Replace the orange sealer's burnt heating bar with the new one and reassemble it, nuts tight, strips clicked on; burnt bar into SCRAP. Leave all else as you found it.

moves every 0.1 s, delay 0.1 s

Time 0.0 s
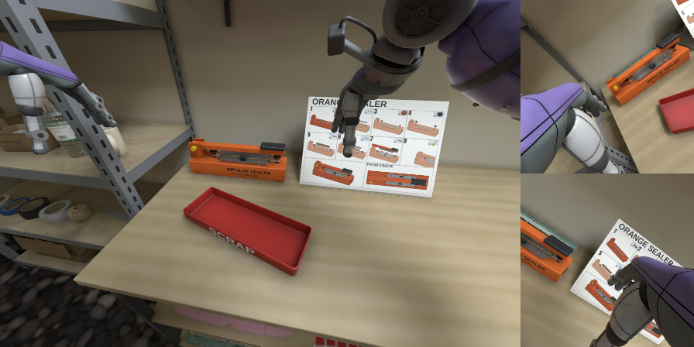C535 R543537334500600500520500598096t515488623i521606624m504606625r487607622e596516268 L420529323500600500480500402096t515512623i521394624m504394625r487393622e377518247 E511535

hold
R500497500 L500497500
R500489499e498493500 L500489499e500487497
R500480499e498486499 L500481499e500476494
R500476500e497481499 L500477499e501470493
R500478500e497482499 L500478500e501471494
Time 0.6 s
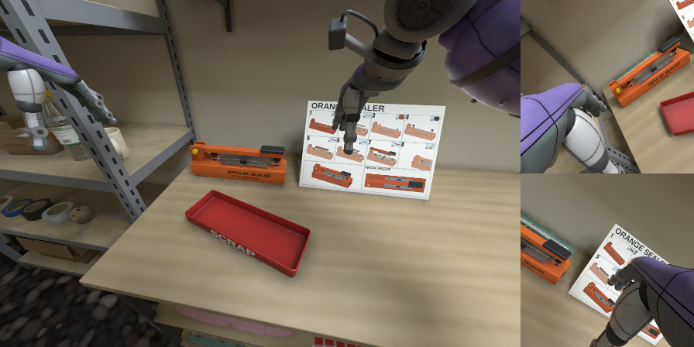C535 R544535335500600500520500598096t515488623i521606624m504606625r487607622e595517269 L421528324500600500480500402096t515512623i521394624m504394625r487393622e377517247 E511535

R500484500e499485499 L500483501e500477496
R500492501e500490499 L500491502e500485498
R500500501 Le500495499
L500501500
hold
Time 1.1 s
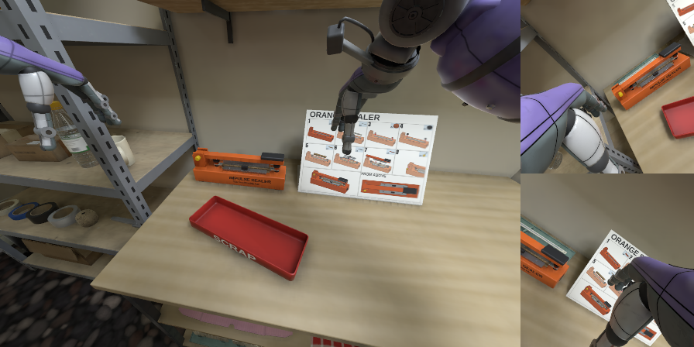C535 R544536336500600500520500598096t515488623i521606624m504606625r487607622e595517270 L421529326500600500480500402096t515512623i521394624m504394625r487393622e378513247 E511535

hold
L502506494
L505515487
L510524479
L513530473e505575527
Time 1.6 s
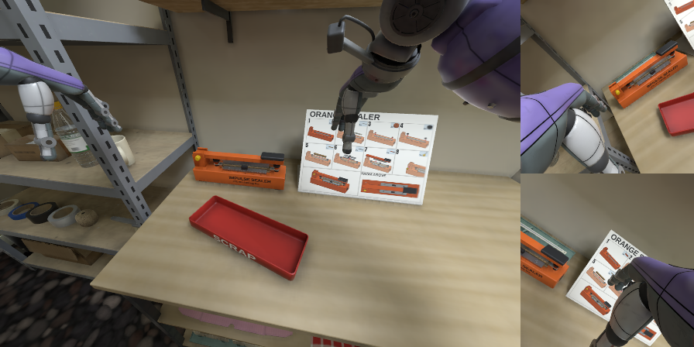C535 R544536336500600500520500598096t515488623i521606624m504606625r487607622e595517270 L423534320500600500480500402096t515512623i521394624m504394625r487393622e376529251 E511535

L515534470e510568518
L513537467e508552499
L511531471e504534489
L508523479e501519487
L505513488e500508492
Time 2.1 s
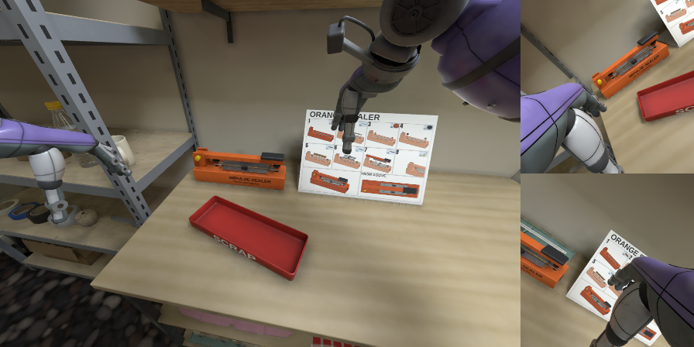C535 R544536336500600500520500598096t515488623i521606624m504606625r487607622e595517270 L430551306500600501480501402096t515512623i521394624m504394625r487393622e380555252 E511535

hold
hold
hold
R499500500
R497502499499499502500
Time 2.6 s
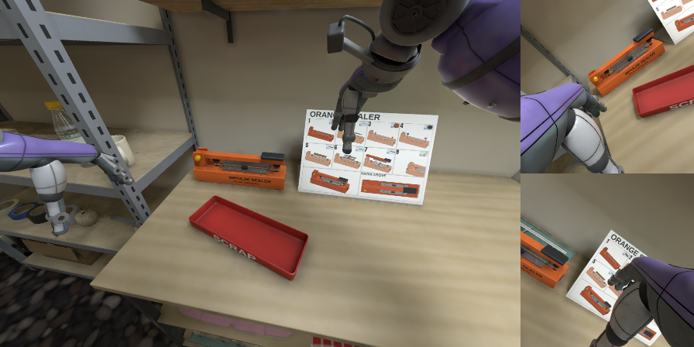C535 R544536336500600500520500598096t515488623i521606624m504606625r487607622e595517270 L430552304500600500480500402096t515512623i521394624m504394625r487393622e380556251 E511535

R494504498498499504500
R491506497497498506500e502502499
R486508495496497508500e502499498
R482510493494497511500e502503499
R478512490492497514500e502504499
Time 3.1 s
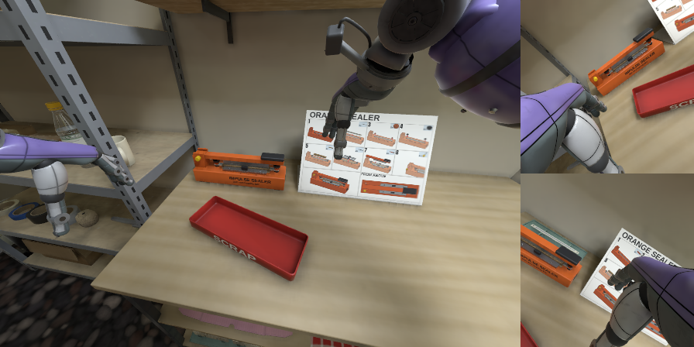C535 R538540334490599494516507598096t515488623i521606624m504606625r487607622e595518270 L430552304500600500480500402096t515512623i521394624m504394625r487393622e380556251 E511535

R475510488491497516500e503503498
R473510485489498519500e504506498
R469508482487499522500e503507498
R467505480485499524500e505507498
R466501479483500526500e505507498
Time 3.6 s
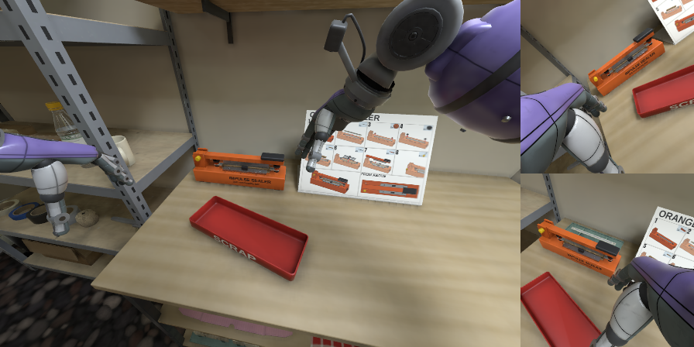C535 R520545324454584472504534594096t515488623i521606624m504606625r487607622e597522269 L430553304500600500480500402096t515512623i521394624m504394625r487393622e380556251 E511535

R466495478481503528500e504507498
R468489479478505529500e505507497
R469482482475506531500e505508497
R473477487473508532500e505509497
R477472492470511532500e505507496
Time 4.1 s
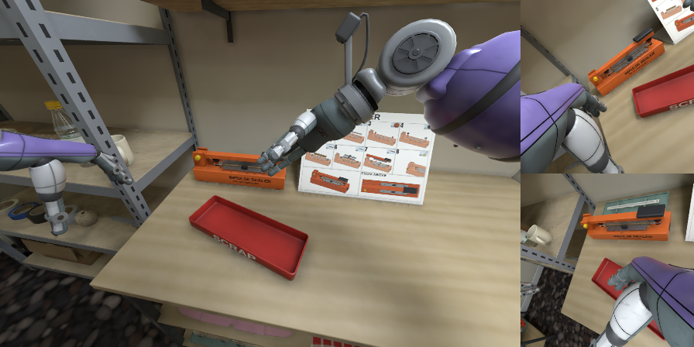C535 R501534313417530453483566573096t515488623i521606624m504606625r487607622e599524268 L430551304500600500480500402096t515512623i521394624m504394625r487393622e380555251 E511535

R483467499467513532500e506508495
R491467508464515533500e506509495
R498470518461516532500e506511495
R505472527459517531500e505511496
R512478535455519530500e506508495
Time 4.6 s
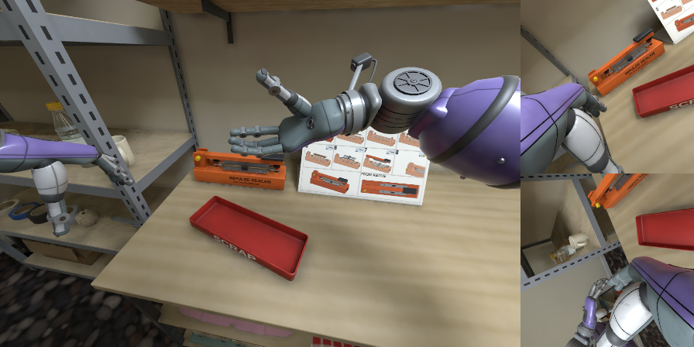C535 R496517319411460480455583534096t515488623i521606624m504606625r487607622e602529266 L430552304500600500480500402096t515512623i521394624m504394625r487393622e380556251 E511535

R518483543450521530500e506505494
R523484547444522531500e504500495
R524491544441521532500e503496496
R522497536440519532500e503493497
R519504526443516531500
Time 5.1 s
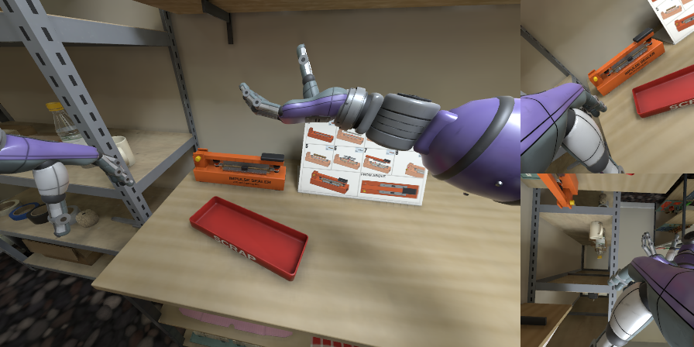C535 R510508347459448575412544483096t515488623i521606624m504606625r487607622e604529263 L430552304500600500480500402096t515512623i521394624m504394625r487393622e380556251 E511535

R518509517446516531500
R516515509449516529500e500487498
R514523501451516528500e501486497
R513526494452517528500e502488497
R511529487455518526500e501489497 Le500500500
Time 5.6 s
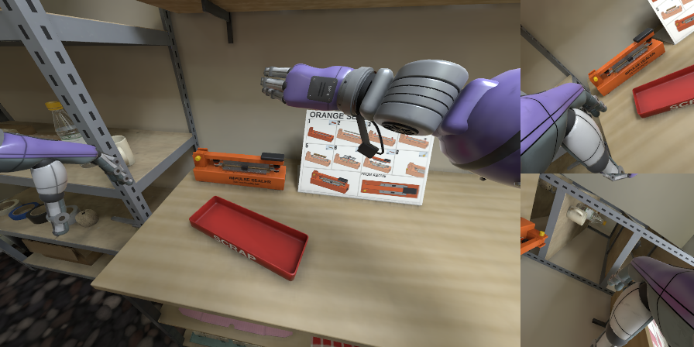C535 R520521351497526596403477503096t515488623i521606624m504606625r487607622e605524262 L430553304500600500480500402096t515512623i521394624m504394625r487393622e380556251 E511535

R509528481458518523500e501488496
R508527477461519521500e500489497
R507525474464520518500e501491497
R507524472466520516500e500493498
R507521471470519513500e500491497
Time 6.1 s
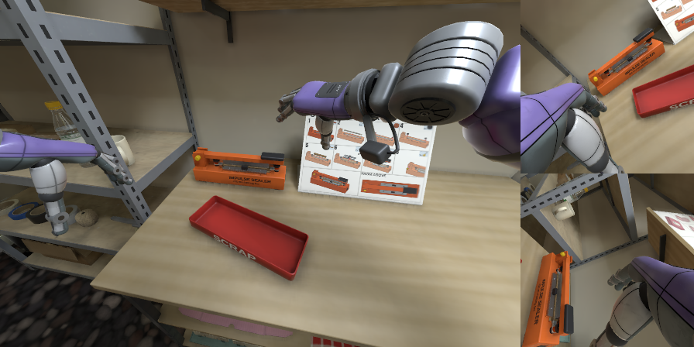C535 R525538337503583555427465558096t515488623i521606624m504606625r487607622e605518260 L430552304500600500480500402096t515512623i521394624m504394625r487393622e380556251 E511535

R507518471473519510500
R507515472476518508500
R506513474479517506500
R506511477483515504500
R505508480486512503500
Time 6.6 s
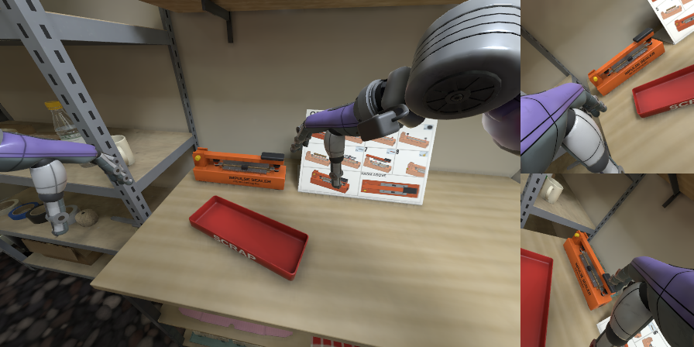C535 R528546322501598518453485587096t515488623i521606624m504606625r487607622e606516259 L430552304500600500480500402096t515512623i521394624m504394625r487393622e380556251 E511535

R505506483488510502500
R504504487491508501500
R503503491494506500500
R501501495497503500500
R500500498498501500500
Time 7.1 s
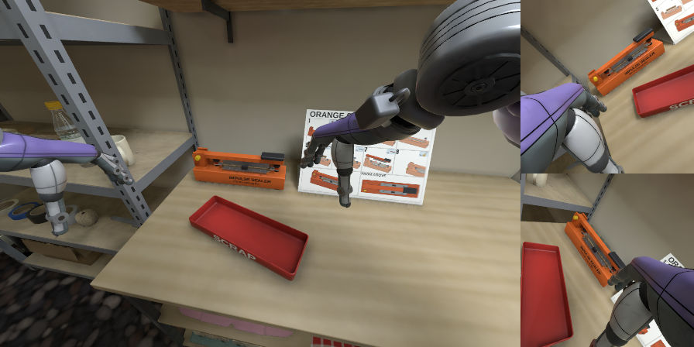C535 R530549314500600501468499595096t515488623i521606624m504606625r487607622e606514258 L430552304500600500480500402096t515512623i521394624m504394625r487393622e380556251 E511535

R500500500
hold
hold
B500500501
B502502508
B507505522
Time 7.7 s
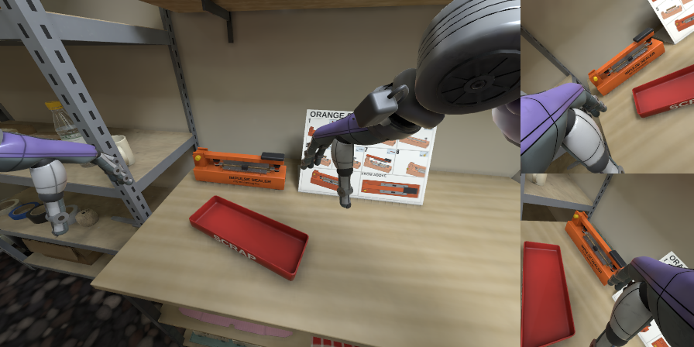C535 R530549314500600500468500595096t515488623i521606624m504606625r487607622e606514258 L430552304500600500480500402096t515512623i521394624m504394625r487393622e380556252 E511535

B512508537
B516512551
B518514560
B520516569
B521517571
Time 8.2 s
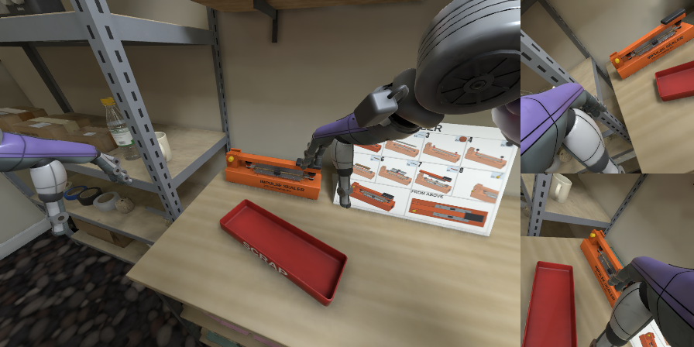C535 R530549314500600500468500595096t515488623i521606624m504606625r487607622e607514254 L430552304500600500480500402096t515512623i521394624m504394625r487393622e382556253 E511535

B520517569
B519515564
B516513556
B513510544
B509507530
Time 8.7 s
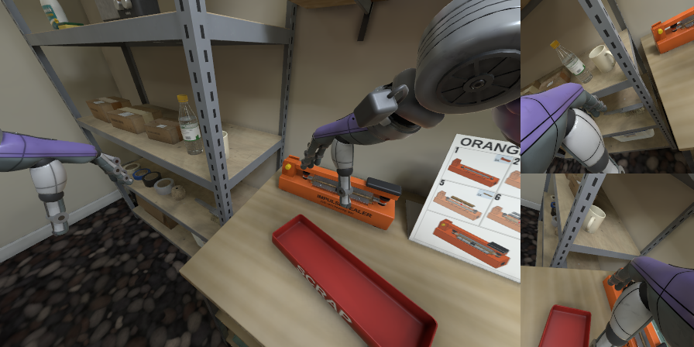C535 R530549314500600499468501595096t515488623i521606624m504606625r487607622e606514258 L430552304500600500480500402096t515512623i521394624m504394625r487393622e380556251 E511535

B504503515
hold
hold
hold
hold
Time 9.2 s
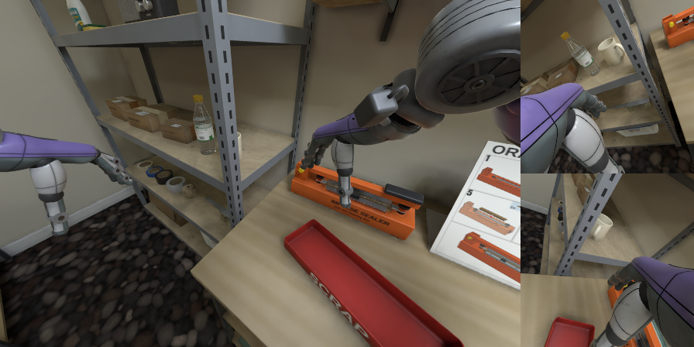C535 R530549314500600500468500595096t515488623i521606624m504606625r487607622e605514259 L430552304500600500480500402096t515512623i521394624m504394625r487393622e380556251 E511535

hold
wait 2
E488503
E461510
E428519
E400526
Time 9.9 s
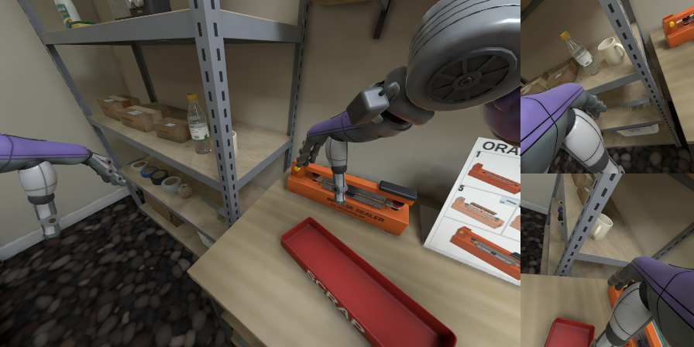C537 R522548316500600500460500592096t515488623i521606624m504606625r487607622e602514268 L424551298500600500489500401096t515512623i521394624m504394625r487393622e378555241 E506537

E387529
E395527
E422520
hold
hold
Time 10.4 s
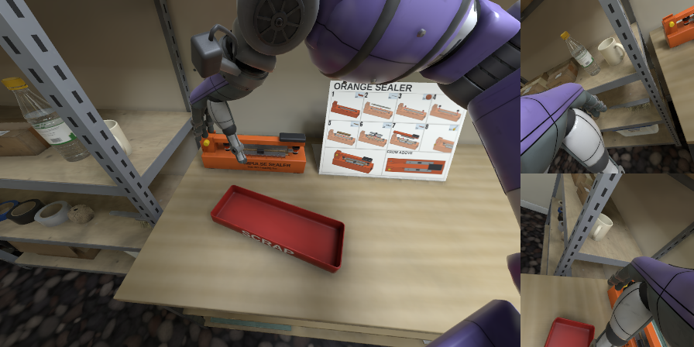C544 R478545317500600500421500561096t515488623i521606624m504606625r487607622e571511313 L399549255500600500537500407096t515512623i521394624m504394625r487393622e387552183 E478544

hold
hold
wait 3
Rm500499500
Ri498500500m500488501r500493501
Ri496500500m500457488r500467498
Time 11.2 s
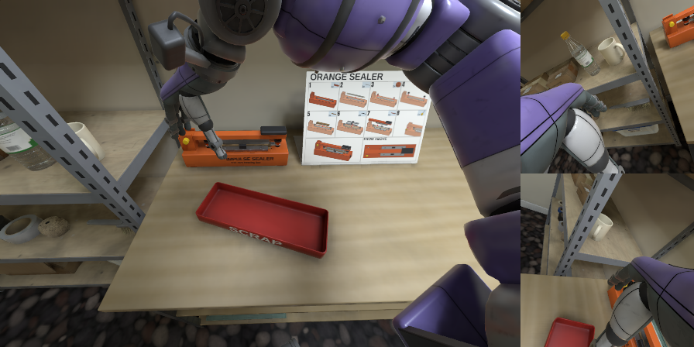C545 R472545316500600500417500556096t515488623i521606624m504606625r487607622e565510317 L398548248500600500544500410096t515512623i521394624m504394625r487393622e390552175 E474545

Ri495500500m501442464r502439474
Rm502456455r502445453
Ri498500500m502480465r505470450
Rm501495485r502492472
Rm500498493
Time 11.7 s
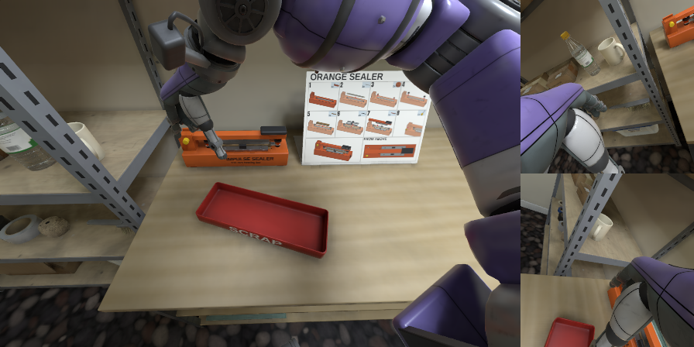C545 R472545316500600500417500556072t515488623i516604624m506545582r490541579e565510317 L398548248500600500544500410096t515512623i521394624m504394625r487393622e390552175 E474545

Rm500499495r500500495
R499499504500502500500t500505501i500495501
R497496514500505500500t500510502i500490502
R495495526500509500500t500512501i500489501
R492496539500514500500t500513500i500487500
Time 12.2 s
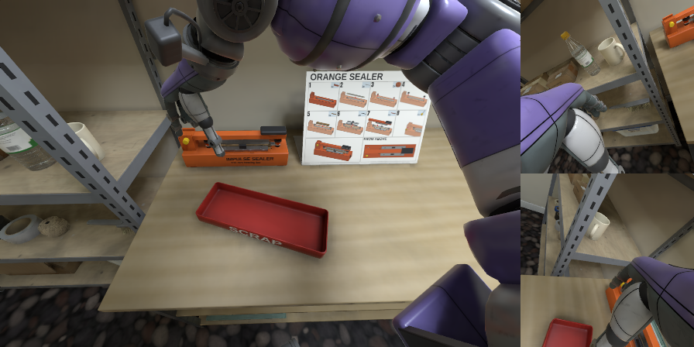C545 R471544319500600500419500559064t515493624i516600625m506543574r490540566e564510318 L398548248500600500544500410096t515512623i521394624m504394625r487393622e390552175 E474545

R490498547500517500500t500510500i500489500
R489500551501519500500t500511500i500488500e480498503
R490505550501518500500t500513500i500488500e480497502
R491512547501517500500t500511500i500488500
R492521541501515500500t500510500i500489500
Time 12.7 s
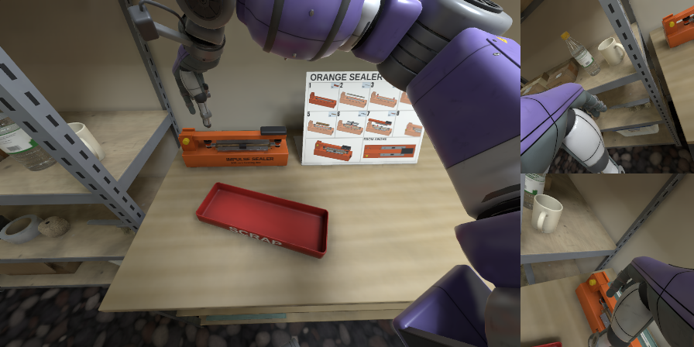C545 R466545345500600499443501582032t515513625i516579625m506543574r490540566e553510319 L398548248500600500544500410096t515512623i521394624m504394625r487393622e390552175 E474545

R493530531501511500500t500509500i500495500
R496534520501507500500t500501499i500496499
R498530510501504500500t501518495i502479494m500501498r500500498
R499520503t500502500i499499500m500501500r499500500
R499510501t501516497i501487497m500500499r500500499
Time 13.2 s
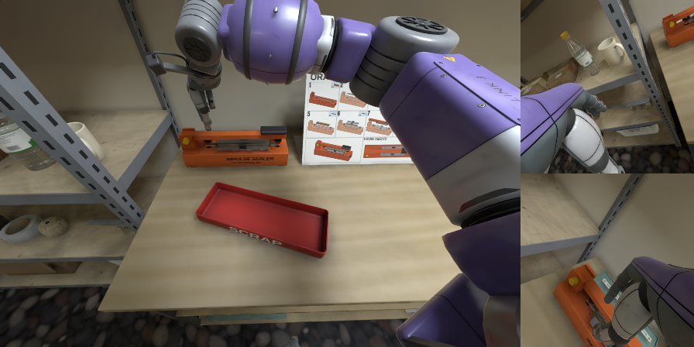C545 R464558357501600499456501590016t515524624i516566624m506543574r490540565e549516321 L398548248500600500544500410096t515512623i521394624m504394625r487393622e390552175 E474545

Rt499494502i498510503m500500502r500500501
Rm500500501
Ri499510502
R499499500501499500500t500497501i500502500
R497497500502496499500
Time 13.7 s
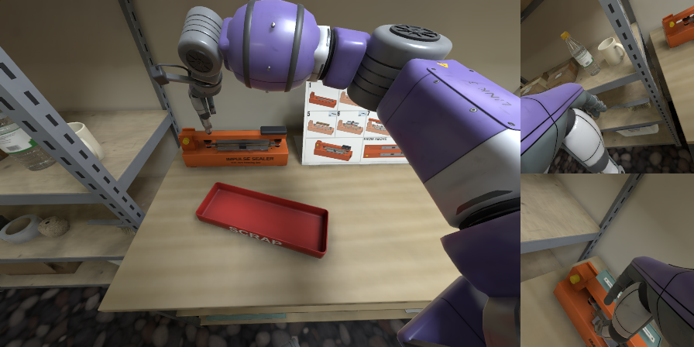C545 R463561358500600500456500590016t515525624i515568626m506544574r490540566e548518321 L398548248500600500544500410096t515512623i521394624m504394625r487393622e390552175 E474545

R494496500504491498500e499495499
R490496500506486497500t500501500e497494499
R488497500507484496500
R488499500507483496500
R488500500507483496500
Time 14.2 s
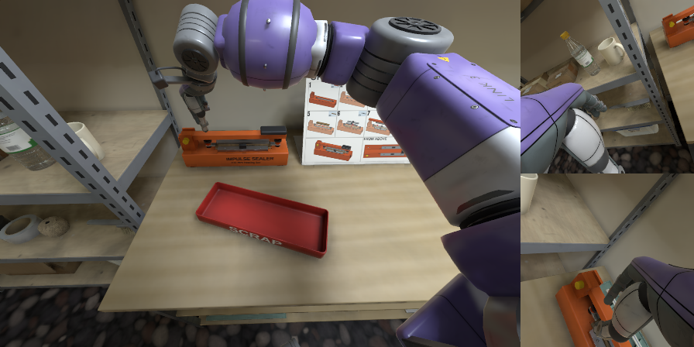C545 R459559358505599510437495578016t515525625i515568625m506544574r490540566e546516321 L398548248500600500544500410096t515512623i521394624m504394625r487393622e390552175 E474545

R488500500507483496500
R488499500507484496500
R488500500507483496500
R488500500507483496500
R489501500507483496500
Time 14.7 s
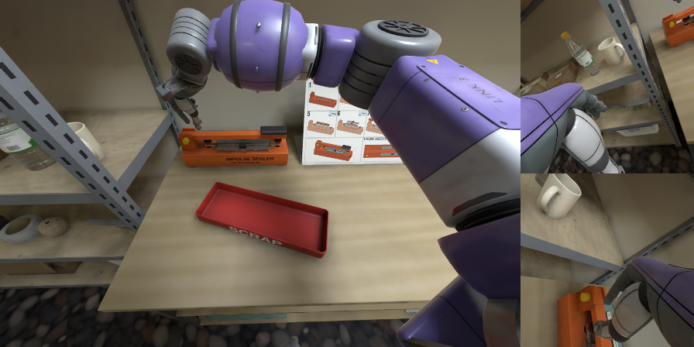C545 R453559359507597524417492556015t515525625i515568625m506544574r490540566e544517321 L398548248500600500544500410096t515512623i521394624m504394625r487393622e390552175 E474545

R489502500507483496500
R489503501507483496500e494499499
R489504501507483496500
R488505500508483496500
R489510500507483496500
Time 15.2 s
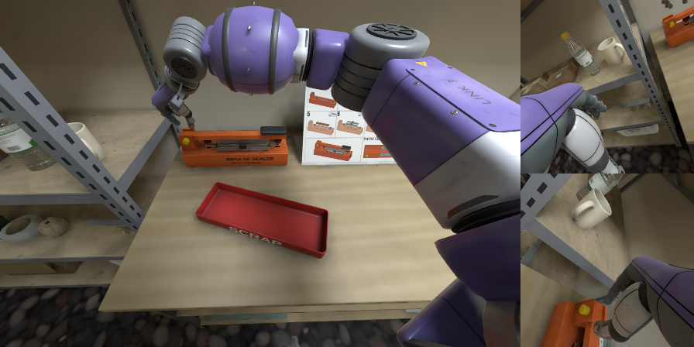C545 R446560360504592540403495522015t515525625i515568625m506544574r490540566e540518321 L398549248500600500544500410096t515512623i521394624m504394625r487393622e390552175 E474545

R489515500507484496500
R491519501506486496500
R494520500504491497500
R497515500502496499500
R499508500
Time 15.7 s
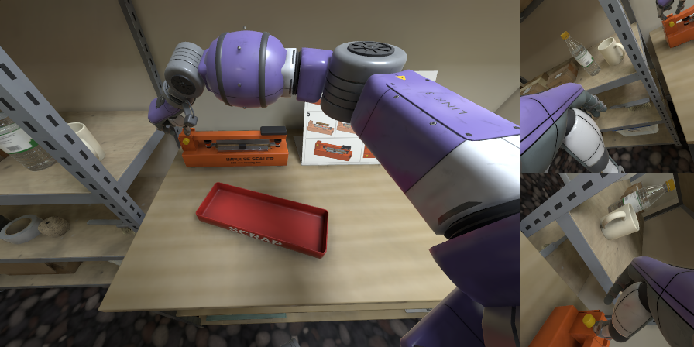C545 R441569360500587550400500499015t515525625i515568625m506544574r490540566e537523321 L398549248500600500544500410096t515512623i521394624m504394625r487393622e390552175 E474545

hold
hold
R500505503
R500510507
R500516510
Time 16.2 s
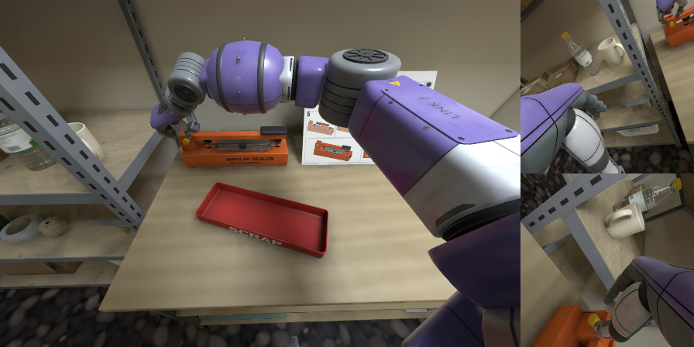C545 R441572362499587550400500498015t515525625i515568625m506544574r490540566e537525321 L398548248500600500544500410096t515512623i521394624m504394625r487393622e390552175 E474545

R500517511
R500513508
R500509505
Re499499500
hold
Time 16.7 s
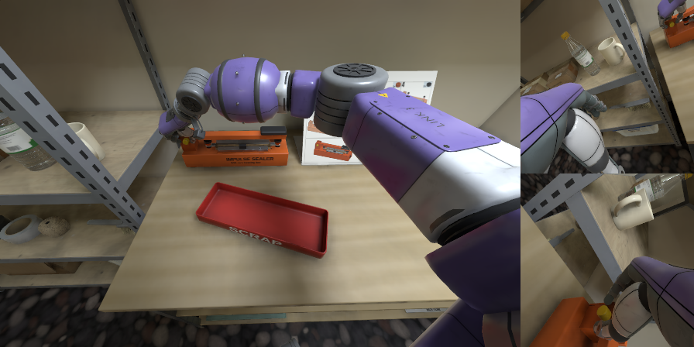C545 R441578365499587550400500498015t515525625i515568625m506544574r490540566e536528321 L398548248500600500544500410096t515512623i521394624m504394625r487393622e390552175 E474545

hold
R500500500
Rt500503500i500498500
R500500500500499500500t500506500i500496500
R500500500
Rt500505500i500496500
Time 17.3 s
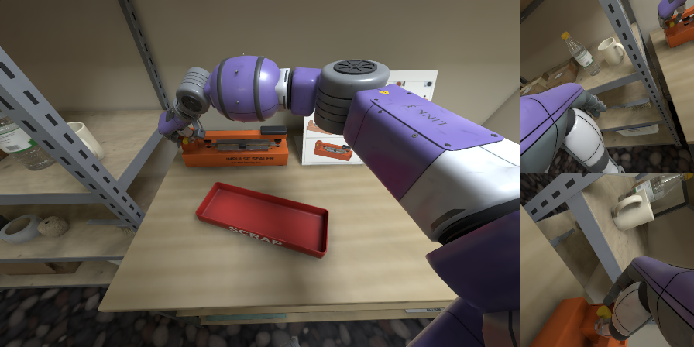C545 R441578365499587550400500497010t515529625i515565625m506544574r490540566e536527321 L398548248500600500544500410096t515512623i521394624m504394625r487393622e390552175 E474545

Rt500500499i500496500
Ri500496500
Ri500496500
Ri500495500
Rt500500501i500497500
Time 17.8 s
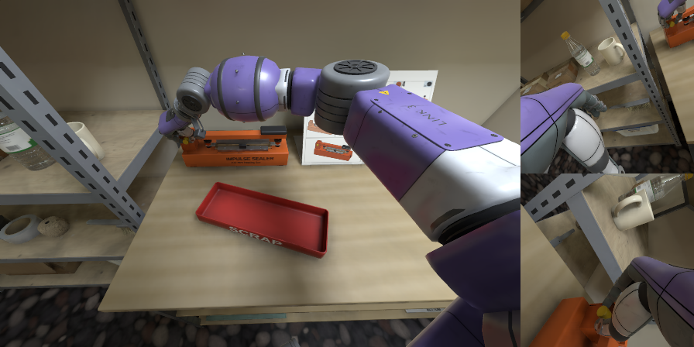C545 R441578365499587550400500497009t515528624i515560626m506544574r490540566e536528321 L398548248500600500544500410096t515512623i521394624m504394625r487393622e390552175 E474545

Rt501505499i501496498
Rt501511497i502491496m500500497r500500498
Rt502517495i503485494r500500497
Rt501517495m500500497r500500497
Rt501517495i502484494m500500497r500500497
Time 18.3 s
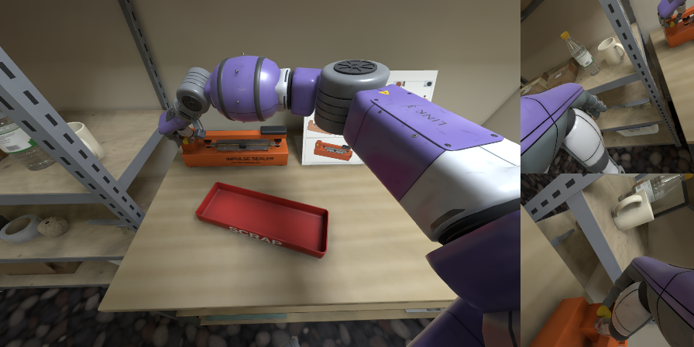C545 R441578365499587550400500497007t515529624i517559625m506544571r490540563e536528321 L398548248500600500544500410096t515512623i521394624m504394625r487393622e390552175 E474545

Rm500500497r500500497
Rm500500497r500500497
Rt502518495i503485495m500500497r500500497
Rm500500497r500501497
Rm500500497
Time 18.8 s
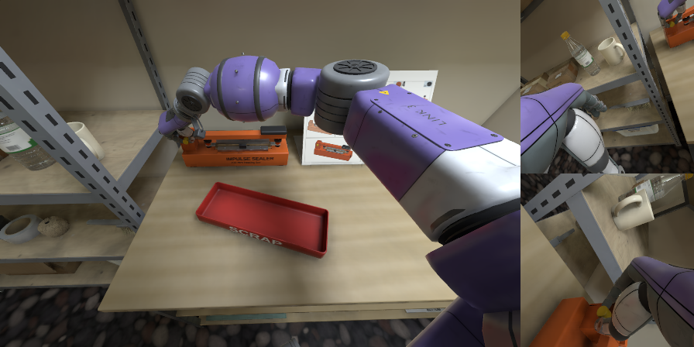C545 R441578365499587550400500497007t515529624i516559625m506544567r490540559e536527321 L398548248500600500544500410096t515512623i521394624m504394625r487393622e390552175 E474545

Ri502485494m500500497r500501498
Rm500500497r500501498
Rm500501498r500501499
Rr500501499
Rm500501499r500501500
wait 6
Rt502518494
hold
hold
hold
hold
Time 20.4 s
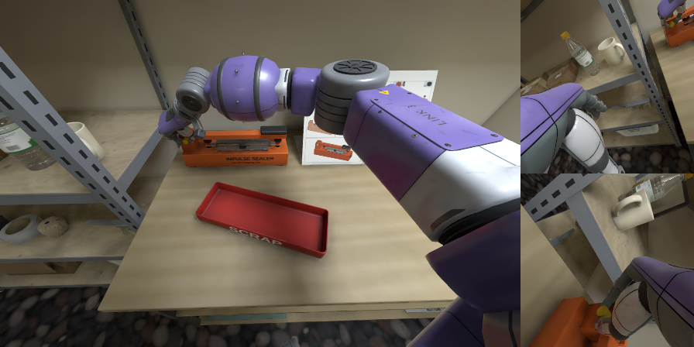C545 R441578365499587550400500497008t515529624i516559625m506545563r490543556e536527321 L398548248500600500544500410096t515512623i521394624m504394625r487393622e390552175 E474545

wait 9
Ri502486495
hold
hold
hold
hold
hold
hold
Rt503518494
hold
hold
hold
hold
hold
R500500498
R500500496
R500500491
R500500485
R501500481i502483494
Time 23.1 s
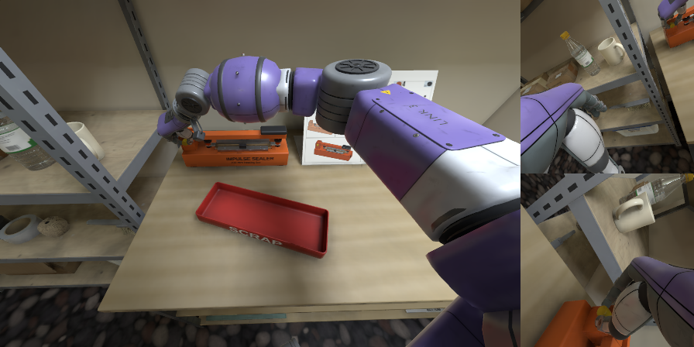C545 R441578363499587550400500497005t516532623i516559625m506545563r490543556e536527321 L398548248500600500544500410096t515512623i521394624m504394625r487393622e390552175 E474545

R501500477
R501500476
R501500477
R500500481
R500500487e500497500
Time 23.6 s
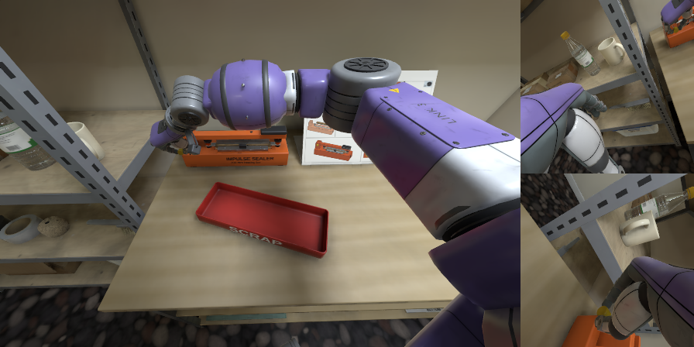C545 R441578350499586550400500497005t517532624i516559625m507545562r490543556e540527322 L398548248500600500544500410096t515512623i521394624m504394625r487393622e390552175 E474545

R500500494e499497500
Rt500515496e499499500
hold
hold
R500497491497500500500
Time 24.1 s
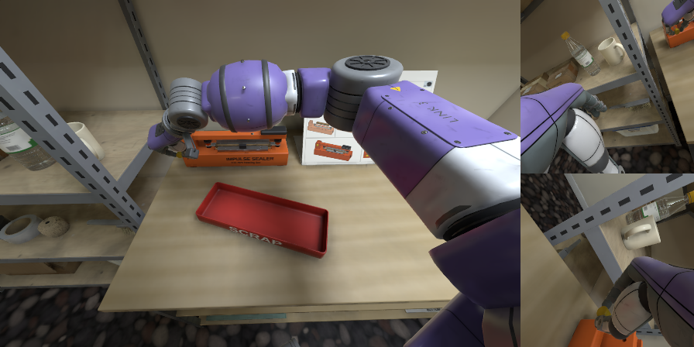C545 R441578348499587550400500497005t516532624i516559625m507545562r490543556e540526322 L398548248500600500544500410096t515512623i521394624m504394625r487393622e390552175 E474545

R501497483494500500500
R501511479493500500500
R501528480493500500500e500512500
R500539485495500500500e498518500
R500541493497500500500e497522499
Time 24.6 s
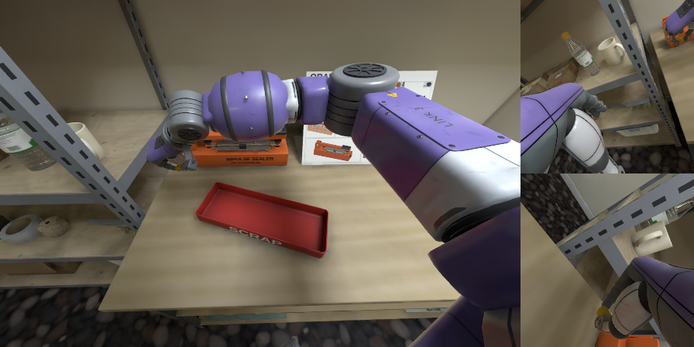C545 R442585339499591541400500497005t516532624i516559625m507545562r490543556e540529322 L398548248500600500544500410096t515512623i521394624m504394625r487393622e390552175 E474545

R501538497e497520499
R500527499e498516498
R500520499e498511499
R499509500e499506499
R500504500e500503500
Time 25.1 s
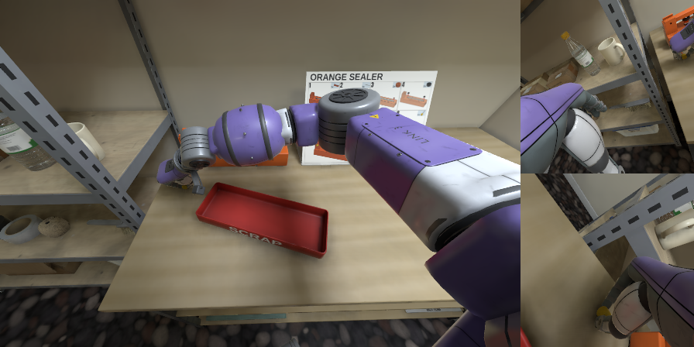C545 R442601338499592539400500497005t516532624i516559625m507545562r490543556e539538321 L398548248500600500544500410096t515512623i521394624m504394625r487393622e390552175 E474545

hold
hold
hold
R500499500t500512496i502487495
Rt500504499i501496499
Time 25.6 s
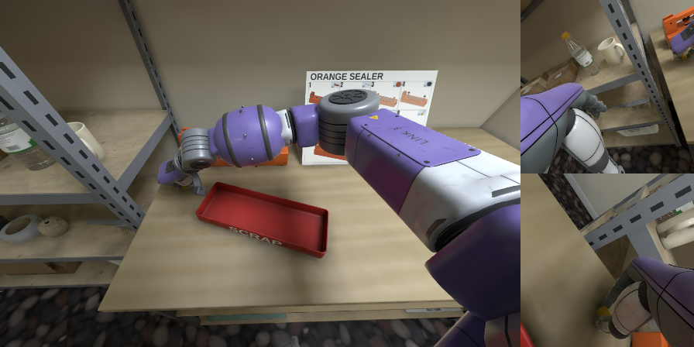C545 R442601338499592539400500497005t516532624i516559625m507545562r490543556e539538321 L398548248500600500544500410096t515512623i521394624m504394625r487393622e390552175 E474545

R500498500t500499500i500501500
R500497500t500499500i500501500
R500493500t500498500i499502500
R500490500t500498500i499502500
R500493500t500495500i499507500m500500502r500499501
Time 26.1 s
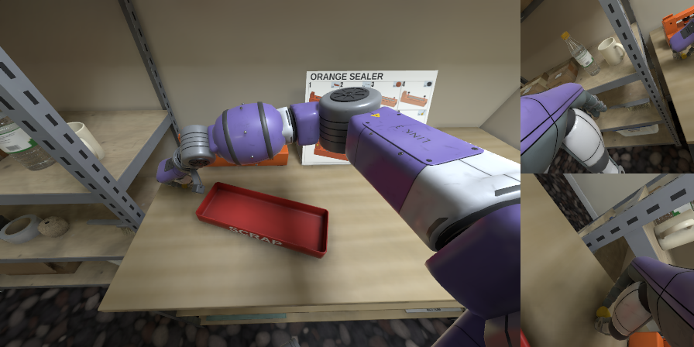C545 R442598338499592539400500497009t516529624i515561626m507545562r490543556e539537321 L398548248500600500544500410096t515512623i521394624m504394625r487393622e390552175 E474545

R500498500t500496500m500501504r500499505
Ri500505500m500499505r500499505
Rm500498507r500499505
Rm500499505r500499505
Rr500499505
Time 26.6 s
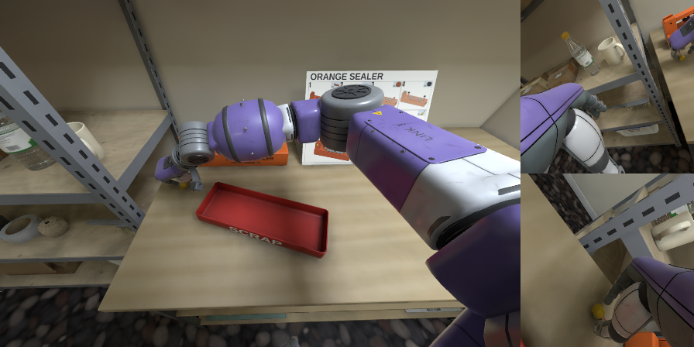C545 R442597338499592539400500497016t516525624i515568626m507544570r490541563e539536321 L398548248500600500544500410096t515512623i521394624m504394625r487393622e390552175 E474545

Rm500499503r500499503
Rt499496501i500506501m499498506
Rt499485502i500518502m499503524
Rt499472501i503528501m498524544
Rt500469498i507528498m497550547
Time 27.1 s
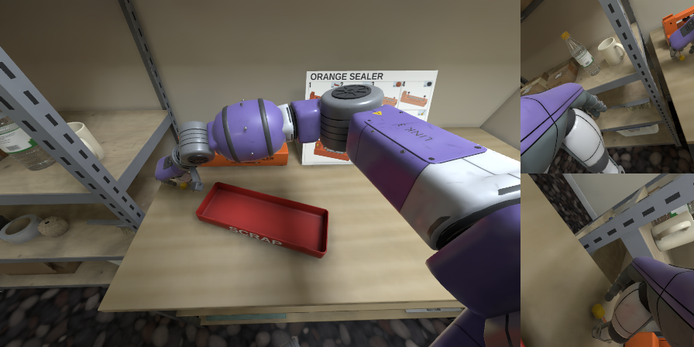C545 R442597338499592539400500497030t515516626i515581628m506543587r490540566e539536321 L398548248500600500544500410096t515512623i521394624m504394625r487393622e390552175 E474545

Rt501477496i506520496m499559528
Rt501488497i506510497m502539508
Rm503520500
hold
Rm501503500
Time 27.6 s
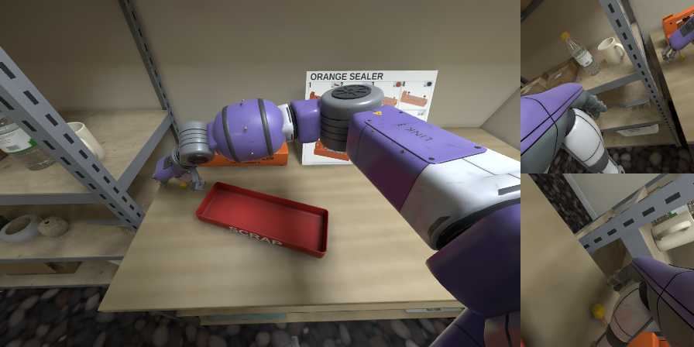C545 R442597338499592539400500497096t515488623i523602625m506605626r490540566e539536321 L398548248500600500544500410096t515512623i521394624m504394625r487393622e390552175 E474545

hold
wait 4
R500494500t500511502i500497500m500495500
R501487500500501500500t500516502i500491500m500489500
R502475502500502500500t500515501i500492500m500488500
R504466504499504501500t499510500i500495499m500488500
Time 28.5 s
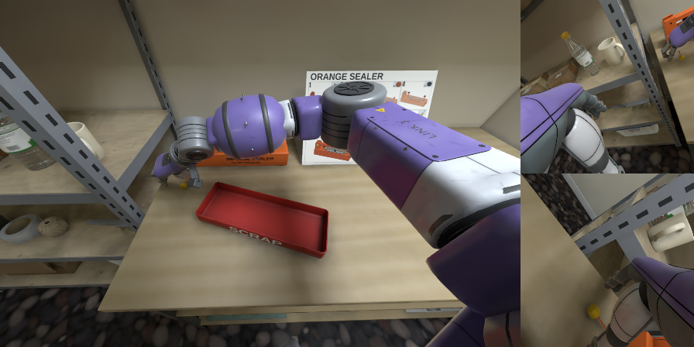C545 R442592338499592539400500499078t516502625i523593627m506596625r490540566e540533322 L398548248500600500544500410096t515512623i521394624m504394625r487393622e390552175 E474545

R508462507498508502500t499509500i500493499m500488500e508479501
R511462510497512502500t500512500i500491500m500488500e510478500
R514466513497515503500t500512500i500490500m500488500
R516474516497517503500t500509500i500490500m500489500
R517481516496518503500t500501500i500490500m500495500
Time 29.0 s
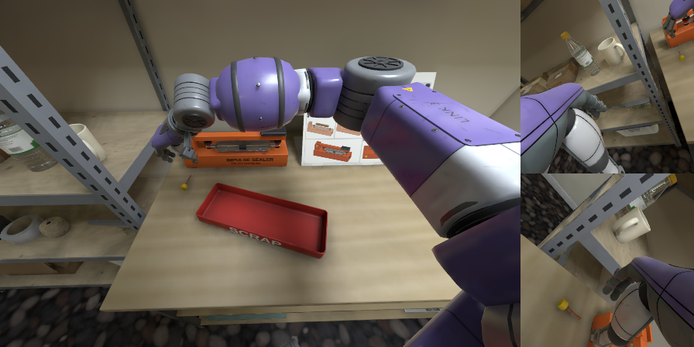C545 R449574344503594534403495522047t515517625i523581626m506578625r490540566e546526322 L398550248500600500544500410096t515512623i521394624m504394625r487393622e390553175 E474545

R517485516496518503500t500502500i500495500m500496500
R517490516496518503500t500501499i500499499
R517493516496518503500t501508499i500498499m500495499r500500499
R517495516497518504500t500501500m500499500r500500501
R517496516497518504500i500499500r500500501e506498500
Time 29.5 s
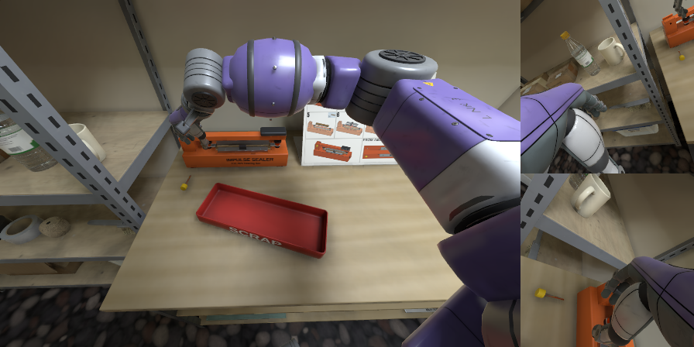C545 R457569352507596526414493551037t515521624i523575625m506573625r490540565e550524322 L398549248500600500544500410096t515512623i521394624m504394625r487393622e390553175 E474545

R517498516496518503500r500500501e505497500
R518499517496519503500m500501500e504499500
R518499516496518503500e507498499
R518500516497518503500
R517501516497518503500
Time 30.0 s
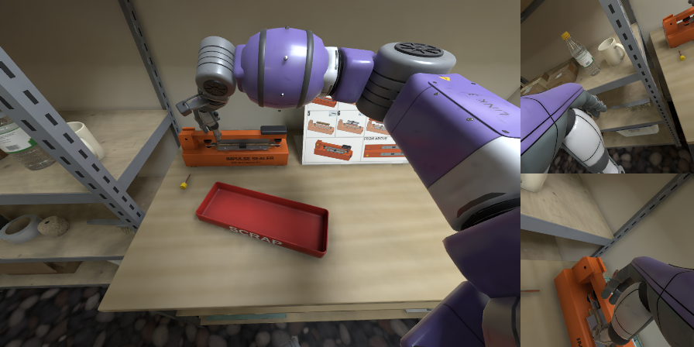C545 R467567360507598516437492577040t515520625i523574625m506574625r490540566e554523321 L398548248500600500544500410096t515512623i521394624m504394625r487393622e390552175 E474545

R518502516496518503500
R518500516496518504500
R518500516496518504500
R518500517497518503500
R517501516497518503500
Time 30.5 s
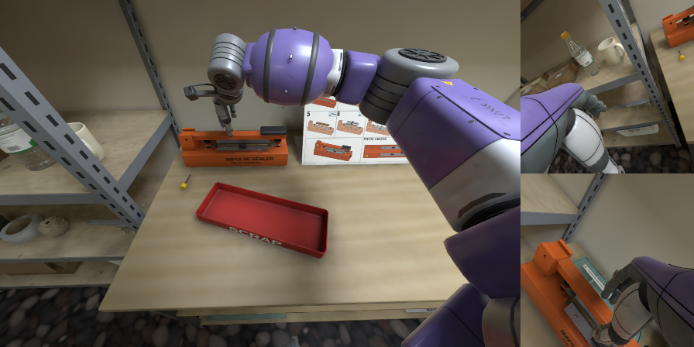C545 R478568369504600506471496595040t515520625i523574625m506574625r490540566e556524321 L398548248500600500544500410096t515512623i521394624m504394625r487393622e390552175 E474545

R517502515496518503500
R516503514497516503500
R512504511498512502500e500499500
R508504507498508501500
hold
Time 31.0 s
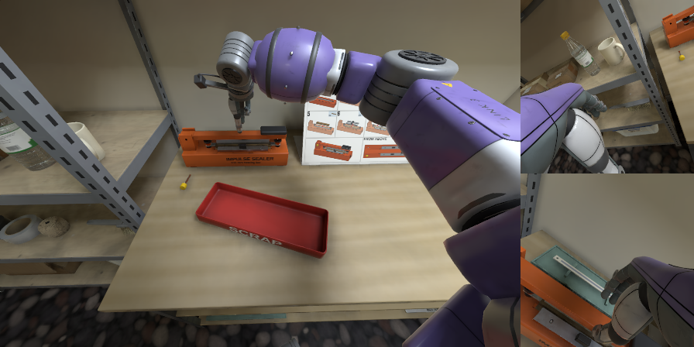C545 R485569375500600500497500600040t515520625i523574625m506574625r490540566e556524321 L398548248500600500544500410096t515512623i521394624m504394625r487393622e390552175 E474545

hold
R500500500
hold
R500501500
R500509499
R500517499
R501519499
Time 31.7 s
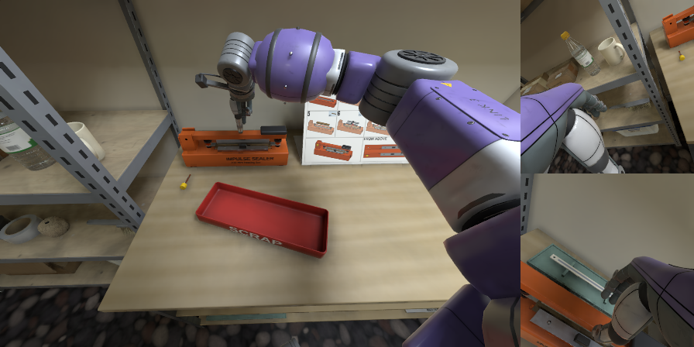C545 R485572375500600500497500600040t515520625i523574625m506574625r490540566e556526321 L398548248500600500544500410096t515512623i521394624m504394625r487393622e390552175 E474545

R501514499
R500508499
hold
hold
hold
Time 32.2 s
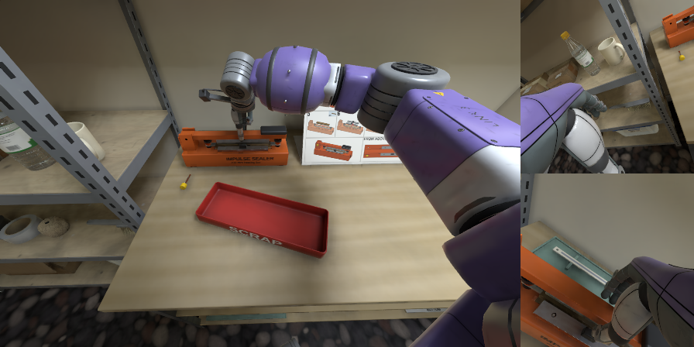C545 R485577375500600500497500600040t515520625i523574625m506574625r490540566e556528321 L398548248500600500544500410096t515512623i521394624m504394625r487393622e390552175 E474545

Rt500506500i500496500m500495500
hold
Rt500506500i500496500m500495500
Rt500505500i500496500m500495500
Rt500502500i500496500m500495500
Rt500500499i500496500m500495500
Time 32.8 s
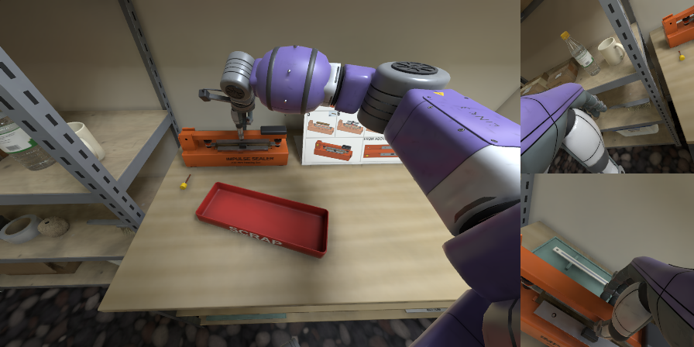C545 R485577375500600500497500600026t515526625i523568625m506567626r490540566e556528321 L398548248500600500544500410096t515512623i521394624m504394625r487393622e390552175 E474545

Ri500496501m500500499
Ri500496500m500500499
Ri500497500m500501500
Rt501511498i499495498m500494499r500500499
Rt502523493i499490496m499488496r500500497
Rt503531489i498485495m499484494
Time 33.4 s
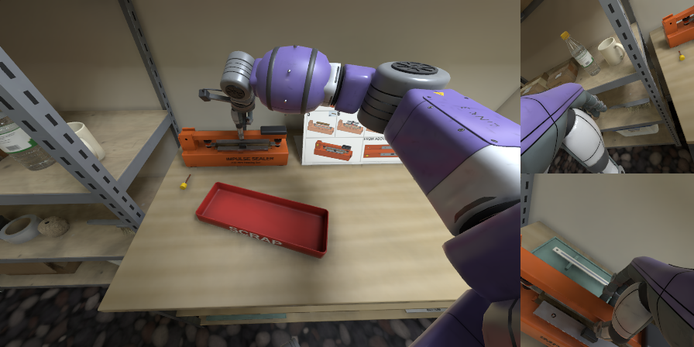C545 R485577375500600500497500600025t515525624i524565626m506566625r490540566e556528321 L398548248500600500544500410096t515512623i521394624m504394625r487393622e390552175 E474545

Rm499486494r500500497
Rm499485494r500500497
R500498500r500500497
R500496500i498485495r500500497
R500491500
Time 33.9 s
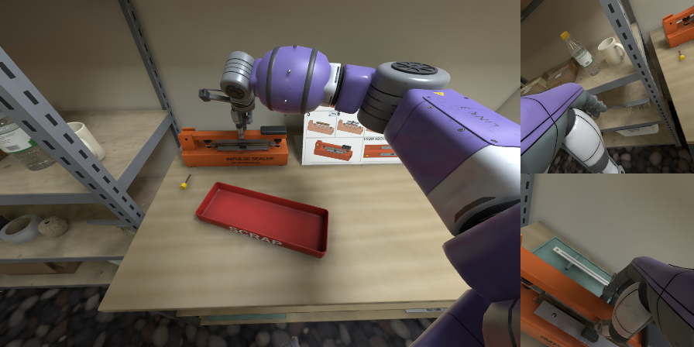C545 R485577375500600499497501600022t515527624i523564625m505564625r490540561e556528321 L398548248500600500544500410096t515512623i521394624m504394625r487393622e390552175 E474545

R500483500r500501497
R500480500
R500481500e500488499
R500486500r500501498
R500493500
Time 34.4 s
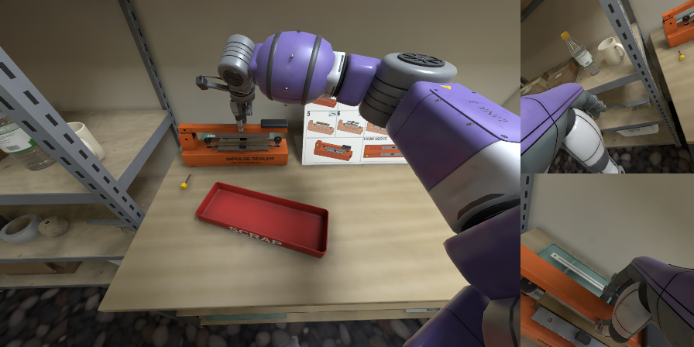C545 R485570375500600500497500600022t515527624i523564625m505564625r490541558e556525321 L398548248500600500544500410096t515512623i521394624m504394625r487393622e390552175 E474545

hold
Rr500501499
hold
R501497499
R504493498
R512490495501498500500
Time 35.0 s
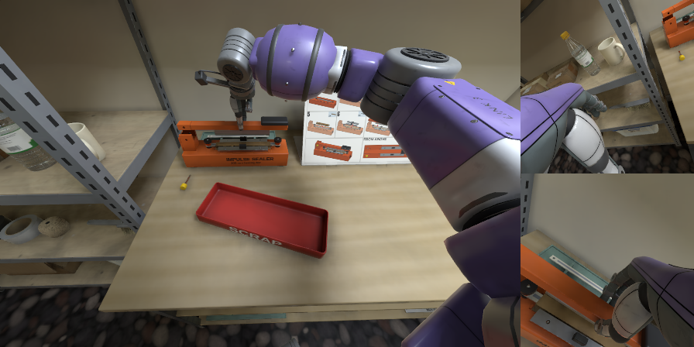C545 R486568375500600500497500600022t515527624i523564625m505564625r490543555e556524321 L398549248500600500544500410096t515512623i521394624m504394625r487393622e390552175 E474545

R523488490501495500500
R534489485500493500500
R540492483499493500500
R544494481499492500500
R545495480500491500500
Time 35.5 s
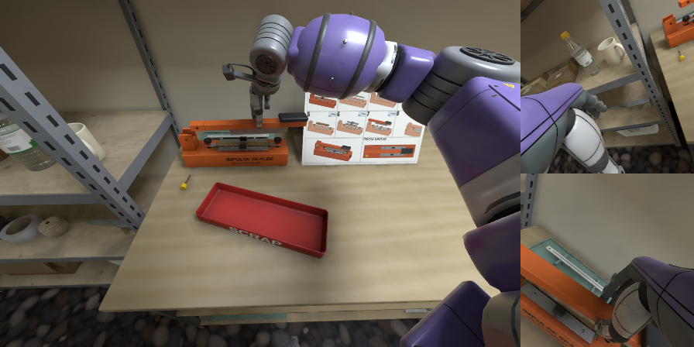C545 R504562367500600501485499599022t515527624i523564625m505564625r490543555e578523315 L398549248500600500544500410096t515512623i521394624m504394625r487393622e390553175 E474545

R546497479499491500500
R548497479499491500500
R547498479499490500500
R548499479499490499500
R549499479500490499500
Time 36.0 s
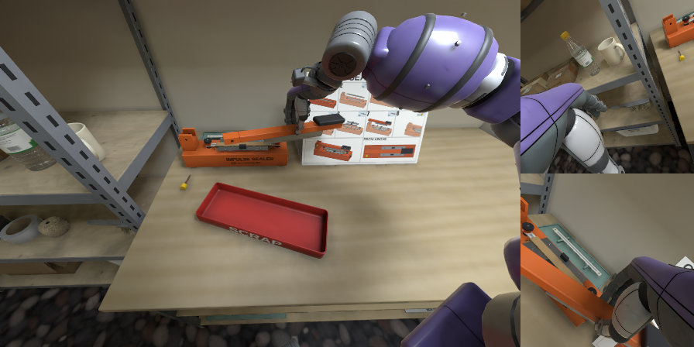C545 R529561356500600501468499595022t515527624i523564625m505564625r490543555e603526298 L398549248500600500544500410096t515512623i521394624m504394625r487393622e390553175 E474545

R551500478500490500500
R549501478499491500500
R548503479499491500500e526508453
R547504480499491500500e522510453
R546506480500491500500e517509455
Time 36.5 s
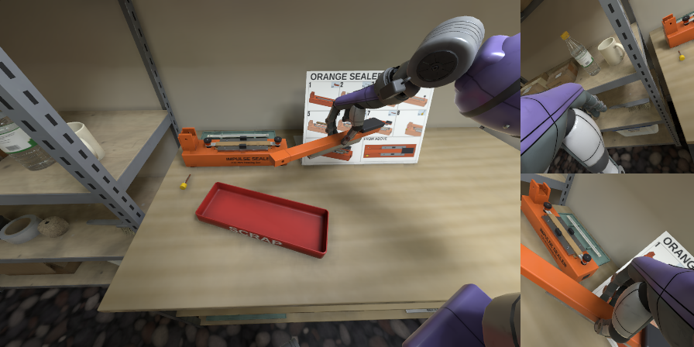C545 R556562344500600501451499587022t515527624i523564625m505564625r490543555e620529270 L398548248500600500544500410096t515512623i521394624m504394625r487393622e390551175 E474545

R545509481500491499500t502529489e513508456
R543514482499491499500e509508460
R540518482499492500500e507508463
R538521484500493500500e502508468
R534526486500493499500e501508474
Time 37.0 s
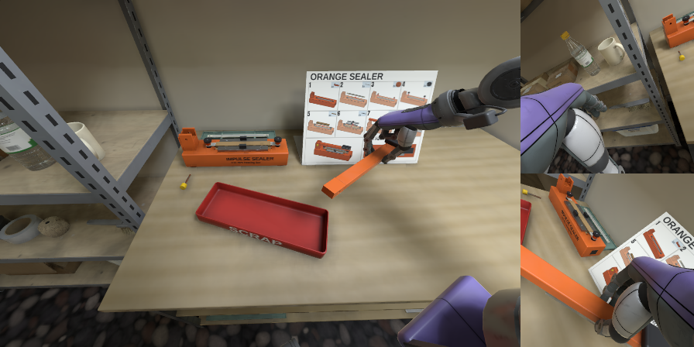C545 R579571334500600501438499579022t515527624i523564625m505564625r490543555e625534249 L398548248500600500544500410096t515512623i521394624m504394625r487393622e390552175 E474545

R528531488500494499500e500507479
R521534490500496500500e499506485
R515536493500497500500e499507490
R509534496
R504528498
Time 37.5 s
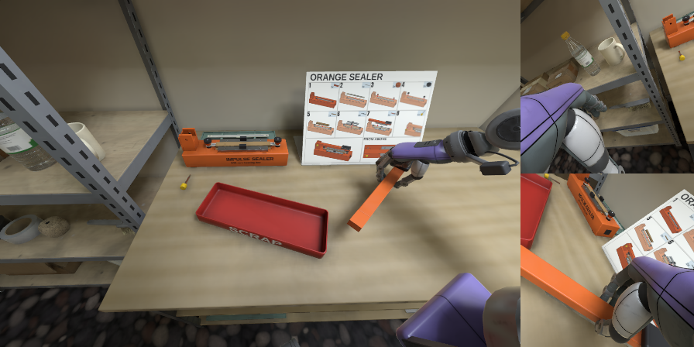C545 R589588329500600501433499574022t514527624i523564625m505564625r490543555e625537242 L398548248500600500544500410096t515512623i521394624m504394625r487393622e390552175 E474545

R501518499
R500510500
R500504500
hold
hold
Rt501515496i499492498m500492497
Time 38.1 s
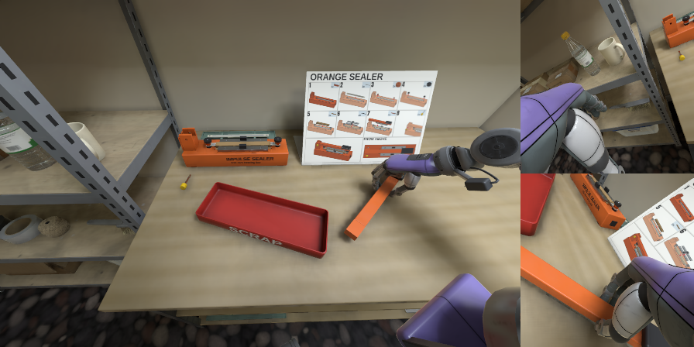C545 R590595329500600501433499574022t514527624i523564625m505564625r490543555e625538242 L398548248500600500544500410096t515512623i521394624m504394625r487393622e390552175 E474545

Rt500499500i500499500m500499500
Ri500501500m500501500
Rt500499500i500502500m500502500
Rt500499500i500502500m500502500
Rt500498500i500503500m500502500
Rt500494500i500507500m500507500r500499504
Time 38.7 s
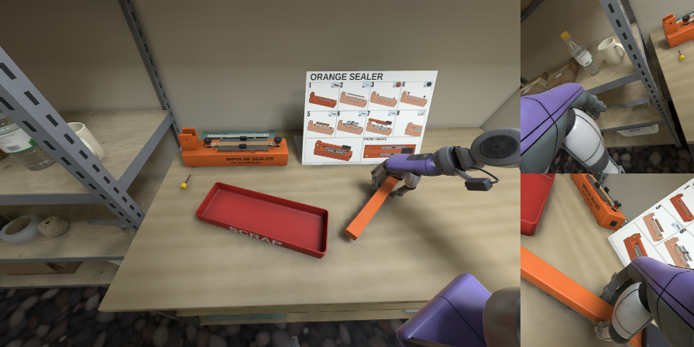C545 R590595329500600501433499574027t514525624i523567626m505567626r490543555e625538242 L398548248500600500544500410096t515512623i521394624m504394625r487393622e390552175 E474545

Rr500497506
Rt501497500m501505500r500497507
Rr500499506
R500499500r500500504
Rr500501503
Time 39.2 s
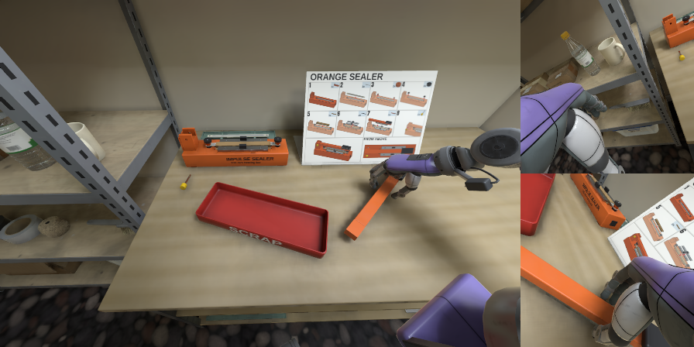C545 R590595329500600501433499574039t515519624i523574626m506574626r490540563e625538242 L398548248500600500544500410096t515512623i521394624m504394625r487393622e390552175 E474545

R500499500r500500502
R500499500
R500497500
R500494500
R498485500
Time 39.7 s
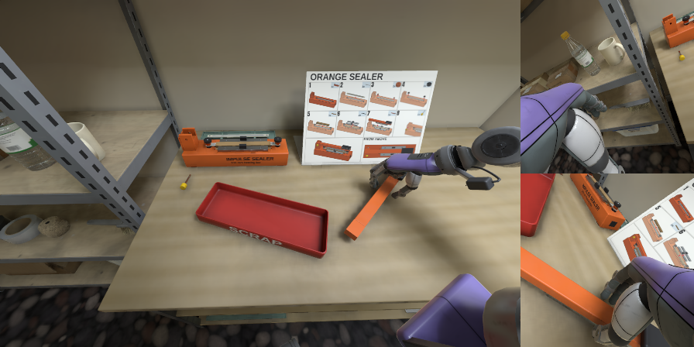C545 R590594329500600501433499574039t515520624i523574626m506574626r490540566e625538241 L398548248500600500544500410096t515512623i521394624m504394625r487393622e390552175 E474545

R495475501
R487470505500502500500e500498508
R476472510500505500500
R466477514500507500500
R461484515500508500500
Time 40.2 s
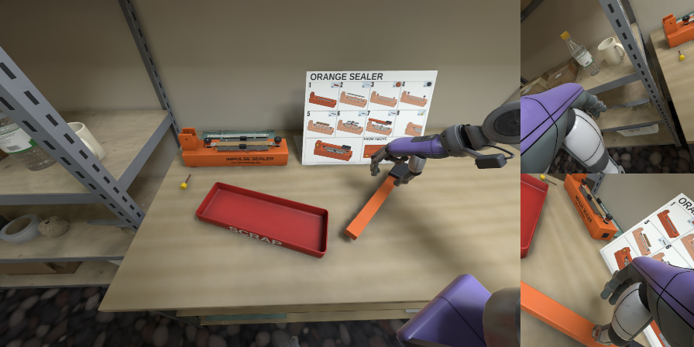C545 R582580332500600501437499577039t515520624i523574626m506574626r490540566e625535247 L398548248500600500544500410096t515512623i521394624m504394625r487393622e390552175 E474545

R458489516500509501500
R455491517501509501500
R453493517501509500500
R451495518501509500500
R451497519500510501500
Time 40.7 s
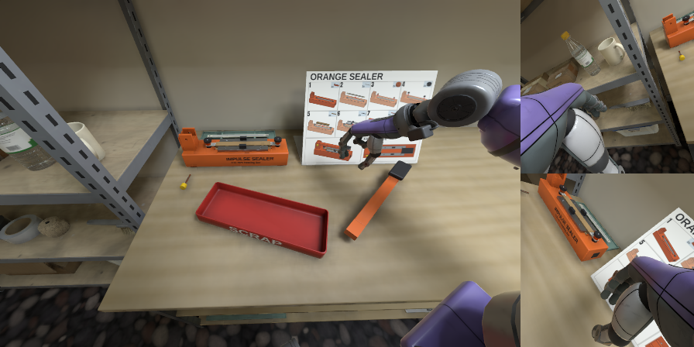C545 R561575340501600502449499586039t515520624i523574626m506574626r490540566e623531263 L398548248500600500544500410096t515512623i521394624m504394625r487393622e390552175 E474545

R451498519500510501500
R449498519501510501500
R450499519501510501500
R450500519501510500500e462493549
R450501519501510500500e459490545
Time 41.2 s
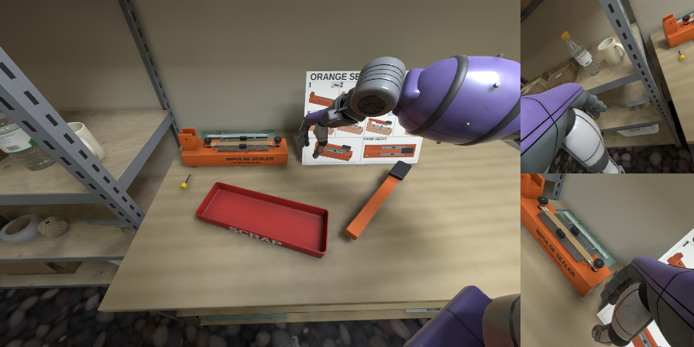C545 R534574351500600502465498594039t515520624i523574626m506574626r490540566e609528291 L398548248500600500544500410096t515512623i521394624m504394625r487393622e390552175 E474545

R451500519501510501500
R454500517501510500500
R454500517501509500500
R455501517501509501500
R456502516501509501500
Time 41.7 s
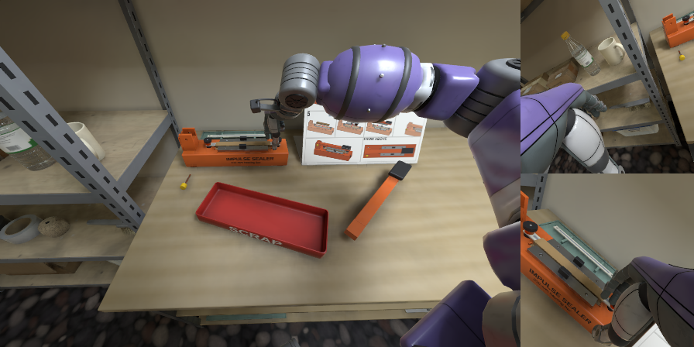C545 R505574362500600503485497599039t515520624i523574626m506574626r490540566e579525315 L398548248500600500544500410096t515512623i521394624m504394625r487393622e390552175 E474545

R458503516501508500500
R466503513501506500500
R476503509501505500500e470499507
R487503505e484498503
hold
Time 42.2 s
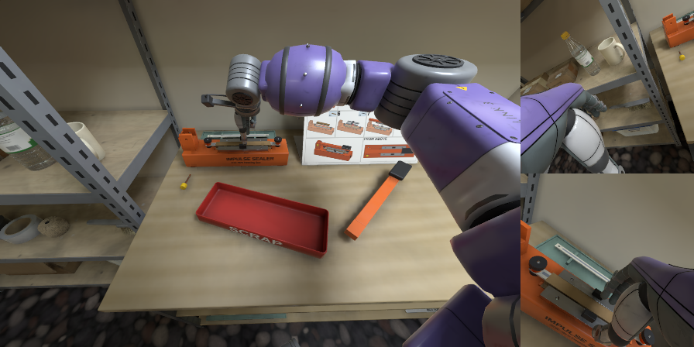C545 R487576369500600503498497600039t515520624i523574626m506574626r490540566e560525321 L398548248500600500544500410096t515512623i521394624m504394625r487393622e390552175 E474545

R499500500500500501500
R501500500
hold
hold
R500501500t500502501i500497500m500496500
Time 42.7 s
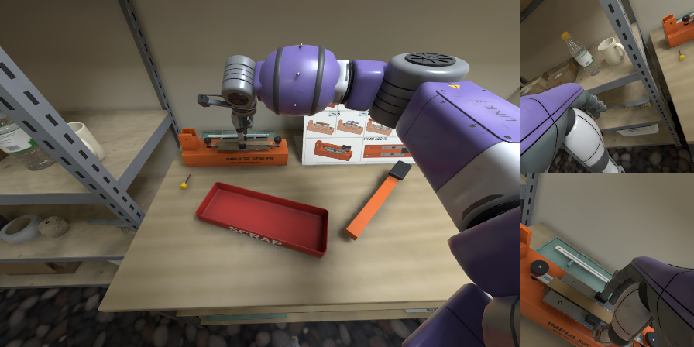C545 R486576369500600503498497600039t515520624i523574626m506574626r490540566e560525321 L398548248500600500544500410096t515512623i521394624m504394625r487393622e390552175 E474545

R500503500t500508501i500494500m500494500
R500505500t500510500m500494500
R500506500t500506500i500494500m500494500
R500506500t500503499i500498499m500498499
R500506500t501512496i499493498m500493497r500500498
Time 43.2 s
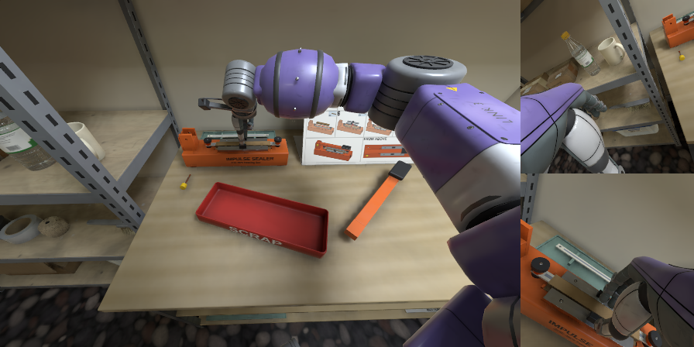C545 R486578369500600503498497600023t515528625i523566625m506566626r490540566e560526321 L398548248500600500544500410096t515512623i521394624m504394625r487393622e390552175 E474545

R500508500t500503499i500498499m500498499r500501500
R500511500t501512497i500494499m500493498r500500498
R500511500t502518494i499490498m499491497r500500497
R500509500t502524490i498487496m499488495r500500497
R500506500t499494502i500504501m500504502r500500502
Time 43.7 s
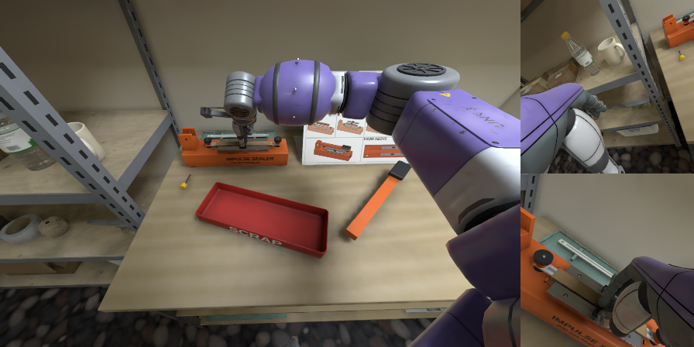C545 R486582369499600504498496600000t516542621i522555623m506556622r490540563e560529321 L398548248500600500544500410096t515512623i521394624m504394625r487393622e390552176 E474545

Rt499485504i502510503m501509504
Rt499483505i502511504m501510505
Rt499481505i501504502m500505502
Rt499487504i500497500m500497500
Rt499491503i500492499m500493499
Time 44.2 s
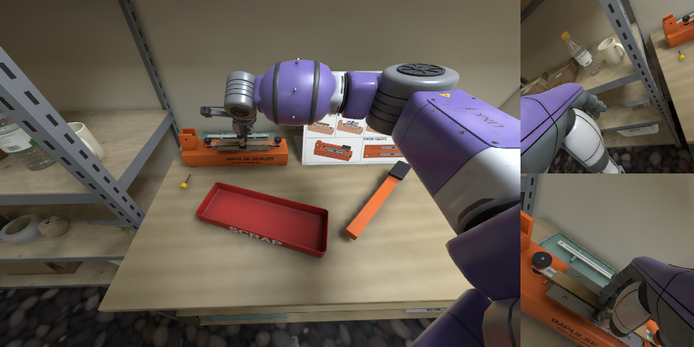C545 R486582370499600504498496600011t516539622i524565626m506565626r490540566e560528321 L398548248500600500544500410096t515512623i521394624m504394625r487393622e390552175 E474545

Rt499492502i500492499m500493499
Ri500494500m500494500
Ri500495500m500495500
Ri500495500m500495500
Rm500494499
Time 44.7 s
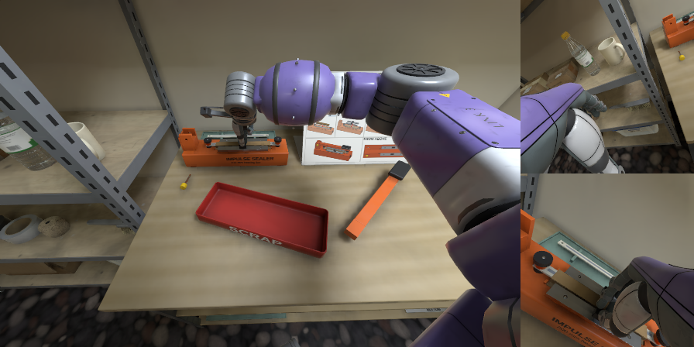C545 R486582370499600504498496600001t515540621i524556626m507556626r490540566e560529321 L398548248500600500544500410096t515512623i521394624m504394625r487393622e390552175 E474545

R501507499t500498501i499496498m499496498r500500499
Rt501508498i498492497m499493496r500500497
Rt502515494i497489495m499490494
Rr500500497
Rt502513495r500500497
Rt501507498i498493497m499494497
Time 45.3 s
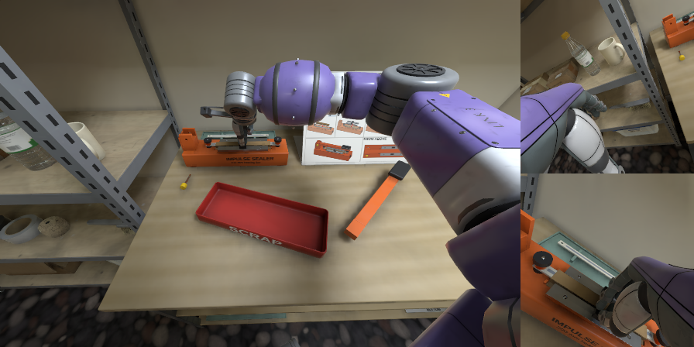C545 R486582370499600504498496600000t516540621i524553625m506553625r490540563e560529321 L398548248500600500544500410096t515512623i521394624m504394625r487393622e390552176 E474545

Rt500502500i499496499m499497499r500500497
Rt500500501i499498499m500499500r500501499
R501506499
R501504499
R501500499i499496499r500500502
R501495499
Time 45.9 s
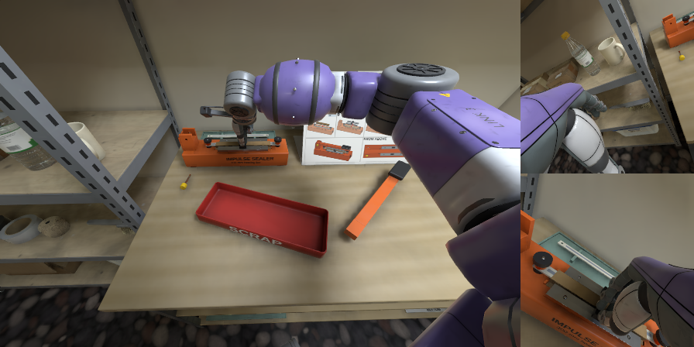C545 R486582370499600504498496600000t516540622i523554625m506553625r490541560e560528321 L398548248500600500544500410096t515512623i521394624m504394625r487393622e390552175 E474545

R501491499i499495499m499496499
R500490499t500501500m499496499
R500494500t500503499i500496499m500496499
Rt500497502i501500501m501500501r500499505
Rt500500502
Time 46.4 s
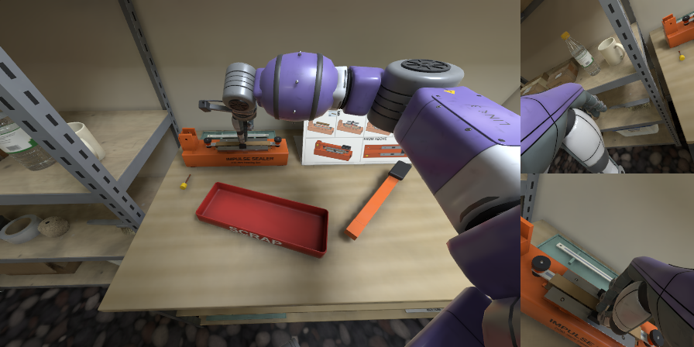C545 R486579369500600503498497600000t515540623i523550625m506550624r490541562e560527321 L398548248500600500544500410096t515512623i521394624m504394625r487393622e390552175 E474545

Rt500501501m500501501
Rt500499500i500506500m500506500r500500501
R500499500t500493500i500512500m500512500
Rt500491500i500515501m500512500
R499499500i500508500
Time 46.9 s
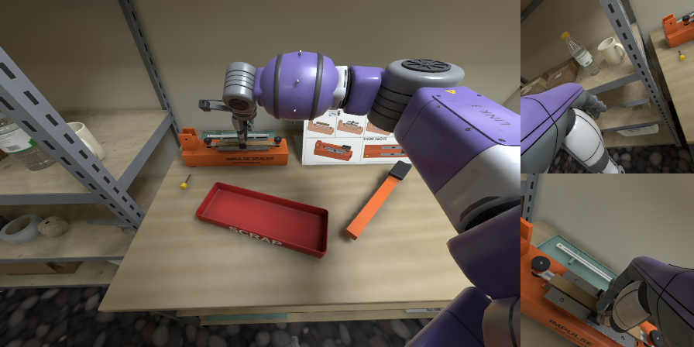C545 R486578369500600503498497600003t515537624i524555626m507556625r490540566e560527321 L398548248500600500544500410096t515512623i521394624m504394625r487393622e390552175 E474545

R500498500e499495500
R500495500
R500492500
R500495500
R500498500
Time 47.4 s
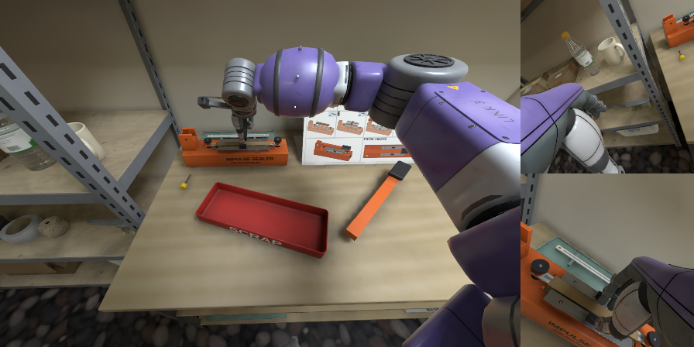C545 R486576369499600504498496600018t515530624i524563626m506563625r490540566e560525321 L398548248500600500544500410096t515512623i521394624m504394625r487393622e390552175 E474545

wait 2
Rt500499500i500503500m500499500
Rt499490502i499513503m499494496
Rt499475502i497528502m499482477
Rt500464500i496535499m499482462
Rt500468497i493529496m501490460
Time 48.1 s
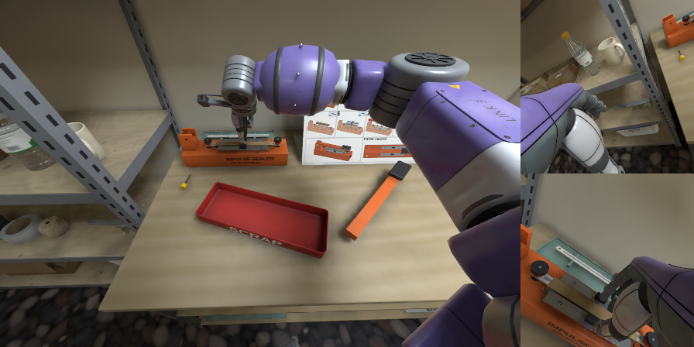C545 R486576369500600503498497600030t515520626i523577628m505555618r490540566e560525321 L398548248500600500544500410096t515512623i521394624m504394625r487393622e390552175 E474545

Rt501480496i494516496m501499474
Rm501500488
Rm500499495
hold
R500499500500498500500t500510501i500495501
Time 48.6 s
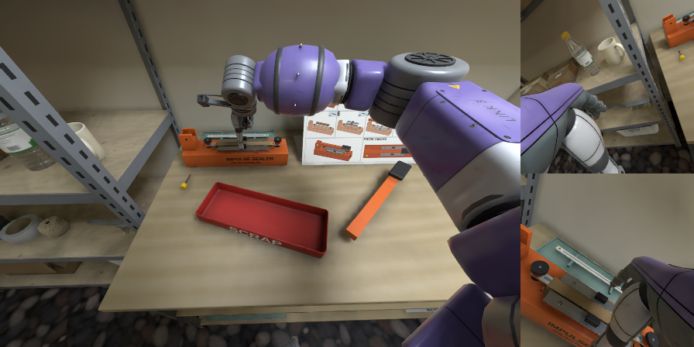C545 R486576369500600503498497600072t515488623i515605624m506544576r490540566e560525321 L398548248500600500544500410096t515512623i521394624m504394625r487393622e390552175 E474545

R500497500500494499500t500516502i500489502m500500499
R500496500500489499500t500516501i500488501
R500496500500485500500t500512500i500487500
R500497500500482500500t500511500i500489500
R500499500499481500500t500513500i500488500
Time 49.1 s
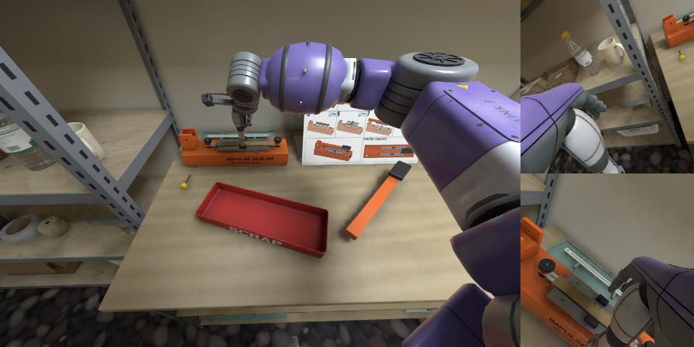C545 R486574369500600503483497598047t516505625i515591625m506544574r490540566e563525320 L398548248500600500544500410096t515512623i521394624m504394625r487393622e390552175 E474545

R500500500499481500500t500514500i500487500
R500499500500481500500i500488500
R501499500500481500500t500500499i500498500e510497497
R500500500499481500500t500508498i500490498m500500498r500500498
R500500501499481500500t500501500i500497500m501500500r500500499
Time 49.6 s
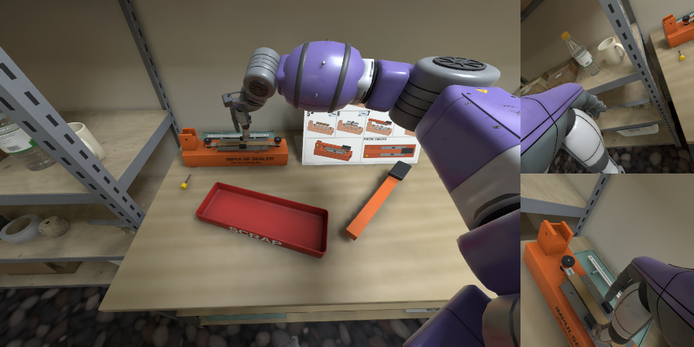C545 R486574369500600503446498584024t515520624i515575625m506544574r490540566e570525318 L398549248500600500544500410096t515512623i521394624m504394625r487393622e390552175 E474545

R500501500500481500500t500504500i500494499m501500500
R500500500500481500500t501512498i502487498m500500498r500501498
R500499500500481500500t500501500i500498500m499500501r500500501
R500500500499482500500t499496501i499505501
R500500500499481500500m500500502
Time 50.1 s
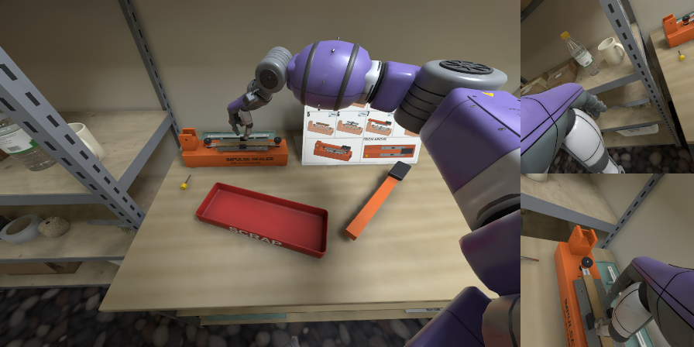C545 R486574369499600502422498563008t516530623i517563624m506544572r490541564e571527318 L398549248500600500544500410096t515512623i521394624m504394625r487393622e390553175 E474545

R500501500500481499500
R500501500500481499500t500499500
R500502500500481500500
R500501500500481500500
R500502500500481499500
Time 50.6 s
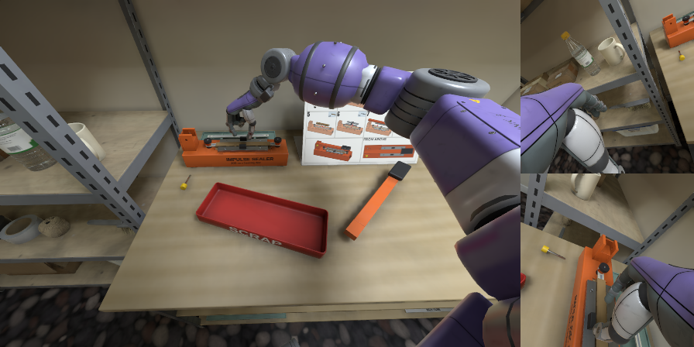C545 R486575369499600501405499532020t515523624i515572625m506544574r490540566e569530319 L398549248500600500544500410096t515512623i521394624m504394625r487393622e390552175 E474545

R500503500500481499500
R500506500499483500500
R500507500499488500500
R500505500500492500500
R500503500e496498502
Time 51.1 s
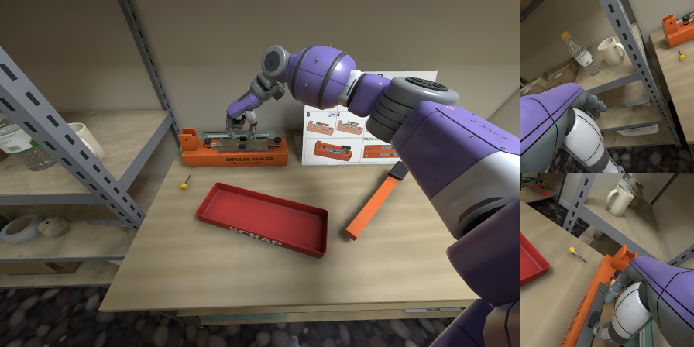C545 R486577369500600500400500501020t515523624i515572625m506544574r490540566e562533320 L398549248500600500544500410096t515512623i521394624m504394625r487393622e390552175 E474545

hold
hold
hold
hold
R500509500
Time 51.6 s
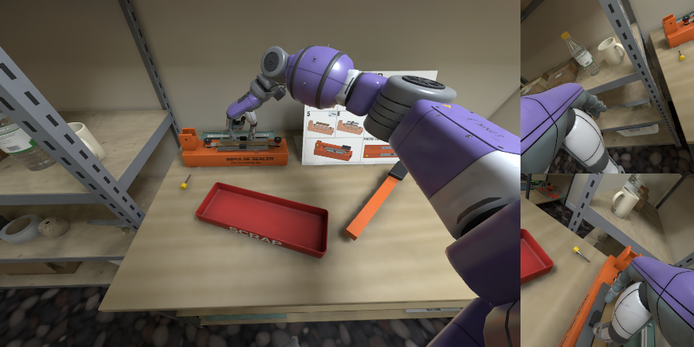C545 R486577369500600500400500497020t515523624i515572625m506544574r490540566e561533321 L398548248500600500544500410096t515512623i521394624m504394625r487393622e390552175 E474545

R500517501
R500518501500500499500
R500514500
R500508500
hold
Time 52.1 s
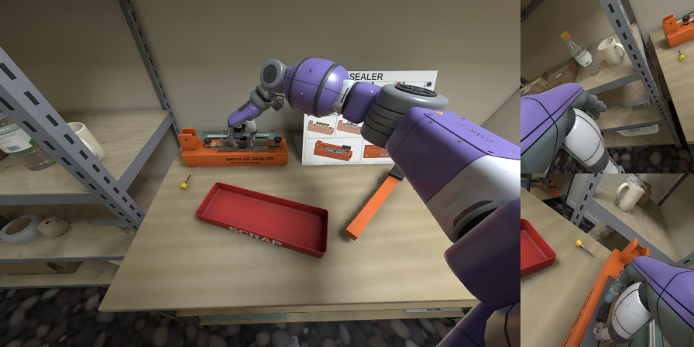C545 R486584369500600500400500498020t515523624i515571625m506544574r490540566e561536320 L398548248500600500544500410096t515512623i521394624m504394625r487393622e390552175 E474545

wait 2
Rt500505500i500496500
hold
Rt500505500i500496500
Rt500504500i500495500
Rt500504500i500495500
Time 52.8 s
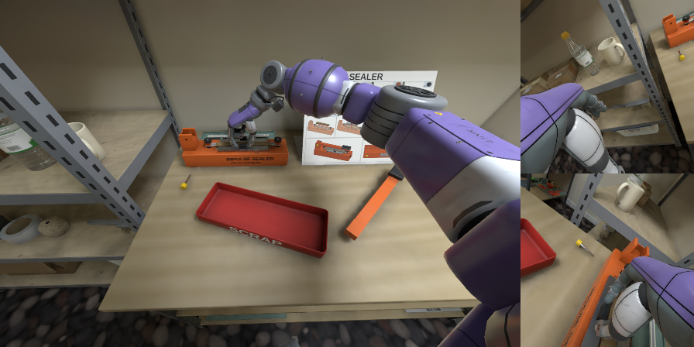C545 R486584369500600500400500498014t515527624i515570626m506543574r490540566e561536320 L398548248500600500544500410096t515512623i521394624m504394625r487393622e390552175 E474545

Rt500499500i500494500
Ri500493500
Ri501492500
Ri501491499
Ri501490499
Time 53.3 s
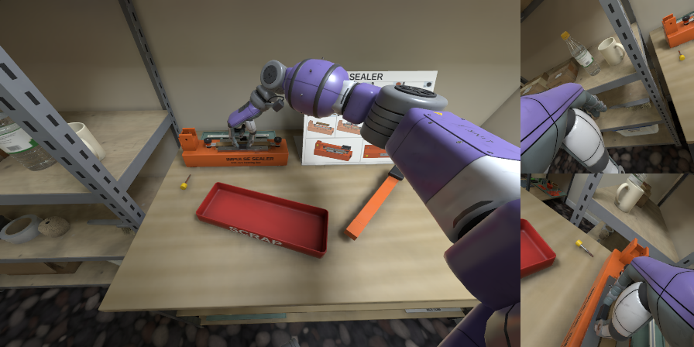C545 R486584369500600500400500498012t515526624i515564627m506543574r490540566e561536320 L398548248500600500544500410096t515512623i521394624m504394625r487393622e390552175 E474545

Rt500501500i500494499
Rt502521494i504476491m500500498r500500498
Rt505540482i509460477m500500497r500500497
Rt507550470i512450463m500500497
Rt507549471i512451464m500500497r500500497
Rt507549471i512450464m500500497r500500497
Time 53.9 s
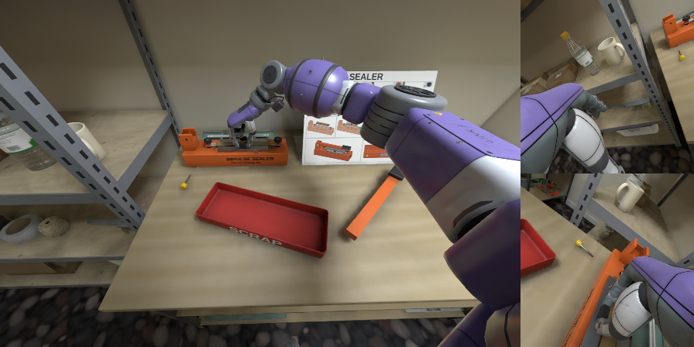C545 R486584369500600500400500498008t515529624i515561626m506544572r490540564e561536320 L398548248500600500544500410096t515512623i521394624m504394625r487393622e390552175 E474545

Rt507546472i513448463m500500497
Rt507545473m500500497r500500497
hold
Rm500500497r500501497
hold
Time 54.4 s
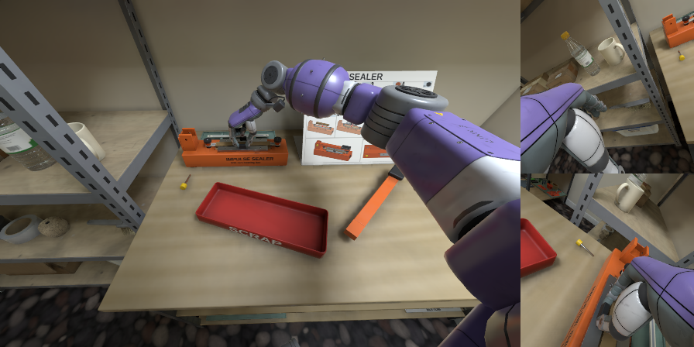C545 R486584369500600500400500498007t515532623i515564625m507544567r490540559e561536320 L398548248500600500544500410096t515512623i521394624m504394625r487393622e390552175 E474545

Rm500500497r500501498
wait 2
R499499500m500501498r499501499
R499496500
R498491500
R498487500
R499490500t506543475i513445462r500501500
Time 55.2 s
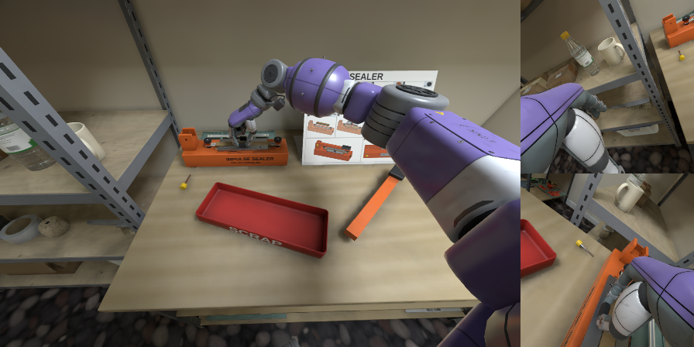C545 R486583369500600500400500498006t515534623i515565626m507545562r489542556e561535320 L398548248500600500544500410096t515512623i521394624m504394625r487393622e390552175 E474545

R499492500
R500496500t506538477i514441460
R500498500
hold
hold
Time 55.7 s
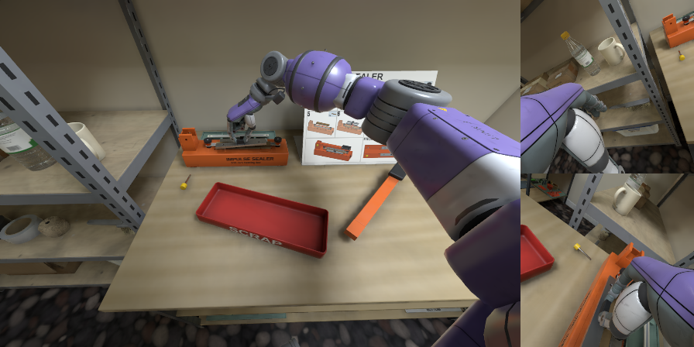C545 R486580369501600500400501498004t515538622i514569626m507545562r489543556e561534321 L398548248500600500544500410096t515512623i521394624m504394625r487393622e390552175 E474545

Rt505534480i512443466
Rt504528486i511448473
Rt503521491i509454480
Rt502517493i508458483
Rt501516494i507462485
Ri506468487
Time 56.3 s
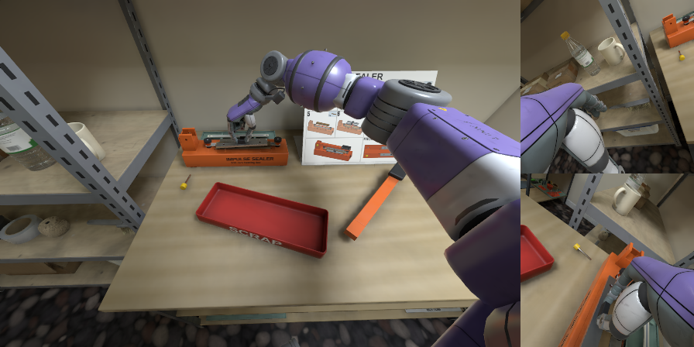C545 R486580369500600500400500498009t514529624i515561626m507545562r489543556e561534321 L398548248500600500544500410096t515512623i521394624m504394625r487393622e390552175 E474545

R500501500t503525492i505475490
R500504500501501501500t504525492i504477491
R499506500502503501500t504524492i504478491
R500504499501502501500t504523493
hold
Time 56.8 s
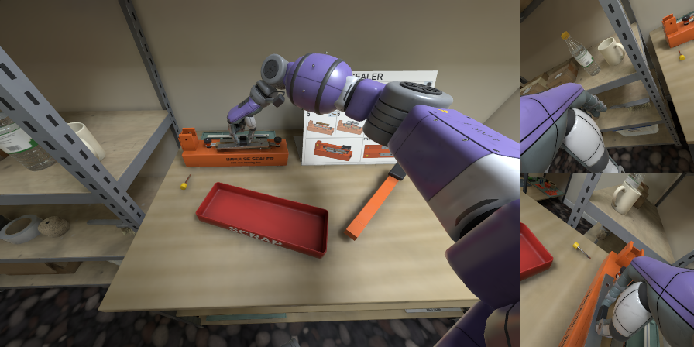C545 R486581369500600501400500500010t513527624i518560626m507545562r489543556e562535320 L398548248500600500544500410096t515512623i521394624m504394625r487393622e390552175 E474545

R500500500
Ri501478491
R500500500500501500500t505522493
R500501500501504500500
R499502501501507500500
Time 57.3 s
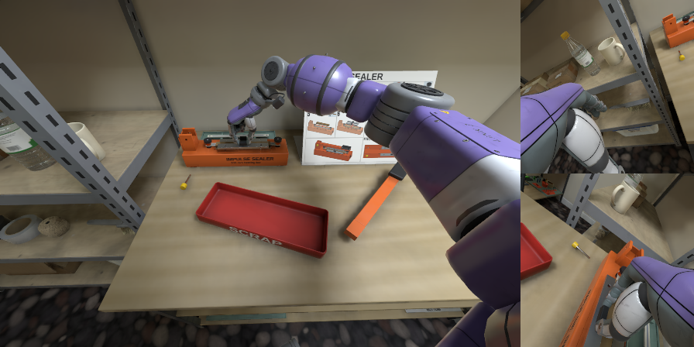C545 R486582369499600502400499501010t515527624i515560626m507545562r489543556e563535320 L398548248500600500544500410096t515512623i521394624m504394625r487393622e390552175 E474545

R499502501501509500500e507494499
R499502501501509500500
R500503500
R500506500500502500500
hold
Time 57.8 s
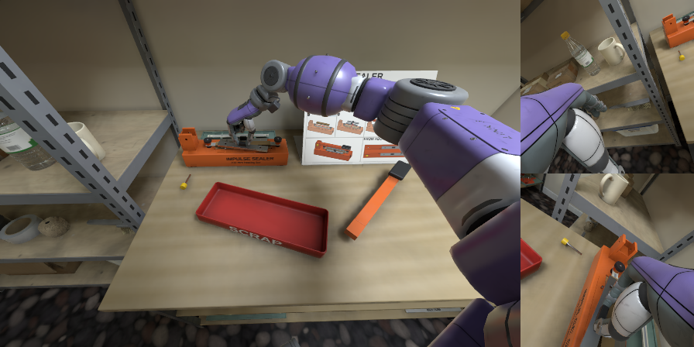C545 R485582370499600504401499513010t516527625i515560626m507545562r489543556e566533320 L398548248500600500544500410096t515512623i521394624m504394625r487393622e390552175 E474545

Rt502522493i504480492
hold
hold
R500503500
R500501500
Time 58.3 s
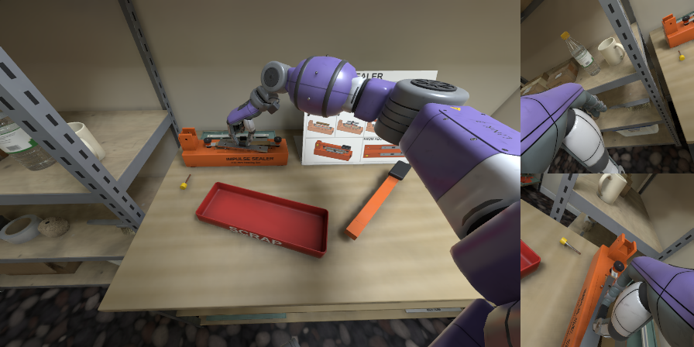C545 R485582370499600504401499515010t517527625i518560626m507545562r489543556e566533320 L398548248500600500544500410096t515512623i521394624m504394625r487393622e390552175 E474545

R500498500
R500497500
R500497500
hold
hold
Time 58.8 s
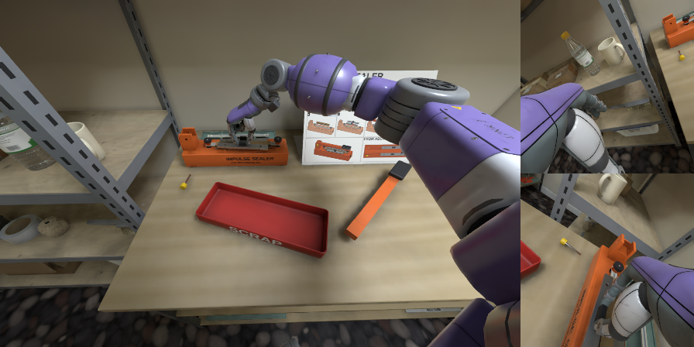C545 R485581370499600503401499514010t516527624i519560626m507545562r489543556e566533320 L398548248500600500544500410096t515512623i521394624m504394625r487393622e390552175 E474545

hold
R500501500499495499500
R500503500499492499500
R499505500500494500500
R500506500500498500500t504522493
hold
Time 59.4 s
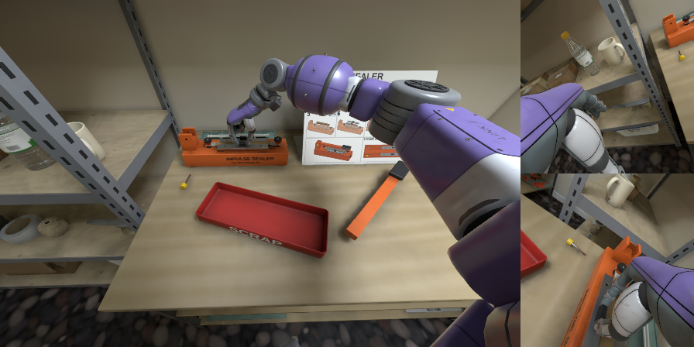C545 R485583370500600503400500506010t516527624i519560626m507545562r489543556e564534320 L398548248500600500544500410096t515512623i521394624m504394625r487393622e390552175 E474545

R500501500
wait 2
R500500500
R500501500
hold
Rt505522493
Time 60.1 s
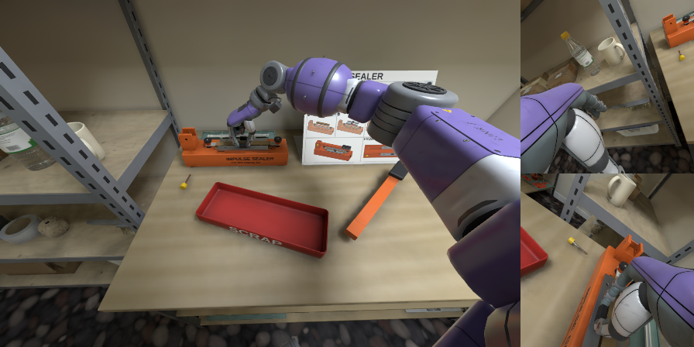C545 R485584370500600502400500506010t516527624i519560626m507545562r489543556e563535320 L398548248500600500544500410096t515512623i521394624m504394625r487393622e390552175 E474545

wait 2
Rt502512497i500489496
R500499500t499500500i499500500
Rt500499500i500501500
Rt500498500i500501500
Rt501498500i501501500
Rt500498500i500502500
Rt500493499i499510499m500499504r500498504
Rt499496500i498509499m500499506r500499505
Rt499499500i497506499r500499505
Rm500500506r501499505
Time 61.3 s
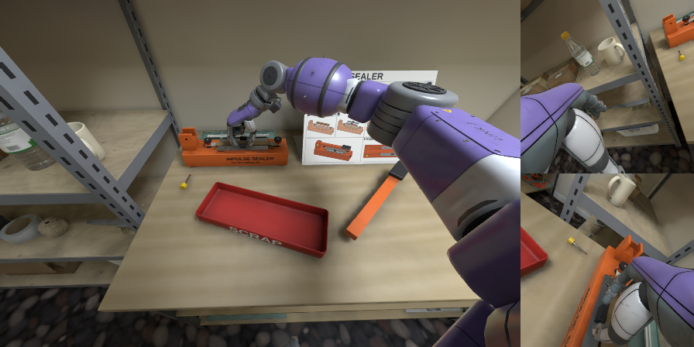C545 R485583370500600502400500506022t516520624i517571626m507544567r489542560e563535320 L398548248500600500544500410096t515512623i521394624m504394625r487393622e390552175 E474545

Rt500502500m499500506r501499505
Rr500499504
R500496500t500501500
R500491500m500500501
R500491500m500500501
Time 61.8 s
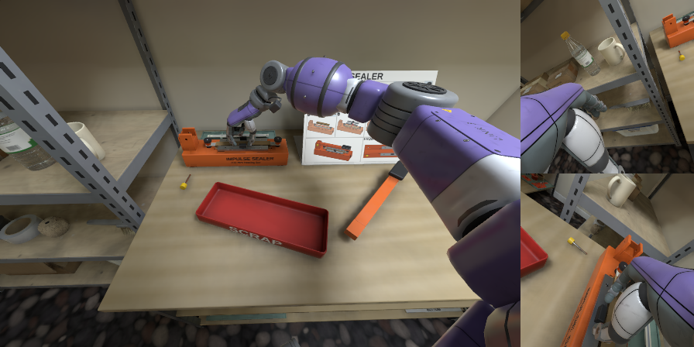C545 R485583370500600502400500507021t515522624i515572625m506544573r490541566e563534320 L398548248500600500544500410096t515512623i521394624m504394625r487393622e390552175 E474545

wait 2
R500500500
hold
Rt500499500i500501500m500500501
Rt499492501i501510502m500501512
Rt499480502i503521502m499511533
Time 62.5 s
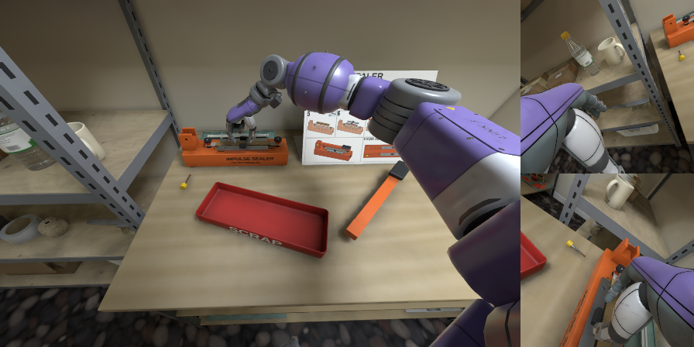C545 R485580370500600502400500506023t515521625i516575626m506543577r490540566e563533320 L398548248500600500544500410096t515512623i521394624m504394625r487393622e390552175 E474545

Rt500471499i507529499m498540547
Rt501474497i506523497m501561537
Ri505513497m501546519
Rm502528502
hold
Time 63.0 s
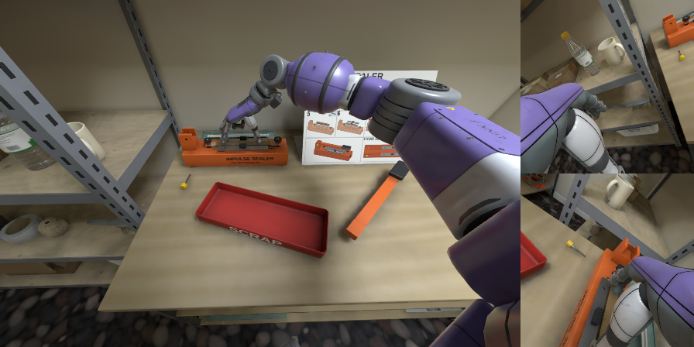C545 R485580370500600502400500506096t515489623i523605625m506599626r490540566e563533320 L398548248500600500544500410096t515512623i521394624m504394625r487393622e390552175 E474545

hold
hold
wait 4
R500495500500502500500t500508501i500497501m500497500
R500490500500504500500t500514501i500491501m500491500
R500488500500509500500t499516501i500488500m500487500
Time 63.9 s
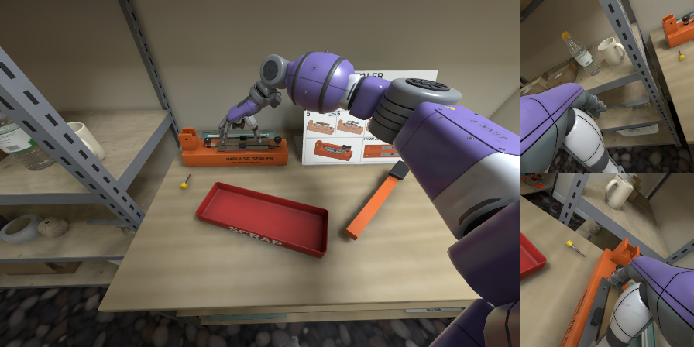C545 R485580370500600502400500508096t516490623i523604625m506606625r490540566e564533320 L398548248500600500544500410096t515512623i521394624m504394625r487393622e390552175 E474545

R501489500500515501500t499514500i500490499m500487500
R501492500500518501500t500514500i501491499m500488500
R500495499500518500500t500514500i501488500m500488500
R500497500500519500500t500514500i500486500m500488500e507490498
R500497500501519501500t500512500i500487500m500488500
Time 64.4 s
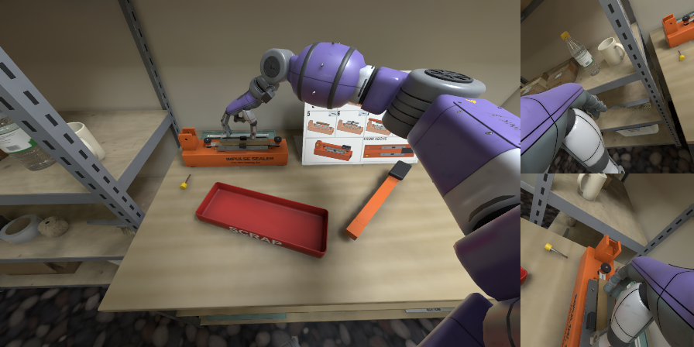C545 R485575369500600502407500537054t515515624i524584625m506584625r490540566e569528319 L398548248500600500544500410096t515512623i521394624m504394625r487393622e390552175 E474545

R501498500501519501500t500509500i500488500m500488500
R501499499500519501500t500508500i500489500m500488500
R500499500500519501500t500500501
R500500500500519500500t501503499i500498500m500498499
R500500499500519500500t501500500i500499500m500499500
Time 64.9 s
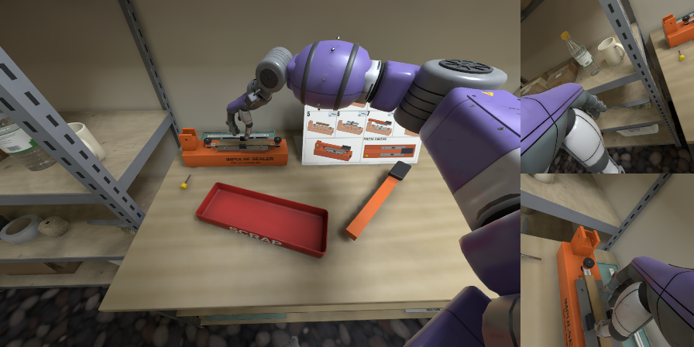C545 R486574370500600503426498567026t515526625i524567625m506567625r490540566e571526318 L398549248500600500544500410096t515512623i521394624m504394625r487393622e390552175 E474545

R500500499500519501500t500502499e496493501
R500500500500519501500t500508498i499496499m500495499r500500499
R500500500500519501500t500501500i500499500m500499500r501500500
R501501500500518500500t500501500m500499500
R501501500500518500500t500506498i500497499m500497499r500500499
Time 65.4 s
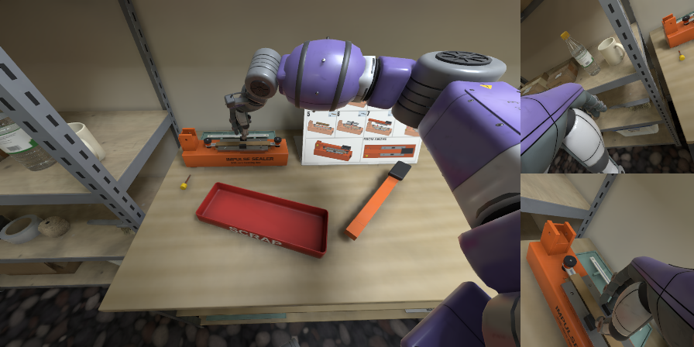C545 R486574369500600503451497587018t515532623i523565625m506565624r490540565e569524319 L398549248500600500544500410096t515512623i521394624m504394625r487393622e390552175 E474545

R500501499500519500500t500498501i500500501m500501501r500500501
R500501499500519500500t500504499i500498499m500498499r500500499
R500502500500518501500t500496502i500501501m500500501r500500501
R500503501500517501500t500502500i500499500m500498500
R500503500500512500500t501508498i499496499m500496499r500500498
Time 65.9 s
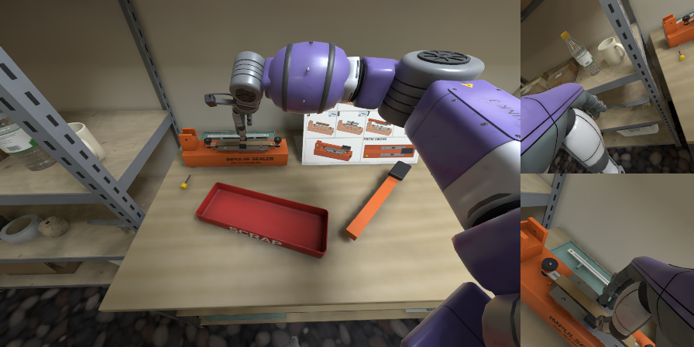C545 R486575369500600503484497599016t515533623i524564625m506564624r490540565e563524320 L398549248500600500544500410096t515512623i521394624m504394625r487393622e390552175 E474545

R500503500500507499500t500501500i500499500m500499500r500500501
R500503500500504500500t499496501m500501501r500500501
Rt499493502
hold
Rm500501500
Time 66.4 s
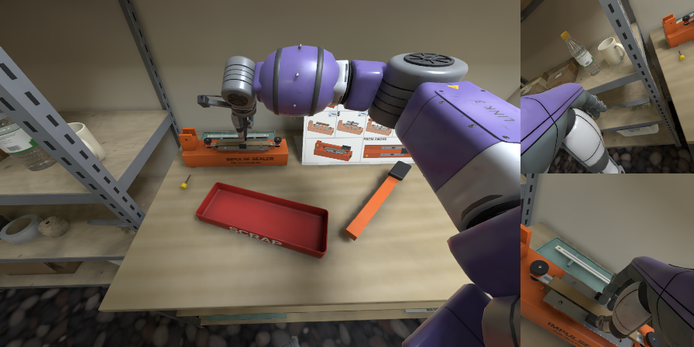C545 R486576369500600503498497600016t515532624i523563625m506563625r490540566e560525321 L398549248500600500544500410096t515512623i521394624m504394625r487393622e390552175 E474545

R500501500
R500509499e500500500
R500518499
R500519499
R500515500
R500507500
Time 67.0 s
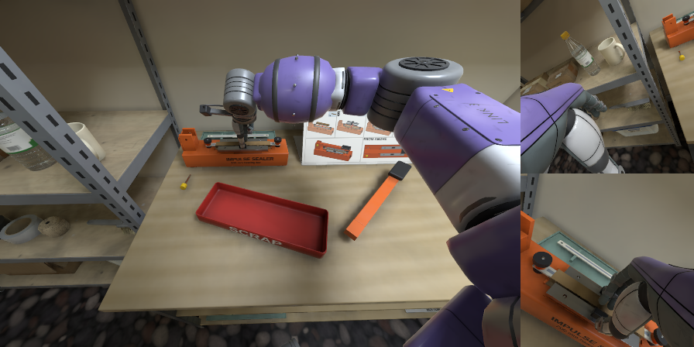C545 R486583369500600503498497600018t515530625i523563625m506564625r490540566e560528321 L398548248500600500544500410096t515512623i521394624m504394625r487393622e390552175 E474545

hold
hold
Rt500506500i500496500m500495500
hold
Rt500506500i500496500m500495500
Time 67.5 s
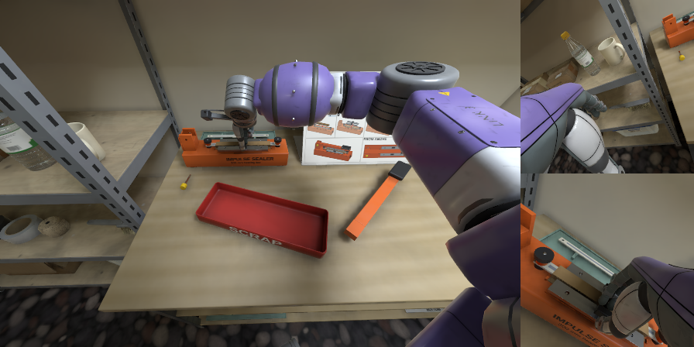C545 R486584369500600503498497600014t515532625i524561625m506562625r490540566e560528321 L398548248500600500544500410096t515512623i521394624m504394625r487393622e390552175 E474545

R500501500t500505500i500496500m500495500
Rt500501500i500496500m500495500
R500500500500500499500i500495500m500499499
R500501500t501507498i500498499m500497498r500500499
Rt501516495i499496498m499495497r500500497
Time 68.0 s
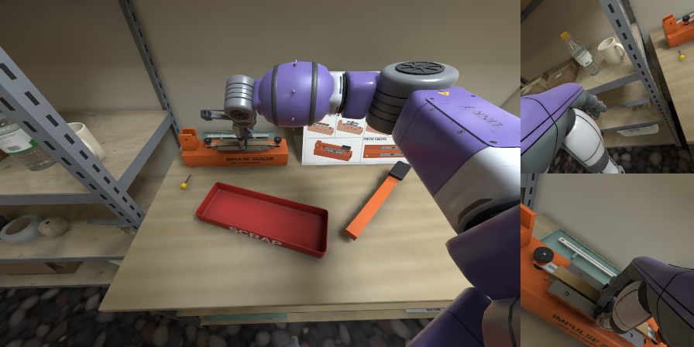C545 R486584369501600503498497600007t515535625i524557626m507557625r490540566e559528321 L398548248500600500544500410096t515512623i521394624m504394625r487393622e390552175 E474545

Rt502523491i498493496m499491496
Ri498491497r500500497
Ri498491497m499490496r500500497
Rr500500497
R500499501r500500497
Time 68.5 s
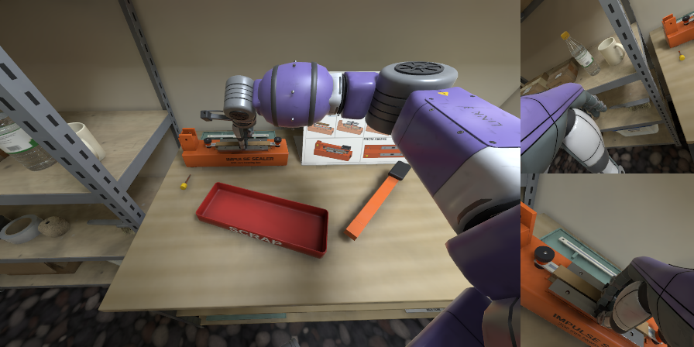C545 R486584369501600503498497600005t515538624i523557625m506557625r490541562e559528321 L398548248500600500544500410096t515512623i521394624m504394625r487393622e390552175 E474545

R500498501m500490495r500500497
R500494500
R500491500r500501497
R500489500
R500489500
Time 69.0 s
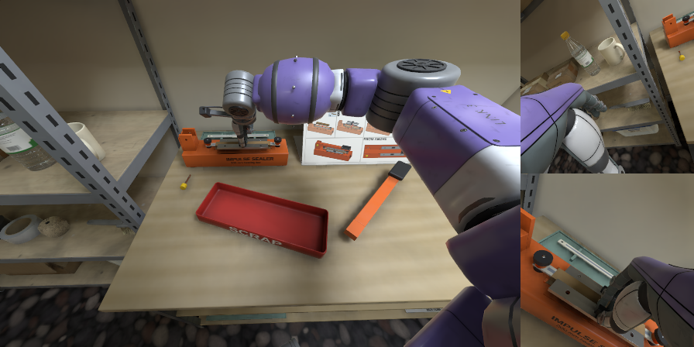C545 R486581369501600503498497600004t515538624i523557625m506557625r490541557e559527321 L398548248500600500544500410096t515512623i521394624m504394625r487393622e390552175 E474545

R500491500t502520492r500501499
hold
R500499500
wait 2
R506497492501503500500
R513494482501507500500e511495498
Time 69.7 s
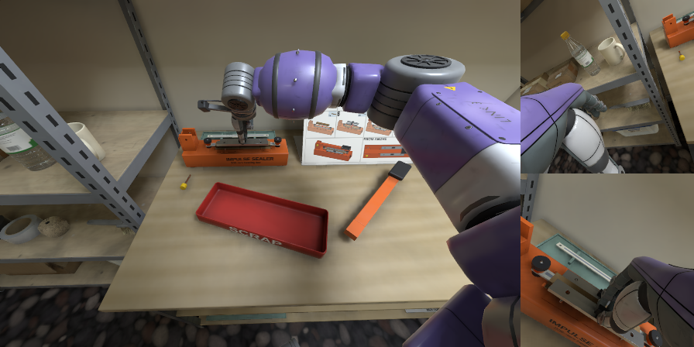C545 R486579369501600503498497600004t515538624i523557625m506557625r490542556e559526321 L398548248500600500544500410096t515512623i521394624m504394625r487393622e390552175 E474545

R522494471501511501500e518494496
R528499463501514500500e521496495
R529508462500515500500
R526519465500514500500
R519530474500510499500
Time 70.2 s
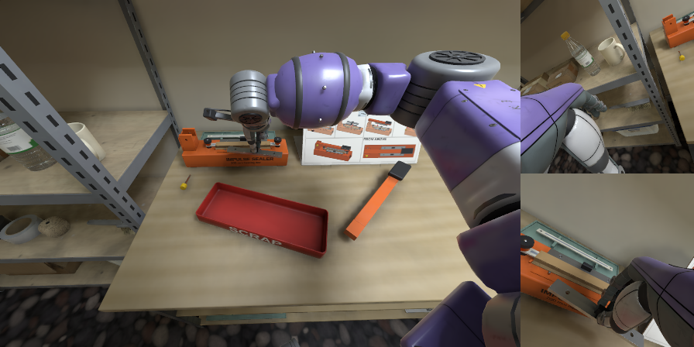C545 R499579352500600506521494598004t515538624i523557625m506557625r490542556e570526318 L398549248500600500544500410096t515512623i521394624m504394625r487393622e390552175 E474545

R513537483500507499500
R507539490e499517500
R503535496e499514500
R501525498e497508501
R501513499e499506500
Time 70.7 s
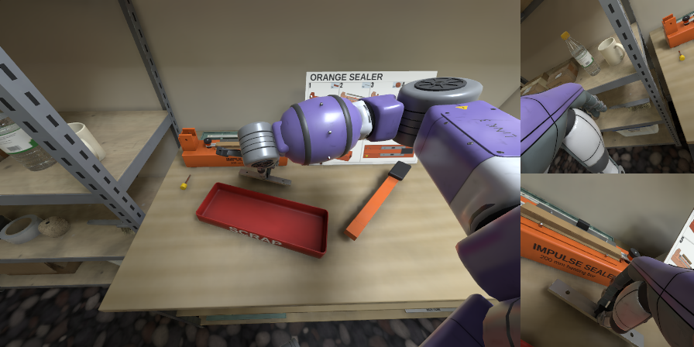C545 R504598345502600506529494595004t515538624i523557625m506557625r490542556e570534318 L398549248500600500544500410096t515512623i521394624m504394625r487393622e390552175 E474545

R500504500e500503500
hold
hold
hold
Rt501510497i499495498m500495498
R500499500500501500500t500499500i500499500m500499500
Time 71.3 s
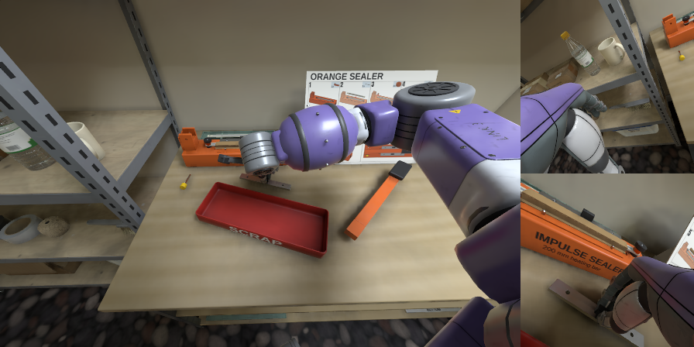C545 R505599345501600506529494595005t515537624i523557625m506557625r490542556e570534318 L398548248500600500544500410096t515512623i521394624m504394625r487393622e390552175 E474545

Ri500501500m500501500
R500498500t500499500i500502500m500502500
R500494500t500499500i500503500m500503500
R500489500t500498500i500503500m500503500
R499477501500499500500t500495500i500505500m500504500r500499504
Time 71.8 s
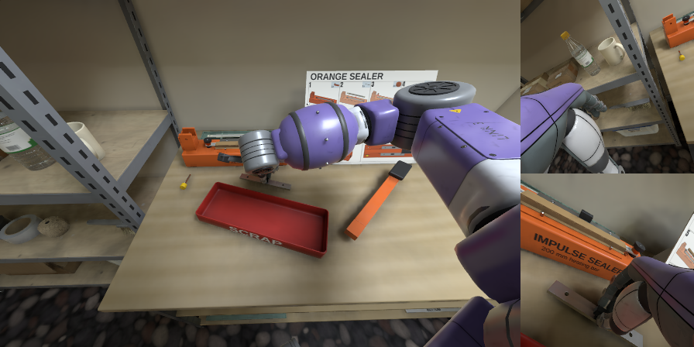C545 R505597345501600506530494595010t515535625i523560625m506560626r490542556e570533318 L398548248500600500544500410096t515512623i521394624m504394625r487393622e390552175 E474545

R498466504i500503500r500498506
R495460510500497500500r500498506e500479500
R491462517499496500500m500501500r500499506
R486468527499493500500
R481475536499491500500r500500503
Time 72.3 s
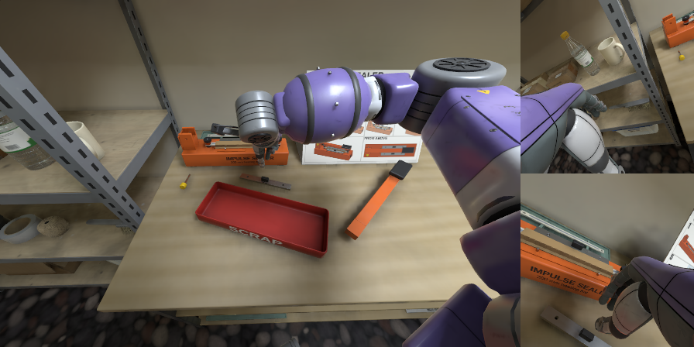C545 R502580349501600506526494596018t515530625i523563625m506563626r490540563e570525318 L398548248500600500544500410096t515512623i521394624m504394625r487393622e390551175 E474545

R478486542499489500500e483494504
R476494546500488500500e481495504
R477500547500488500500
R479504542500489500500
R484506532501491501500
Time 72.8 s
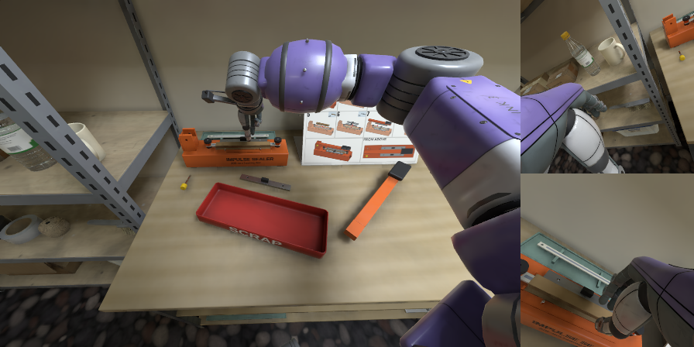C545 R491574371501600503507497600018t515530625i523564625m506564626r490540566e561523320 L398549248500600500544500410096t515512623i521394624m504394625r487393622e390553175 E474545

R490506520501495501500
R496504509501498500500
hold
hold
R501501500
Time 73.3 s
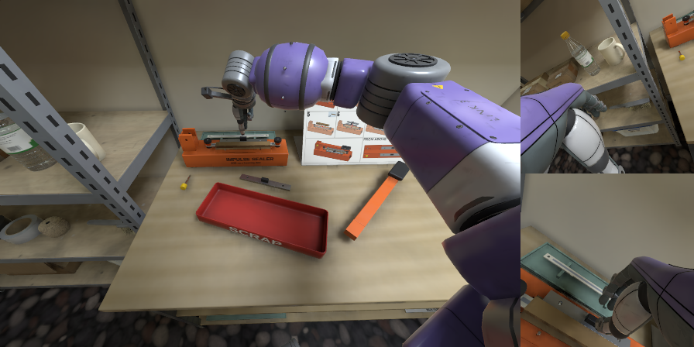C545 R486576381501600504498496600018t515530625i523564625m506564626r490540566e555525321 L398549248500600500544500410096t515512623i521394624m504394625r487393622e390552175 E474545

hold
hold
R500510500
R500519500
R500520500
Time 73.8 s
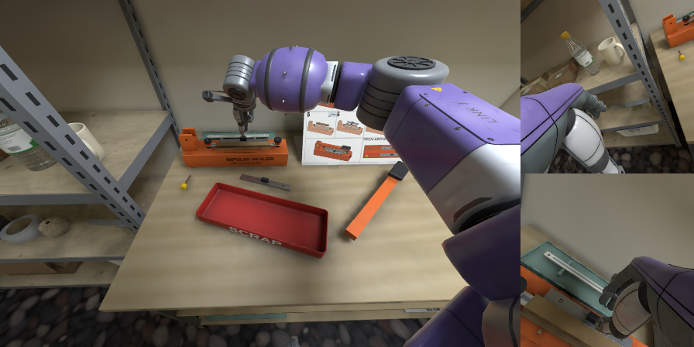C545 R486579381501600504498496600018t515530625i523564625m506564626r490540566e555526322 L398549248500600500544500410096t515512623i521394624m504394625r487393622e390552175 E474545

R500515500
R500508500e500500500
hold
Rt501500500
hold
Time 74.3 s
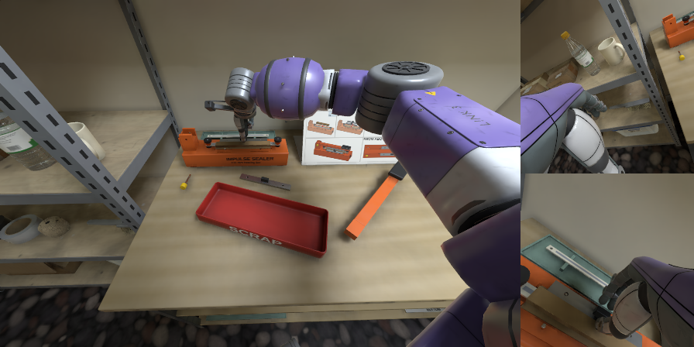C545 R486583381500600504498496600018t514530625i523564625m506564626r490540566e555528322 L398548248500600500544500410096t515512623i521394624m504394625r487393622e390552175 E474545

Rt501504500i500497500m500496500
Rt501506500i500495500m500494500
Ri500495500
Rt501506500i500495500m500494500
Rt500506500i500495500m500494500
Rt500506500i500494500m500499500
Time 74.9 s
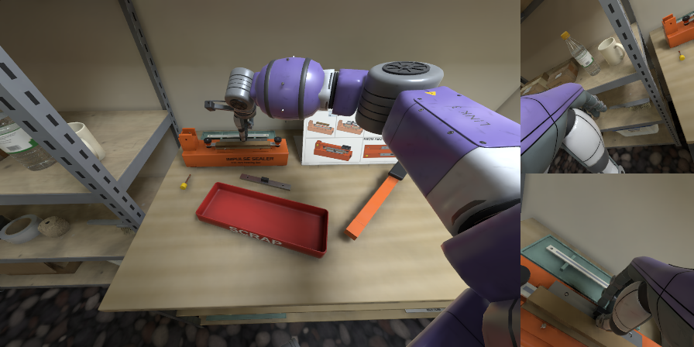C545 R486583381500600504498496600008t515534625i523558626m506557626r490540566e555528322 L398548248500600500544500410096t515512623i521394624m504394625r487393622e390552175 E474545

Rt501507498i500497499m500496498
Rt502516494i499494497m499492496r500501498
Rt503524489i498490494m499488493r500500497
Rt503526489i497488495m499487493
Ri497488495m499487493r500500497
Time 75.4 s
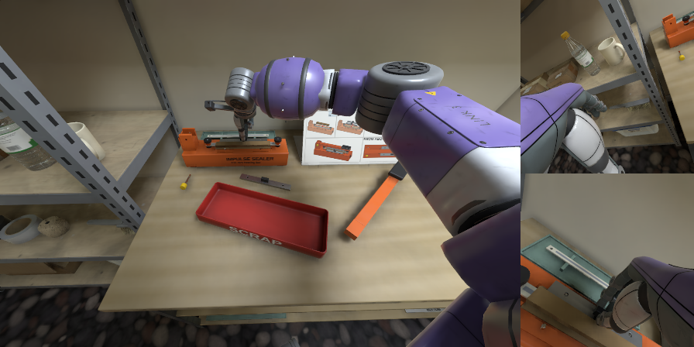C545 R486583381500600504498496600005t515536625i524556625m506556626r490541564e555528322 L398548248500600500544500410096t515512623i521394624m504394625r487393622e390552175 E474545

Rr500500497
hold
Rr500500497
hold
R501500500
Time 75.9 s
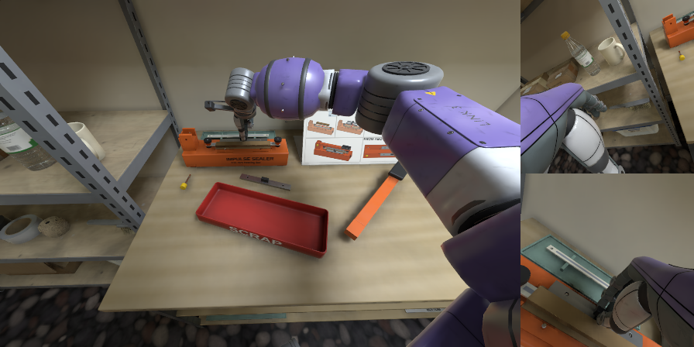C545 R486584381500600504497496600004t515537624i523556625m506556626r490540560e555528322 L398548248500600500544500410096t515512623i521394624m504394625r487393622e390552175 E474545

R501498500r500501498
R500494500
R500489500
R500486500500500501500r500501499
R500490500
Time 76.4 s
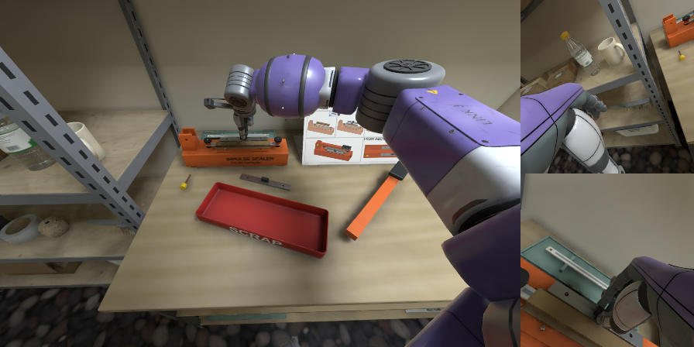C545 R486581381500600504498496600004t515537624i523556625m506556625r490541557e555527321 L398548248500600500544500410096t515512623i521394624m504394625r487393622e390552175 E474545

R500493501
R500497500
hold
Rr499501499
R501499500
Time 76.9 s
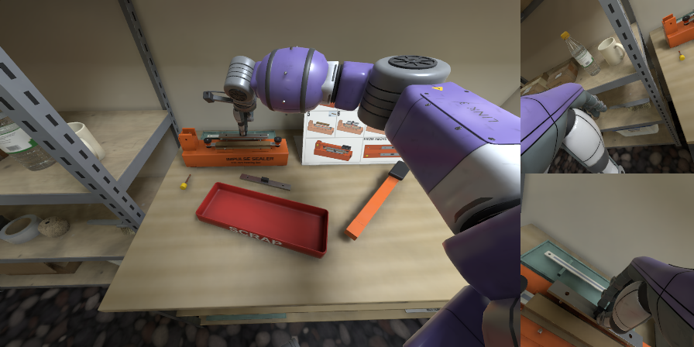C545 R486578381500600504498496600004t515537624i523556625m506556625r490542556e555526321 L398548248500600500544500410096t515512623i521394624m504394625r487393622e390552175 E474545

R504493497500501500500t502524490i499489496m499488494
R509487493500502500500t502523491
R521485485500504500500
R532488477500506499500t502522491e533491493
R539491472500508499500i497490496e536493491
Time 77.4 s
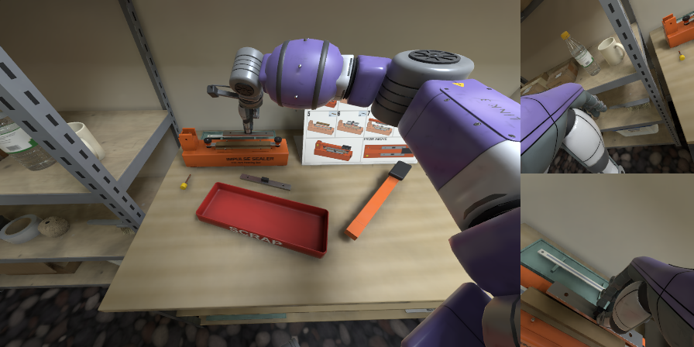C545 R495573375500600504503496600004t515537625i524556625m506556626r489543555e564523320 L398548248500600500544500410096t515512623i521394624m504394625r487393622e390552175 E474545

R542495469500509499500m499489495e539496488
R542499469500509500500e539500486
R544502469499509500500e540502483
R544508469499509499500e537505482
R539513472499508499500e533506482
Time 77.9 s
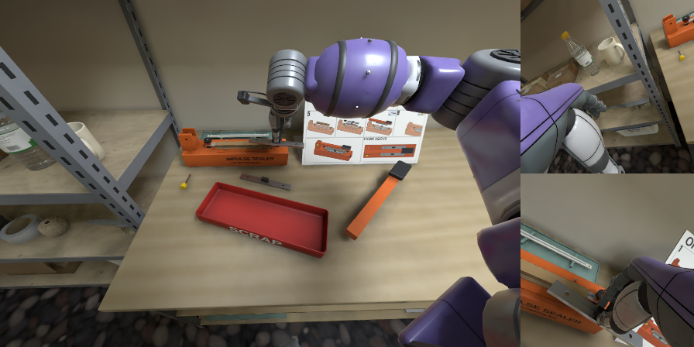C545 R517573358501600505520495598004t515537624i523556625m506556626r489543555e585524312 L398548248500600500544500410096t515512623i521394624m504394625r487393622e390552175 E474545

R535522475499507499500
R529529479499506499500
R522535484499505499500
R515538489
R508537494500501500500
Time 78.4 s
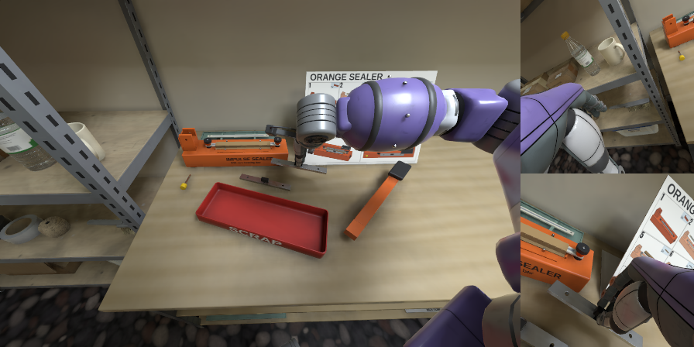C545 R532589348503600504529496596004t515537624i523556625m506556626r489543555e596530305 L398548248500600500544500410096t515512623i521394624m504394625r487393622e390552175 E474545

R503532498500501500500
R501522500e496504503
R500512500
R500503500
hold
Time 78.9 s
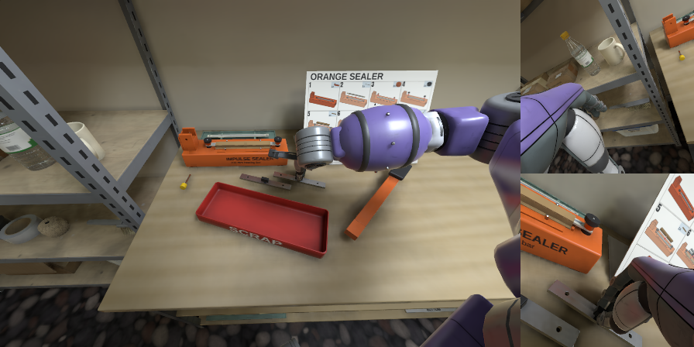C545 R532599347503600504530496595004t515537624i523556625m506556626r489543555e595532305 L398548248500600500544500410096t515512623i521394624m504394625r487393622e390552175 E474545

hold
Rt501516494i499492497m500491496
Rt500506498i500497499m500497499
Rt500499500i500501500m500501500
Rt500499500i500502500
Rt500499500i499502500m500502500
R500500500t500498500i500502500m500502500
Rt500495500i500505500m500507500r500499502
Rt500490499i500510500m500511499r500499505
Rt500491500i500510500
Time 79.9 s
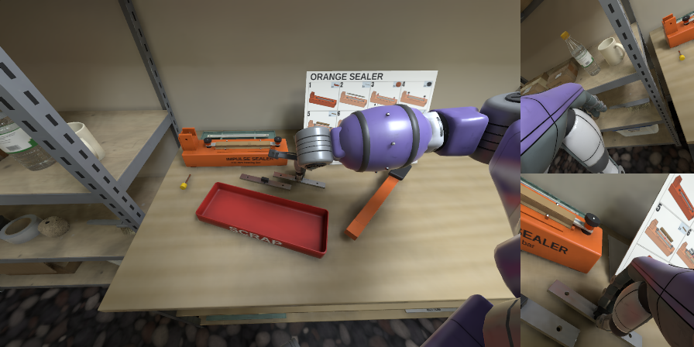C545 R532599347503600504530496595012t515533625i523560625m506560626r489543556e595532305 L398548248500600500544500410096t515512623i521394624m504394625r487393622e390552175 E474545

Rr501499505
Rm500502500r501499505
hold
Rr500499503
Rr500499502
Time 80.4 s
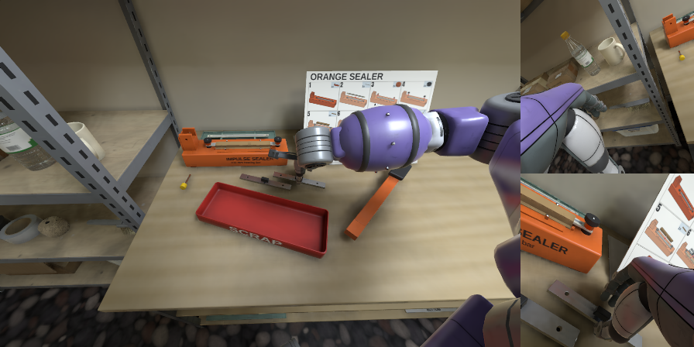C545 R532599347503600504530496595031t514524625i523570625m506569625r490541565e595532305 L398548248500600500544500410096t515512623i521394624m504394625r487393622e390552175 E474545

R500498500
R500494500
R500489500
R498478501
R494467503500499500500
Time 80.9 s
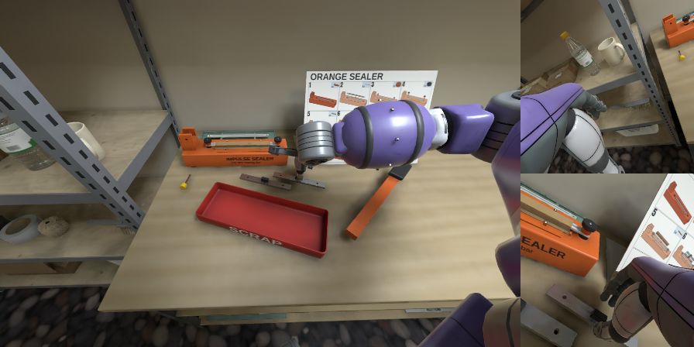C545 R532595347503600504530496595031t514523625i523570625m506569625r490540566e596532305 L398548248500600500544500410096t515512623i521394624m504394625r487393622e390552175 E474545

R486463508500497500500
R479466512499495500500
R470472518499494500500e477485516
R463480522499493500500
R458487526499492500500
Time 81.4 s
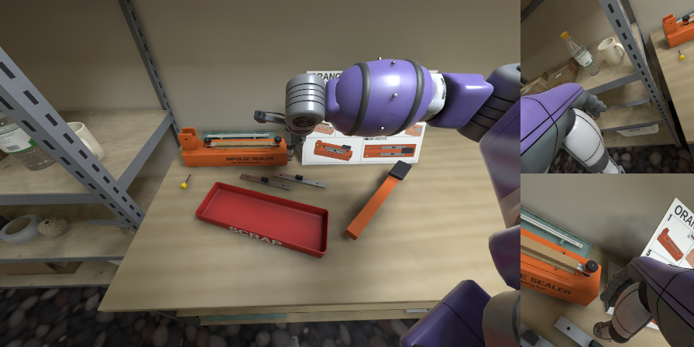C545 R521578354502600503522497597031t514523625i523570625m506569625r490540566e590526309 L398548248500600500544500410096t515512623i521394624m504394625r487393622e390552175 E474545

R455494527499491501500
R455498527499490501500
R455500527499490501500
R457502526500491501500e460499512
R462504523500493501500e466500508
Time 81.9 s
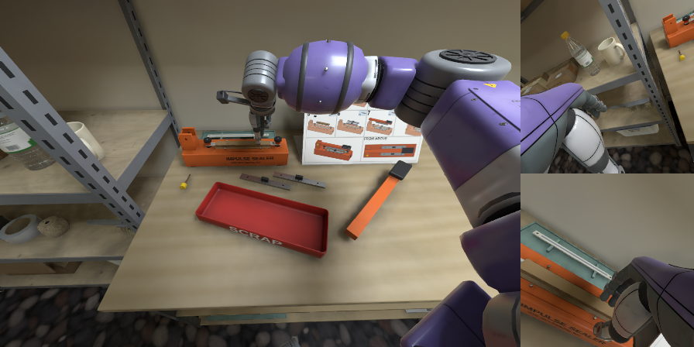C545 R495575369501600500504500600031t514524625i523570625m506570625r490540566e566523319 L398548248500600500544500410096t515512623i521394624m504394625r487393622e390552175 E474545

R471505518500494501500e474502505
R482506511501496501500
R492504505
hold
R501500500500500500500
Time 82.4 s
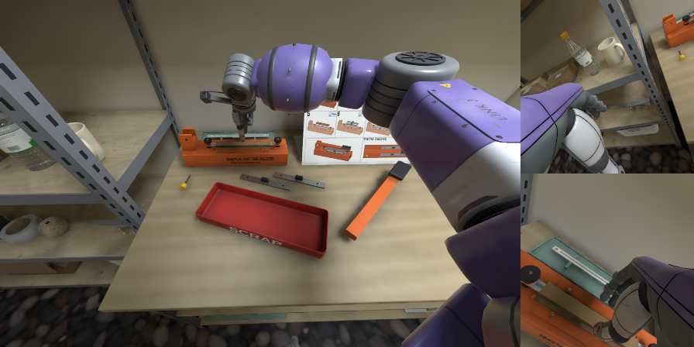C545 R486578375500600500498500600031t514524625i523570625m506570625r490540566e557525321 L398549248500600500544500410096t515512623i521394624m504394625r487393622e390552175 E474545

R501500500
hold
R500501500
R500506500
R500511500
R500516501
R500519501
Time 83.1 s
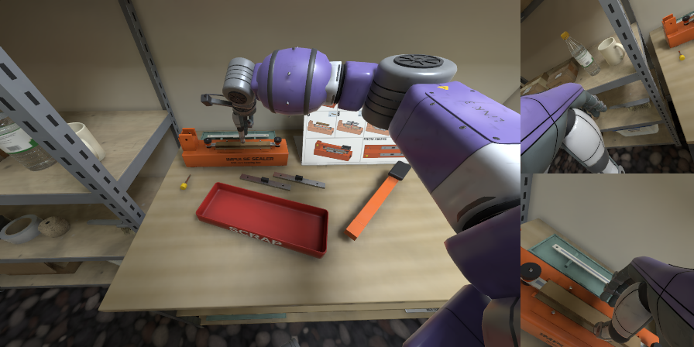C545 R486581375500600500498500600031t514524625i523570625m506570625r490540566e557527321 L398548248500600500544500410096t515512623i521394624m504394625r487393622e390552175 E474545

R500515500
R500510500
hold
hold
Rt501504500i501497500m500498500
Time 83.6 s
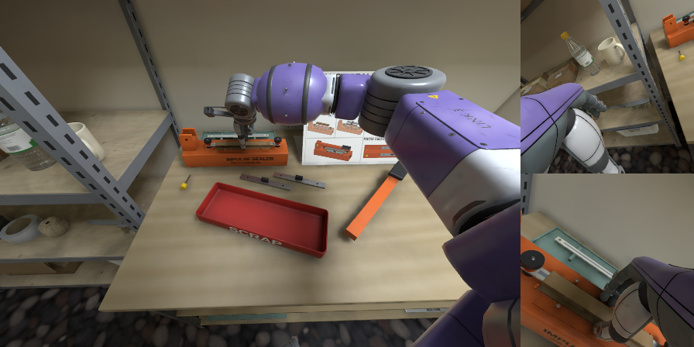C545 R486586375500600500498500600031t514524625i523570625m506570625r490540566e557529321 L398548248500600500544500410096t515512623i521394624m504394625r487393622e390552175 E474545

Rt501506500i501495500m500495500
Ri500495500
Rt500506500i500495500m500495500
Rt500506500i500495500m500495500
Ri500495500m500495500
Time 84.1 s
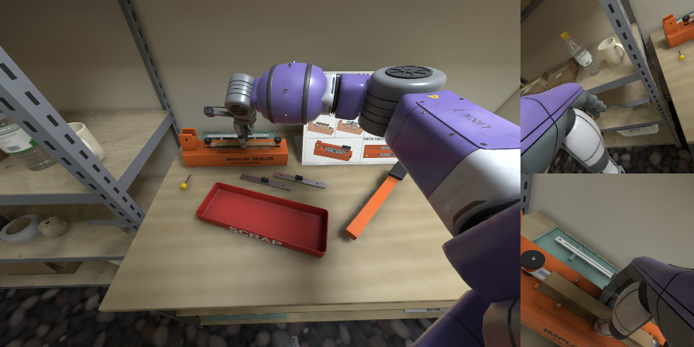C545 R486586375500600500498500600020t515528625i524564626m506564625r490540566e557529321 L398548248500600500544500410096t515512623i521394624m504394625r487393622e390552175 E474545

Rt500505498i499498499m500499499
Rt501514496i499495498m500496498r500500498
Rt502522493i498492497m499492496r500500497
Rt502523492i498490497m499490496
R500501500i498489496r500500497
Rm500489495r500500497
Ri499488496
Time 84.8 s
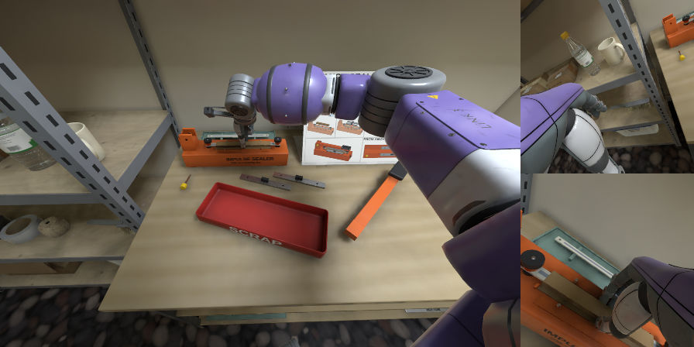C545 R486586375500600500498500600016t515531624i523563625m506563625r490540562e557529321 L398548248500600500544500410096t515512623i521394624m504394625r487393622e390552175 E474545

R500499500r500500497
R500497500
R500493500m499490496r500501497
R500489500
R500488500
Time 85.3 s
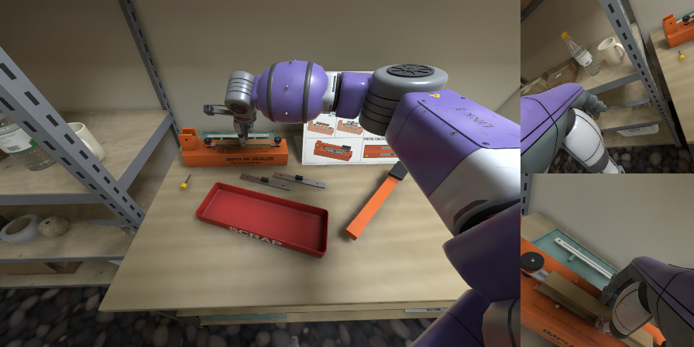C545 R486584375500600500498500600016t515531624i524563625m506563625r490541557e557528321 L398548248500600500544500410096t515512623i521394624m504394625r487393622e390552175 E474545

R500490500i498489497r500501499
R500494500
hold
Rr499501499
hold
R500499500
R499495499e499494500
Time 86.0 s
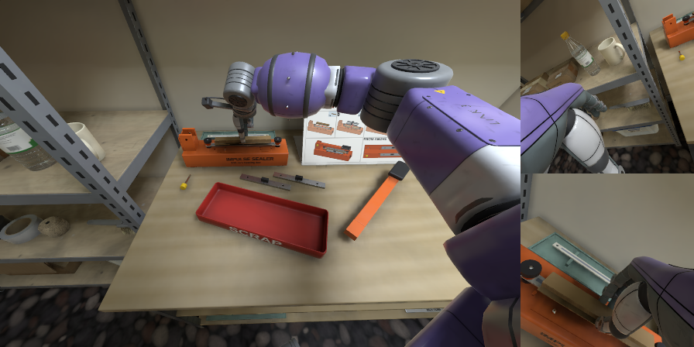C545 R486581375500600500498500600016t515531624i523563626m506563625r489543556e557527321 L398548248500600500544500410096t515512623i521394624m504394625r487393622e390552175 E474545

R498490496
R496484485
R493481474
R489483464
R487489458
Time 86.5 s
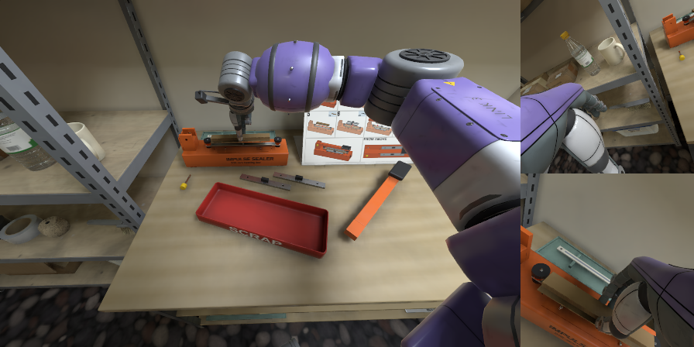C545 R484575369500600500498500600016t515531624i523563626m506563625r489543556e558523321 L398548248500600500544500410096t515512623i521394624m504394625r487393622e390552175 E474545

R487492454e494491500
R486494451e490490500
R485497450
R484499447
R484500447
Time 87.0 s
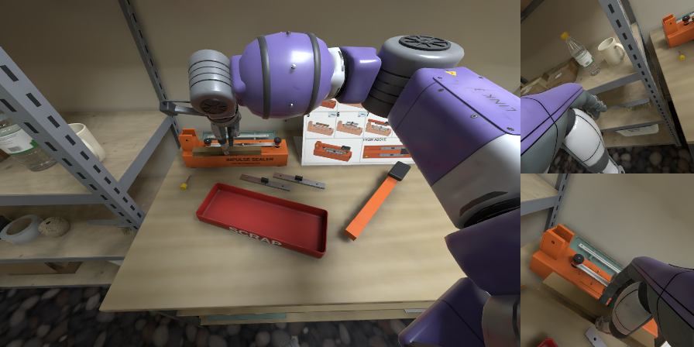C545 R476571341500600501498499600016t515531624i523563626m506563625r489543556e551520321 L398549248500600500544500410096t515512623i521394624m504394625r487393622e390553175 E474545

R484500446e471496500
R485502448e468489498 Le499499500
R485505449e465480494
R485508451e461472489
R486512452500501500500e460477488
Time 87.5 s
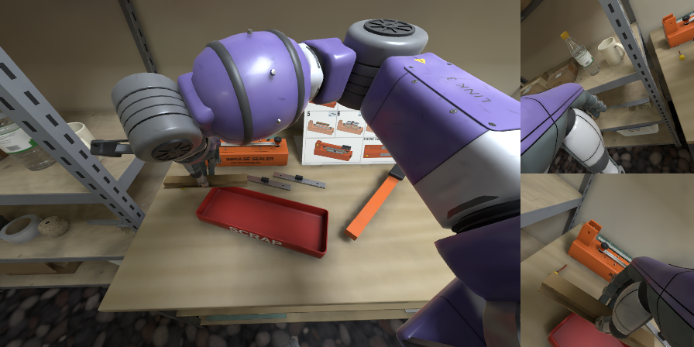C545 R468571313500600501498499600016t515531624i523563626m506563625r489543556e533511319 L398548248500600500544500410096t515512623i521394624m504394625r487393622e390552175 E474545

R488517457e461494489
R489523462e463510491
R490528468e467516492
R492533473
R495537480
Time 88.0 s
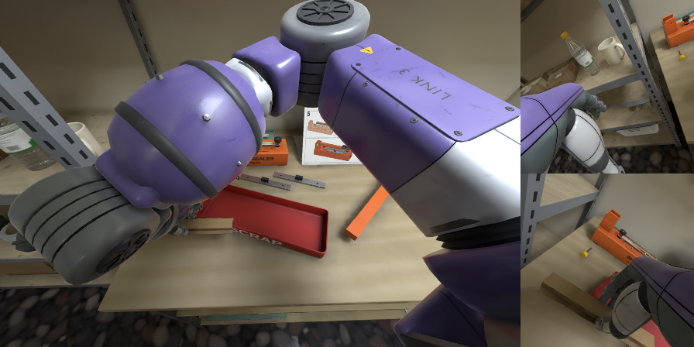C545 R462582293500600501499499600016t515531624i523563626m506563625r489543556e517513314 L398548248500600500544500410096t515512623i521394624m504394625r487393622e390552175 E474545

R496537488
R498533494
R499525498
R500515499e497506499
R500507499
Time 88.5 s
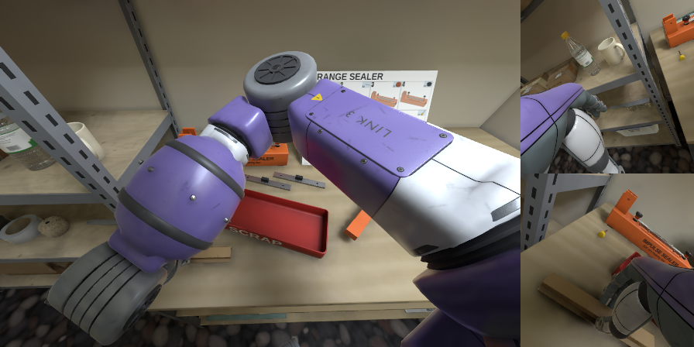C545 R460599287500600501499499600016t515531624i523563626m506563625r489543556e509525312 L398548248500600500544500410096t515512623i521394624m504394625r487393622e390552175 E474545

R500502500
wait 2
Rt501511497i499494498m500495498
Rt500501500i500499500m500499500
R500500501t500499500i500501500m500501500
Rt500499500i500502500m500502500
Rt500499500i500503500m500502500
Rt500498500i500503500m500503500
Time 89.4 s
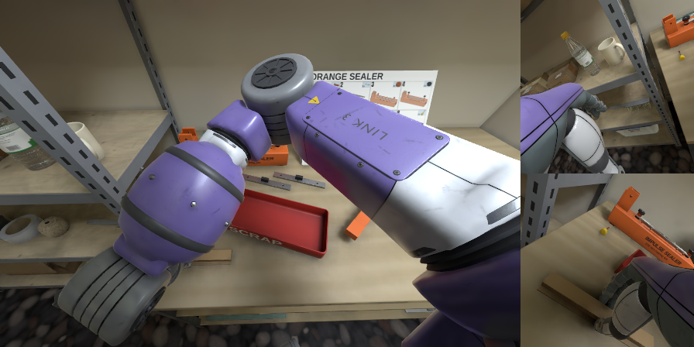C545 R460601287500600501499499600021t515529625i523565626m506565625r489543556e508525312 L398548248500600500544500410096t515512623i521394624m504394625r487393622e390552175 E474545

Rt500492500i500507500m500507500r500499504
Rt500493500r501498506
Rr501497507
Rr500499505
Rr500500504
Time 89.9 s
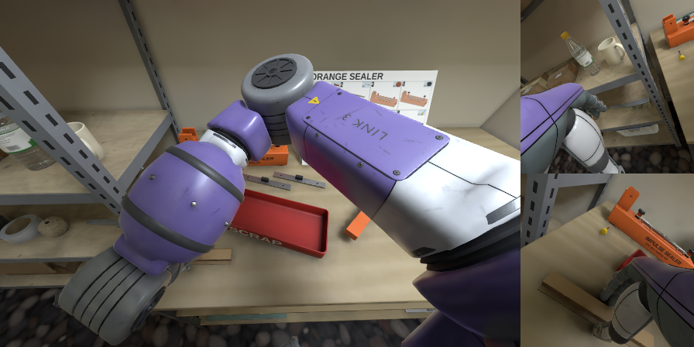C545 R460601287500600501499499600035t514522625i523572626m506572625r490540562e508525312 L398548248500600500544500410096t515512623i521394624m504394625r487393622e390552175 E474545

hold
Rr500500502
R500499500
R500496500
R500491500
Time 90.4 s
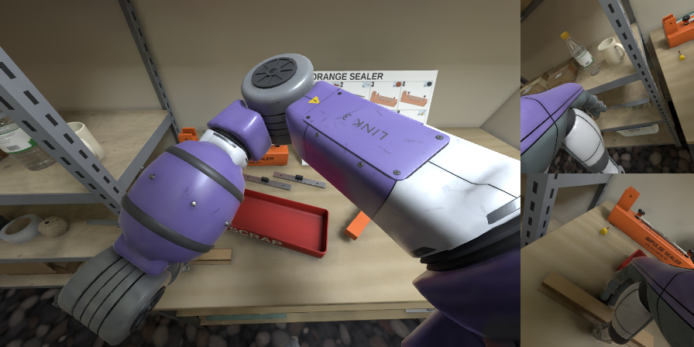C545 R460601287500600501499499600035t514521625i523572626m506572625r490540566e508525312 L398548248500600500544500410096t515512623i521394624m504394625r487393622e390552175 E474545

R500482502
R500470505
R500465511500501500500
R499464520500503500500e518474505
R498469529500504500500
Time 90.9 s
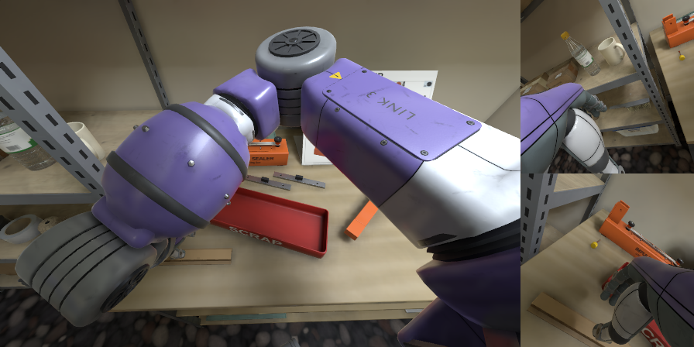C545 R460585292500600501500499600035t514521625i523572626m506572625r490540566e514516313 L398548248500600500544500410096t515512623i521394624m504394625r487393622e390552175 E474545

R498473537500505500500
R498480542500506500500
R497485547500507500500
R497490549500507500500e515496504
R498493552500507500500e512497503
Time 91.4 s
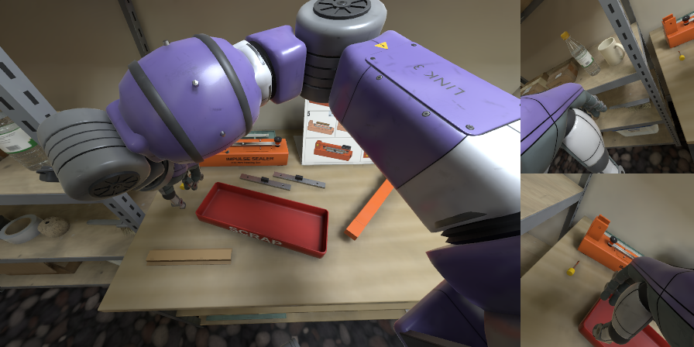C545 R459575316500600500512500599035t514521625i523572626m506572625r490540566e525511316 L398548248500600500544500410096t515512623i521394624m504394625r487393622e390552175 E474545

R498496553500507500500
R497499554501507500500
R497500553501507500500
R497501552501507501500e496505500
R497501551501507501500
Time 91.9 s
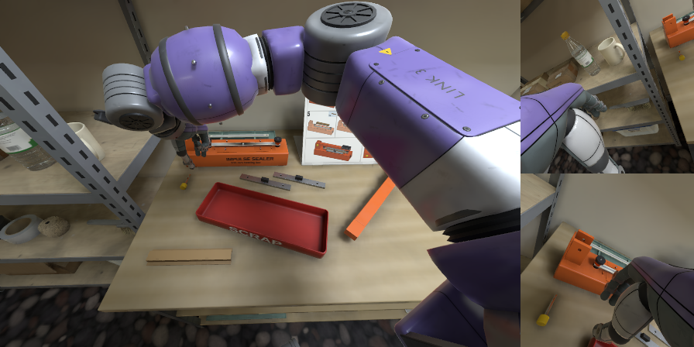C545 R458574345500600500525500597035t514521625i523572626m506572625r490540566e526513317 L398548248500600500544500410096t515512623i521394624m504394625r487393622e390552175 E474545

R497501550501507500500
R497502548501506500500
R497503547501506500500
R497504539501505500500
R497504527501504501500
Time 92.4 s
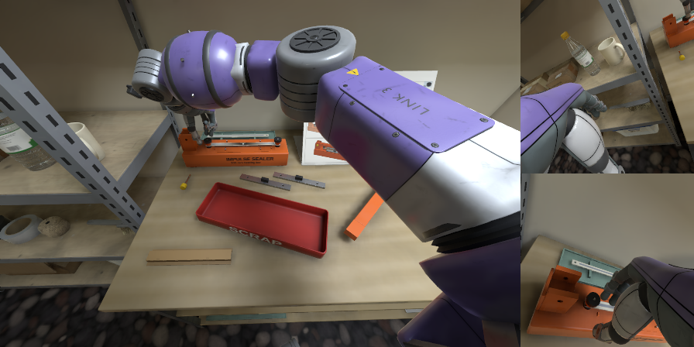C545 R457575370501600499536500593035t514521625i523572626m506572625r490540566e516520315 L398548248500600500544500410096t515512623i521394624m504394625r487393622e390552175 E474545

R498504517
hold
hold
hold
hold
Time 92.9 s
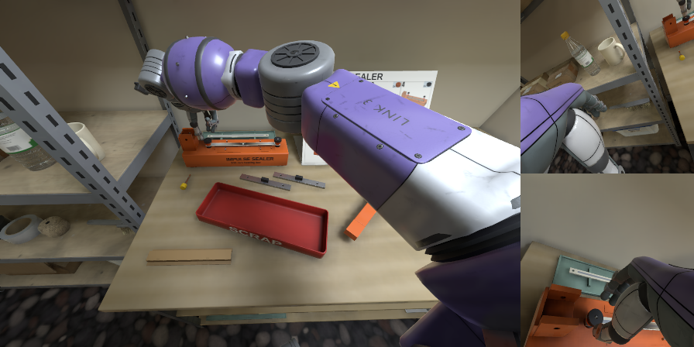C545 R456576374500600500538500592035t514521625i523572626m506572625r490540566e513522314 L398548248500600500544500410096t515512623i521394624m504394625r487393622e390552175 E474545

R499508500
R499515501
R499516500
R500513500e496503500
R500507500
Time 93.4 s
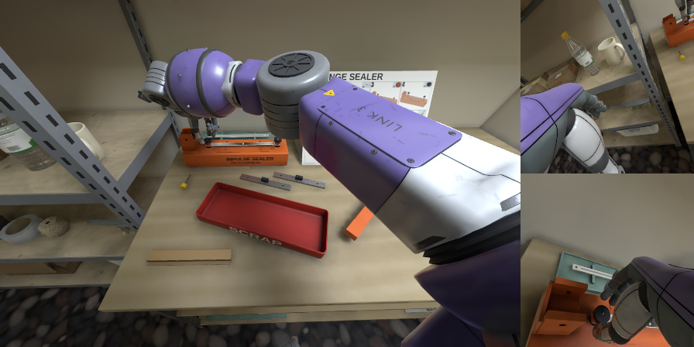C545 R456582374500600500538500592035t514521625i523572626m506572625r490540566e512524314 L398548248500600500544500410096t515512623i521394624m504394625r487393622e390552175 E474545

R500501500500500500500
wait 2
Rt501504500i500496500m500497500
Rt501506500i500494500m500495500
Rt500506500i500494500
Rt500505500i500494500m500495500
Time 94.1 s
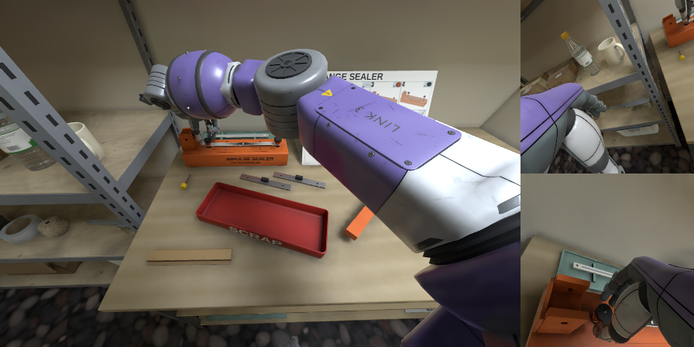C545 R456582374500600500538500592027t515526625i523568626m506568625r490540566e512524314 L398548248500600500544500410096t515512623i521394624m504394625r487393622e390552175 E474545

Rt500505500i500494500m500495500
Rt500505500i500494500m500495500
Rt500500499i500499499m500495500
Rt500506498i500496498m500498499
Rt501515495i499492497m500495497r500500498
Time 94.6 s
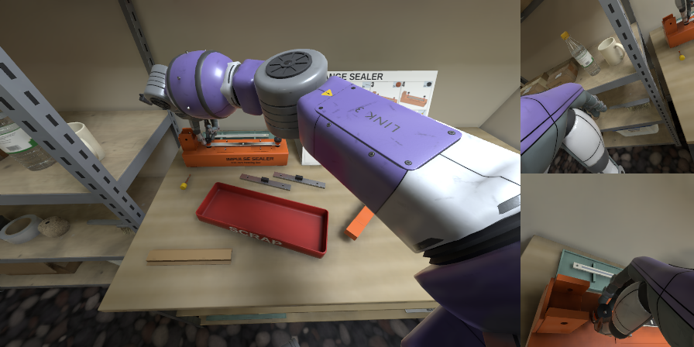C545 R456582374500600500538500592020t515528625i524563626m506563626r490540566e512524314 L398548248500600500544500410096t515512623i521394624m504394625r487393622e390552175 E474545

Rt502522493i498489497m500492496r500500497
Rt502518495i498491498m500494497
R500500500r500500497
R500500500500498500500t502516495r500500497
R500500500500489500500
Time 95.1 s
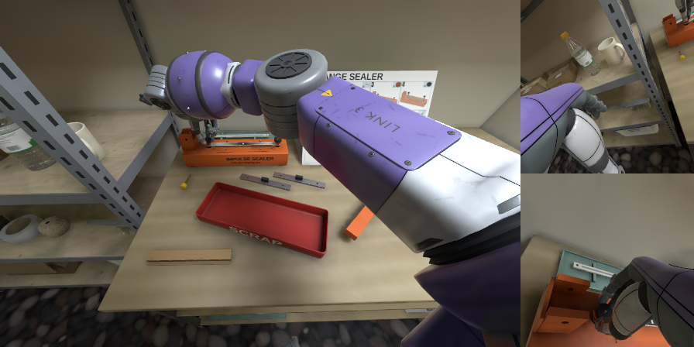C545 R456582374500600500537500593017t515530624i524562626m506563625r490540561e512524314 L398548248500600500544500410096t515512623i521394624m504394625r487393622e390552175 E474545

R500500500500478500500r500501497
R500500500500473500500
R500500500500473500500
R500500501500472500500t501518494i499490496m500493497r500501497
R500500501499472500500e524497506
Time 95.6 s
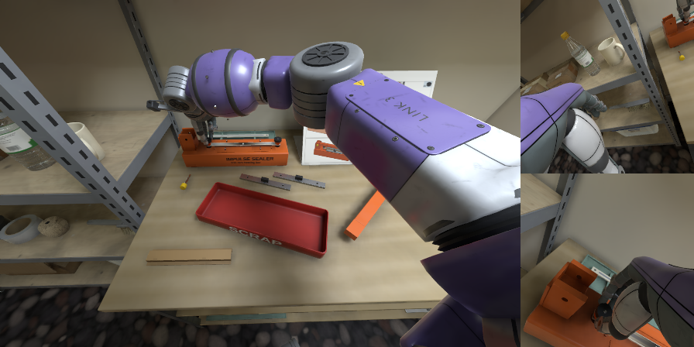C545 R456582374501600501491499600017t516530624i524562626m506563625r490542558e527523319 L398548248500600500544500410096t515512623i521394624m504394625r487393622e390552175 E474545

R500500500499473500500t501520494m500492497
R500500500500472501500t501522493i498489497m500491497r500501499
R500500501500472501500t501523492
R500500501500474500500i497488496
R500500501500484500500m499491496
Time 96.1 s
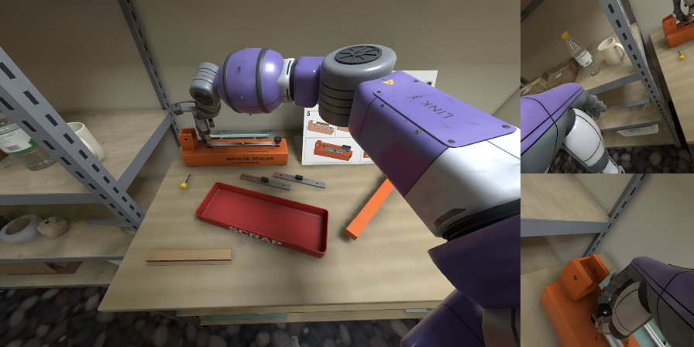C545 R456582374500600500447500585016t515531624i524562626m507563625r490543556e536523321 L398548248500600500544500410096t515512623i521394624m504394625r487393622e390552175 E474545

hold
hold
hold
R500500501500514500500t501512497i499494498m500496498
R500500501500527500500t501500500i501500500m501500500e486490497
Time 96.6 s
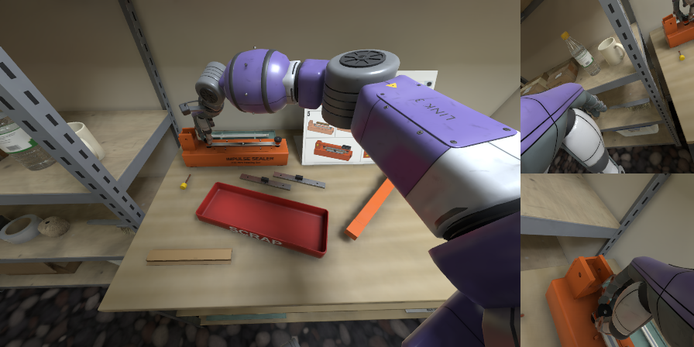C545 R456582374500600500441500581016t515530624i523562625m506562624r490543556e538525321 L398548248500600500544500410096t515512623i521394624m504394625r487393622e390552175 E474545

R500500501500532500500t500499500i500501500m500501500
R499500502500532500500t501499500i500502500m500501500
R496500507500527500500t501499500i499502500m500502500
R496501513500521499500t501499500i500503500m500503500
R509501511500512499500t502497499i500508500m500508500r500499504
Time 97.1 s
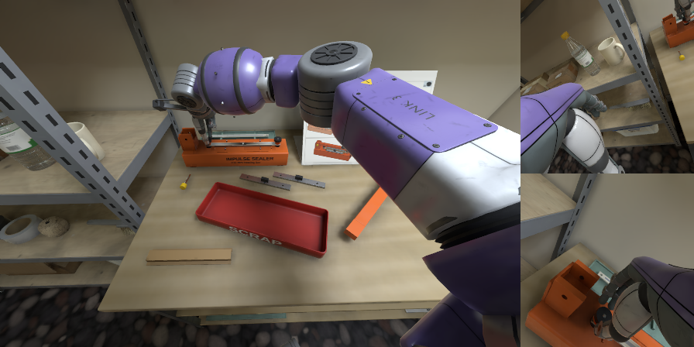C545 R455582377500600500494500600031t513519625i524565626m506565625r490543556e524523318 L398548248500600500544500410096t515512623i521394624m504394625r487393622e390552175 E474545

R523501503r500499505
R523501488t501505498r500499505e530490506
R507500473r500499505
R479500476t500502500r500499505
R460501492r500499504
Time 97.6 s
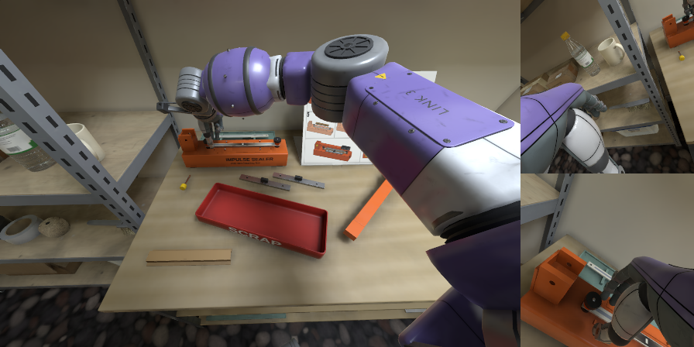C545 R459582371500600501499499600037t516522624i523576626m506572625r490541563e529521320 L398549248500600500544500410096t515512623i521394624m504394625r487393622e390553175 E474545

R464501511t499500501
R487501524i500496499
R520500522i500499500m501498500
R540500508e540492513
R532500487e542486510
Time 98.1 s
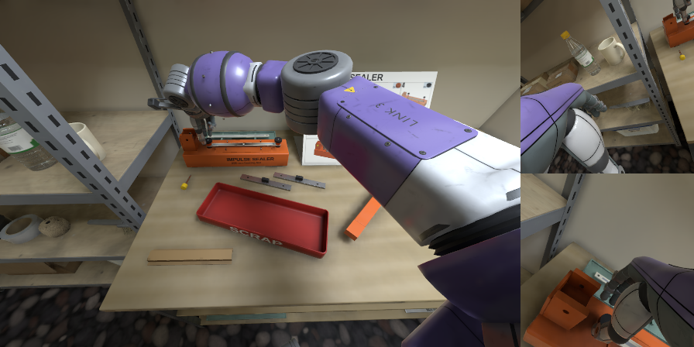C545 R456583377500600500498500600038t519519625i524571625m506572625r490541565e521525317 L398549248500600500544500410096t515512623i521394624m504394625r487393622e390552175 E474545

R512500474
R479500477
R459500493
R464501511
R486501524
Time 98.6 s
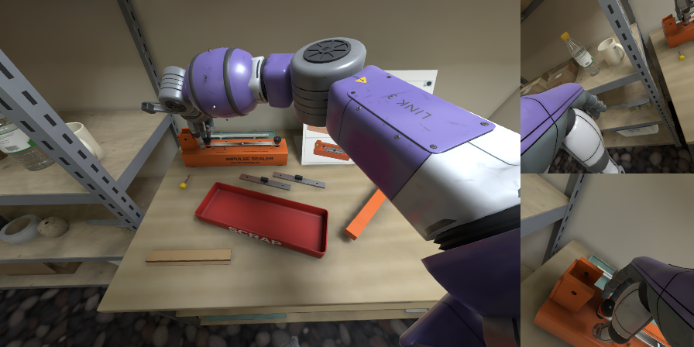C545 R452582371500600500498500600037t515522625i524573626m506576626r490541565e524522318 L398548248500600500544500410096t515512623i521394624m504394625r487393622e390552175 E474545

R520500522
R540500508e542492512
R533499487e542487511
R511500474e523491504
R479501478e487497496
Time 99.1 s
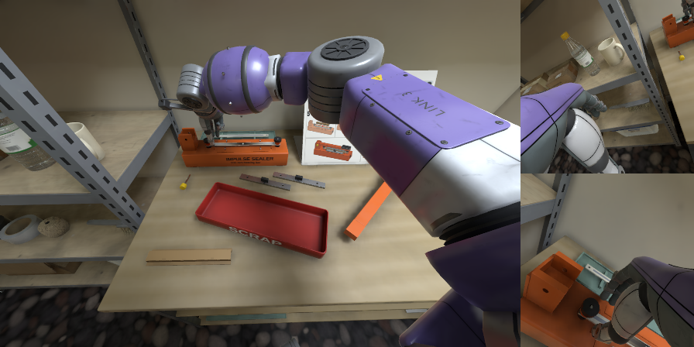C545 R461582373500600500498500600036t515521625i524572626m507572625r490541566e530521320 L398548248500600500544500410096t515512623i521394624m504394625r487393622e390552175 E474545

R459500494
R464501511
R487501524
R520500522
R540500507
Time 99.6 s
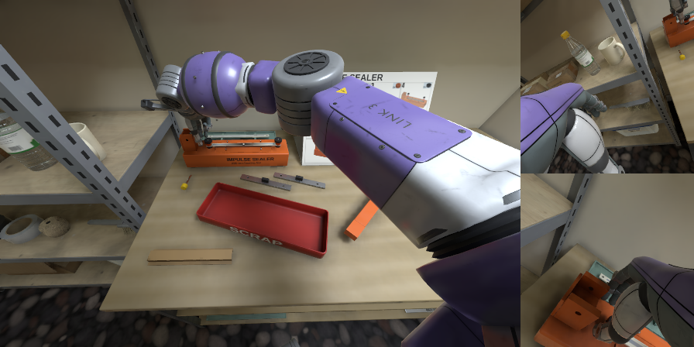C545 R454583378501600500498500600036t516521625i524572626m507572625r490541566e521525317 L398549248500600500544500410096t515512623i521394624m504394625r487393622e391553175 E474545

R533500487e543488511
R511500474
R479500477
R459500493
R464501511
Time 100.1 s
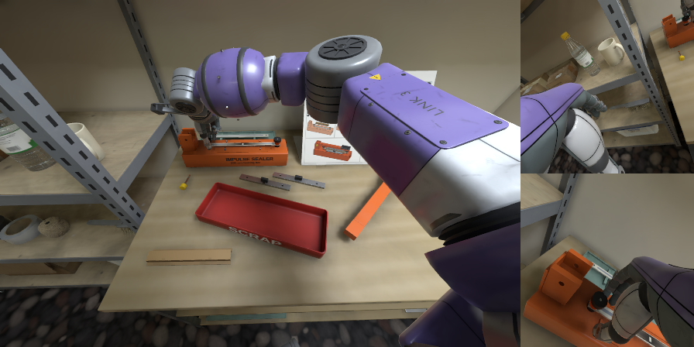C545 R454582371500600500499500600039t515522625i524575626m506576626r490541566e524522318 L398548248500600500544500410096t515512623i521394624m504394625r487393622e390552175 E474545

R486501524
R520500522
R540500508e542490512
R533500488
R511501474t496505499
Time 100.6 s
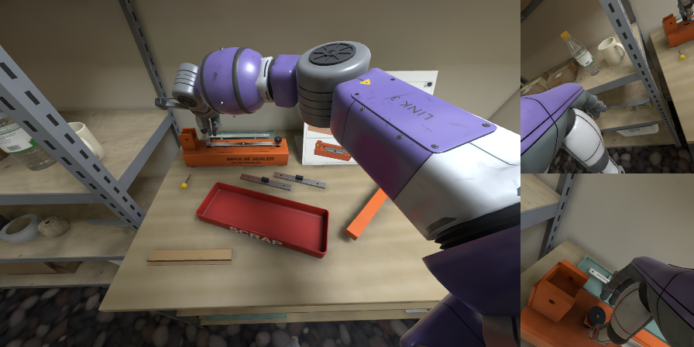C545 R461582377500600500498500600037t516520625i524572626m507572625r490541566e526522319 L398548248500600500544500410096t515512623i521394624m504394625r487393622e390552175 E474545

R478500478t499501499
R459500493
R464501511
R487501524
R520499522e513499503
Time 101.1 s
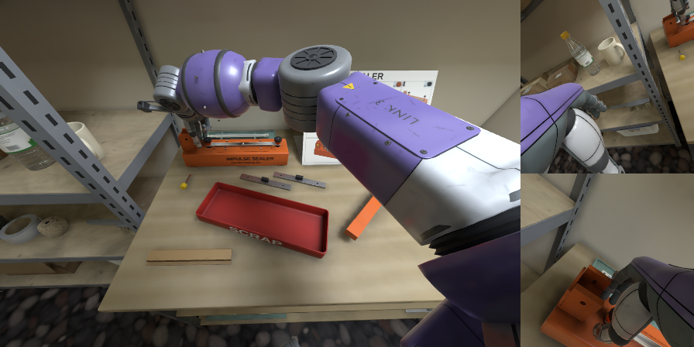C545 R451582376501600500498500600035t515522624i524572626m507572625r490541566e519524316 L398548248500600500544500410096t515512623i521394624m504394625r487393622e390552175 E474545

R540500508e541490512
R532500487
R512501474t496505500
R478500477
R459500493
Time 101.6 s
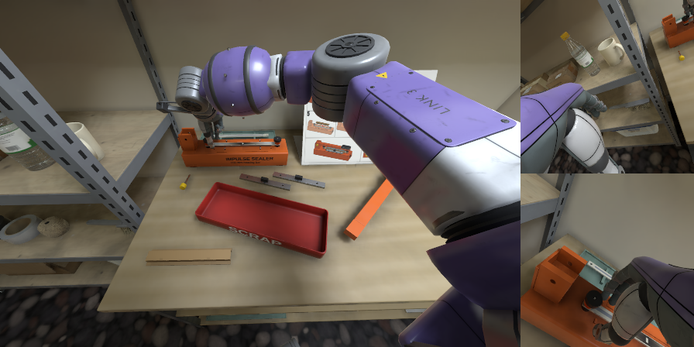C545 R461582371500600500498500600036t515521624i523573626m507572625r490541566e532521320 L398548248500600500544500410096t515512623i521394624m504394625r487393622e390552175 E474545

R464500511
R487501524
R520500522m500498500e513500503
R540500508e541490512
R533499487t499500500
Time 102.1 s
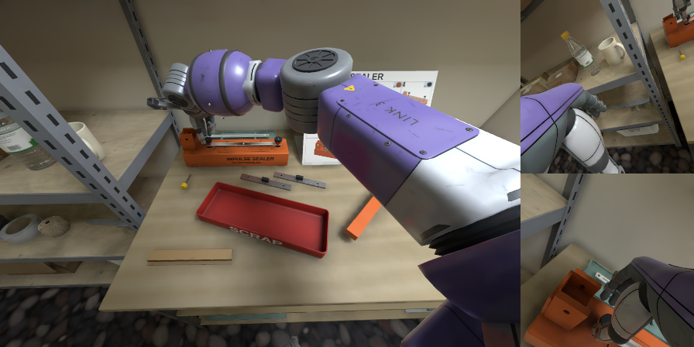C545 R456582377500600500497500600038t519519625i524572626m507572625r490541566e521524317 L398548248500600500544500410096t515512623i521394624m504394625r487393622e390552175 E474545

R511501474t496505499
R478500477
R459500494t500501500
R465501511
R486501524
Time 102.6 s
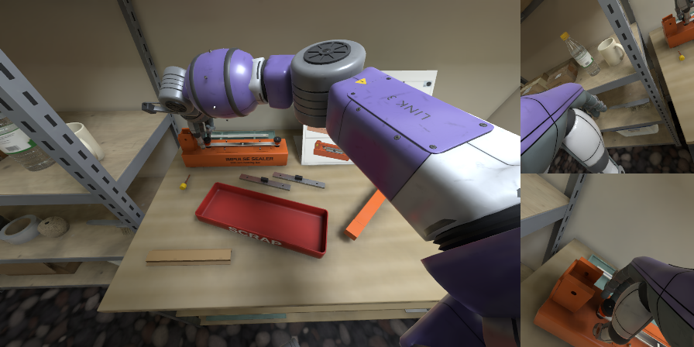C545 R452582371500600500498500600037t515522624i524573626m506576626r490541566e524522318 L398548248500600500544500410096t515512623i521394624m504394625r487393622e390552175 E474545

R520500522e511501504
R539500508e540491512
R532500487e542487510
R511500474t495505499e524492504
R479500478e487500497
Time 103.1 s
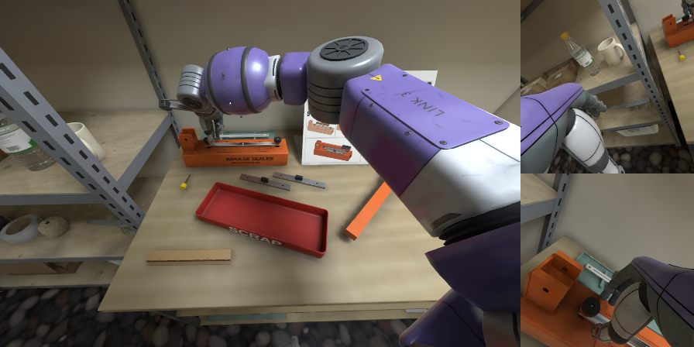C545 R461582372500600500498500600035t515522625i524572626m506572626r490541566e532521320 L398548248500600500544500410096t515512623i521394624m504394625r487393622e390552175 E474545

R459500493e459507490
R465501511t500499500e460510488
R486500524e473510492
R520500523e510502504
R539501508e541493512
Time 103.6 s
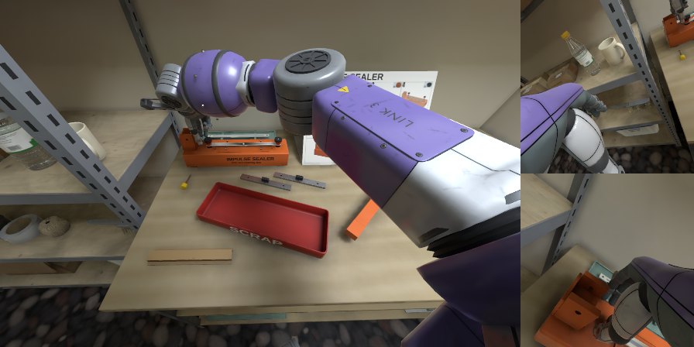C545 R452582377501600500498500600035t514522624i524572626m506572626r490541566e519524316 L398549248500600500544500410096t515512623i521394624m504394625r487393622e390552176 E474545

R532500487t499501500
R510500473t498505500
R478500477t500502500
R459500493
R467501512
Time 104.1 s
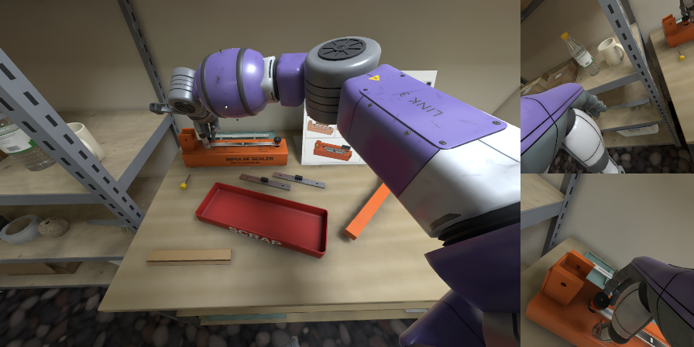C545 R456582371500600501498499600039t515522625i524577626m506575626r490541566e529521320 L398548248500600500544500410096t515512623i521394624m504394625r487393622e390552175 E474545

R488501524
R517500520e508500503
R533500507e536492510
R526500501e529493508
hold
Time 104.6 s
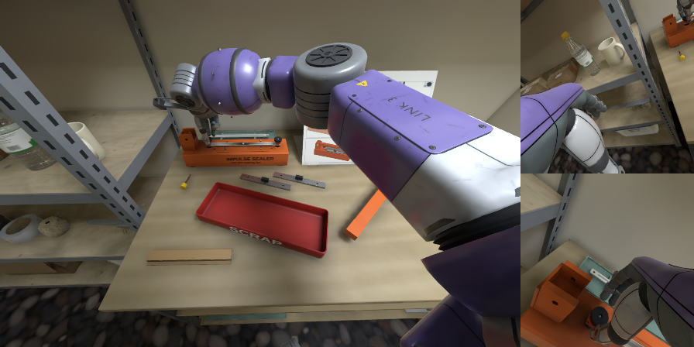C545 R460582377500600500498500600036t515521625i524572626m506572626r490541566e527523319 L398548248500600500544500410096t515512623i521394624m504394625r487393622e390552175 E474545

R500501500
hold
R499499499500501500500
R492498494500508500500
R486498489500514500500
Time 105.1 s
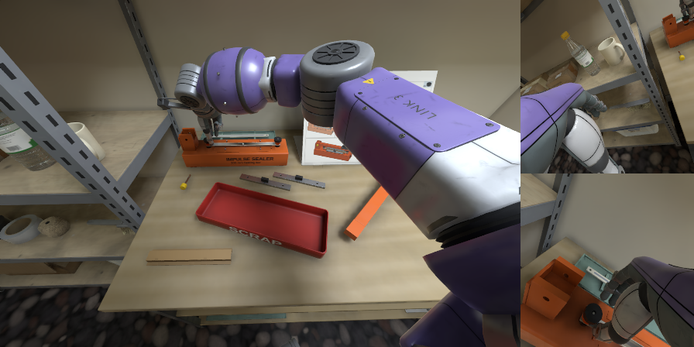C545 R459582377500600500500500600035t515522625i524572626m506572626r490541566e528522319 L398548248500600500544500410096t515512623i521394624m504394625r487393622e390552175 E474545

R488499491500510500500
hold
hold
hold
hold
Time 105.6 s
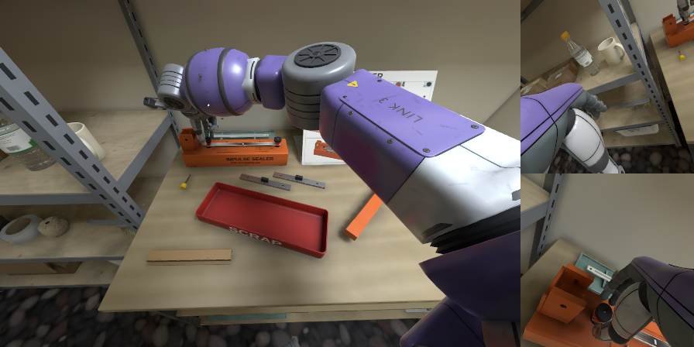C545 R456582374500600500511500599035t515522625i524572626m506572626r490541566e521523317 L398548248500600500544500410096t515512623i521394624m504394625r487393622e390552175 E474545

hold
Rt500506500i500494500m500494500
hold
Ri500494500m500494500
Rt500505500i500494500m500494500
Rt500505500i500494500m500494500
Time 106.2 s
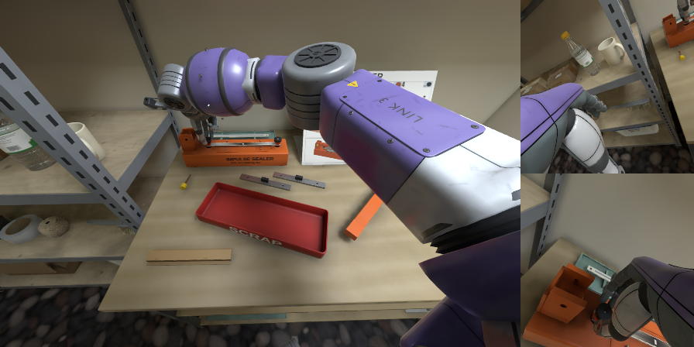C545 R456582374500600500511500599023t515527625i524565626m506565626r490541566e521523317 L398548248500600500544500410096t515512623i521394624m504394625r487393622e390552175 E474545

Rt500502500i500494500m500497500
Rt500503499i500498499m500498499
Rt500509497i499496498m500495497r500500499
Rt501514496i499494498m499493497r500500497
Rt501511497i499495499m499494498
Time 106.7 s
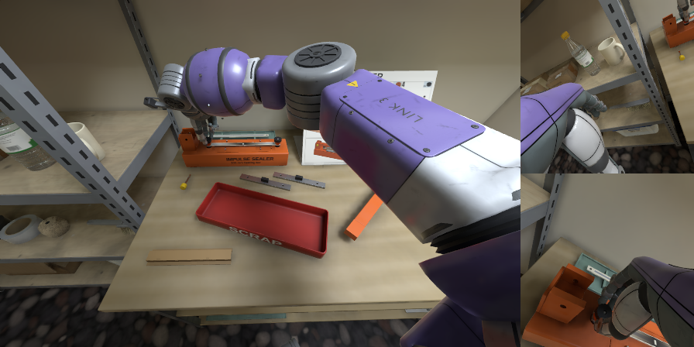C545 R456582374500600500511500599018t515529624i524562625m507563625r490541565e521523317 L398548248500600500544500410096t515512623i521394624m504394625r487393622e390552175 E474545

Rr500500497
Ri499495498r500500497
R500500500500496500500
R500499500500489500500r500501497
R500497500500488500500
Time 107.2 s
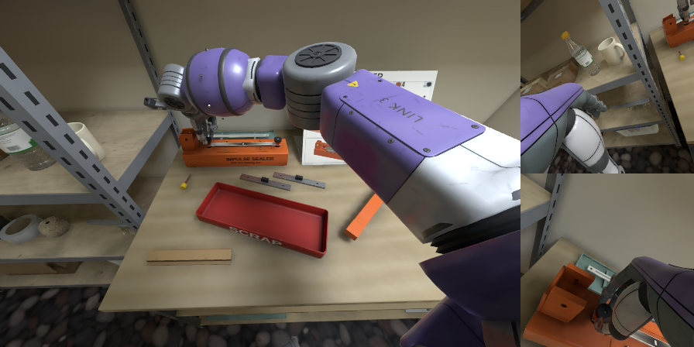C545 R456582374500600500507500600018t516529624i524561625m506563626r490541560e524522318 L398548248500600500544500410096t515512623i521394624m504394625r487393622e390552175 E474545

R500496500500493500500
R500493500r500501497
R500489500
R500490500
R500495500
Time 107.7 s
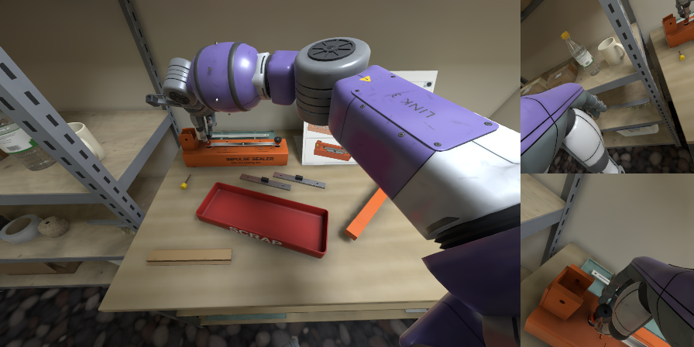C545 R456578374500600500497500600018t516529624i524561625m506563626r490542556e526521319 L398548248500600500544500410096t515512623i521394624m504394625r487393622e390552175 E474545

hold
hold
hold
R500498494
R501495487
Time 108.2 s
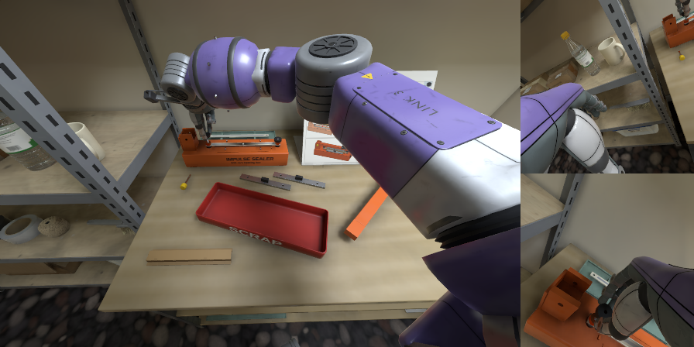C545 R456577373500600500497500600018t516529624i524561625m506563626r490542556e526520319 L398548248500600500544500410096t515512623i521394624m504394625r487393622e390552175 E474545

R501495473e512488502
R501497458t499510498r500501500e513487501
R501503451t499511497e512492501
R501509451t500512496i499494498m500493497e508497501
R501522460t501514496e501504501
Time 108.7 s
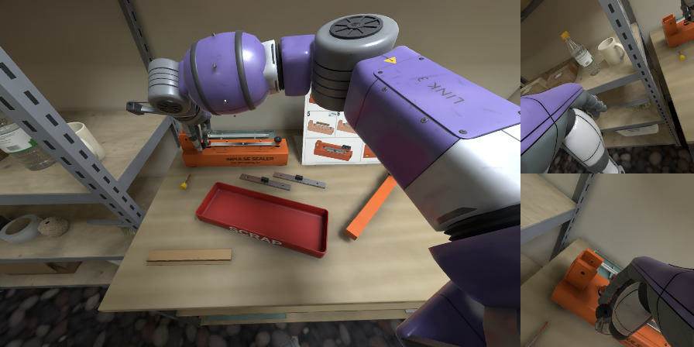C545 R456577352500600501497499600017t514529624i524561625m506563626r490543556e532516319 L398548248500600500544500410096t515512623i521394624m504394625r487393622e390552175 E474545

R501534471t501515496m500492497e497511501
R501541481
R500540490
R500535495
R500529498
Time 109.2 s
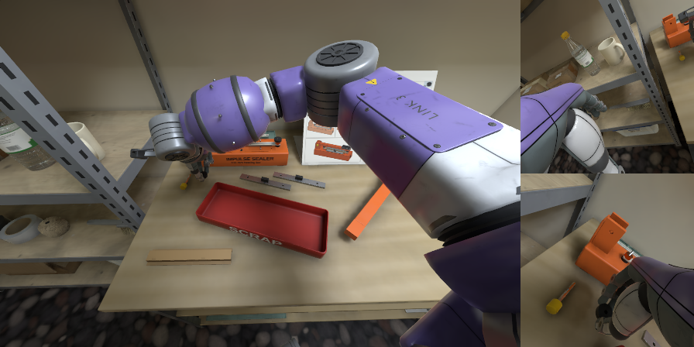C545 R457595343500600500497500600017t515530624i524561625m506563626r490543556e530523320 L398548248500600500544500410096t515512623i521394624m504394625r487393622e390552175 E474545

R500518499
R500509500
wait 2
R500500500
hold
Rt501511497i499495499m500494497
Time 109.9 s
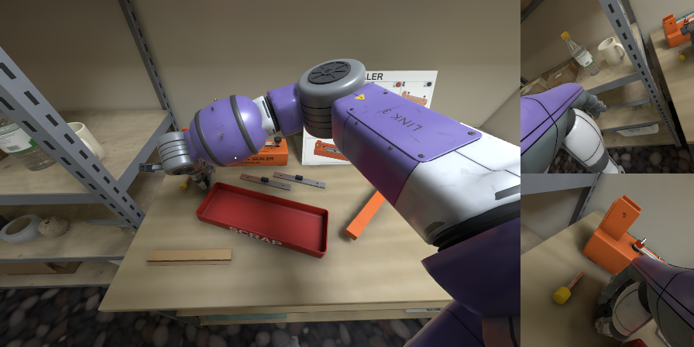C545 R457602343500600500497500600017t515530624i524561625m506563626r490543556e529528320 L398548248500600500544500410096t515512623i521394624m504394625r487393622e390552175 E474545

Rt500504499i500498499m500498499
R500499500t500499500i500501500m500501500
Rt500499500i500501500m500501500
R500497500t500498500i500502500m500502500e500496500
R500491500t500498500i500503500m500502500e501492500
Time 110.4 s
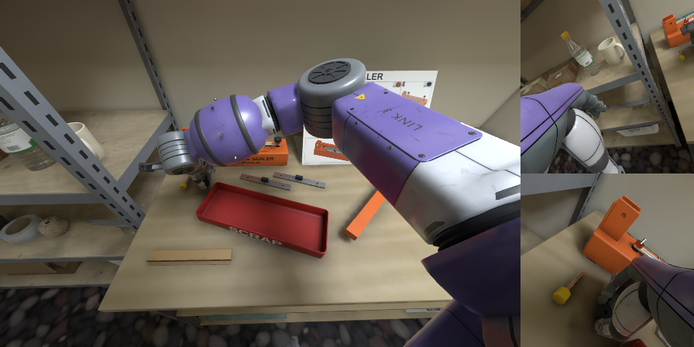C545 R457601343500600500497500600021t514528624i524562625m506565626r490543556e529528320 L398548248500600500544500410096t515512623i521394624m504394625r487393622e390552175 E474545

R500482500t500495500i500506500m500506500r500499501e503488500
R503472502500501500500t500494500i500508500m500507500r500499505e506482500
R507463504500502500500t501496500r500497507
R515463508500503500500m500502500r500498507
R522466512500504500500r500499505
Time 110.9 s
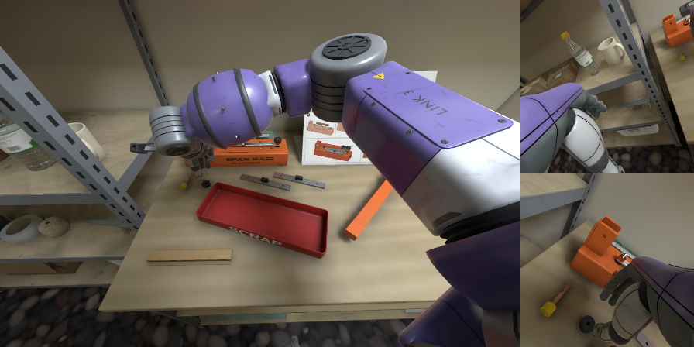C545 R460586345500600500500500600035t515522624i524571625m506572626r490540563e534519320 L398549248500600500544500410096t515512623i521394624m504394625r487393622e390552175 E474545

R530471517500506500500r500500503
R536476521500508500500i499500500e531485500
R541484523500509500500
R543490524499509499500
R545495526499509499500
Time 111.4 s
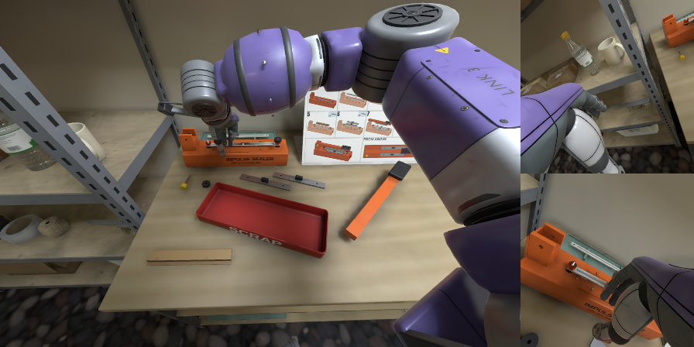C545 R480574356500600500514500599035t515522624i523571625m506572626r490540566e550513320 L398549248500600500544500410096t515512623i521394624m504394625r487393622e390553175 E474545

R547498527500509500500e532501497
R546500526500509500500e529501496
R544501525500509500500e527501495
R543502524501509500500
R540502522501509499500
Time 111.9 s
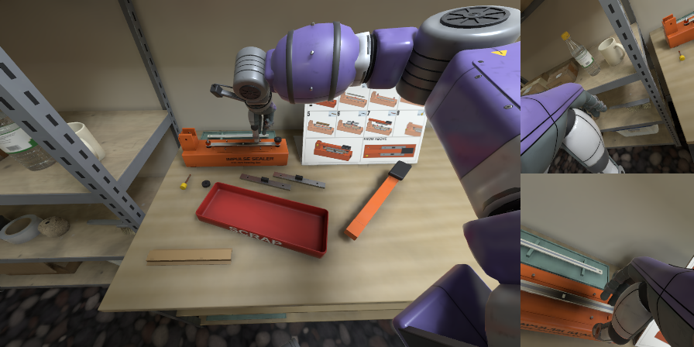C545 R504574369500600500531500595035t515522624i523571625m506572626r490541566e567514318 L398548248500600500544500410096t515512623i521394624m504394625r487393622e390552175 E474545

R534504519500507499500
R525505514500505500500
R513503507
R504501503
hold
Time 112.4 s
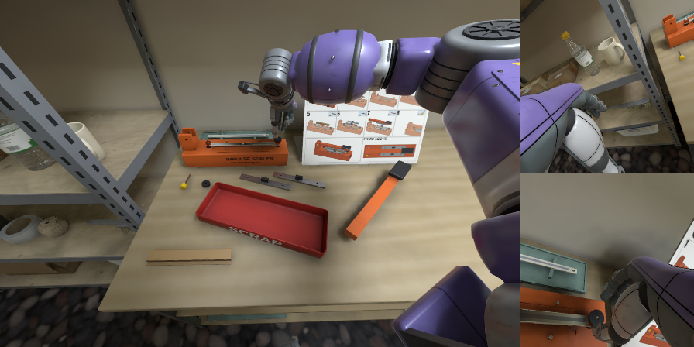C545 R516576376500600500538500592035t515522624i523571625m506572626r490541566e572516317 L398548248500600500544500410096t515512623i521394624m504394625r487393622e390552175 E474545

hold
R500507499
R500514499
R500516499e496503502
R500513499
R500507500
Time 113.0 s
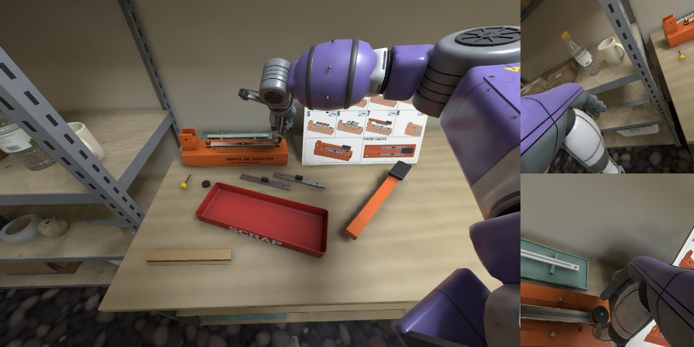C545 R516580375500600500538500592035t515522624i523571625m506572626r490541566e572518317 L398548248500600500544500410096t515512623i521394624m504394625r487393622e390552175 E474545

hold
R500500500
hold
Rt500503500i500498500m500496499
Rt500505500i500496500m500494499
Rt500505500
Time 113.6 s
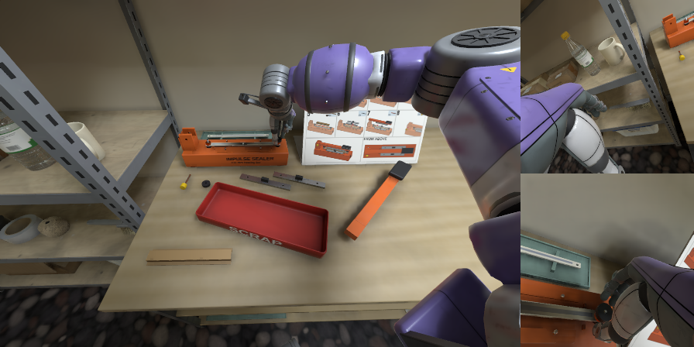C545 R516582375500600500538500592030t515524624i523570625m506569625r490541566e572518317 L398548248500600500544500410096t515512623i521394624m504394625r487393622e390552175 E474545

Rt500505500i500496500m500496500
Rt500504500i500496500m500496500
Rt500504500i500496500m500496500
Rt500502500i500496500m500496500
Rt500499500i500496500m500501500
Rt500505498i500499499m500498499
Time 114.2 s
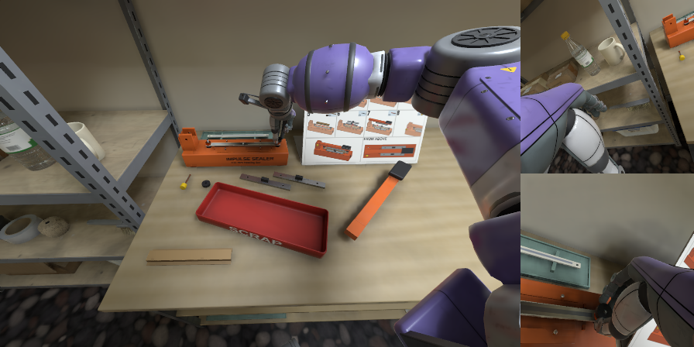C545 R516582375500600500538500592020t515528625i524564626m506564626r490541566e572518317 L398548248500600500544500410096t515512623i521394624m504394625r487393622e390552175 E474545

Rt501514496i499495498m500494497r500500498
Rt501518495i499494498m500492497r500500497
hold
Rt501515495r500500497
Ri499493498r500500497
R500500501500499500500t501514496
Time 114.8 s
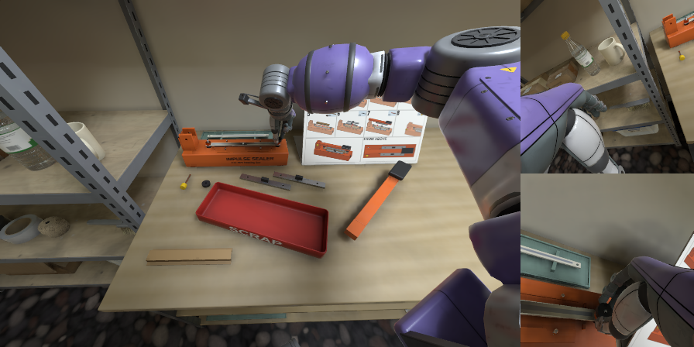C545 R516582375500600500538500592017t515531624i524563625m506563625r490541562e572518317 L398548248500600500544500410096t515512623i521394624m504394625r487393622e390552175 E474545

R500500501500489500500r500501497
R500500500500478500500t501516495m500492497
R500500500500473500500t502519494i499493498r500501497
R500500500500472500500t501516495i499494498
R500500500500472500500r500501498e519502491
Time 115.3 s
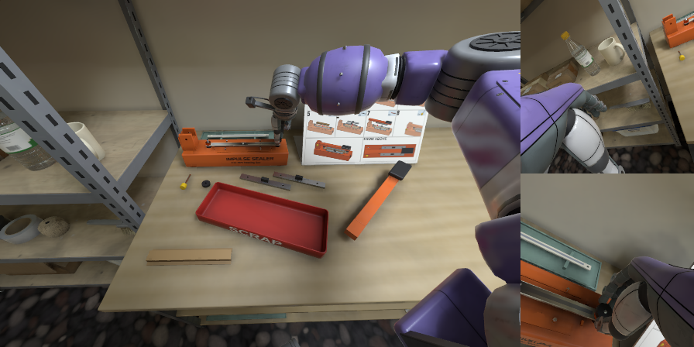C545 R516582375500600500508500600017t516531624i524563625m506563625r490542558e580520314 L398548248500600500544500410096t515512623i521394624m504394625r487393622e390552175 E474545

R500500501500472500500t500515495m500494497
R500500501500472500500m500494498r500501499
R500500500499472501500t500516495m500493497
R500500500499472501500t501519494i499493498m500492497
R500500500500474500500t500516495i499494498m500493497e505501496
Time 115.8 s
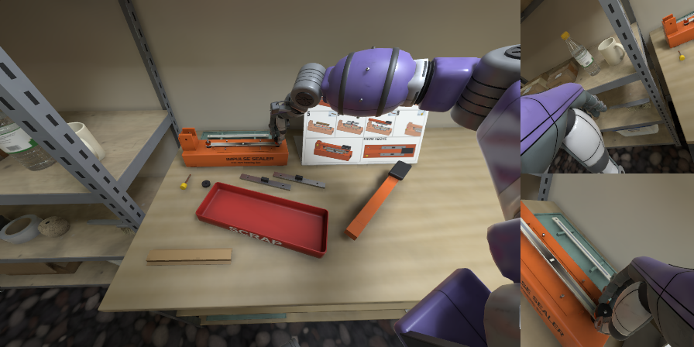C545 R516582375500600500457500590017t516531624i524563625m506563625r490543556e588522310 L398548248500600500544500410096t515512623i521394624m504394625r487393622e390552175 E474545

R499500500501483500500t501518494i499493498m500492497
Rt500516495i499494498m500493497
hold
Rt501518494i498493498m500492497
R499500500500503500500t501515496i499494499m500494498
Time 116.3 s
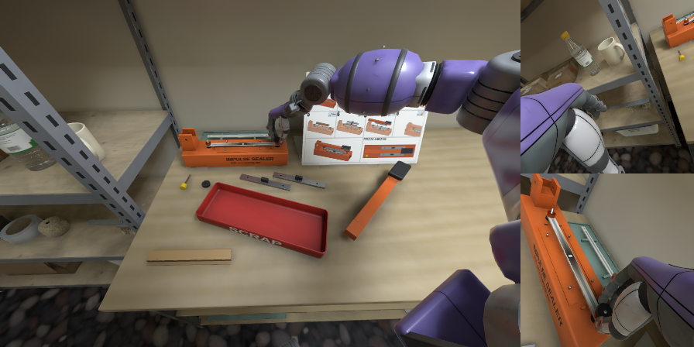C545 R516582375500600500439500579017t516530624i524562625m506563625r490543556e588522310 L398549248500600500544500410096t515512623i521394624m504394625r487393622e390552175 E474545

R500500500500514500500t500505499i500498500m500498500
R499500500500525500500t500499500i501500500m500501500
R499500500500531500500i500501500
R499500502500532500500t501499500i500502500m500502500e484493508
R496500508500527500500t501498500i500503500m500502500
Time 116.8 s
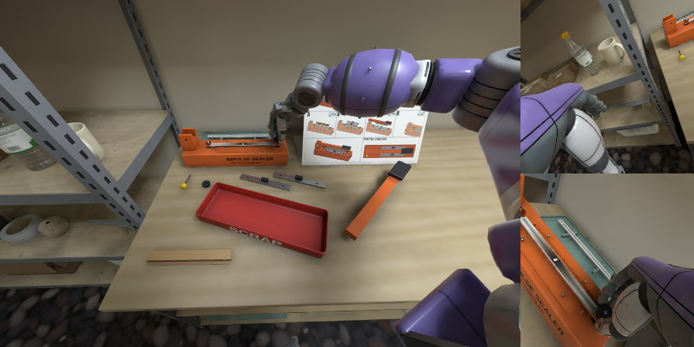C545 R516582375500600500467500594020t515528624i525563625m506565625r490543556e586521311 L398549248500600500544500410096t515512623i521394624m504394625r487393622e390552175 E474545

R496500513500521499500t501495500i500506500m500506500r500499502
R509500511500512499500t502497499i500506500m500506500r500499505
R523500504i499505500r500499505
R522501487t501505499r500499506
R506500472t499505499m500501500r500499505
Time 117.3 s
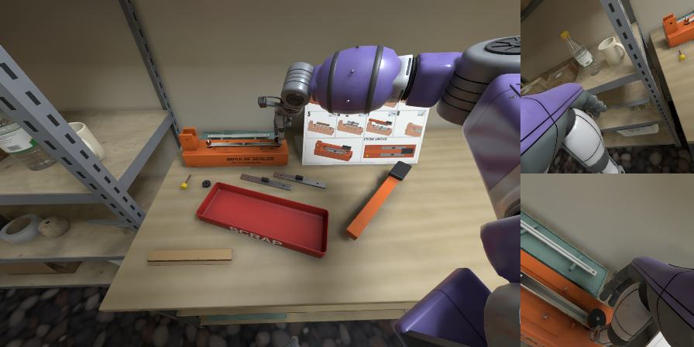C545 R521582378500600500498500600037t516519624i524571625m506571625r490542561e585520311 L398549248500600500544500410096t515512623i521394624m504394625r487393622e390552175 E474545

R479500478t499502500r500499504e493495503
R461500494e469493515
R465501513e468496515
R486500525i500496500r500500501e479499509
R520500521
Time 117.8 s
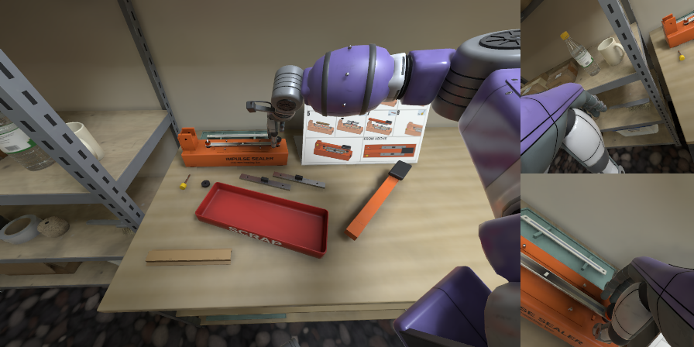C545 R511582374500600500498500600036t515522624i523572625m506574626r490540565e578519315 L398548248500600500544500410096t515512623i521394624m504394625r487393622e390552175 E474545

R541501507
R532500486
R511500474t494505500i500501500
R479500478t499502500
R460500494e469493515
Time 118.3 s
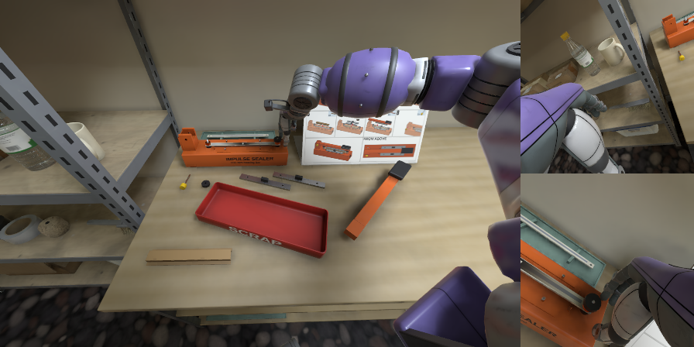C545 R521582373500600500497500600035t515522624i523571626m506572625r490541566e586520311 L398548248500600500544500410096t515512623i521394624m504394625r487393622e390552175 E474545

R465500513t501500500i501493499
R487500525m501494499
R520500521i500499500
R540500507
R532500486
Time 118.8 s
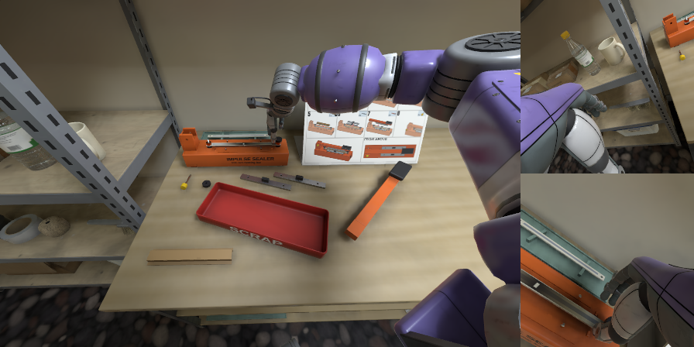C545 R516582379500600500497500600038t521518625i523572625m507572625r490541566e582520313 L398549248500600500544500410096t515512623i521394624m504394625r487393622e390552175 E474545

R512500473t494505499e520500489
R479500478e493494503
R460500494e469493515
R465500513
R486500525i501495499
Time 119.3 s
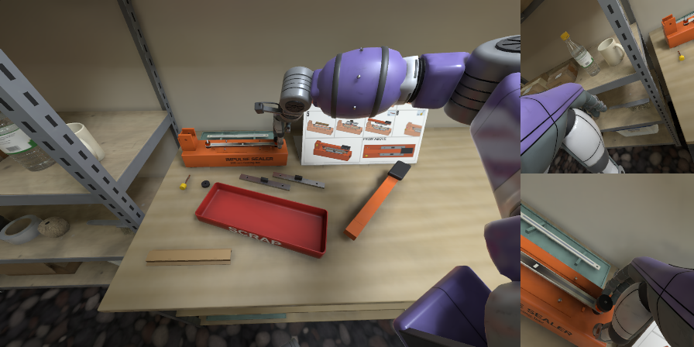C545 R512582372500600500498500600038t515522624i523573626m506576626r490541566e577518315 L398548248500600500544500410096t515512623i521394624m504394625r487393622e390552175 E474545

R519500521i500499500
R540501506
R532500486t498501500
R511500474t495505500e520500489
R479500478t499502500e493494503
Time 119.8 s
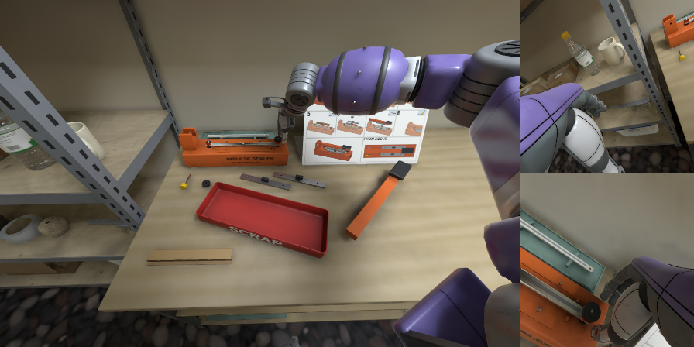C545 R521582375500600500498500600035t515521624i523572626m507572625r490541566e586520311 L398548248500600500544500410096t515512623i521394624m504394625r487393622e390552175 E474545

R460500493
R464500512t501500500
R485500525i501495499
R520500521i500499500
R540500508
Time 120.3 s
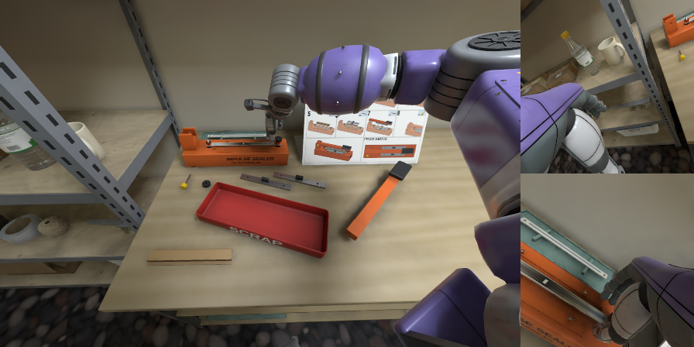C545 R511582377501600500498500600035t515522624i524572626m507572625r490541566e576519316 L398548248500600500544500410096t515512623i521394624m504394625r487393622e390552175 E474545

R532500486e530501485
R512500473t493506499e522499488
R480500478500500500500t498502500e493495503
R461500494
R465501512i501494499
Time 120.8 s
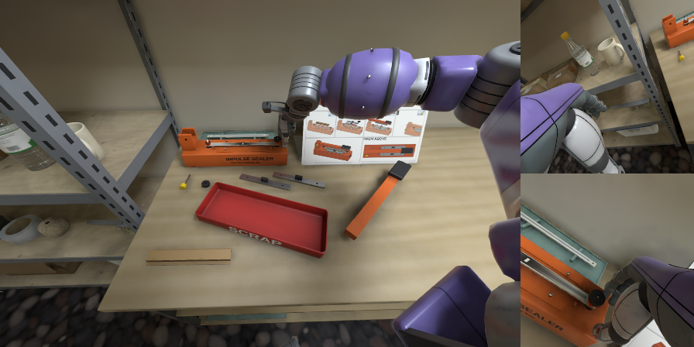C545 R519582372500600501499499600037t514522624i522578626m507572625r490541566e584519312 L398548248500600500544500410096t515512623i521394624m504394625r487393622e390552176 E474545

R486501525i501495499
R519500522i500499500
R539500507
R532500486i500501500e530501485
R513500473t494506499e522499488
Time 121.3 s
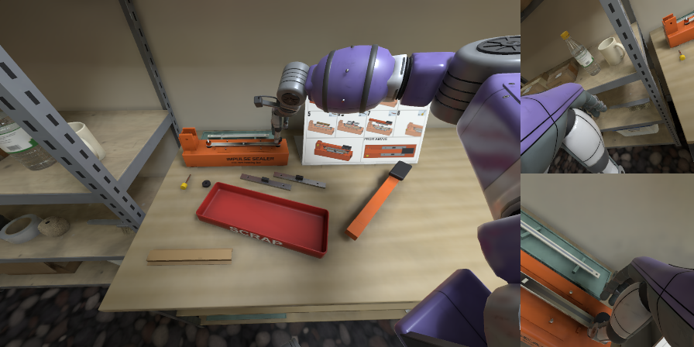C545 R518582379500600500498500600040t520517625i524571626m507572625r490541566e581520313 L398548248500600500544500410096t515512623i521394624m504394625r487393622e390552175 E474545

R480500477t499502499e493495503
R460500494e472495514
R464500512i501494499e467499516
R486500525i500495499e480501509
R519500522i500499500e505502498
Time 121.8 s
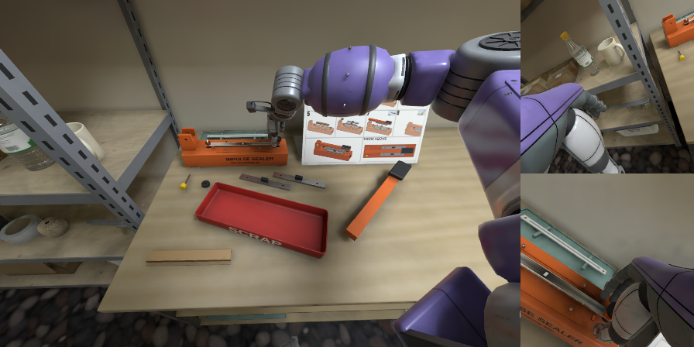C545 R510582375501600500498500600035t515522624i524572625m507572625r490541566e576519316 L398548248500600500544500410096t515512623i521394624m504394625r487393622e390552175 E474545

R540500507e529504487
R533500486e533503484
R512500473t494505500e522500488
R480500477e494498503
R460501493e470496515
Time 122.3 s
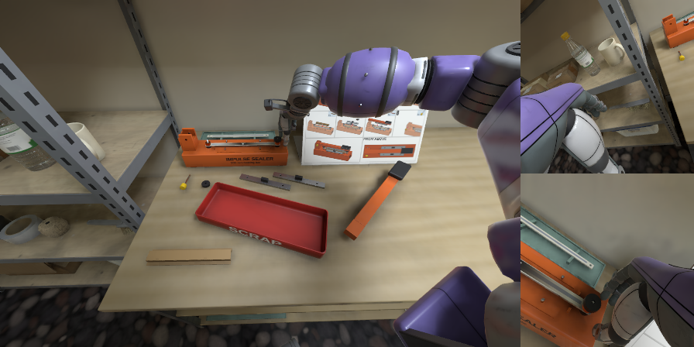C545 R520582372500600500498500600036t515522624i524574626m507572625r490541566e585520311 L398548248500600500544500410096t515512623i521394624m504394625r487393622e390552175 E474545

R464501513e468496515
R486500525t501500500i500495500
R520500521i500499500
R540500507
R533500486
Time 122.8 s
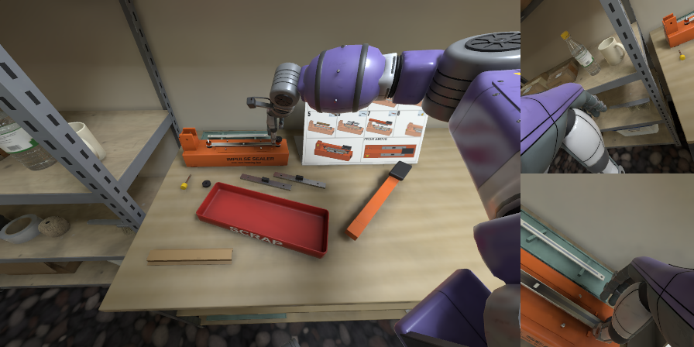C545 R514582379500600500498500600035t517521625i524571626m507572625r490541566e578519315 L398549248500600500544500410096t515512623i521394624m504394625r487393622e390552175 E474545

R510500473t494506499
R479500478t498502500e493495503
R460500494e469492515
R464500512
R487500525t501500500
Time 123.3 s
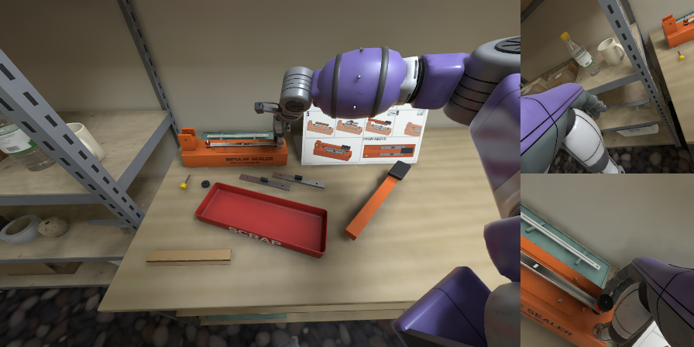C545 R514582372500600500499500600039t514522625i524575626m506577626r490541566e580519313 L398548248500600500544500410096t515512623i521394624m504394625r487393622e390552175 E474545

R519500522
R540500507
R532500486
R511500473t494505499e519497489
R479500478t498502499
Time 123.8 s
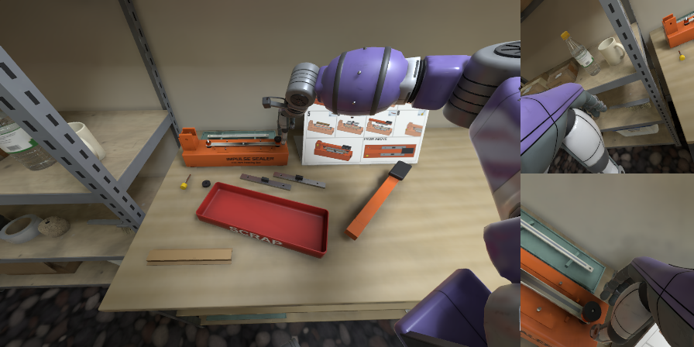C545 R521582375500600500498500600035t516521625i524572625m507572625r490541566e586520311 L398548248500600500544500410096t515512623i521394624m504394625r487393622e390552175 E474545

R460500494
R466501513
R488501525t501499500m500494499
R517500519
R533500506
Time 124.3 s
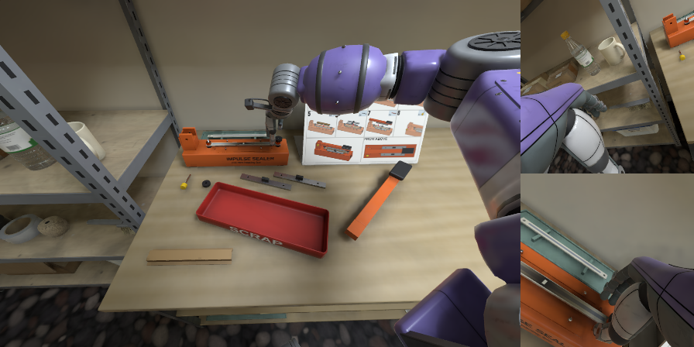C545 R511582377501600500498500600034t515522624i524572625m507572625r490541566e576519316 L398548248500600500544500410096t515512623i521394624m504394625r487393622e390552175 E474545

R526500500
Rt497505500
R500500500t499502500
hold
hold
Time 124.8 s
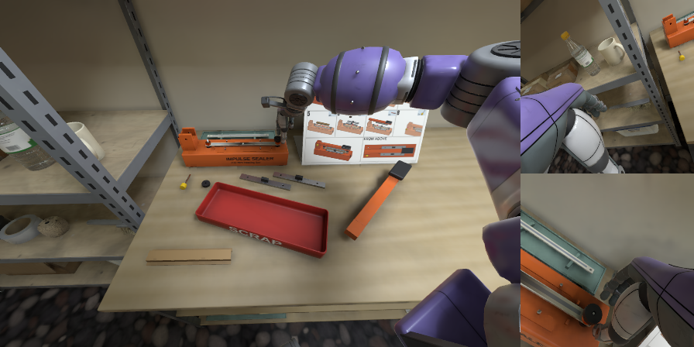C545 R520582378500600500498500600035t515522624i524572625m506572625r490541566e583521313 L398548248500600500544500410096t515512623i521394624m504394625r487393622e390552175 E474545

hold
R501500500
hold
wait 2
R493499494500508500500e490493504
R486498489500515500500e484493507
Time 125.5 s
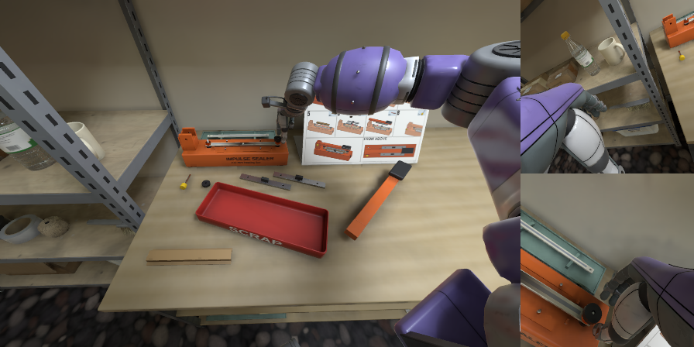C545 R519582377500600500502500600035t515522624i524572625m506572625r490541566e582520313 L398548248500600500544500410096t515512623i521394624m504394625r487393622e390552175 E474545

R488498492501511500500e486496506
R496500497
hold
hold
hold
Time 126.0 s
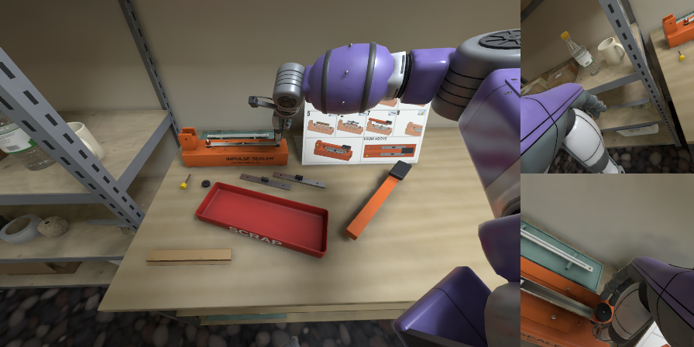C545 R516581375500600501512499599035t515522624i524572625m506572625r490541566e579518314 L398548248500600500544500410096t515512623i521394624m504394625r487393622e390552175 E474545

hold
R500501500
R499501500
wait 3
Rt500504500i500495500m500495500
hold
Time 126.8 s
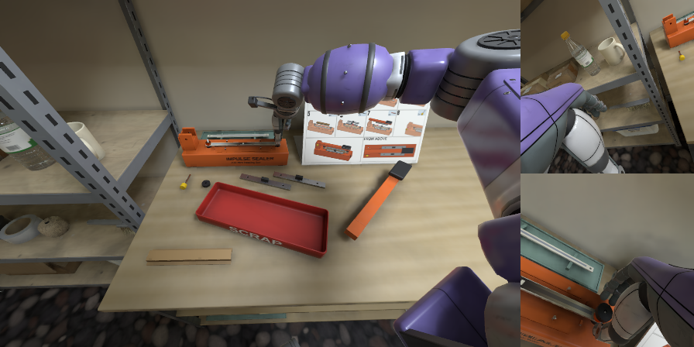C545 R516581375500600501512499599033t515522624i524571625m506571625r490541566e578518315 L398548248500600500544500410096t515512623i521394624m504394625r487393622e390552175 E474545

Rt500504500i500495500m500495500
Rt500504500i500494500m500495500
Rt500504500i500495500m500495500
Rt500504500i500494500m500495500
Rt500499500i500494500m500499500
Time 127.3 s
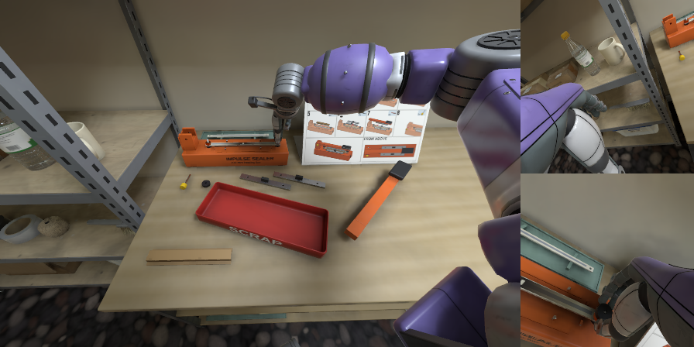C545 R516581375500600501512499599021t515528624i524563626m506564626r490541566e578518315 L398548248500600500544500410096t515512623i521394624m504394625r487393622e390552175 E474545

Rt500504499i499497499m500497499
Rt501510497i499496498m500495497r500500497
Rt501516496i498494497m500493497
Rt501510497i499496498m500496498r500500497
Rt501509498r500500497
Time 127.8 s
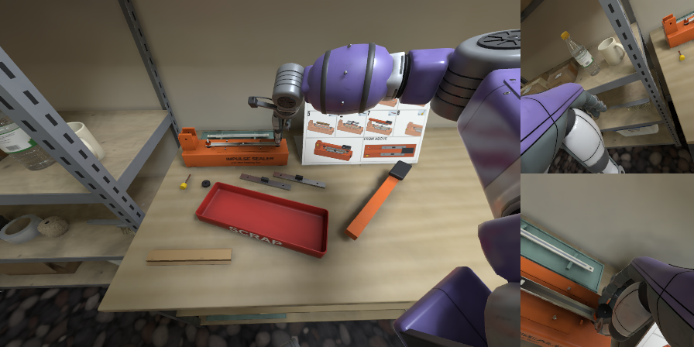C545 R516581375500600501512499599018t515529624i524561625m506563625r490541563e578518315 L398548248500600500544500410096t515512623i521394624m504394625r487393622e390552175 E474545

R500500500499496500500m500495498
R500499500500489500500r500500497
R500497500500488500500
R500496500500493500500r500501497
R500493500
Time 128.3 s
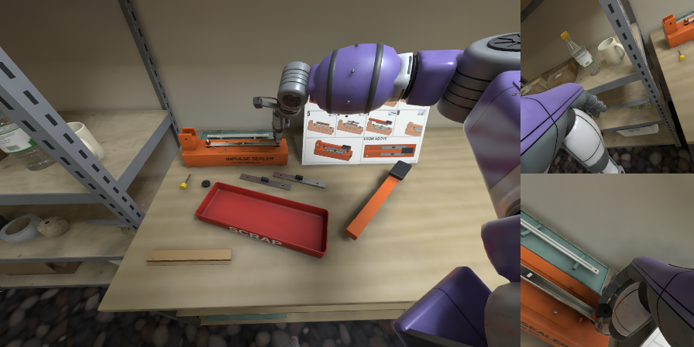C545 R516581375500600500499500600018t515529624i524562625m507563625r490541560e581519313 L398548248500600500544500410096t515512623i521394624m504394625r487393622e390552175 E474545

R500489500
R500490500r500501498
R500495500
hold
hold
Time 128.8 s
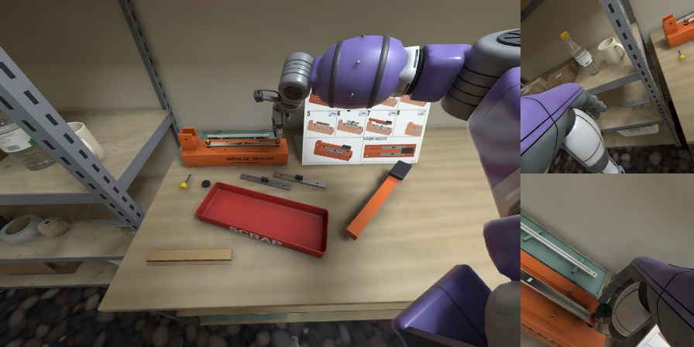C545 R516577375500600500498500600018t515529624i524562625m507563625r490542556e582518313 L398548248500600500544500410096t515512623i521394624m504394625r487393622e390552175 E474545

hold
R502498495500498500500
R505496489500495500500
R511495479500490500500
R516496469500486500500
R519497462500483500500e539504473
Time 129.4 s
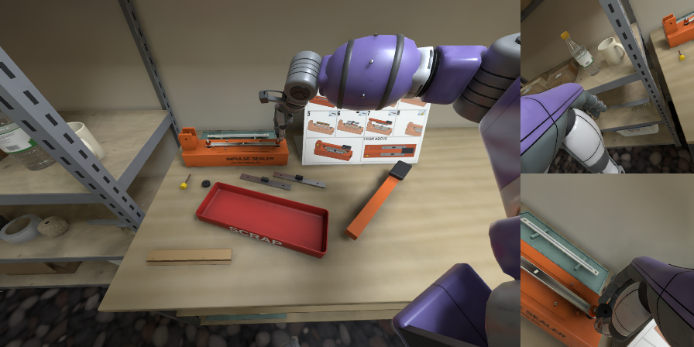C545 R518576370500600500490500600018t516529624i524562625m507563625r490542556e587518310 L398548248500600500544500410096t515512623i521394624m504394625r487393622e390552175 E474545

R520499459499482500500t500511497i499495499m499494498r500501499
R521501457499481500500t500512497i499494499
R522504457499481500500t500513496m499493497
R521509458499481500500i499494498
R520515460499481500500
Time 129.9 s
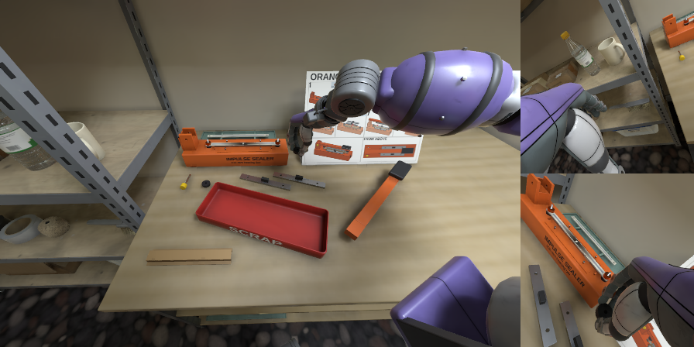C545 R530576346500600501455499589017t515530624i524562626m506563625r490543555e611527289 L398548248500600500544500410096t515512623i521394624m504394625r487393622e390552175 E474545

R517524466499484500500
R513532472499488500500
R509537481499492500500
R506538489499495500500
R503533494
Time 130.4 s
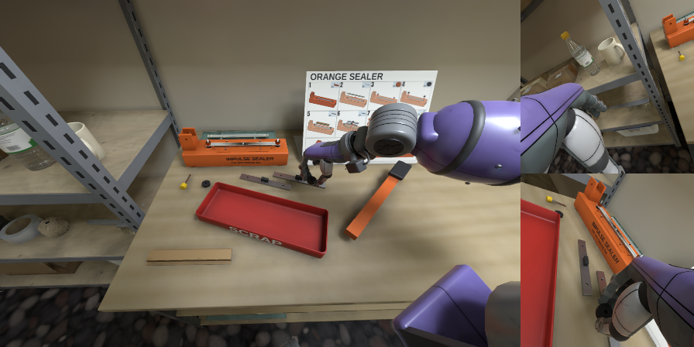C545 R537592331500600500435500576017t515530624i524562625m505563625r490543555e618533276 L398548248500600500544500410096t515512623i521394624m504394625r487393622e390552175 E474545

R501525497500499500500
R500515500
R500508500
hold
hold
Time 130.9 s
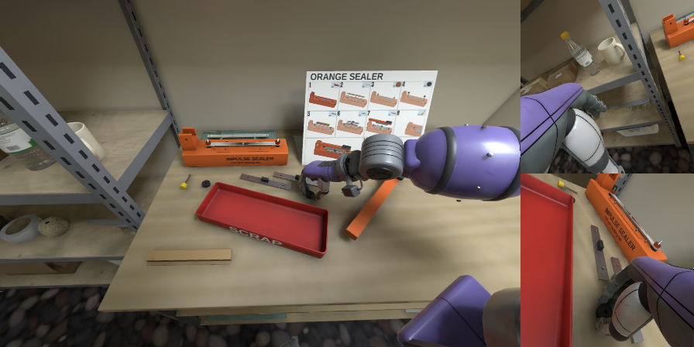C545 R538601330500600500434500575017t515530624i524562625m505563625r490543555e617533277 L398548248500600500544500410096t515512623i521394624m504394625r487393622e390552175 E474545

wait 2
Rt501509498i499495499m500495499
R500499501t500503499i500498499m500498499
Rt500499500i500501500m500501500
R500497500t500499500i500501500
R500490499t500499500i500502500m500502500
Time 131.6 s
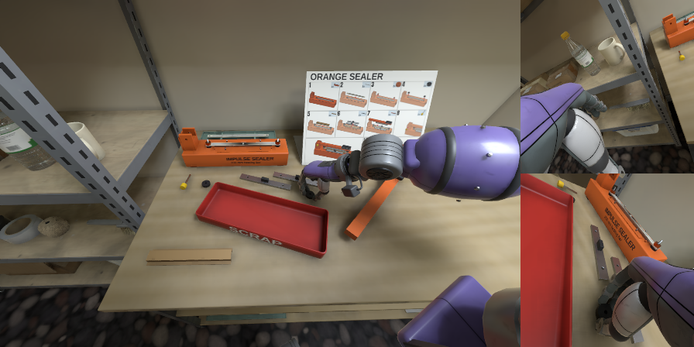C545 R538601330500600500434500575020t515528624i524563625m505564625r490543555e617533277 L398548248500600500544500410096t515512623i521394624m504394625r487393622e390552175 E474545

R500485500t500498500i500503500m500502500
R500489500t500494500i500508500m500506500r500499502
R500496500m500506500r500499505
Rt500497500m501505500r500499505
Rr500499505
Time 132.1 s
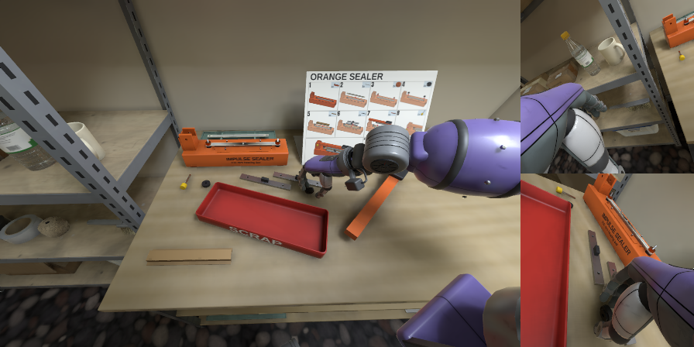C545 R538597330500600500434500575032t514523624i524570625m505570625r490542559e618533276 L398548248500600500544500410096t515512623i521394624m504394625r487393622e390552175 E474545

Rr500499505
hold
Rt500496501i499505501m500496498
Rt500486502i497516502m499483487
Rt501474501i496527500m499474469r500499501
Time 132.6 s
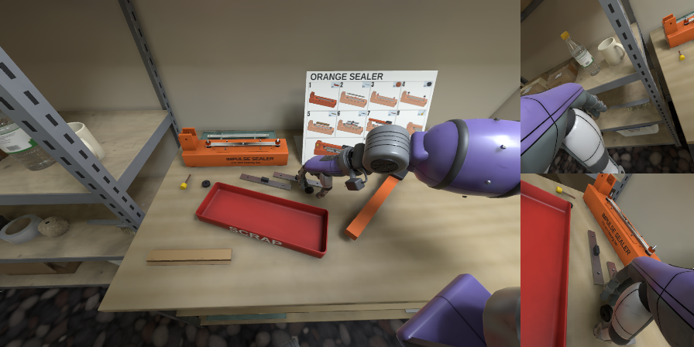C545 R538597330500600500434500575034t514522624i524572626m506571625r490541564e618533276 L398548248500600500544500410096t515512623i521394624m504394625r487393622e390552175 E474545

Rt501471498i495528497m500477460
Rt501478497i494519496m501490468r500499501
Rm501498480r500500501
Ri497502499
Rm500500495
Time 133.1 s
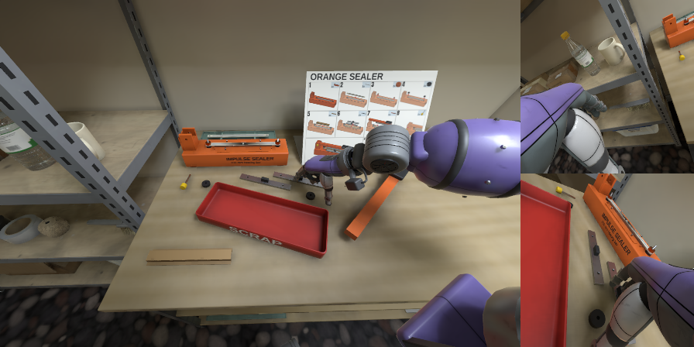C545 R538597330500600500434500575071t515488623i516605624m506544579r490540566e618533276 L398548248500600500544500410096t515512623i521394624m504394625r487393622e390552175 E474545

Rm500500498
hold
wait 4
R500494500t500502501i500494502
R498487501t500507502i500486502
R491478504500502500500t500512501i500483496
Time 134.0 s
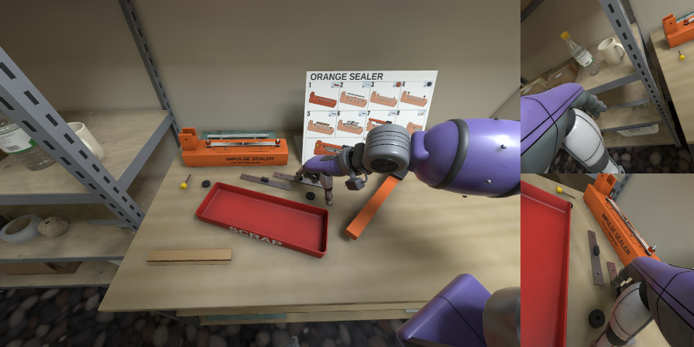C545 R538595330500600500434500575069t515488623i515602624m506544574r490540566e618533276 L398548248500600500544500410096t515512623i521394624m504394625r487393622e390552175 E474545

R484473509500504500500t500513501i500487494
R475474514500506500500t500510500i500490487
R467477518500508500500i501489486
R461482520500509500500t500502497i501489489e468480544 Le500501500
R458487522500510500500t500505493i501490495
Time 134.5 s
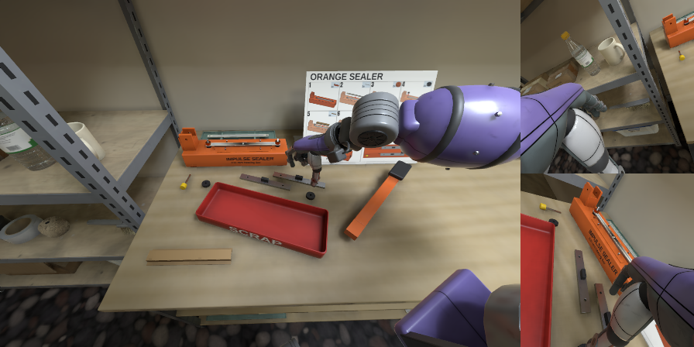C545 R525582337500600500442500582042t515504625i516578610m506544574r490540566e608526293 L398548248500600500544500410096t515512623i521394624m504394625r487393622e390552175 E474545

R457491524500511500500t501511485
R454494524500512500500t500511484i500495500
R453496525501512500500t500510488i500496500
R453498525501511500500t500509495e445489530
R453500525501511500500t501510498e443490525
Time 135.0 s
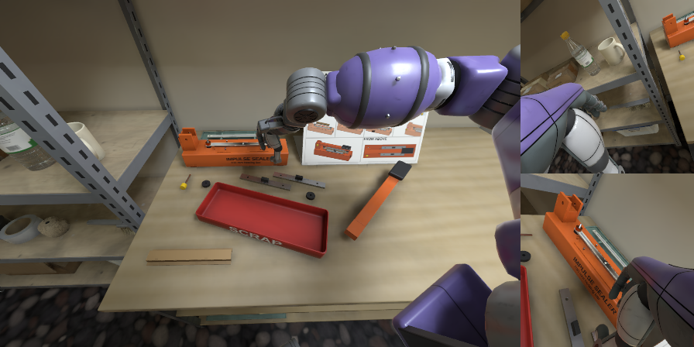C545 R501578350501600500461501592023t516518607i517568608m506544574r490540566e580518313 L398548248500600500544500410096t515512623i521394624m504394625r487393622e390552175 E474545

R454501525501512501500t500500499i500497499e445493519
R455501524501511501500t500497500i500500501
R455500524501511500500t501502500i500501500
R457501524500511500500t501502500i500501500
R458502523500510500500t501505500
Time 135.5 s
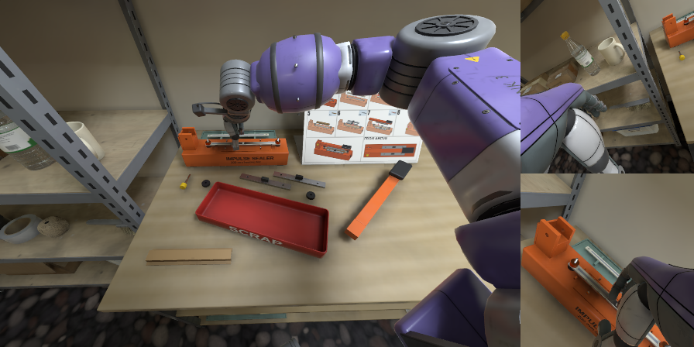C545 R478578363500600500480500598019t516521607i517567608m506543574r490540566e556516320 L398548248500600500544500410096t515512623i521394624m504394625r487393622e390551175 E474545

R460503522501510500500t500501499i500498499
R464503520501509500500t500504499i501495499m500500497r500500498e450507494
R475503514501506500500t499500500i500499500m500500501r500499500e462505494
R485504509501503500500t500501501i500502501m500500501e477504495
R495503505501502500500r500500501
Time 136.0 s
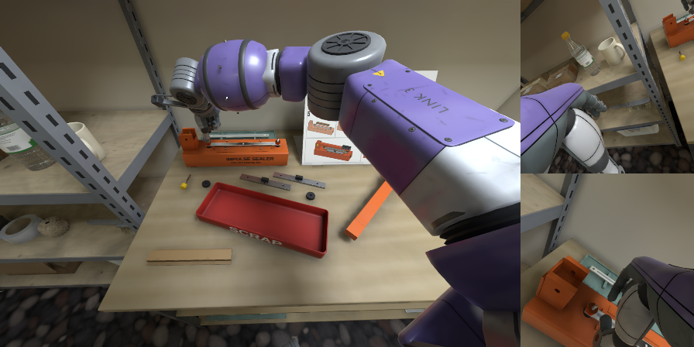C545 R458579373500600499496501600012t517527606i518564607m506543573r490540565e529520319 L398548248500600500544500410096t515512623i521394624m504394625r487393622e390552175 E474545

R499500502
hold
hold
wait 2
R501500500
hold
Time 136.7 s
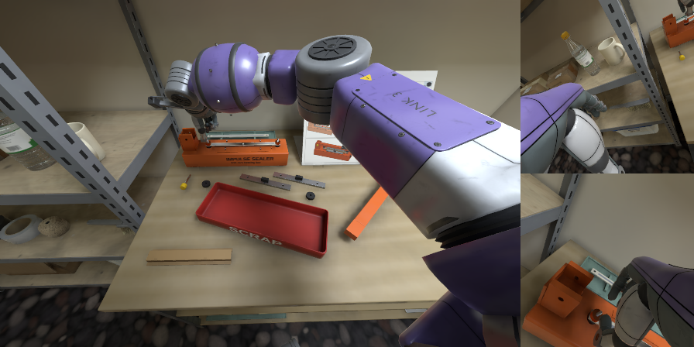C545 R457580374500600500498500600014t517527607i518568608m506543574r490540566e526521319 L398548248500600500544500410096t515512623i521394624m504394625r487393622e390552176 E474545

hold
hold
R500505501
R500511501
R500517500
R500518500
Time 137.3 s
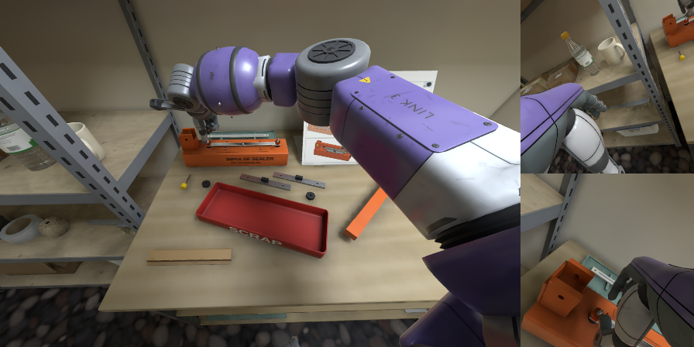C545 R457583374500600500498500600014t517527607i518568608m506543574r490540566e526523319 L398548248500600500544500410096t515512623i521394624m504394625r487393622e390552176 E474545

R500514501
R500509501
R500504500
hold
hold
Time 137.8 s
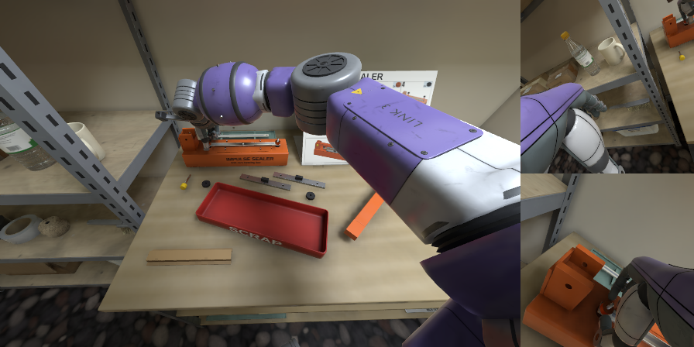C545 R457589374500600500498500600014t517527607i518568608m506543574r490540566e525526319 L398548248500600500544500410096t515512623i521394624m504394625r487393622e390552176 E474545

hold
Rt500505500i500495500
hold
Ri500495500
Ri500495500
Ri500495500
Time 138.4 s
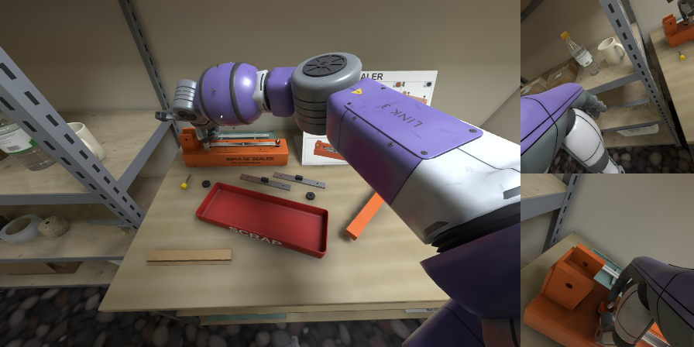C545 R457589374500600500498500600007t517531607i518563608m506543574r490540566e525526319 L398548248500600500544500410096t515512623i521394624m504394625r487393622e390552176 E474545

Rt500497499i500499499
Rt500500498i500498498m500500498r500500499
Rt501502498m500500497r500500497
Ri501496499m500500497
Rm500500497r500500497
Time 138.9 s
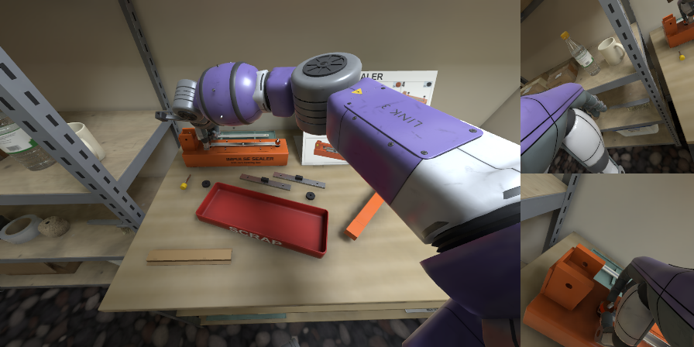C545 R457589374500600500498500600006t518531605i518560607m506543572r490540564e525526319 L398548248500600500544500410096t515512623i521394624m504394625r487393622e390552176 E474545

Rt500502500i501496499m500500497r500500497
Rt500503499i501496498m500500497
Rm500500497r500500497
Rm500500497r500501498
Rt500502499r500501498
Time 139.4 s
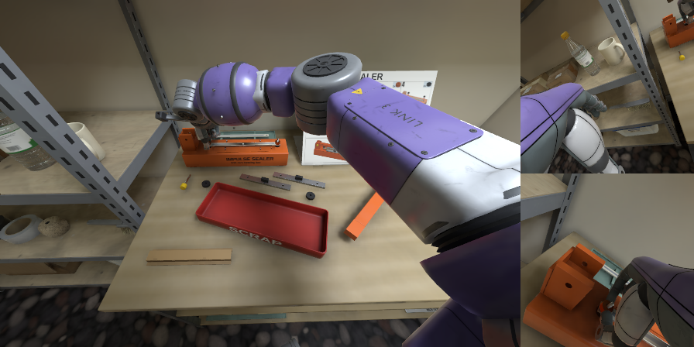C545 R457589374500600500498500600005t518532606i519560608m506544567r490540560e525526319 L398548248500600500544500410096t515512623i521394624m504394625r487393622e390552176 E474545

R500499500
R500496500m500501499r500501499
R500492500
R499490500t500501499i500496498
R499489500i500497499m500500501
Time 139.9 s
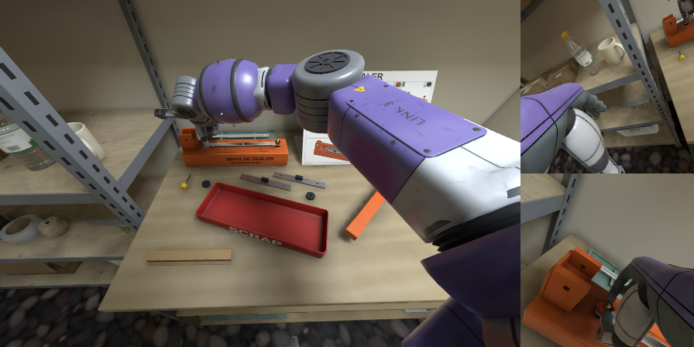C545 R457587374500600500498500600005t518532606i519560608m506544565r490542558e526525319 L398548248500600500544500410096t515512623i521394624m504394625r487393622e390552176 E474545

R500490500r500500501
R500493500m500499502r500499502
R500497500
hold
hold
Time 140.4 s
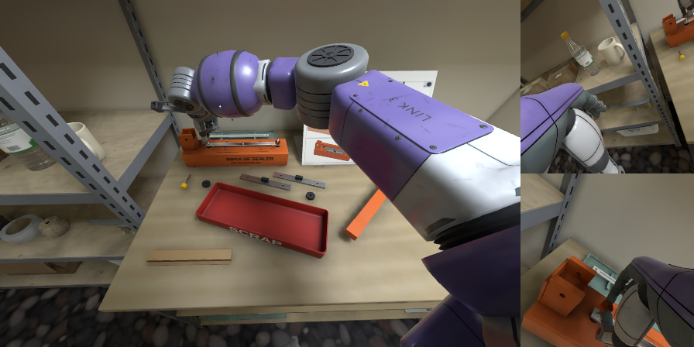C545 R457583374500600500498500600005t518532606i518560608m506543567r490541560e526523319 L398548248500600500544500410096t515512623i521394624m504394625r487393622e390552176 E474545

R499495494
R497490486
R494490473e506486499
R492492460
R490495452500500500500
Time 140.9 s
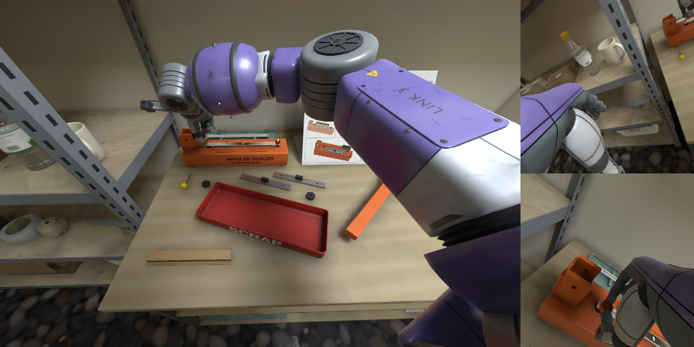C545 R455579366500600500498500600005t518532606i518560608m506543567r490541560e527519319 L398548248500600500544500410096t515512623i521394624m504394625r487393622e390552175 E474545

R489497448
R489500447i501496498e492491496
R489502446i501495498
R489508448m500501499r500501499
R490514453t500502499
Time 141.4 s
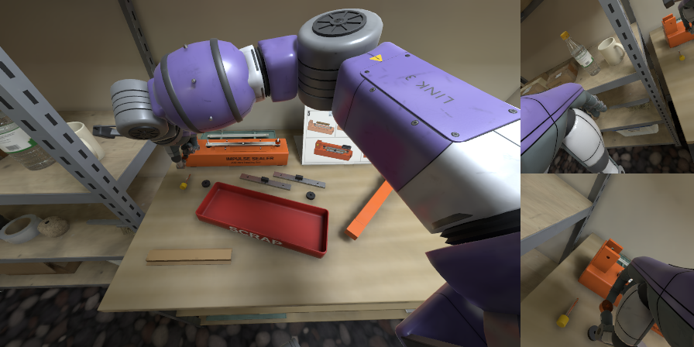C545 R449579335500600501498499600004t518532606i519560608m506544567r490541560e523515317 L398548248500600500544500410096t515512623i521394624m504394625r487393622e390552176 E474545

R491523459m500501498r500501498
R492530466t499501499i500496498m500500499r500500499e482513495
R495536477i500497498m500499500e485518496
R497539484499499500500m500499502r500499501e488522497
R498537492r500499502e490521497
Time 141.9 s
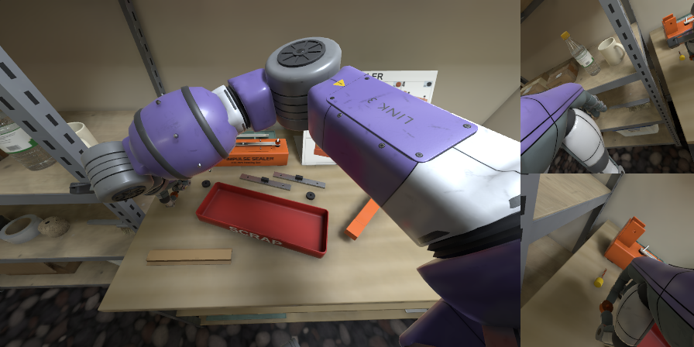C545 R445596319500600500497500600005t517532606i518560608m506544566r490542558e515524315 L398548248500600500544500410096t515512623i521394624m504394625r487393622e390552176 E474545

R499531496
R500522498
R500511500
hold
hold
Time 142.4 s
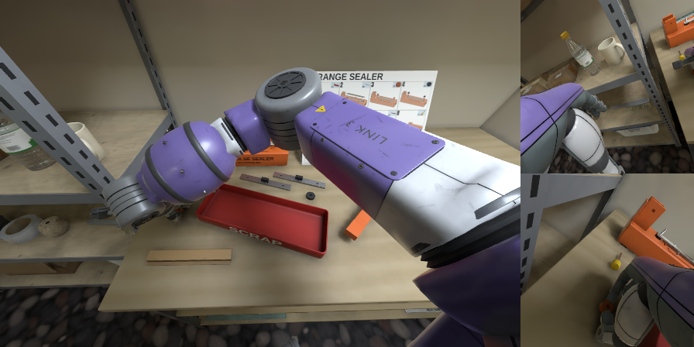C545 R445606318500600500497500600004t517532606i518560607m506543567r490541560e513530314 L398548248500600500544500410096t515512623i521394624m504394625r487393622e390552176 E474545

R500500500
hold
Rt501500500
Rt501500500i500499500
R500499500t500499500i500501500
Rt499499500i500502500
R500498500t499498500i500502500
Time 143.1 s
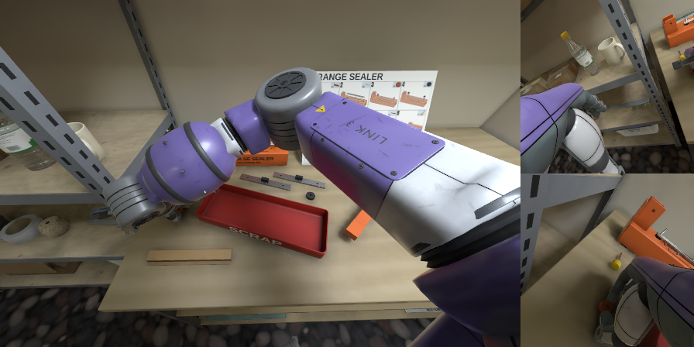C545 R445606318500600500497500600005t518531607i518560608m506544567r490541560e513530314 L398548248500600500544500410096t515512623i521394624m504394625r487393622e390552176 E474545

R500496500t500497500i500502500
R500492500t500495500i499506500m500500502r500500502
R502481501t500497500i499505500m500500504r500499504
R504471503m500500505r500499504e506479502
R508465507m500500504r500500503e513475504
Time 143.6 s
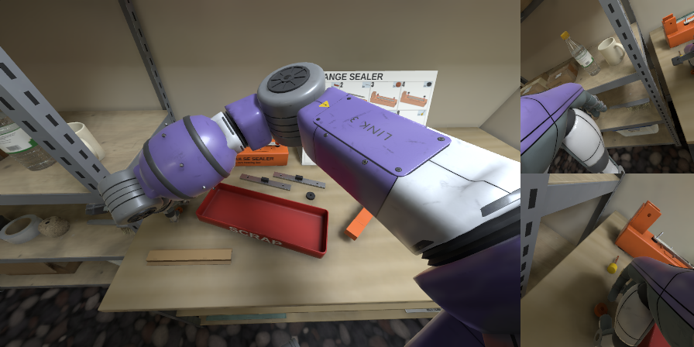C545 R445602318500600500497500600013t517526606i517566608m506543569r490541562e514527315 L398548248500600500544500410096t515512623i521394624m504394625r487393622e390552175 E474545

R514463512m500500503r500500502
R522468517
R527473522r500500501
R532478527
R536483529e541488506
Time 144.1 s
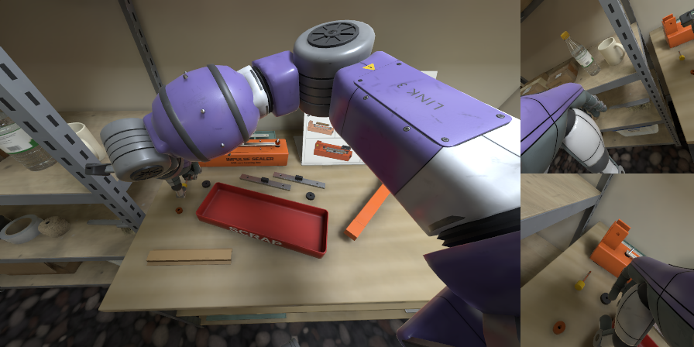C545 R454584326500600500497500600014t517526606i517567608m506543574r490540566e527516318 L398549248500600500544500410096t515512623i521394624m504394625r487393622e390553176 E474545

R539489531e542491504
R540493532e543495502
R541496533
R542498533
R542499534
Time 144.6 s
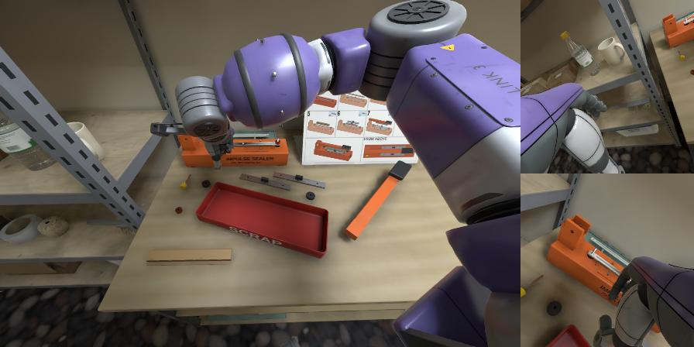C545 R478578344500600500497500600014t517526606i517567608m506543574r490540566e556513320 L398548248500600500544500410096t515512623i521394624m504394625r487393622e390552176 E474545

R542500534e537503494
R541501534e535501492
R541501533
R539501532
R538501531501501500500
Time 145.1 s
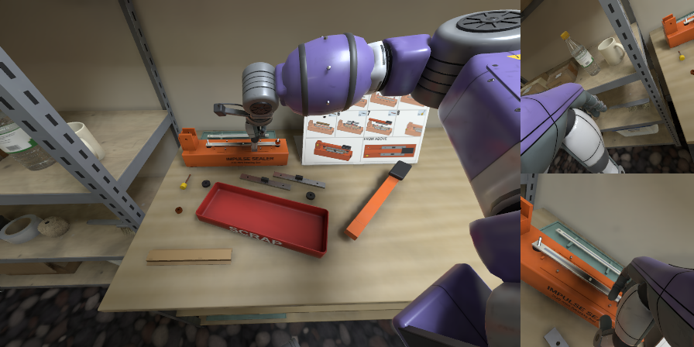C545 R498578361500600499497501600014t517526606i517567608m506543574r490540566e571515317 L398548248500600500544500410096t515512623i521394624m504394625r487393622e390552176 E474545

R535502529e521504492
R531503525e516501493
R522503518e510504496
R513504509e505503498
R506502504e502500499
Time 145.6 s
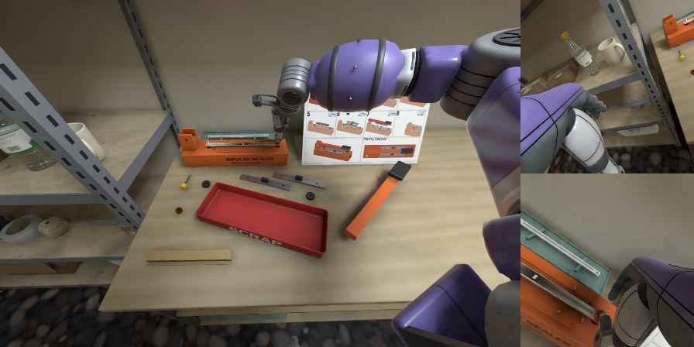C545 R515579375500600500498500600014t517526606i517567608m506543574r490540566e581518313 L398549248500600500544500410096t515512623i521394624m504394625r487393622e390553176 E474545

Re500500500
hold
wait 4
R499500500
hold
hold
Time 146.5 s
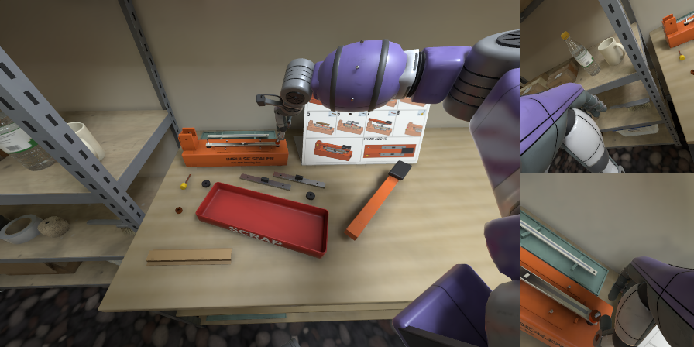C545 R517580376500600500498500600014t517526606i517567608m506543574r490540566e582518313 L398548248500600500544500410096t515512623i521394624m504394625r487393622e390552176 E474545

hold
R500506500
R500512499
R500517499
R501519500
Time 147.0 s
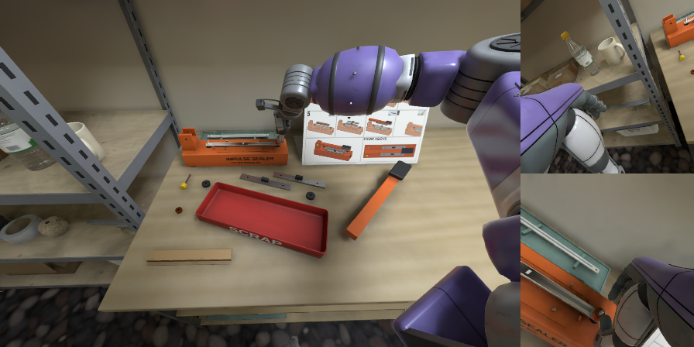C545 R517583376500600500498500600014t517526606i517567608m506543574r490540566e582519313 L398548248500600500544500410096t515512623i521394624m504394625r487393622e390552176 E474545

R501516500
R500510500
hold
R500501500
hold
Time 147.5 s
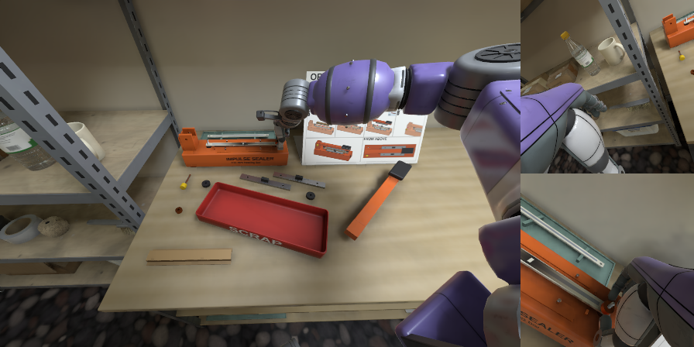C545 R517589376500600500498500600014t517526606i517567608m506543574r490540566e581522314 L398548248500600500544500410096t515512623i521394624m504394625r487393622e390552176 E474545

hold
Rt501505500i501495500
hold
Ri500495500
Rt500502500i501495500
Ri501495500
Rt499498499i500499499
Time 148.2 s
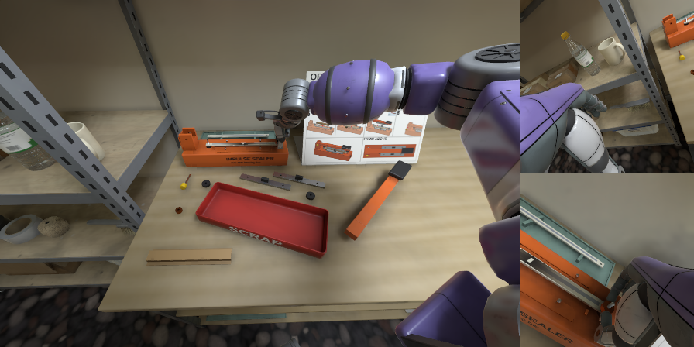C545 R517589376500600500498500600006t518531607i518561608m506543574r490540566e581522314 L398548248500600500544500410096t515512623i521394624m504394625r487393622e390552176 E474545

Rt500501498i500498498m500500498r500500498
Rt500502498m500500497r500500497
Rt501504499i501496499m500500497
Rm500500497r500500497
Rm500500497r500500497
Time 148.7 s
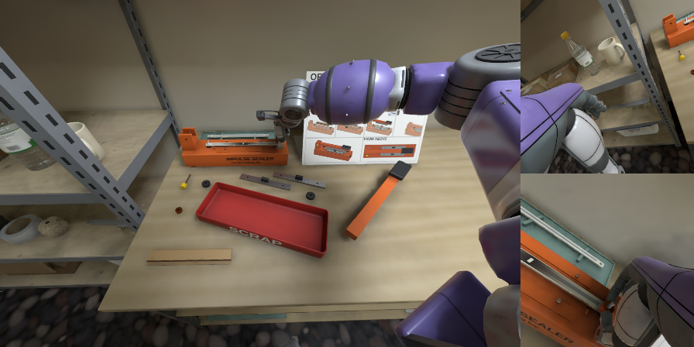C545 R517589376500600500498500600005t518531606i518560608m506543571r490540563e581522314 L398548248500600500544500410096t515512623i521394624m504394625r487393622e390552176 E474545

Rt500503499i500496498m500500497
Rm500500497r500501497
Rm500500497
hold
R500499500m500501498r500501498
R500496500
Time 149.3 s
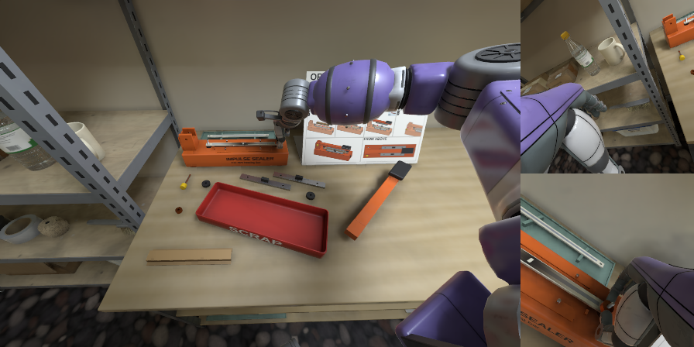C545 R517589376500600500498500600005t518532606i518560608m506543566r490541559e581522314 L398548248500600500544500410096t515512623i521394624m504394625r487393622e390552176 E474545

R500492500t500502499r500501499
R500490500t500500499i500497499m500500501r500500501
R500489500m500500502r500499502
R500490500t500501499r500499502
R500493500m500500502
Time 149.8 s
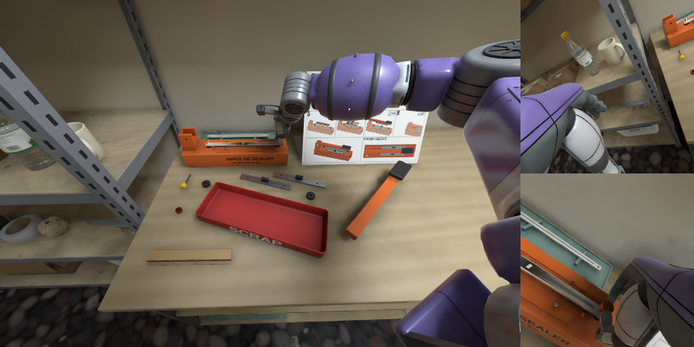C545 R517584376500600500498500600006t518532606i518560608m506544566r490542559e582520313 L398548248500600500544500410096t515512623i521394624m504394625r487393622e390552176 E474545

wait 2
R500500500
hold
R500497500
R500493500
R504485497e505491496
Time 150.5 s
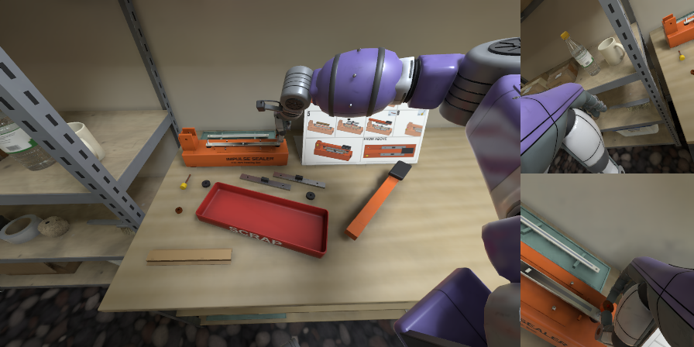C545 R517582376500600500498500600005t518532606i518561608m506544568r490541559e582519313 L398548248500600500544500410096t515512623i521394624m504394625r487393622e390552175 E474545

R510476493
R519472488
R530476482
R538483476
R542491473
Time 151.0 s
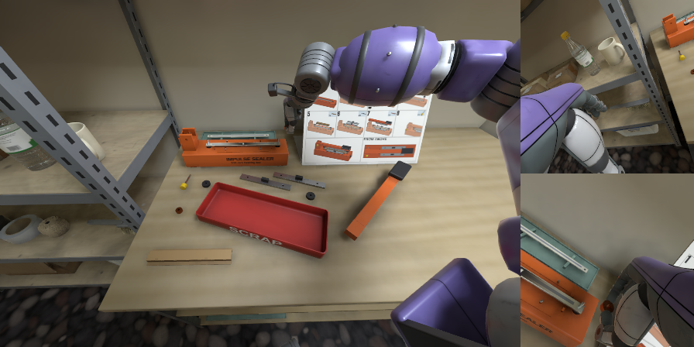C545 R527570369500600501498499600005t518532606i518561608m506544568r490541559e596518304 L398548248500600500544500410096t515512623i521394624m504394625r487393622e390552176 E474545

R545496472i501496498r500500501
R546501471
R543508472t500502499m500500499r500500499
R541517474i501495497m500500498
R534526479r500501498
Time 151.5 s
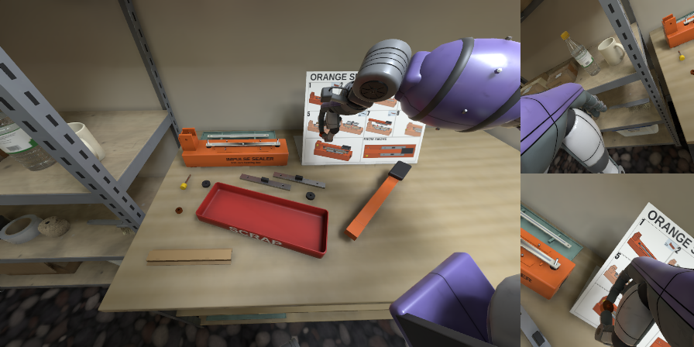C545 R548570355499600501498499600005t518532606i518560608m506544567r490541560e612527287 L398548248500600500544500410096t515512623i521394624m504394625r487393622e390552176 E474545

R527533483m500500498
R519538488499499499500
R514542491
R509541494
R505540497e500505498
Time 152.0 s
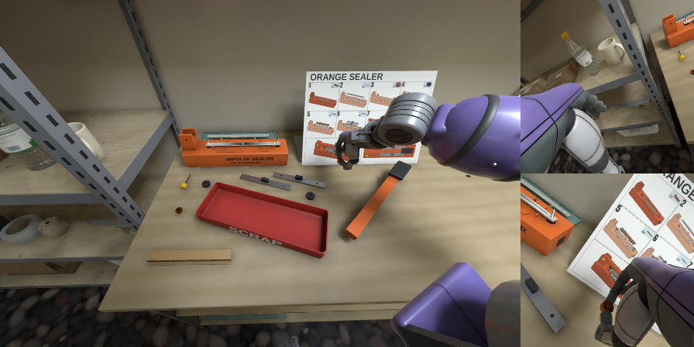C545 R562590346500600500497500600005t518532606i518560608m506544565r490542558e620534272 L398548248500600500544500410096t515512623i521394624m504394625r487393622e390552176 E474545

R503536498e499504502
R501528499e498500505
R501519499e498496506
R500511500e498497505
Re499498503
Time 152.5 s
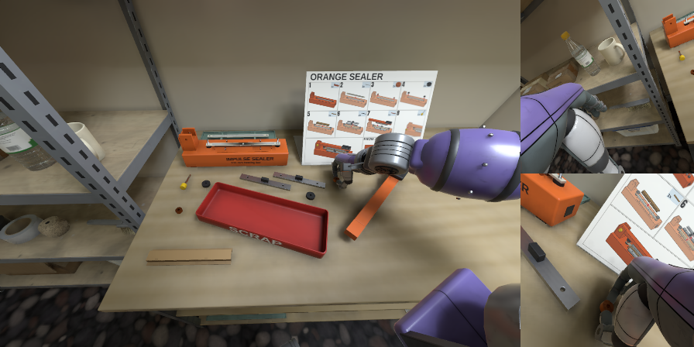C545 R564606345501600500497500600005t518532606i518560608m506544565r490542558e619534274 L398548248500600500544500410096t515512623i521394624m504394625r487393622e390552176 E474545

hold
R500500500
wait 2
Rt500501499i500498499
R500499500t500501500i500499500
Rt500499500i500501500
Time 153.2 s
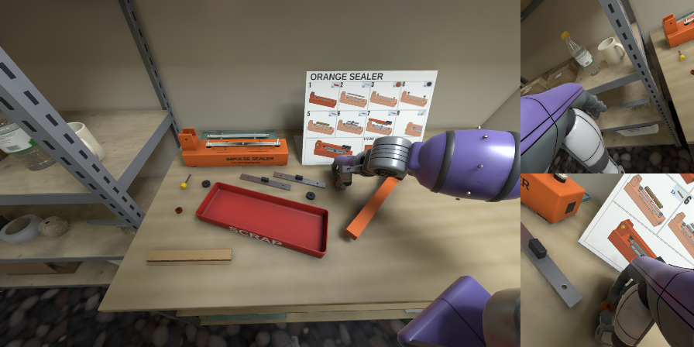C545 R563606346500600500497500600005t518532606i518560608m506544565r490542558e619534274 L398548248500600500544500410096t515512623i521394624m504394625r487393622e390552176 E474545

R500498500t500498500i500501500
R500496500t500497500i500502500
R500491500t500497500i500503500
R498480500t499496500i499505500m500499504r500499503
R496469501t499498500m500500506r500499505
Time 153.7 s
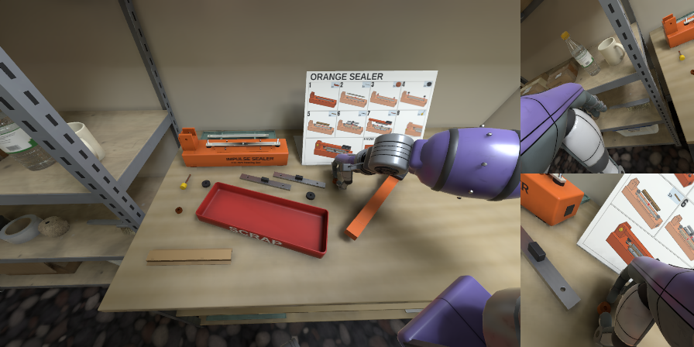C545 R564603346500600500497500600010t518528607i518564608m506544565r490542558e619533273 L398548248500600500544500410096t515512623i521394624m504394625r487393622e390552175 E474545

R490464504m500500506r500499505
R482463507m500500505r500499505
R473468510m500500504
R466471513
R460478515
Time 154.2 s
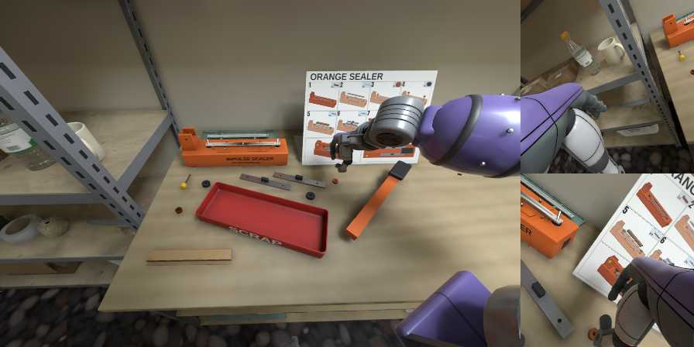C545 R554584349500600500497500600013t517527607i517567608m506544573r490540565e615530282 L398548248500600500544500410096t515512623i521394624m504394625r487393622e390552176 E474545

R456485517
R452490519e466482543 Le500501500
R451495518r500500501
R449497519
R449500519
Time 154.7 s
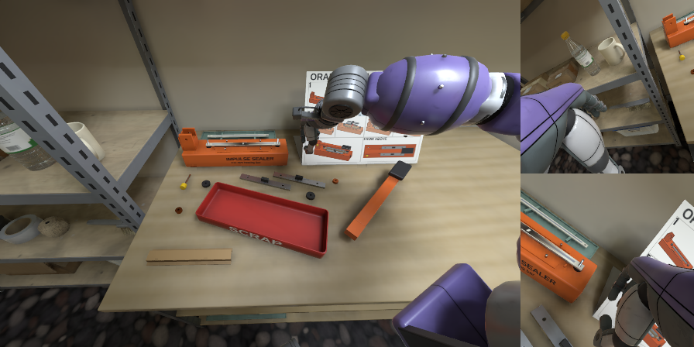C545 R529578359501600500497501600013t517527607i517567608m506544574r490540566e596522304 L398548248500600500544500410096t515512623i521394624m504394625r487393622e390552176 E474545

R450500519
R450500518e454492525
R452501518e454494521
R453501518e455497517
R457502516e457501514
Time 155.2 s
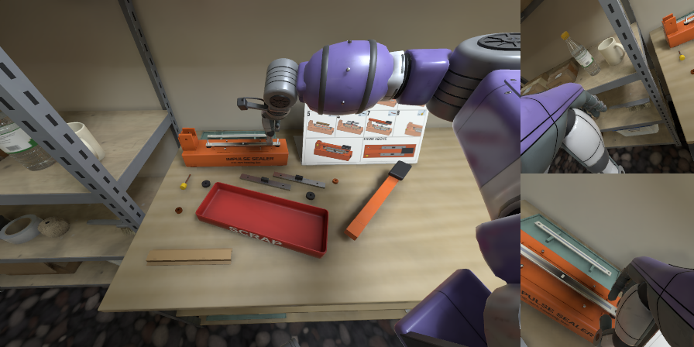C545 R505578368501600499497501600013t517527607i517567608m506544574r490540566e575519316 L398548248500600500544500410096t515512623i521394624m504394625r487393622e390552176 E474545

R461503514e460501510
R473503510
R485504506
R494502503
hold
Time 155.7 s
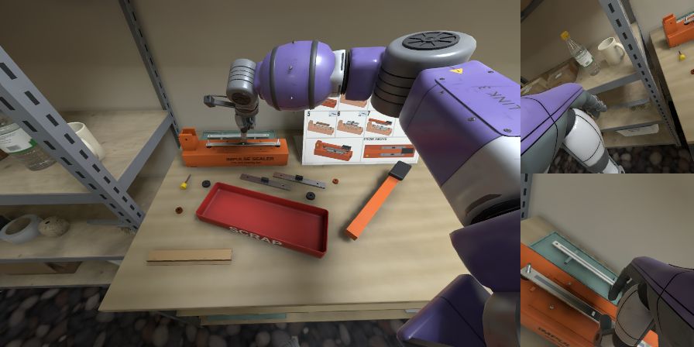C545 R487580374501600499497501600013t517527607i517567608m506544574r490540566e557520321 L398548248500600500544500410096t515512623i521394624m504394625r487393622e390552176 E474545

hold
hold
R500507500
R500514501500501501500
R500521500
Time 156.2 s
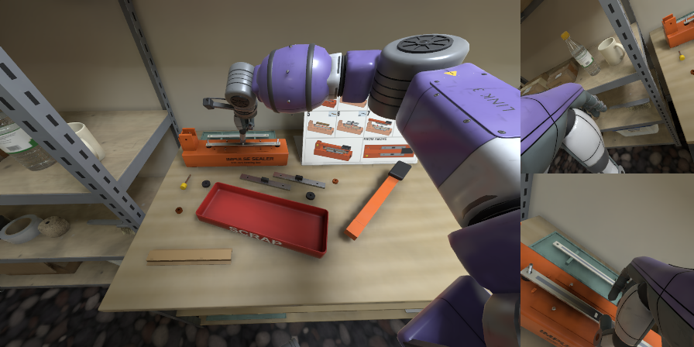C545 R487583375500600500498500600013t517527607i517567608m506544574r490540566e557521321 L398548248500600500544500410096t515512623i521394624m504394625r487393622e390552176 E474545

R500524500
R500520500
R500512500
R500505500
hold
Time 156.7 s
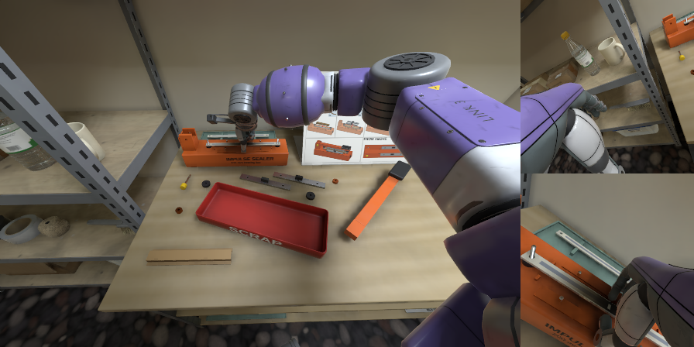C545 R487591375499600500498500600013t517527606i517567607m506544574r490540566e556526321 L398548248500600500544500410096t515512623i521394624m504394625r487393622e390552176 E474545

hold
Rt500503500i500498500
Rt501505500i501495500
hold
Rt500503500i500496501
Ri500496501
Rt500501500i500496500
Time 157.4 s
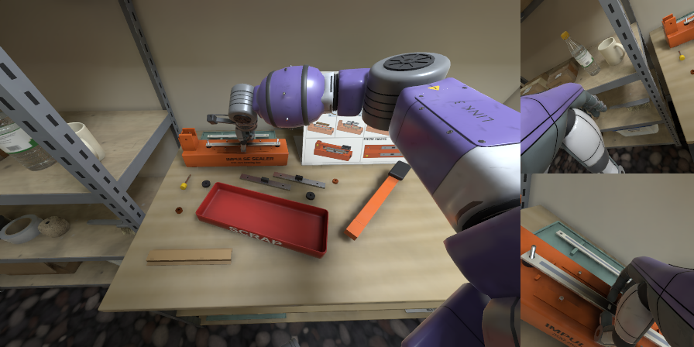C545 R487591375499600500498500600006t518532606i518562607m507544574r490540566e556526321 L398548248500600500544500410096t515512623i521394624m504394625r487393622e390552176 E474545

Rt500499500i500499500
Rt500500499i500498499m500500499r500500499
Rt501503498i501496498m500500497r500500497
hold
Rt501505498i501495498m500500497r500500497
Ri501495498m500500497r500500497
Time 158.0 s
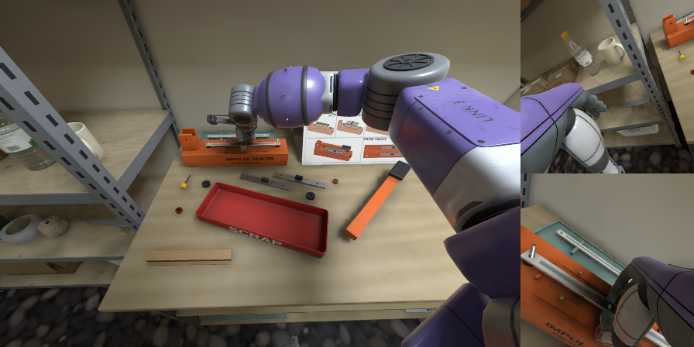C545 R487591375500600500498500600004t518533605i518560607m507544571r490540564e556526321 L398548248500600500544500410096t515512623i521394624m504394625r487393622e390552176 E474545

Rm500500497
Rm500500497r500500497
Rm500500497r500501497
hold
Rm500500497r500501497
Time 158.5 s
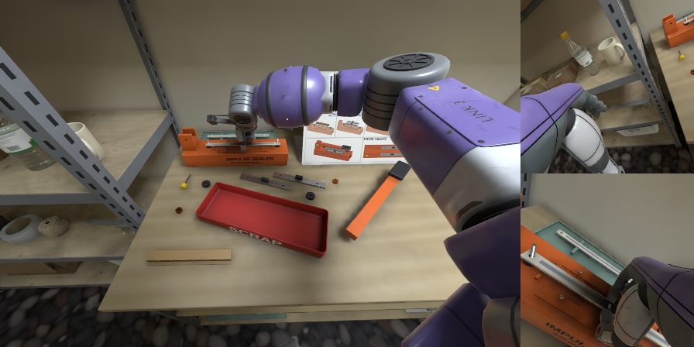C545 R487591375500600500498500600003t518533606i519560607m507544566r490541559e556526321 L398548248500600500544500410096t515512623i521394624m504394625r487393622e390552176 E474545

hold
R501499500
R502498500m500501498r500501499
R501497500
R499496500
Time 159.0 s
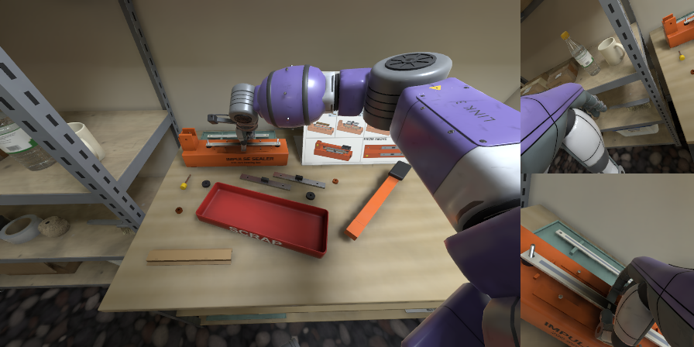C545 R487591375500600500498500600004t519533606i519560608m507545563r490543556e556526321 L398548248500600500544500410096t515512623i521394624m504394625r487393622e390552176 E474545

R498496500
R498496500
R499496500
R501497500
R502497500e500495500
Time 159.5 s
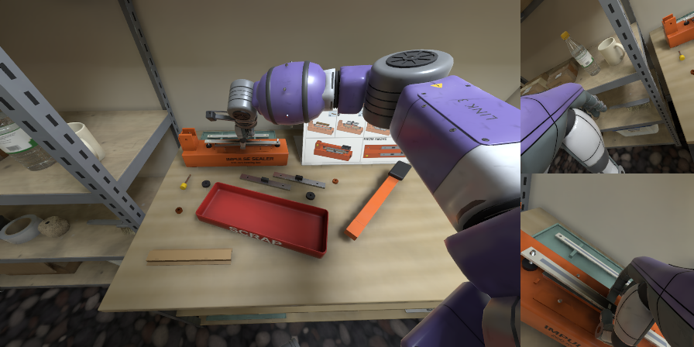C545 R487589375500600500498500600004t518533606i519560608m507545563r490543556e556525321 L398548248500600500544500410096t515512623i521394624m504394625r487393622e390552176 E474545

R502497500
R500496500
R499496500
R498496500
R498497500
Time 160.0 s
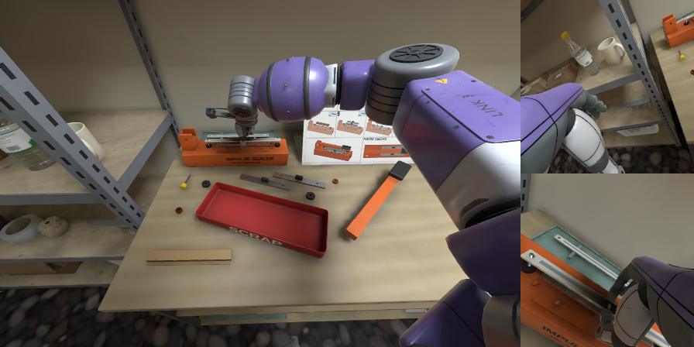C545 R487587375500600500498500600004t519533606i519560608m507545563r490543556e556523321 L398548248500600500544500410096t515512623i521394624m504394625r487393622e390552176 E474545

R499497500
R501496500
R502496500
R502497500
R501497500
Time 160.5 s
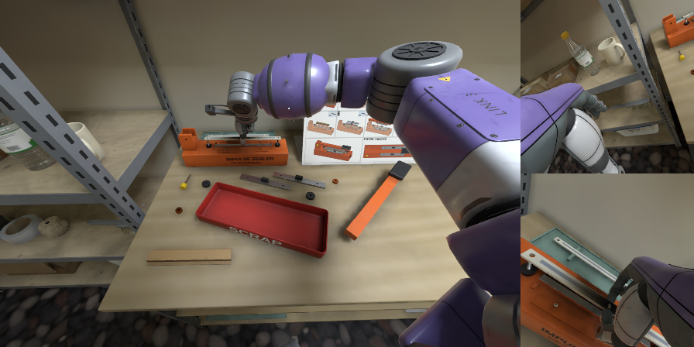C545 R487585375500600500498500600004t519533606i519560608m507545563r490543556e557522321 L398548248500600500544500410096t515512623i521394624m504394625r487393622e390552176 E474545

R499496500
R499494500
R499493500
R500491500
R500490500
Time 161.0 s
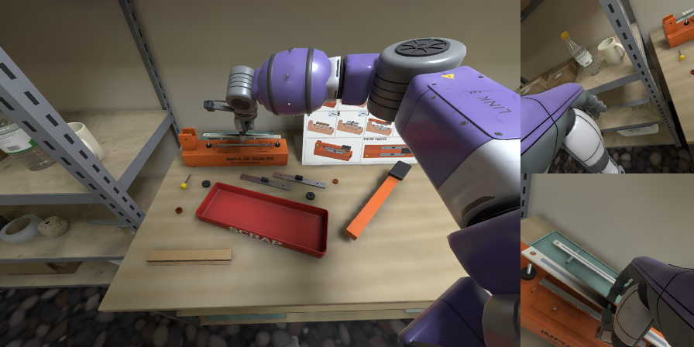C545 R487582375500600500498500600004t519533606i519560608m507545563r490543556e557521321 L398548248500600500544500410096t515512623i521394624m504394625r487393622e390552176 E474545

R500493500
hold
hold
hold
R502498493500501500500t499503499i501494497
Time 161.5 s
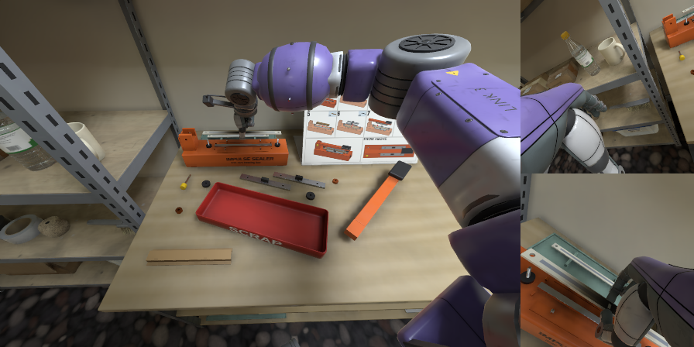C545 R487580375500600500498500600004t519533606i519560608m507545563r490543556e557520321 L398548248500600500544500410096t515512623i521394624m504394625r487393622e390552176 E474545

R505496484500502500500
R508495471501505499500e512492496
R510496460501506499500e512492497
R512498452500507499500e514493496
R513499450499508499500e511495497
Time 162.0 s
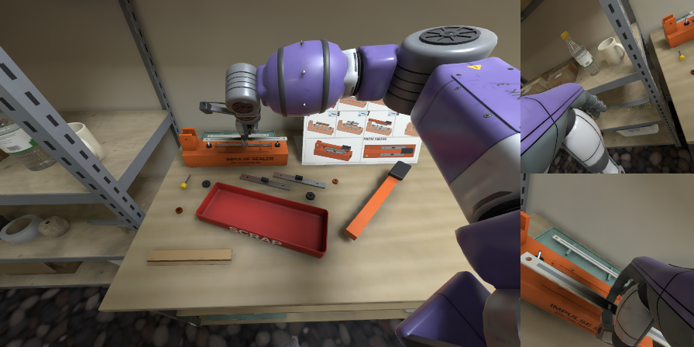C545 R491578358500600501506499600004t517533606i519559607m507545563r490543556e563517319 L398548248500600500544500410096t515512623i521394624m504394625r487393622e390552176 E474545

R515501448499509499500e507498498
R514500447500509499500e504496498
R513504448500508499500e499498500
R513506450499508499500e494500501
R512509454499508499500
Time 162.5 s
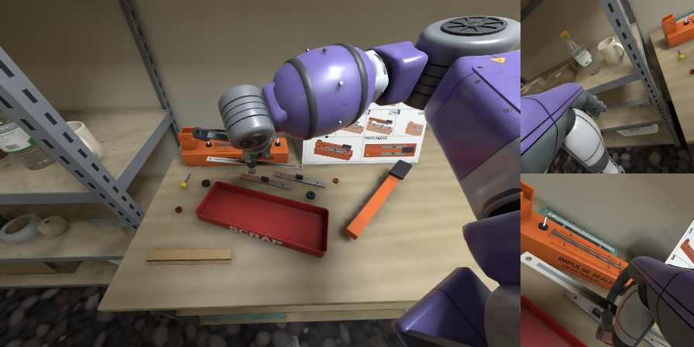C545 R498579330501600502522498598004t517533606i519559607m507545563r490543556e565516319 L398548248500600500544500410096t515512623i521394624m504394625r487393622e390552176 E474545

R512517456499507498500e485504504
R509523463500506499500e479503504
R507528472500504499500e479508505
R504527483499503499500e485511504
R502520493e492512502
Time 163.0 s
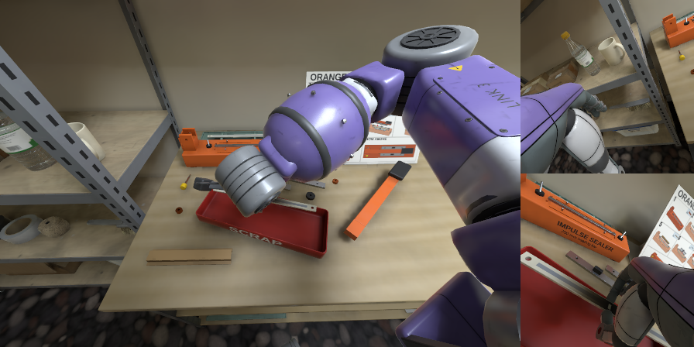C545 R503590313502600502531497595004t517533606i519559607m507545563r490543556e558518320 L398548248500600500544500410096t515512623i521394624m504394625r487393622e390552176 E474545

R501510497
R500503499
hold
hold
R500508501500499500500
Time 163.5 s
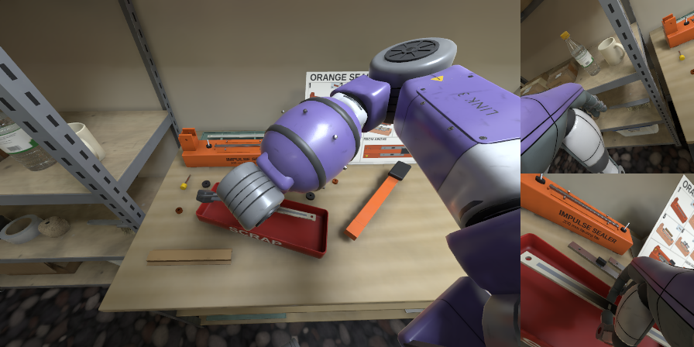C545 R503594312503600501531498595004t517533606i519559607m507545563r490543556e556522321 L398549248500600500544500410096t515512623i521394624m504394625r487393622e390553176 E474545

R500517501
R500524501
R500525501
R500519500t501504498
R500509500e496503500
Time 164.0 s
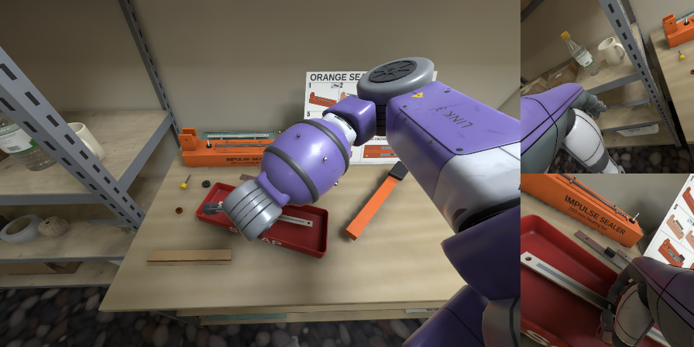C545 R503604313503600501531498595004t517533606i519559607m507545563r490543556e554528322 L398549248500600500544500410096t515512623i521394624m504394625r487393622e390553176 E474545

R500503500
R500501500
hold
R500500500
Rt500503499i500496498
Rt500501500i500499500
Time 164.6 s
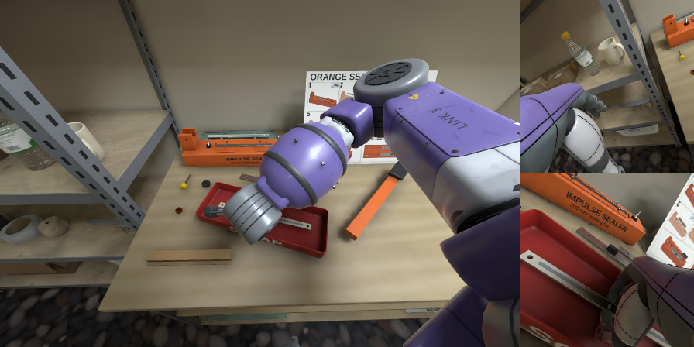C545 R503605313503600502531498595004t518533606i519559607m507545563r490543556e553529322 L398548248500600500544500410096t515512623i521394624m504394625r487393622e390552176 E474545

R500499500t500499500i500501500
Rt500498500
Rt500498500i500502500
Rt500497500i500502499
Rt500496500i500504500
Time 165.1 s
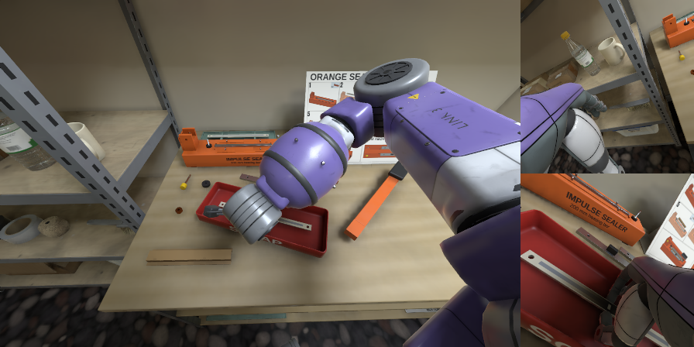C545 R503605313503600502531498595007t518531606i518561608m507545563r490543556e554529322 L398548248500600500544500410096t515512623i521394624m504394625r487393622e390552176 E474545

Rt500497500i500504500
Rt500499500
Ri500502500
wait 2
R500498500
R500493500
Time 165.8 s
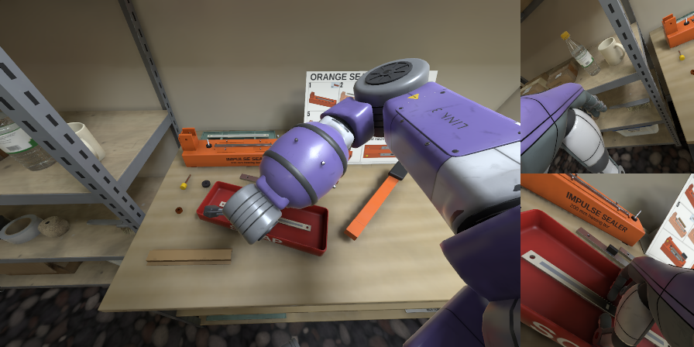C545 R503605313503600502531498595012t518528606i518566607m507545563r490543556e554528322 L398548248500600500544500410096t515512623i521394624m504394625r487393622e390552176 E474545

R500487500m500499503r500499502
R500478500i499500500m500499507r500499505
R500470500t499500500m500498507r500497506
R500473500m500499507r500498506e504480498
R500481500m500500505r500499505e504485499
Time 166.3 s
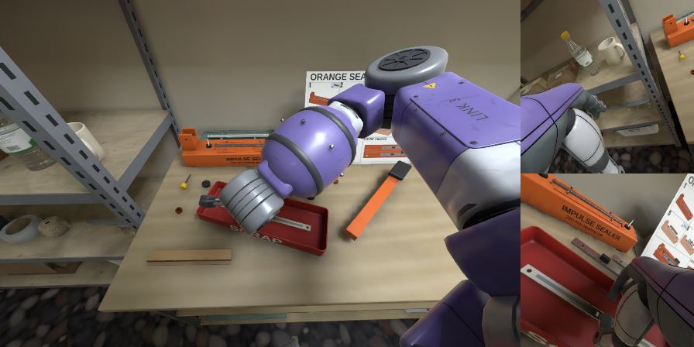C545 R503596313502600502531498595012t518528606i518566607m507543569r490541561e556524321 L398548248500600500544500410096t515512623i521394624m504394625r487393622e390552176 E474545

R500490500
hold
Rr500500501
hold
Rm500500501
B508502499
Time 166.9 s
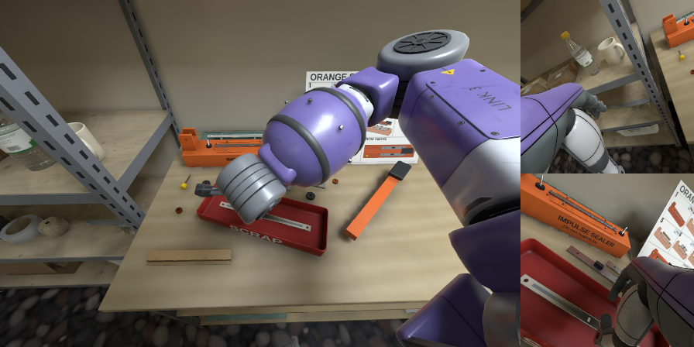C545 R503591313503600502531498595012t517528606i517566607m507543574r490540566e557520321 L398548248500600500544500410096t515512623i521394624m504394625r487393622e390552176 E474545

B521505497
B528507496
B524506497
hold
hold
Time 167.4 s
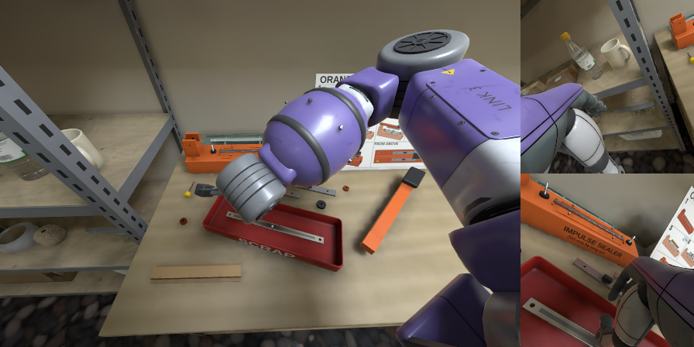C545 R504591312503600501531498595012t517528606i517566607m507543574r490540566e558520319 L398549248500600500544500410096t515512623i521394624m504394625r487393622e391552174 E474545

hold
hold
hold
hold
hold
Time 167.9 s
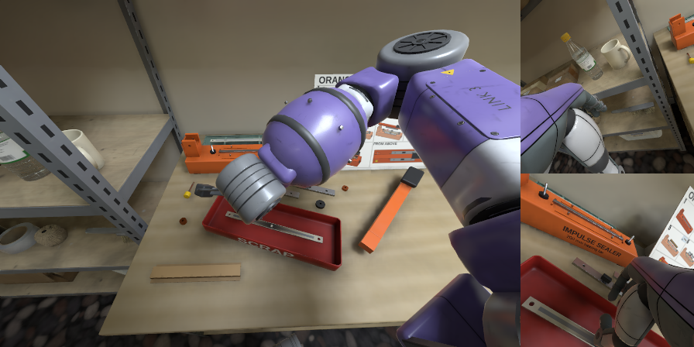C545 R503591313503600501531498595012t517528606i517566607m507543574r490540566e557520321 L398549248500600500544500410096t515512623i521394624m504394625r487393622e390552175 E474545

R499495503t500499500
R498490510500499500500
R495487523500497500500
R492488535501496500500
R490491543501496500500e510493497
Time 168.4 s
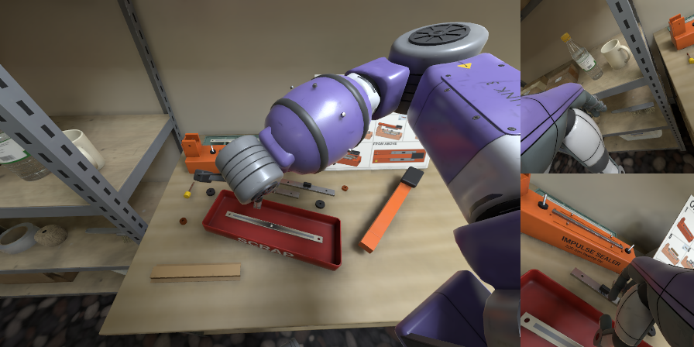C545 R501586320503600502528498596012t517527606i517566607m507543574r490540566e559518320 L398548248500600500544500410096t515512623i521394624m504394625r487393622e390553176 E474545

R489494546501495501500e507493497
R489495548502495501500
R489497550502495501500
R489499551502494501500
R488500552502494500500e493503502
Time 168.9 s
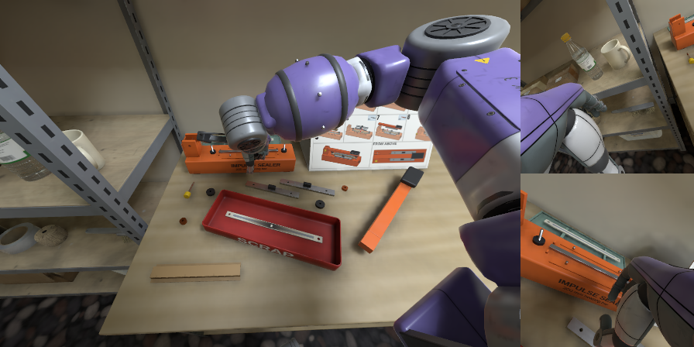C545 R496584346502600504519496598013t517527606i517566607m507543574r490540566e563516319 L398549248500600500544500410096t515512623i521394624m504394625r487393622e390553176 E474545

R488500552502494500500e489500502
R488501551502494501500
R488502550502495501500
R488502550502495501500
R488505549502495501500e478509503
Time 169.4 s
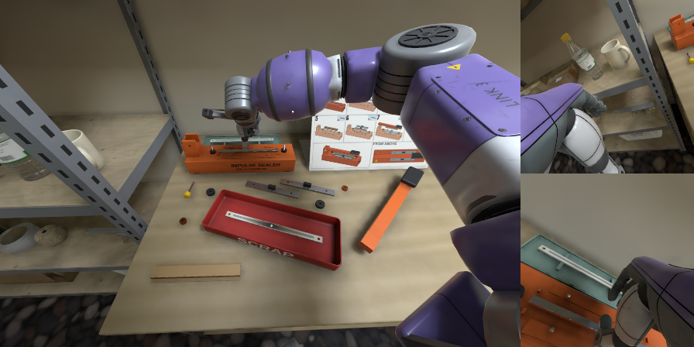C545 R489584376501600506508494600013t517527606i517566607m507543574r490540566e555519321 L398548248500600500544500410096t515512623i521394624m504394625r487393622e390552176 E474545

R489508547502495501500e474511503
R490511543502495501500e474515502
R491514538501496501500e472519501
R493515525501497500500e477516500
R496514512
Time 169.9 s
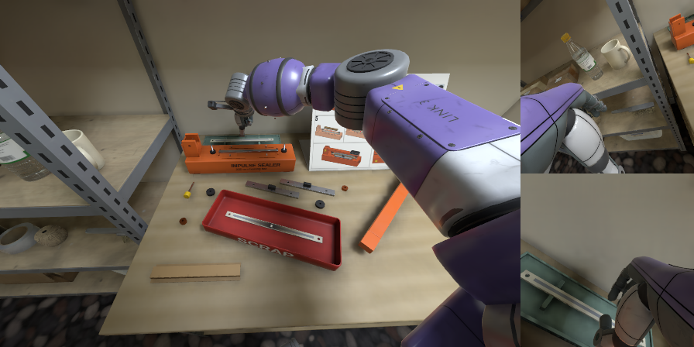C545 R484589397500600507501493600013t517527606i517566607m507543574r490540566e543525322 L398548248500600500544500410096t515512623i521394624m504394625r487393622e390552176 E474545

R498509504
R499503501501500501500
hold
hold
R500507501500499500500
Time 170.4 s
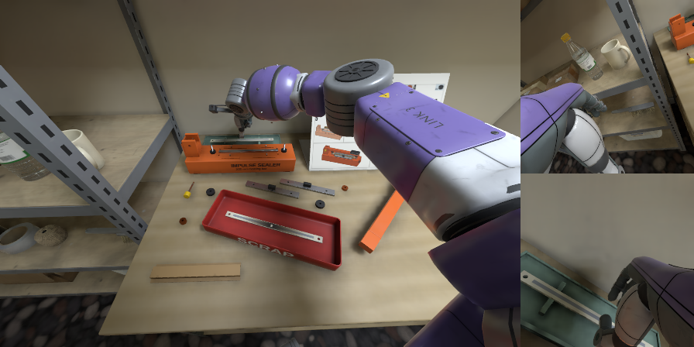C545 R483592399500600508500492600013t517527606i517566607m507543574r490540566e540528322 L398548248500600500544500410096t515512623i521394624m504394625r487393622e390552176 E474545

R500515501500498500500
R499522502500498500500
R499524502500498500500
R500519502
R500512502
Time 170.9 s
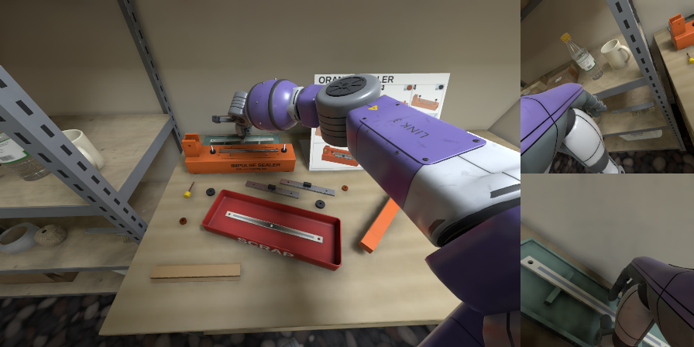C545 R483602399500600508496492600013t517527606i517566607m507543574r490540566e537535321 L398548248500600500544500410096t515512623i521394624m504394625r487393622e390552176 E474545

R500505501
R500502500
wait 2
Rt500503500i500498500
Rt500505500i500495500
hold
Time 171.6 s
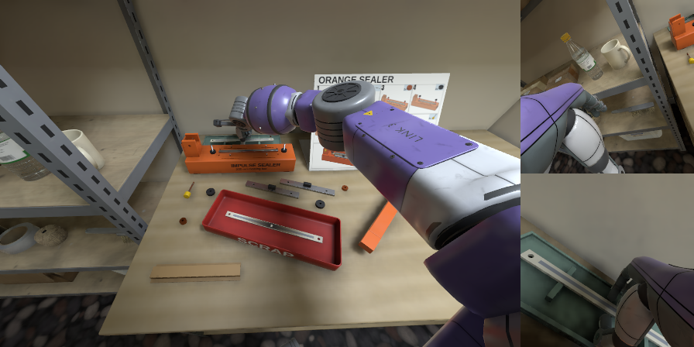C545 R483604400500600508497492600011t517528606i517565608m507543574r490540566e537536321 L398548248500600500544500410096t515512623i521394624m504394625r487393622e390552176 E474545

Rt500503500i500495500
Rt500502500i500495500
hold
Rt500499499i500499499m500500499
Rt501502498i501497498m500500497r500501498
Rt501504497i501496497r500500497
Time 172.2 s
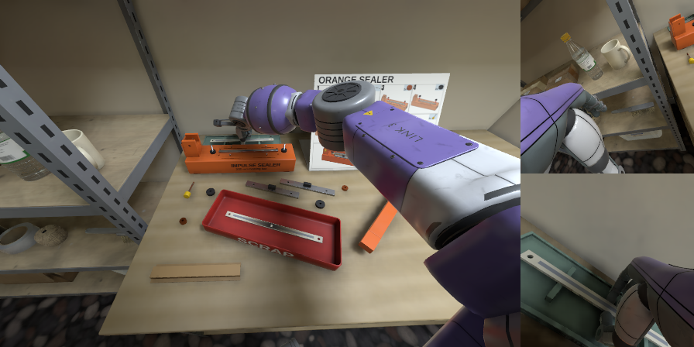C545 R483603400500600508497492600005t517531607i518560608m507543574r490540566e537536321 L398548248500600500544500410096t515512623i521394624m504394625r487393622e390552176 E474545

Rt501504498m500500497
Rt500505499i501494498m500500497r500500497
Rt500504499m500500497r500500497
Rm500500497
Rm500500497r500500497
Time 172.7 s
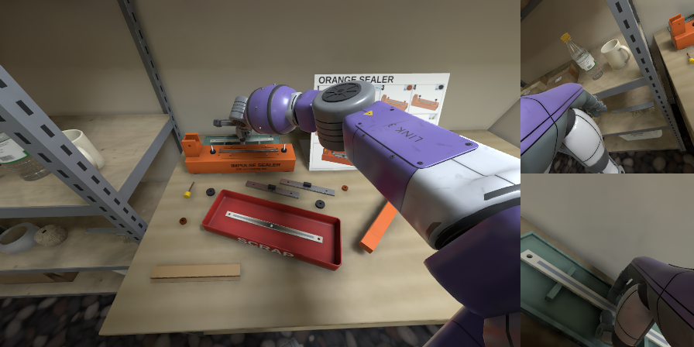C545 R483604400500600508497492600003t518533606i519559608m507544569r490540562e537536321 L398548248500600500544500410096t515512623i521394624m504394625r487393622e390552176 E474545

hold
Rm500500497r500501497
R500498500
R500495500
R500490500m500501498r500501499
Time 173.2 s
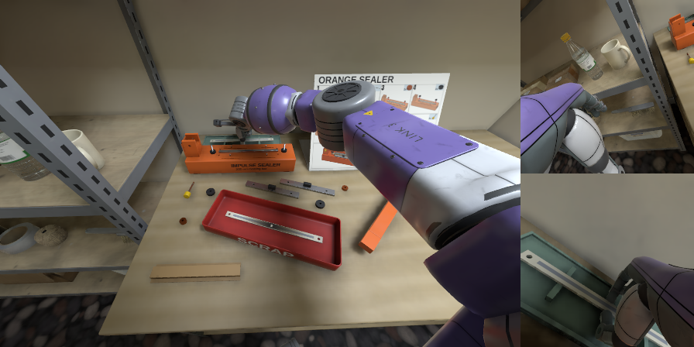C545 R483603400500600508497492600003t518533606i519559608m507544565r490541557e537535321 L398548248500600500544500410096t515512623i521394624m504394625r487393622e390552176 E474545

R500486500
R500484500
R500487500m500501499r500501499
R500492500e502492499
hold
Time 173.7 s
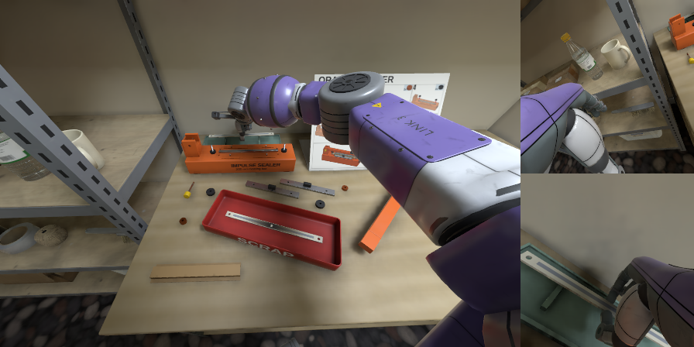C545 R483597400500600508497492600004t518533606i519559608m507545563r490542556e539532321 L398548248500600500544500410096t515512623i521394624m504394625r487393622e390552176 E474545

hold
hold
R500494500
R501487498
R502475493
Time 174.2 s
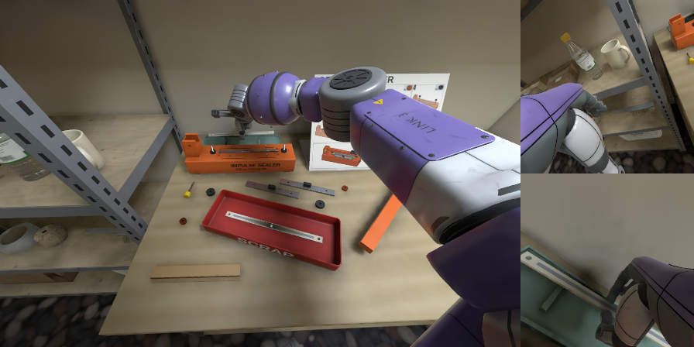C545 R483595400500600508497492600004t518533606i519559608m507545562r490543556e539531321 L398549248500600500544500410096t515512623i521394624m504394625r487393622e390553176 E474545

R504468486
R508470473
R511478461500501500500e535477498
R513488453500502500500e535481496
R514497451e531489495
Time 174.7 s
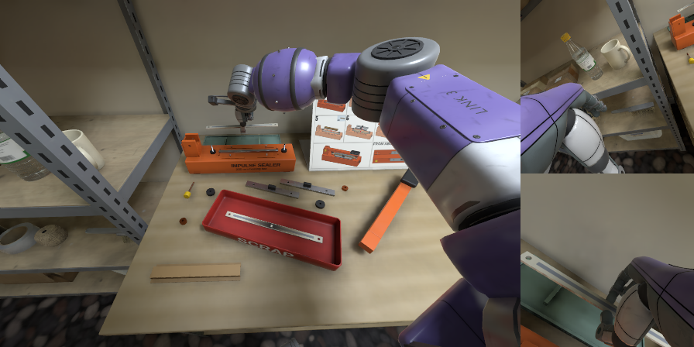C545 R487581386499600509498491600004t518533606i519559608m507545562r490543556e555519321 L398548248500600500544500410096t515512623i521394624m504394625r487393622e390552176 E474545

R513505455499501500500e526494495
R511509461
R506509477499501500500
R501508493
R500506499
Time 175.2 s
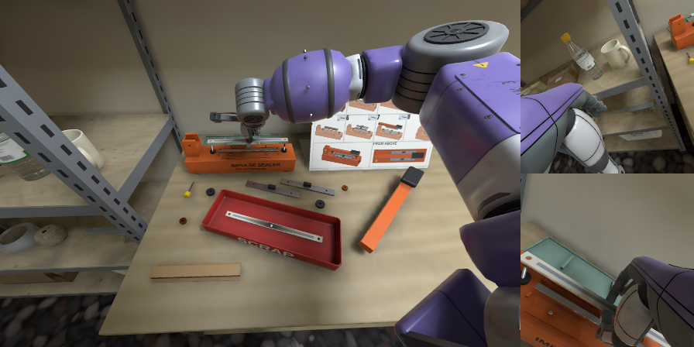C545 R492582368499600509499491600004t518533606i519559608m507545562r490543556e564517319 L398548248500600500544500410096t515512623i521394624m504394625r487393622e390552176 E474545

hold
hold
hold
R499502500
R499503500
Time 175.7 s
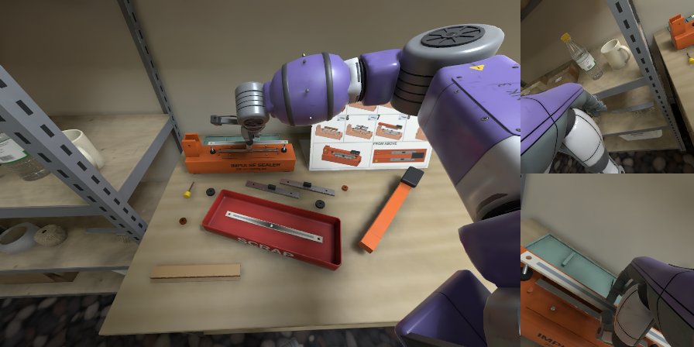C545 R492584367499600508500492600004t518533606i519559608m507545562r490543556e564518319 L398548248500600500544500410096t515512623i521394624m504394625r487393622e390552176 E474545

R500503500
R500504500
hold
hold
hold
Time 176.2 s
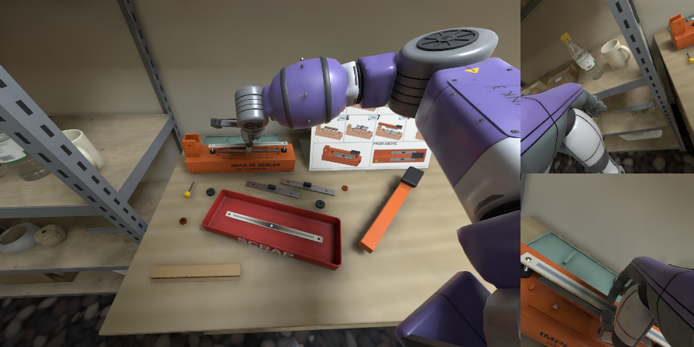C545 R492586367499600508500492600004t518533606i519559608m507545562r490543556e563519320 L398548248500600500544500410096t515512623i521394624m504394625r487393622e390552176 E474545

R500500500
R500501501
R500502501
R500502500
R500501499
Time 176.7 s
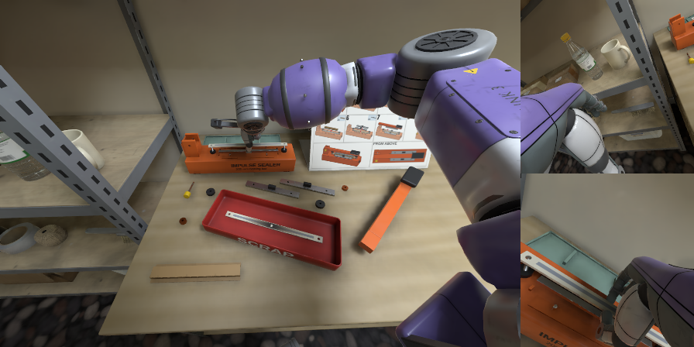C545 R492586367499600508499492600004t518533606i519559608m507545562r490543556e563519320 L398548248500600500544500410096t515512623i521394624m504394625r487393622e390552176 E474545

R500501498
R500502498
R500502499
R500502500
R500502501
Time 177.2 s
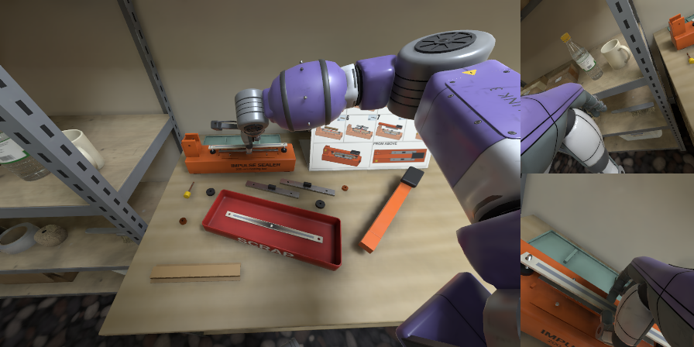C545 R492587367499600508500492600004t518533606i519559608m507545562r490543556e563520320 L398548248500600500544500410096t515512623i521394624m504394625r487393622e390552176 E474545

R500503501
R500503500
hold
hold
hold
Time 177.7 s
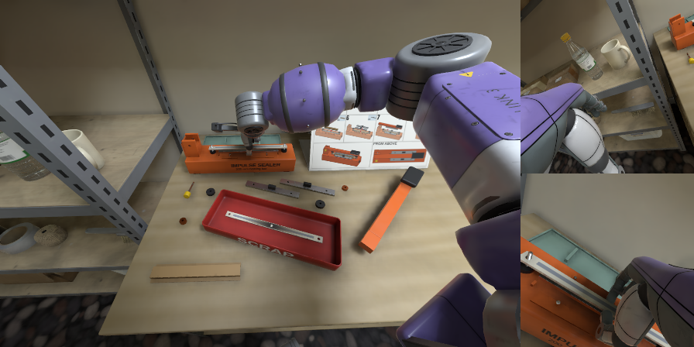C545 R492588367499600508499492600004t518533606i519559608m507545562r490543556e563520320 L398548248500600500544500410096t515512623i521394624m504394625r487393622e390552176 E474545

R500502500
R500505500
R500506500
R500506500
hold
hold
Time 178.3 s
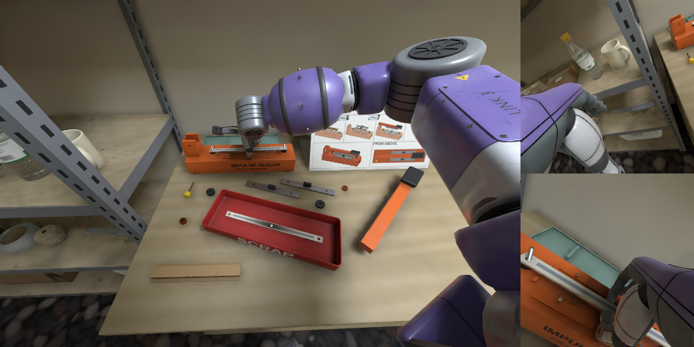C545 R492591367499600508499492600004t518533606i519559608m507545562r490543556e563522320 L398548248500600500544500410096t515512623i521394624m504394625r487393622e390552176 E474545

hold
Rt500502499i500497498
Rt499500500i500499500
R500499500t500499500i500501500
R500498500t500498500i500501500
R500495500t500497500i500502499
R501491500t500497500i500503499
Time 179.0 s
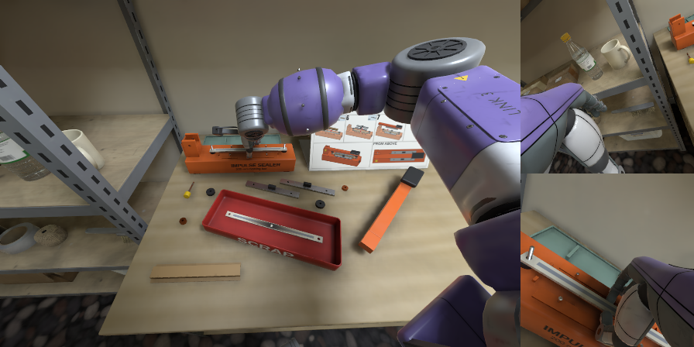C545 R492590367499600508499492600007t518531606i518561608m507545562r490543556e563521320 L398548248500600500544500410096t515512623i521394624m504394625r487393622e390552176 E474545

R505484499t500494501i500507500m500499504r500499504e507490498
R511478496t500496500i499506500m500498507r500498506e513487495
R524481491t500498500m500499508r500497507e527489491
R537490486499499500500i499501500m499499507r500499505e538497487
R544494484498499500500r500500504e546499482
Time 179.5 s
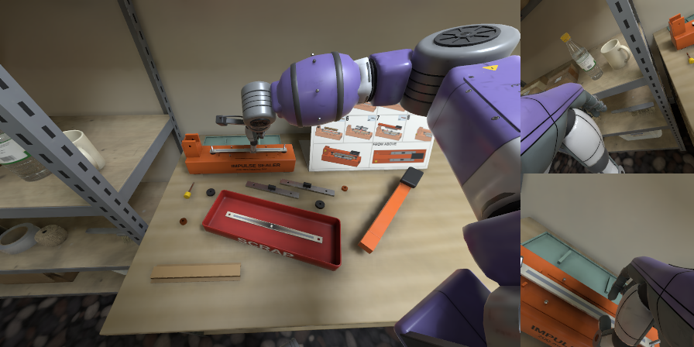C545 R500582364499600509499491600015t518526607i517568608m507544570r490540562e575517316 L398549248500600500544500410096t515512623i521394624m504394625r487393622e390553176 E474545

R546496483m500500503
R547498482498500499500r500500502
R550499481497499499500
R550500482
R552501481498500500500
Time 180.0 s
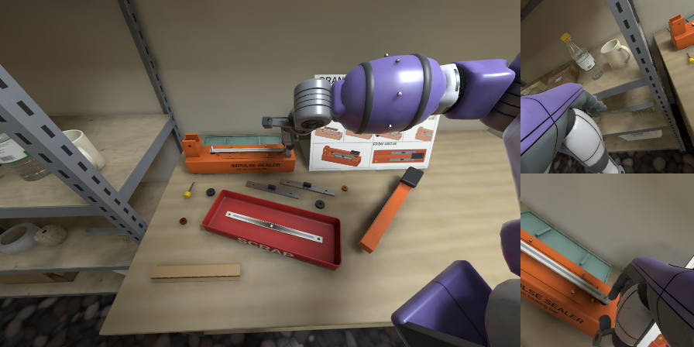C545 R522580356499600506498494600014t518526607i517568608m506543574r490540566e595520305 L398549248500600500544500410096t515512623i521394624m504394625r487393622e390553176 E474545

R550502482498500499500
R549504482498499499500
R547507483498499499500
R545510483498500500500e524523452
R541515484498500500500e518522455
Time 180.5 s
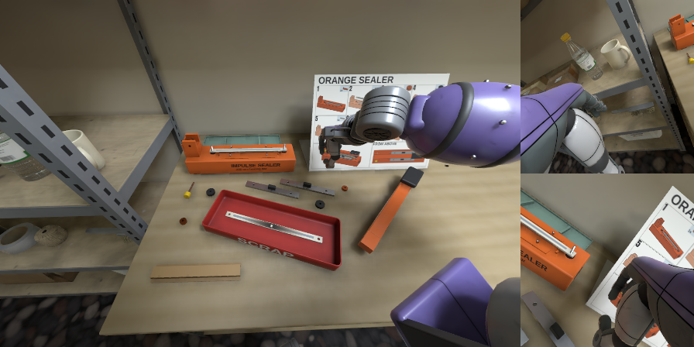C545 R550582345500600503497497600014t518526607i517568608m507544574r490540566e616531280 L398549248500600500544500410096t515512623i521394624m504394625r487393622e390553176 E474545

R537521486e513520458
R530528490499500499500e508512469
R521531493499500499500e504508480
R511525496
R504516498
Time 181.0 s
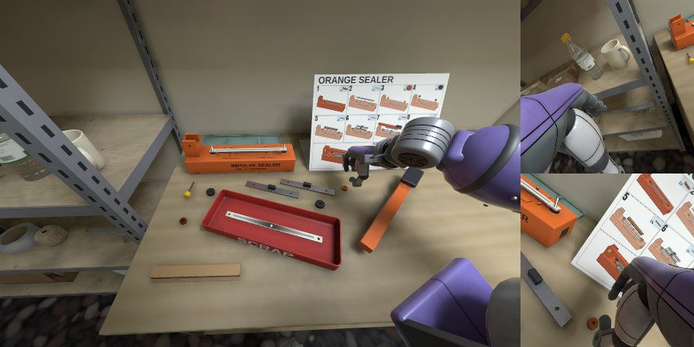C545 R568596338500600500496500600014t518526607i517568608m507544574r490540566e623540260 L398548248500600500544500410096t515512623i521394624m504394625r487393622e390553176 E474545

R500508499
hold
hold
hold
R500509501
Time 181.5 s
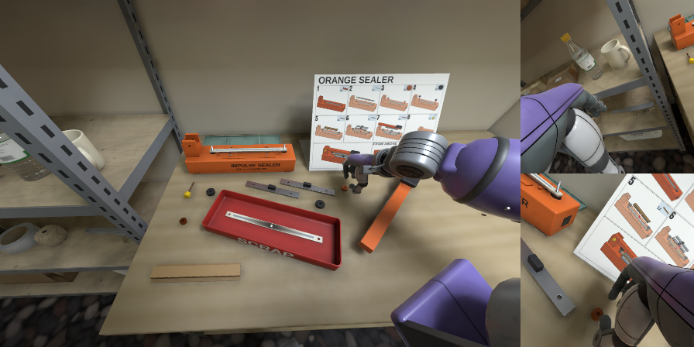C545 R568599338500600500496500600014t518526607i517568608m507544574r490540566e623540260 L398549248500600500544500410096t515512623i521394624m504394625r487393622e390553176 E474545

R500518501
R500520500e499494507
R500515500e500492506
R500508500e500496503
hold
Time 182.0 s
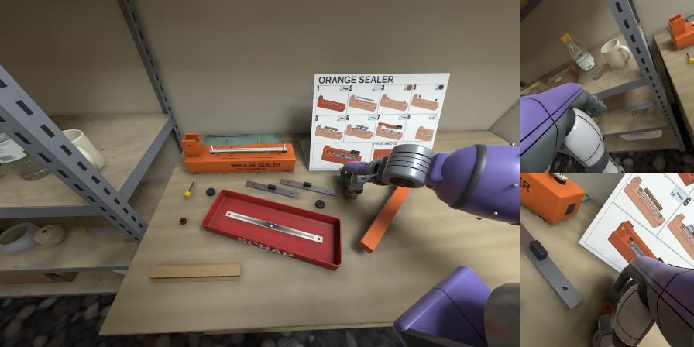C545 R568606338501600500496500600014t518526607i517568608m507544574r490540566e622538263 L398548248500600500544500410096t515512623i521394624m504394625r487393622e390552176 E474545

hold
hold
Rt500505500i501495500
hold
Ri501495500
Ri500495500
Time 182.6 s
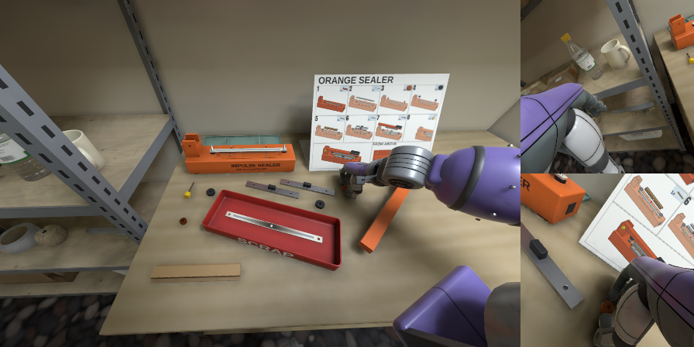C545 R568607338500600500496500600009t518530607i518564608m507544574r490540566e622538263 L398549248500600500544500410096t515512623i521394624m504394625r487393622e390553176 E474545

Rt500501500
Rt500502500i500495500
Rt500499499i500499499
Rt500502498i500498498m500500497r500500497
hold
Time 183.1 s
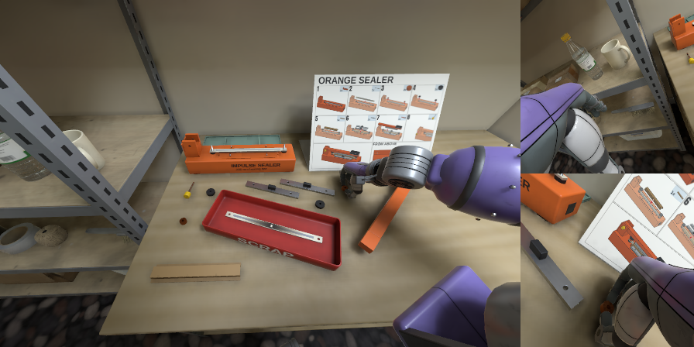C545 R568607338500600500496500600006t517530607i518560608m507544574r490540566e622538263 L398549248500600500544500410096t515512623i521394624m504394625r487393622e390553176 E474545

Rt501504498i501496499m500500497r500500497
Rt501503499m500500497r500500497
Rm500500497
Rt500502499m500500497r500500497
Rm500500497r500501497
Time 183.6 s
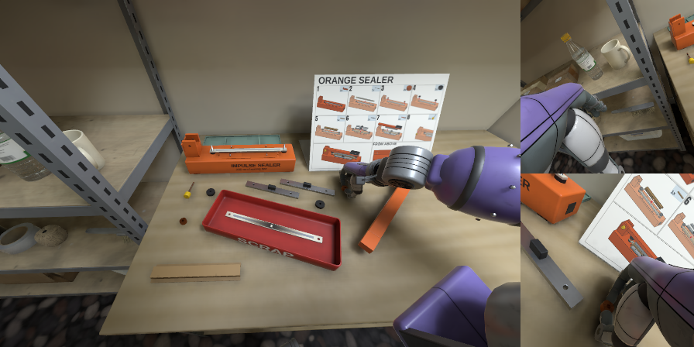C545 R568607338500600500496500600004t518532606i519560608m507544568r490540561e622538263 L398549248500600500544500410096t515512623i521394624m504394625r487393622e390553176 E474545

hold
R500499500m500501498r500501498
R500498500
R500493500
R500487500
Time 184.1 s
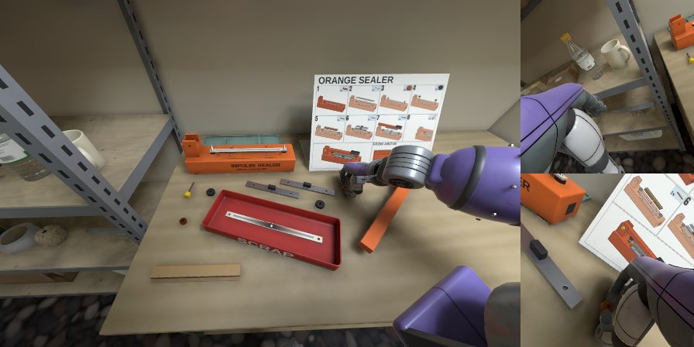C545 R568606338500600500496500600005t518533606i519560608m507545565r490542558e622538263 L398549248500600500544500410096t515512623i521394624m504394625r487393622e390553176 E474545

R500485500
R500486501
R500490500
hold
R500499500
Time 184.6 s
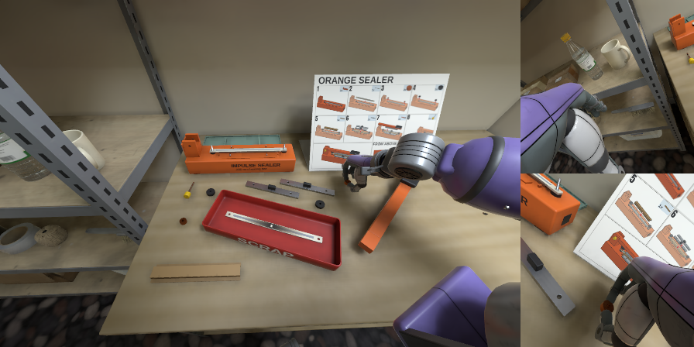C545 R568599338500600500496500600005t518533606i519560608m507545565r490542558e623538261 L398549248500600500544500410096t515512623i521394624m504394625r487393622e390553176 E474545

hold
hold
R500494500
R500487500
R498476501
R496466503e500503501
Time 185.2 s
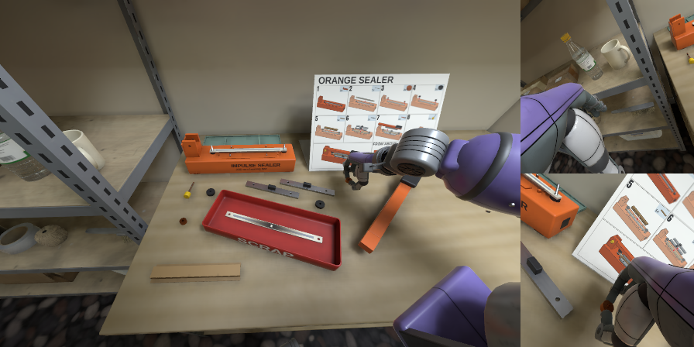C545 R568597338500600500496500600005t518533606i519560608m507545565r490542558e623538261 L398549248500600500544500410096t515512623i521394624m504394625r487393622e390553176 E474545

R493461505
R489459507
R482461511499500500500
R476464516
R468472521
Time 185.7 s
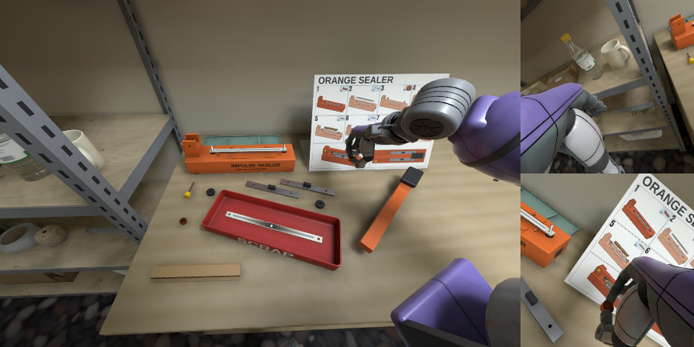C545 R563576342500600500496500600005t518533606i519560608m507545565r490542558e621536268 L398549248500600500544500410096t515512623i521394624m504394625r487393622e390553176 E474545

R462480525
R458490527
R455497528
R454503529
R457507528e463485537
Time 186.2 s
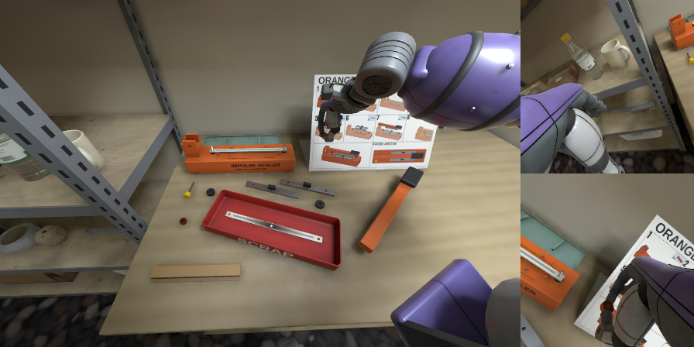C545 R540567357500600499497501600005t518533606i519560608m507545565r490542558e604523296 L398549248500600500544500410096t515512623i521394624m504394625r487393622e390553176 E474545

R462514524e466488530
R467521521
R478529514t500501500i501495498m500500499r500501500
R488532508
R496524504
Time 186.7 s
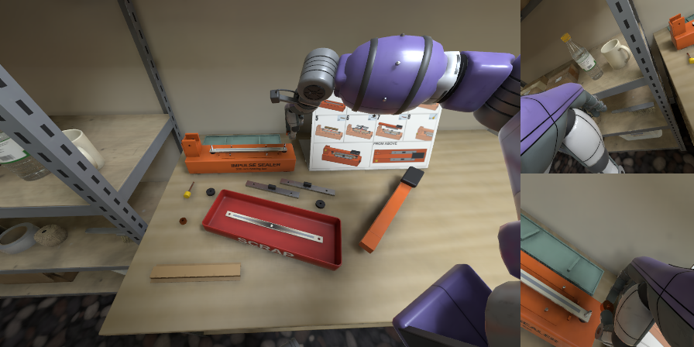C545 R523578367501600499497501600005t518532606i519560608m507545565r490542558e590522308 L398548248500600500544500410096t515512623i521394624m504394625r487393622e390552176 E474545

R500512501
R501504500
hold
hold
R501501500
R501503500
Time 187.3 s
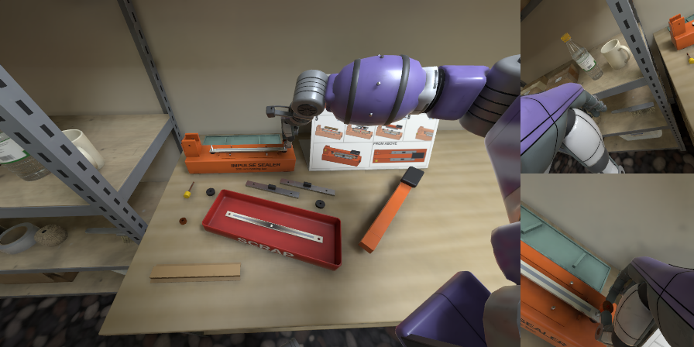C545 R522583368500600500496500600005t518532607i519560608m507545564r490543558e590523309 L398548248500600500544500410096t515512623i521394624m504394625r487393622e390552176 E474545

R501504500
R500504500
R500503500
hold
hold
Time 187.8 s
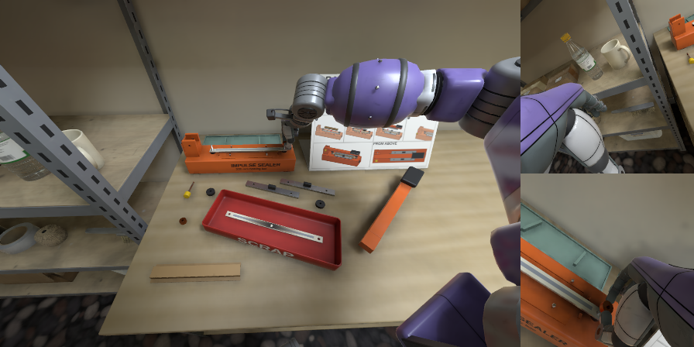C545 R522585368500600500496500600005t518532607i519559608m507545564r490543558e590524309 L398548248500600500544500410096t515512623i521394624m504394625r487393622e390552176 E474545

hold
R500504500
R500508500
R500510500
R500509500
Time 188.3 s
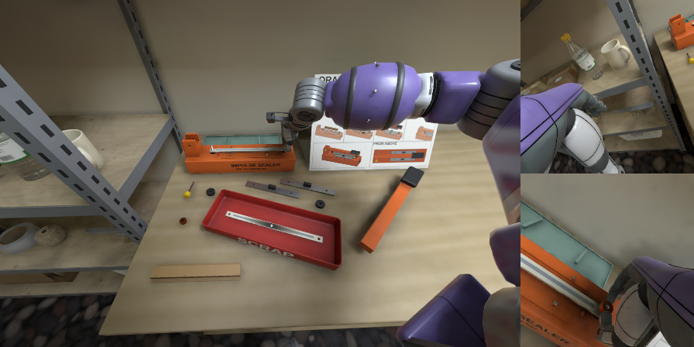C545 R522587368500600500496500600005t518532607i519559608m507545564r490543558e590524309 L398548248500600500544500410096t515512623i521394624m504394625r487393622e390552176 E474545

R500505500
hold
hold
Rt500501499i500498499
R500500500t500500501i500499500
R500499500t500499500i500501500
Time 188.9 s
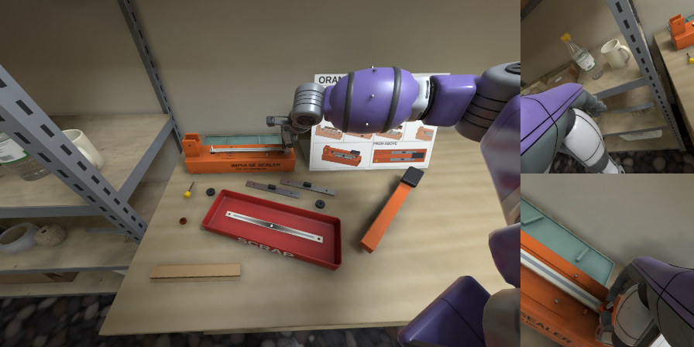C545 R522589368500600500496500600005t518532607i519560608m507545564r490543558e589525309 L398548248500600500544500410096t515512623i521394624m504394625r487393622e390552176 E474545

R500498500t500498500i500502500
R500496500t500497500i500502500
R499492500t500497500i500503500
R495485496t499496500i499506500m500499504r500499503
R489480491m500500506r500499505e497491502
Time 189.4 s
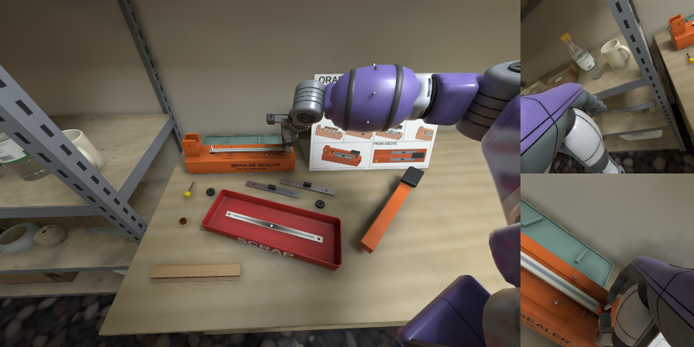C545 R522586368500600500496500600011t518528607i519563608m507545564r490543558e589524309 L398548248500600500544500410096t515512623i521394624m504394625r487393622e390552176 E474545

R479483483m500499507r500498506e489490505
R469490475t500500499m500500506r500499505e483491509
R463495470e477493512
R462497469i499500500r500500502e473494513
R459497468e468495514
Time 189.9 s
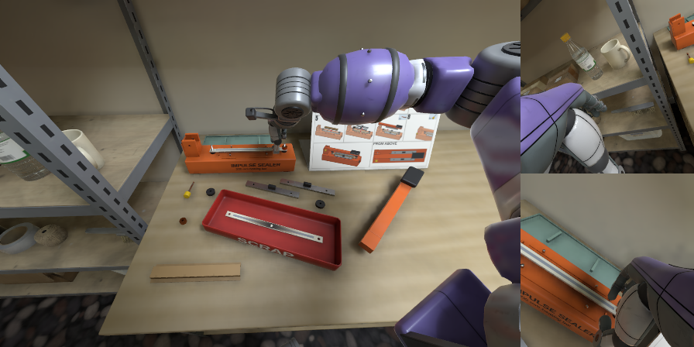C545 R510580358500600500497500600014t517526606i518568608m507544573r490541565e583520313 L398548248500600500544500410096t515512623i521394624m504394625r487393622e390552176 E474545

R459499467e465493513
R458500466
R458500466500500500500
R457500465
R458501466e452498506
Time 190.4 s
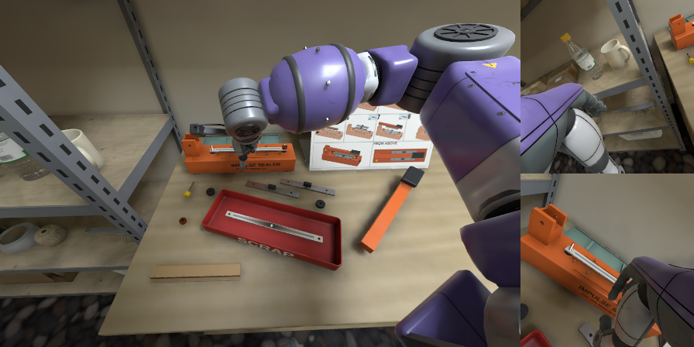C545 R487579340500600500497500600014t517526606i517567608m507544574r490541566e562517319 L398548248500600500544500410096t515512623i521394624m504394625r487393622e390552176 E474545

R459503467e451497502
R461506468e451500499
R462510468e453506497
R463511471e454509494
R466517473e457511492
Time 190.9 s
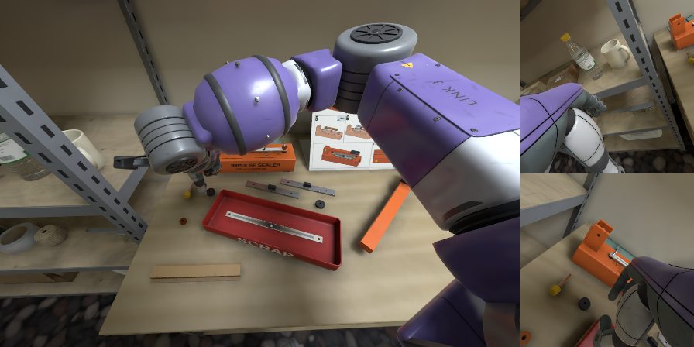C545 R463582320500600500497500600014t517526606i517567608m507544574r490541566e531519320 L398548248500600500544500410096t515512623i521394624m504394625r487393622e390552176 E474545

R471523477e463514491
R478528482e471518492
R485530488e481519494
R492525493e488515496
R497516497
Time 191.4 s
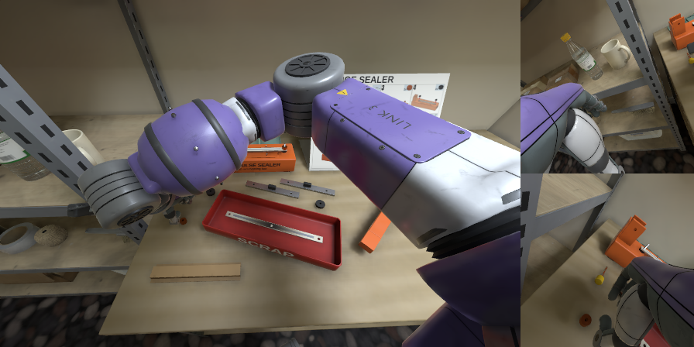C545 R450596310500600500497500600014t517526606i517567608m507544574r490541566e516528316 L398549248500600500544500410096t515512623i521394624m504394625r487393622e390553176 E474545

R500507500
R500502500
hold
hold
R500509500
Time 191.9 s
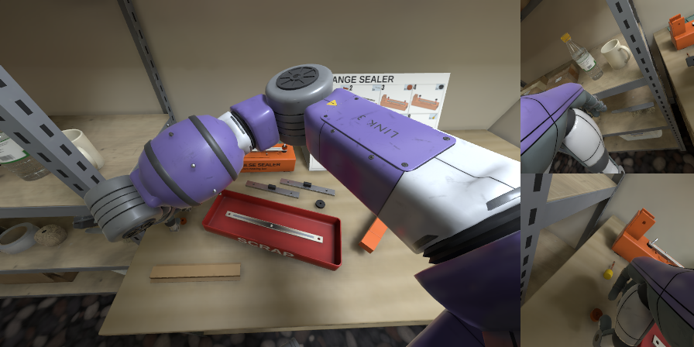C545 R450598310500600500497500600014t517526606i517567608m507544574r490541566e516529316 L398548248500600500544500410096t515512623i521394624m504394625r487393622e390552176 E474545

R500518500
R499519500
R499515500
R500508500
hold
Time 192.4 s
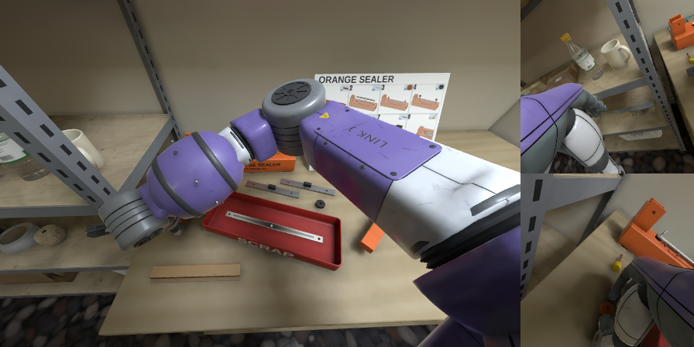C545 R450606310500600500497500600014t517526606i517567608m507544574r490541566e515534315 L398548248500600500544500410096t515512623i521394624m504394625r487393622e390552176 E474545

R500501499
hold
Rt500503500i500497500
Rt500505500i500495500
hold
Ri500495500
Rt500502500i500495500
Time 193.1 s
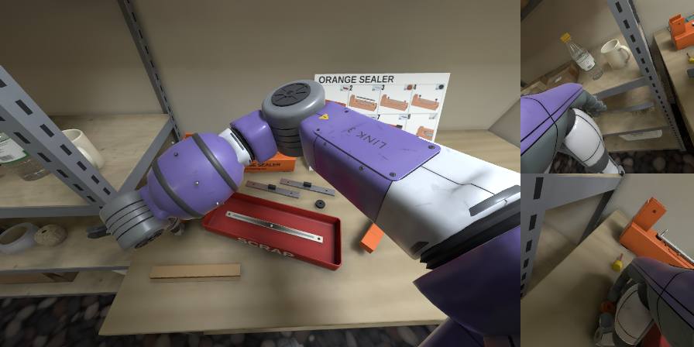C545 R450606310500600500497500600008t517530606i518564607m507544574r490541566e515534315 L398548248500600500544500410096t515512623i521394624m504394625r487393622e390552176 E474545

hold
Rt500499499i500500499
Rt500501498i500498498m500500497r500500497
hold
Rt501504499i501497500m500500497r500500497
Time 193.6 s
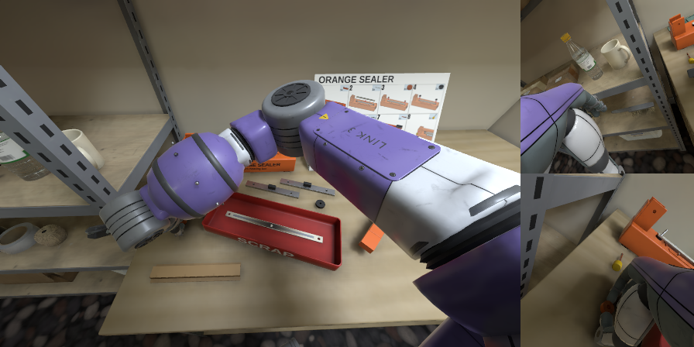C545 R450606310500600500496500600007t517531605i518561607m507544572r490541564e515534315 L398548248500600500544500410096t515512623i521394624m504394625r487393622e390552176 E474545

Rt501503500m500500497r500500497
Rt500501500i500498500m500500497
Rm500500497r500500497
Rr500501498
Rr500501499
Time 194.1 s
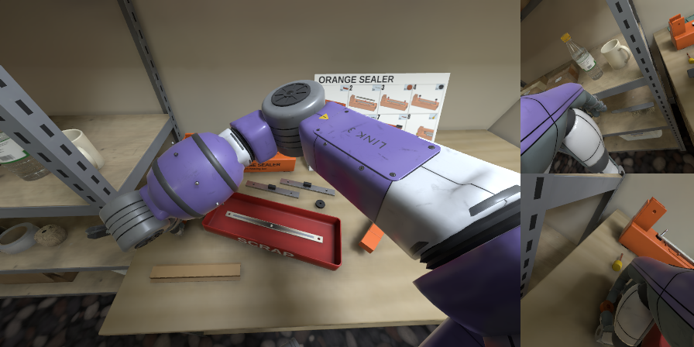C545 R450606310500600500496500600005t518532606i518561607m507544568r490541560e515534315 L398548248500600500544500410096t515512623i521394624m504394625r487393622e390552176 E474545

hold
R500499500m500500501r500500501
R500496500
R500490501
R500485501e502489501
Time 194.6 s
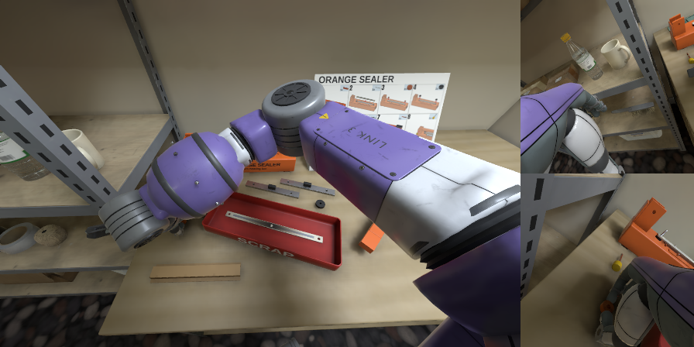C545 R450605310500600500496500600005t517532606i518561608m507544568r490541560e515533315 L398548248500600500544500410096t515512623i521394624m504394625r487393622e390552176 E474545

R500484500e502488501
R500487500e502491501
R500493500e502495501
hold
hold
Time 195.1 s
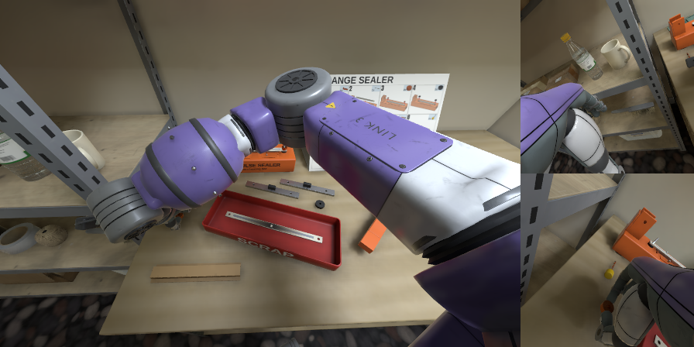C545 R450599310500600500496500600006t517532606i518561608m507544568r490541560e516530316 L398549248500600500544500410096t515512623i521394624m504394625r487393622e390553176 E474545

hold
R500490501
R501478502
R502468508
R503464515e513479504
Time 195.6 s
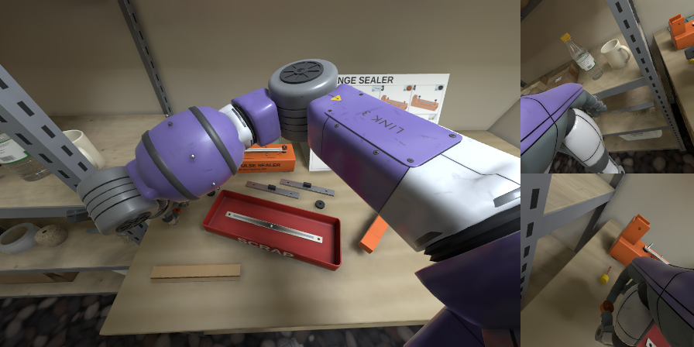C545 R450593311500600500496500600006t517532606i518561608m507544568r490541560e517527316 L398549248500600500544500410096t515512623i521394624m504394625r487393622e390553176 E474545

R505465526e519476505
R508472535
R509480543
R511487549
R511494551
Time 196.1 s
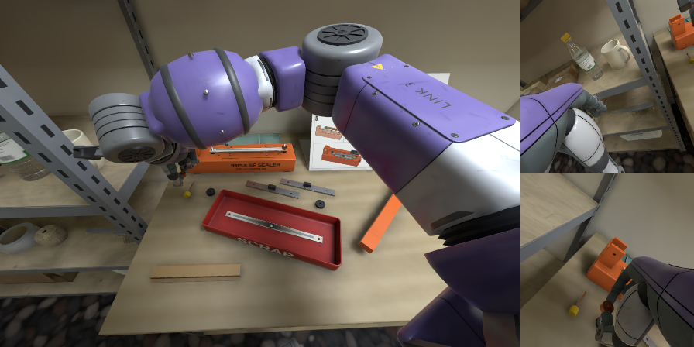C545 R454577331500600500496500600006t517532606i518561608m507544568r490541560e529518319 L398548248500600500544500410096t515512623i521394624m504394625r487393622e390552176 E474545

R511499552e517500504
R512502551
R512502551
R510506547
R509510542t501502500i501496499m500500499
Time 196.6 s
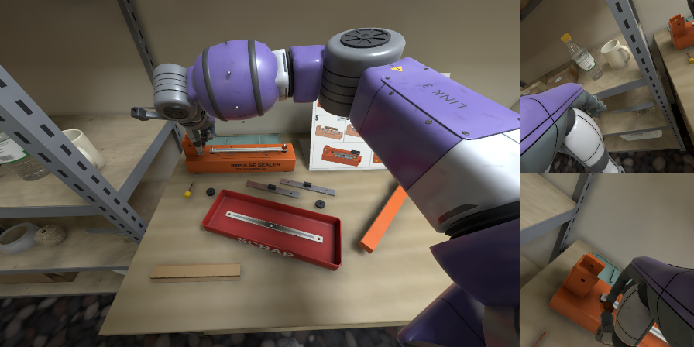C545 R460577356500600499497501600006t517532606i518561608m507544568r490541560e535519320 L398548248500600500544500410096t515512623i521394624m504394625r487393622e390552176 E474545

R506513528i501496498r500500499
R503514513t501503499i501495498m500500498r500501498
R500509503t500503499
Rt499502499i500497499
Rm500500501r500499501
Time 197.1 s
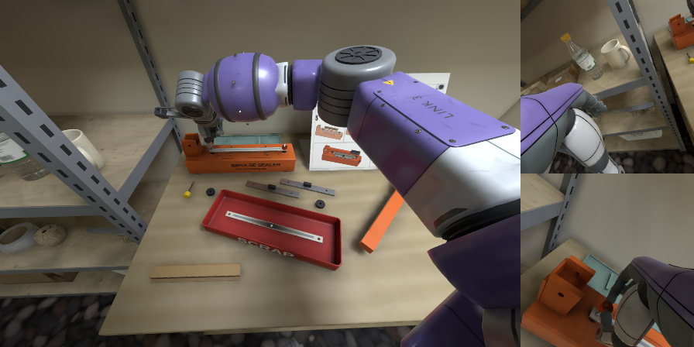C545 R462583366500600500496500600005t518532607i518560608m507544566r490542558e536524321 L398548248500600500544500410096t515512623i521394624m504394625r487393622e390552176 E474545

Rt500502499
R500501500r500499502
R500502500e498498500
R500503500e498499500
R500503500e499500500
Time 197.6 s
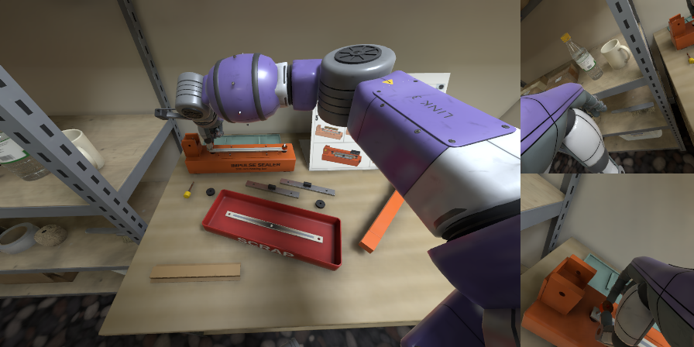C545 R462583366500600500497500600005t518532607i518560608m507544567r490541560e536523321 L398548248500600500544500410096t515512623i521394624m504394625r487393622e390552176 E474545

R500504501
R500503500
hold
hold
hold
R500504500
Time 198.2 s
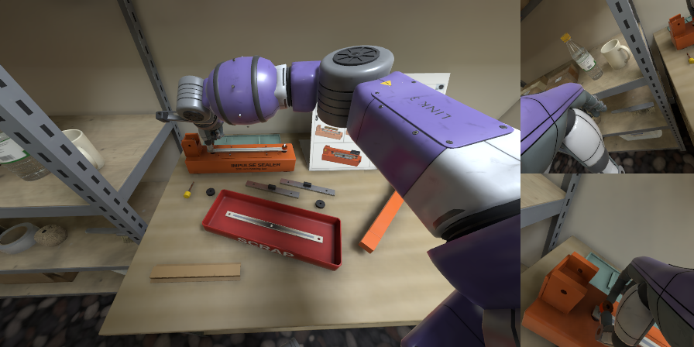C545 R462585366500600500496500600005t518532607i518560608m507544567r490541560e535524321 L398548248500600500544500410096t515512623i521394624m504394625r487393622e390552176 E474545

R500508500
R500510500
R500509500
hold
R500502500
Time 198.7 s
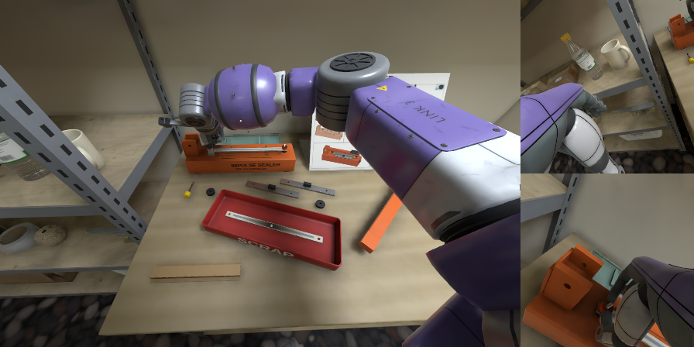C545 R462589366500600500496500600005t518532607i518560608m507544567r490541560e535526321 L398548248500600500544500410096t515512623i521394624m504394625r487393622e390552176 E474545

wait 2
R500500500t500501499i500498499m500500501
Rt500501500i500499500
R500499500t500499500i500501500m500500499
R500497501t500498500i500501500m500500499
R500490501t500498500i500502500
R500483500t500497500i500502500
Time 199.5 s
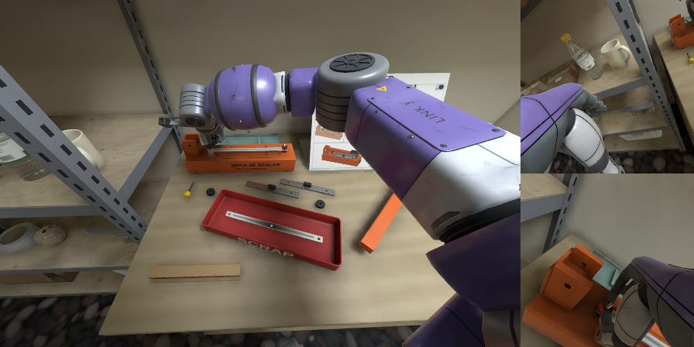C545 R462587366500600500497500600008t518530607i518562608m507544567r490541560e535525321 L398548248500600500544500410096t515512623i521394624m504394625r487393622e390552176 E474545

R500487499t499496500i499505500m500500501r500500501
R500494500m500500504r500499503
Rt500499500m500500506r500499504
Rr500499504
Rm499500503
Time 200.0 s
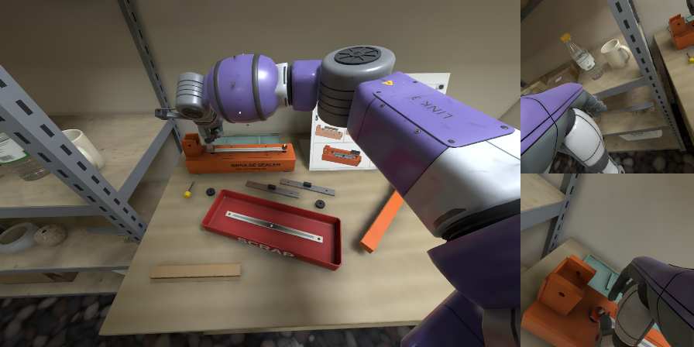C545 R462583366500600500496500600013t517527607i517567608m507544572r490540564e536524321 L398548248500600500544500410096t515512623i521394624m504394625r487393622e390552176 E474545

Rt500498504i500504506m499500506
Rt500488513i500516515m499503523
Rt501473517i502528516m498525543
Rt499466512i504532509m500549544r500500501
Rt499473504i505519502m500550529
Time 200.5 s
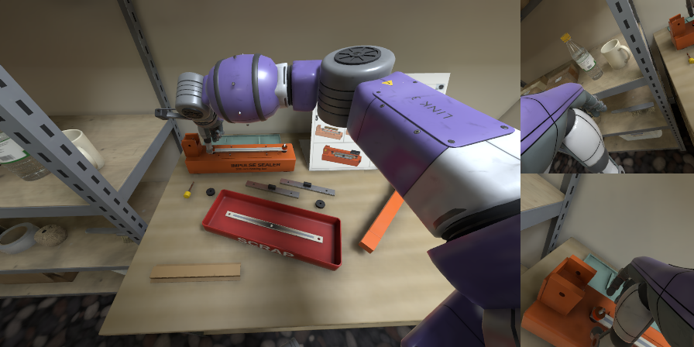C545 R462583366500600500497500600049t518508623i518590625m504555608r490540565e536524321 L398548248500600500544500410096t515512623i521394624m504394625r487393622e390552176 E474545

Rt497486499i505510499m502537508
Rm501521501
hold
R501500500t500502501i501496501m501495500
R504497498t500508501i500490501m500489500
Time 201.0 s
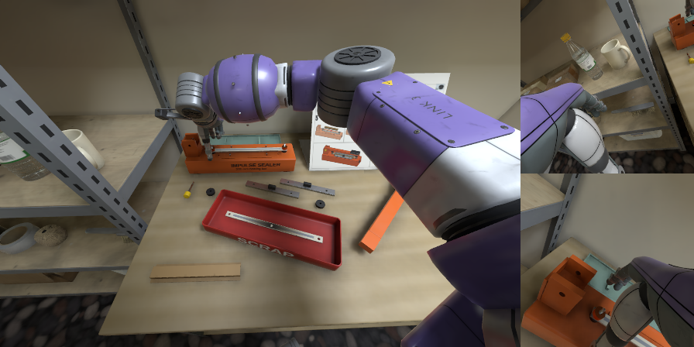C545 R462583366500600500496500600096t515488623i524605625m506604626r490540566e536524321 L398548248500600500544500410096t515512623i521394624m504394625r487393622e390552176 E474545

R508494496500499500500t500511501i500485501m500489500
R518492490500495500500t500513501i500489500m500489500e524492502
R529493485500493500500i500489500m500488500e539490501
R538494480500491500500i500489500m500488500e549492499
R542495478499490500500t500503498i500489500m500488500e553496496
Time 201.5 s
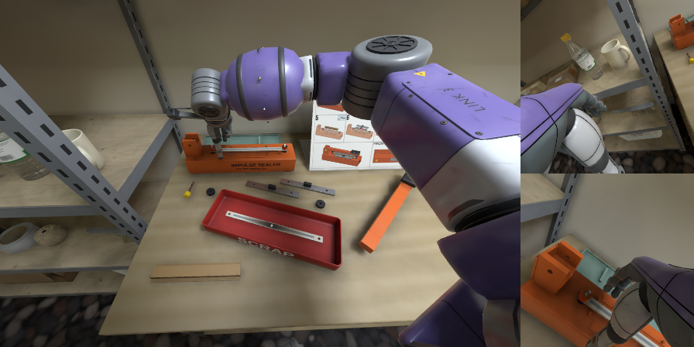C545 R474580360500600501487499599065t515504625i523584626m506584626r490540566e551520321 L398549248500600500544500410096t515512623i521394624m504394625r487393622e390553176 E474545

R544498477499489500500t500507499i500489500m500488500e556498492
R544498476499489500500t500510500i500495500m500494500e556498486
R547499475499488500500t500511500i500494500m500495500
R549500474499488500500t500511500
R549500474500488499500t500501500m500497500
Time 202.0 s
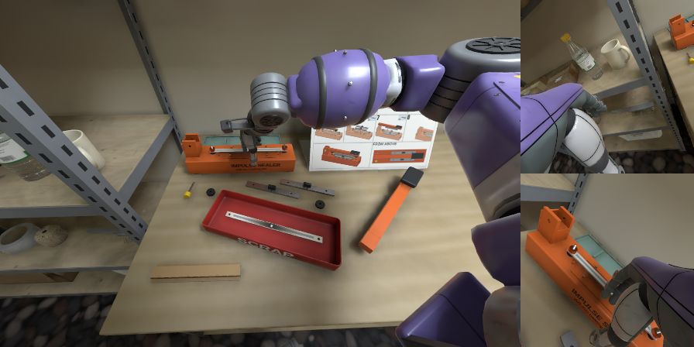C545 R499580347499600500467499594041t515516625i524573626m506573626r490540566e582521313 L398549248500600500544500410096t515512623i521394624m504394625r487393622e390553176 E474545

R548500474500488499500t500505499i500496499m500496499r500501498
R547502475499488500500t500503500i500500499m500500499r500501500
R546504476499489500500i500499500m500499500
R546506476499489500500t500506499i500498500m500498499r500500498
R542508478499489499500t500501500i500501500m500501500r500499500
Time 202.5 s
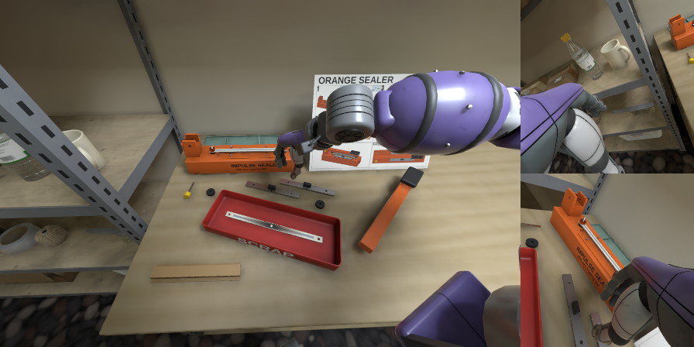C545 R522581334499600501449499586035t515521624i524571625m506570625r490541566e605526296 L398549248500600500544500410096t515512623i521394624m504394625r487393622e390553176 E474545

R540512479500490499500
R537516481500491500500m500503501e524516448
R530521484499493500500r500500501
R522524488499494500500
R513520493
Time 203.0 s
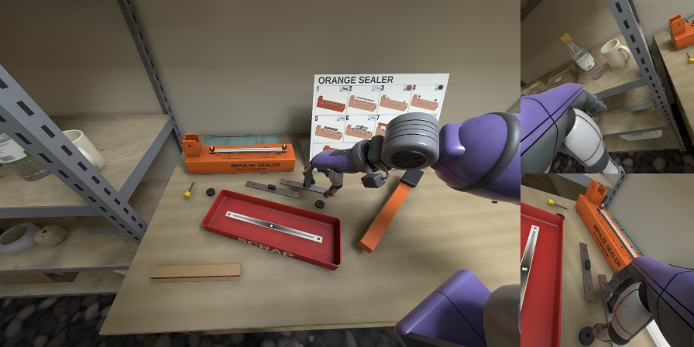C545 R541589324500600500435500576035t515521624i524572625m506572625r490540566e621534269 L398549248500600500544500410096t515512623i521394624m504394625r487393622e390553176 E474545

R505513498
R501507500
R500502500
hold
hold
R501510499
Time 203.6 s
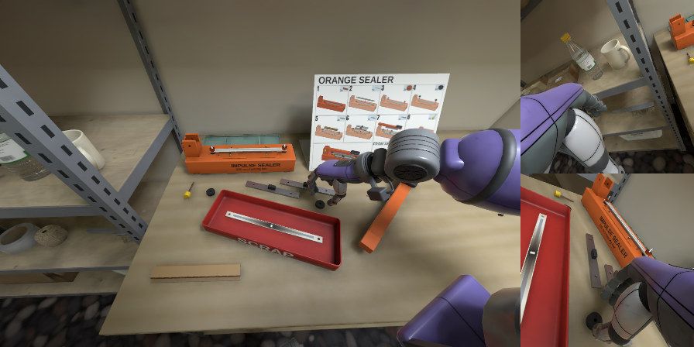C545 R543594323500600500434500575035t515521624i524572625m506572625r490540566e622534265 L398549248500600500544500410096t515512623i521394624m504394625r487393622e390553176 E474545

R501519499
R501519499
R501515499
R501508500
R500502500
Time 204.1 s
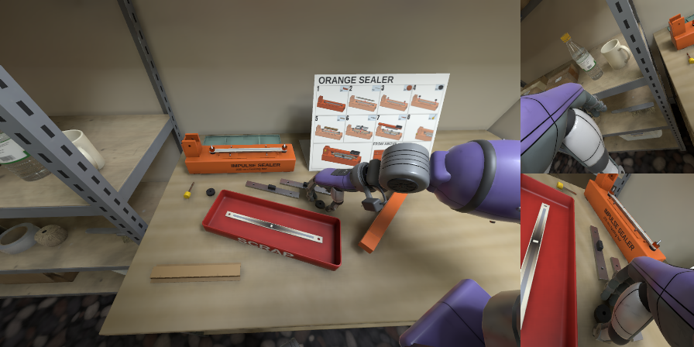C545 R544601322500600500434500575035t515521624i524572625m506572625r490540566e622534266 L398549248500600500544500410096t515512623i521394624m504394625r487393622e390553176 E474545

hold
Rt499501500
Rt500503500i500499500m500497500
Rt500505500i500496500m500495500
Rm500495500
Rt500505500m500495500
Rt500505500i500496501m500495500
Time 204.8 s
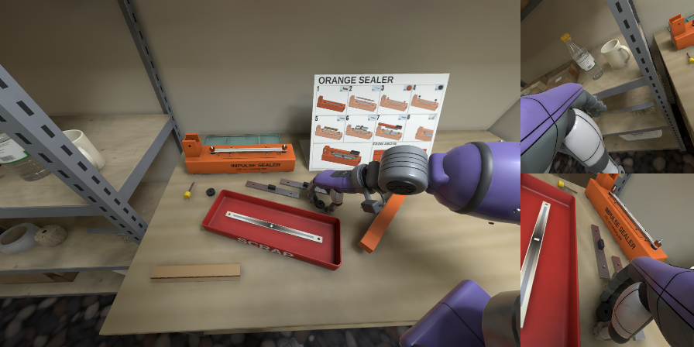C545 R544602322500600500434500575029t515524624i524569625m506568625r490540566e622534266 L398549248500600500544500410096t515512623i521394624m504394625r487393622e390553176 E474545

Rt500505500m500495500
Rt500506500i500496500m500495500
Rt500506500i500493500m500495500
Rt500501500m500500499
Ri500494500
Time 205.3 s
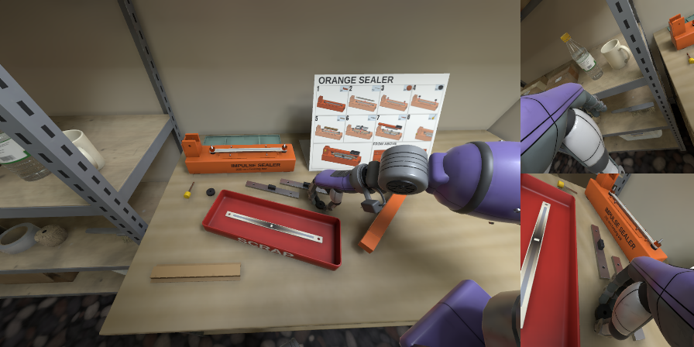C545 R544602322500600500434500575020t515527625i524563626m506562626r490540566e622534266 L398549248500600500544500410096t515512623i521394624m504394625r487393622e390553176 E474545

Rt500509498i499498499m500496499r500500499
Rt501515496i499496498m500493498r500500497
Rt502520494i499494497m500491497
Rt502518495i499493497r500500497
Rr500500497
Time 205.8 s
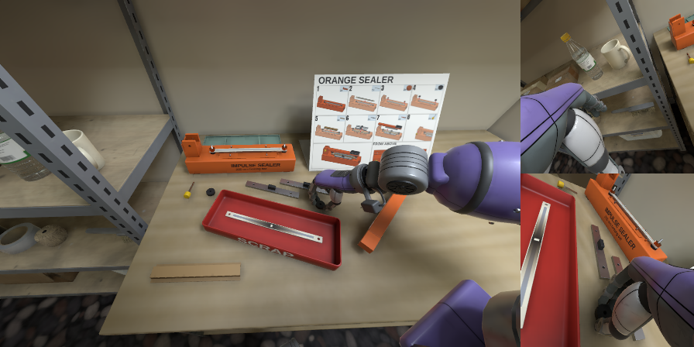C545 R544602322500600500434500575017t515529625i524562626m506561625r490540563e622534266 L398549248500600500544500410096t515512623i521394624m504394625r487393622e390553176 E474545

R500499501
R500496501r500500497
R500490500
R500486500r500501497e502503494
R500485500
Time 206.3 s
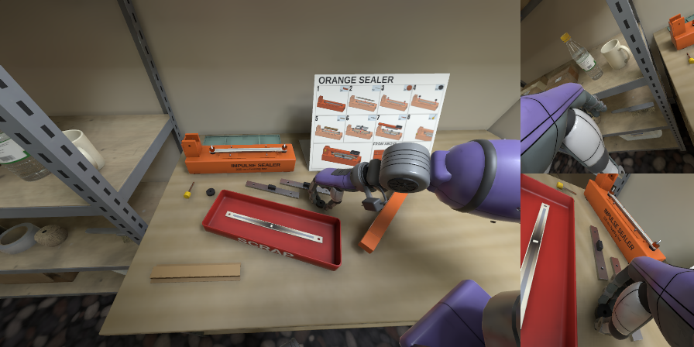C545 R544600322500600500434500575017t516529625i524562625m506561625r490540560e622534265 L398549248500600500544500410096t515512623i521394624m504394625r487393622e390553176 E474545

R500487500500499500500
R500493499r500501498
hold
R500500500
Rr500502499
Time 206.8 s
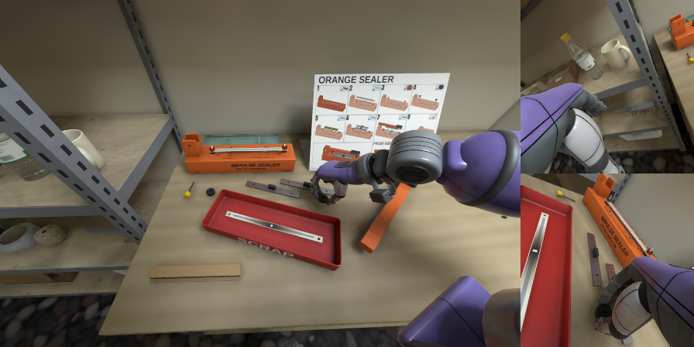C545 R544594322500600500433500574017t516529625i524562625m506561625r490543556e622534264 L398548248500600500544500410096t515512623i521394624m504394625r487393622e390552176 E474545

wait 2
R500494501
R499486502500501500500
R497475505500503500500
R494468511500505500500
R489467521500509500500
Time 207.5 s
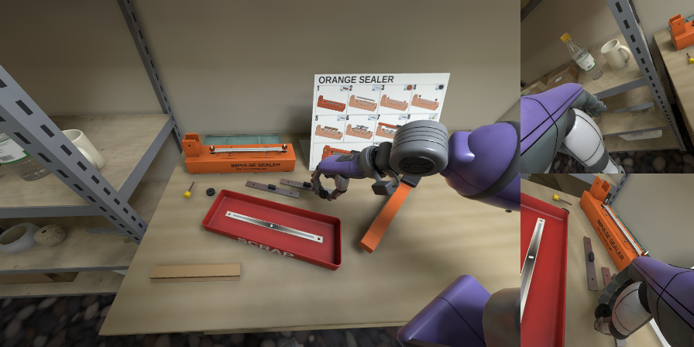C545 R543588323500600500435500576017t516529625i524562625m506561625r490544555e622534264 L398548248500600500544500410096t515512623i521394624m504394625r487393622e390552176 E474545

R485471530500513500500
R481479537500516500500
R479487542500518500500
R478494543500519499500
R479498543501519499500e468485543 Le500501500
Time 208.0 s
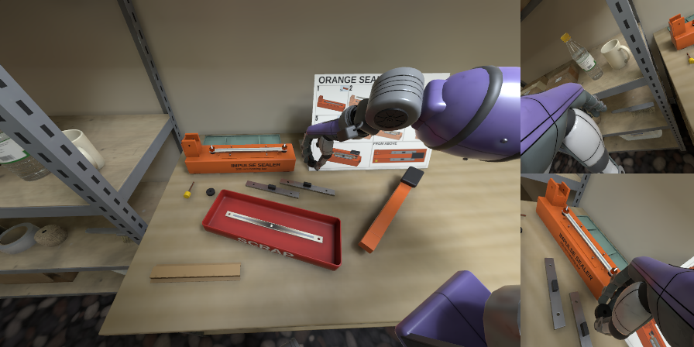C545 R535575340500600499456500590017t516529625i524562625m506561625r490544555e614529284 L398548248500600500544500410096t515512623i521394624m504394625r487393622e390552176 E474545

R478500543501519500500
R479501542501519500500
R480506539501517500500t501516496m499491496
R483508534501515500500
R491508520501509500500
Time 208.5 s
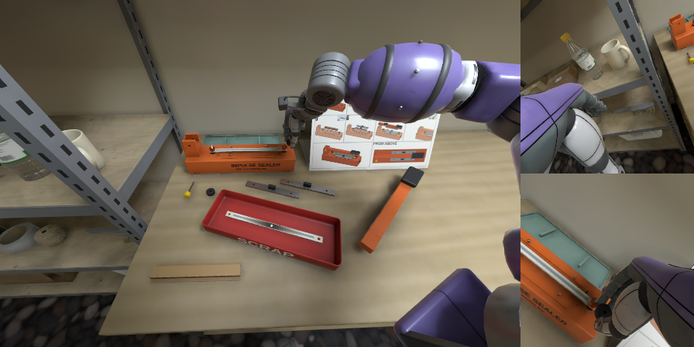C545 R522576364500600499492500600017t516529625i524562625m506561625r490544555e591522308 L398548248500600500544500410096t515512623i521394624m504394625r487393622e390552176 E474545

R498508506
R501505501
R501502500
hold
hold
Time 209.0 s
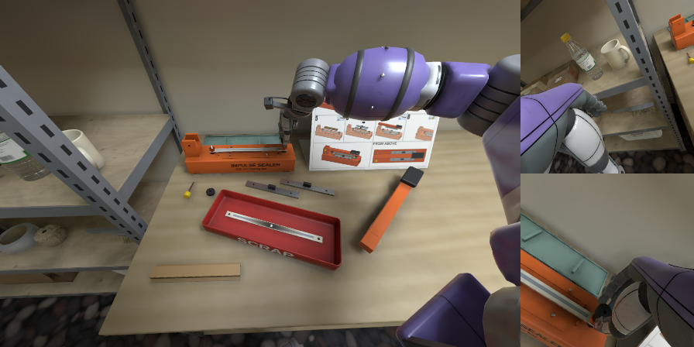C545 R521578368500600500497500600017t516529625i524562625m505561625r490544555e590523309 L398548248500600500544500410096t515512623i521394624m504394625r487393622e390552176 E474545

hold
R501502500
R501503499
R500504499
R500504500t500516495
hold
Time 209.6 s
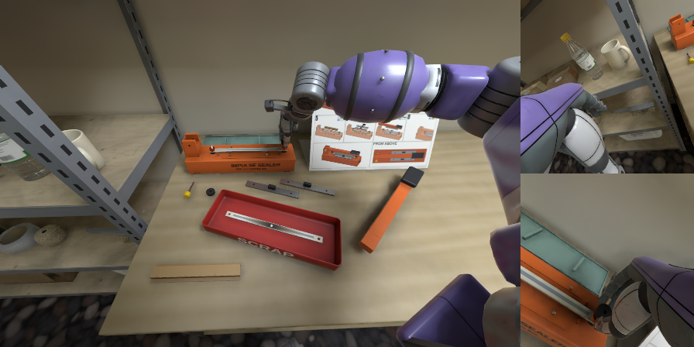C545 R521580368500600500497500600017t516529625i524562625m505561625r490544555e590524309 L398548248500600500544500410096t515512623i521394624m504394625r487393622e390552176 E474545

hold
R500500500
hold
R500501500
R500503500
R500506500
hold
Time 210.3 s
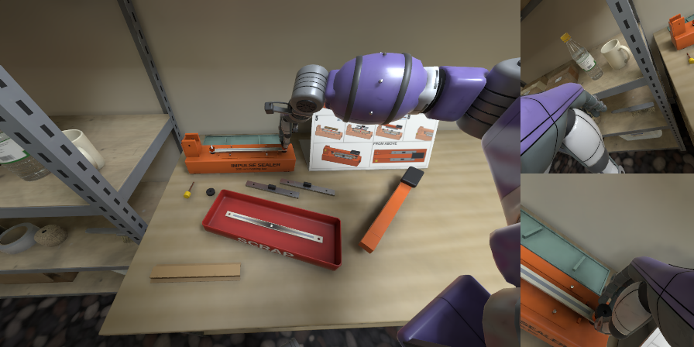C545 R521581368500600500497500600017t516529625i524562625m505561625r490544555e590524309 L398548248500600500544500410096t515512623i521394624m504394625r487393622e390552176 E474545

hold
hold
R504502507t499508498i499496499m500495498e499496501
R504503514t500499500i500499500m500499500
R492502512i500502501m500503501
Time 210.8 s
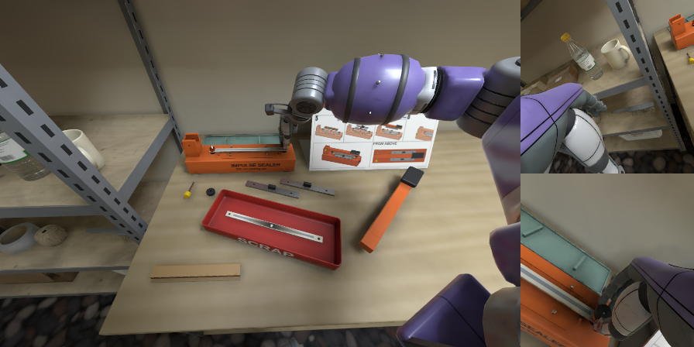C545 R521582370500600500496500600021t517523626i523560625m505557624r490544555e589523310 L398548248500600500544500410096t515512623i521394624m504394625r487393622e390552176 E474545

R479503504t499505499i501505500m500506501
R482503487500500500500t501507499i500505500m500505500
R496500473t501504499i500504500m500504500
R522499478t500495499i500508500m500509500r500498504
R540500494m500504499r500497506
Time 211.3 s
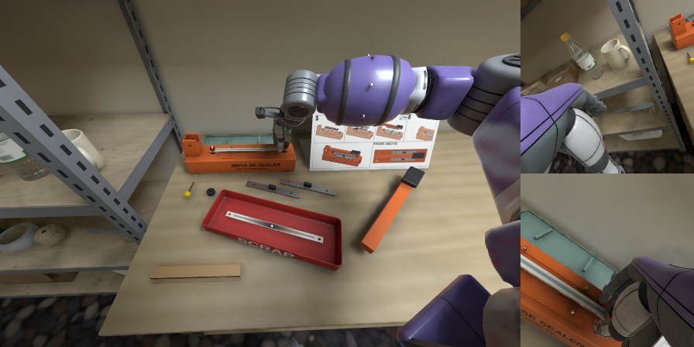C545 R519582364499600501496499600033t515525625i524567625m507578628r490543556e590524309 L398548248500600500544500410096t515512623i521394624m504394625r487393622e390552176 E474545

R533502515t500497500m499494497r500498507
R512502527i497494499m500495498r500499506e495496504
R479500521m500499500r500499504
R460499505r500499503
R469500483
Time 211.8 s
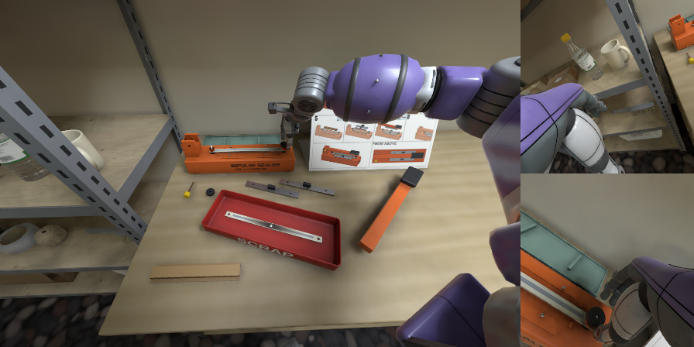C545 R521583371500600499497501600039t510517625i524572625m506572625r490540565e589524309 L398548248500600500544500410096t515512623i521394624m504394625r487393622e390553176 E474545

R491499472t506506499r500500501
R523500480t501502499
R540500496t500501500
R533501515m499492498
R510501527i498493500m500495499e495497504
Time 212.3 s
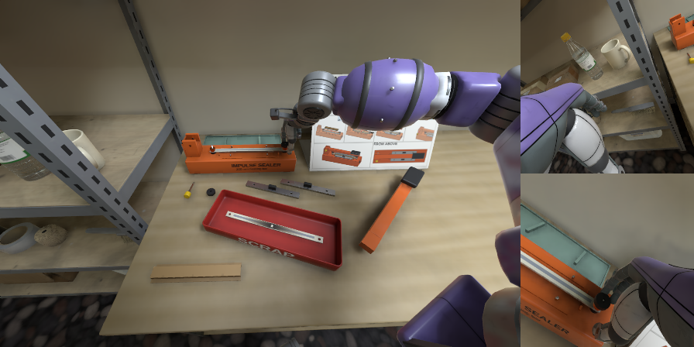C545 R526582365500600500497500600038t515522624i525577626m506574625r490540566e593525306 L398548248500600500544500410096t515512623i521394624m504394625r487393622e390553176 E474545

R479500521m500499500e474495517
R460500505e468494520
R469500483
R491499472t506506500
R523500479
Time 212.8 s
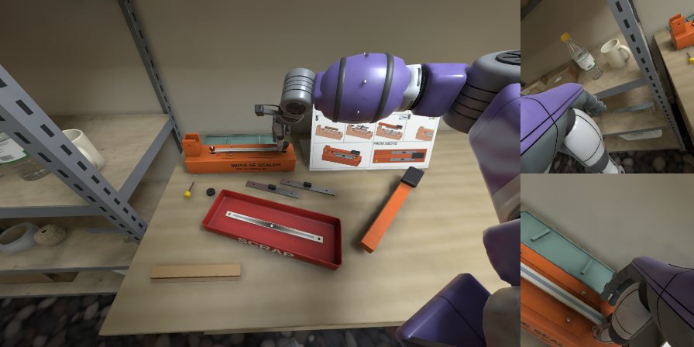C545 R516582365500600500497500600035t515522625i523571626m506572625r490540566e587523311 L398548248500600500544500410096t515512623i521394624m504394625r487393622e390552176 E474545

R540500496
R533502515m499492498
R511502527t499500500i498493499m500495499
R479500521m500499500e475495517
R460500504e469493519
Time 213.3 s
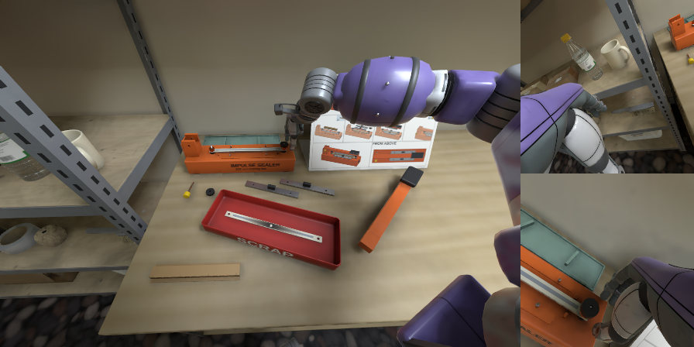C545 R525582371499600500497500600034t515522625i523572626m506571625r490540566e592525307 L398548248500600500544500410096t515512623i521394624m504394625r487393622e390553176 E474545

R469499483t503501500
R491499472t507506500
R523500479
R540500496t500501500
R534502515
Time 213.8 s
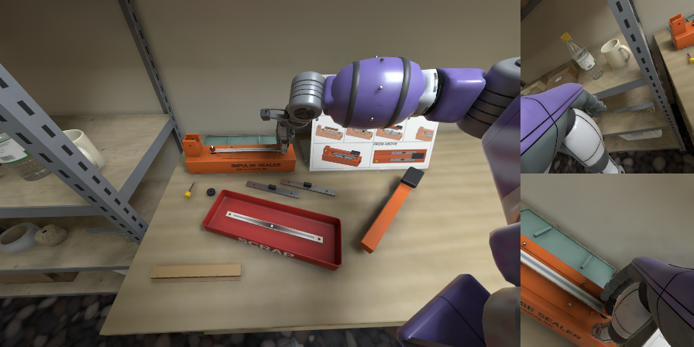C545 R524582364499600501496499600040t516522625i525578626m507576626r490540566e594524306 L398549248500600500544500410096t515512623i521394624m504394625r487393622e390553176 E474545

R510501527m499495499
R478499521m500499500e475495517
R460500505e468493520
R469500484t502501500e483495510
R492499472t507506500
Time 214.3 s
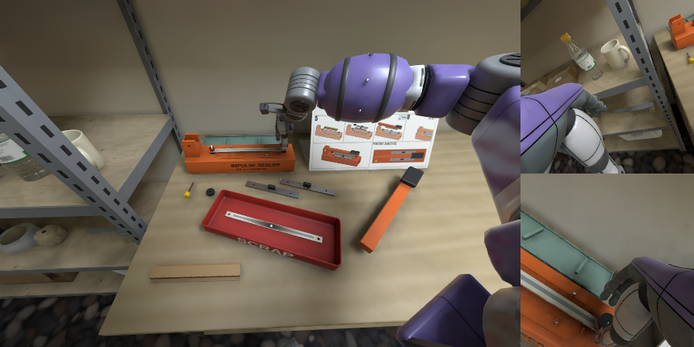C545 R516582370500600500496500600038t512519625i523571625m506571625r490540566e586523311 L398548248500600500544500410096t515512623i521394624m504394625r487393622e390552176 E474545

R523500480t502502500
R540500496
R533502515t499500500m498492498
R510502526
R479500521e475495517
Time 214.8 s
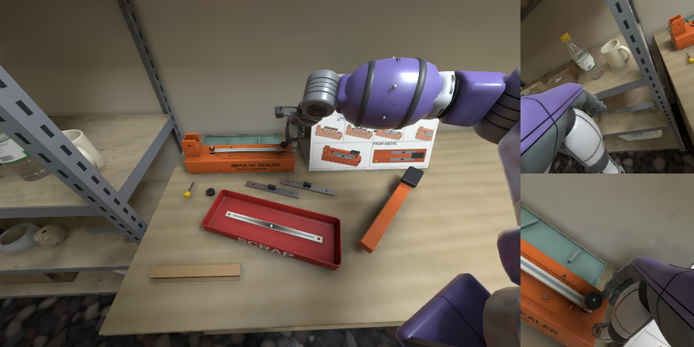C545 R527582368500600500497500600035t515522625i524572626m506572625r490540566e594525306 L398548248500600500544500410096t515512623i521394624m504394625r487393622e390553176 E474545

R460500505m500501500e469493519
R468499484
R491499472t507507499
R523500479t502502499
R541500496
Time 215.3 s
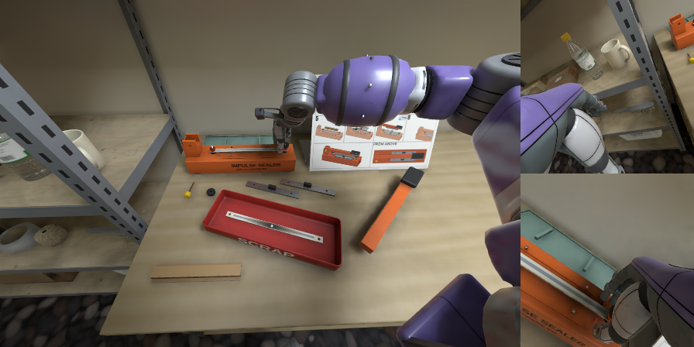C545 R518582364499600501496499600038t516522624i523571625m507579627r490540566e590524309 L398549248500600500544500410096t515512623i521394624m504394625r487393622e390553176 E474545

R534502515m499492498
R510502527m500495499
R478500521m500499500e474494518
R460500505e467492520
R469499484
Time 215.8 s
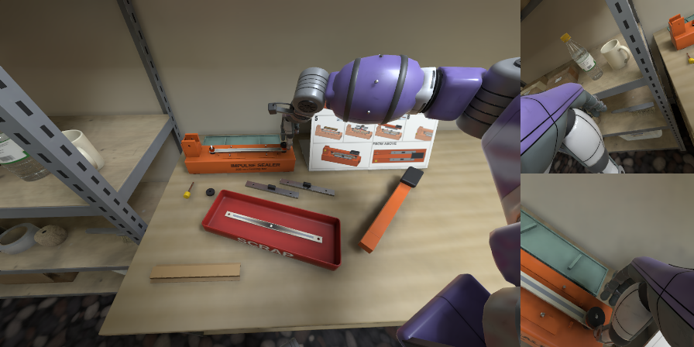C545 R518583371500600499496501600040t511516624i523571625m506572625r490540566e586523311 L398548248500600500544500410096t515512623i521394624m504394625r487393622e390553176 E474545

R492499472t505506500
R522500479
R540500496
R533502515m498492498
R510502527m499495499
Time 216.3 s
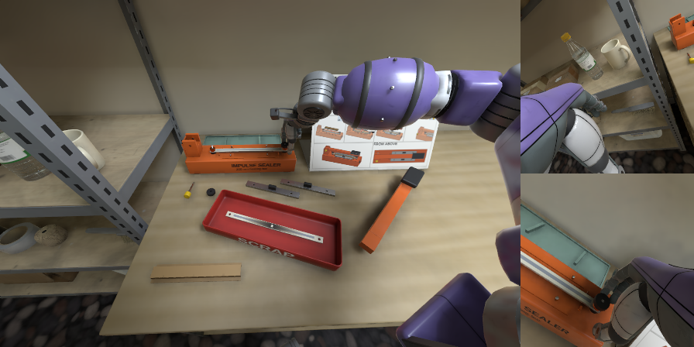C545 R526582365500600500497500600038t515522624i525577626m506574626r490540566e593524306 L398549248500600500544500410096t515512623i521394624m504394625r487393622e390553176 E474545

R478500521m500499500e476493517
R460500505
R469498484
R492499472
R522500478
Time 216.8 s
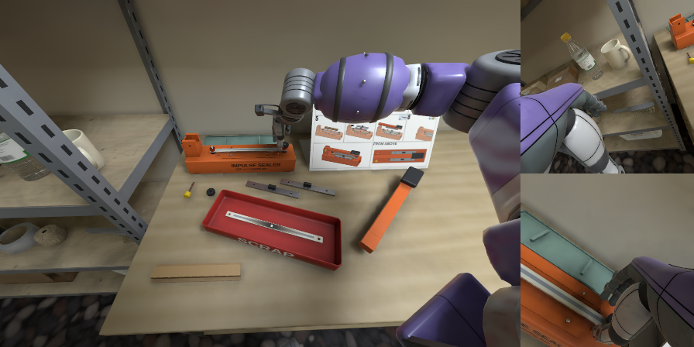C545 R516582367500600500496500600035t515521624i523571625m506571625r490540566e585523312 L398549248500600500544500410096t515512623i521394624m504394625r487393622e390552176 E474545

R540500496
R534502515
R511502527m499495499
R479500521m500499500e476493517
R460500505
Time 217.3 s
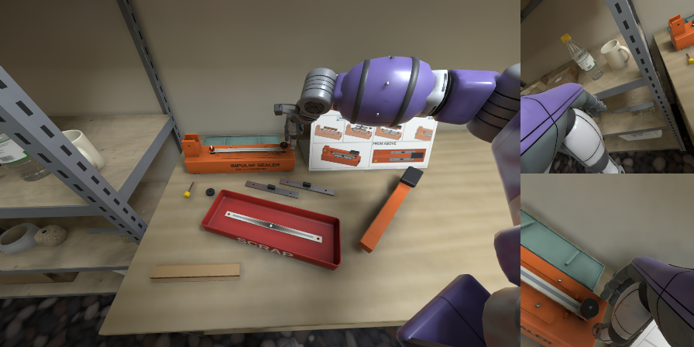C545 R525583371499600500497500600034t515522624i523572625m506571625r490540566e592525307 L398548248500600500544500410096t515512623i521394624m504394625r487393622e390553176 E474545

R469499484t502501500
R490499471t508507500
R522500478t502502500
R540500496
R535502516t499500500
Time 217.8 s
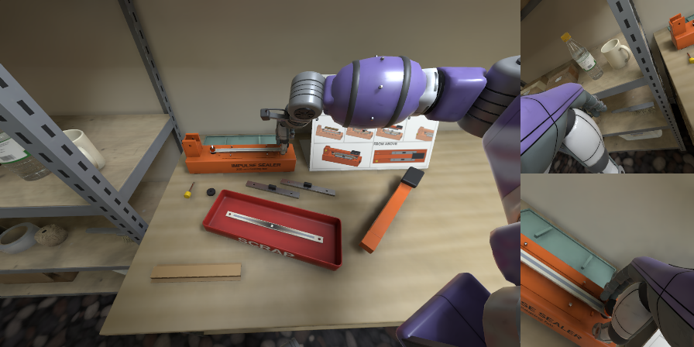C545 R521582363499600501496499600040t516522624i524573626m508581627r490540566e590523309 L398549248500600500544500410096t515512623i521394624m504394625r487393622e390553176 E474545

R516502528m499492498
R483500520m500498499e478493516
R466500504500499499500m500500499
R480499492501492500500m500501500
R501499489501483501500t510504501
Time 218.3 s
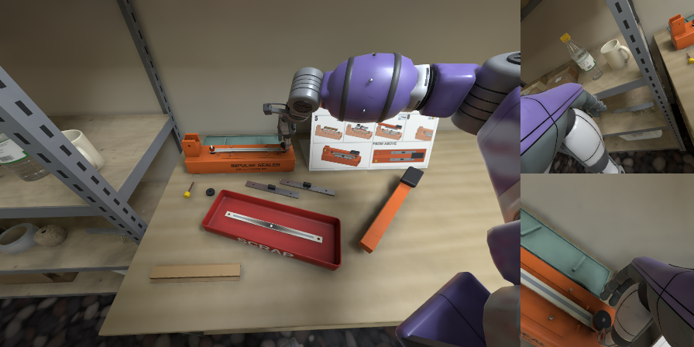C545 R519582370500600500491500600037t512520624i523571625m506571625r490540566e588523310 L398549248500600500544500410096t515512623i521394624m504394625r487393622e390553176 E474545

R511500493500471500500t504503500
R505500497499460500500t501501500
R500500500500467500500
R500500501501484501500
hold
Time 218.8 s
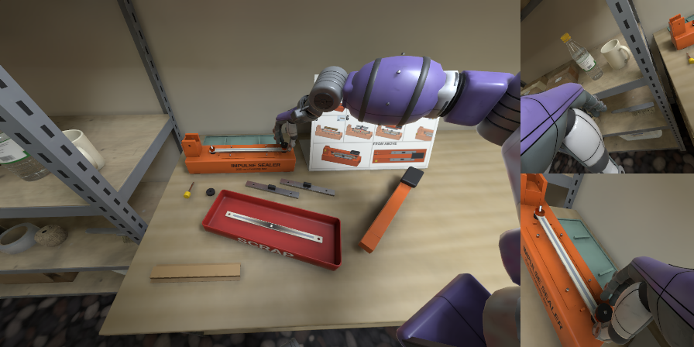C545 R521583368500600500444500583034t516522624i523571625m506572625r490540566e596525305 L398548248500600500544500410096t515512623i521394624m504394625r487393622e390553176 E474545

hold
hold
Rt499505500i500495500m500496500
hold
Ri500495500m500496500
Rt500504500i500495500m500496500
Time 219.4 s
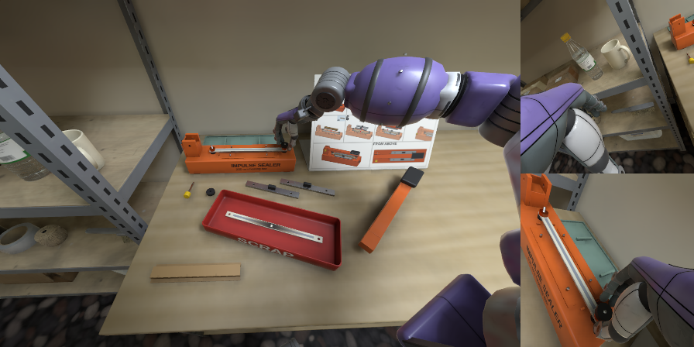C545 R521583368500600500444500583026t515526624i523567625m506568625r490540566e596525305 L398548248500600500544500410096t515512623i521394624m504394625r487393622e390553176 E474545

Rt500504500i500495500m500496500
Rt500504500i500495500m500496500
Rt500499500i500499500m500496500
Rm500496500
Rm500495500
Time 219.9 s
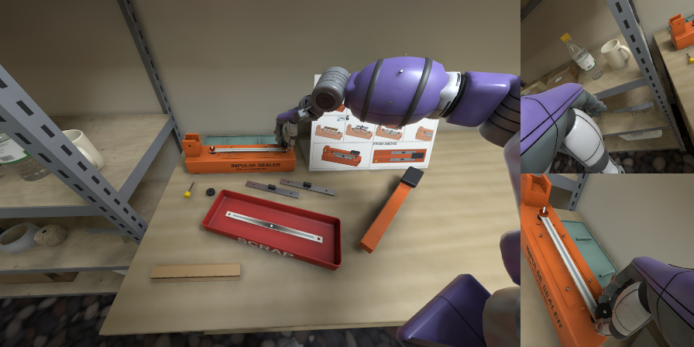C545 R521582368500600500444500583021t515527625i524564626m506563625r490540566e596525305 L398548248500600500544500410096t515512623i521394624m504394625r487393622e390553176 E474545

Rt501508498i500495499m500498499
Rt501515497i499492498m500496498r500500497
R500500499t502516496i499492498m500495497
Rt502517495i498491497m499493497r500500497
Rr500500497
R499500500499507500500r500500497
R500500500500517500500r500500497e495495505
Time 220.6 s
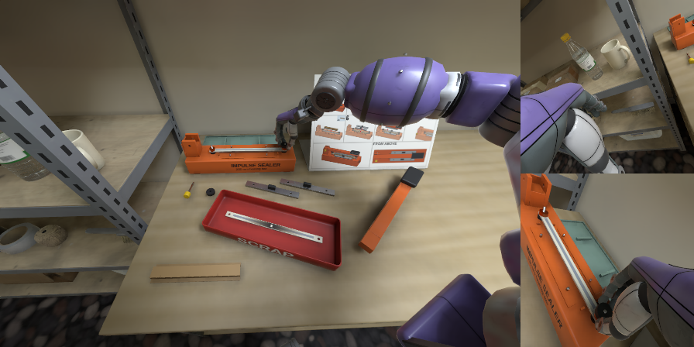C545 R521583368500600500444500583017t514530624i523563626m506562625r490540562e596525304 L398548248500600500544500410096t515512623i521394624m504394625r487393622e390553176 E474545

R500499500500524500500
R500499500500527500500t505518495i499490497m500492497r500501497
R500500501500527500500t507520494i499489497m500490496
R500500500500527500500t509522493i498489496m500489495r500501498
R500500500500526499500t510523492r500501498
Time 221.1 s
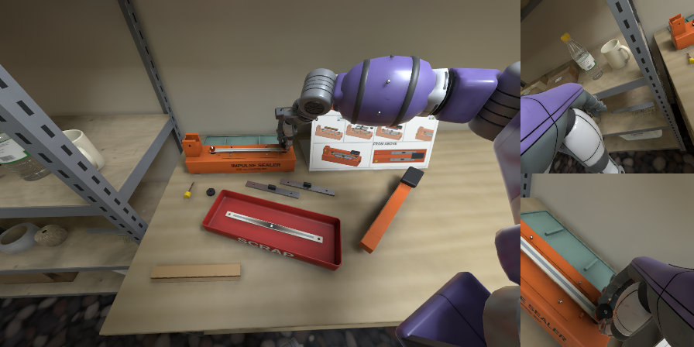C545 R521583368499600500487500599016t510530624i525560625m506563625r490541558e590524309 L398549248500600500544500410096t515512623i521394624m504394625r487393622e390553176 E474545

R501500500500526499500t511523492m499488494
R502500500500527500500m499487494r500501499e481496511
R502500501500527500500
R502499500500520499500
hold
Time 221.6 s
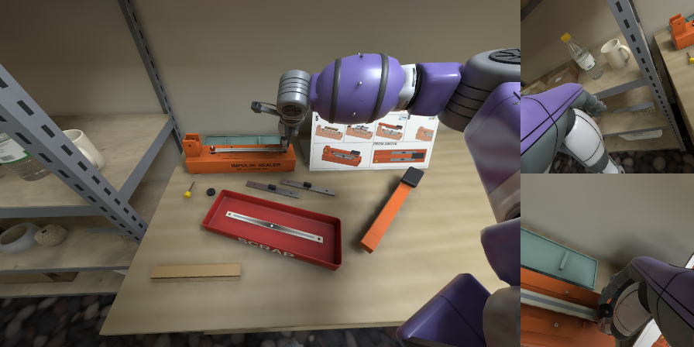C545 R521583368499600500530500595015t511531624i524559625m505563625r490542556e582522313 L398549248500600500544500410096t515512623i521394624m504394625r487393622e390553176 E474545

Rt511521493r500501500
hold
Rt511520493m500488495
R502499500t505510498i499496499m500494498
Rt499500500i500501500m500500501r500499500
R502498500t500499500m500501500
Rt500499500i500502500m500502500
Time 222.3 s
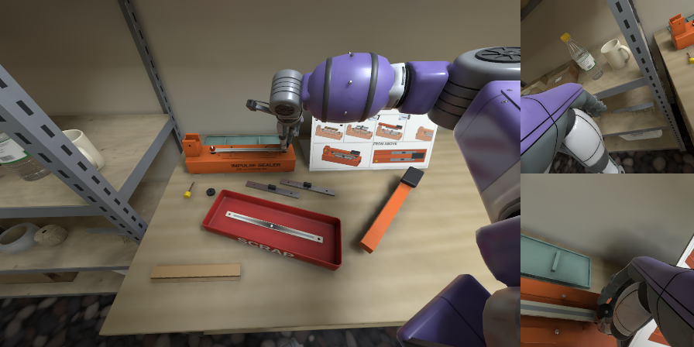C545 R521582368500600500537499593018t510530624i525561625m505564626r490543556e580522314 L398549248500600500544500410096t515512623i521394624m504394625r487393622e390553176 E474545

R501495500t501499499i499502499m500502499
R501490500t500498500i499502500m500504500
R491486495500498501500t502492500i499509500m500507500r500499504
R477485486499495501500t503493500r500498506e490490503
R464488480499493500500t503495500m501503500r500498506e481490507
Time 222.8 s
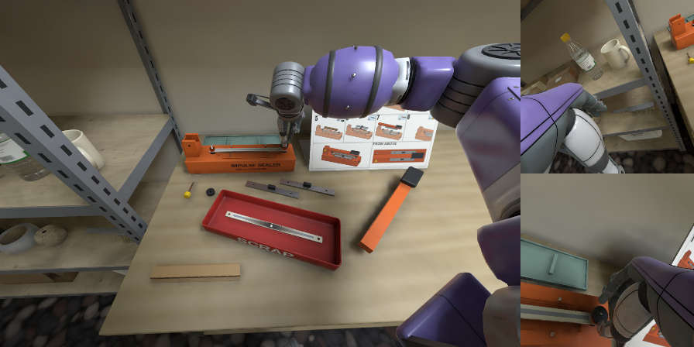C545 R520579367500600500537500593026t511526624i524566625m505568625r490542557e580521314 L398548248500600500544500410096t515512623i521394624m504394625r487393622e390553176 E474545

R459492477500492499500t502499500r500499506e474492509
R456497475500491500500e472495509
R455498475500491500500r500500503e471494508
R455499474500490500500t501500500
R454500474500490500500
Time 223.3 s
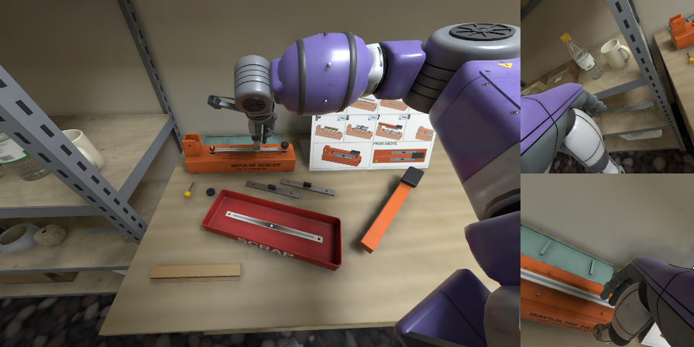C545 R496574353500600500521500598035t514522624i524572625m506572625r490540565e563516319 L398548248500600500544500410096t515512623i521394624m504394625r487393622e390552176 E474545

R454504474500491501500
R455507475499491500500e462501504
R459512476499491500500e464501502
R463518478500492501500
R469526482500494501500
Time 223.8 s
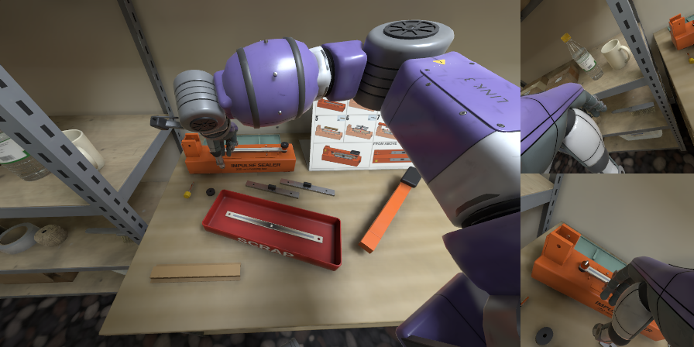C545 R473577341501600500505500600035t515522624i524572625m506572625r490540566e547517321 L398548248500600500544500410096t515512623i521394624m504394625r487393622e390552176 E474545

R476531487500495500500
R485531491500496500500
R493524496
R498515499e497507500
R500507500e500499500
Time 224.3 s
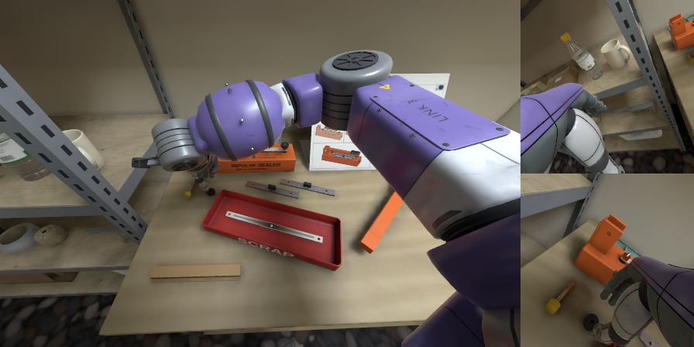C545 R462593334500600500497500600035t515522624i524572625m506572625r490540566e535526321 L398548248500600500544500410096t515512623i521394624m504394625r487393622e390553176 E474545

R500501500e500499500
hold
hold
R501506500
R501515499
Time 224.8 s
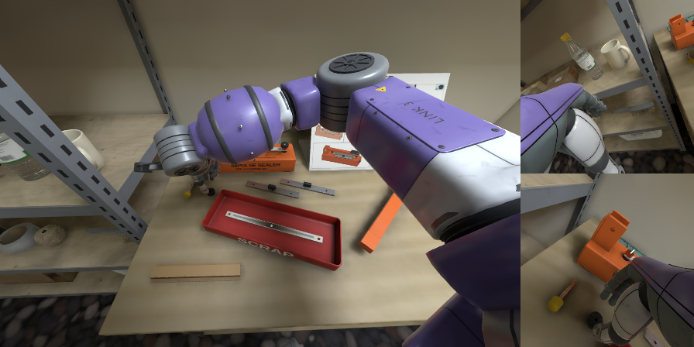C545 R462594334500600500497500600035t515522624i524572625m506572625r490540566e535526321 L398548248500600500544500410096t515512623i521394624m504394625r487393622e390552176 E474545

R501519499
R501516499
R501511499
hold
hold
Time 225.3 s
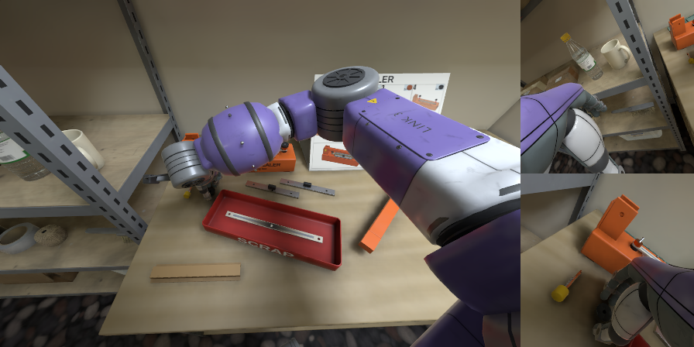C545 R463602334500600500497500600035t515522624i524572625m506572625r490540566e535531321 L398548248500600500544500410096t515512623i521394624m504394625r487393622e390552176 E474545

Rm500499500
Rt500504500i500495500m500495500
Rm500495500
Rm500495500
Rt500503500i500495500m500495500
Rt500503500i500495500m500495500
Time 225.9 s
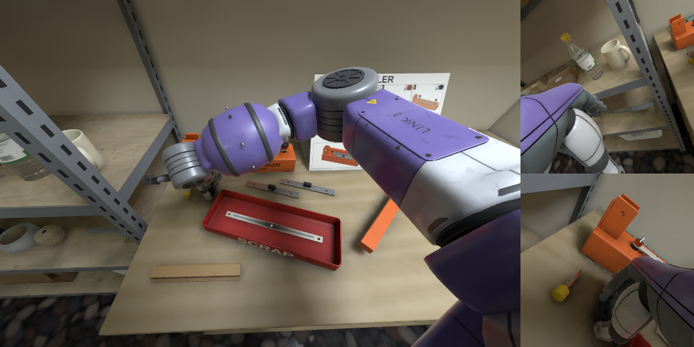C545 R463602334500600500497500600027t515525624i524568625m506566625r490540566e535531321 L398548248500600500544500410096t515512623i521394624m504394625r487393622e390552176 E474545

Rt500503500i500495500m500495500
Rt500504500i500495500m500494500
Rt500499500i500495500m500500499
Ri499495500
Rt500506499i499499499m500496498
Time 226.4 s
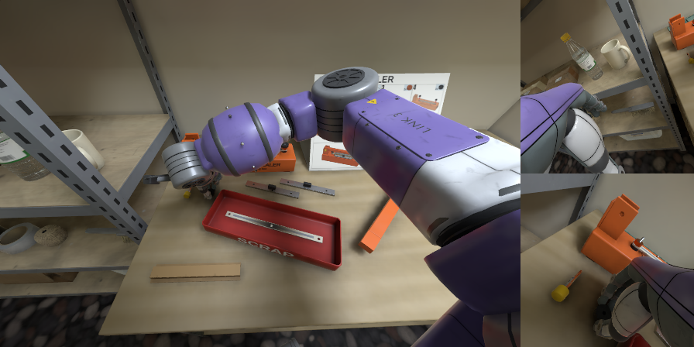C545 R463601334500600500497500600020t515526625i524561626m507561626r490540566e535531321 L398548248500600500544500410096t515512623i521394624m504394625r487393622e390552176 E474545

Rt501513497i499498498m500493498r500501498
Rt501511498i499499499m500495499r500500497
Rt501508498
Rt501509498i499497499m499495498r500500497
R500499500t501510498i500495499m499494498r500500497
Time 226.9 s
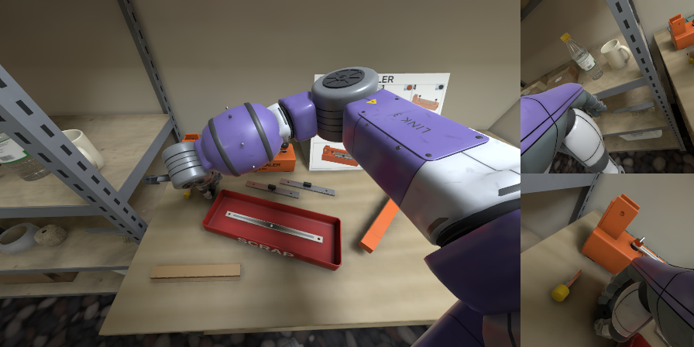C545 R463602334500600500497500600019t515527624i523561625m507561625r490540563e535531321 L398548248500600500544500410096t515512623i521394624m504394625r487393622e390552176 E474545

R500497500t500511498
R500493500r500500497
R500487500t500511497m500493497e500490500
R500484500r500501497e501488500
R500485500e502491500
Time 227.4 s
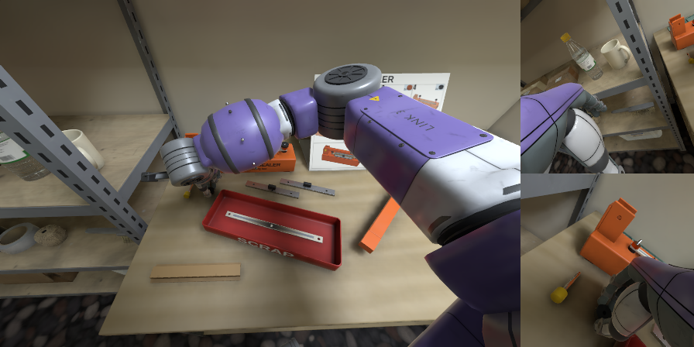C545 R463598334500600500497500600018t515528624i524561626m506561625r490540559e535529321 L398548248500600500544500410096t515512623i521394624m504394625r487393622e390552176 E474545

R500490500t500512497e501494500
R500496500r500501499
hold
Ri498495498r500501499
Rt501513497m500492497r500501499
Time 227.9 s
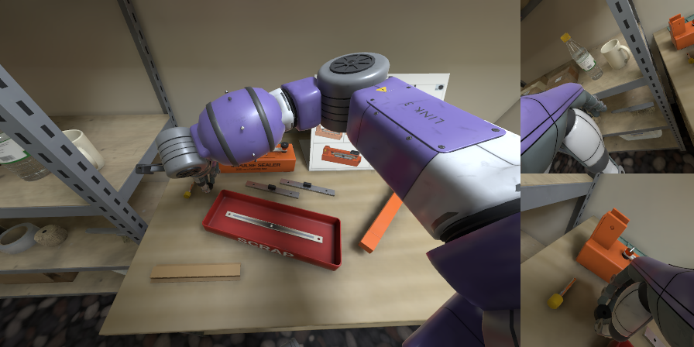C545 R463594334500600500497500600018t515528624i524561626m506561625r490542556e536526321 L398549248500600500544500410096t515512623i521394624m504394625r487393622e390553176 E474545

R500495500
R500488501
R499477504t501514496m499492497
R499466508
R499463517t501515496
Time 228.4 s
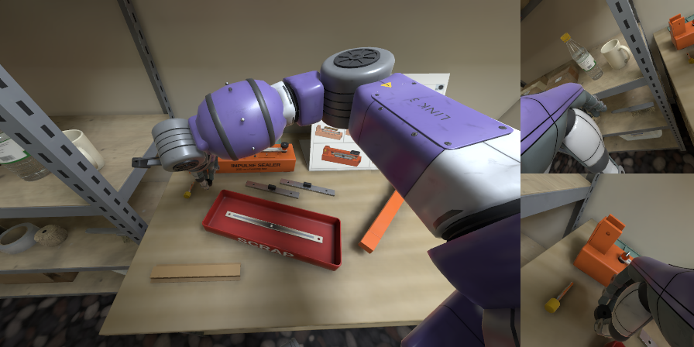C545 R462587335500600500497500600018t515528624i523560625m506561625r490543556e537522321 L398548248500600500544500410096t515512623i521394624m504394625r487393622e390553176 E474545

R499467529e505483499
R499477540e503489499
R498489548e499497499
R498499552e494503499
R498504549
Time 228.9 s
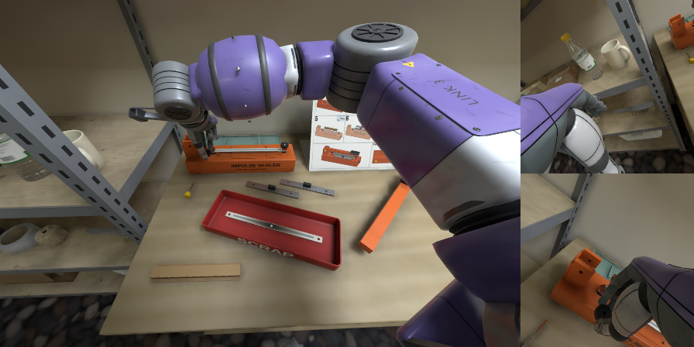C545 R462575352500600499497501600018t515528624i523561625m506561625r490543556e538517321 L398549248500600500544500410096t515512623i521394624m504394625r487393622e390553176 E474545

R499508535
R499510515
R499508504t500514496m500491496
hold
hold
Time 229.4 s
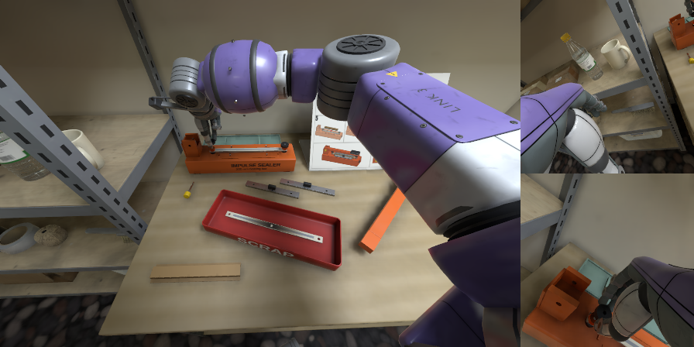C545 R461578366500600499497501600018t515528624i523561625m506561625r490543556e535521321 L398548248500600500544500410096t515512623i521394624m504394625r487393622e390552176 E474545

hold
R500501499
R500503499
R500504500
R500505500
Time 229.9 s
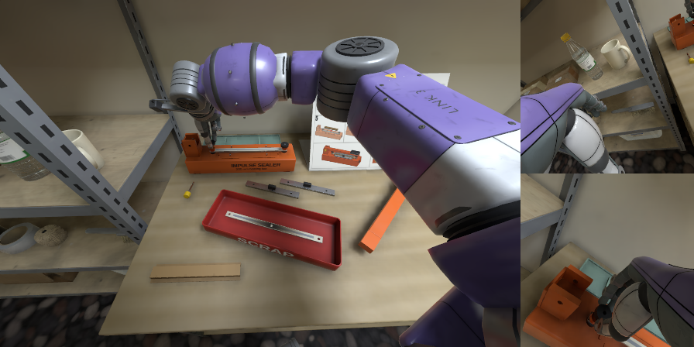C545 R461579366500600500497500600018t515528624i523561625m506561625r490543556e535521321 L398548248500600500544500410096t515512623i521394624m504394625r487393622e390552176 E474545

hold
hold
hold
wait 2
R500503500
R500506500
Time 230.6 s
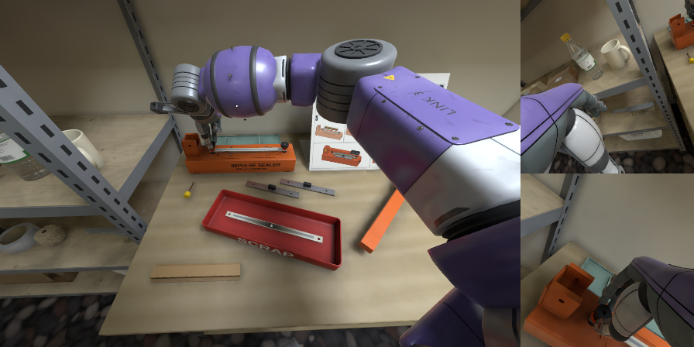C545 R461580366500600500497500600018t515528624i523561625m506561625r490543556e535522321 L398548248500600500544500410096t515512623i521394624m504394625r487393622e390552176 E474545

R500505500
Rt499513497i500495499m499490496
hold
hold
R503502507t499507498i499497499m500495498
R503503513t500500499i499500500m501500500
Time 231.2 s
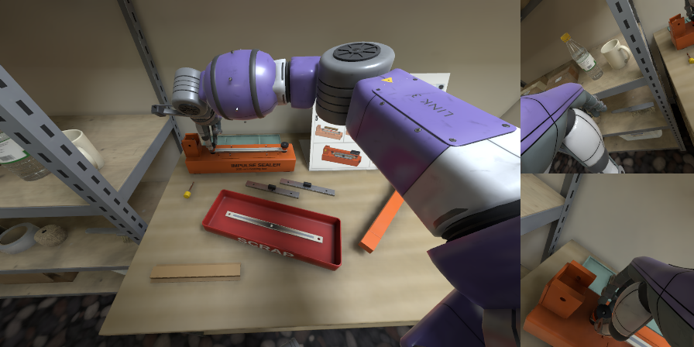C545 R461581366500600500497500600017t515528624i524561626m505560625r490543556e535523321 L398548248500600500544500410096t515512623i521394624m504394625r487393622e390552176 E474545

R491503511t500501499i500503500m501503500
R479503504501501500500t500504499i500504500m500505501
R482502487t502506499i500504500m500505500
R496500473t501503499i500504500m500504500e505492500
R522499478t500495500i500509500m500510500r500498504
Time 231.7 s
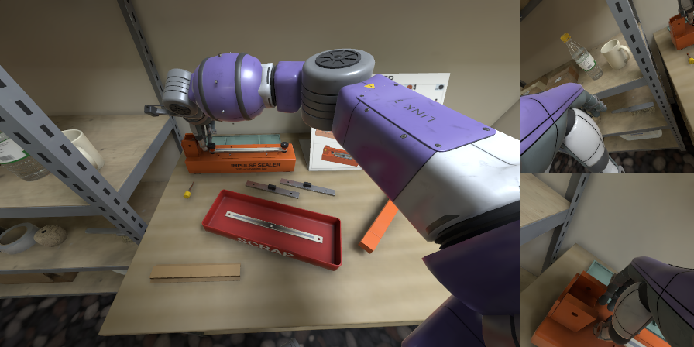C545 R456583365500600500497500600024t515525624i523563625m506563625r490543556e530523320 L398548248500600500544500410096t515512623i521394624m504394625r487393622e390552176 E474545

R540500495t500497500i500509500r500499505
R536502516i500506500r500499505
R512501527m499495498r500499506
R479500520m500499500r500499505
R459501504i500499500r500499504
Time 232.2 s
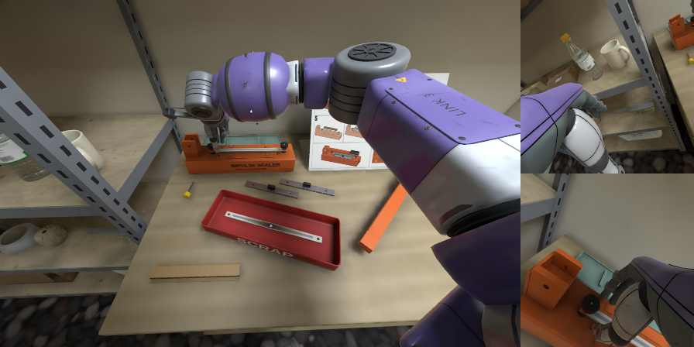C545 R465582369500600500497500600036t515521624i524573625m506572625r490541563e535524321 L398548248500600500544500410096t515512623i521394624m504394625r487393622e390553176 E474545

R469500483e472498495
R492499472t506507500r500500501e500492499
R522500479t501502500
R540500496
R533502516m499492498
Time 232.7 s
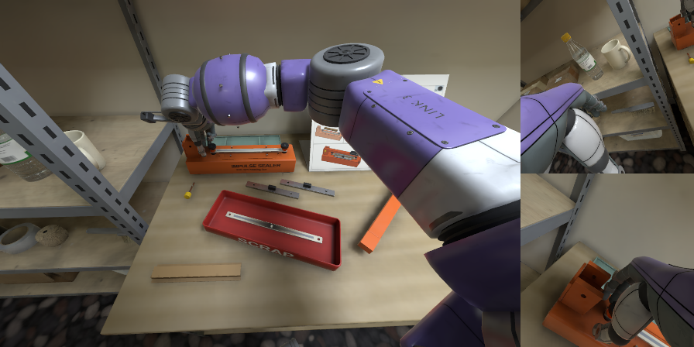C545 R459583362499600501496499600039t515522624i524572625m508580627r490540566e534523321 L398549248500600500544500410096t515512623i521394624m504394625r487393622e391553176 E474545

R509501527i498492499m500495499
R478500521m500499500
R460501504i500499500e458501493
R468500483
R492499472t507507500
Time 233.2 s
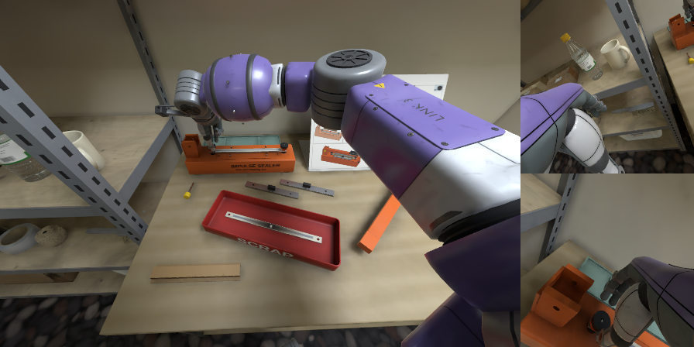C545 R456583368500600500497500600038t512518624i524571625m506572625r490540566e529523320 L398549248500600500544500410096t515512623i521394624m504394625r487393622e390552176 E474545

R522499479t502502500
R540500496
R532502516t499500500m498491498
R510501527
R479499521m500499500e471502497
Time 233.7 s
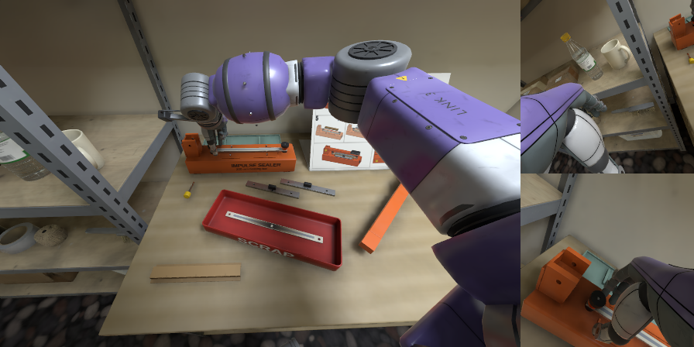C545 R466582364500600501497499600036t515522624i524574626m506572625r490540566e540522321 L398548248500600500544500410096t515512623i521394624m504394625r487393622e390553176 E474545

R460501504e457502493
R469500484e473500495
R490499472t507507500e498494499
R522501479t502502500
R540499496
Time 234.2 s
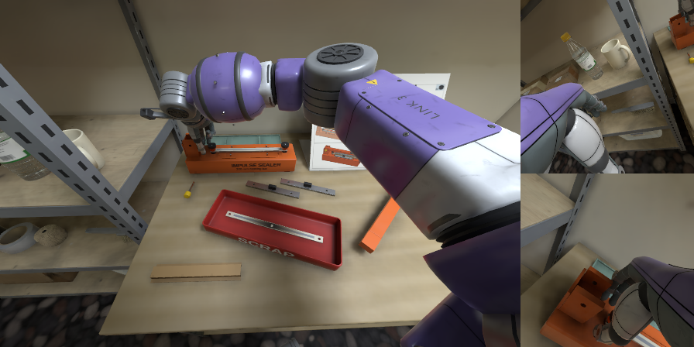C545 R456583363500600500497500600035t514521624i524571625m506572625r490540566e530522320 L398549248500600500544500410096t515512623i521394624m504394625r487393622e390553176 E474545

R533501516
R511501527m499494498
R478500521m500499500
R460500505
R469500483e473498495
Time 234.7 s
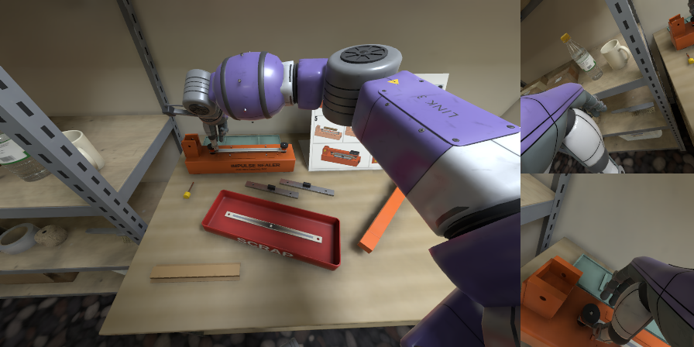C545 R463583370500600500497500600036t512520624i524572625m506571625r490540566e535524321 L398549248500600500544500410096t515512623i521394624m504394625r487393622e390553176 E474545

R492499472t507507500e501492499
R522500479t502502500e525494505
R540500496t500501500e541495506
R534502516t499500500
R511501527m499494498
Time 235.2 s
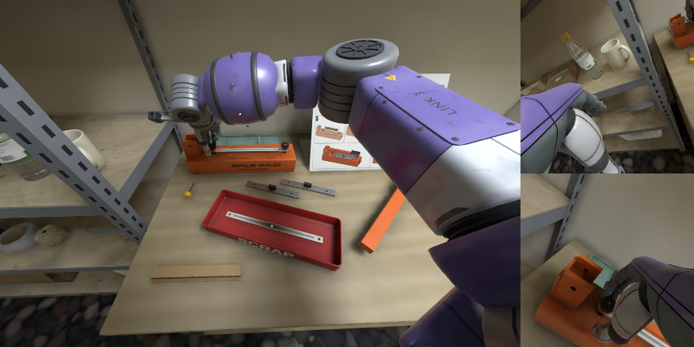C545 R463582362499600501497499600040t516522624i526578626m507576626r490540566e538521321 L398549248500600500544500410096t515512623i521394624m504394625r487393622e390553176 E474545

R478500520m500499500
R460500504
R468499484
R491500472t507507500e499493499
R521500479t502502500
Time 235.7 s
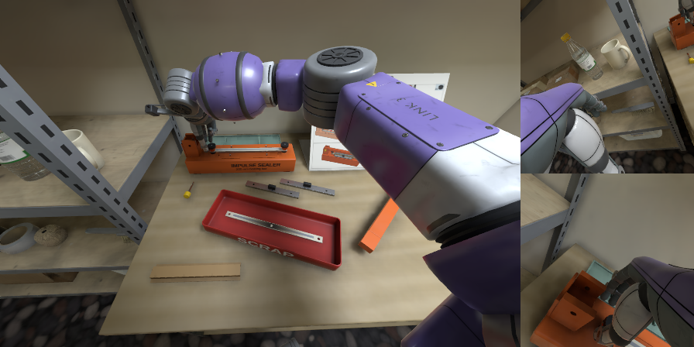C545 R456582367500600500497500600036t513520624i524571625m507572626r490540566e529524320 L398548248500600500544500410096t515512623i521394624m504394625r487393622e390552176 E474545

R540500496
R533502516m498492498
R510501527
R479500521
R460500504e458502493
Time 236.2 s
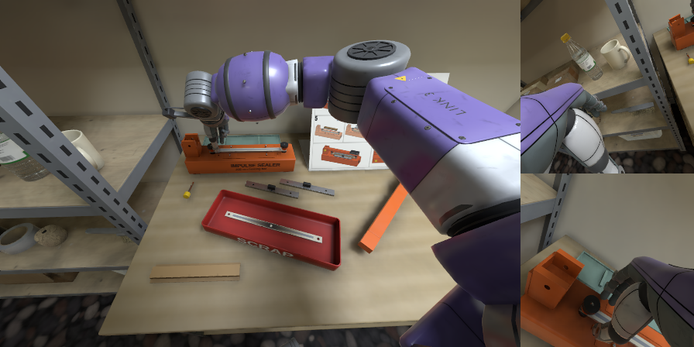C545 R466582368500600500497500600035t515522624i524572625m507572625r490540566e539523321 L398548248500600500544500410096t515512623i521394624m504394625r487393622e390553176 E474545

R468500483
R491499472t507507500
R522500479t501502500
R540499496
R534501516
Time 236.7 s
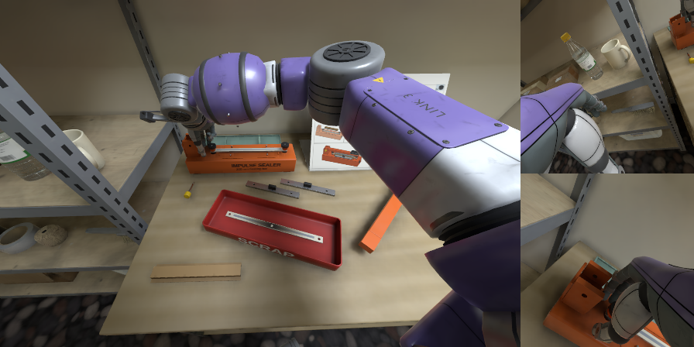C545 R461582362499600501497499600040t516522625i525575626m508579627r490540566e539522321 L398549248500600500544500410096t515512623i521394624m504394625r487393622e390553176 E474545

R510501527e500500500
R478500521
R459500504
R469500483
R492499472t507507500
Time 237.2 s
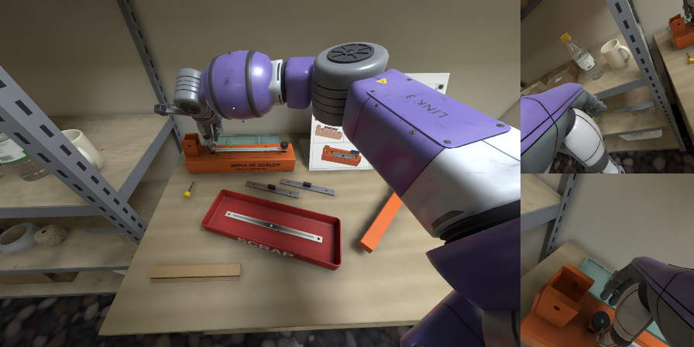C545 R458583369500600500497500600041t509516625i524571625m506571625r490540566e530523320 L398548248500600500544500410096t515512623i521394624m504394625r487393622e390552176 E474545

R522500479t502502500e526493505
R540500496e539494506
R533501516t499500500e528499503
R510500527m499495499e501502500
R479501520m500499500e472505497
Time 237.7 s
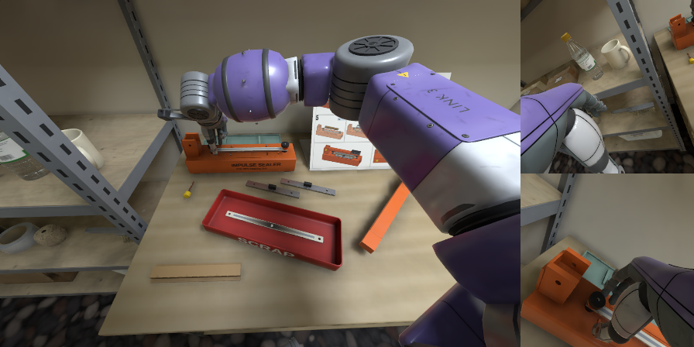C545 R466582366499600501497499600035t515522625i524572625m506572625r490540566e539522321 L398548248500600500544500410096t515512623i521394624m504394625r487393622e390553176 E474545

R460501504e459504493
R468499483m500501500
R491499472t508507500
R521500479t502502500
R540499496
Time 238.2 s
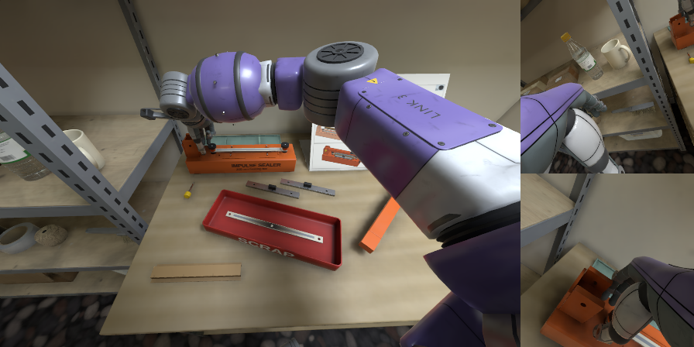C545 R457582362500600501497499600036t515522625i524571625m507575626r490540566e533522320 L398549248500600500544500410096t515512623i521394624m504394625r487393622e390553176 E474545

R535501516m498492498
R515502529m499491498e504501500
R483500519m500498500
R467500503500499500500
R481500492500492500500
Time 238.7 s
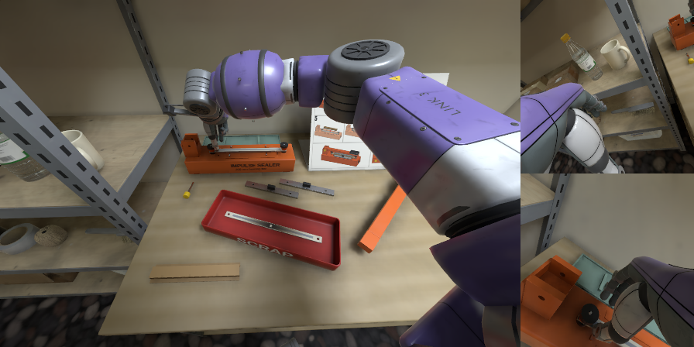C545 R463583369500600500497500600035t514521625i524572625m506571625r490540566e535522321 L398548248500600500544500410096t515512623i521394624m504394625r487393622e390553176 E474545

R501498489500482500500t509505500m500501500
R510500493500467500500e536499505
R505500497500457501500t500501500e536501503
R501499500500469501500t499500500
hold
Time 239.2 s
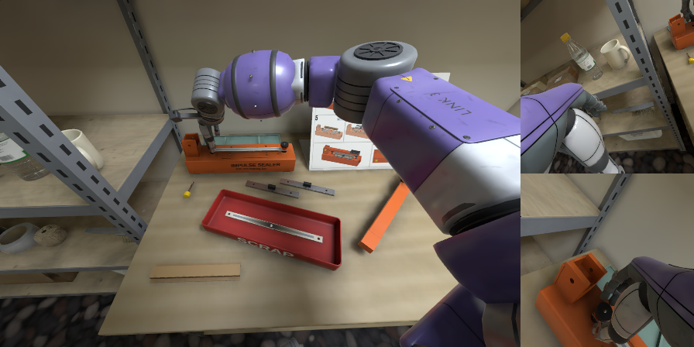C545 R461583366500600500453500589034t516522625i524571625m506572625r490540566e544523322 L398548248500600500544500410096t515512623i521394624m504394625r487393622e390553176 E474545

R499501500500498500500
hold
R500500499t500504500i500498500m500497500
Rt500506500i500495500m500495500
Rm500495500
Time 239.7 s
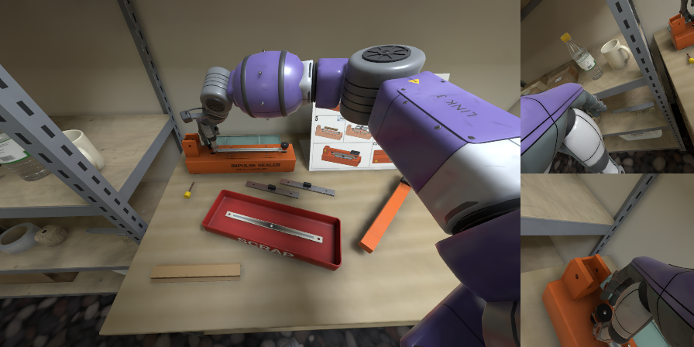C545 R461583366500600500444500583031t515524625i524570625m506571625r490540566e546523322 L398549248500600500544500410096t515512623i521394624m504394625r487393622e390553176 E474545

Rt500505500i500495500m500495500
Rt500505500i500495500m500495500
Rt500502500i500495500m500495500
Rt500500499i500495500m500495500
Rt500506498i499498499m500498499
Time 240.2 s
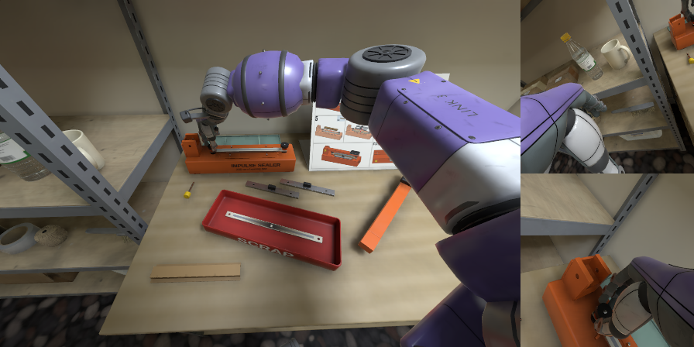C545 R461582366500600500445500583020t515528625i524563626m506563626r490540566e546523322 L398549248500600500544500410096t515512623i521394624m504394625r487393622e390553176 E474545

Rt501516496i499495498m500495498r500500498
Rt502524493i498491497m499492496r500500497
Rt503525492i498489497m499490496
Rm499490495r500500497
R500500501500502500500i498488496r500500497
R500500501500511500500
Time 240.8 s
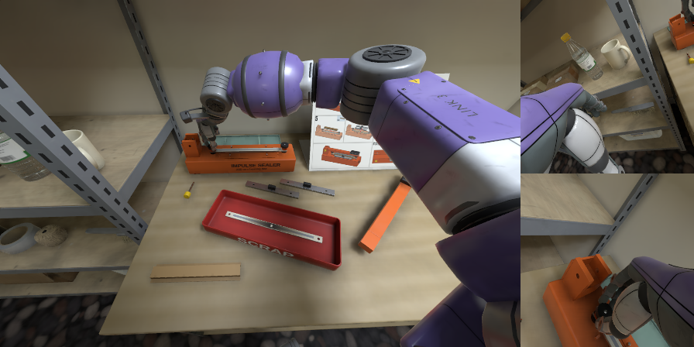C545 R461583366500600500445500583017t514531624i523563625m505562625r490540562e546523322 L398549248500600500544500410096t515512623i521394624m504394625r487393622e390553176 E474545

R500500501500520500500r500500497
R500500501500525500500
R500500501500526500500e481495498
R500500501500527500500t508523492i499490497r500501498
R501500501500527499500
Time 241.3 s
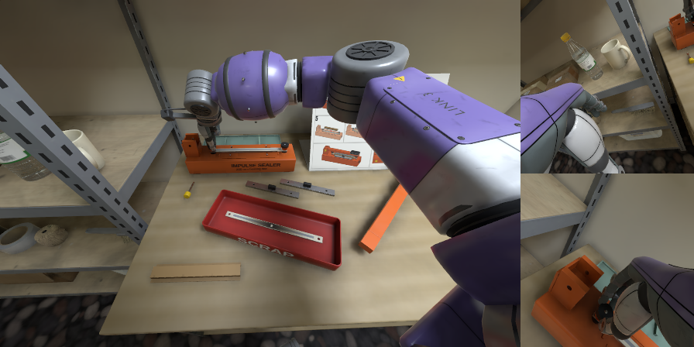C545 R461582366499600500481500598016t509531624i524561625m506563625r490540559e540522321 L398549248500600500544500410096t515512623i521394624m504394625r487393622e390553176 E474545

R501500501500526499500t511523492m500489496r500501498
R501500501500526500500
R501500501500526500500t512524492r500501499
R500500500500525500500e474500493
R499500500500516500500t514524491i497490496m500491496r500501499
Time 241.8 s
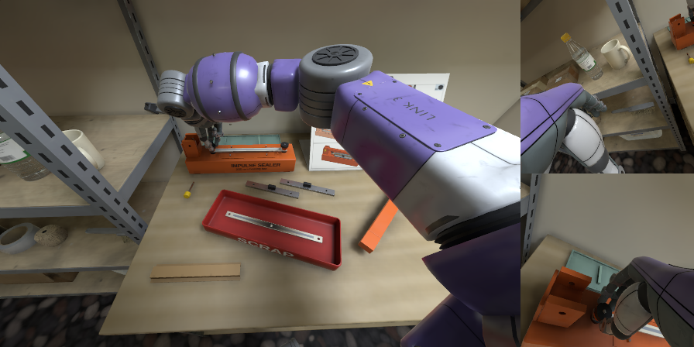C545 R461582366499600500529501596014t508531624i525561625m506561625r490542556e527523319 L398548248500600500544500410096t515512623i521394624m504394625r487393622e390553176 E474545

hold
Rt516524491
hold
R500500501500500499500t510518494i497492497m500492497
Rt499506498i499497499m500497499
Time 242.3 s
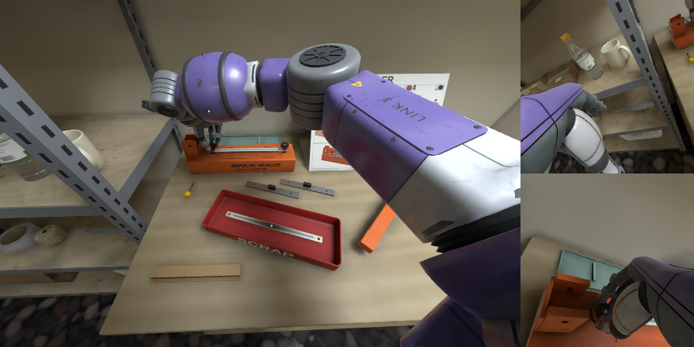C545 R461582366500600500538500593015t515531624i525561625m506562625r490543555e523523318 L398549248500600500544500410096t515512623i521394624m504394625r487393622e390553176 E474545

R500499501t495500500i500501500m500500499
Rt495499500m500501500
R500498500t497499500i500502500m500502500
R500494500t498499499i500503500m500502500
R500490497t500495499i500506500m500506500r500499502
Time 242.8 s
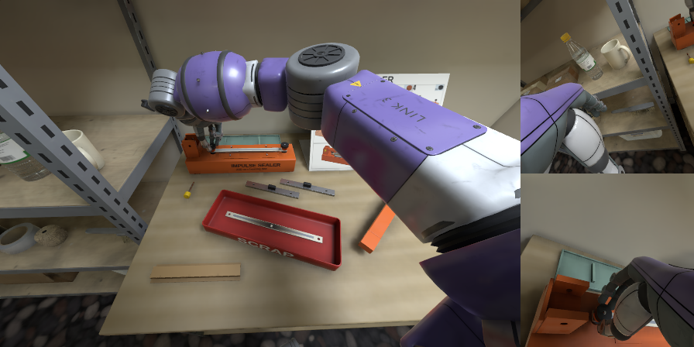C545 R461581366500600500538500593021t510528624i525564625m506565625r490543555e522522318 L398549248500600500544500410096t515512623i521394624m504394625r487393622e390553176 E474545

R501487486500498500500t503493499i500507500m500506500r500499505
R502486472500496500500t504495500i499505500m500505500r500499506
R502489461500495500500r500499505
R502493455500494500500t503500500i499501500r500499505e514490503
R503496452499494500500t502500500r500499504e512492501
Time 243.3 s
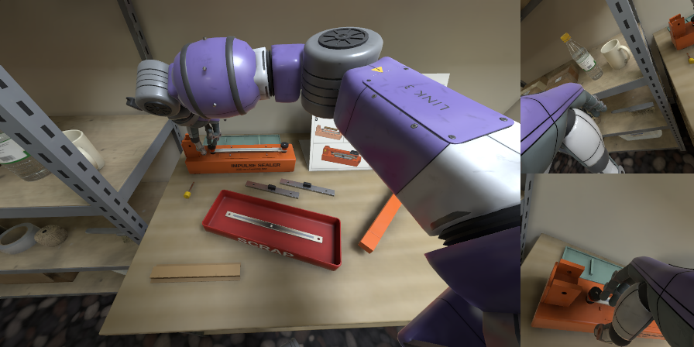C545 R462575350500600501531499595034t514522624i524571625m506571625r490541563e529518319 L398549248500600500544500410096t515512623i521394624m504394625r487393622e390553176 E474545

R504498450499493500500r500499503e506492500
R503499447499493500500
R503500445499493499500r500500501
R502500446499493499500e492489496
R503502447499493500500e490483494
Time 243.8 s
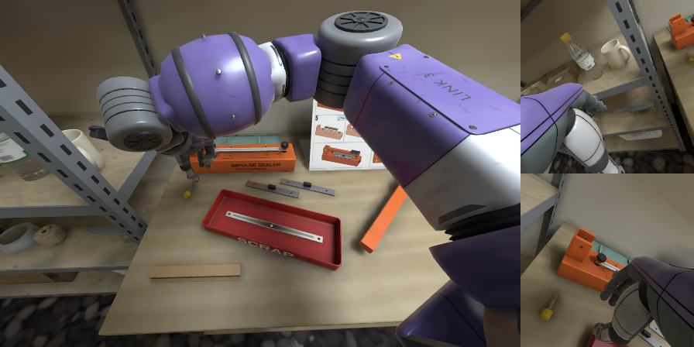C545 R463574325500600501520499598034t515522624i524571625m506571625r490540566e531515319 L398548248500600500544500410096t515512623i521394624m504394625r487393622e390552176 E474545

R503503446499492500500e485480491
R503505448499493499500e480485490
R503508449499494499500e476493490
R503512450499493499500e474501491
R503516454499493500500e473507491
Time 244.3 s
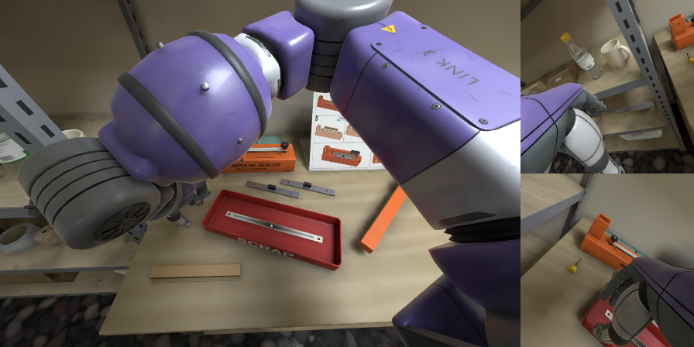C545 R465577297500600501507499600034t515522624i524571625m506571625r490540566e522507315 L398548248500600500544500410096t515512623i521394624m504394625r487393622e390553176 E474545

R502520460499495500500e472511490
R502527468499496499500
R501531476500497499500
R501525487500498500500
R500517495
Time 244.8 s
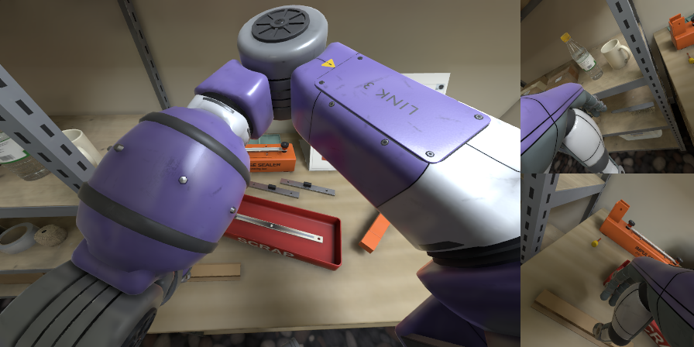C545 R466590279500600501498499600034t515522624i524571625m506571625r490540566e507514310 L398548248500600500544500410096t515512623i521394624m504394625r487393622e390552176 E474545

R500509499
hold
hold
hold
R500510501i500501500
R500519501t501506500i500498500m500497500r500500499e498516501
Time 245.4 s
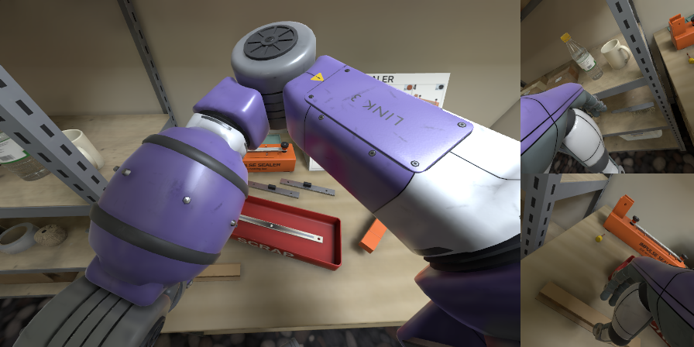C545 R466595279500600500498500600034t515522624i524571625m506571625r490540566e505518309 L398548248500600500544500410096t515512623i521394624m504394625r487393622e390552176 E474545

R500519501t500501500i500499500m500499500r499500500e500518503
R500514501t500504500i500498500m500498500r500500499e500512502
R501508500t501512497i499494499m500494498r500500498e499505500
Rt500499500i500500501m500501500r500500501
Rt500496501i500501501r500500501
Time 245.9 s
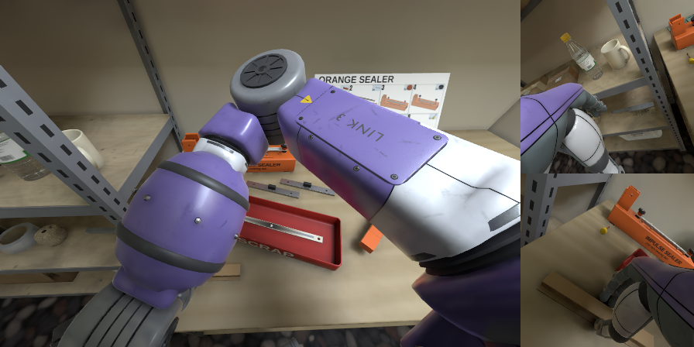C545 R466601279500600500498500600021t516531623i523567625m506566624r490540564e505524310 L398548248500600500544500410096t515512623i521394624m504394625r487393622e390553176 E474545

Rt499492502
Rt500499501i500497500m500498501
Rt500504500i500494499m500496500
Rt500506500i500494500m500495500
Rt500505500i500494500m500495500
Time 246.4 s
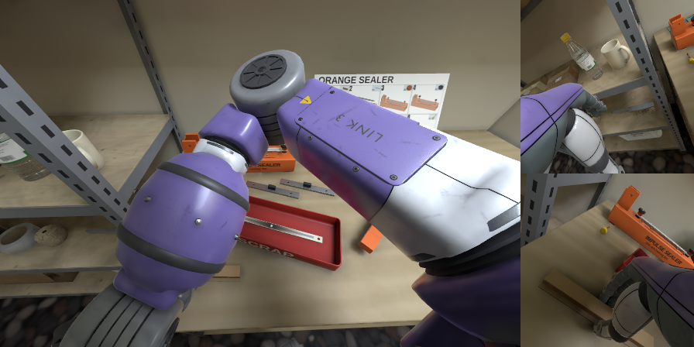C545 R466602279500600500498500600023t515528624i524564625m506566625r490540566e505524310 L398549248500600500544500410096t515512623i521394624m504394625r487393622e390553176 E474545

Rt500501500i500495500m500495500
Rt500503499i500498499m500498499
Rt501512497i499495498m500496498r500500498
Rt502521493i499492497m500493496r500500497
Rt502521493i498489496m500492496
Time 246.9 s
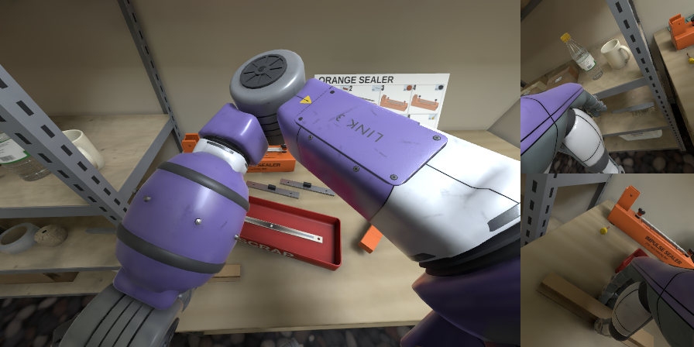C545 R466601279500600500498500600019t515529624i524563625m506563625r490540565e505524310 L398549248500600500544500410096t515512623i521394624m504394625r487393622e390553176 E474545

Rt502520493i498488496m499491496r500500497
Rr500500497
R499498500m499491497
R499496500t504520494r500501497
R500490500
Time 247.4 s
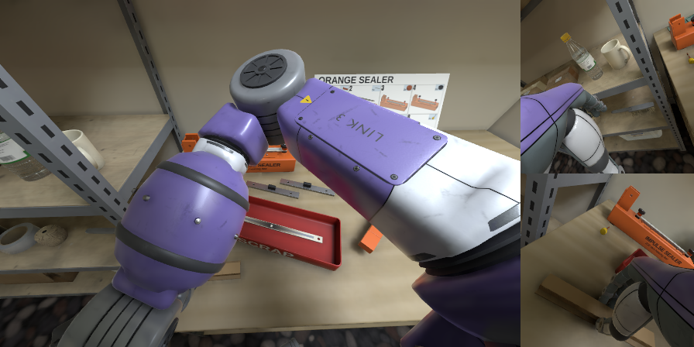C545 R466601279500600500498500600017t514530624i523562625m506563624r490540560e505524309 L398549248500600500544500410096t515512623i521394624m504394625r487393622e390553176 E474545

R501485500
R500484501t504521493i499490497r500501498
R500487500
R500493500
Rt503521493r500501498
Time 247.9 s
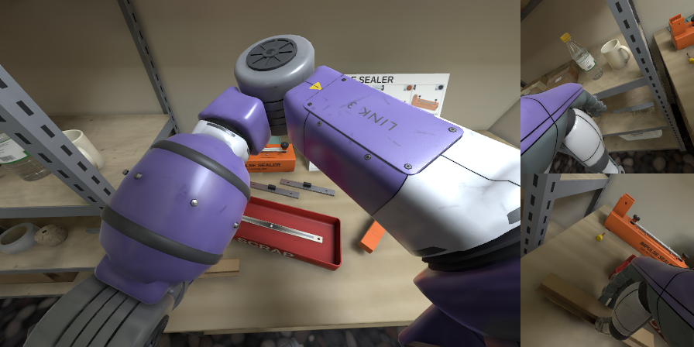C545 R466594279500600500498500600017t515530624i524562625m506562624r490542557e506520310 L398549248500600500544500410096t515512623i521394624m504394625r487393622e390553176 E474545

hold
hold
R500494500
R500486501
R502476506
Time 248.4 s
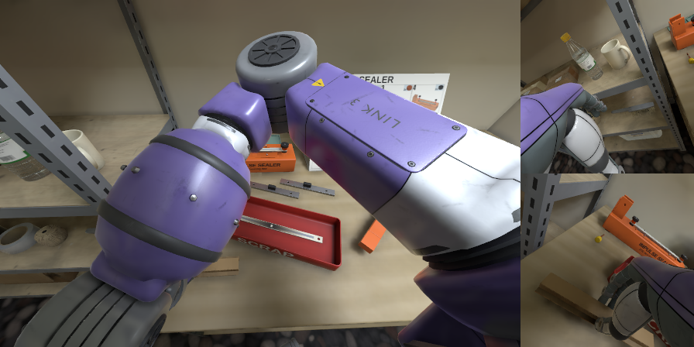C545 R466591279500600500498500600017t515530624i524561625m506562624r490543555e507518310 L398549248500600500544500410096t515512623i521394624m504394625r487393622e390553176 E474545

R504469512e519476506
R506466522
R508469530
R511475537e541477509
R513481543e545474506
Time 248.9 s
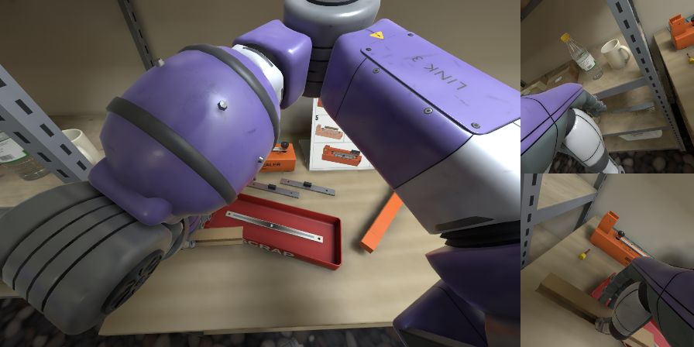C545 R470575292500600500498500600017t515530624i524561625m506562624r490543555e523506315 L398548248500600500544500410096t515512623i521394624m504394625r487393622e390553176 E474545

R513486546500501500500e545484506
R514490549e545497507
R515495550e541502505
R515497551e539510505
R515499552
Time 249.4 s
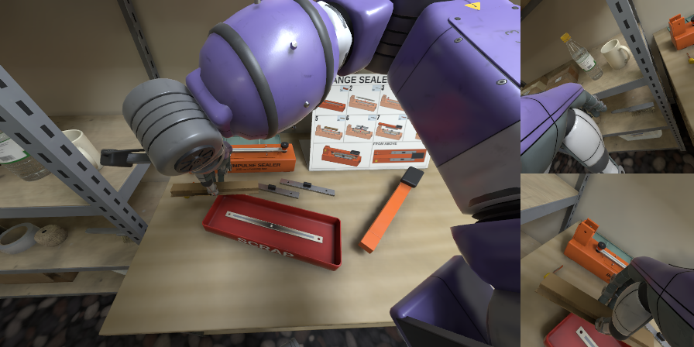C545 R478570319500600500499500600017t515530624i524561625m506562624r490543555e547504318 L398548248500600500544500410096t515512623i521394624m504394625r487393622e390553176 E474545

R515500551501501500500
R515501551
R514502550
R514504549e517506499
R514506548
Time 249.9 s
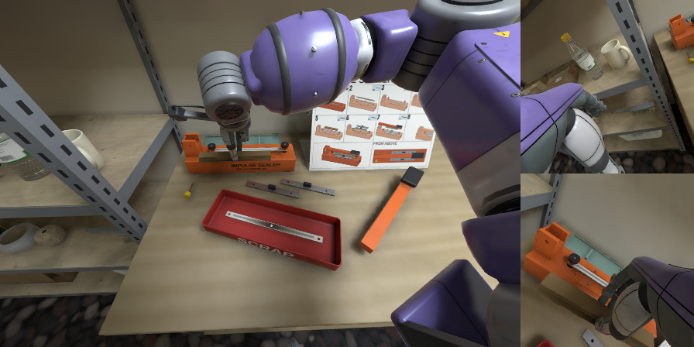C545 R485571344501600500499500600017t515530624i524561625m506562624r490543555e559509318 L398548248500600500544500410096t515512623i521394624m504394625r487393622e390553176 E474545

R512509545
R511513541
R509519533501501500500
R507524524
R503520512e497507502
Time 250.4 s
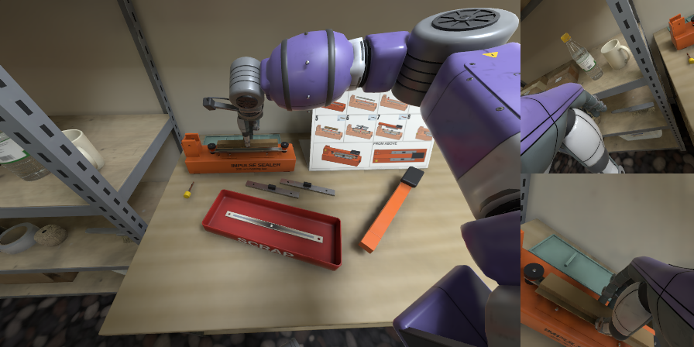C545 R491578365501600500500500600017t515530624i524561625m506562624r490543555e563514319 L398548248500600500544500410096t515512623i521394624m504394625r487393622e390552176 E474545

R500512503
hold
R500502499t504521493i498490497
R500500500
hold
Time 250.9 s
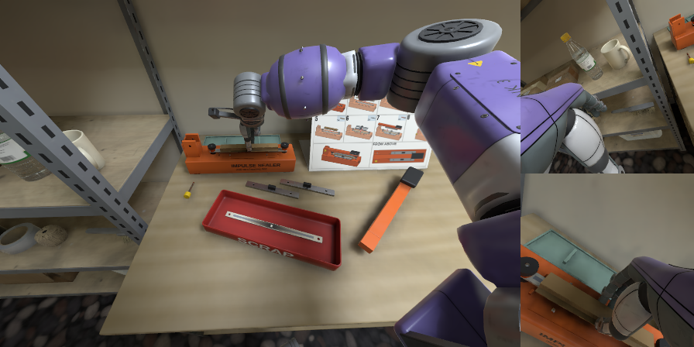C545 R492583367501600501500499600017t515530624i524562625m506562624r490543555e562517320 L398549248500600500544500410096t515512623i521394624m504394625r487393622e390553176 E474545

hold
R499502500
R499504500
R500504500
R500504500
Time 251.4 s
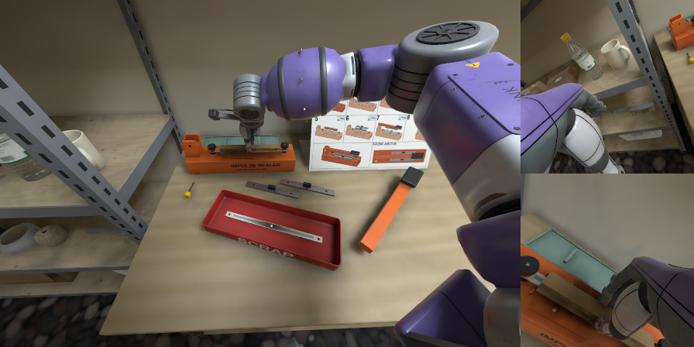C545 R492584367501600501500499600017t515530624i524562625m506562624r490543555e562517320 L398549248500600500544500410096t515512623i521394624m504394625r487393622e390553176 E474545

R500504500
hold
hold
hold
R500501500500500499500
R499502500500500498500
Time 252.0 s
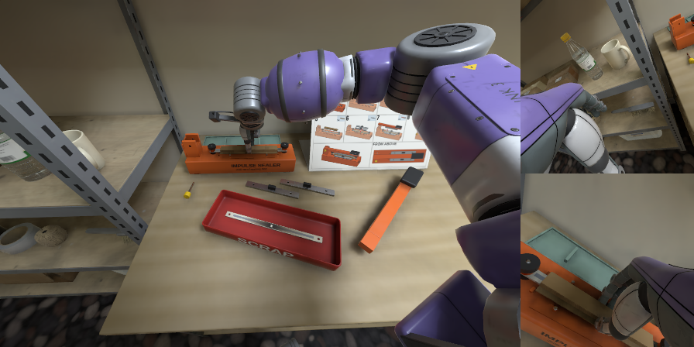C545 R492585367501600501500499600017t515530624i524562625m506562625r490543555e561518320 L398549248500600500544500410096t515512623i521394624m504394625r487393622e390553176 E474545

R499502500
R499502500
R499501500
R498501500
R499501500500500501500
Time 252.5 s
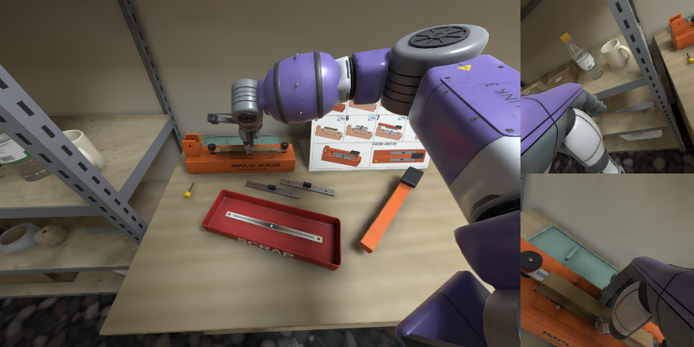C545 R491586367502600501500499600017t515530624i524562625m506562625r490543555e560518320 L398549248500600500544500410096t515512623i521394624m504394625r487393622e390553176 E474545

R500502500500500502500
R500502500500500502500
hold
hold
R500501500t502511497i499495498m500495498
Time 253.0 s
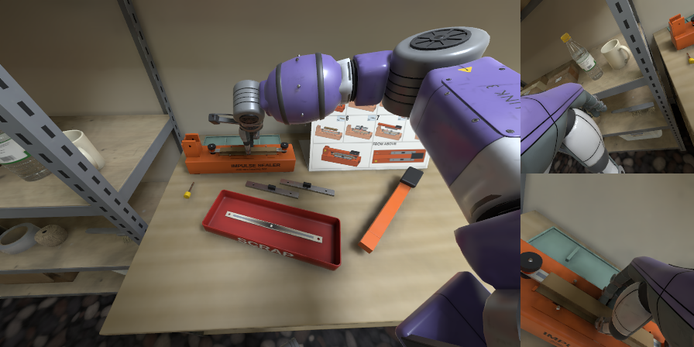C545 R491587367500600501500499600017t515530624i524562625m506562625r490543555e561519320 L398549248500600500544500410096t515512623i521394624m504394625r487393622e390553176 E474545

Rt501500500i501500500m500499500
R500500500t500499500i500501500m500501500
R500499499t500498500i500502500m500502500
R500497499t500498500i499502500m500502500
R501493499t500496500i500502500m500502500
R508487495500502500500t500496500i500505500m500505500r500499504
R518483490500503500500m500504500r500499505
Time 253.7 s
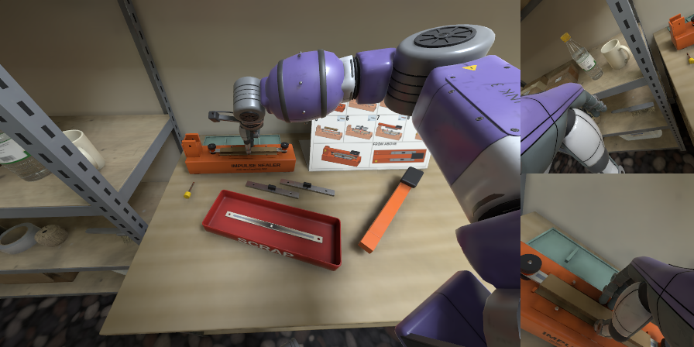C545 R493584366500600501501499600025t515526624i524566625m506566625r490543556e563517319 L398549248500600500544500410096t515512623i521394624m504394625r487393622e390553176 E474545

R530486483501505500500r500499505
R539491478501507500500r500499506e535495488
R544496475500509500500r500499505e538497485
R546499473500509499500r500499504e539501483
R547502472500509499500e541505480
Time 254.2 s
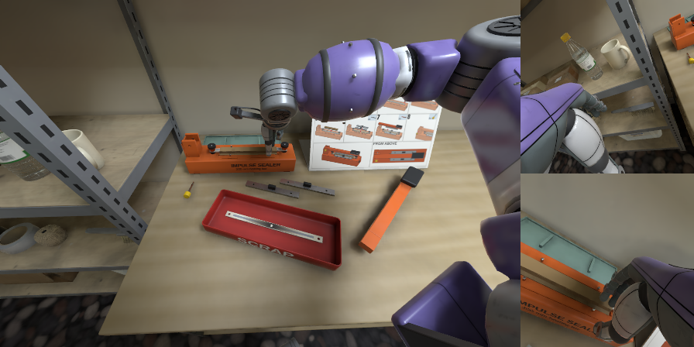C545 R510579356500600502513498599030t515524624i524569625m506569625r490541564e578515314 L398548248500600500544500410096t515512623i521394624m504394625r487393622e390553176 E474545

R546504473500509500500
R544509474500508499500r500500501
R540514478500507499500
R532522482500506499500
R523525487500505499500
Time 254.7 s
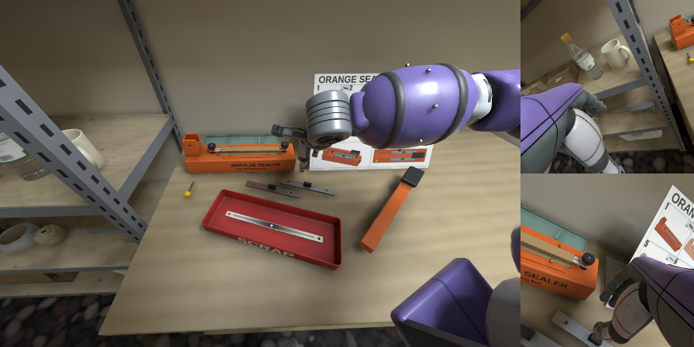C545 R535584342501600504528496596030t515524624i524569625m506569625r490540566e600523301 L398548248500600500544500410096t515512623i521394624m504394625r487393622e390552176 E474545

R512521493
R504515497
R501508499
hold
R500500500
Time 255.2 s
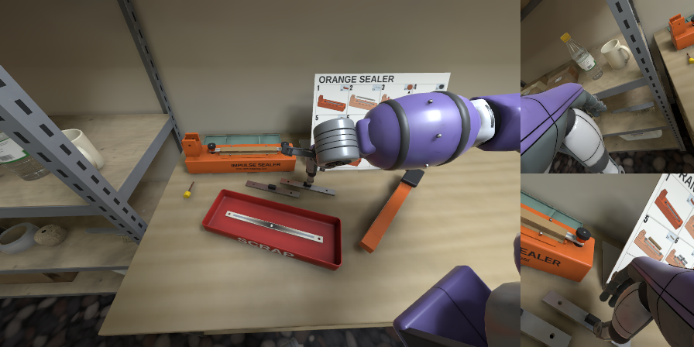C545 R538591340501600503530496595030t515524624i524569625m506569625r490540566e602526299 L398548248500600500544500410096t515512623i521394624m504394625r487393622e390552176 E474545

hold
R500501500t500503500i500497500m500498500
R500504500t500505500i500495500m500496500e500498501
R500507500m500496500e498498502
R499510500t500502500i500499500m500499500
R499513500t501508498i499496499m500496499r500500498
R500514501t500501500i500499500m500499500r500499500
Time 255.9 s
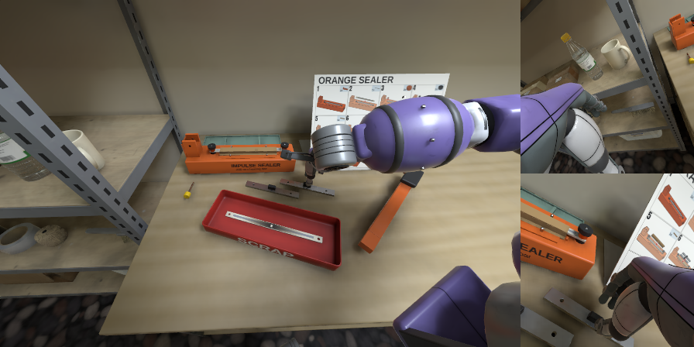C545 R538595340501600503530496595021t515528624i524565625m506565625r490540566e601526300 L398549248500600500544500410096t515512623i521394624m504394625r487393622e390553176 E474545

R500513500t501508498i499495499m500496499r500500499e499508501
R500508500500500501500t500498501i500501500m500500501r500500501
hold
R500500500t499496501
hold
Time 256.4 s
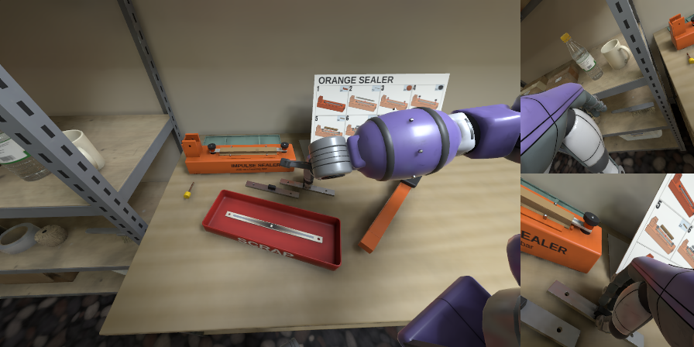C545 R538600340501600503530497595017t515531624i523563625m506563625r490540566e600528301 L398549248500600500544500410096t515512623i521394624m504394625r487393622e390553176 E474545

Rt500502500i500499500m500497500
Rt500505500i500496500m500495500
Rm500495500
Rt500504500i500496500m500495500
Rt500504500i500496500m500495500
Rt499500500i500496500m500494499
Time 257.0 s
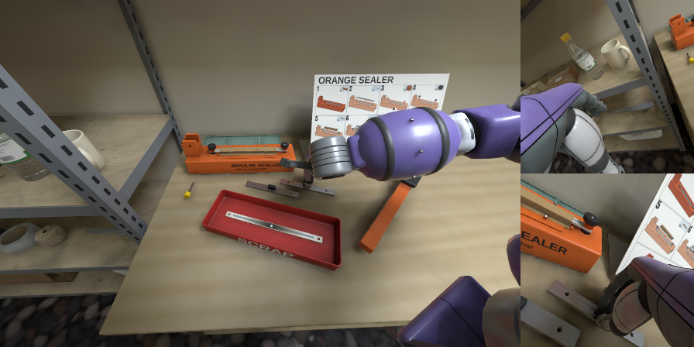C545 R538600340501600503530497595009t515534624i523560625m506558626r490540566e600528301 L398549248500600500544500410096t515512623i521394624m504394625r487393622e390553176 E474545

Rt500499500i500496500m500500499
Rt500502499i500499500m500498499
Rt501511497i500499499m500496498r500500499
Rt502518494i499495498m500492497r500500497
Rt502522492i498492497m499490495
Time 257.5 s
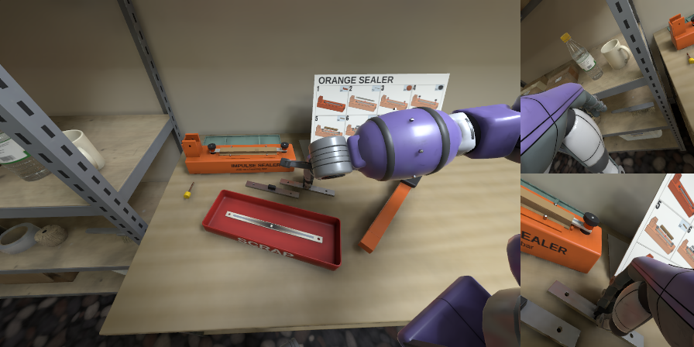C545 R538600340501600503530497595006t515536624i524557625m507556626r490540565e600528301 L398549248500600500544500410096t515512623i521394624m504394625r487393622e390553176 E474545

Ri498491497m499489495r500500497
Rt502519493r500500497
R500498500
R500495500r500500497
R500490500
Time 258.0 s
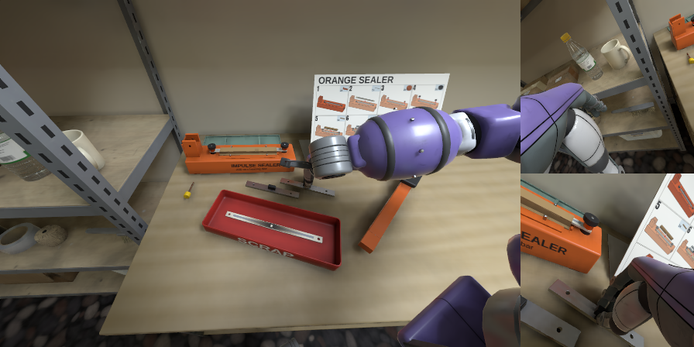C545 R538599340501600503530497595005t515536624i523557625m507556626r490540561e601528301 L398549248500600500544500410096t515512623i521394624m504394625r487393622e390553176 E474545

R500486500r500501497
R500484500
R500486500
Rr500501498
hold
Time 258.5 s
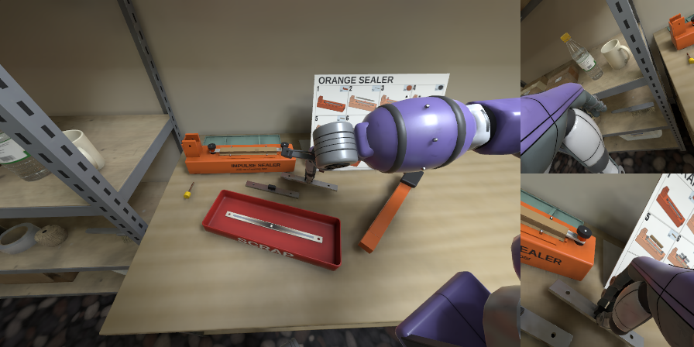C545 R538592340500600503530497595005t515536624i523557625m507556626r490542557e602527299 L398549248500600500544500410096t515512623i521394624m504394625r487393622e390553176 E474545

R500500500
hold
R500498500
R500493500
R499486501
R496475503500499500500
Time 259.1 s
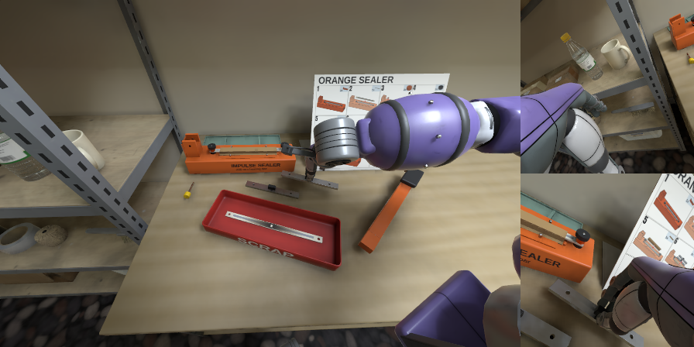C545 R538590340501600503530497595005t515536624i523557625m507556626r490542556e602527299 L398549248500600500544500410096t515512623i521394624m504394625r487393622e390553176 E474545

R491466506500498500500
R484464511500496500500e491484507
R477467516500494500500
R470473522500493500500
R464481526501492500500
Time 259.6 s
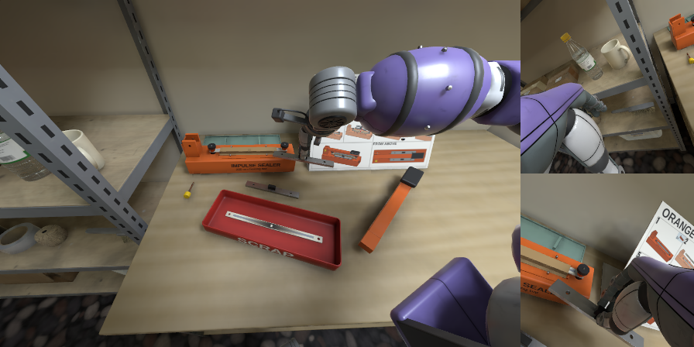C545 R528572347500600503522497598005t515536624i523557625m507556626r490542556e596519304 L398549248500600500544500410096t515512623i521394624m504394625r487393622e390553176 E474545

R458488529501490500500
R457495529501490501500e467490519
R457500531501490501500e465493518
R458503530501490501500e465496516
R460508528501490501500
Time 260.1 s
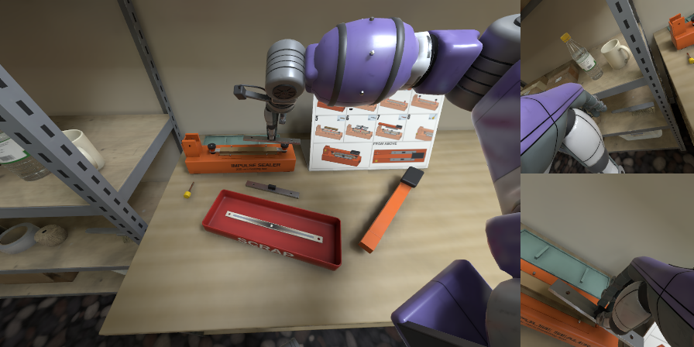C545 R507569362499600504505496600005t516536624i523557625m507556626r490542556e581514313 L398548248500600500544500410096t515512623i521394624m504394625r487393622e390553176 E474545

R464513526502491501500t501519493r500501500
R471522521502493501500
R480527514501495501500
R490523507
R498514503
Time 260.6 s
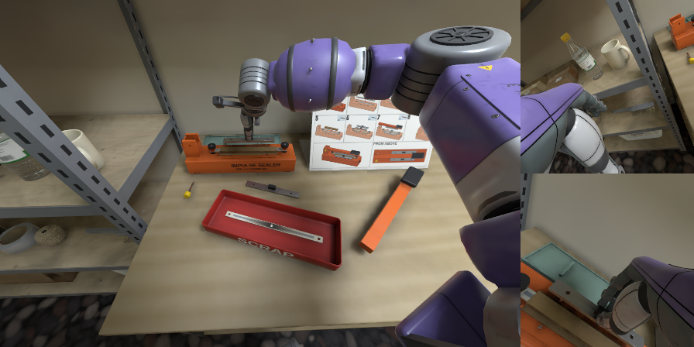C545 R491579372498600504492495600005t515536624i523557625m507556626r490543556e565518319 L398548248500600500544500410096t515512623i521394624m504394625r487393622e390552176 E474545

hold
R501502500
hold
hold
R501502499501499500500
R501504499501499499500e498498501
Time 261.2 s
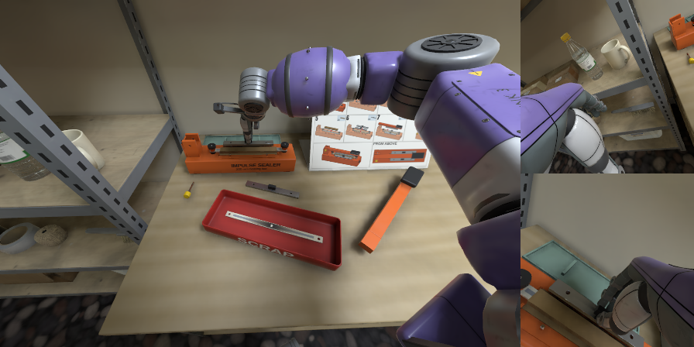C545 R491581373498600506492494599005t515536624i523557625m507556626r490543556e565520319 L398548248500600500544500410096t515512623i521394624m504394625r487393622e390553176 E474545

R500506500501500499500
R499505500
hold
R500501500
hold
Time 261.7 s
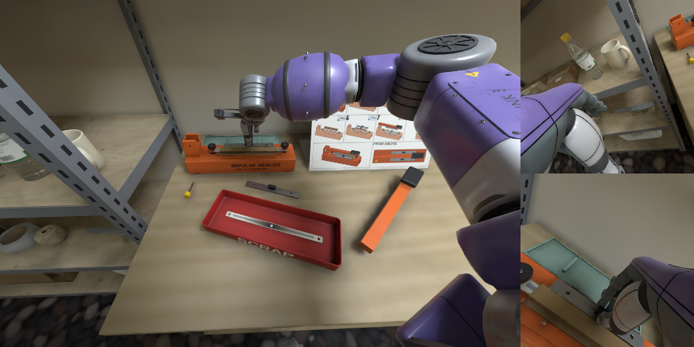C545 R491583373498600507492493599005t515536624i523557625m507556626r490543556e564520320 L398548248500600500544500410096t515512623i521394624m504394625r487393622e390553176 E474545

R500500500
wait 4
Rt500510497i500495498m499495498
R500499500t501500500i500499500m500499500
Rt500499500i500501500m500501500
R500498500t500499500i499502500m500502500
R500495500499502500500t500499500i499503500m500502500
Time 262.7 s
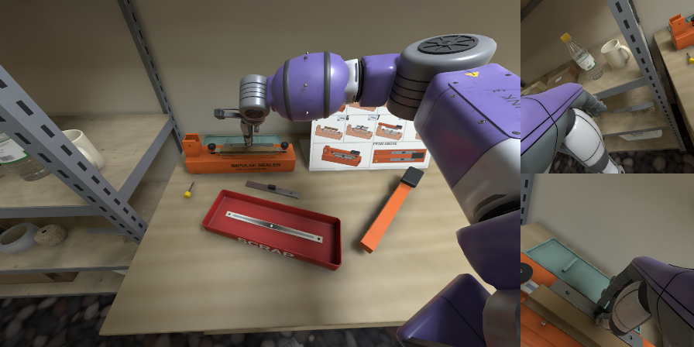C545 R491583373498600506492493599008t516534625i523558625m507557626r490543556e564520320 L398548248500600500544500410096t515512623i521394624m504394625r487393622e390553176 E474545

R500492499498504499500t500498500i500503500m500503500
R500493492498504499500t500496500i500504500m500506500r500499504
R500495486498502499500i501503500m500505499r500499505
R500502488r500499505
R500509495t499500500r500499505
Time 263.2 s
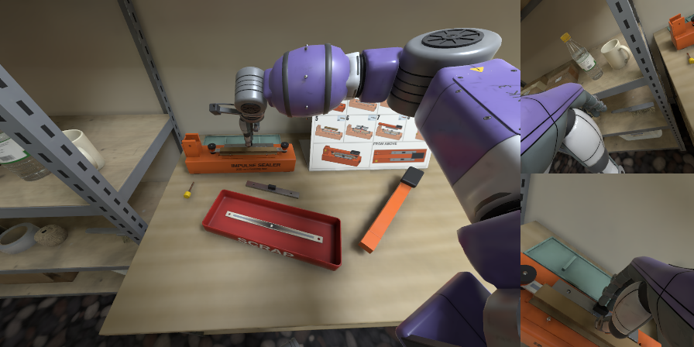C545 R491581369500600504496496600018t516530625i523563625m507563625r490542561e564519320 L398548248500600500544500410096t515512623i521394624m504394625r487393622e390553176 E474545

R500512498r500499505
R500515498r500499504
R500517497i500502501
R500518497m500501501
R500518497497500499500i501502501
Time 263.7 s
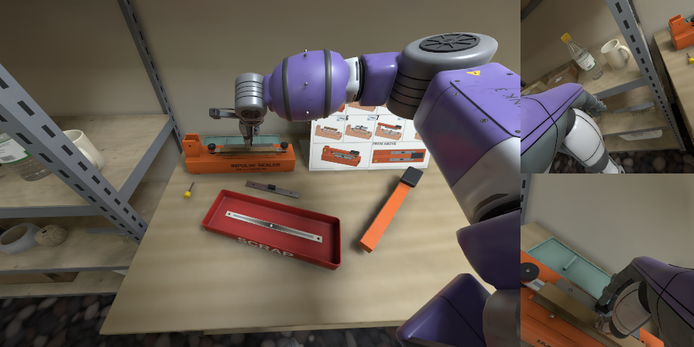C545 R491582369499600506497494600017t515531625i523562625m506563624r490541566e564520320 L398548248500600500544500410096t515512623i521394624m504394625r487393622e390553176 E474545

hold
Ri501503502m500501502
Rm500502502
Ri501504502
R501520497
R501522497i502505501m500502502
hold
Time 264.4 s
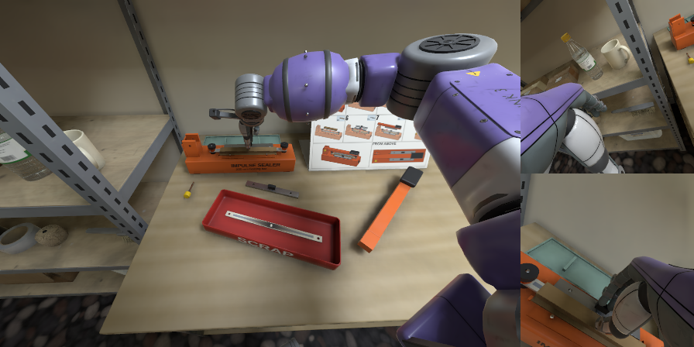C545 R491582369498600507497493600016t515531625i523562625m506562625r490541566e564520320 L398548248500600500544500410096t515512623i521394624m504394625r487393622e390553177 E474545

hold
Ri502506502m500503503
hold
R500520496
R500514497m500504503e496499501
R500507498i502506502
R500500500i502506502m500503503
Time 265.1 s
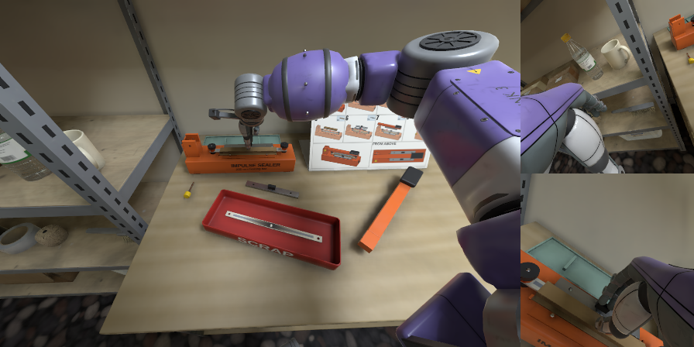C545 R491581368499600506497494600018t515531625i524564626m506564625r490541566e563519320 L398549248500600500544500410096t515512623i521394624m504394625r487393622e390553176 E474545

R500494501
R500494501i500501500
R500496500i499496499m500499499
Ri499495499m500497498
Ri499496499
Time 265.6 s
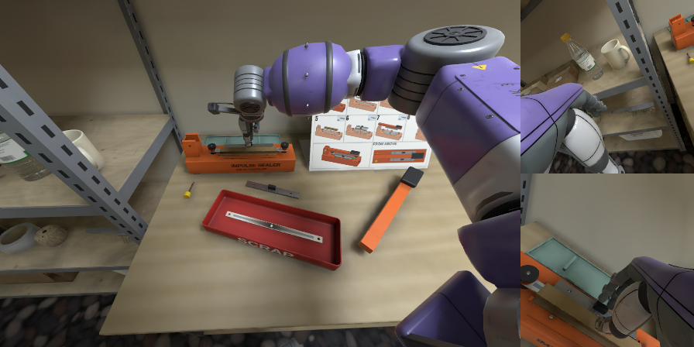C545 R491579368500600504497496600020t515531625i525566626m506565627r490541566e563518319 L398549248500600500544500410096t515512623i521394624m504394625r487393622e390553176 E474545

R500500500t500499500i499499500m500499499
R502496498500501500500i499500499m500500499
R505493493500502500500
R512493481500506500500
R520496468500510500500
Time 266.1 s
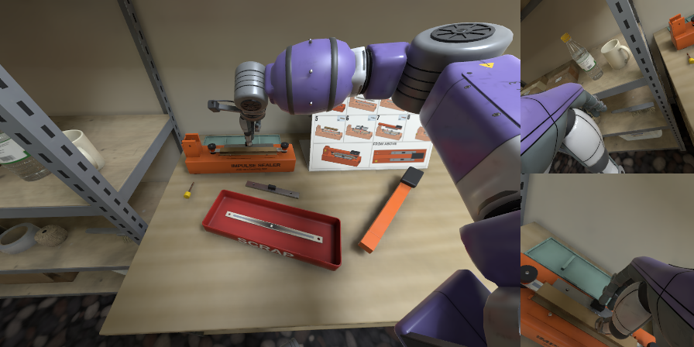C545 R492577366500600503499497600019t515530625i523564625m506564625r490541566e565517319 L398549248500600500544500410096t515512623i521394624m504394625r487393622e390553176 E474545

R525498459500513500500e518496494
R527502456500514499500e516494494
R526509458499514499500
R524518462499512499500
R517527472499509499500
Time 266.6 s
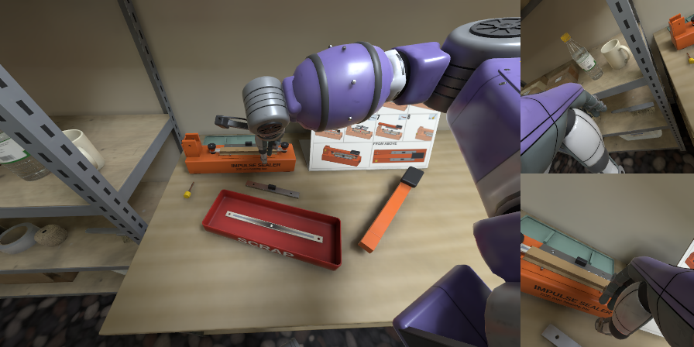C545 R507580342500600504524496597019t515530625i523564625m506564625r490541566e575517316 L398548248500600500544500410096t515512623i521394624m504394625r487393622e390553176 E474545

R511532482499506500500
R506527491499503500500
R503518497e496504502
R500509499e496500501
hold
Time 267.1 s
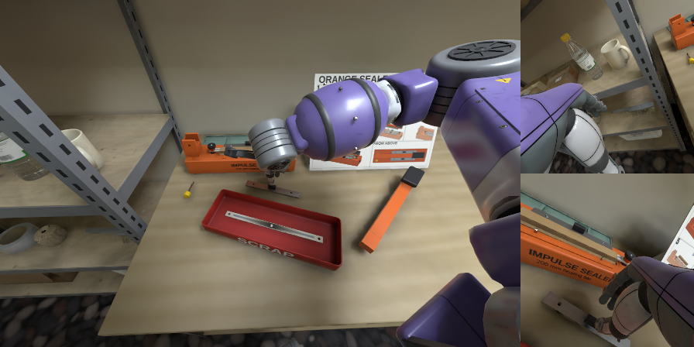C545 R510591337501600503530497595019t515530625i523564625m506564625r490541566e574521317 L398548248500600500544500410096t515512623i521394624m504394625r487393622e390552176 E474545

R500500500
hold
hold
hold
R500510500
R500519500
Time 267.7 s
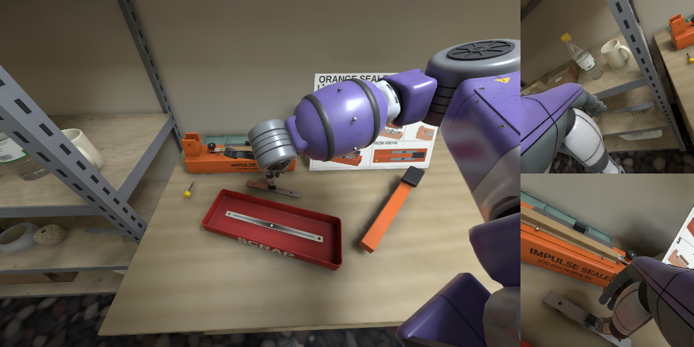C545 R510591337501600503530497595019t515530625i523564625m506564625r490541566e574521317 L398548248500600500544500410096t515512623i521394624m504394625r487393622e390552176 E474545

R500520500
R500514500
R500508499
hold
hold
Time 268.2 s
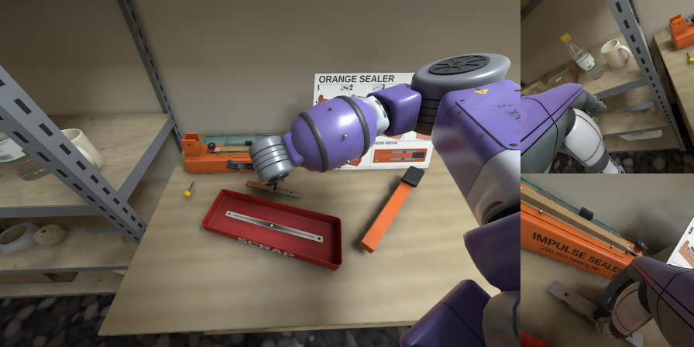C545 R510599337501600503530497595019t515530625i523564625m506564625r490541566e573526317 L398548248500600500544500410096t515512623i521394624m504394625r487393622e390552176 E474545

hold
Rt500506500i500497500m500495500
hold
Rt500506499i500496500m500495500
Rt500506499i500496500m500495500
Rt500505500m500495500
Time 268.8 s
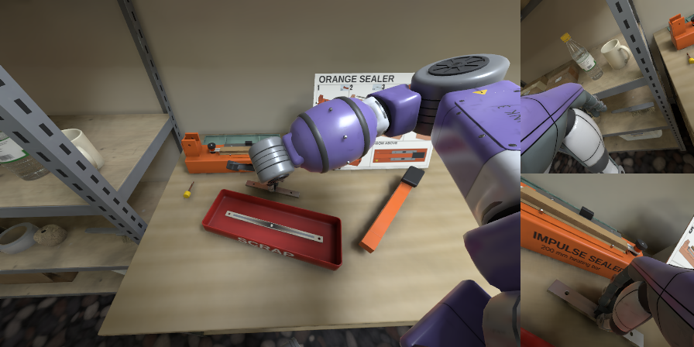C545 R510599337501600503530497595009t515535624i523560625m506559625r490541566e573526317 L398548248500600500544500410096t515512623i521394624m504394625r487393622e390552176 E474545

Rt500499500i500496500m500500499
Ri500498500m500501499
Rt501509497i500498499m500495498
Rt502518494i499495498m499491497r500500497
Rt503522492i499492497m499489496
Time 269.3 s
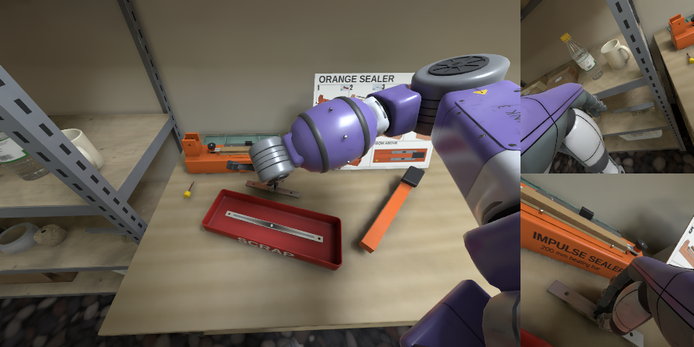C545 R510599337501600503530497595006t515536624i524558625m507557625r490541566e573526317 L398548248500600500544500410096t515512623i521394624m504394625r487393622e390552176 E474545

Rr500500497
Ri498492497r500500497
R500499500t502519493
R500497501r500500497
R500493501
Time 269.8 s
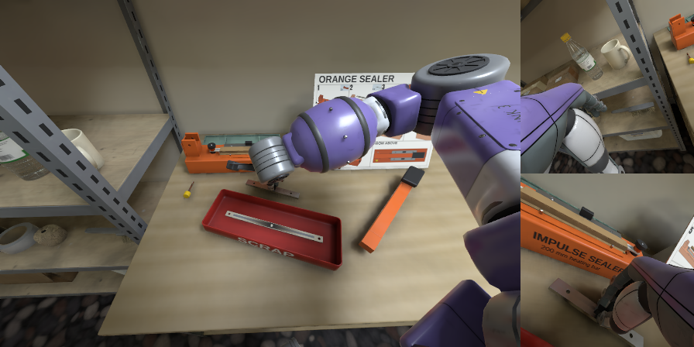C545 R510598337501600503530497595005t515537624i523558625m506557625r490541560e573526317 L398548248500600500544500410096t515512623i521394624m504394625r487393622e390552176 E474545

R500487500r500501497
R500485499
R500486500e500489499
R500489500m500489495r500501498e500491499
R500495500e500498499
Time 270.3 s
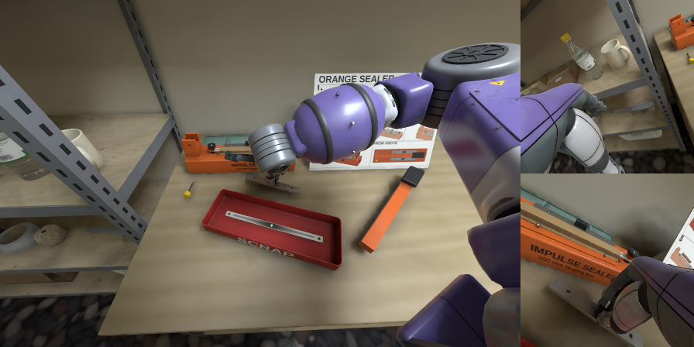C545 R510592337501600503530497595005t515537624i523558625m506557625r490542557e574523317 L398548248500600500544500410096t515512623i521394624m504394625r487393622e390552176 E474545

hold
hold
hold
hold
R499488501
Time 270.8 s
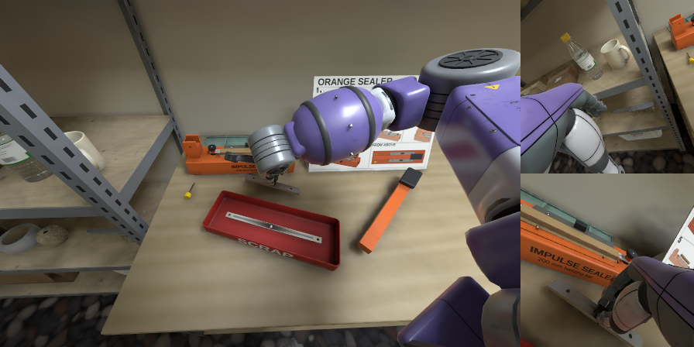C545 R510594337501600503530497595005t515537624i523558625m508557625r490542556e574524317 L398550248500600500544500410096t515512623i521394624m504394625r487393622e390554176 E474545

R497477503500498500500
R492470510500495499500
R486469519500491499500
R477477529501486500500t500519493i499492497r500501500e492488501
R472488536501483500500e488493503
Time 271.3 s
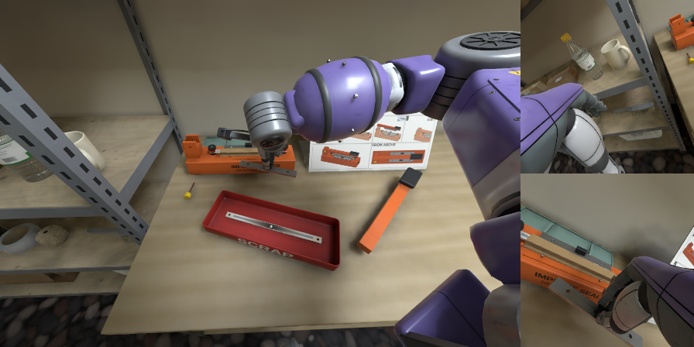C545 R505581344501600503520496598005t515537624i523558625m508557625r490542556e574519317 L398550248500600500544500410096t515512623i521394624m504394625r487393622e390554176 E474545

R470497538501482500500e487497504
R472503536501482500500
R480507525501488500500
R491511512501494500500
R497508504
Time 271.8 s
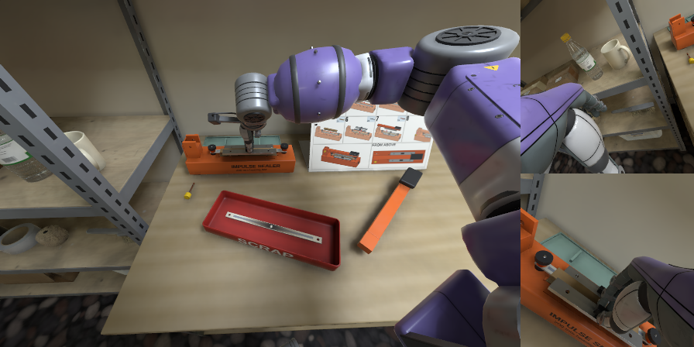C545 R492581360501600504493496600005t515537624i523557625m508557626r490543556e567518319 L398550248500600500544500410096t515512623i521394624m504394625r487393622e390554176 E474545

hold
R499501500500500501500
R500501500m498489494
hold
hold
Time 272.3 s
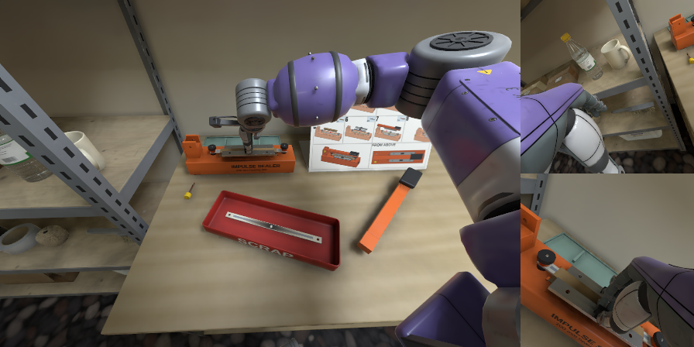C545 R492583361500600505491495600005t515537624i523557625m507557625r490543556e567519319 L398550248500600500544500410096t515512623i521394624m504394625r487393622e390554176 E474545

R500501500501501500500
R500503500
R500505500
R500505500
R500504500
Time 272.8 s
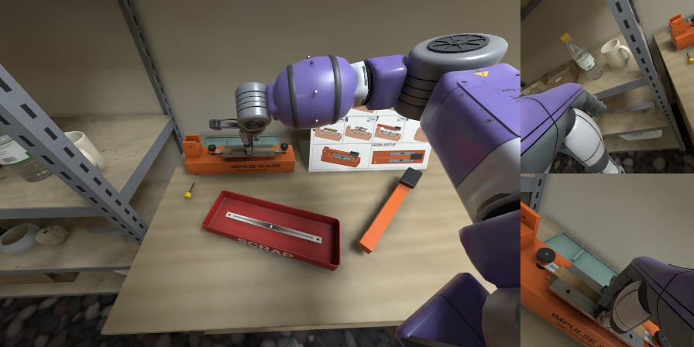C545 R492584361500600506492494600005t515537624i523557625m507556625r490543556e566520319 L398550248500600500544500410096t515512623i521394624m504394625r487393622e390554176 E474545

hold
R500500500
hold
hold
R500500500
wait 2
Rt500510497i500496499m499494497
Rt501500500i500499500m500499500
Rt500499500i500501500m500501500
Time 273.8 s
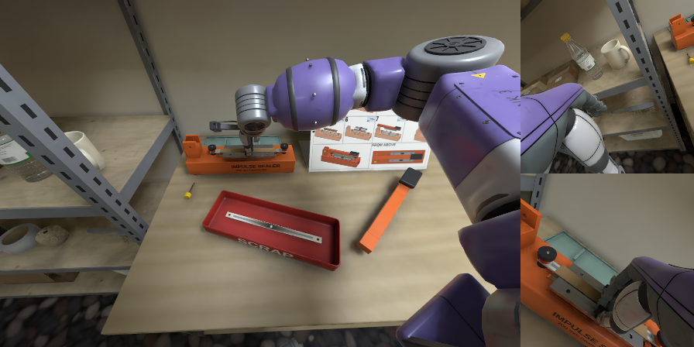C545 R491585361500600506492494600005t515537624i523558625m506556625r490543556e566521319 L398550248500600500544500410096t515512623i521394624m504394625r487393622e390554176 E474545

R500498500t500499500i499502500m500502500
R500495500500502500500t500499500i500502500
R500492498499503501500t500498500i500503500m500503500
R500492492498503501500t500495500i500504500m500504500r500498504
R500495487i500502500m500504500r500499505
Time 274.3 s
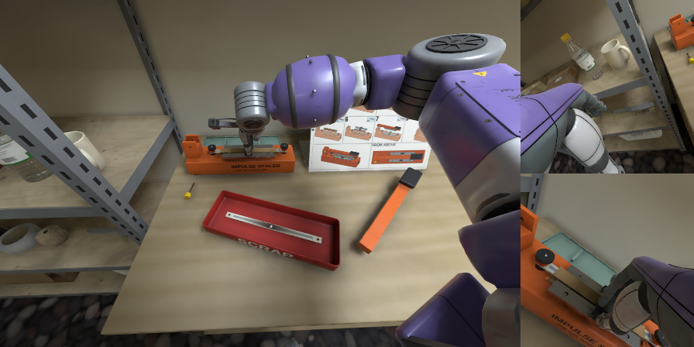C545 R491582360500600505495495600012t515534625i523561625m506560625r490543556e566520319 L398550248500600500544500410096t515512623i521394624m504394625r487393622e390554176 E474545

R499502489499501500500i500501500r500499505
R500509495r500499505e496500500
R500512498r500499505
R500515498i501501500r500499504
R500517497
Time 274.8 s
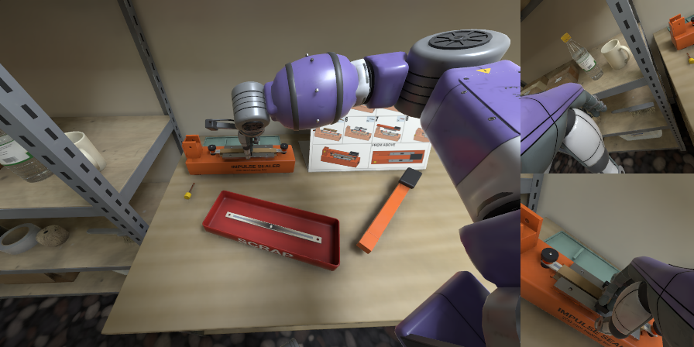C545 R491583357499600505497495600017t515530625i523562625m506562625r490541564e566520319 L398550248500600500544500410096t515512623i521394624m504394625r487393622e390554176 E474545

R500518497i501502501m500502501
hold
Ri501503502m500503502
hold
Rm501503503
R500516497i502504503
R500511497m501504503
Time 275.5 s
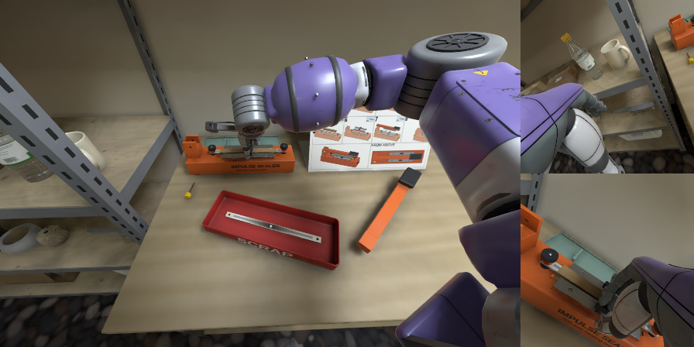C545 R491583358499600507497493600017t515530625i523562625m506562624r490541566e566520320 L398550248500600500544500410096t515512623i521394624m504394625r487393622e390554177 E474545

R500505498
R500499500i502504501
R499494501
R499494501i500502499
Ri499498499m499498499
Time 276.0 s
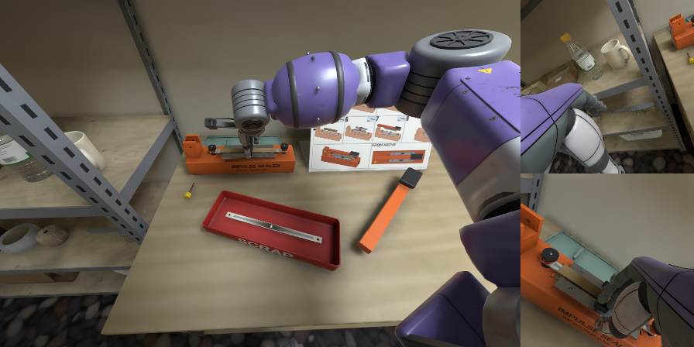C545 R491581357500600504497496600021t515530625i525566627m507566627r490541566e566519319 L398550248500600500544500410096t515512623i521394624m504394625r487393622e391554176 E474545

hold
Ri499498499m499498498
R501499500t500499500i499501500m500501499
R504496499t500493500i500507500m500507500
R510494497500499500500t500490500i500511500m500511500
R523495493500496500500
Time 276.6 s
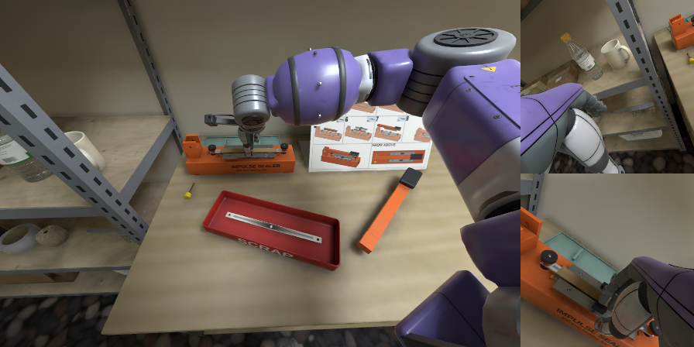C545 R492580356500600504496496600026t515526625i524568626m506568626r490541566e569518318 L398550248500600500544500410096t515512623i521394624m504394625r487393622e391554176 E474545

R535496489500493500500
R543498486499491500500i500501500m500501500
R546499485499491499500
R546499485499491499500
R548499484499491500500
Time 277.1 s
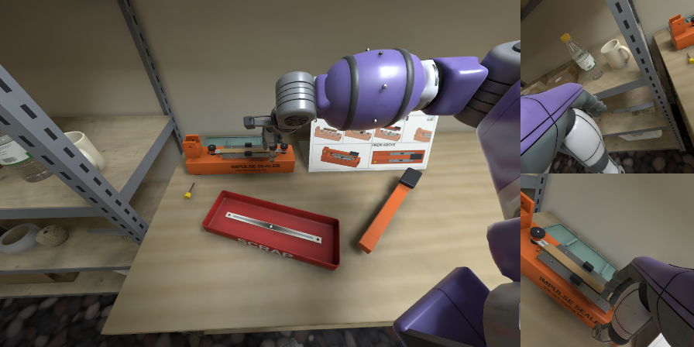C545 R513578350500600503482497598039t515520625i524574626m506574625r490541566e594522306 L398550248500600500544500410096t515512623i521394624m504394625r487393622e390554176 E474545

R550500484499490500500
R550500484499490500500e544522451
R550500484499490499500e539524447
R550500484499490499500e533525442
R551500484499490500500
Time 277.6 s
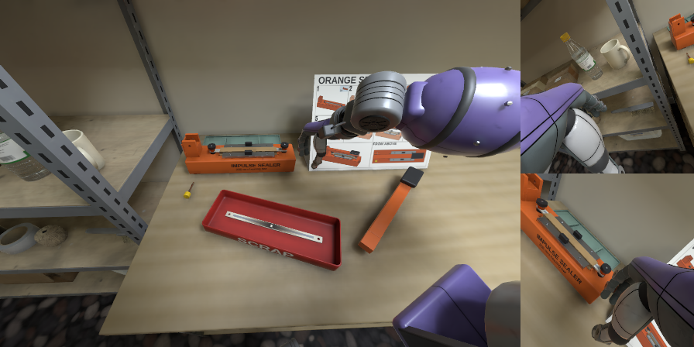C545 R540576340500600502464498593039t515520625i524574626m506574625r490541566e617532277 L398548248500600500544500410096t515512623i521394624m504394625r487393622e390552176 E474545

R551501483499490500500
R551502483499490499500
R550503484499490499500e507518452
R549504485499491499500e503516458
R546505486500491499500e500512465
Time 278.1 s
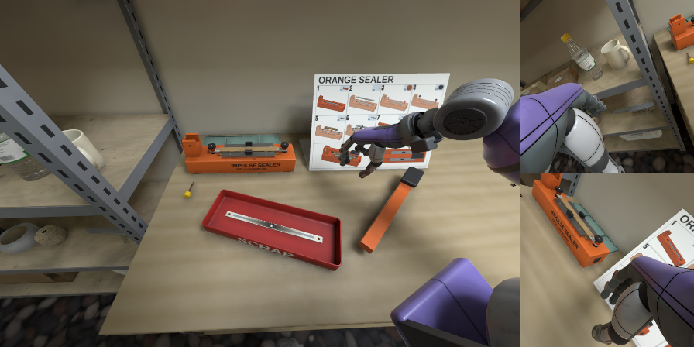C545 R568577331499600501448499585039t515520625i524574626m506574625r490541566e624543249 L398548248500600500544500410096t515512623i521394624m504394625r487393622e390553176 E474545

R545507486499491499500e499510469
R544509486499491499500e498508474
R541513487499492499500e497509479
R534517489499493499500
R523517493500495500500
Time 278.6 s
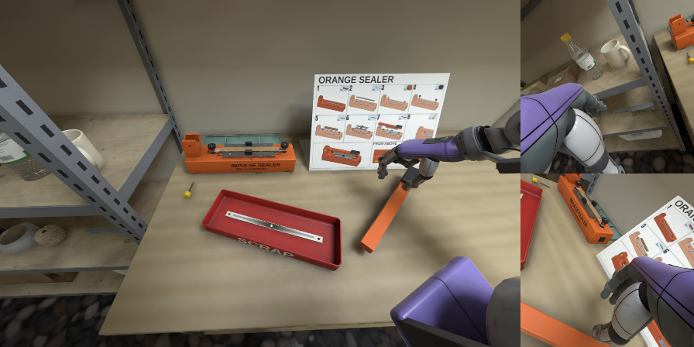C545 R591582324500600500435500576039t515520625i524574626m506574625r490541566e622548236 L398548248500600500544500410096t515512623i521394624m504394625r487393622e390553176 E474545

R512514497
R504508499500499499500
hold
hold
R500500500
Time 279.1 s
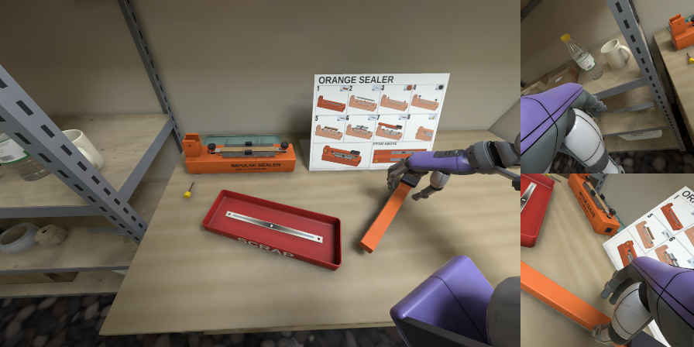C545 R595587322500600500432500573039t515520625i524574626m506574625r490541566e622548234 L398548248500600500544500410096t515512623i521394624m504394625r487393622e390553176 E474545

R500502500
R500510500
R500518500
R500518501
R500514500
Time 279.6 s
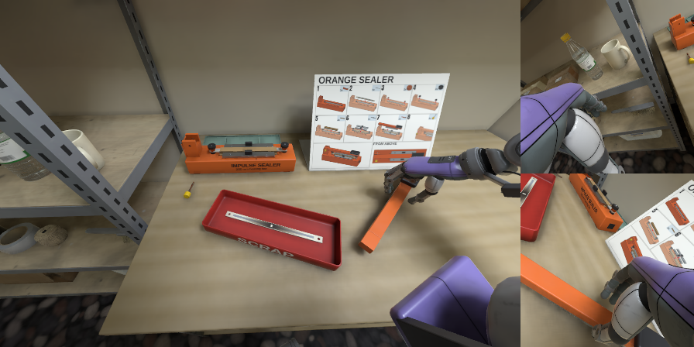C545 R595592322500600500432500574039t515520625i524574626m506574625r490541566e622549234 L398548248500600500544500410096t515512623i521394624m504394625r487393622e390553176 E474545

R500508500
hold
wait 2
Rt500507500i500494500m500495500
hold
Ri500494500m500495500
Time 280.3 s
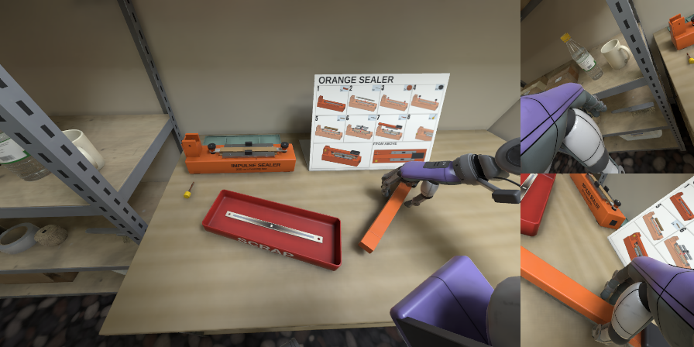C545 R596595322500600500432500574034t515523625i524571626m506572625r490541566e622549234 L398548248500600500544500410096t515512623i521394624m504394625r487393622e390553176 E474545

Rt500505500i500494500m500495500
Rt500500499i500494500m500495500
Ri500499500m500495500
Rm500497500
Rt501514497i499493498m500496498r500500499
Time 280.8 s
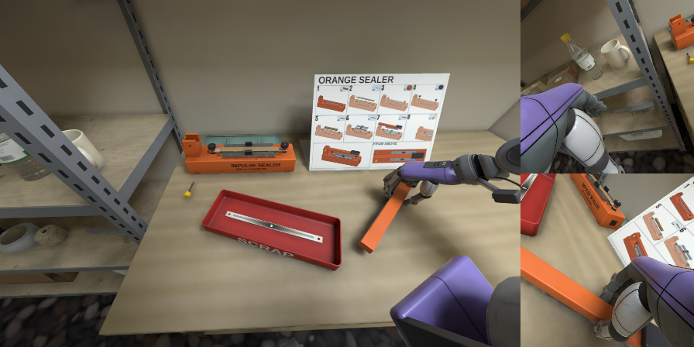C545 R595595322500600500432500574026t515524624i524566626m506565626r490541566e622549234 L398548248500600500544500410096t515512623i521394624m504394625r487393622e390553176 E474545

Rt502526493i498487496m500491496r500500497
Rt503533488i498483494m500486493
Rr500500497
Rr500500497
R499499500
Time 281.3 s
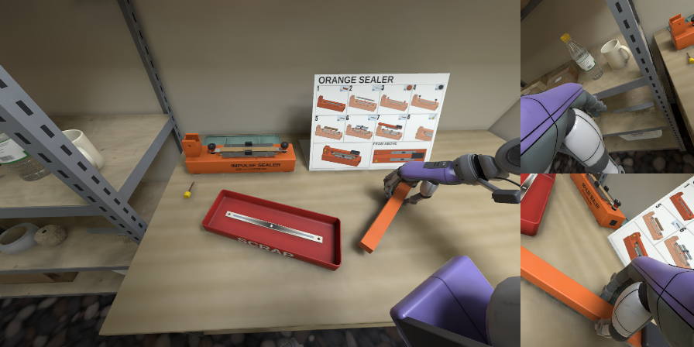C545 R596595322500600500432500574022t515528624i524565625m507565625r490541562e622549233 L398548248500600500544500410096t515512623i521394624m504394625r487393622e390553176 E474545

R499497500r500500497e499504501
R500492500
R500486500r500501497
R500484500
R500484500
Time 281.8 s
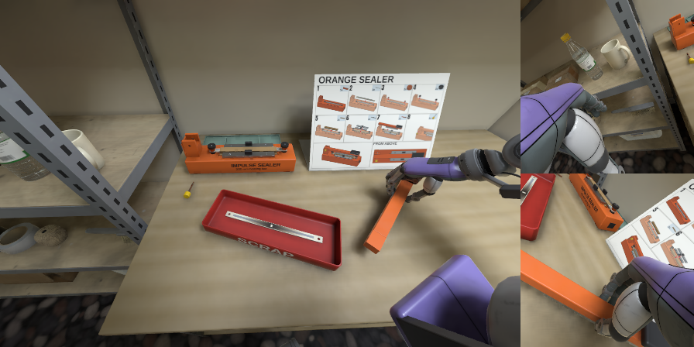C545 R595591322500600500432500574022t515528624i525565625m507565625r490541558e622550234 L398548248500600500544500410096t515512623i521394624m504394625r487393622e390553176 E474545

R500488500t504531488r500501498
hold
hold
R500499500
hold
R500495500
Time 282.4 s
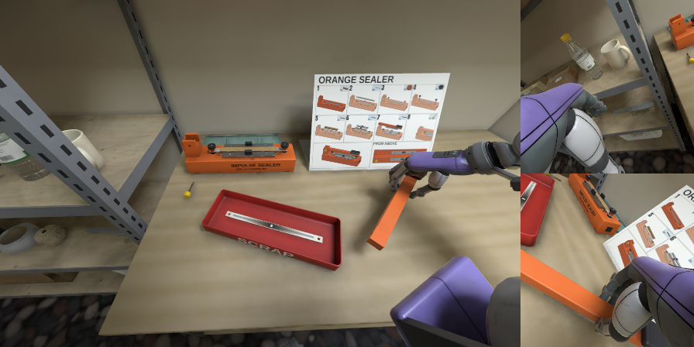C545 R595587322500600500432500574022t515528624i525565625m507565625r490542556e622548234 L398548248500600500544500410096t515512623i521394624m504394625r487393622e390553176 E474545

R499487501
R496476502500501500500t505531488r500501500e501498507
R492467503
R486462505500503501500
R480463508501504501500
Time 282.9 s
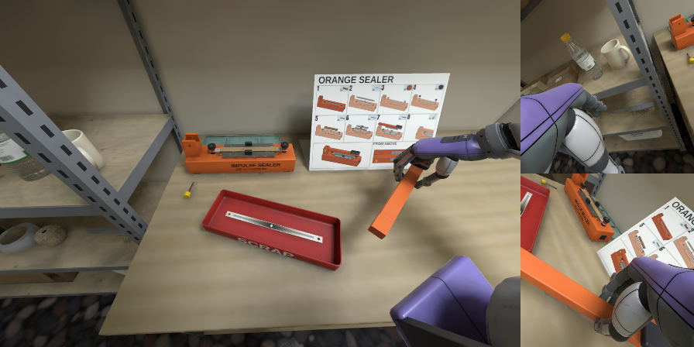C545 R593576323500600500433500574022t516528624i525565625m507565625r490543556e623547236 L398548248500600500544500410096t515512623i521394624m504394625r487393622e390553176 E474545

R473466512502506500500
R468472514502507500500e502491524
R462476515502508501500e501492527
R459480517502508501500e500489531
R456484518502509501500e499486534
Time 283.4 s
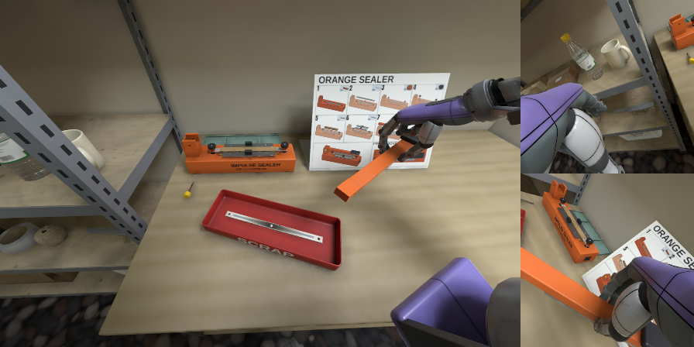C545 R574560332499600504444496583022t516528624i525565625m507565625r490543556e624539252 L398548248500600500544500410096t515512623i521394624m504394625r487393622e390553176 E474545

R455488519503510501500e496486537
R453491519503510502500
R451494520503510502500
R451497520503510501500
R450498521503510501500
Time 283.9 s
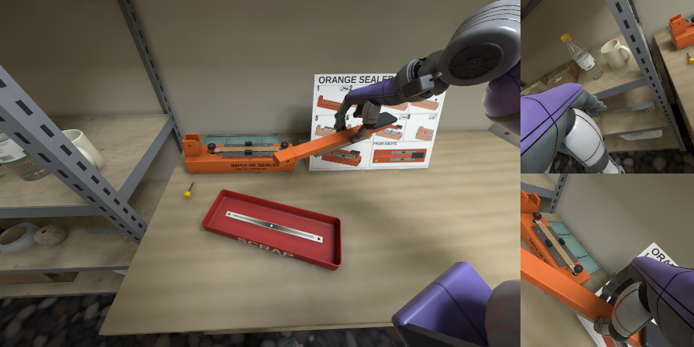C545 R551556342499600508459492591022t516528624i525565625m507565625r490543556e621532270 L398548248500600500544500410096t515512623i521394624m504394625r487393622e390552176 E474545

R451499520503510502500
R451500520503510502500
R452501520503510501500e461485546
R453502520503510501500e459485542
R453502520503510501500
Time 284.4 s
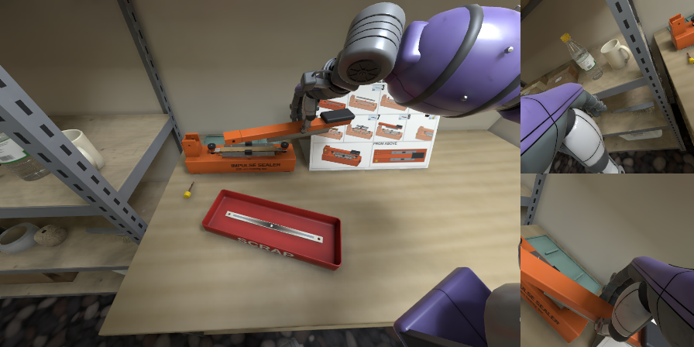C545 R524556353499599513477487596022t516528624i525565625m507565625r490543556e604523296 L398548248500600500544500410096t515512623i521394624m504394625r487393622e390552176 E474545

R455504519503510501500
R456506518503510501500
R457507518503509501500
R461512516503508501500t505531488i497483494e454500520
R466518514502507501500e461501515
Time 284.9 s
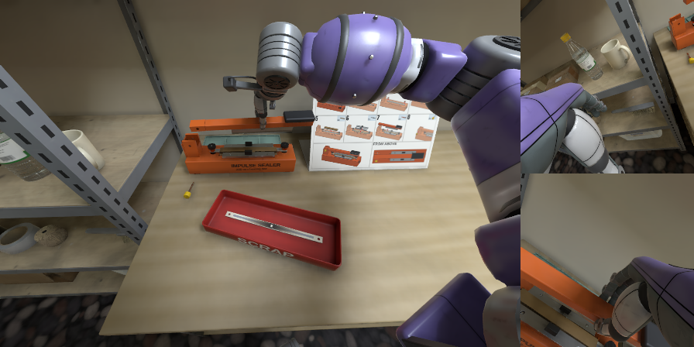C545 R498561364500598519496481598022t516528624i525565625m507565625r490543556e574520316 L398548248500600500544500410096t515512623i521394624m504394625r487393622e390553176 E474545

R476519510502506500500
R489516505501503500500
R499510501
R502504500
hold
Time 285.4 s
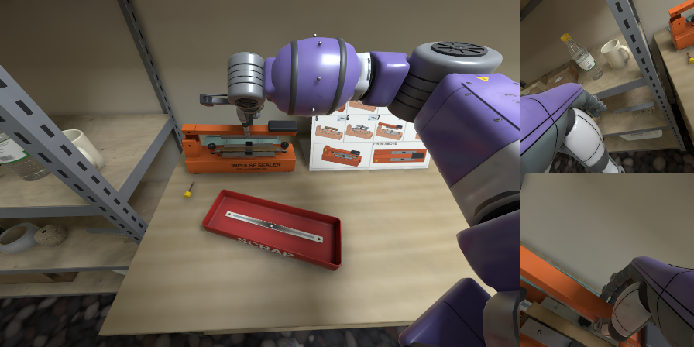C545 R492568367500598520501480598022t517528624i525565625m507565625r490543556e566522319 L398548248500600500544500410096t515512623i521394624m504394625r487393622e390553176 E474545

hold
hold
R500502500500499500500
R501505500500498500500
R501508500500497500500
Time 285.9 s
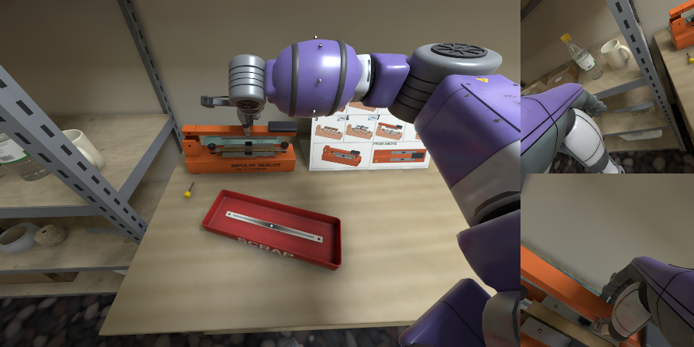C545 R492569367500598520500480598022t517528624i525565625m507565625r490543556e567523319 L398548248500600500544500410096t515512623i521394624m504394625r487393622e390553176 E474545

R501508499500497500500
R501505496500498500500
R501502495
R500503497496500500500
R500504500492500500500
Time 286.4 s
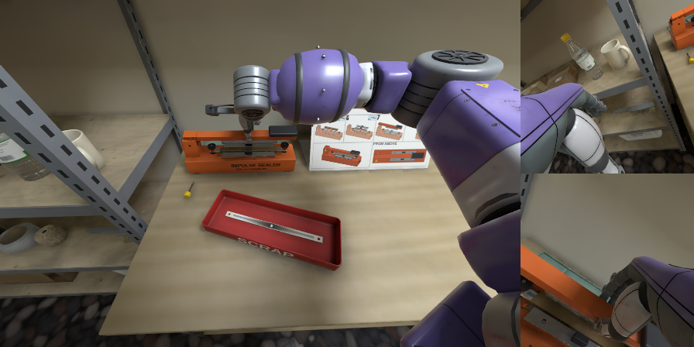C545 R492572366500598519497481598022t517528624i525565625m507565625r490543556e568524319 L398548248500600500544500410096t515512623i521394624m504394625r487393622e390553176 E474545

R499506503490500500500
R499507505489500500500
R498507505490499500500
R498505504493499500500
R497503502496500500500
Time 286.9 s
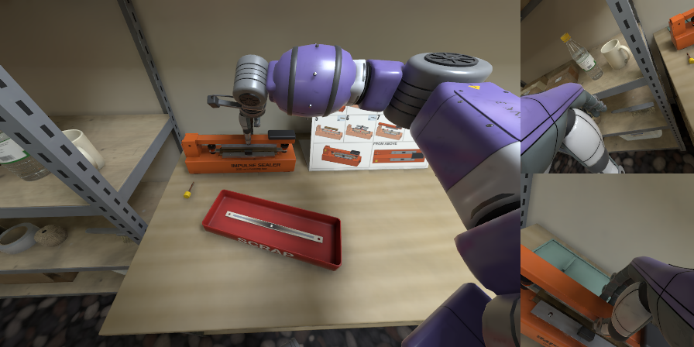C545 R492576367500600500496500600022t517528624i525565625m507565625r490543556e565525320 L398548248500600500544500410096t515512623i521394624m504394625r487393622e390553176 E474545

R495502500
R497501500
R499501500
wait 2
R499502500t503524492i498487496m498490496
Rt501508498i499496499m499496499
R499500500t500499500i500501500m501500500
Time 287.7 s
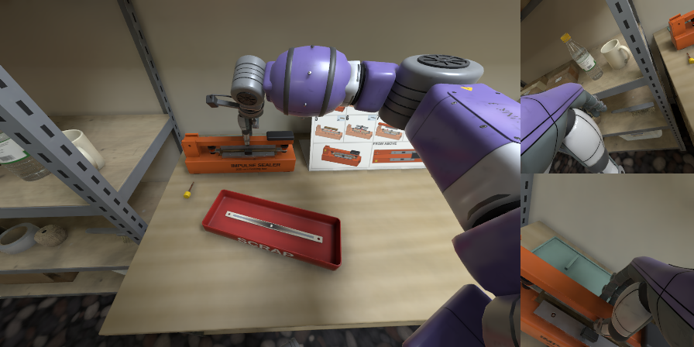C545 R490577367500600499496501600023t516527624i525565625m506565625r490543556e564526320 L398548248500600500544500410096t515512623i521394624m504394625r487393622e390553176 E474545

Rt500499500i500501500m501501500
Rt501499500i500502500m501502500
Rt501499500i500502500m500503500
Rt501495500i500506500m500506500r500499502
Rt500494500i500507500m499507500r500499505
Rt499495500i499505500m499505500r500499505
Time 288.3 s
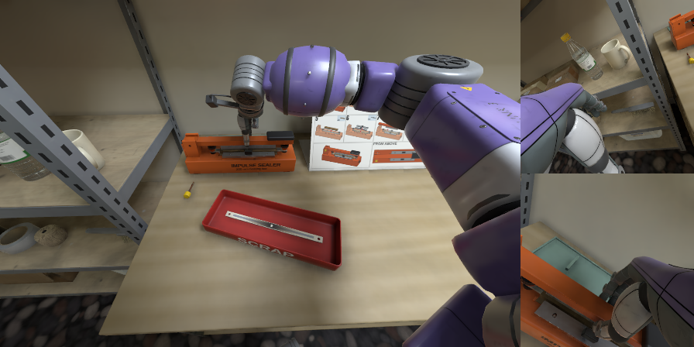C545 R490577367500600499496501600033t516523624i525570626m507570625r490543557e564526320 L398548248500600500544500410096t515512623i521394624m504394625r487393622e390553176 E474545

Rt499498500r500499505
Rr500499505
Rr500499504
R500499500r500499503
hold
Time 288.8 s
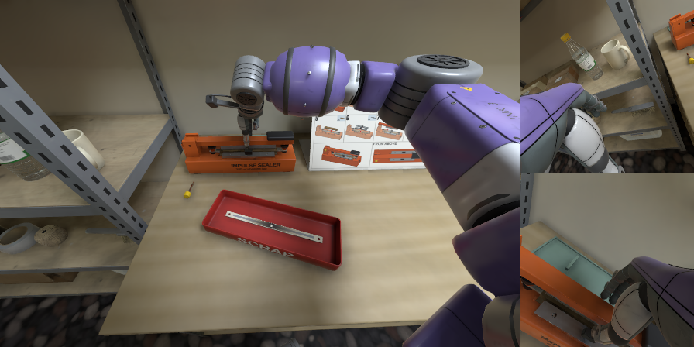C545 R490577367500600499496501600039t516519624i524574626m506574625r490541564e564526320 L398548248500600500544500410096t515512623i521394624m504394625r487393622e390553176 E474545

R500497500e499495500
R500490500
R500484500
R500488499
hold
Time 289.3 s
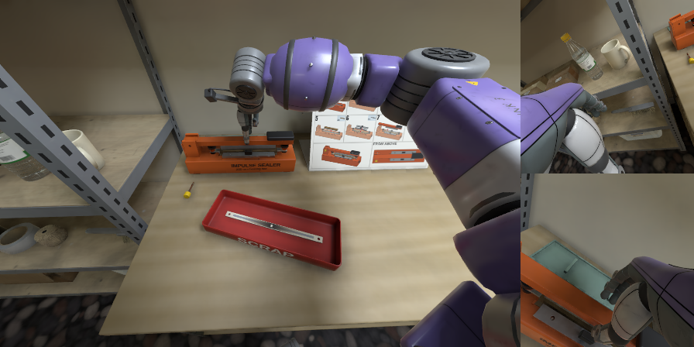C545 R490573367499600499496501600039t516519624i524574626m506574625r490540566e564523320 L398548248500600500544500410096t515512623i521394624m504394625r487393622e390553176 E474545

hold
hold
Ri500502500m500499500
Rt499493501i498510501m499491497
Rt499482501i495521501m498478480
Rt500473500i493527499m499472460
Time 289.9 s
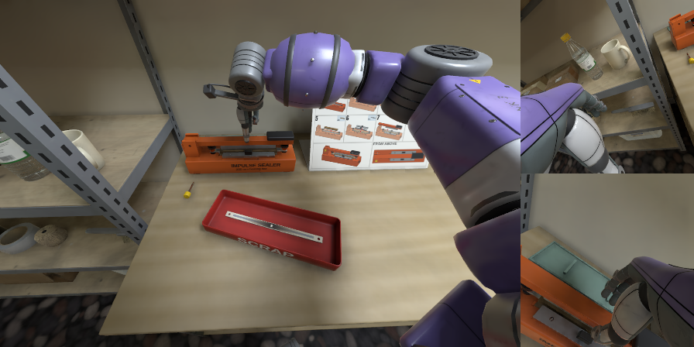C545 R490572367500600499496501600043t515516625i523580626m506568623r490540566e564523320 L398548248500600500544500410096t515512623i521394624m504394625r487393622e390553176 E474545

Rt501475498i494521497m501480455
Rt500485497i496511497m501492471
Rm501498490
Rm500500497
Rt500499500
hold
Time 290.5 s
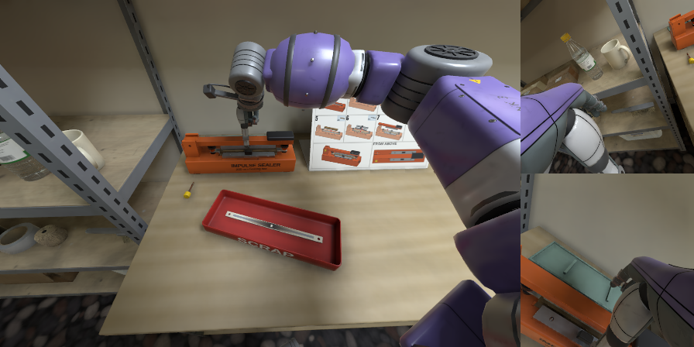C545 R490572367500600499496501600071t515488623i515605624m506543575r490540566e564523320 L398548248500600500544500410096t515512623i521394624m504394625r487393622e390553176 E474545

hold
hold
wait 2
R498498498501497499500t500502501i500494502
R494497495502494498500t500507502i500488502
R488496490503489498500t500511501i500484501
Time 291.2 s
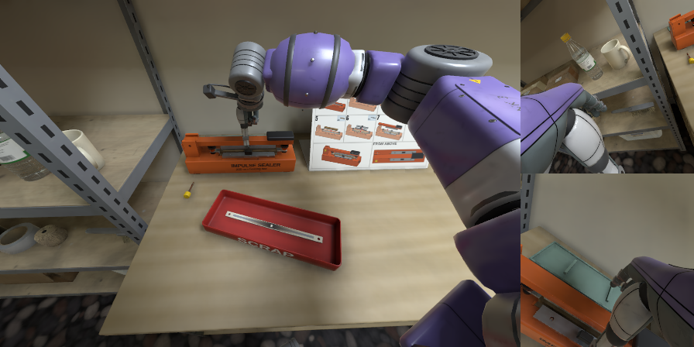C545 R490572366501600500493500600069t515489623i515602625m506543575r490540566e564522320 L398548248500600500544500410096t515512623i521394624m504394625r487393622e390553176 E474545

R484497486503484497500t500513501
R483498485503483496500t500511500i500491500
R482499484504482497500t500510500i500489500e495496501
R482499484504482497500t500511500i500488500
R482499484504482497500t500510500i500489500
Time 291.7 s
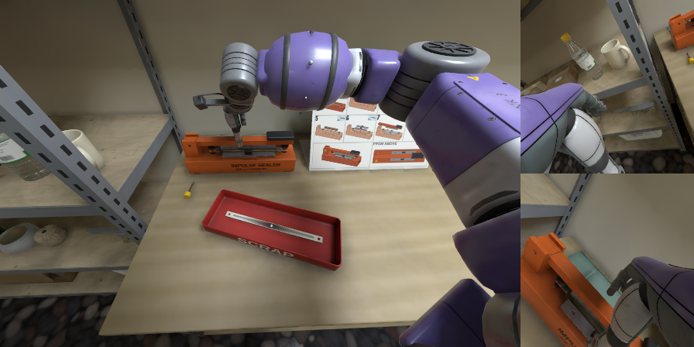C545 R482570360505600507467495594044t515505625i515584626m506543575r490540566e563521320 L398548248500600500544500410096t515512623i521394624m504394625r487393622e390552176 E474545

R482499484504482497500t500510500i500489500
R482501484503482496500t500509500i500495500
R483500484503482496500t500509500i500495500
R482500484504482497500t500499500
R483501484504482497500t501506499i501489498m500500499r500500499e495495500
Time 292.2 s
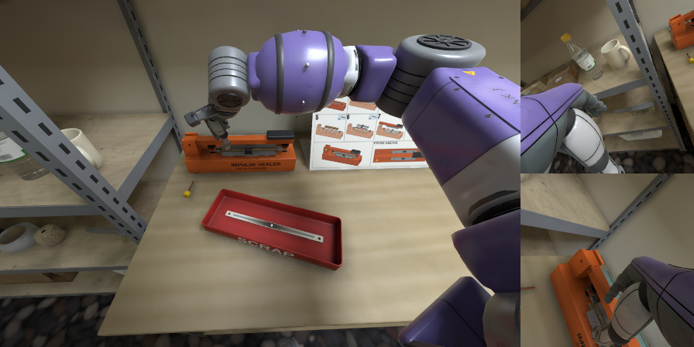C545 R472569350508598517434492575021t515521625i516570626m506543574r490540566e559520320 L398547248500600500544500410096t515512623i521394624m504394625r487393622e390552176 E474545

R483501484503482497500t500502500i499499500m501500500r500500501e493495501
R482501484503482497500t500507499i500495499r500500501
R483503484504482496500t501517496i502487496m500500498r500500498
R483501485504482497500t500502500i500502500m499500500r500499500
R483504484503482497500i499507501r500500501
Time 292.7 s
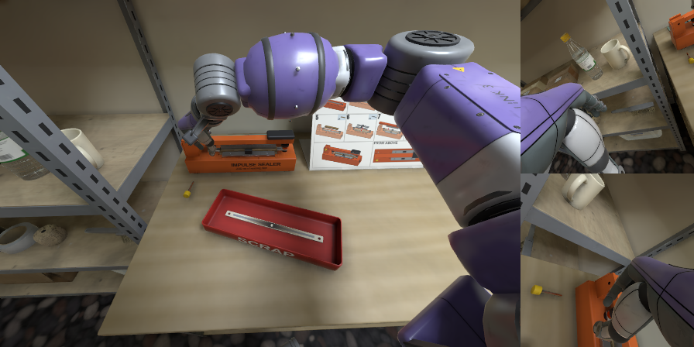C545 R463570343507596526414493551009t515528624i516561624m507543574r490540566e556519321 L398548248500600500544500410096t515512623i521394624m504394625r487393622e390552176 E474545

R483505484504482497500m500500501
R483507484504482497500
R483510484504482497500e489501501
R483513485504482497500e487499500
R484519486503483497500e488506501
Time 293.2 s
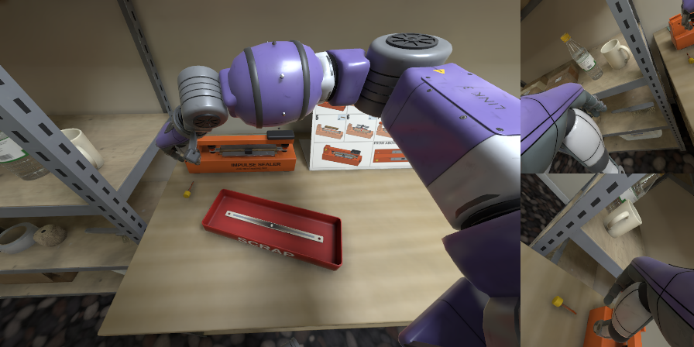C545 R453573335503594535402496518015t515526624i515568625m506543574r490540567e550519321 L398547248500600500544500410096t515512623i521394624m504394625r487393622e390551176 E474545

R486524488503486497500e488511501
R492525492502491498500e492513501
R496516496501496500500
R500510499
R500502500
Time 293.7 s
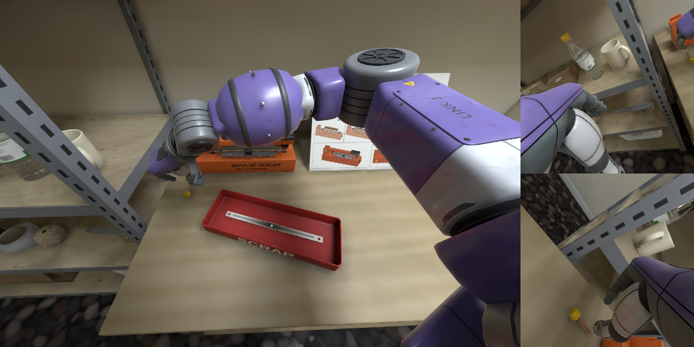C545 R447584330499592540400500497015t515526624i515568625m506543574r490540567e544525322 L398548248500600500544500410096t515512623i521394624m504394625r487393622e390552176 E474545

hold
R500500500
R500501500
R500505500
R499511500500501500500
R498520500500503500500
R497527500500504500500
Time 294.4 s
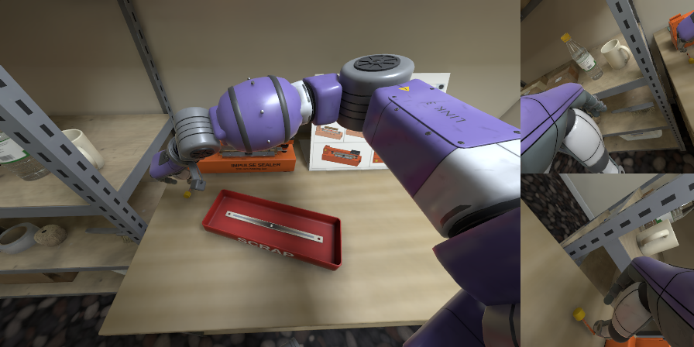C545 R447588330499592540400500498015t515526624i515568625m506543574r490540567e543528322 L398548248500600500544500410096t515512623i521394624m504394625r487393622e390552176 E474545

R497528500500504500500
R498524500e494512499
R499517499500501500500e495508499
R499509499
R500505500
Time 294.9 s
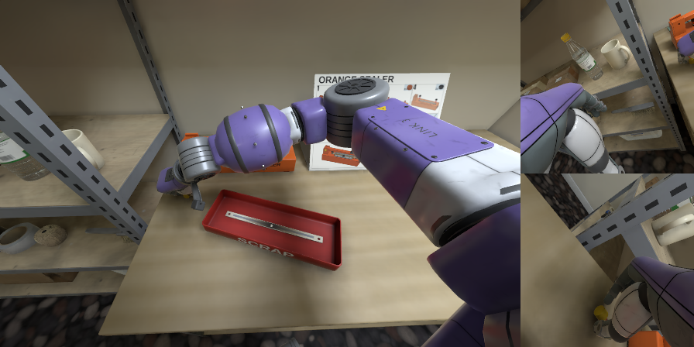C545 R446600329501592539400500503015t515526624i515568625m506543574r490540567e540535321 L398548248500600500544500410096t515512623i521394624m504394625r487393622e390552176 E474545

hold
hold
hold
Rt500506500i500496500
hold
Rt500506500i500496500
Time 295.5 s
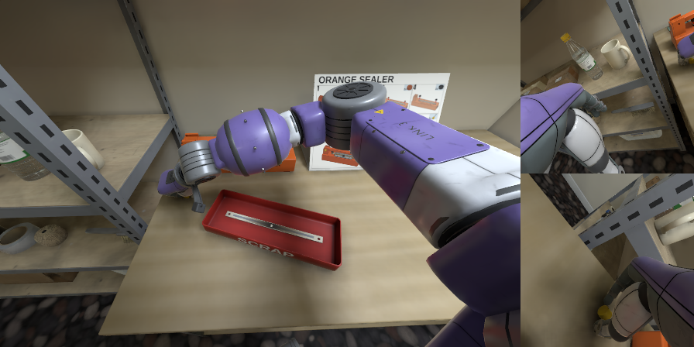C545 R446601329501592539400500503012t515528625i515567625m506543574r490540567e541536321 L398548248500600500544500410096t515512623i521394624m504394625r487393622e390552176 E474545

Rt500505500i500496500
Rt500504500i500496500
Rt500504500i500496500
Rt500503499i500497499r500500499
Rt500508497i501492497m500500498r500500498
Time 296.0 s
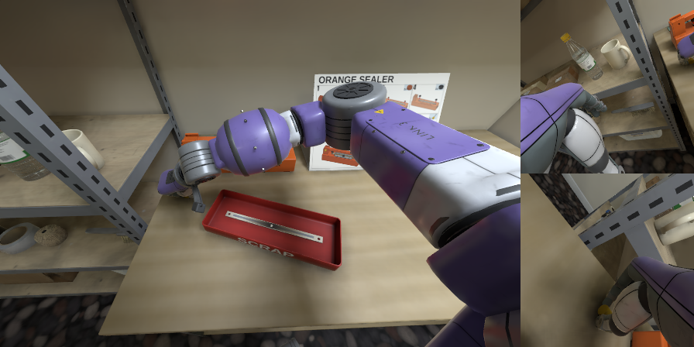C545 R446601330501592539400500503005t515533625i515563626m506543574r490540567e541536321 L398548248500600500544500410096t515512623i521394624m504394625r487393622e390553176 E474545

Rt501513495i502488495m500500497r500500497
Rt501514495i502487496m500500497r500500497
Rm500500497r500500497
Rm500500497r500500497
Rm500500497r500500497
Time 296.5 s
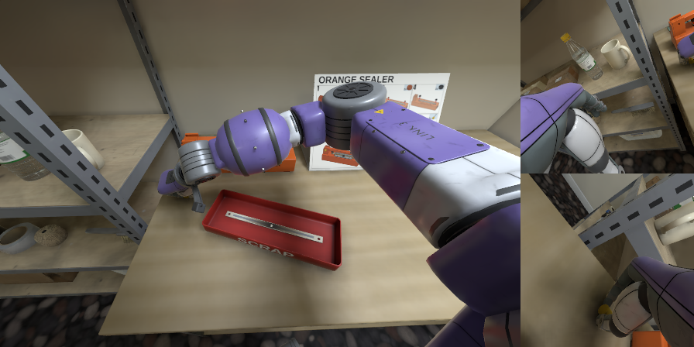C545 R446601330501592539400500503003t515534624i516562625m506543570r490541562e541536321 L398548248500600500544500410096t515512623i521394624m504394625r487393622e390552176 E474545

Rm500500497r500500497
hold
Rm500500497r500501497
hold
R500499500m500500497r500501498
R500497500
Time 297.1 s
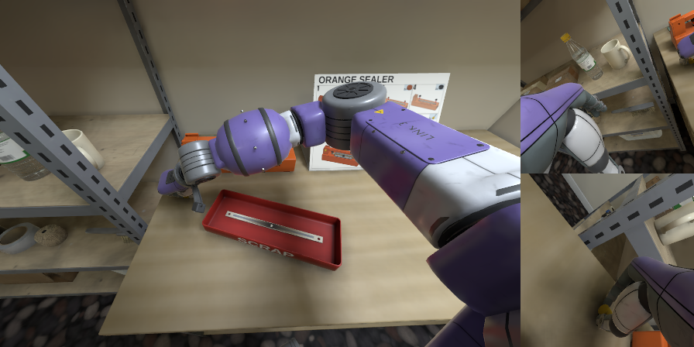C545 R446601330501592539400500503003t515534624i516562625m506544565r490541557e541536321 L398548248500600500544500410096t515512623i521394624m504394625r487393622e390552176 E474545

R500492500m500501498r500501499
R500487500
R500485500
R500486500
R500489500
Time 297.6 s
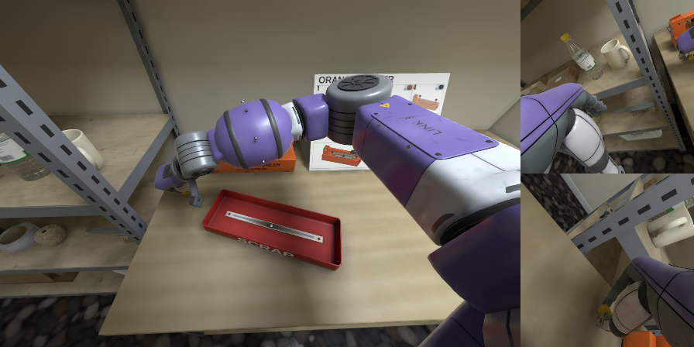C545 R446596330501592540400500503004t515534624i516562625m507545563r490543556e541533322 L398548248500600500544500410096t515512623i521394624m504394625r487393622e390552176 E474545

hold
hold
hold
R499495500
R499488500
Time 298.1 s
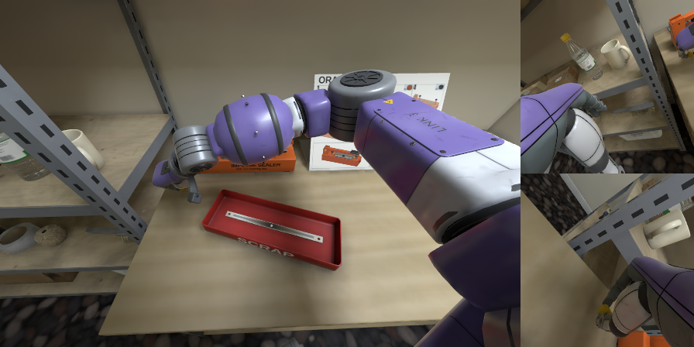C545 R446594330501592539400500503004t515534624i516562625m507545563r490543556e541531322 L398548248500600500544500410096t515512623i521394624m504394625r487393622e390552176 E474545

R500477501
R501468504501499500500e504479500
R502462511503497500500e506474499
R503464518506496500500e509479499
R503482525508494501500e508489499
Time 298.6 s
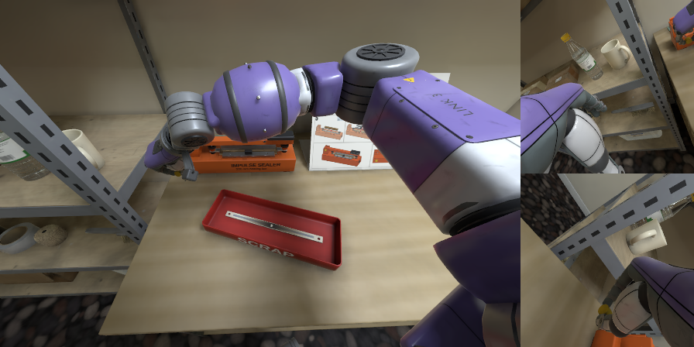C545 R446578333500590543400500500004t515534624i516562625m507545563r490543556e543523322 L398548248500600500544500410096t515512623i521394624m504394625r487393622e390553176 E474545

R504501528508494500500e507501500
R503507520506496500500
R501509506
hold
hold
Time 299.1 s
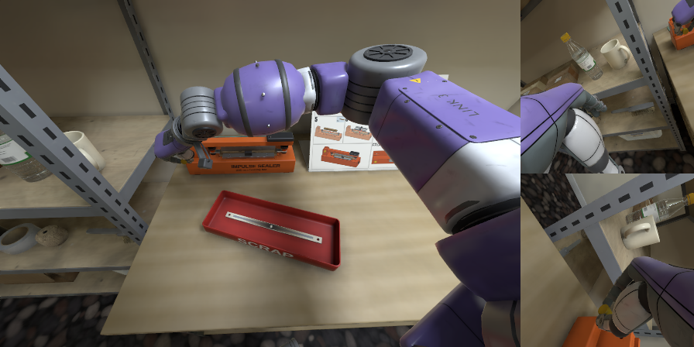C545 R447579343496586551400500493004t515534624i516562625m507545563r490543556e546523322 L398550248500600500544500410096t515512623i521394624m504394625r487393622e390554176 E474545

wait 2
R500500501
R500500503
R500500506500500501500
R500500507
R500500506
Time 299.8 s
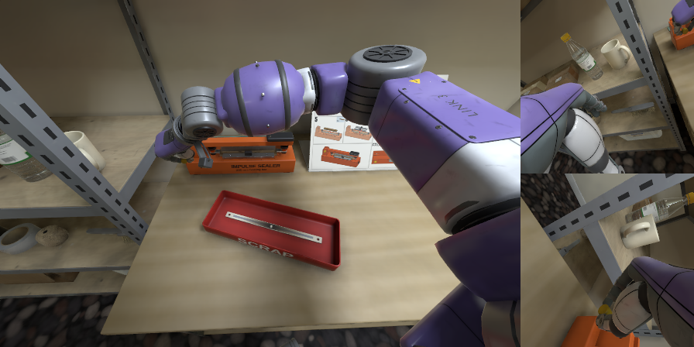C545 R447579344496586551400499493004t515534624i516562625m507545563r490543556e546524322 L398550248500600500544500410096t515512623i521394624m504394625r487393622e390554176 E474545

R500499504
hold
R500500501
hold
hold
R499500502
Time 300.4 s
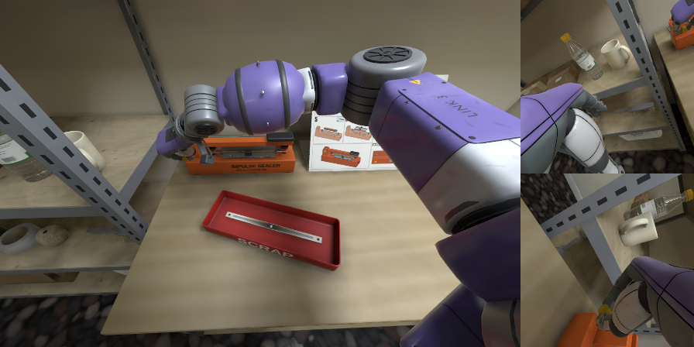C545 R447579346495586551400499493004t515534624i516562625m507545563r490543556e546524322 L398550248500600500544500410096t515512623i521394624m504394625r487393622e390554176 E474545

R499500505
R500500506
R500500505
R500500504
hold
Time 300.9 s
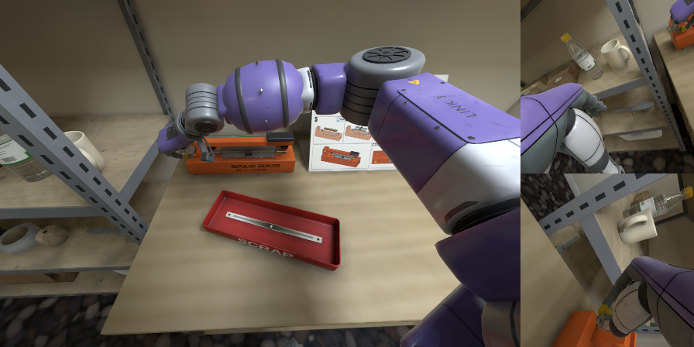C545 R447579348495586551400499493004t515534624i516562625m507545563r490543556e546524322 L398550248500600500544500410096t515512623i521394624m504394625r487393622e390554176 E474545

hold
hold
R500499502
R500500506
R500500510
R500500513
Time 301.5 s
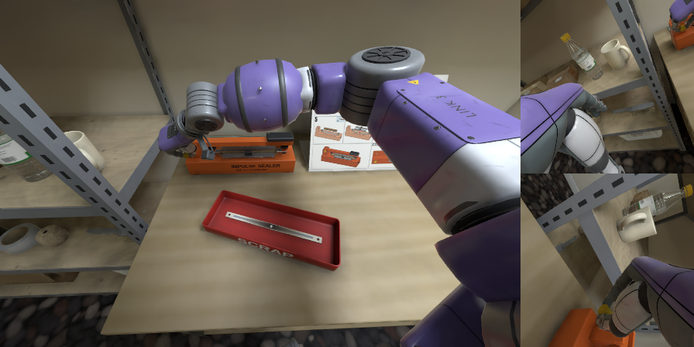C545 R447579350495586551400499493004t515534624i516562625m507545563r490543556e546524322 L398550248500600500544500410096t515512623i521394624m504394625r487393622e390554176 E474545

R499500512
R500501509
R500500509
R500500509
R500500508
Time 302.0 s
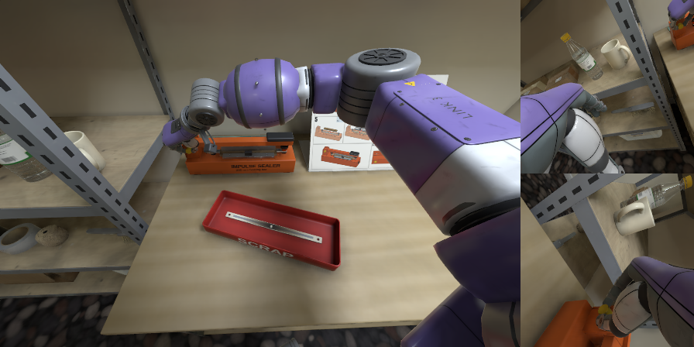C545 R447579355495586551400499493004t515534624i516562625m507545563r490543556e545524322 L398550248500600500544500410096t515512623i521394624m504394625r487393622e390554176 E474545

R500500505
hold
hold
hold
R500500502t499506498i501493498
R500499502t499500500i500499500
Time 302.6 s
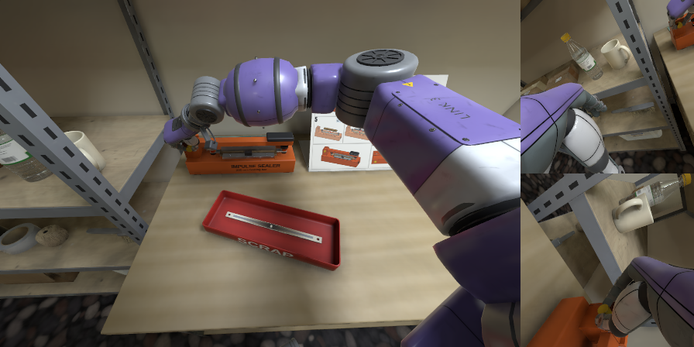C545 R446579357495586551400499493004t517534624i516562625m507545563r490543556e544525322 L398550248500600500544500410096t515512623i521394624m504394625r487393622e390554176 E474545

Rt500499500i500501500
R501498502t500498500i500502500
R501495502i500502500
R500491500t499497500i500503500
R500484493t498490500i499509500m500499504r500499504e501486499
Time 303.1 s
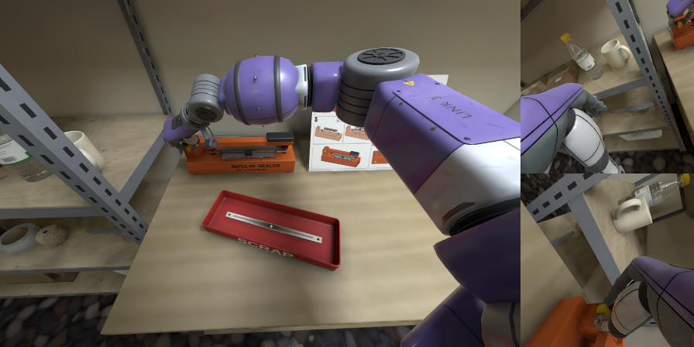C545 R446577357495586551400499493008t518532624i516564625m507545563r490543556e544524322 L398550248500600500544500410096t515512623i521394624m504394625r487393622e390554176 E474545

R500478486499501499500t497488500i499510500m500498507r500498506e503482498
R500475481499502499500t498492500i499505500m500498507r500498506
R499476480499503499500t499498500m500500506r500499505
R499481484i500498500m500501505r500500504
R500486488r500500503
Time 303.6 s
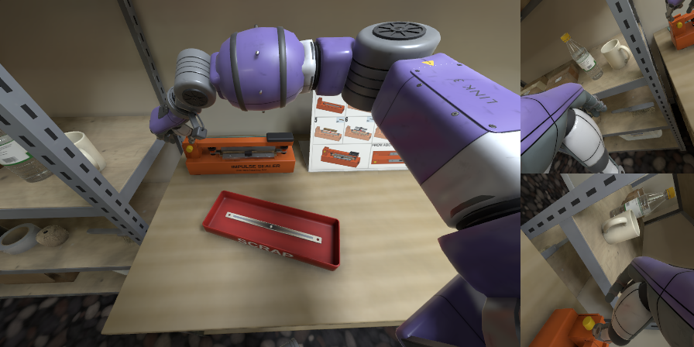C545 R446565349498586550400500496020t515522624i515572625m507543572r490540564e545516321 L398550248500600500544500410096t515512623i521394624m504394625r487393622e391554176 E474545

R500493494
R500497498500501500500
hold
hold
R504494494t500497500i500503500
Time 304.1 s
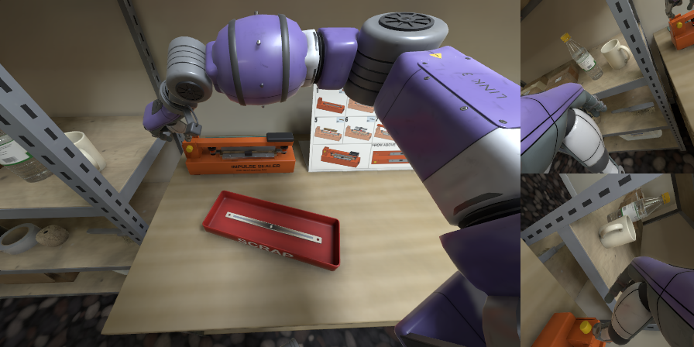C545 R446564347498586550400500497020t515522624i515571625m507543574r490540566e545515321 L398550248500600500544500410096t515512623i521394624m504394625r487393622e391554176 E474545

R508487487t500491500i500509500
R513479480t500487500i500512500
R516476476
R514478478i500505500
R510484484
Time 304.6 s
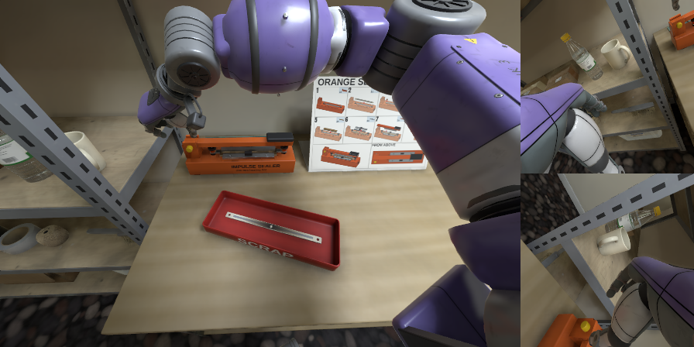C545 R453553337498586551400499497039t515510624i515583625m507544574r490540566e552509319 L398550248500600500544500410096t515512623i521394624m504394625r487393622e390554176 E474545

R505492492
hold
hold
hold
R500500500
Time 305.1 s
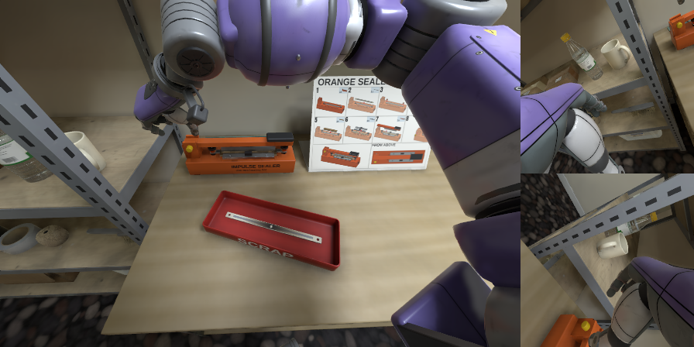C545 R454551335498586550400500497039t515509624i515584625m507544574r490540566e553508319 L398550248500600500544500410096t515512623i521394624m504394625r487393622e391554176 E474545

hold
hold
hold
hold
hold
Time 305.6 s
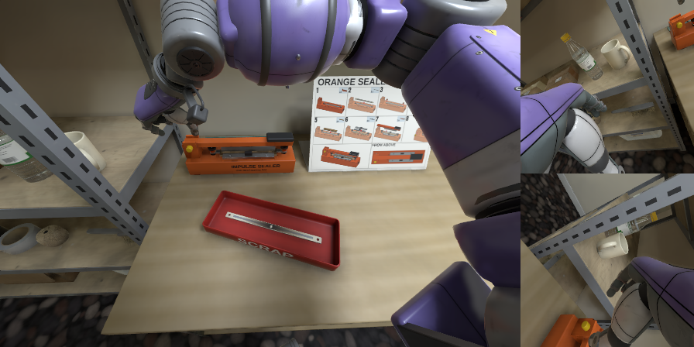C545 R454551335498586550400500497039t515509624i515584625m507544574r490540566e553508319 L398550248500600500544500410096t515512623i521394624m504394625r487393622e391554176 E474545

done
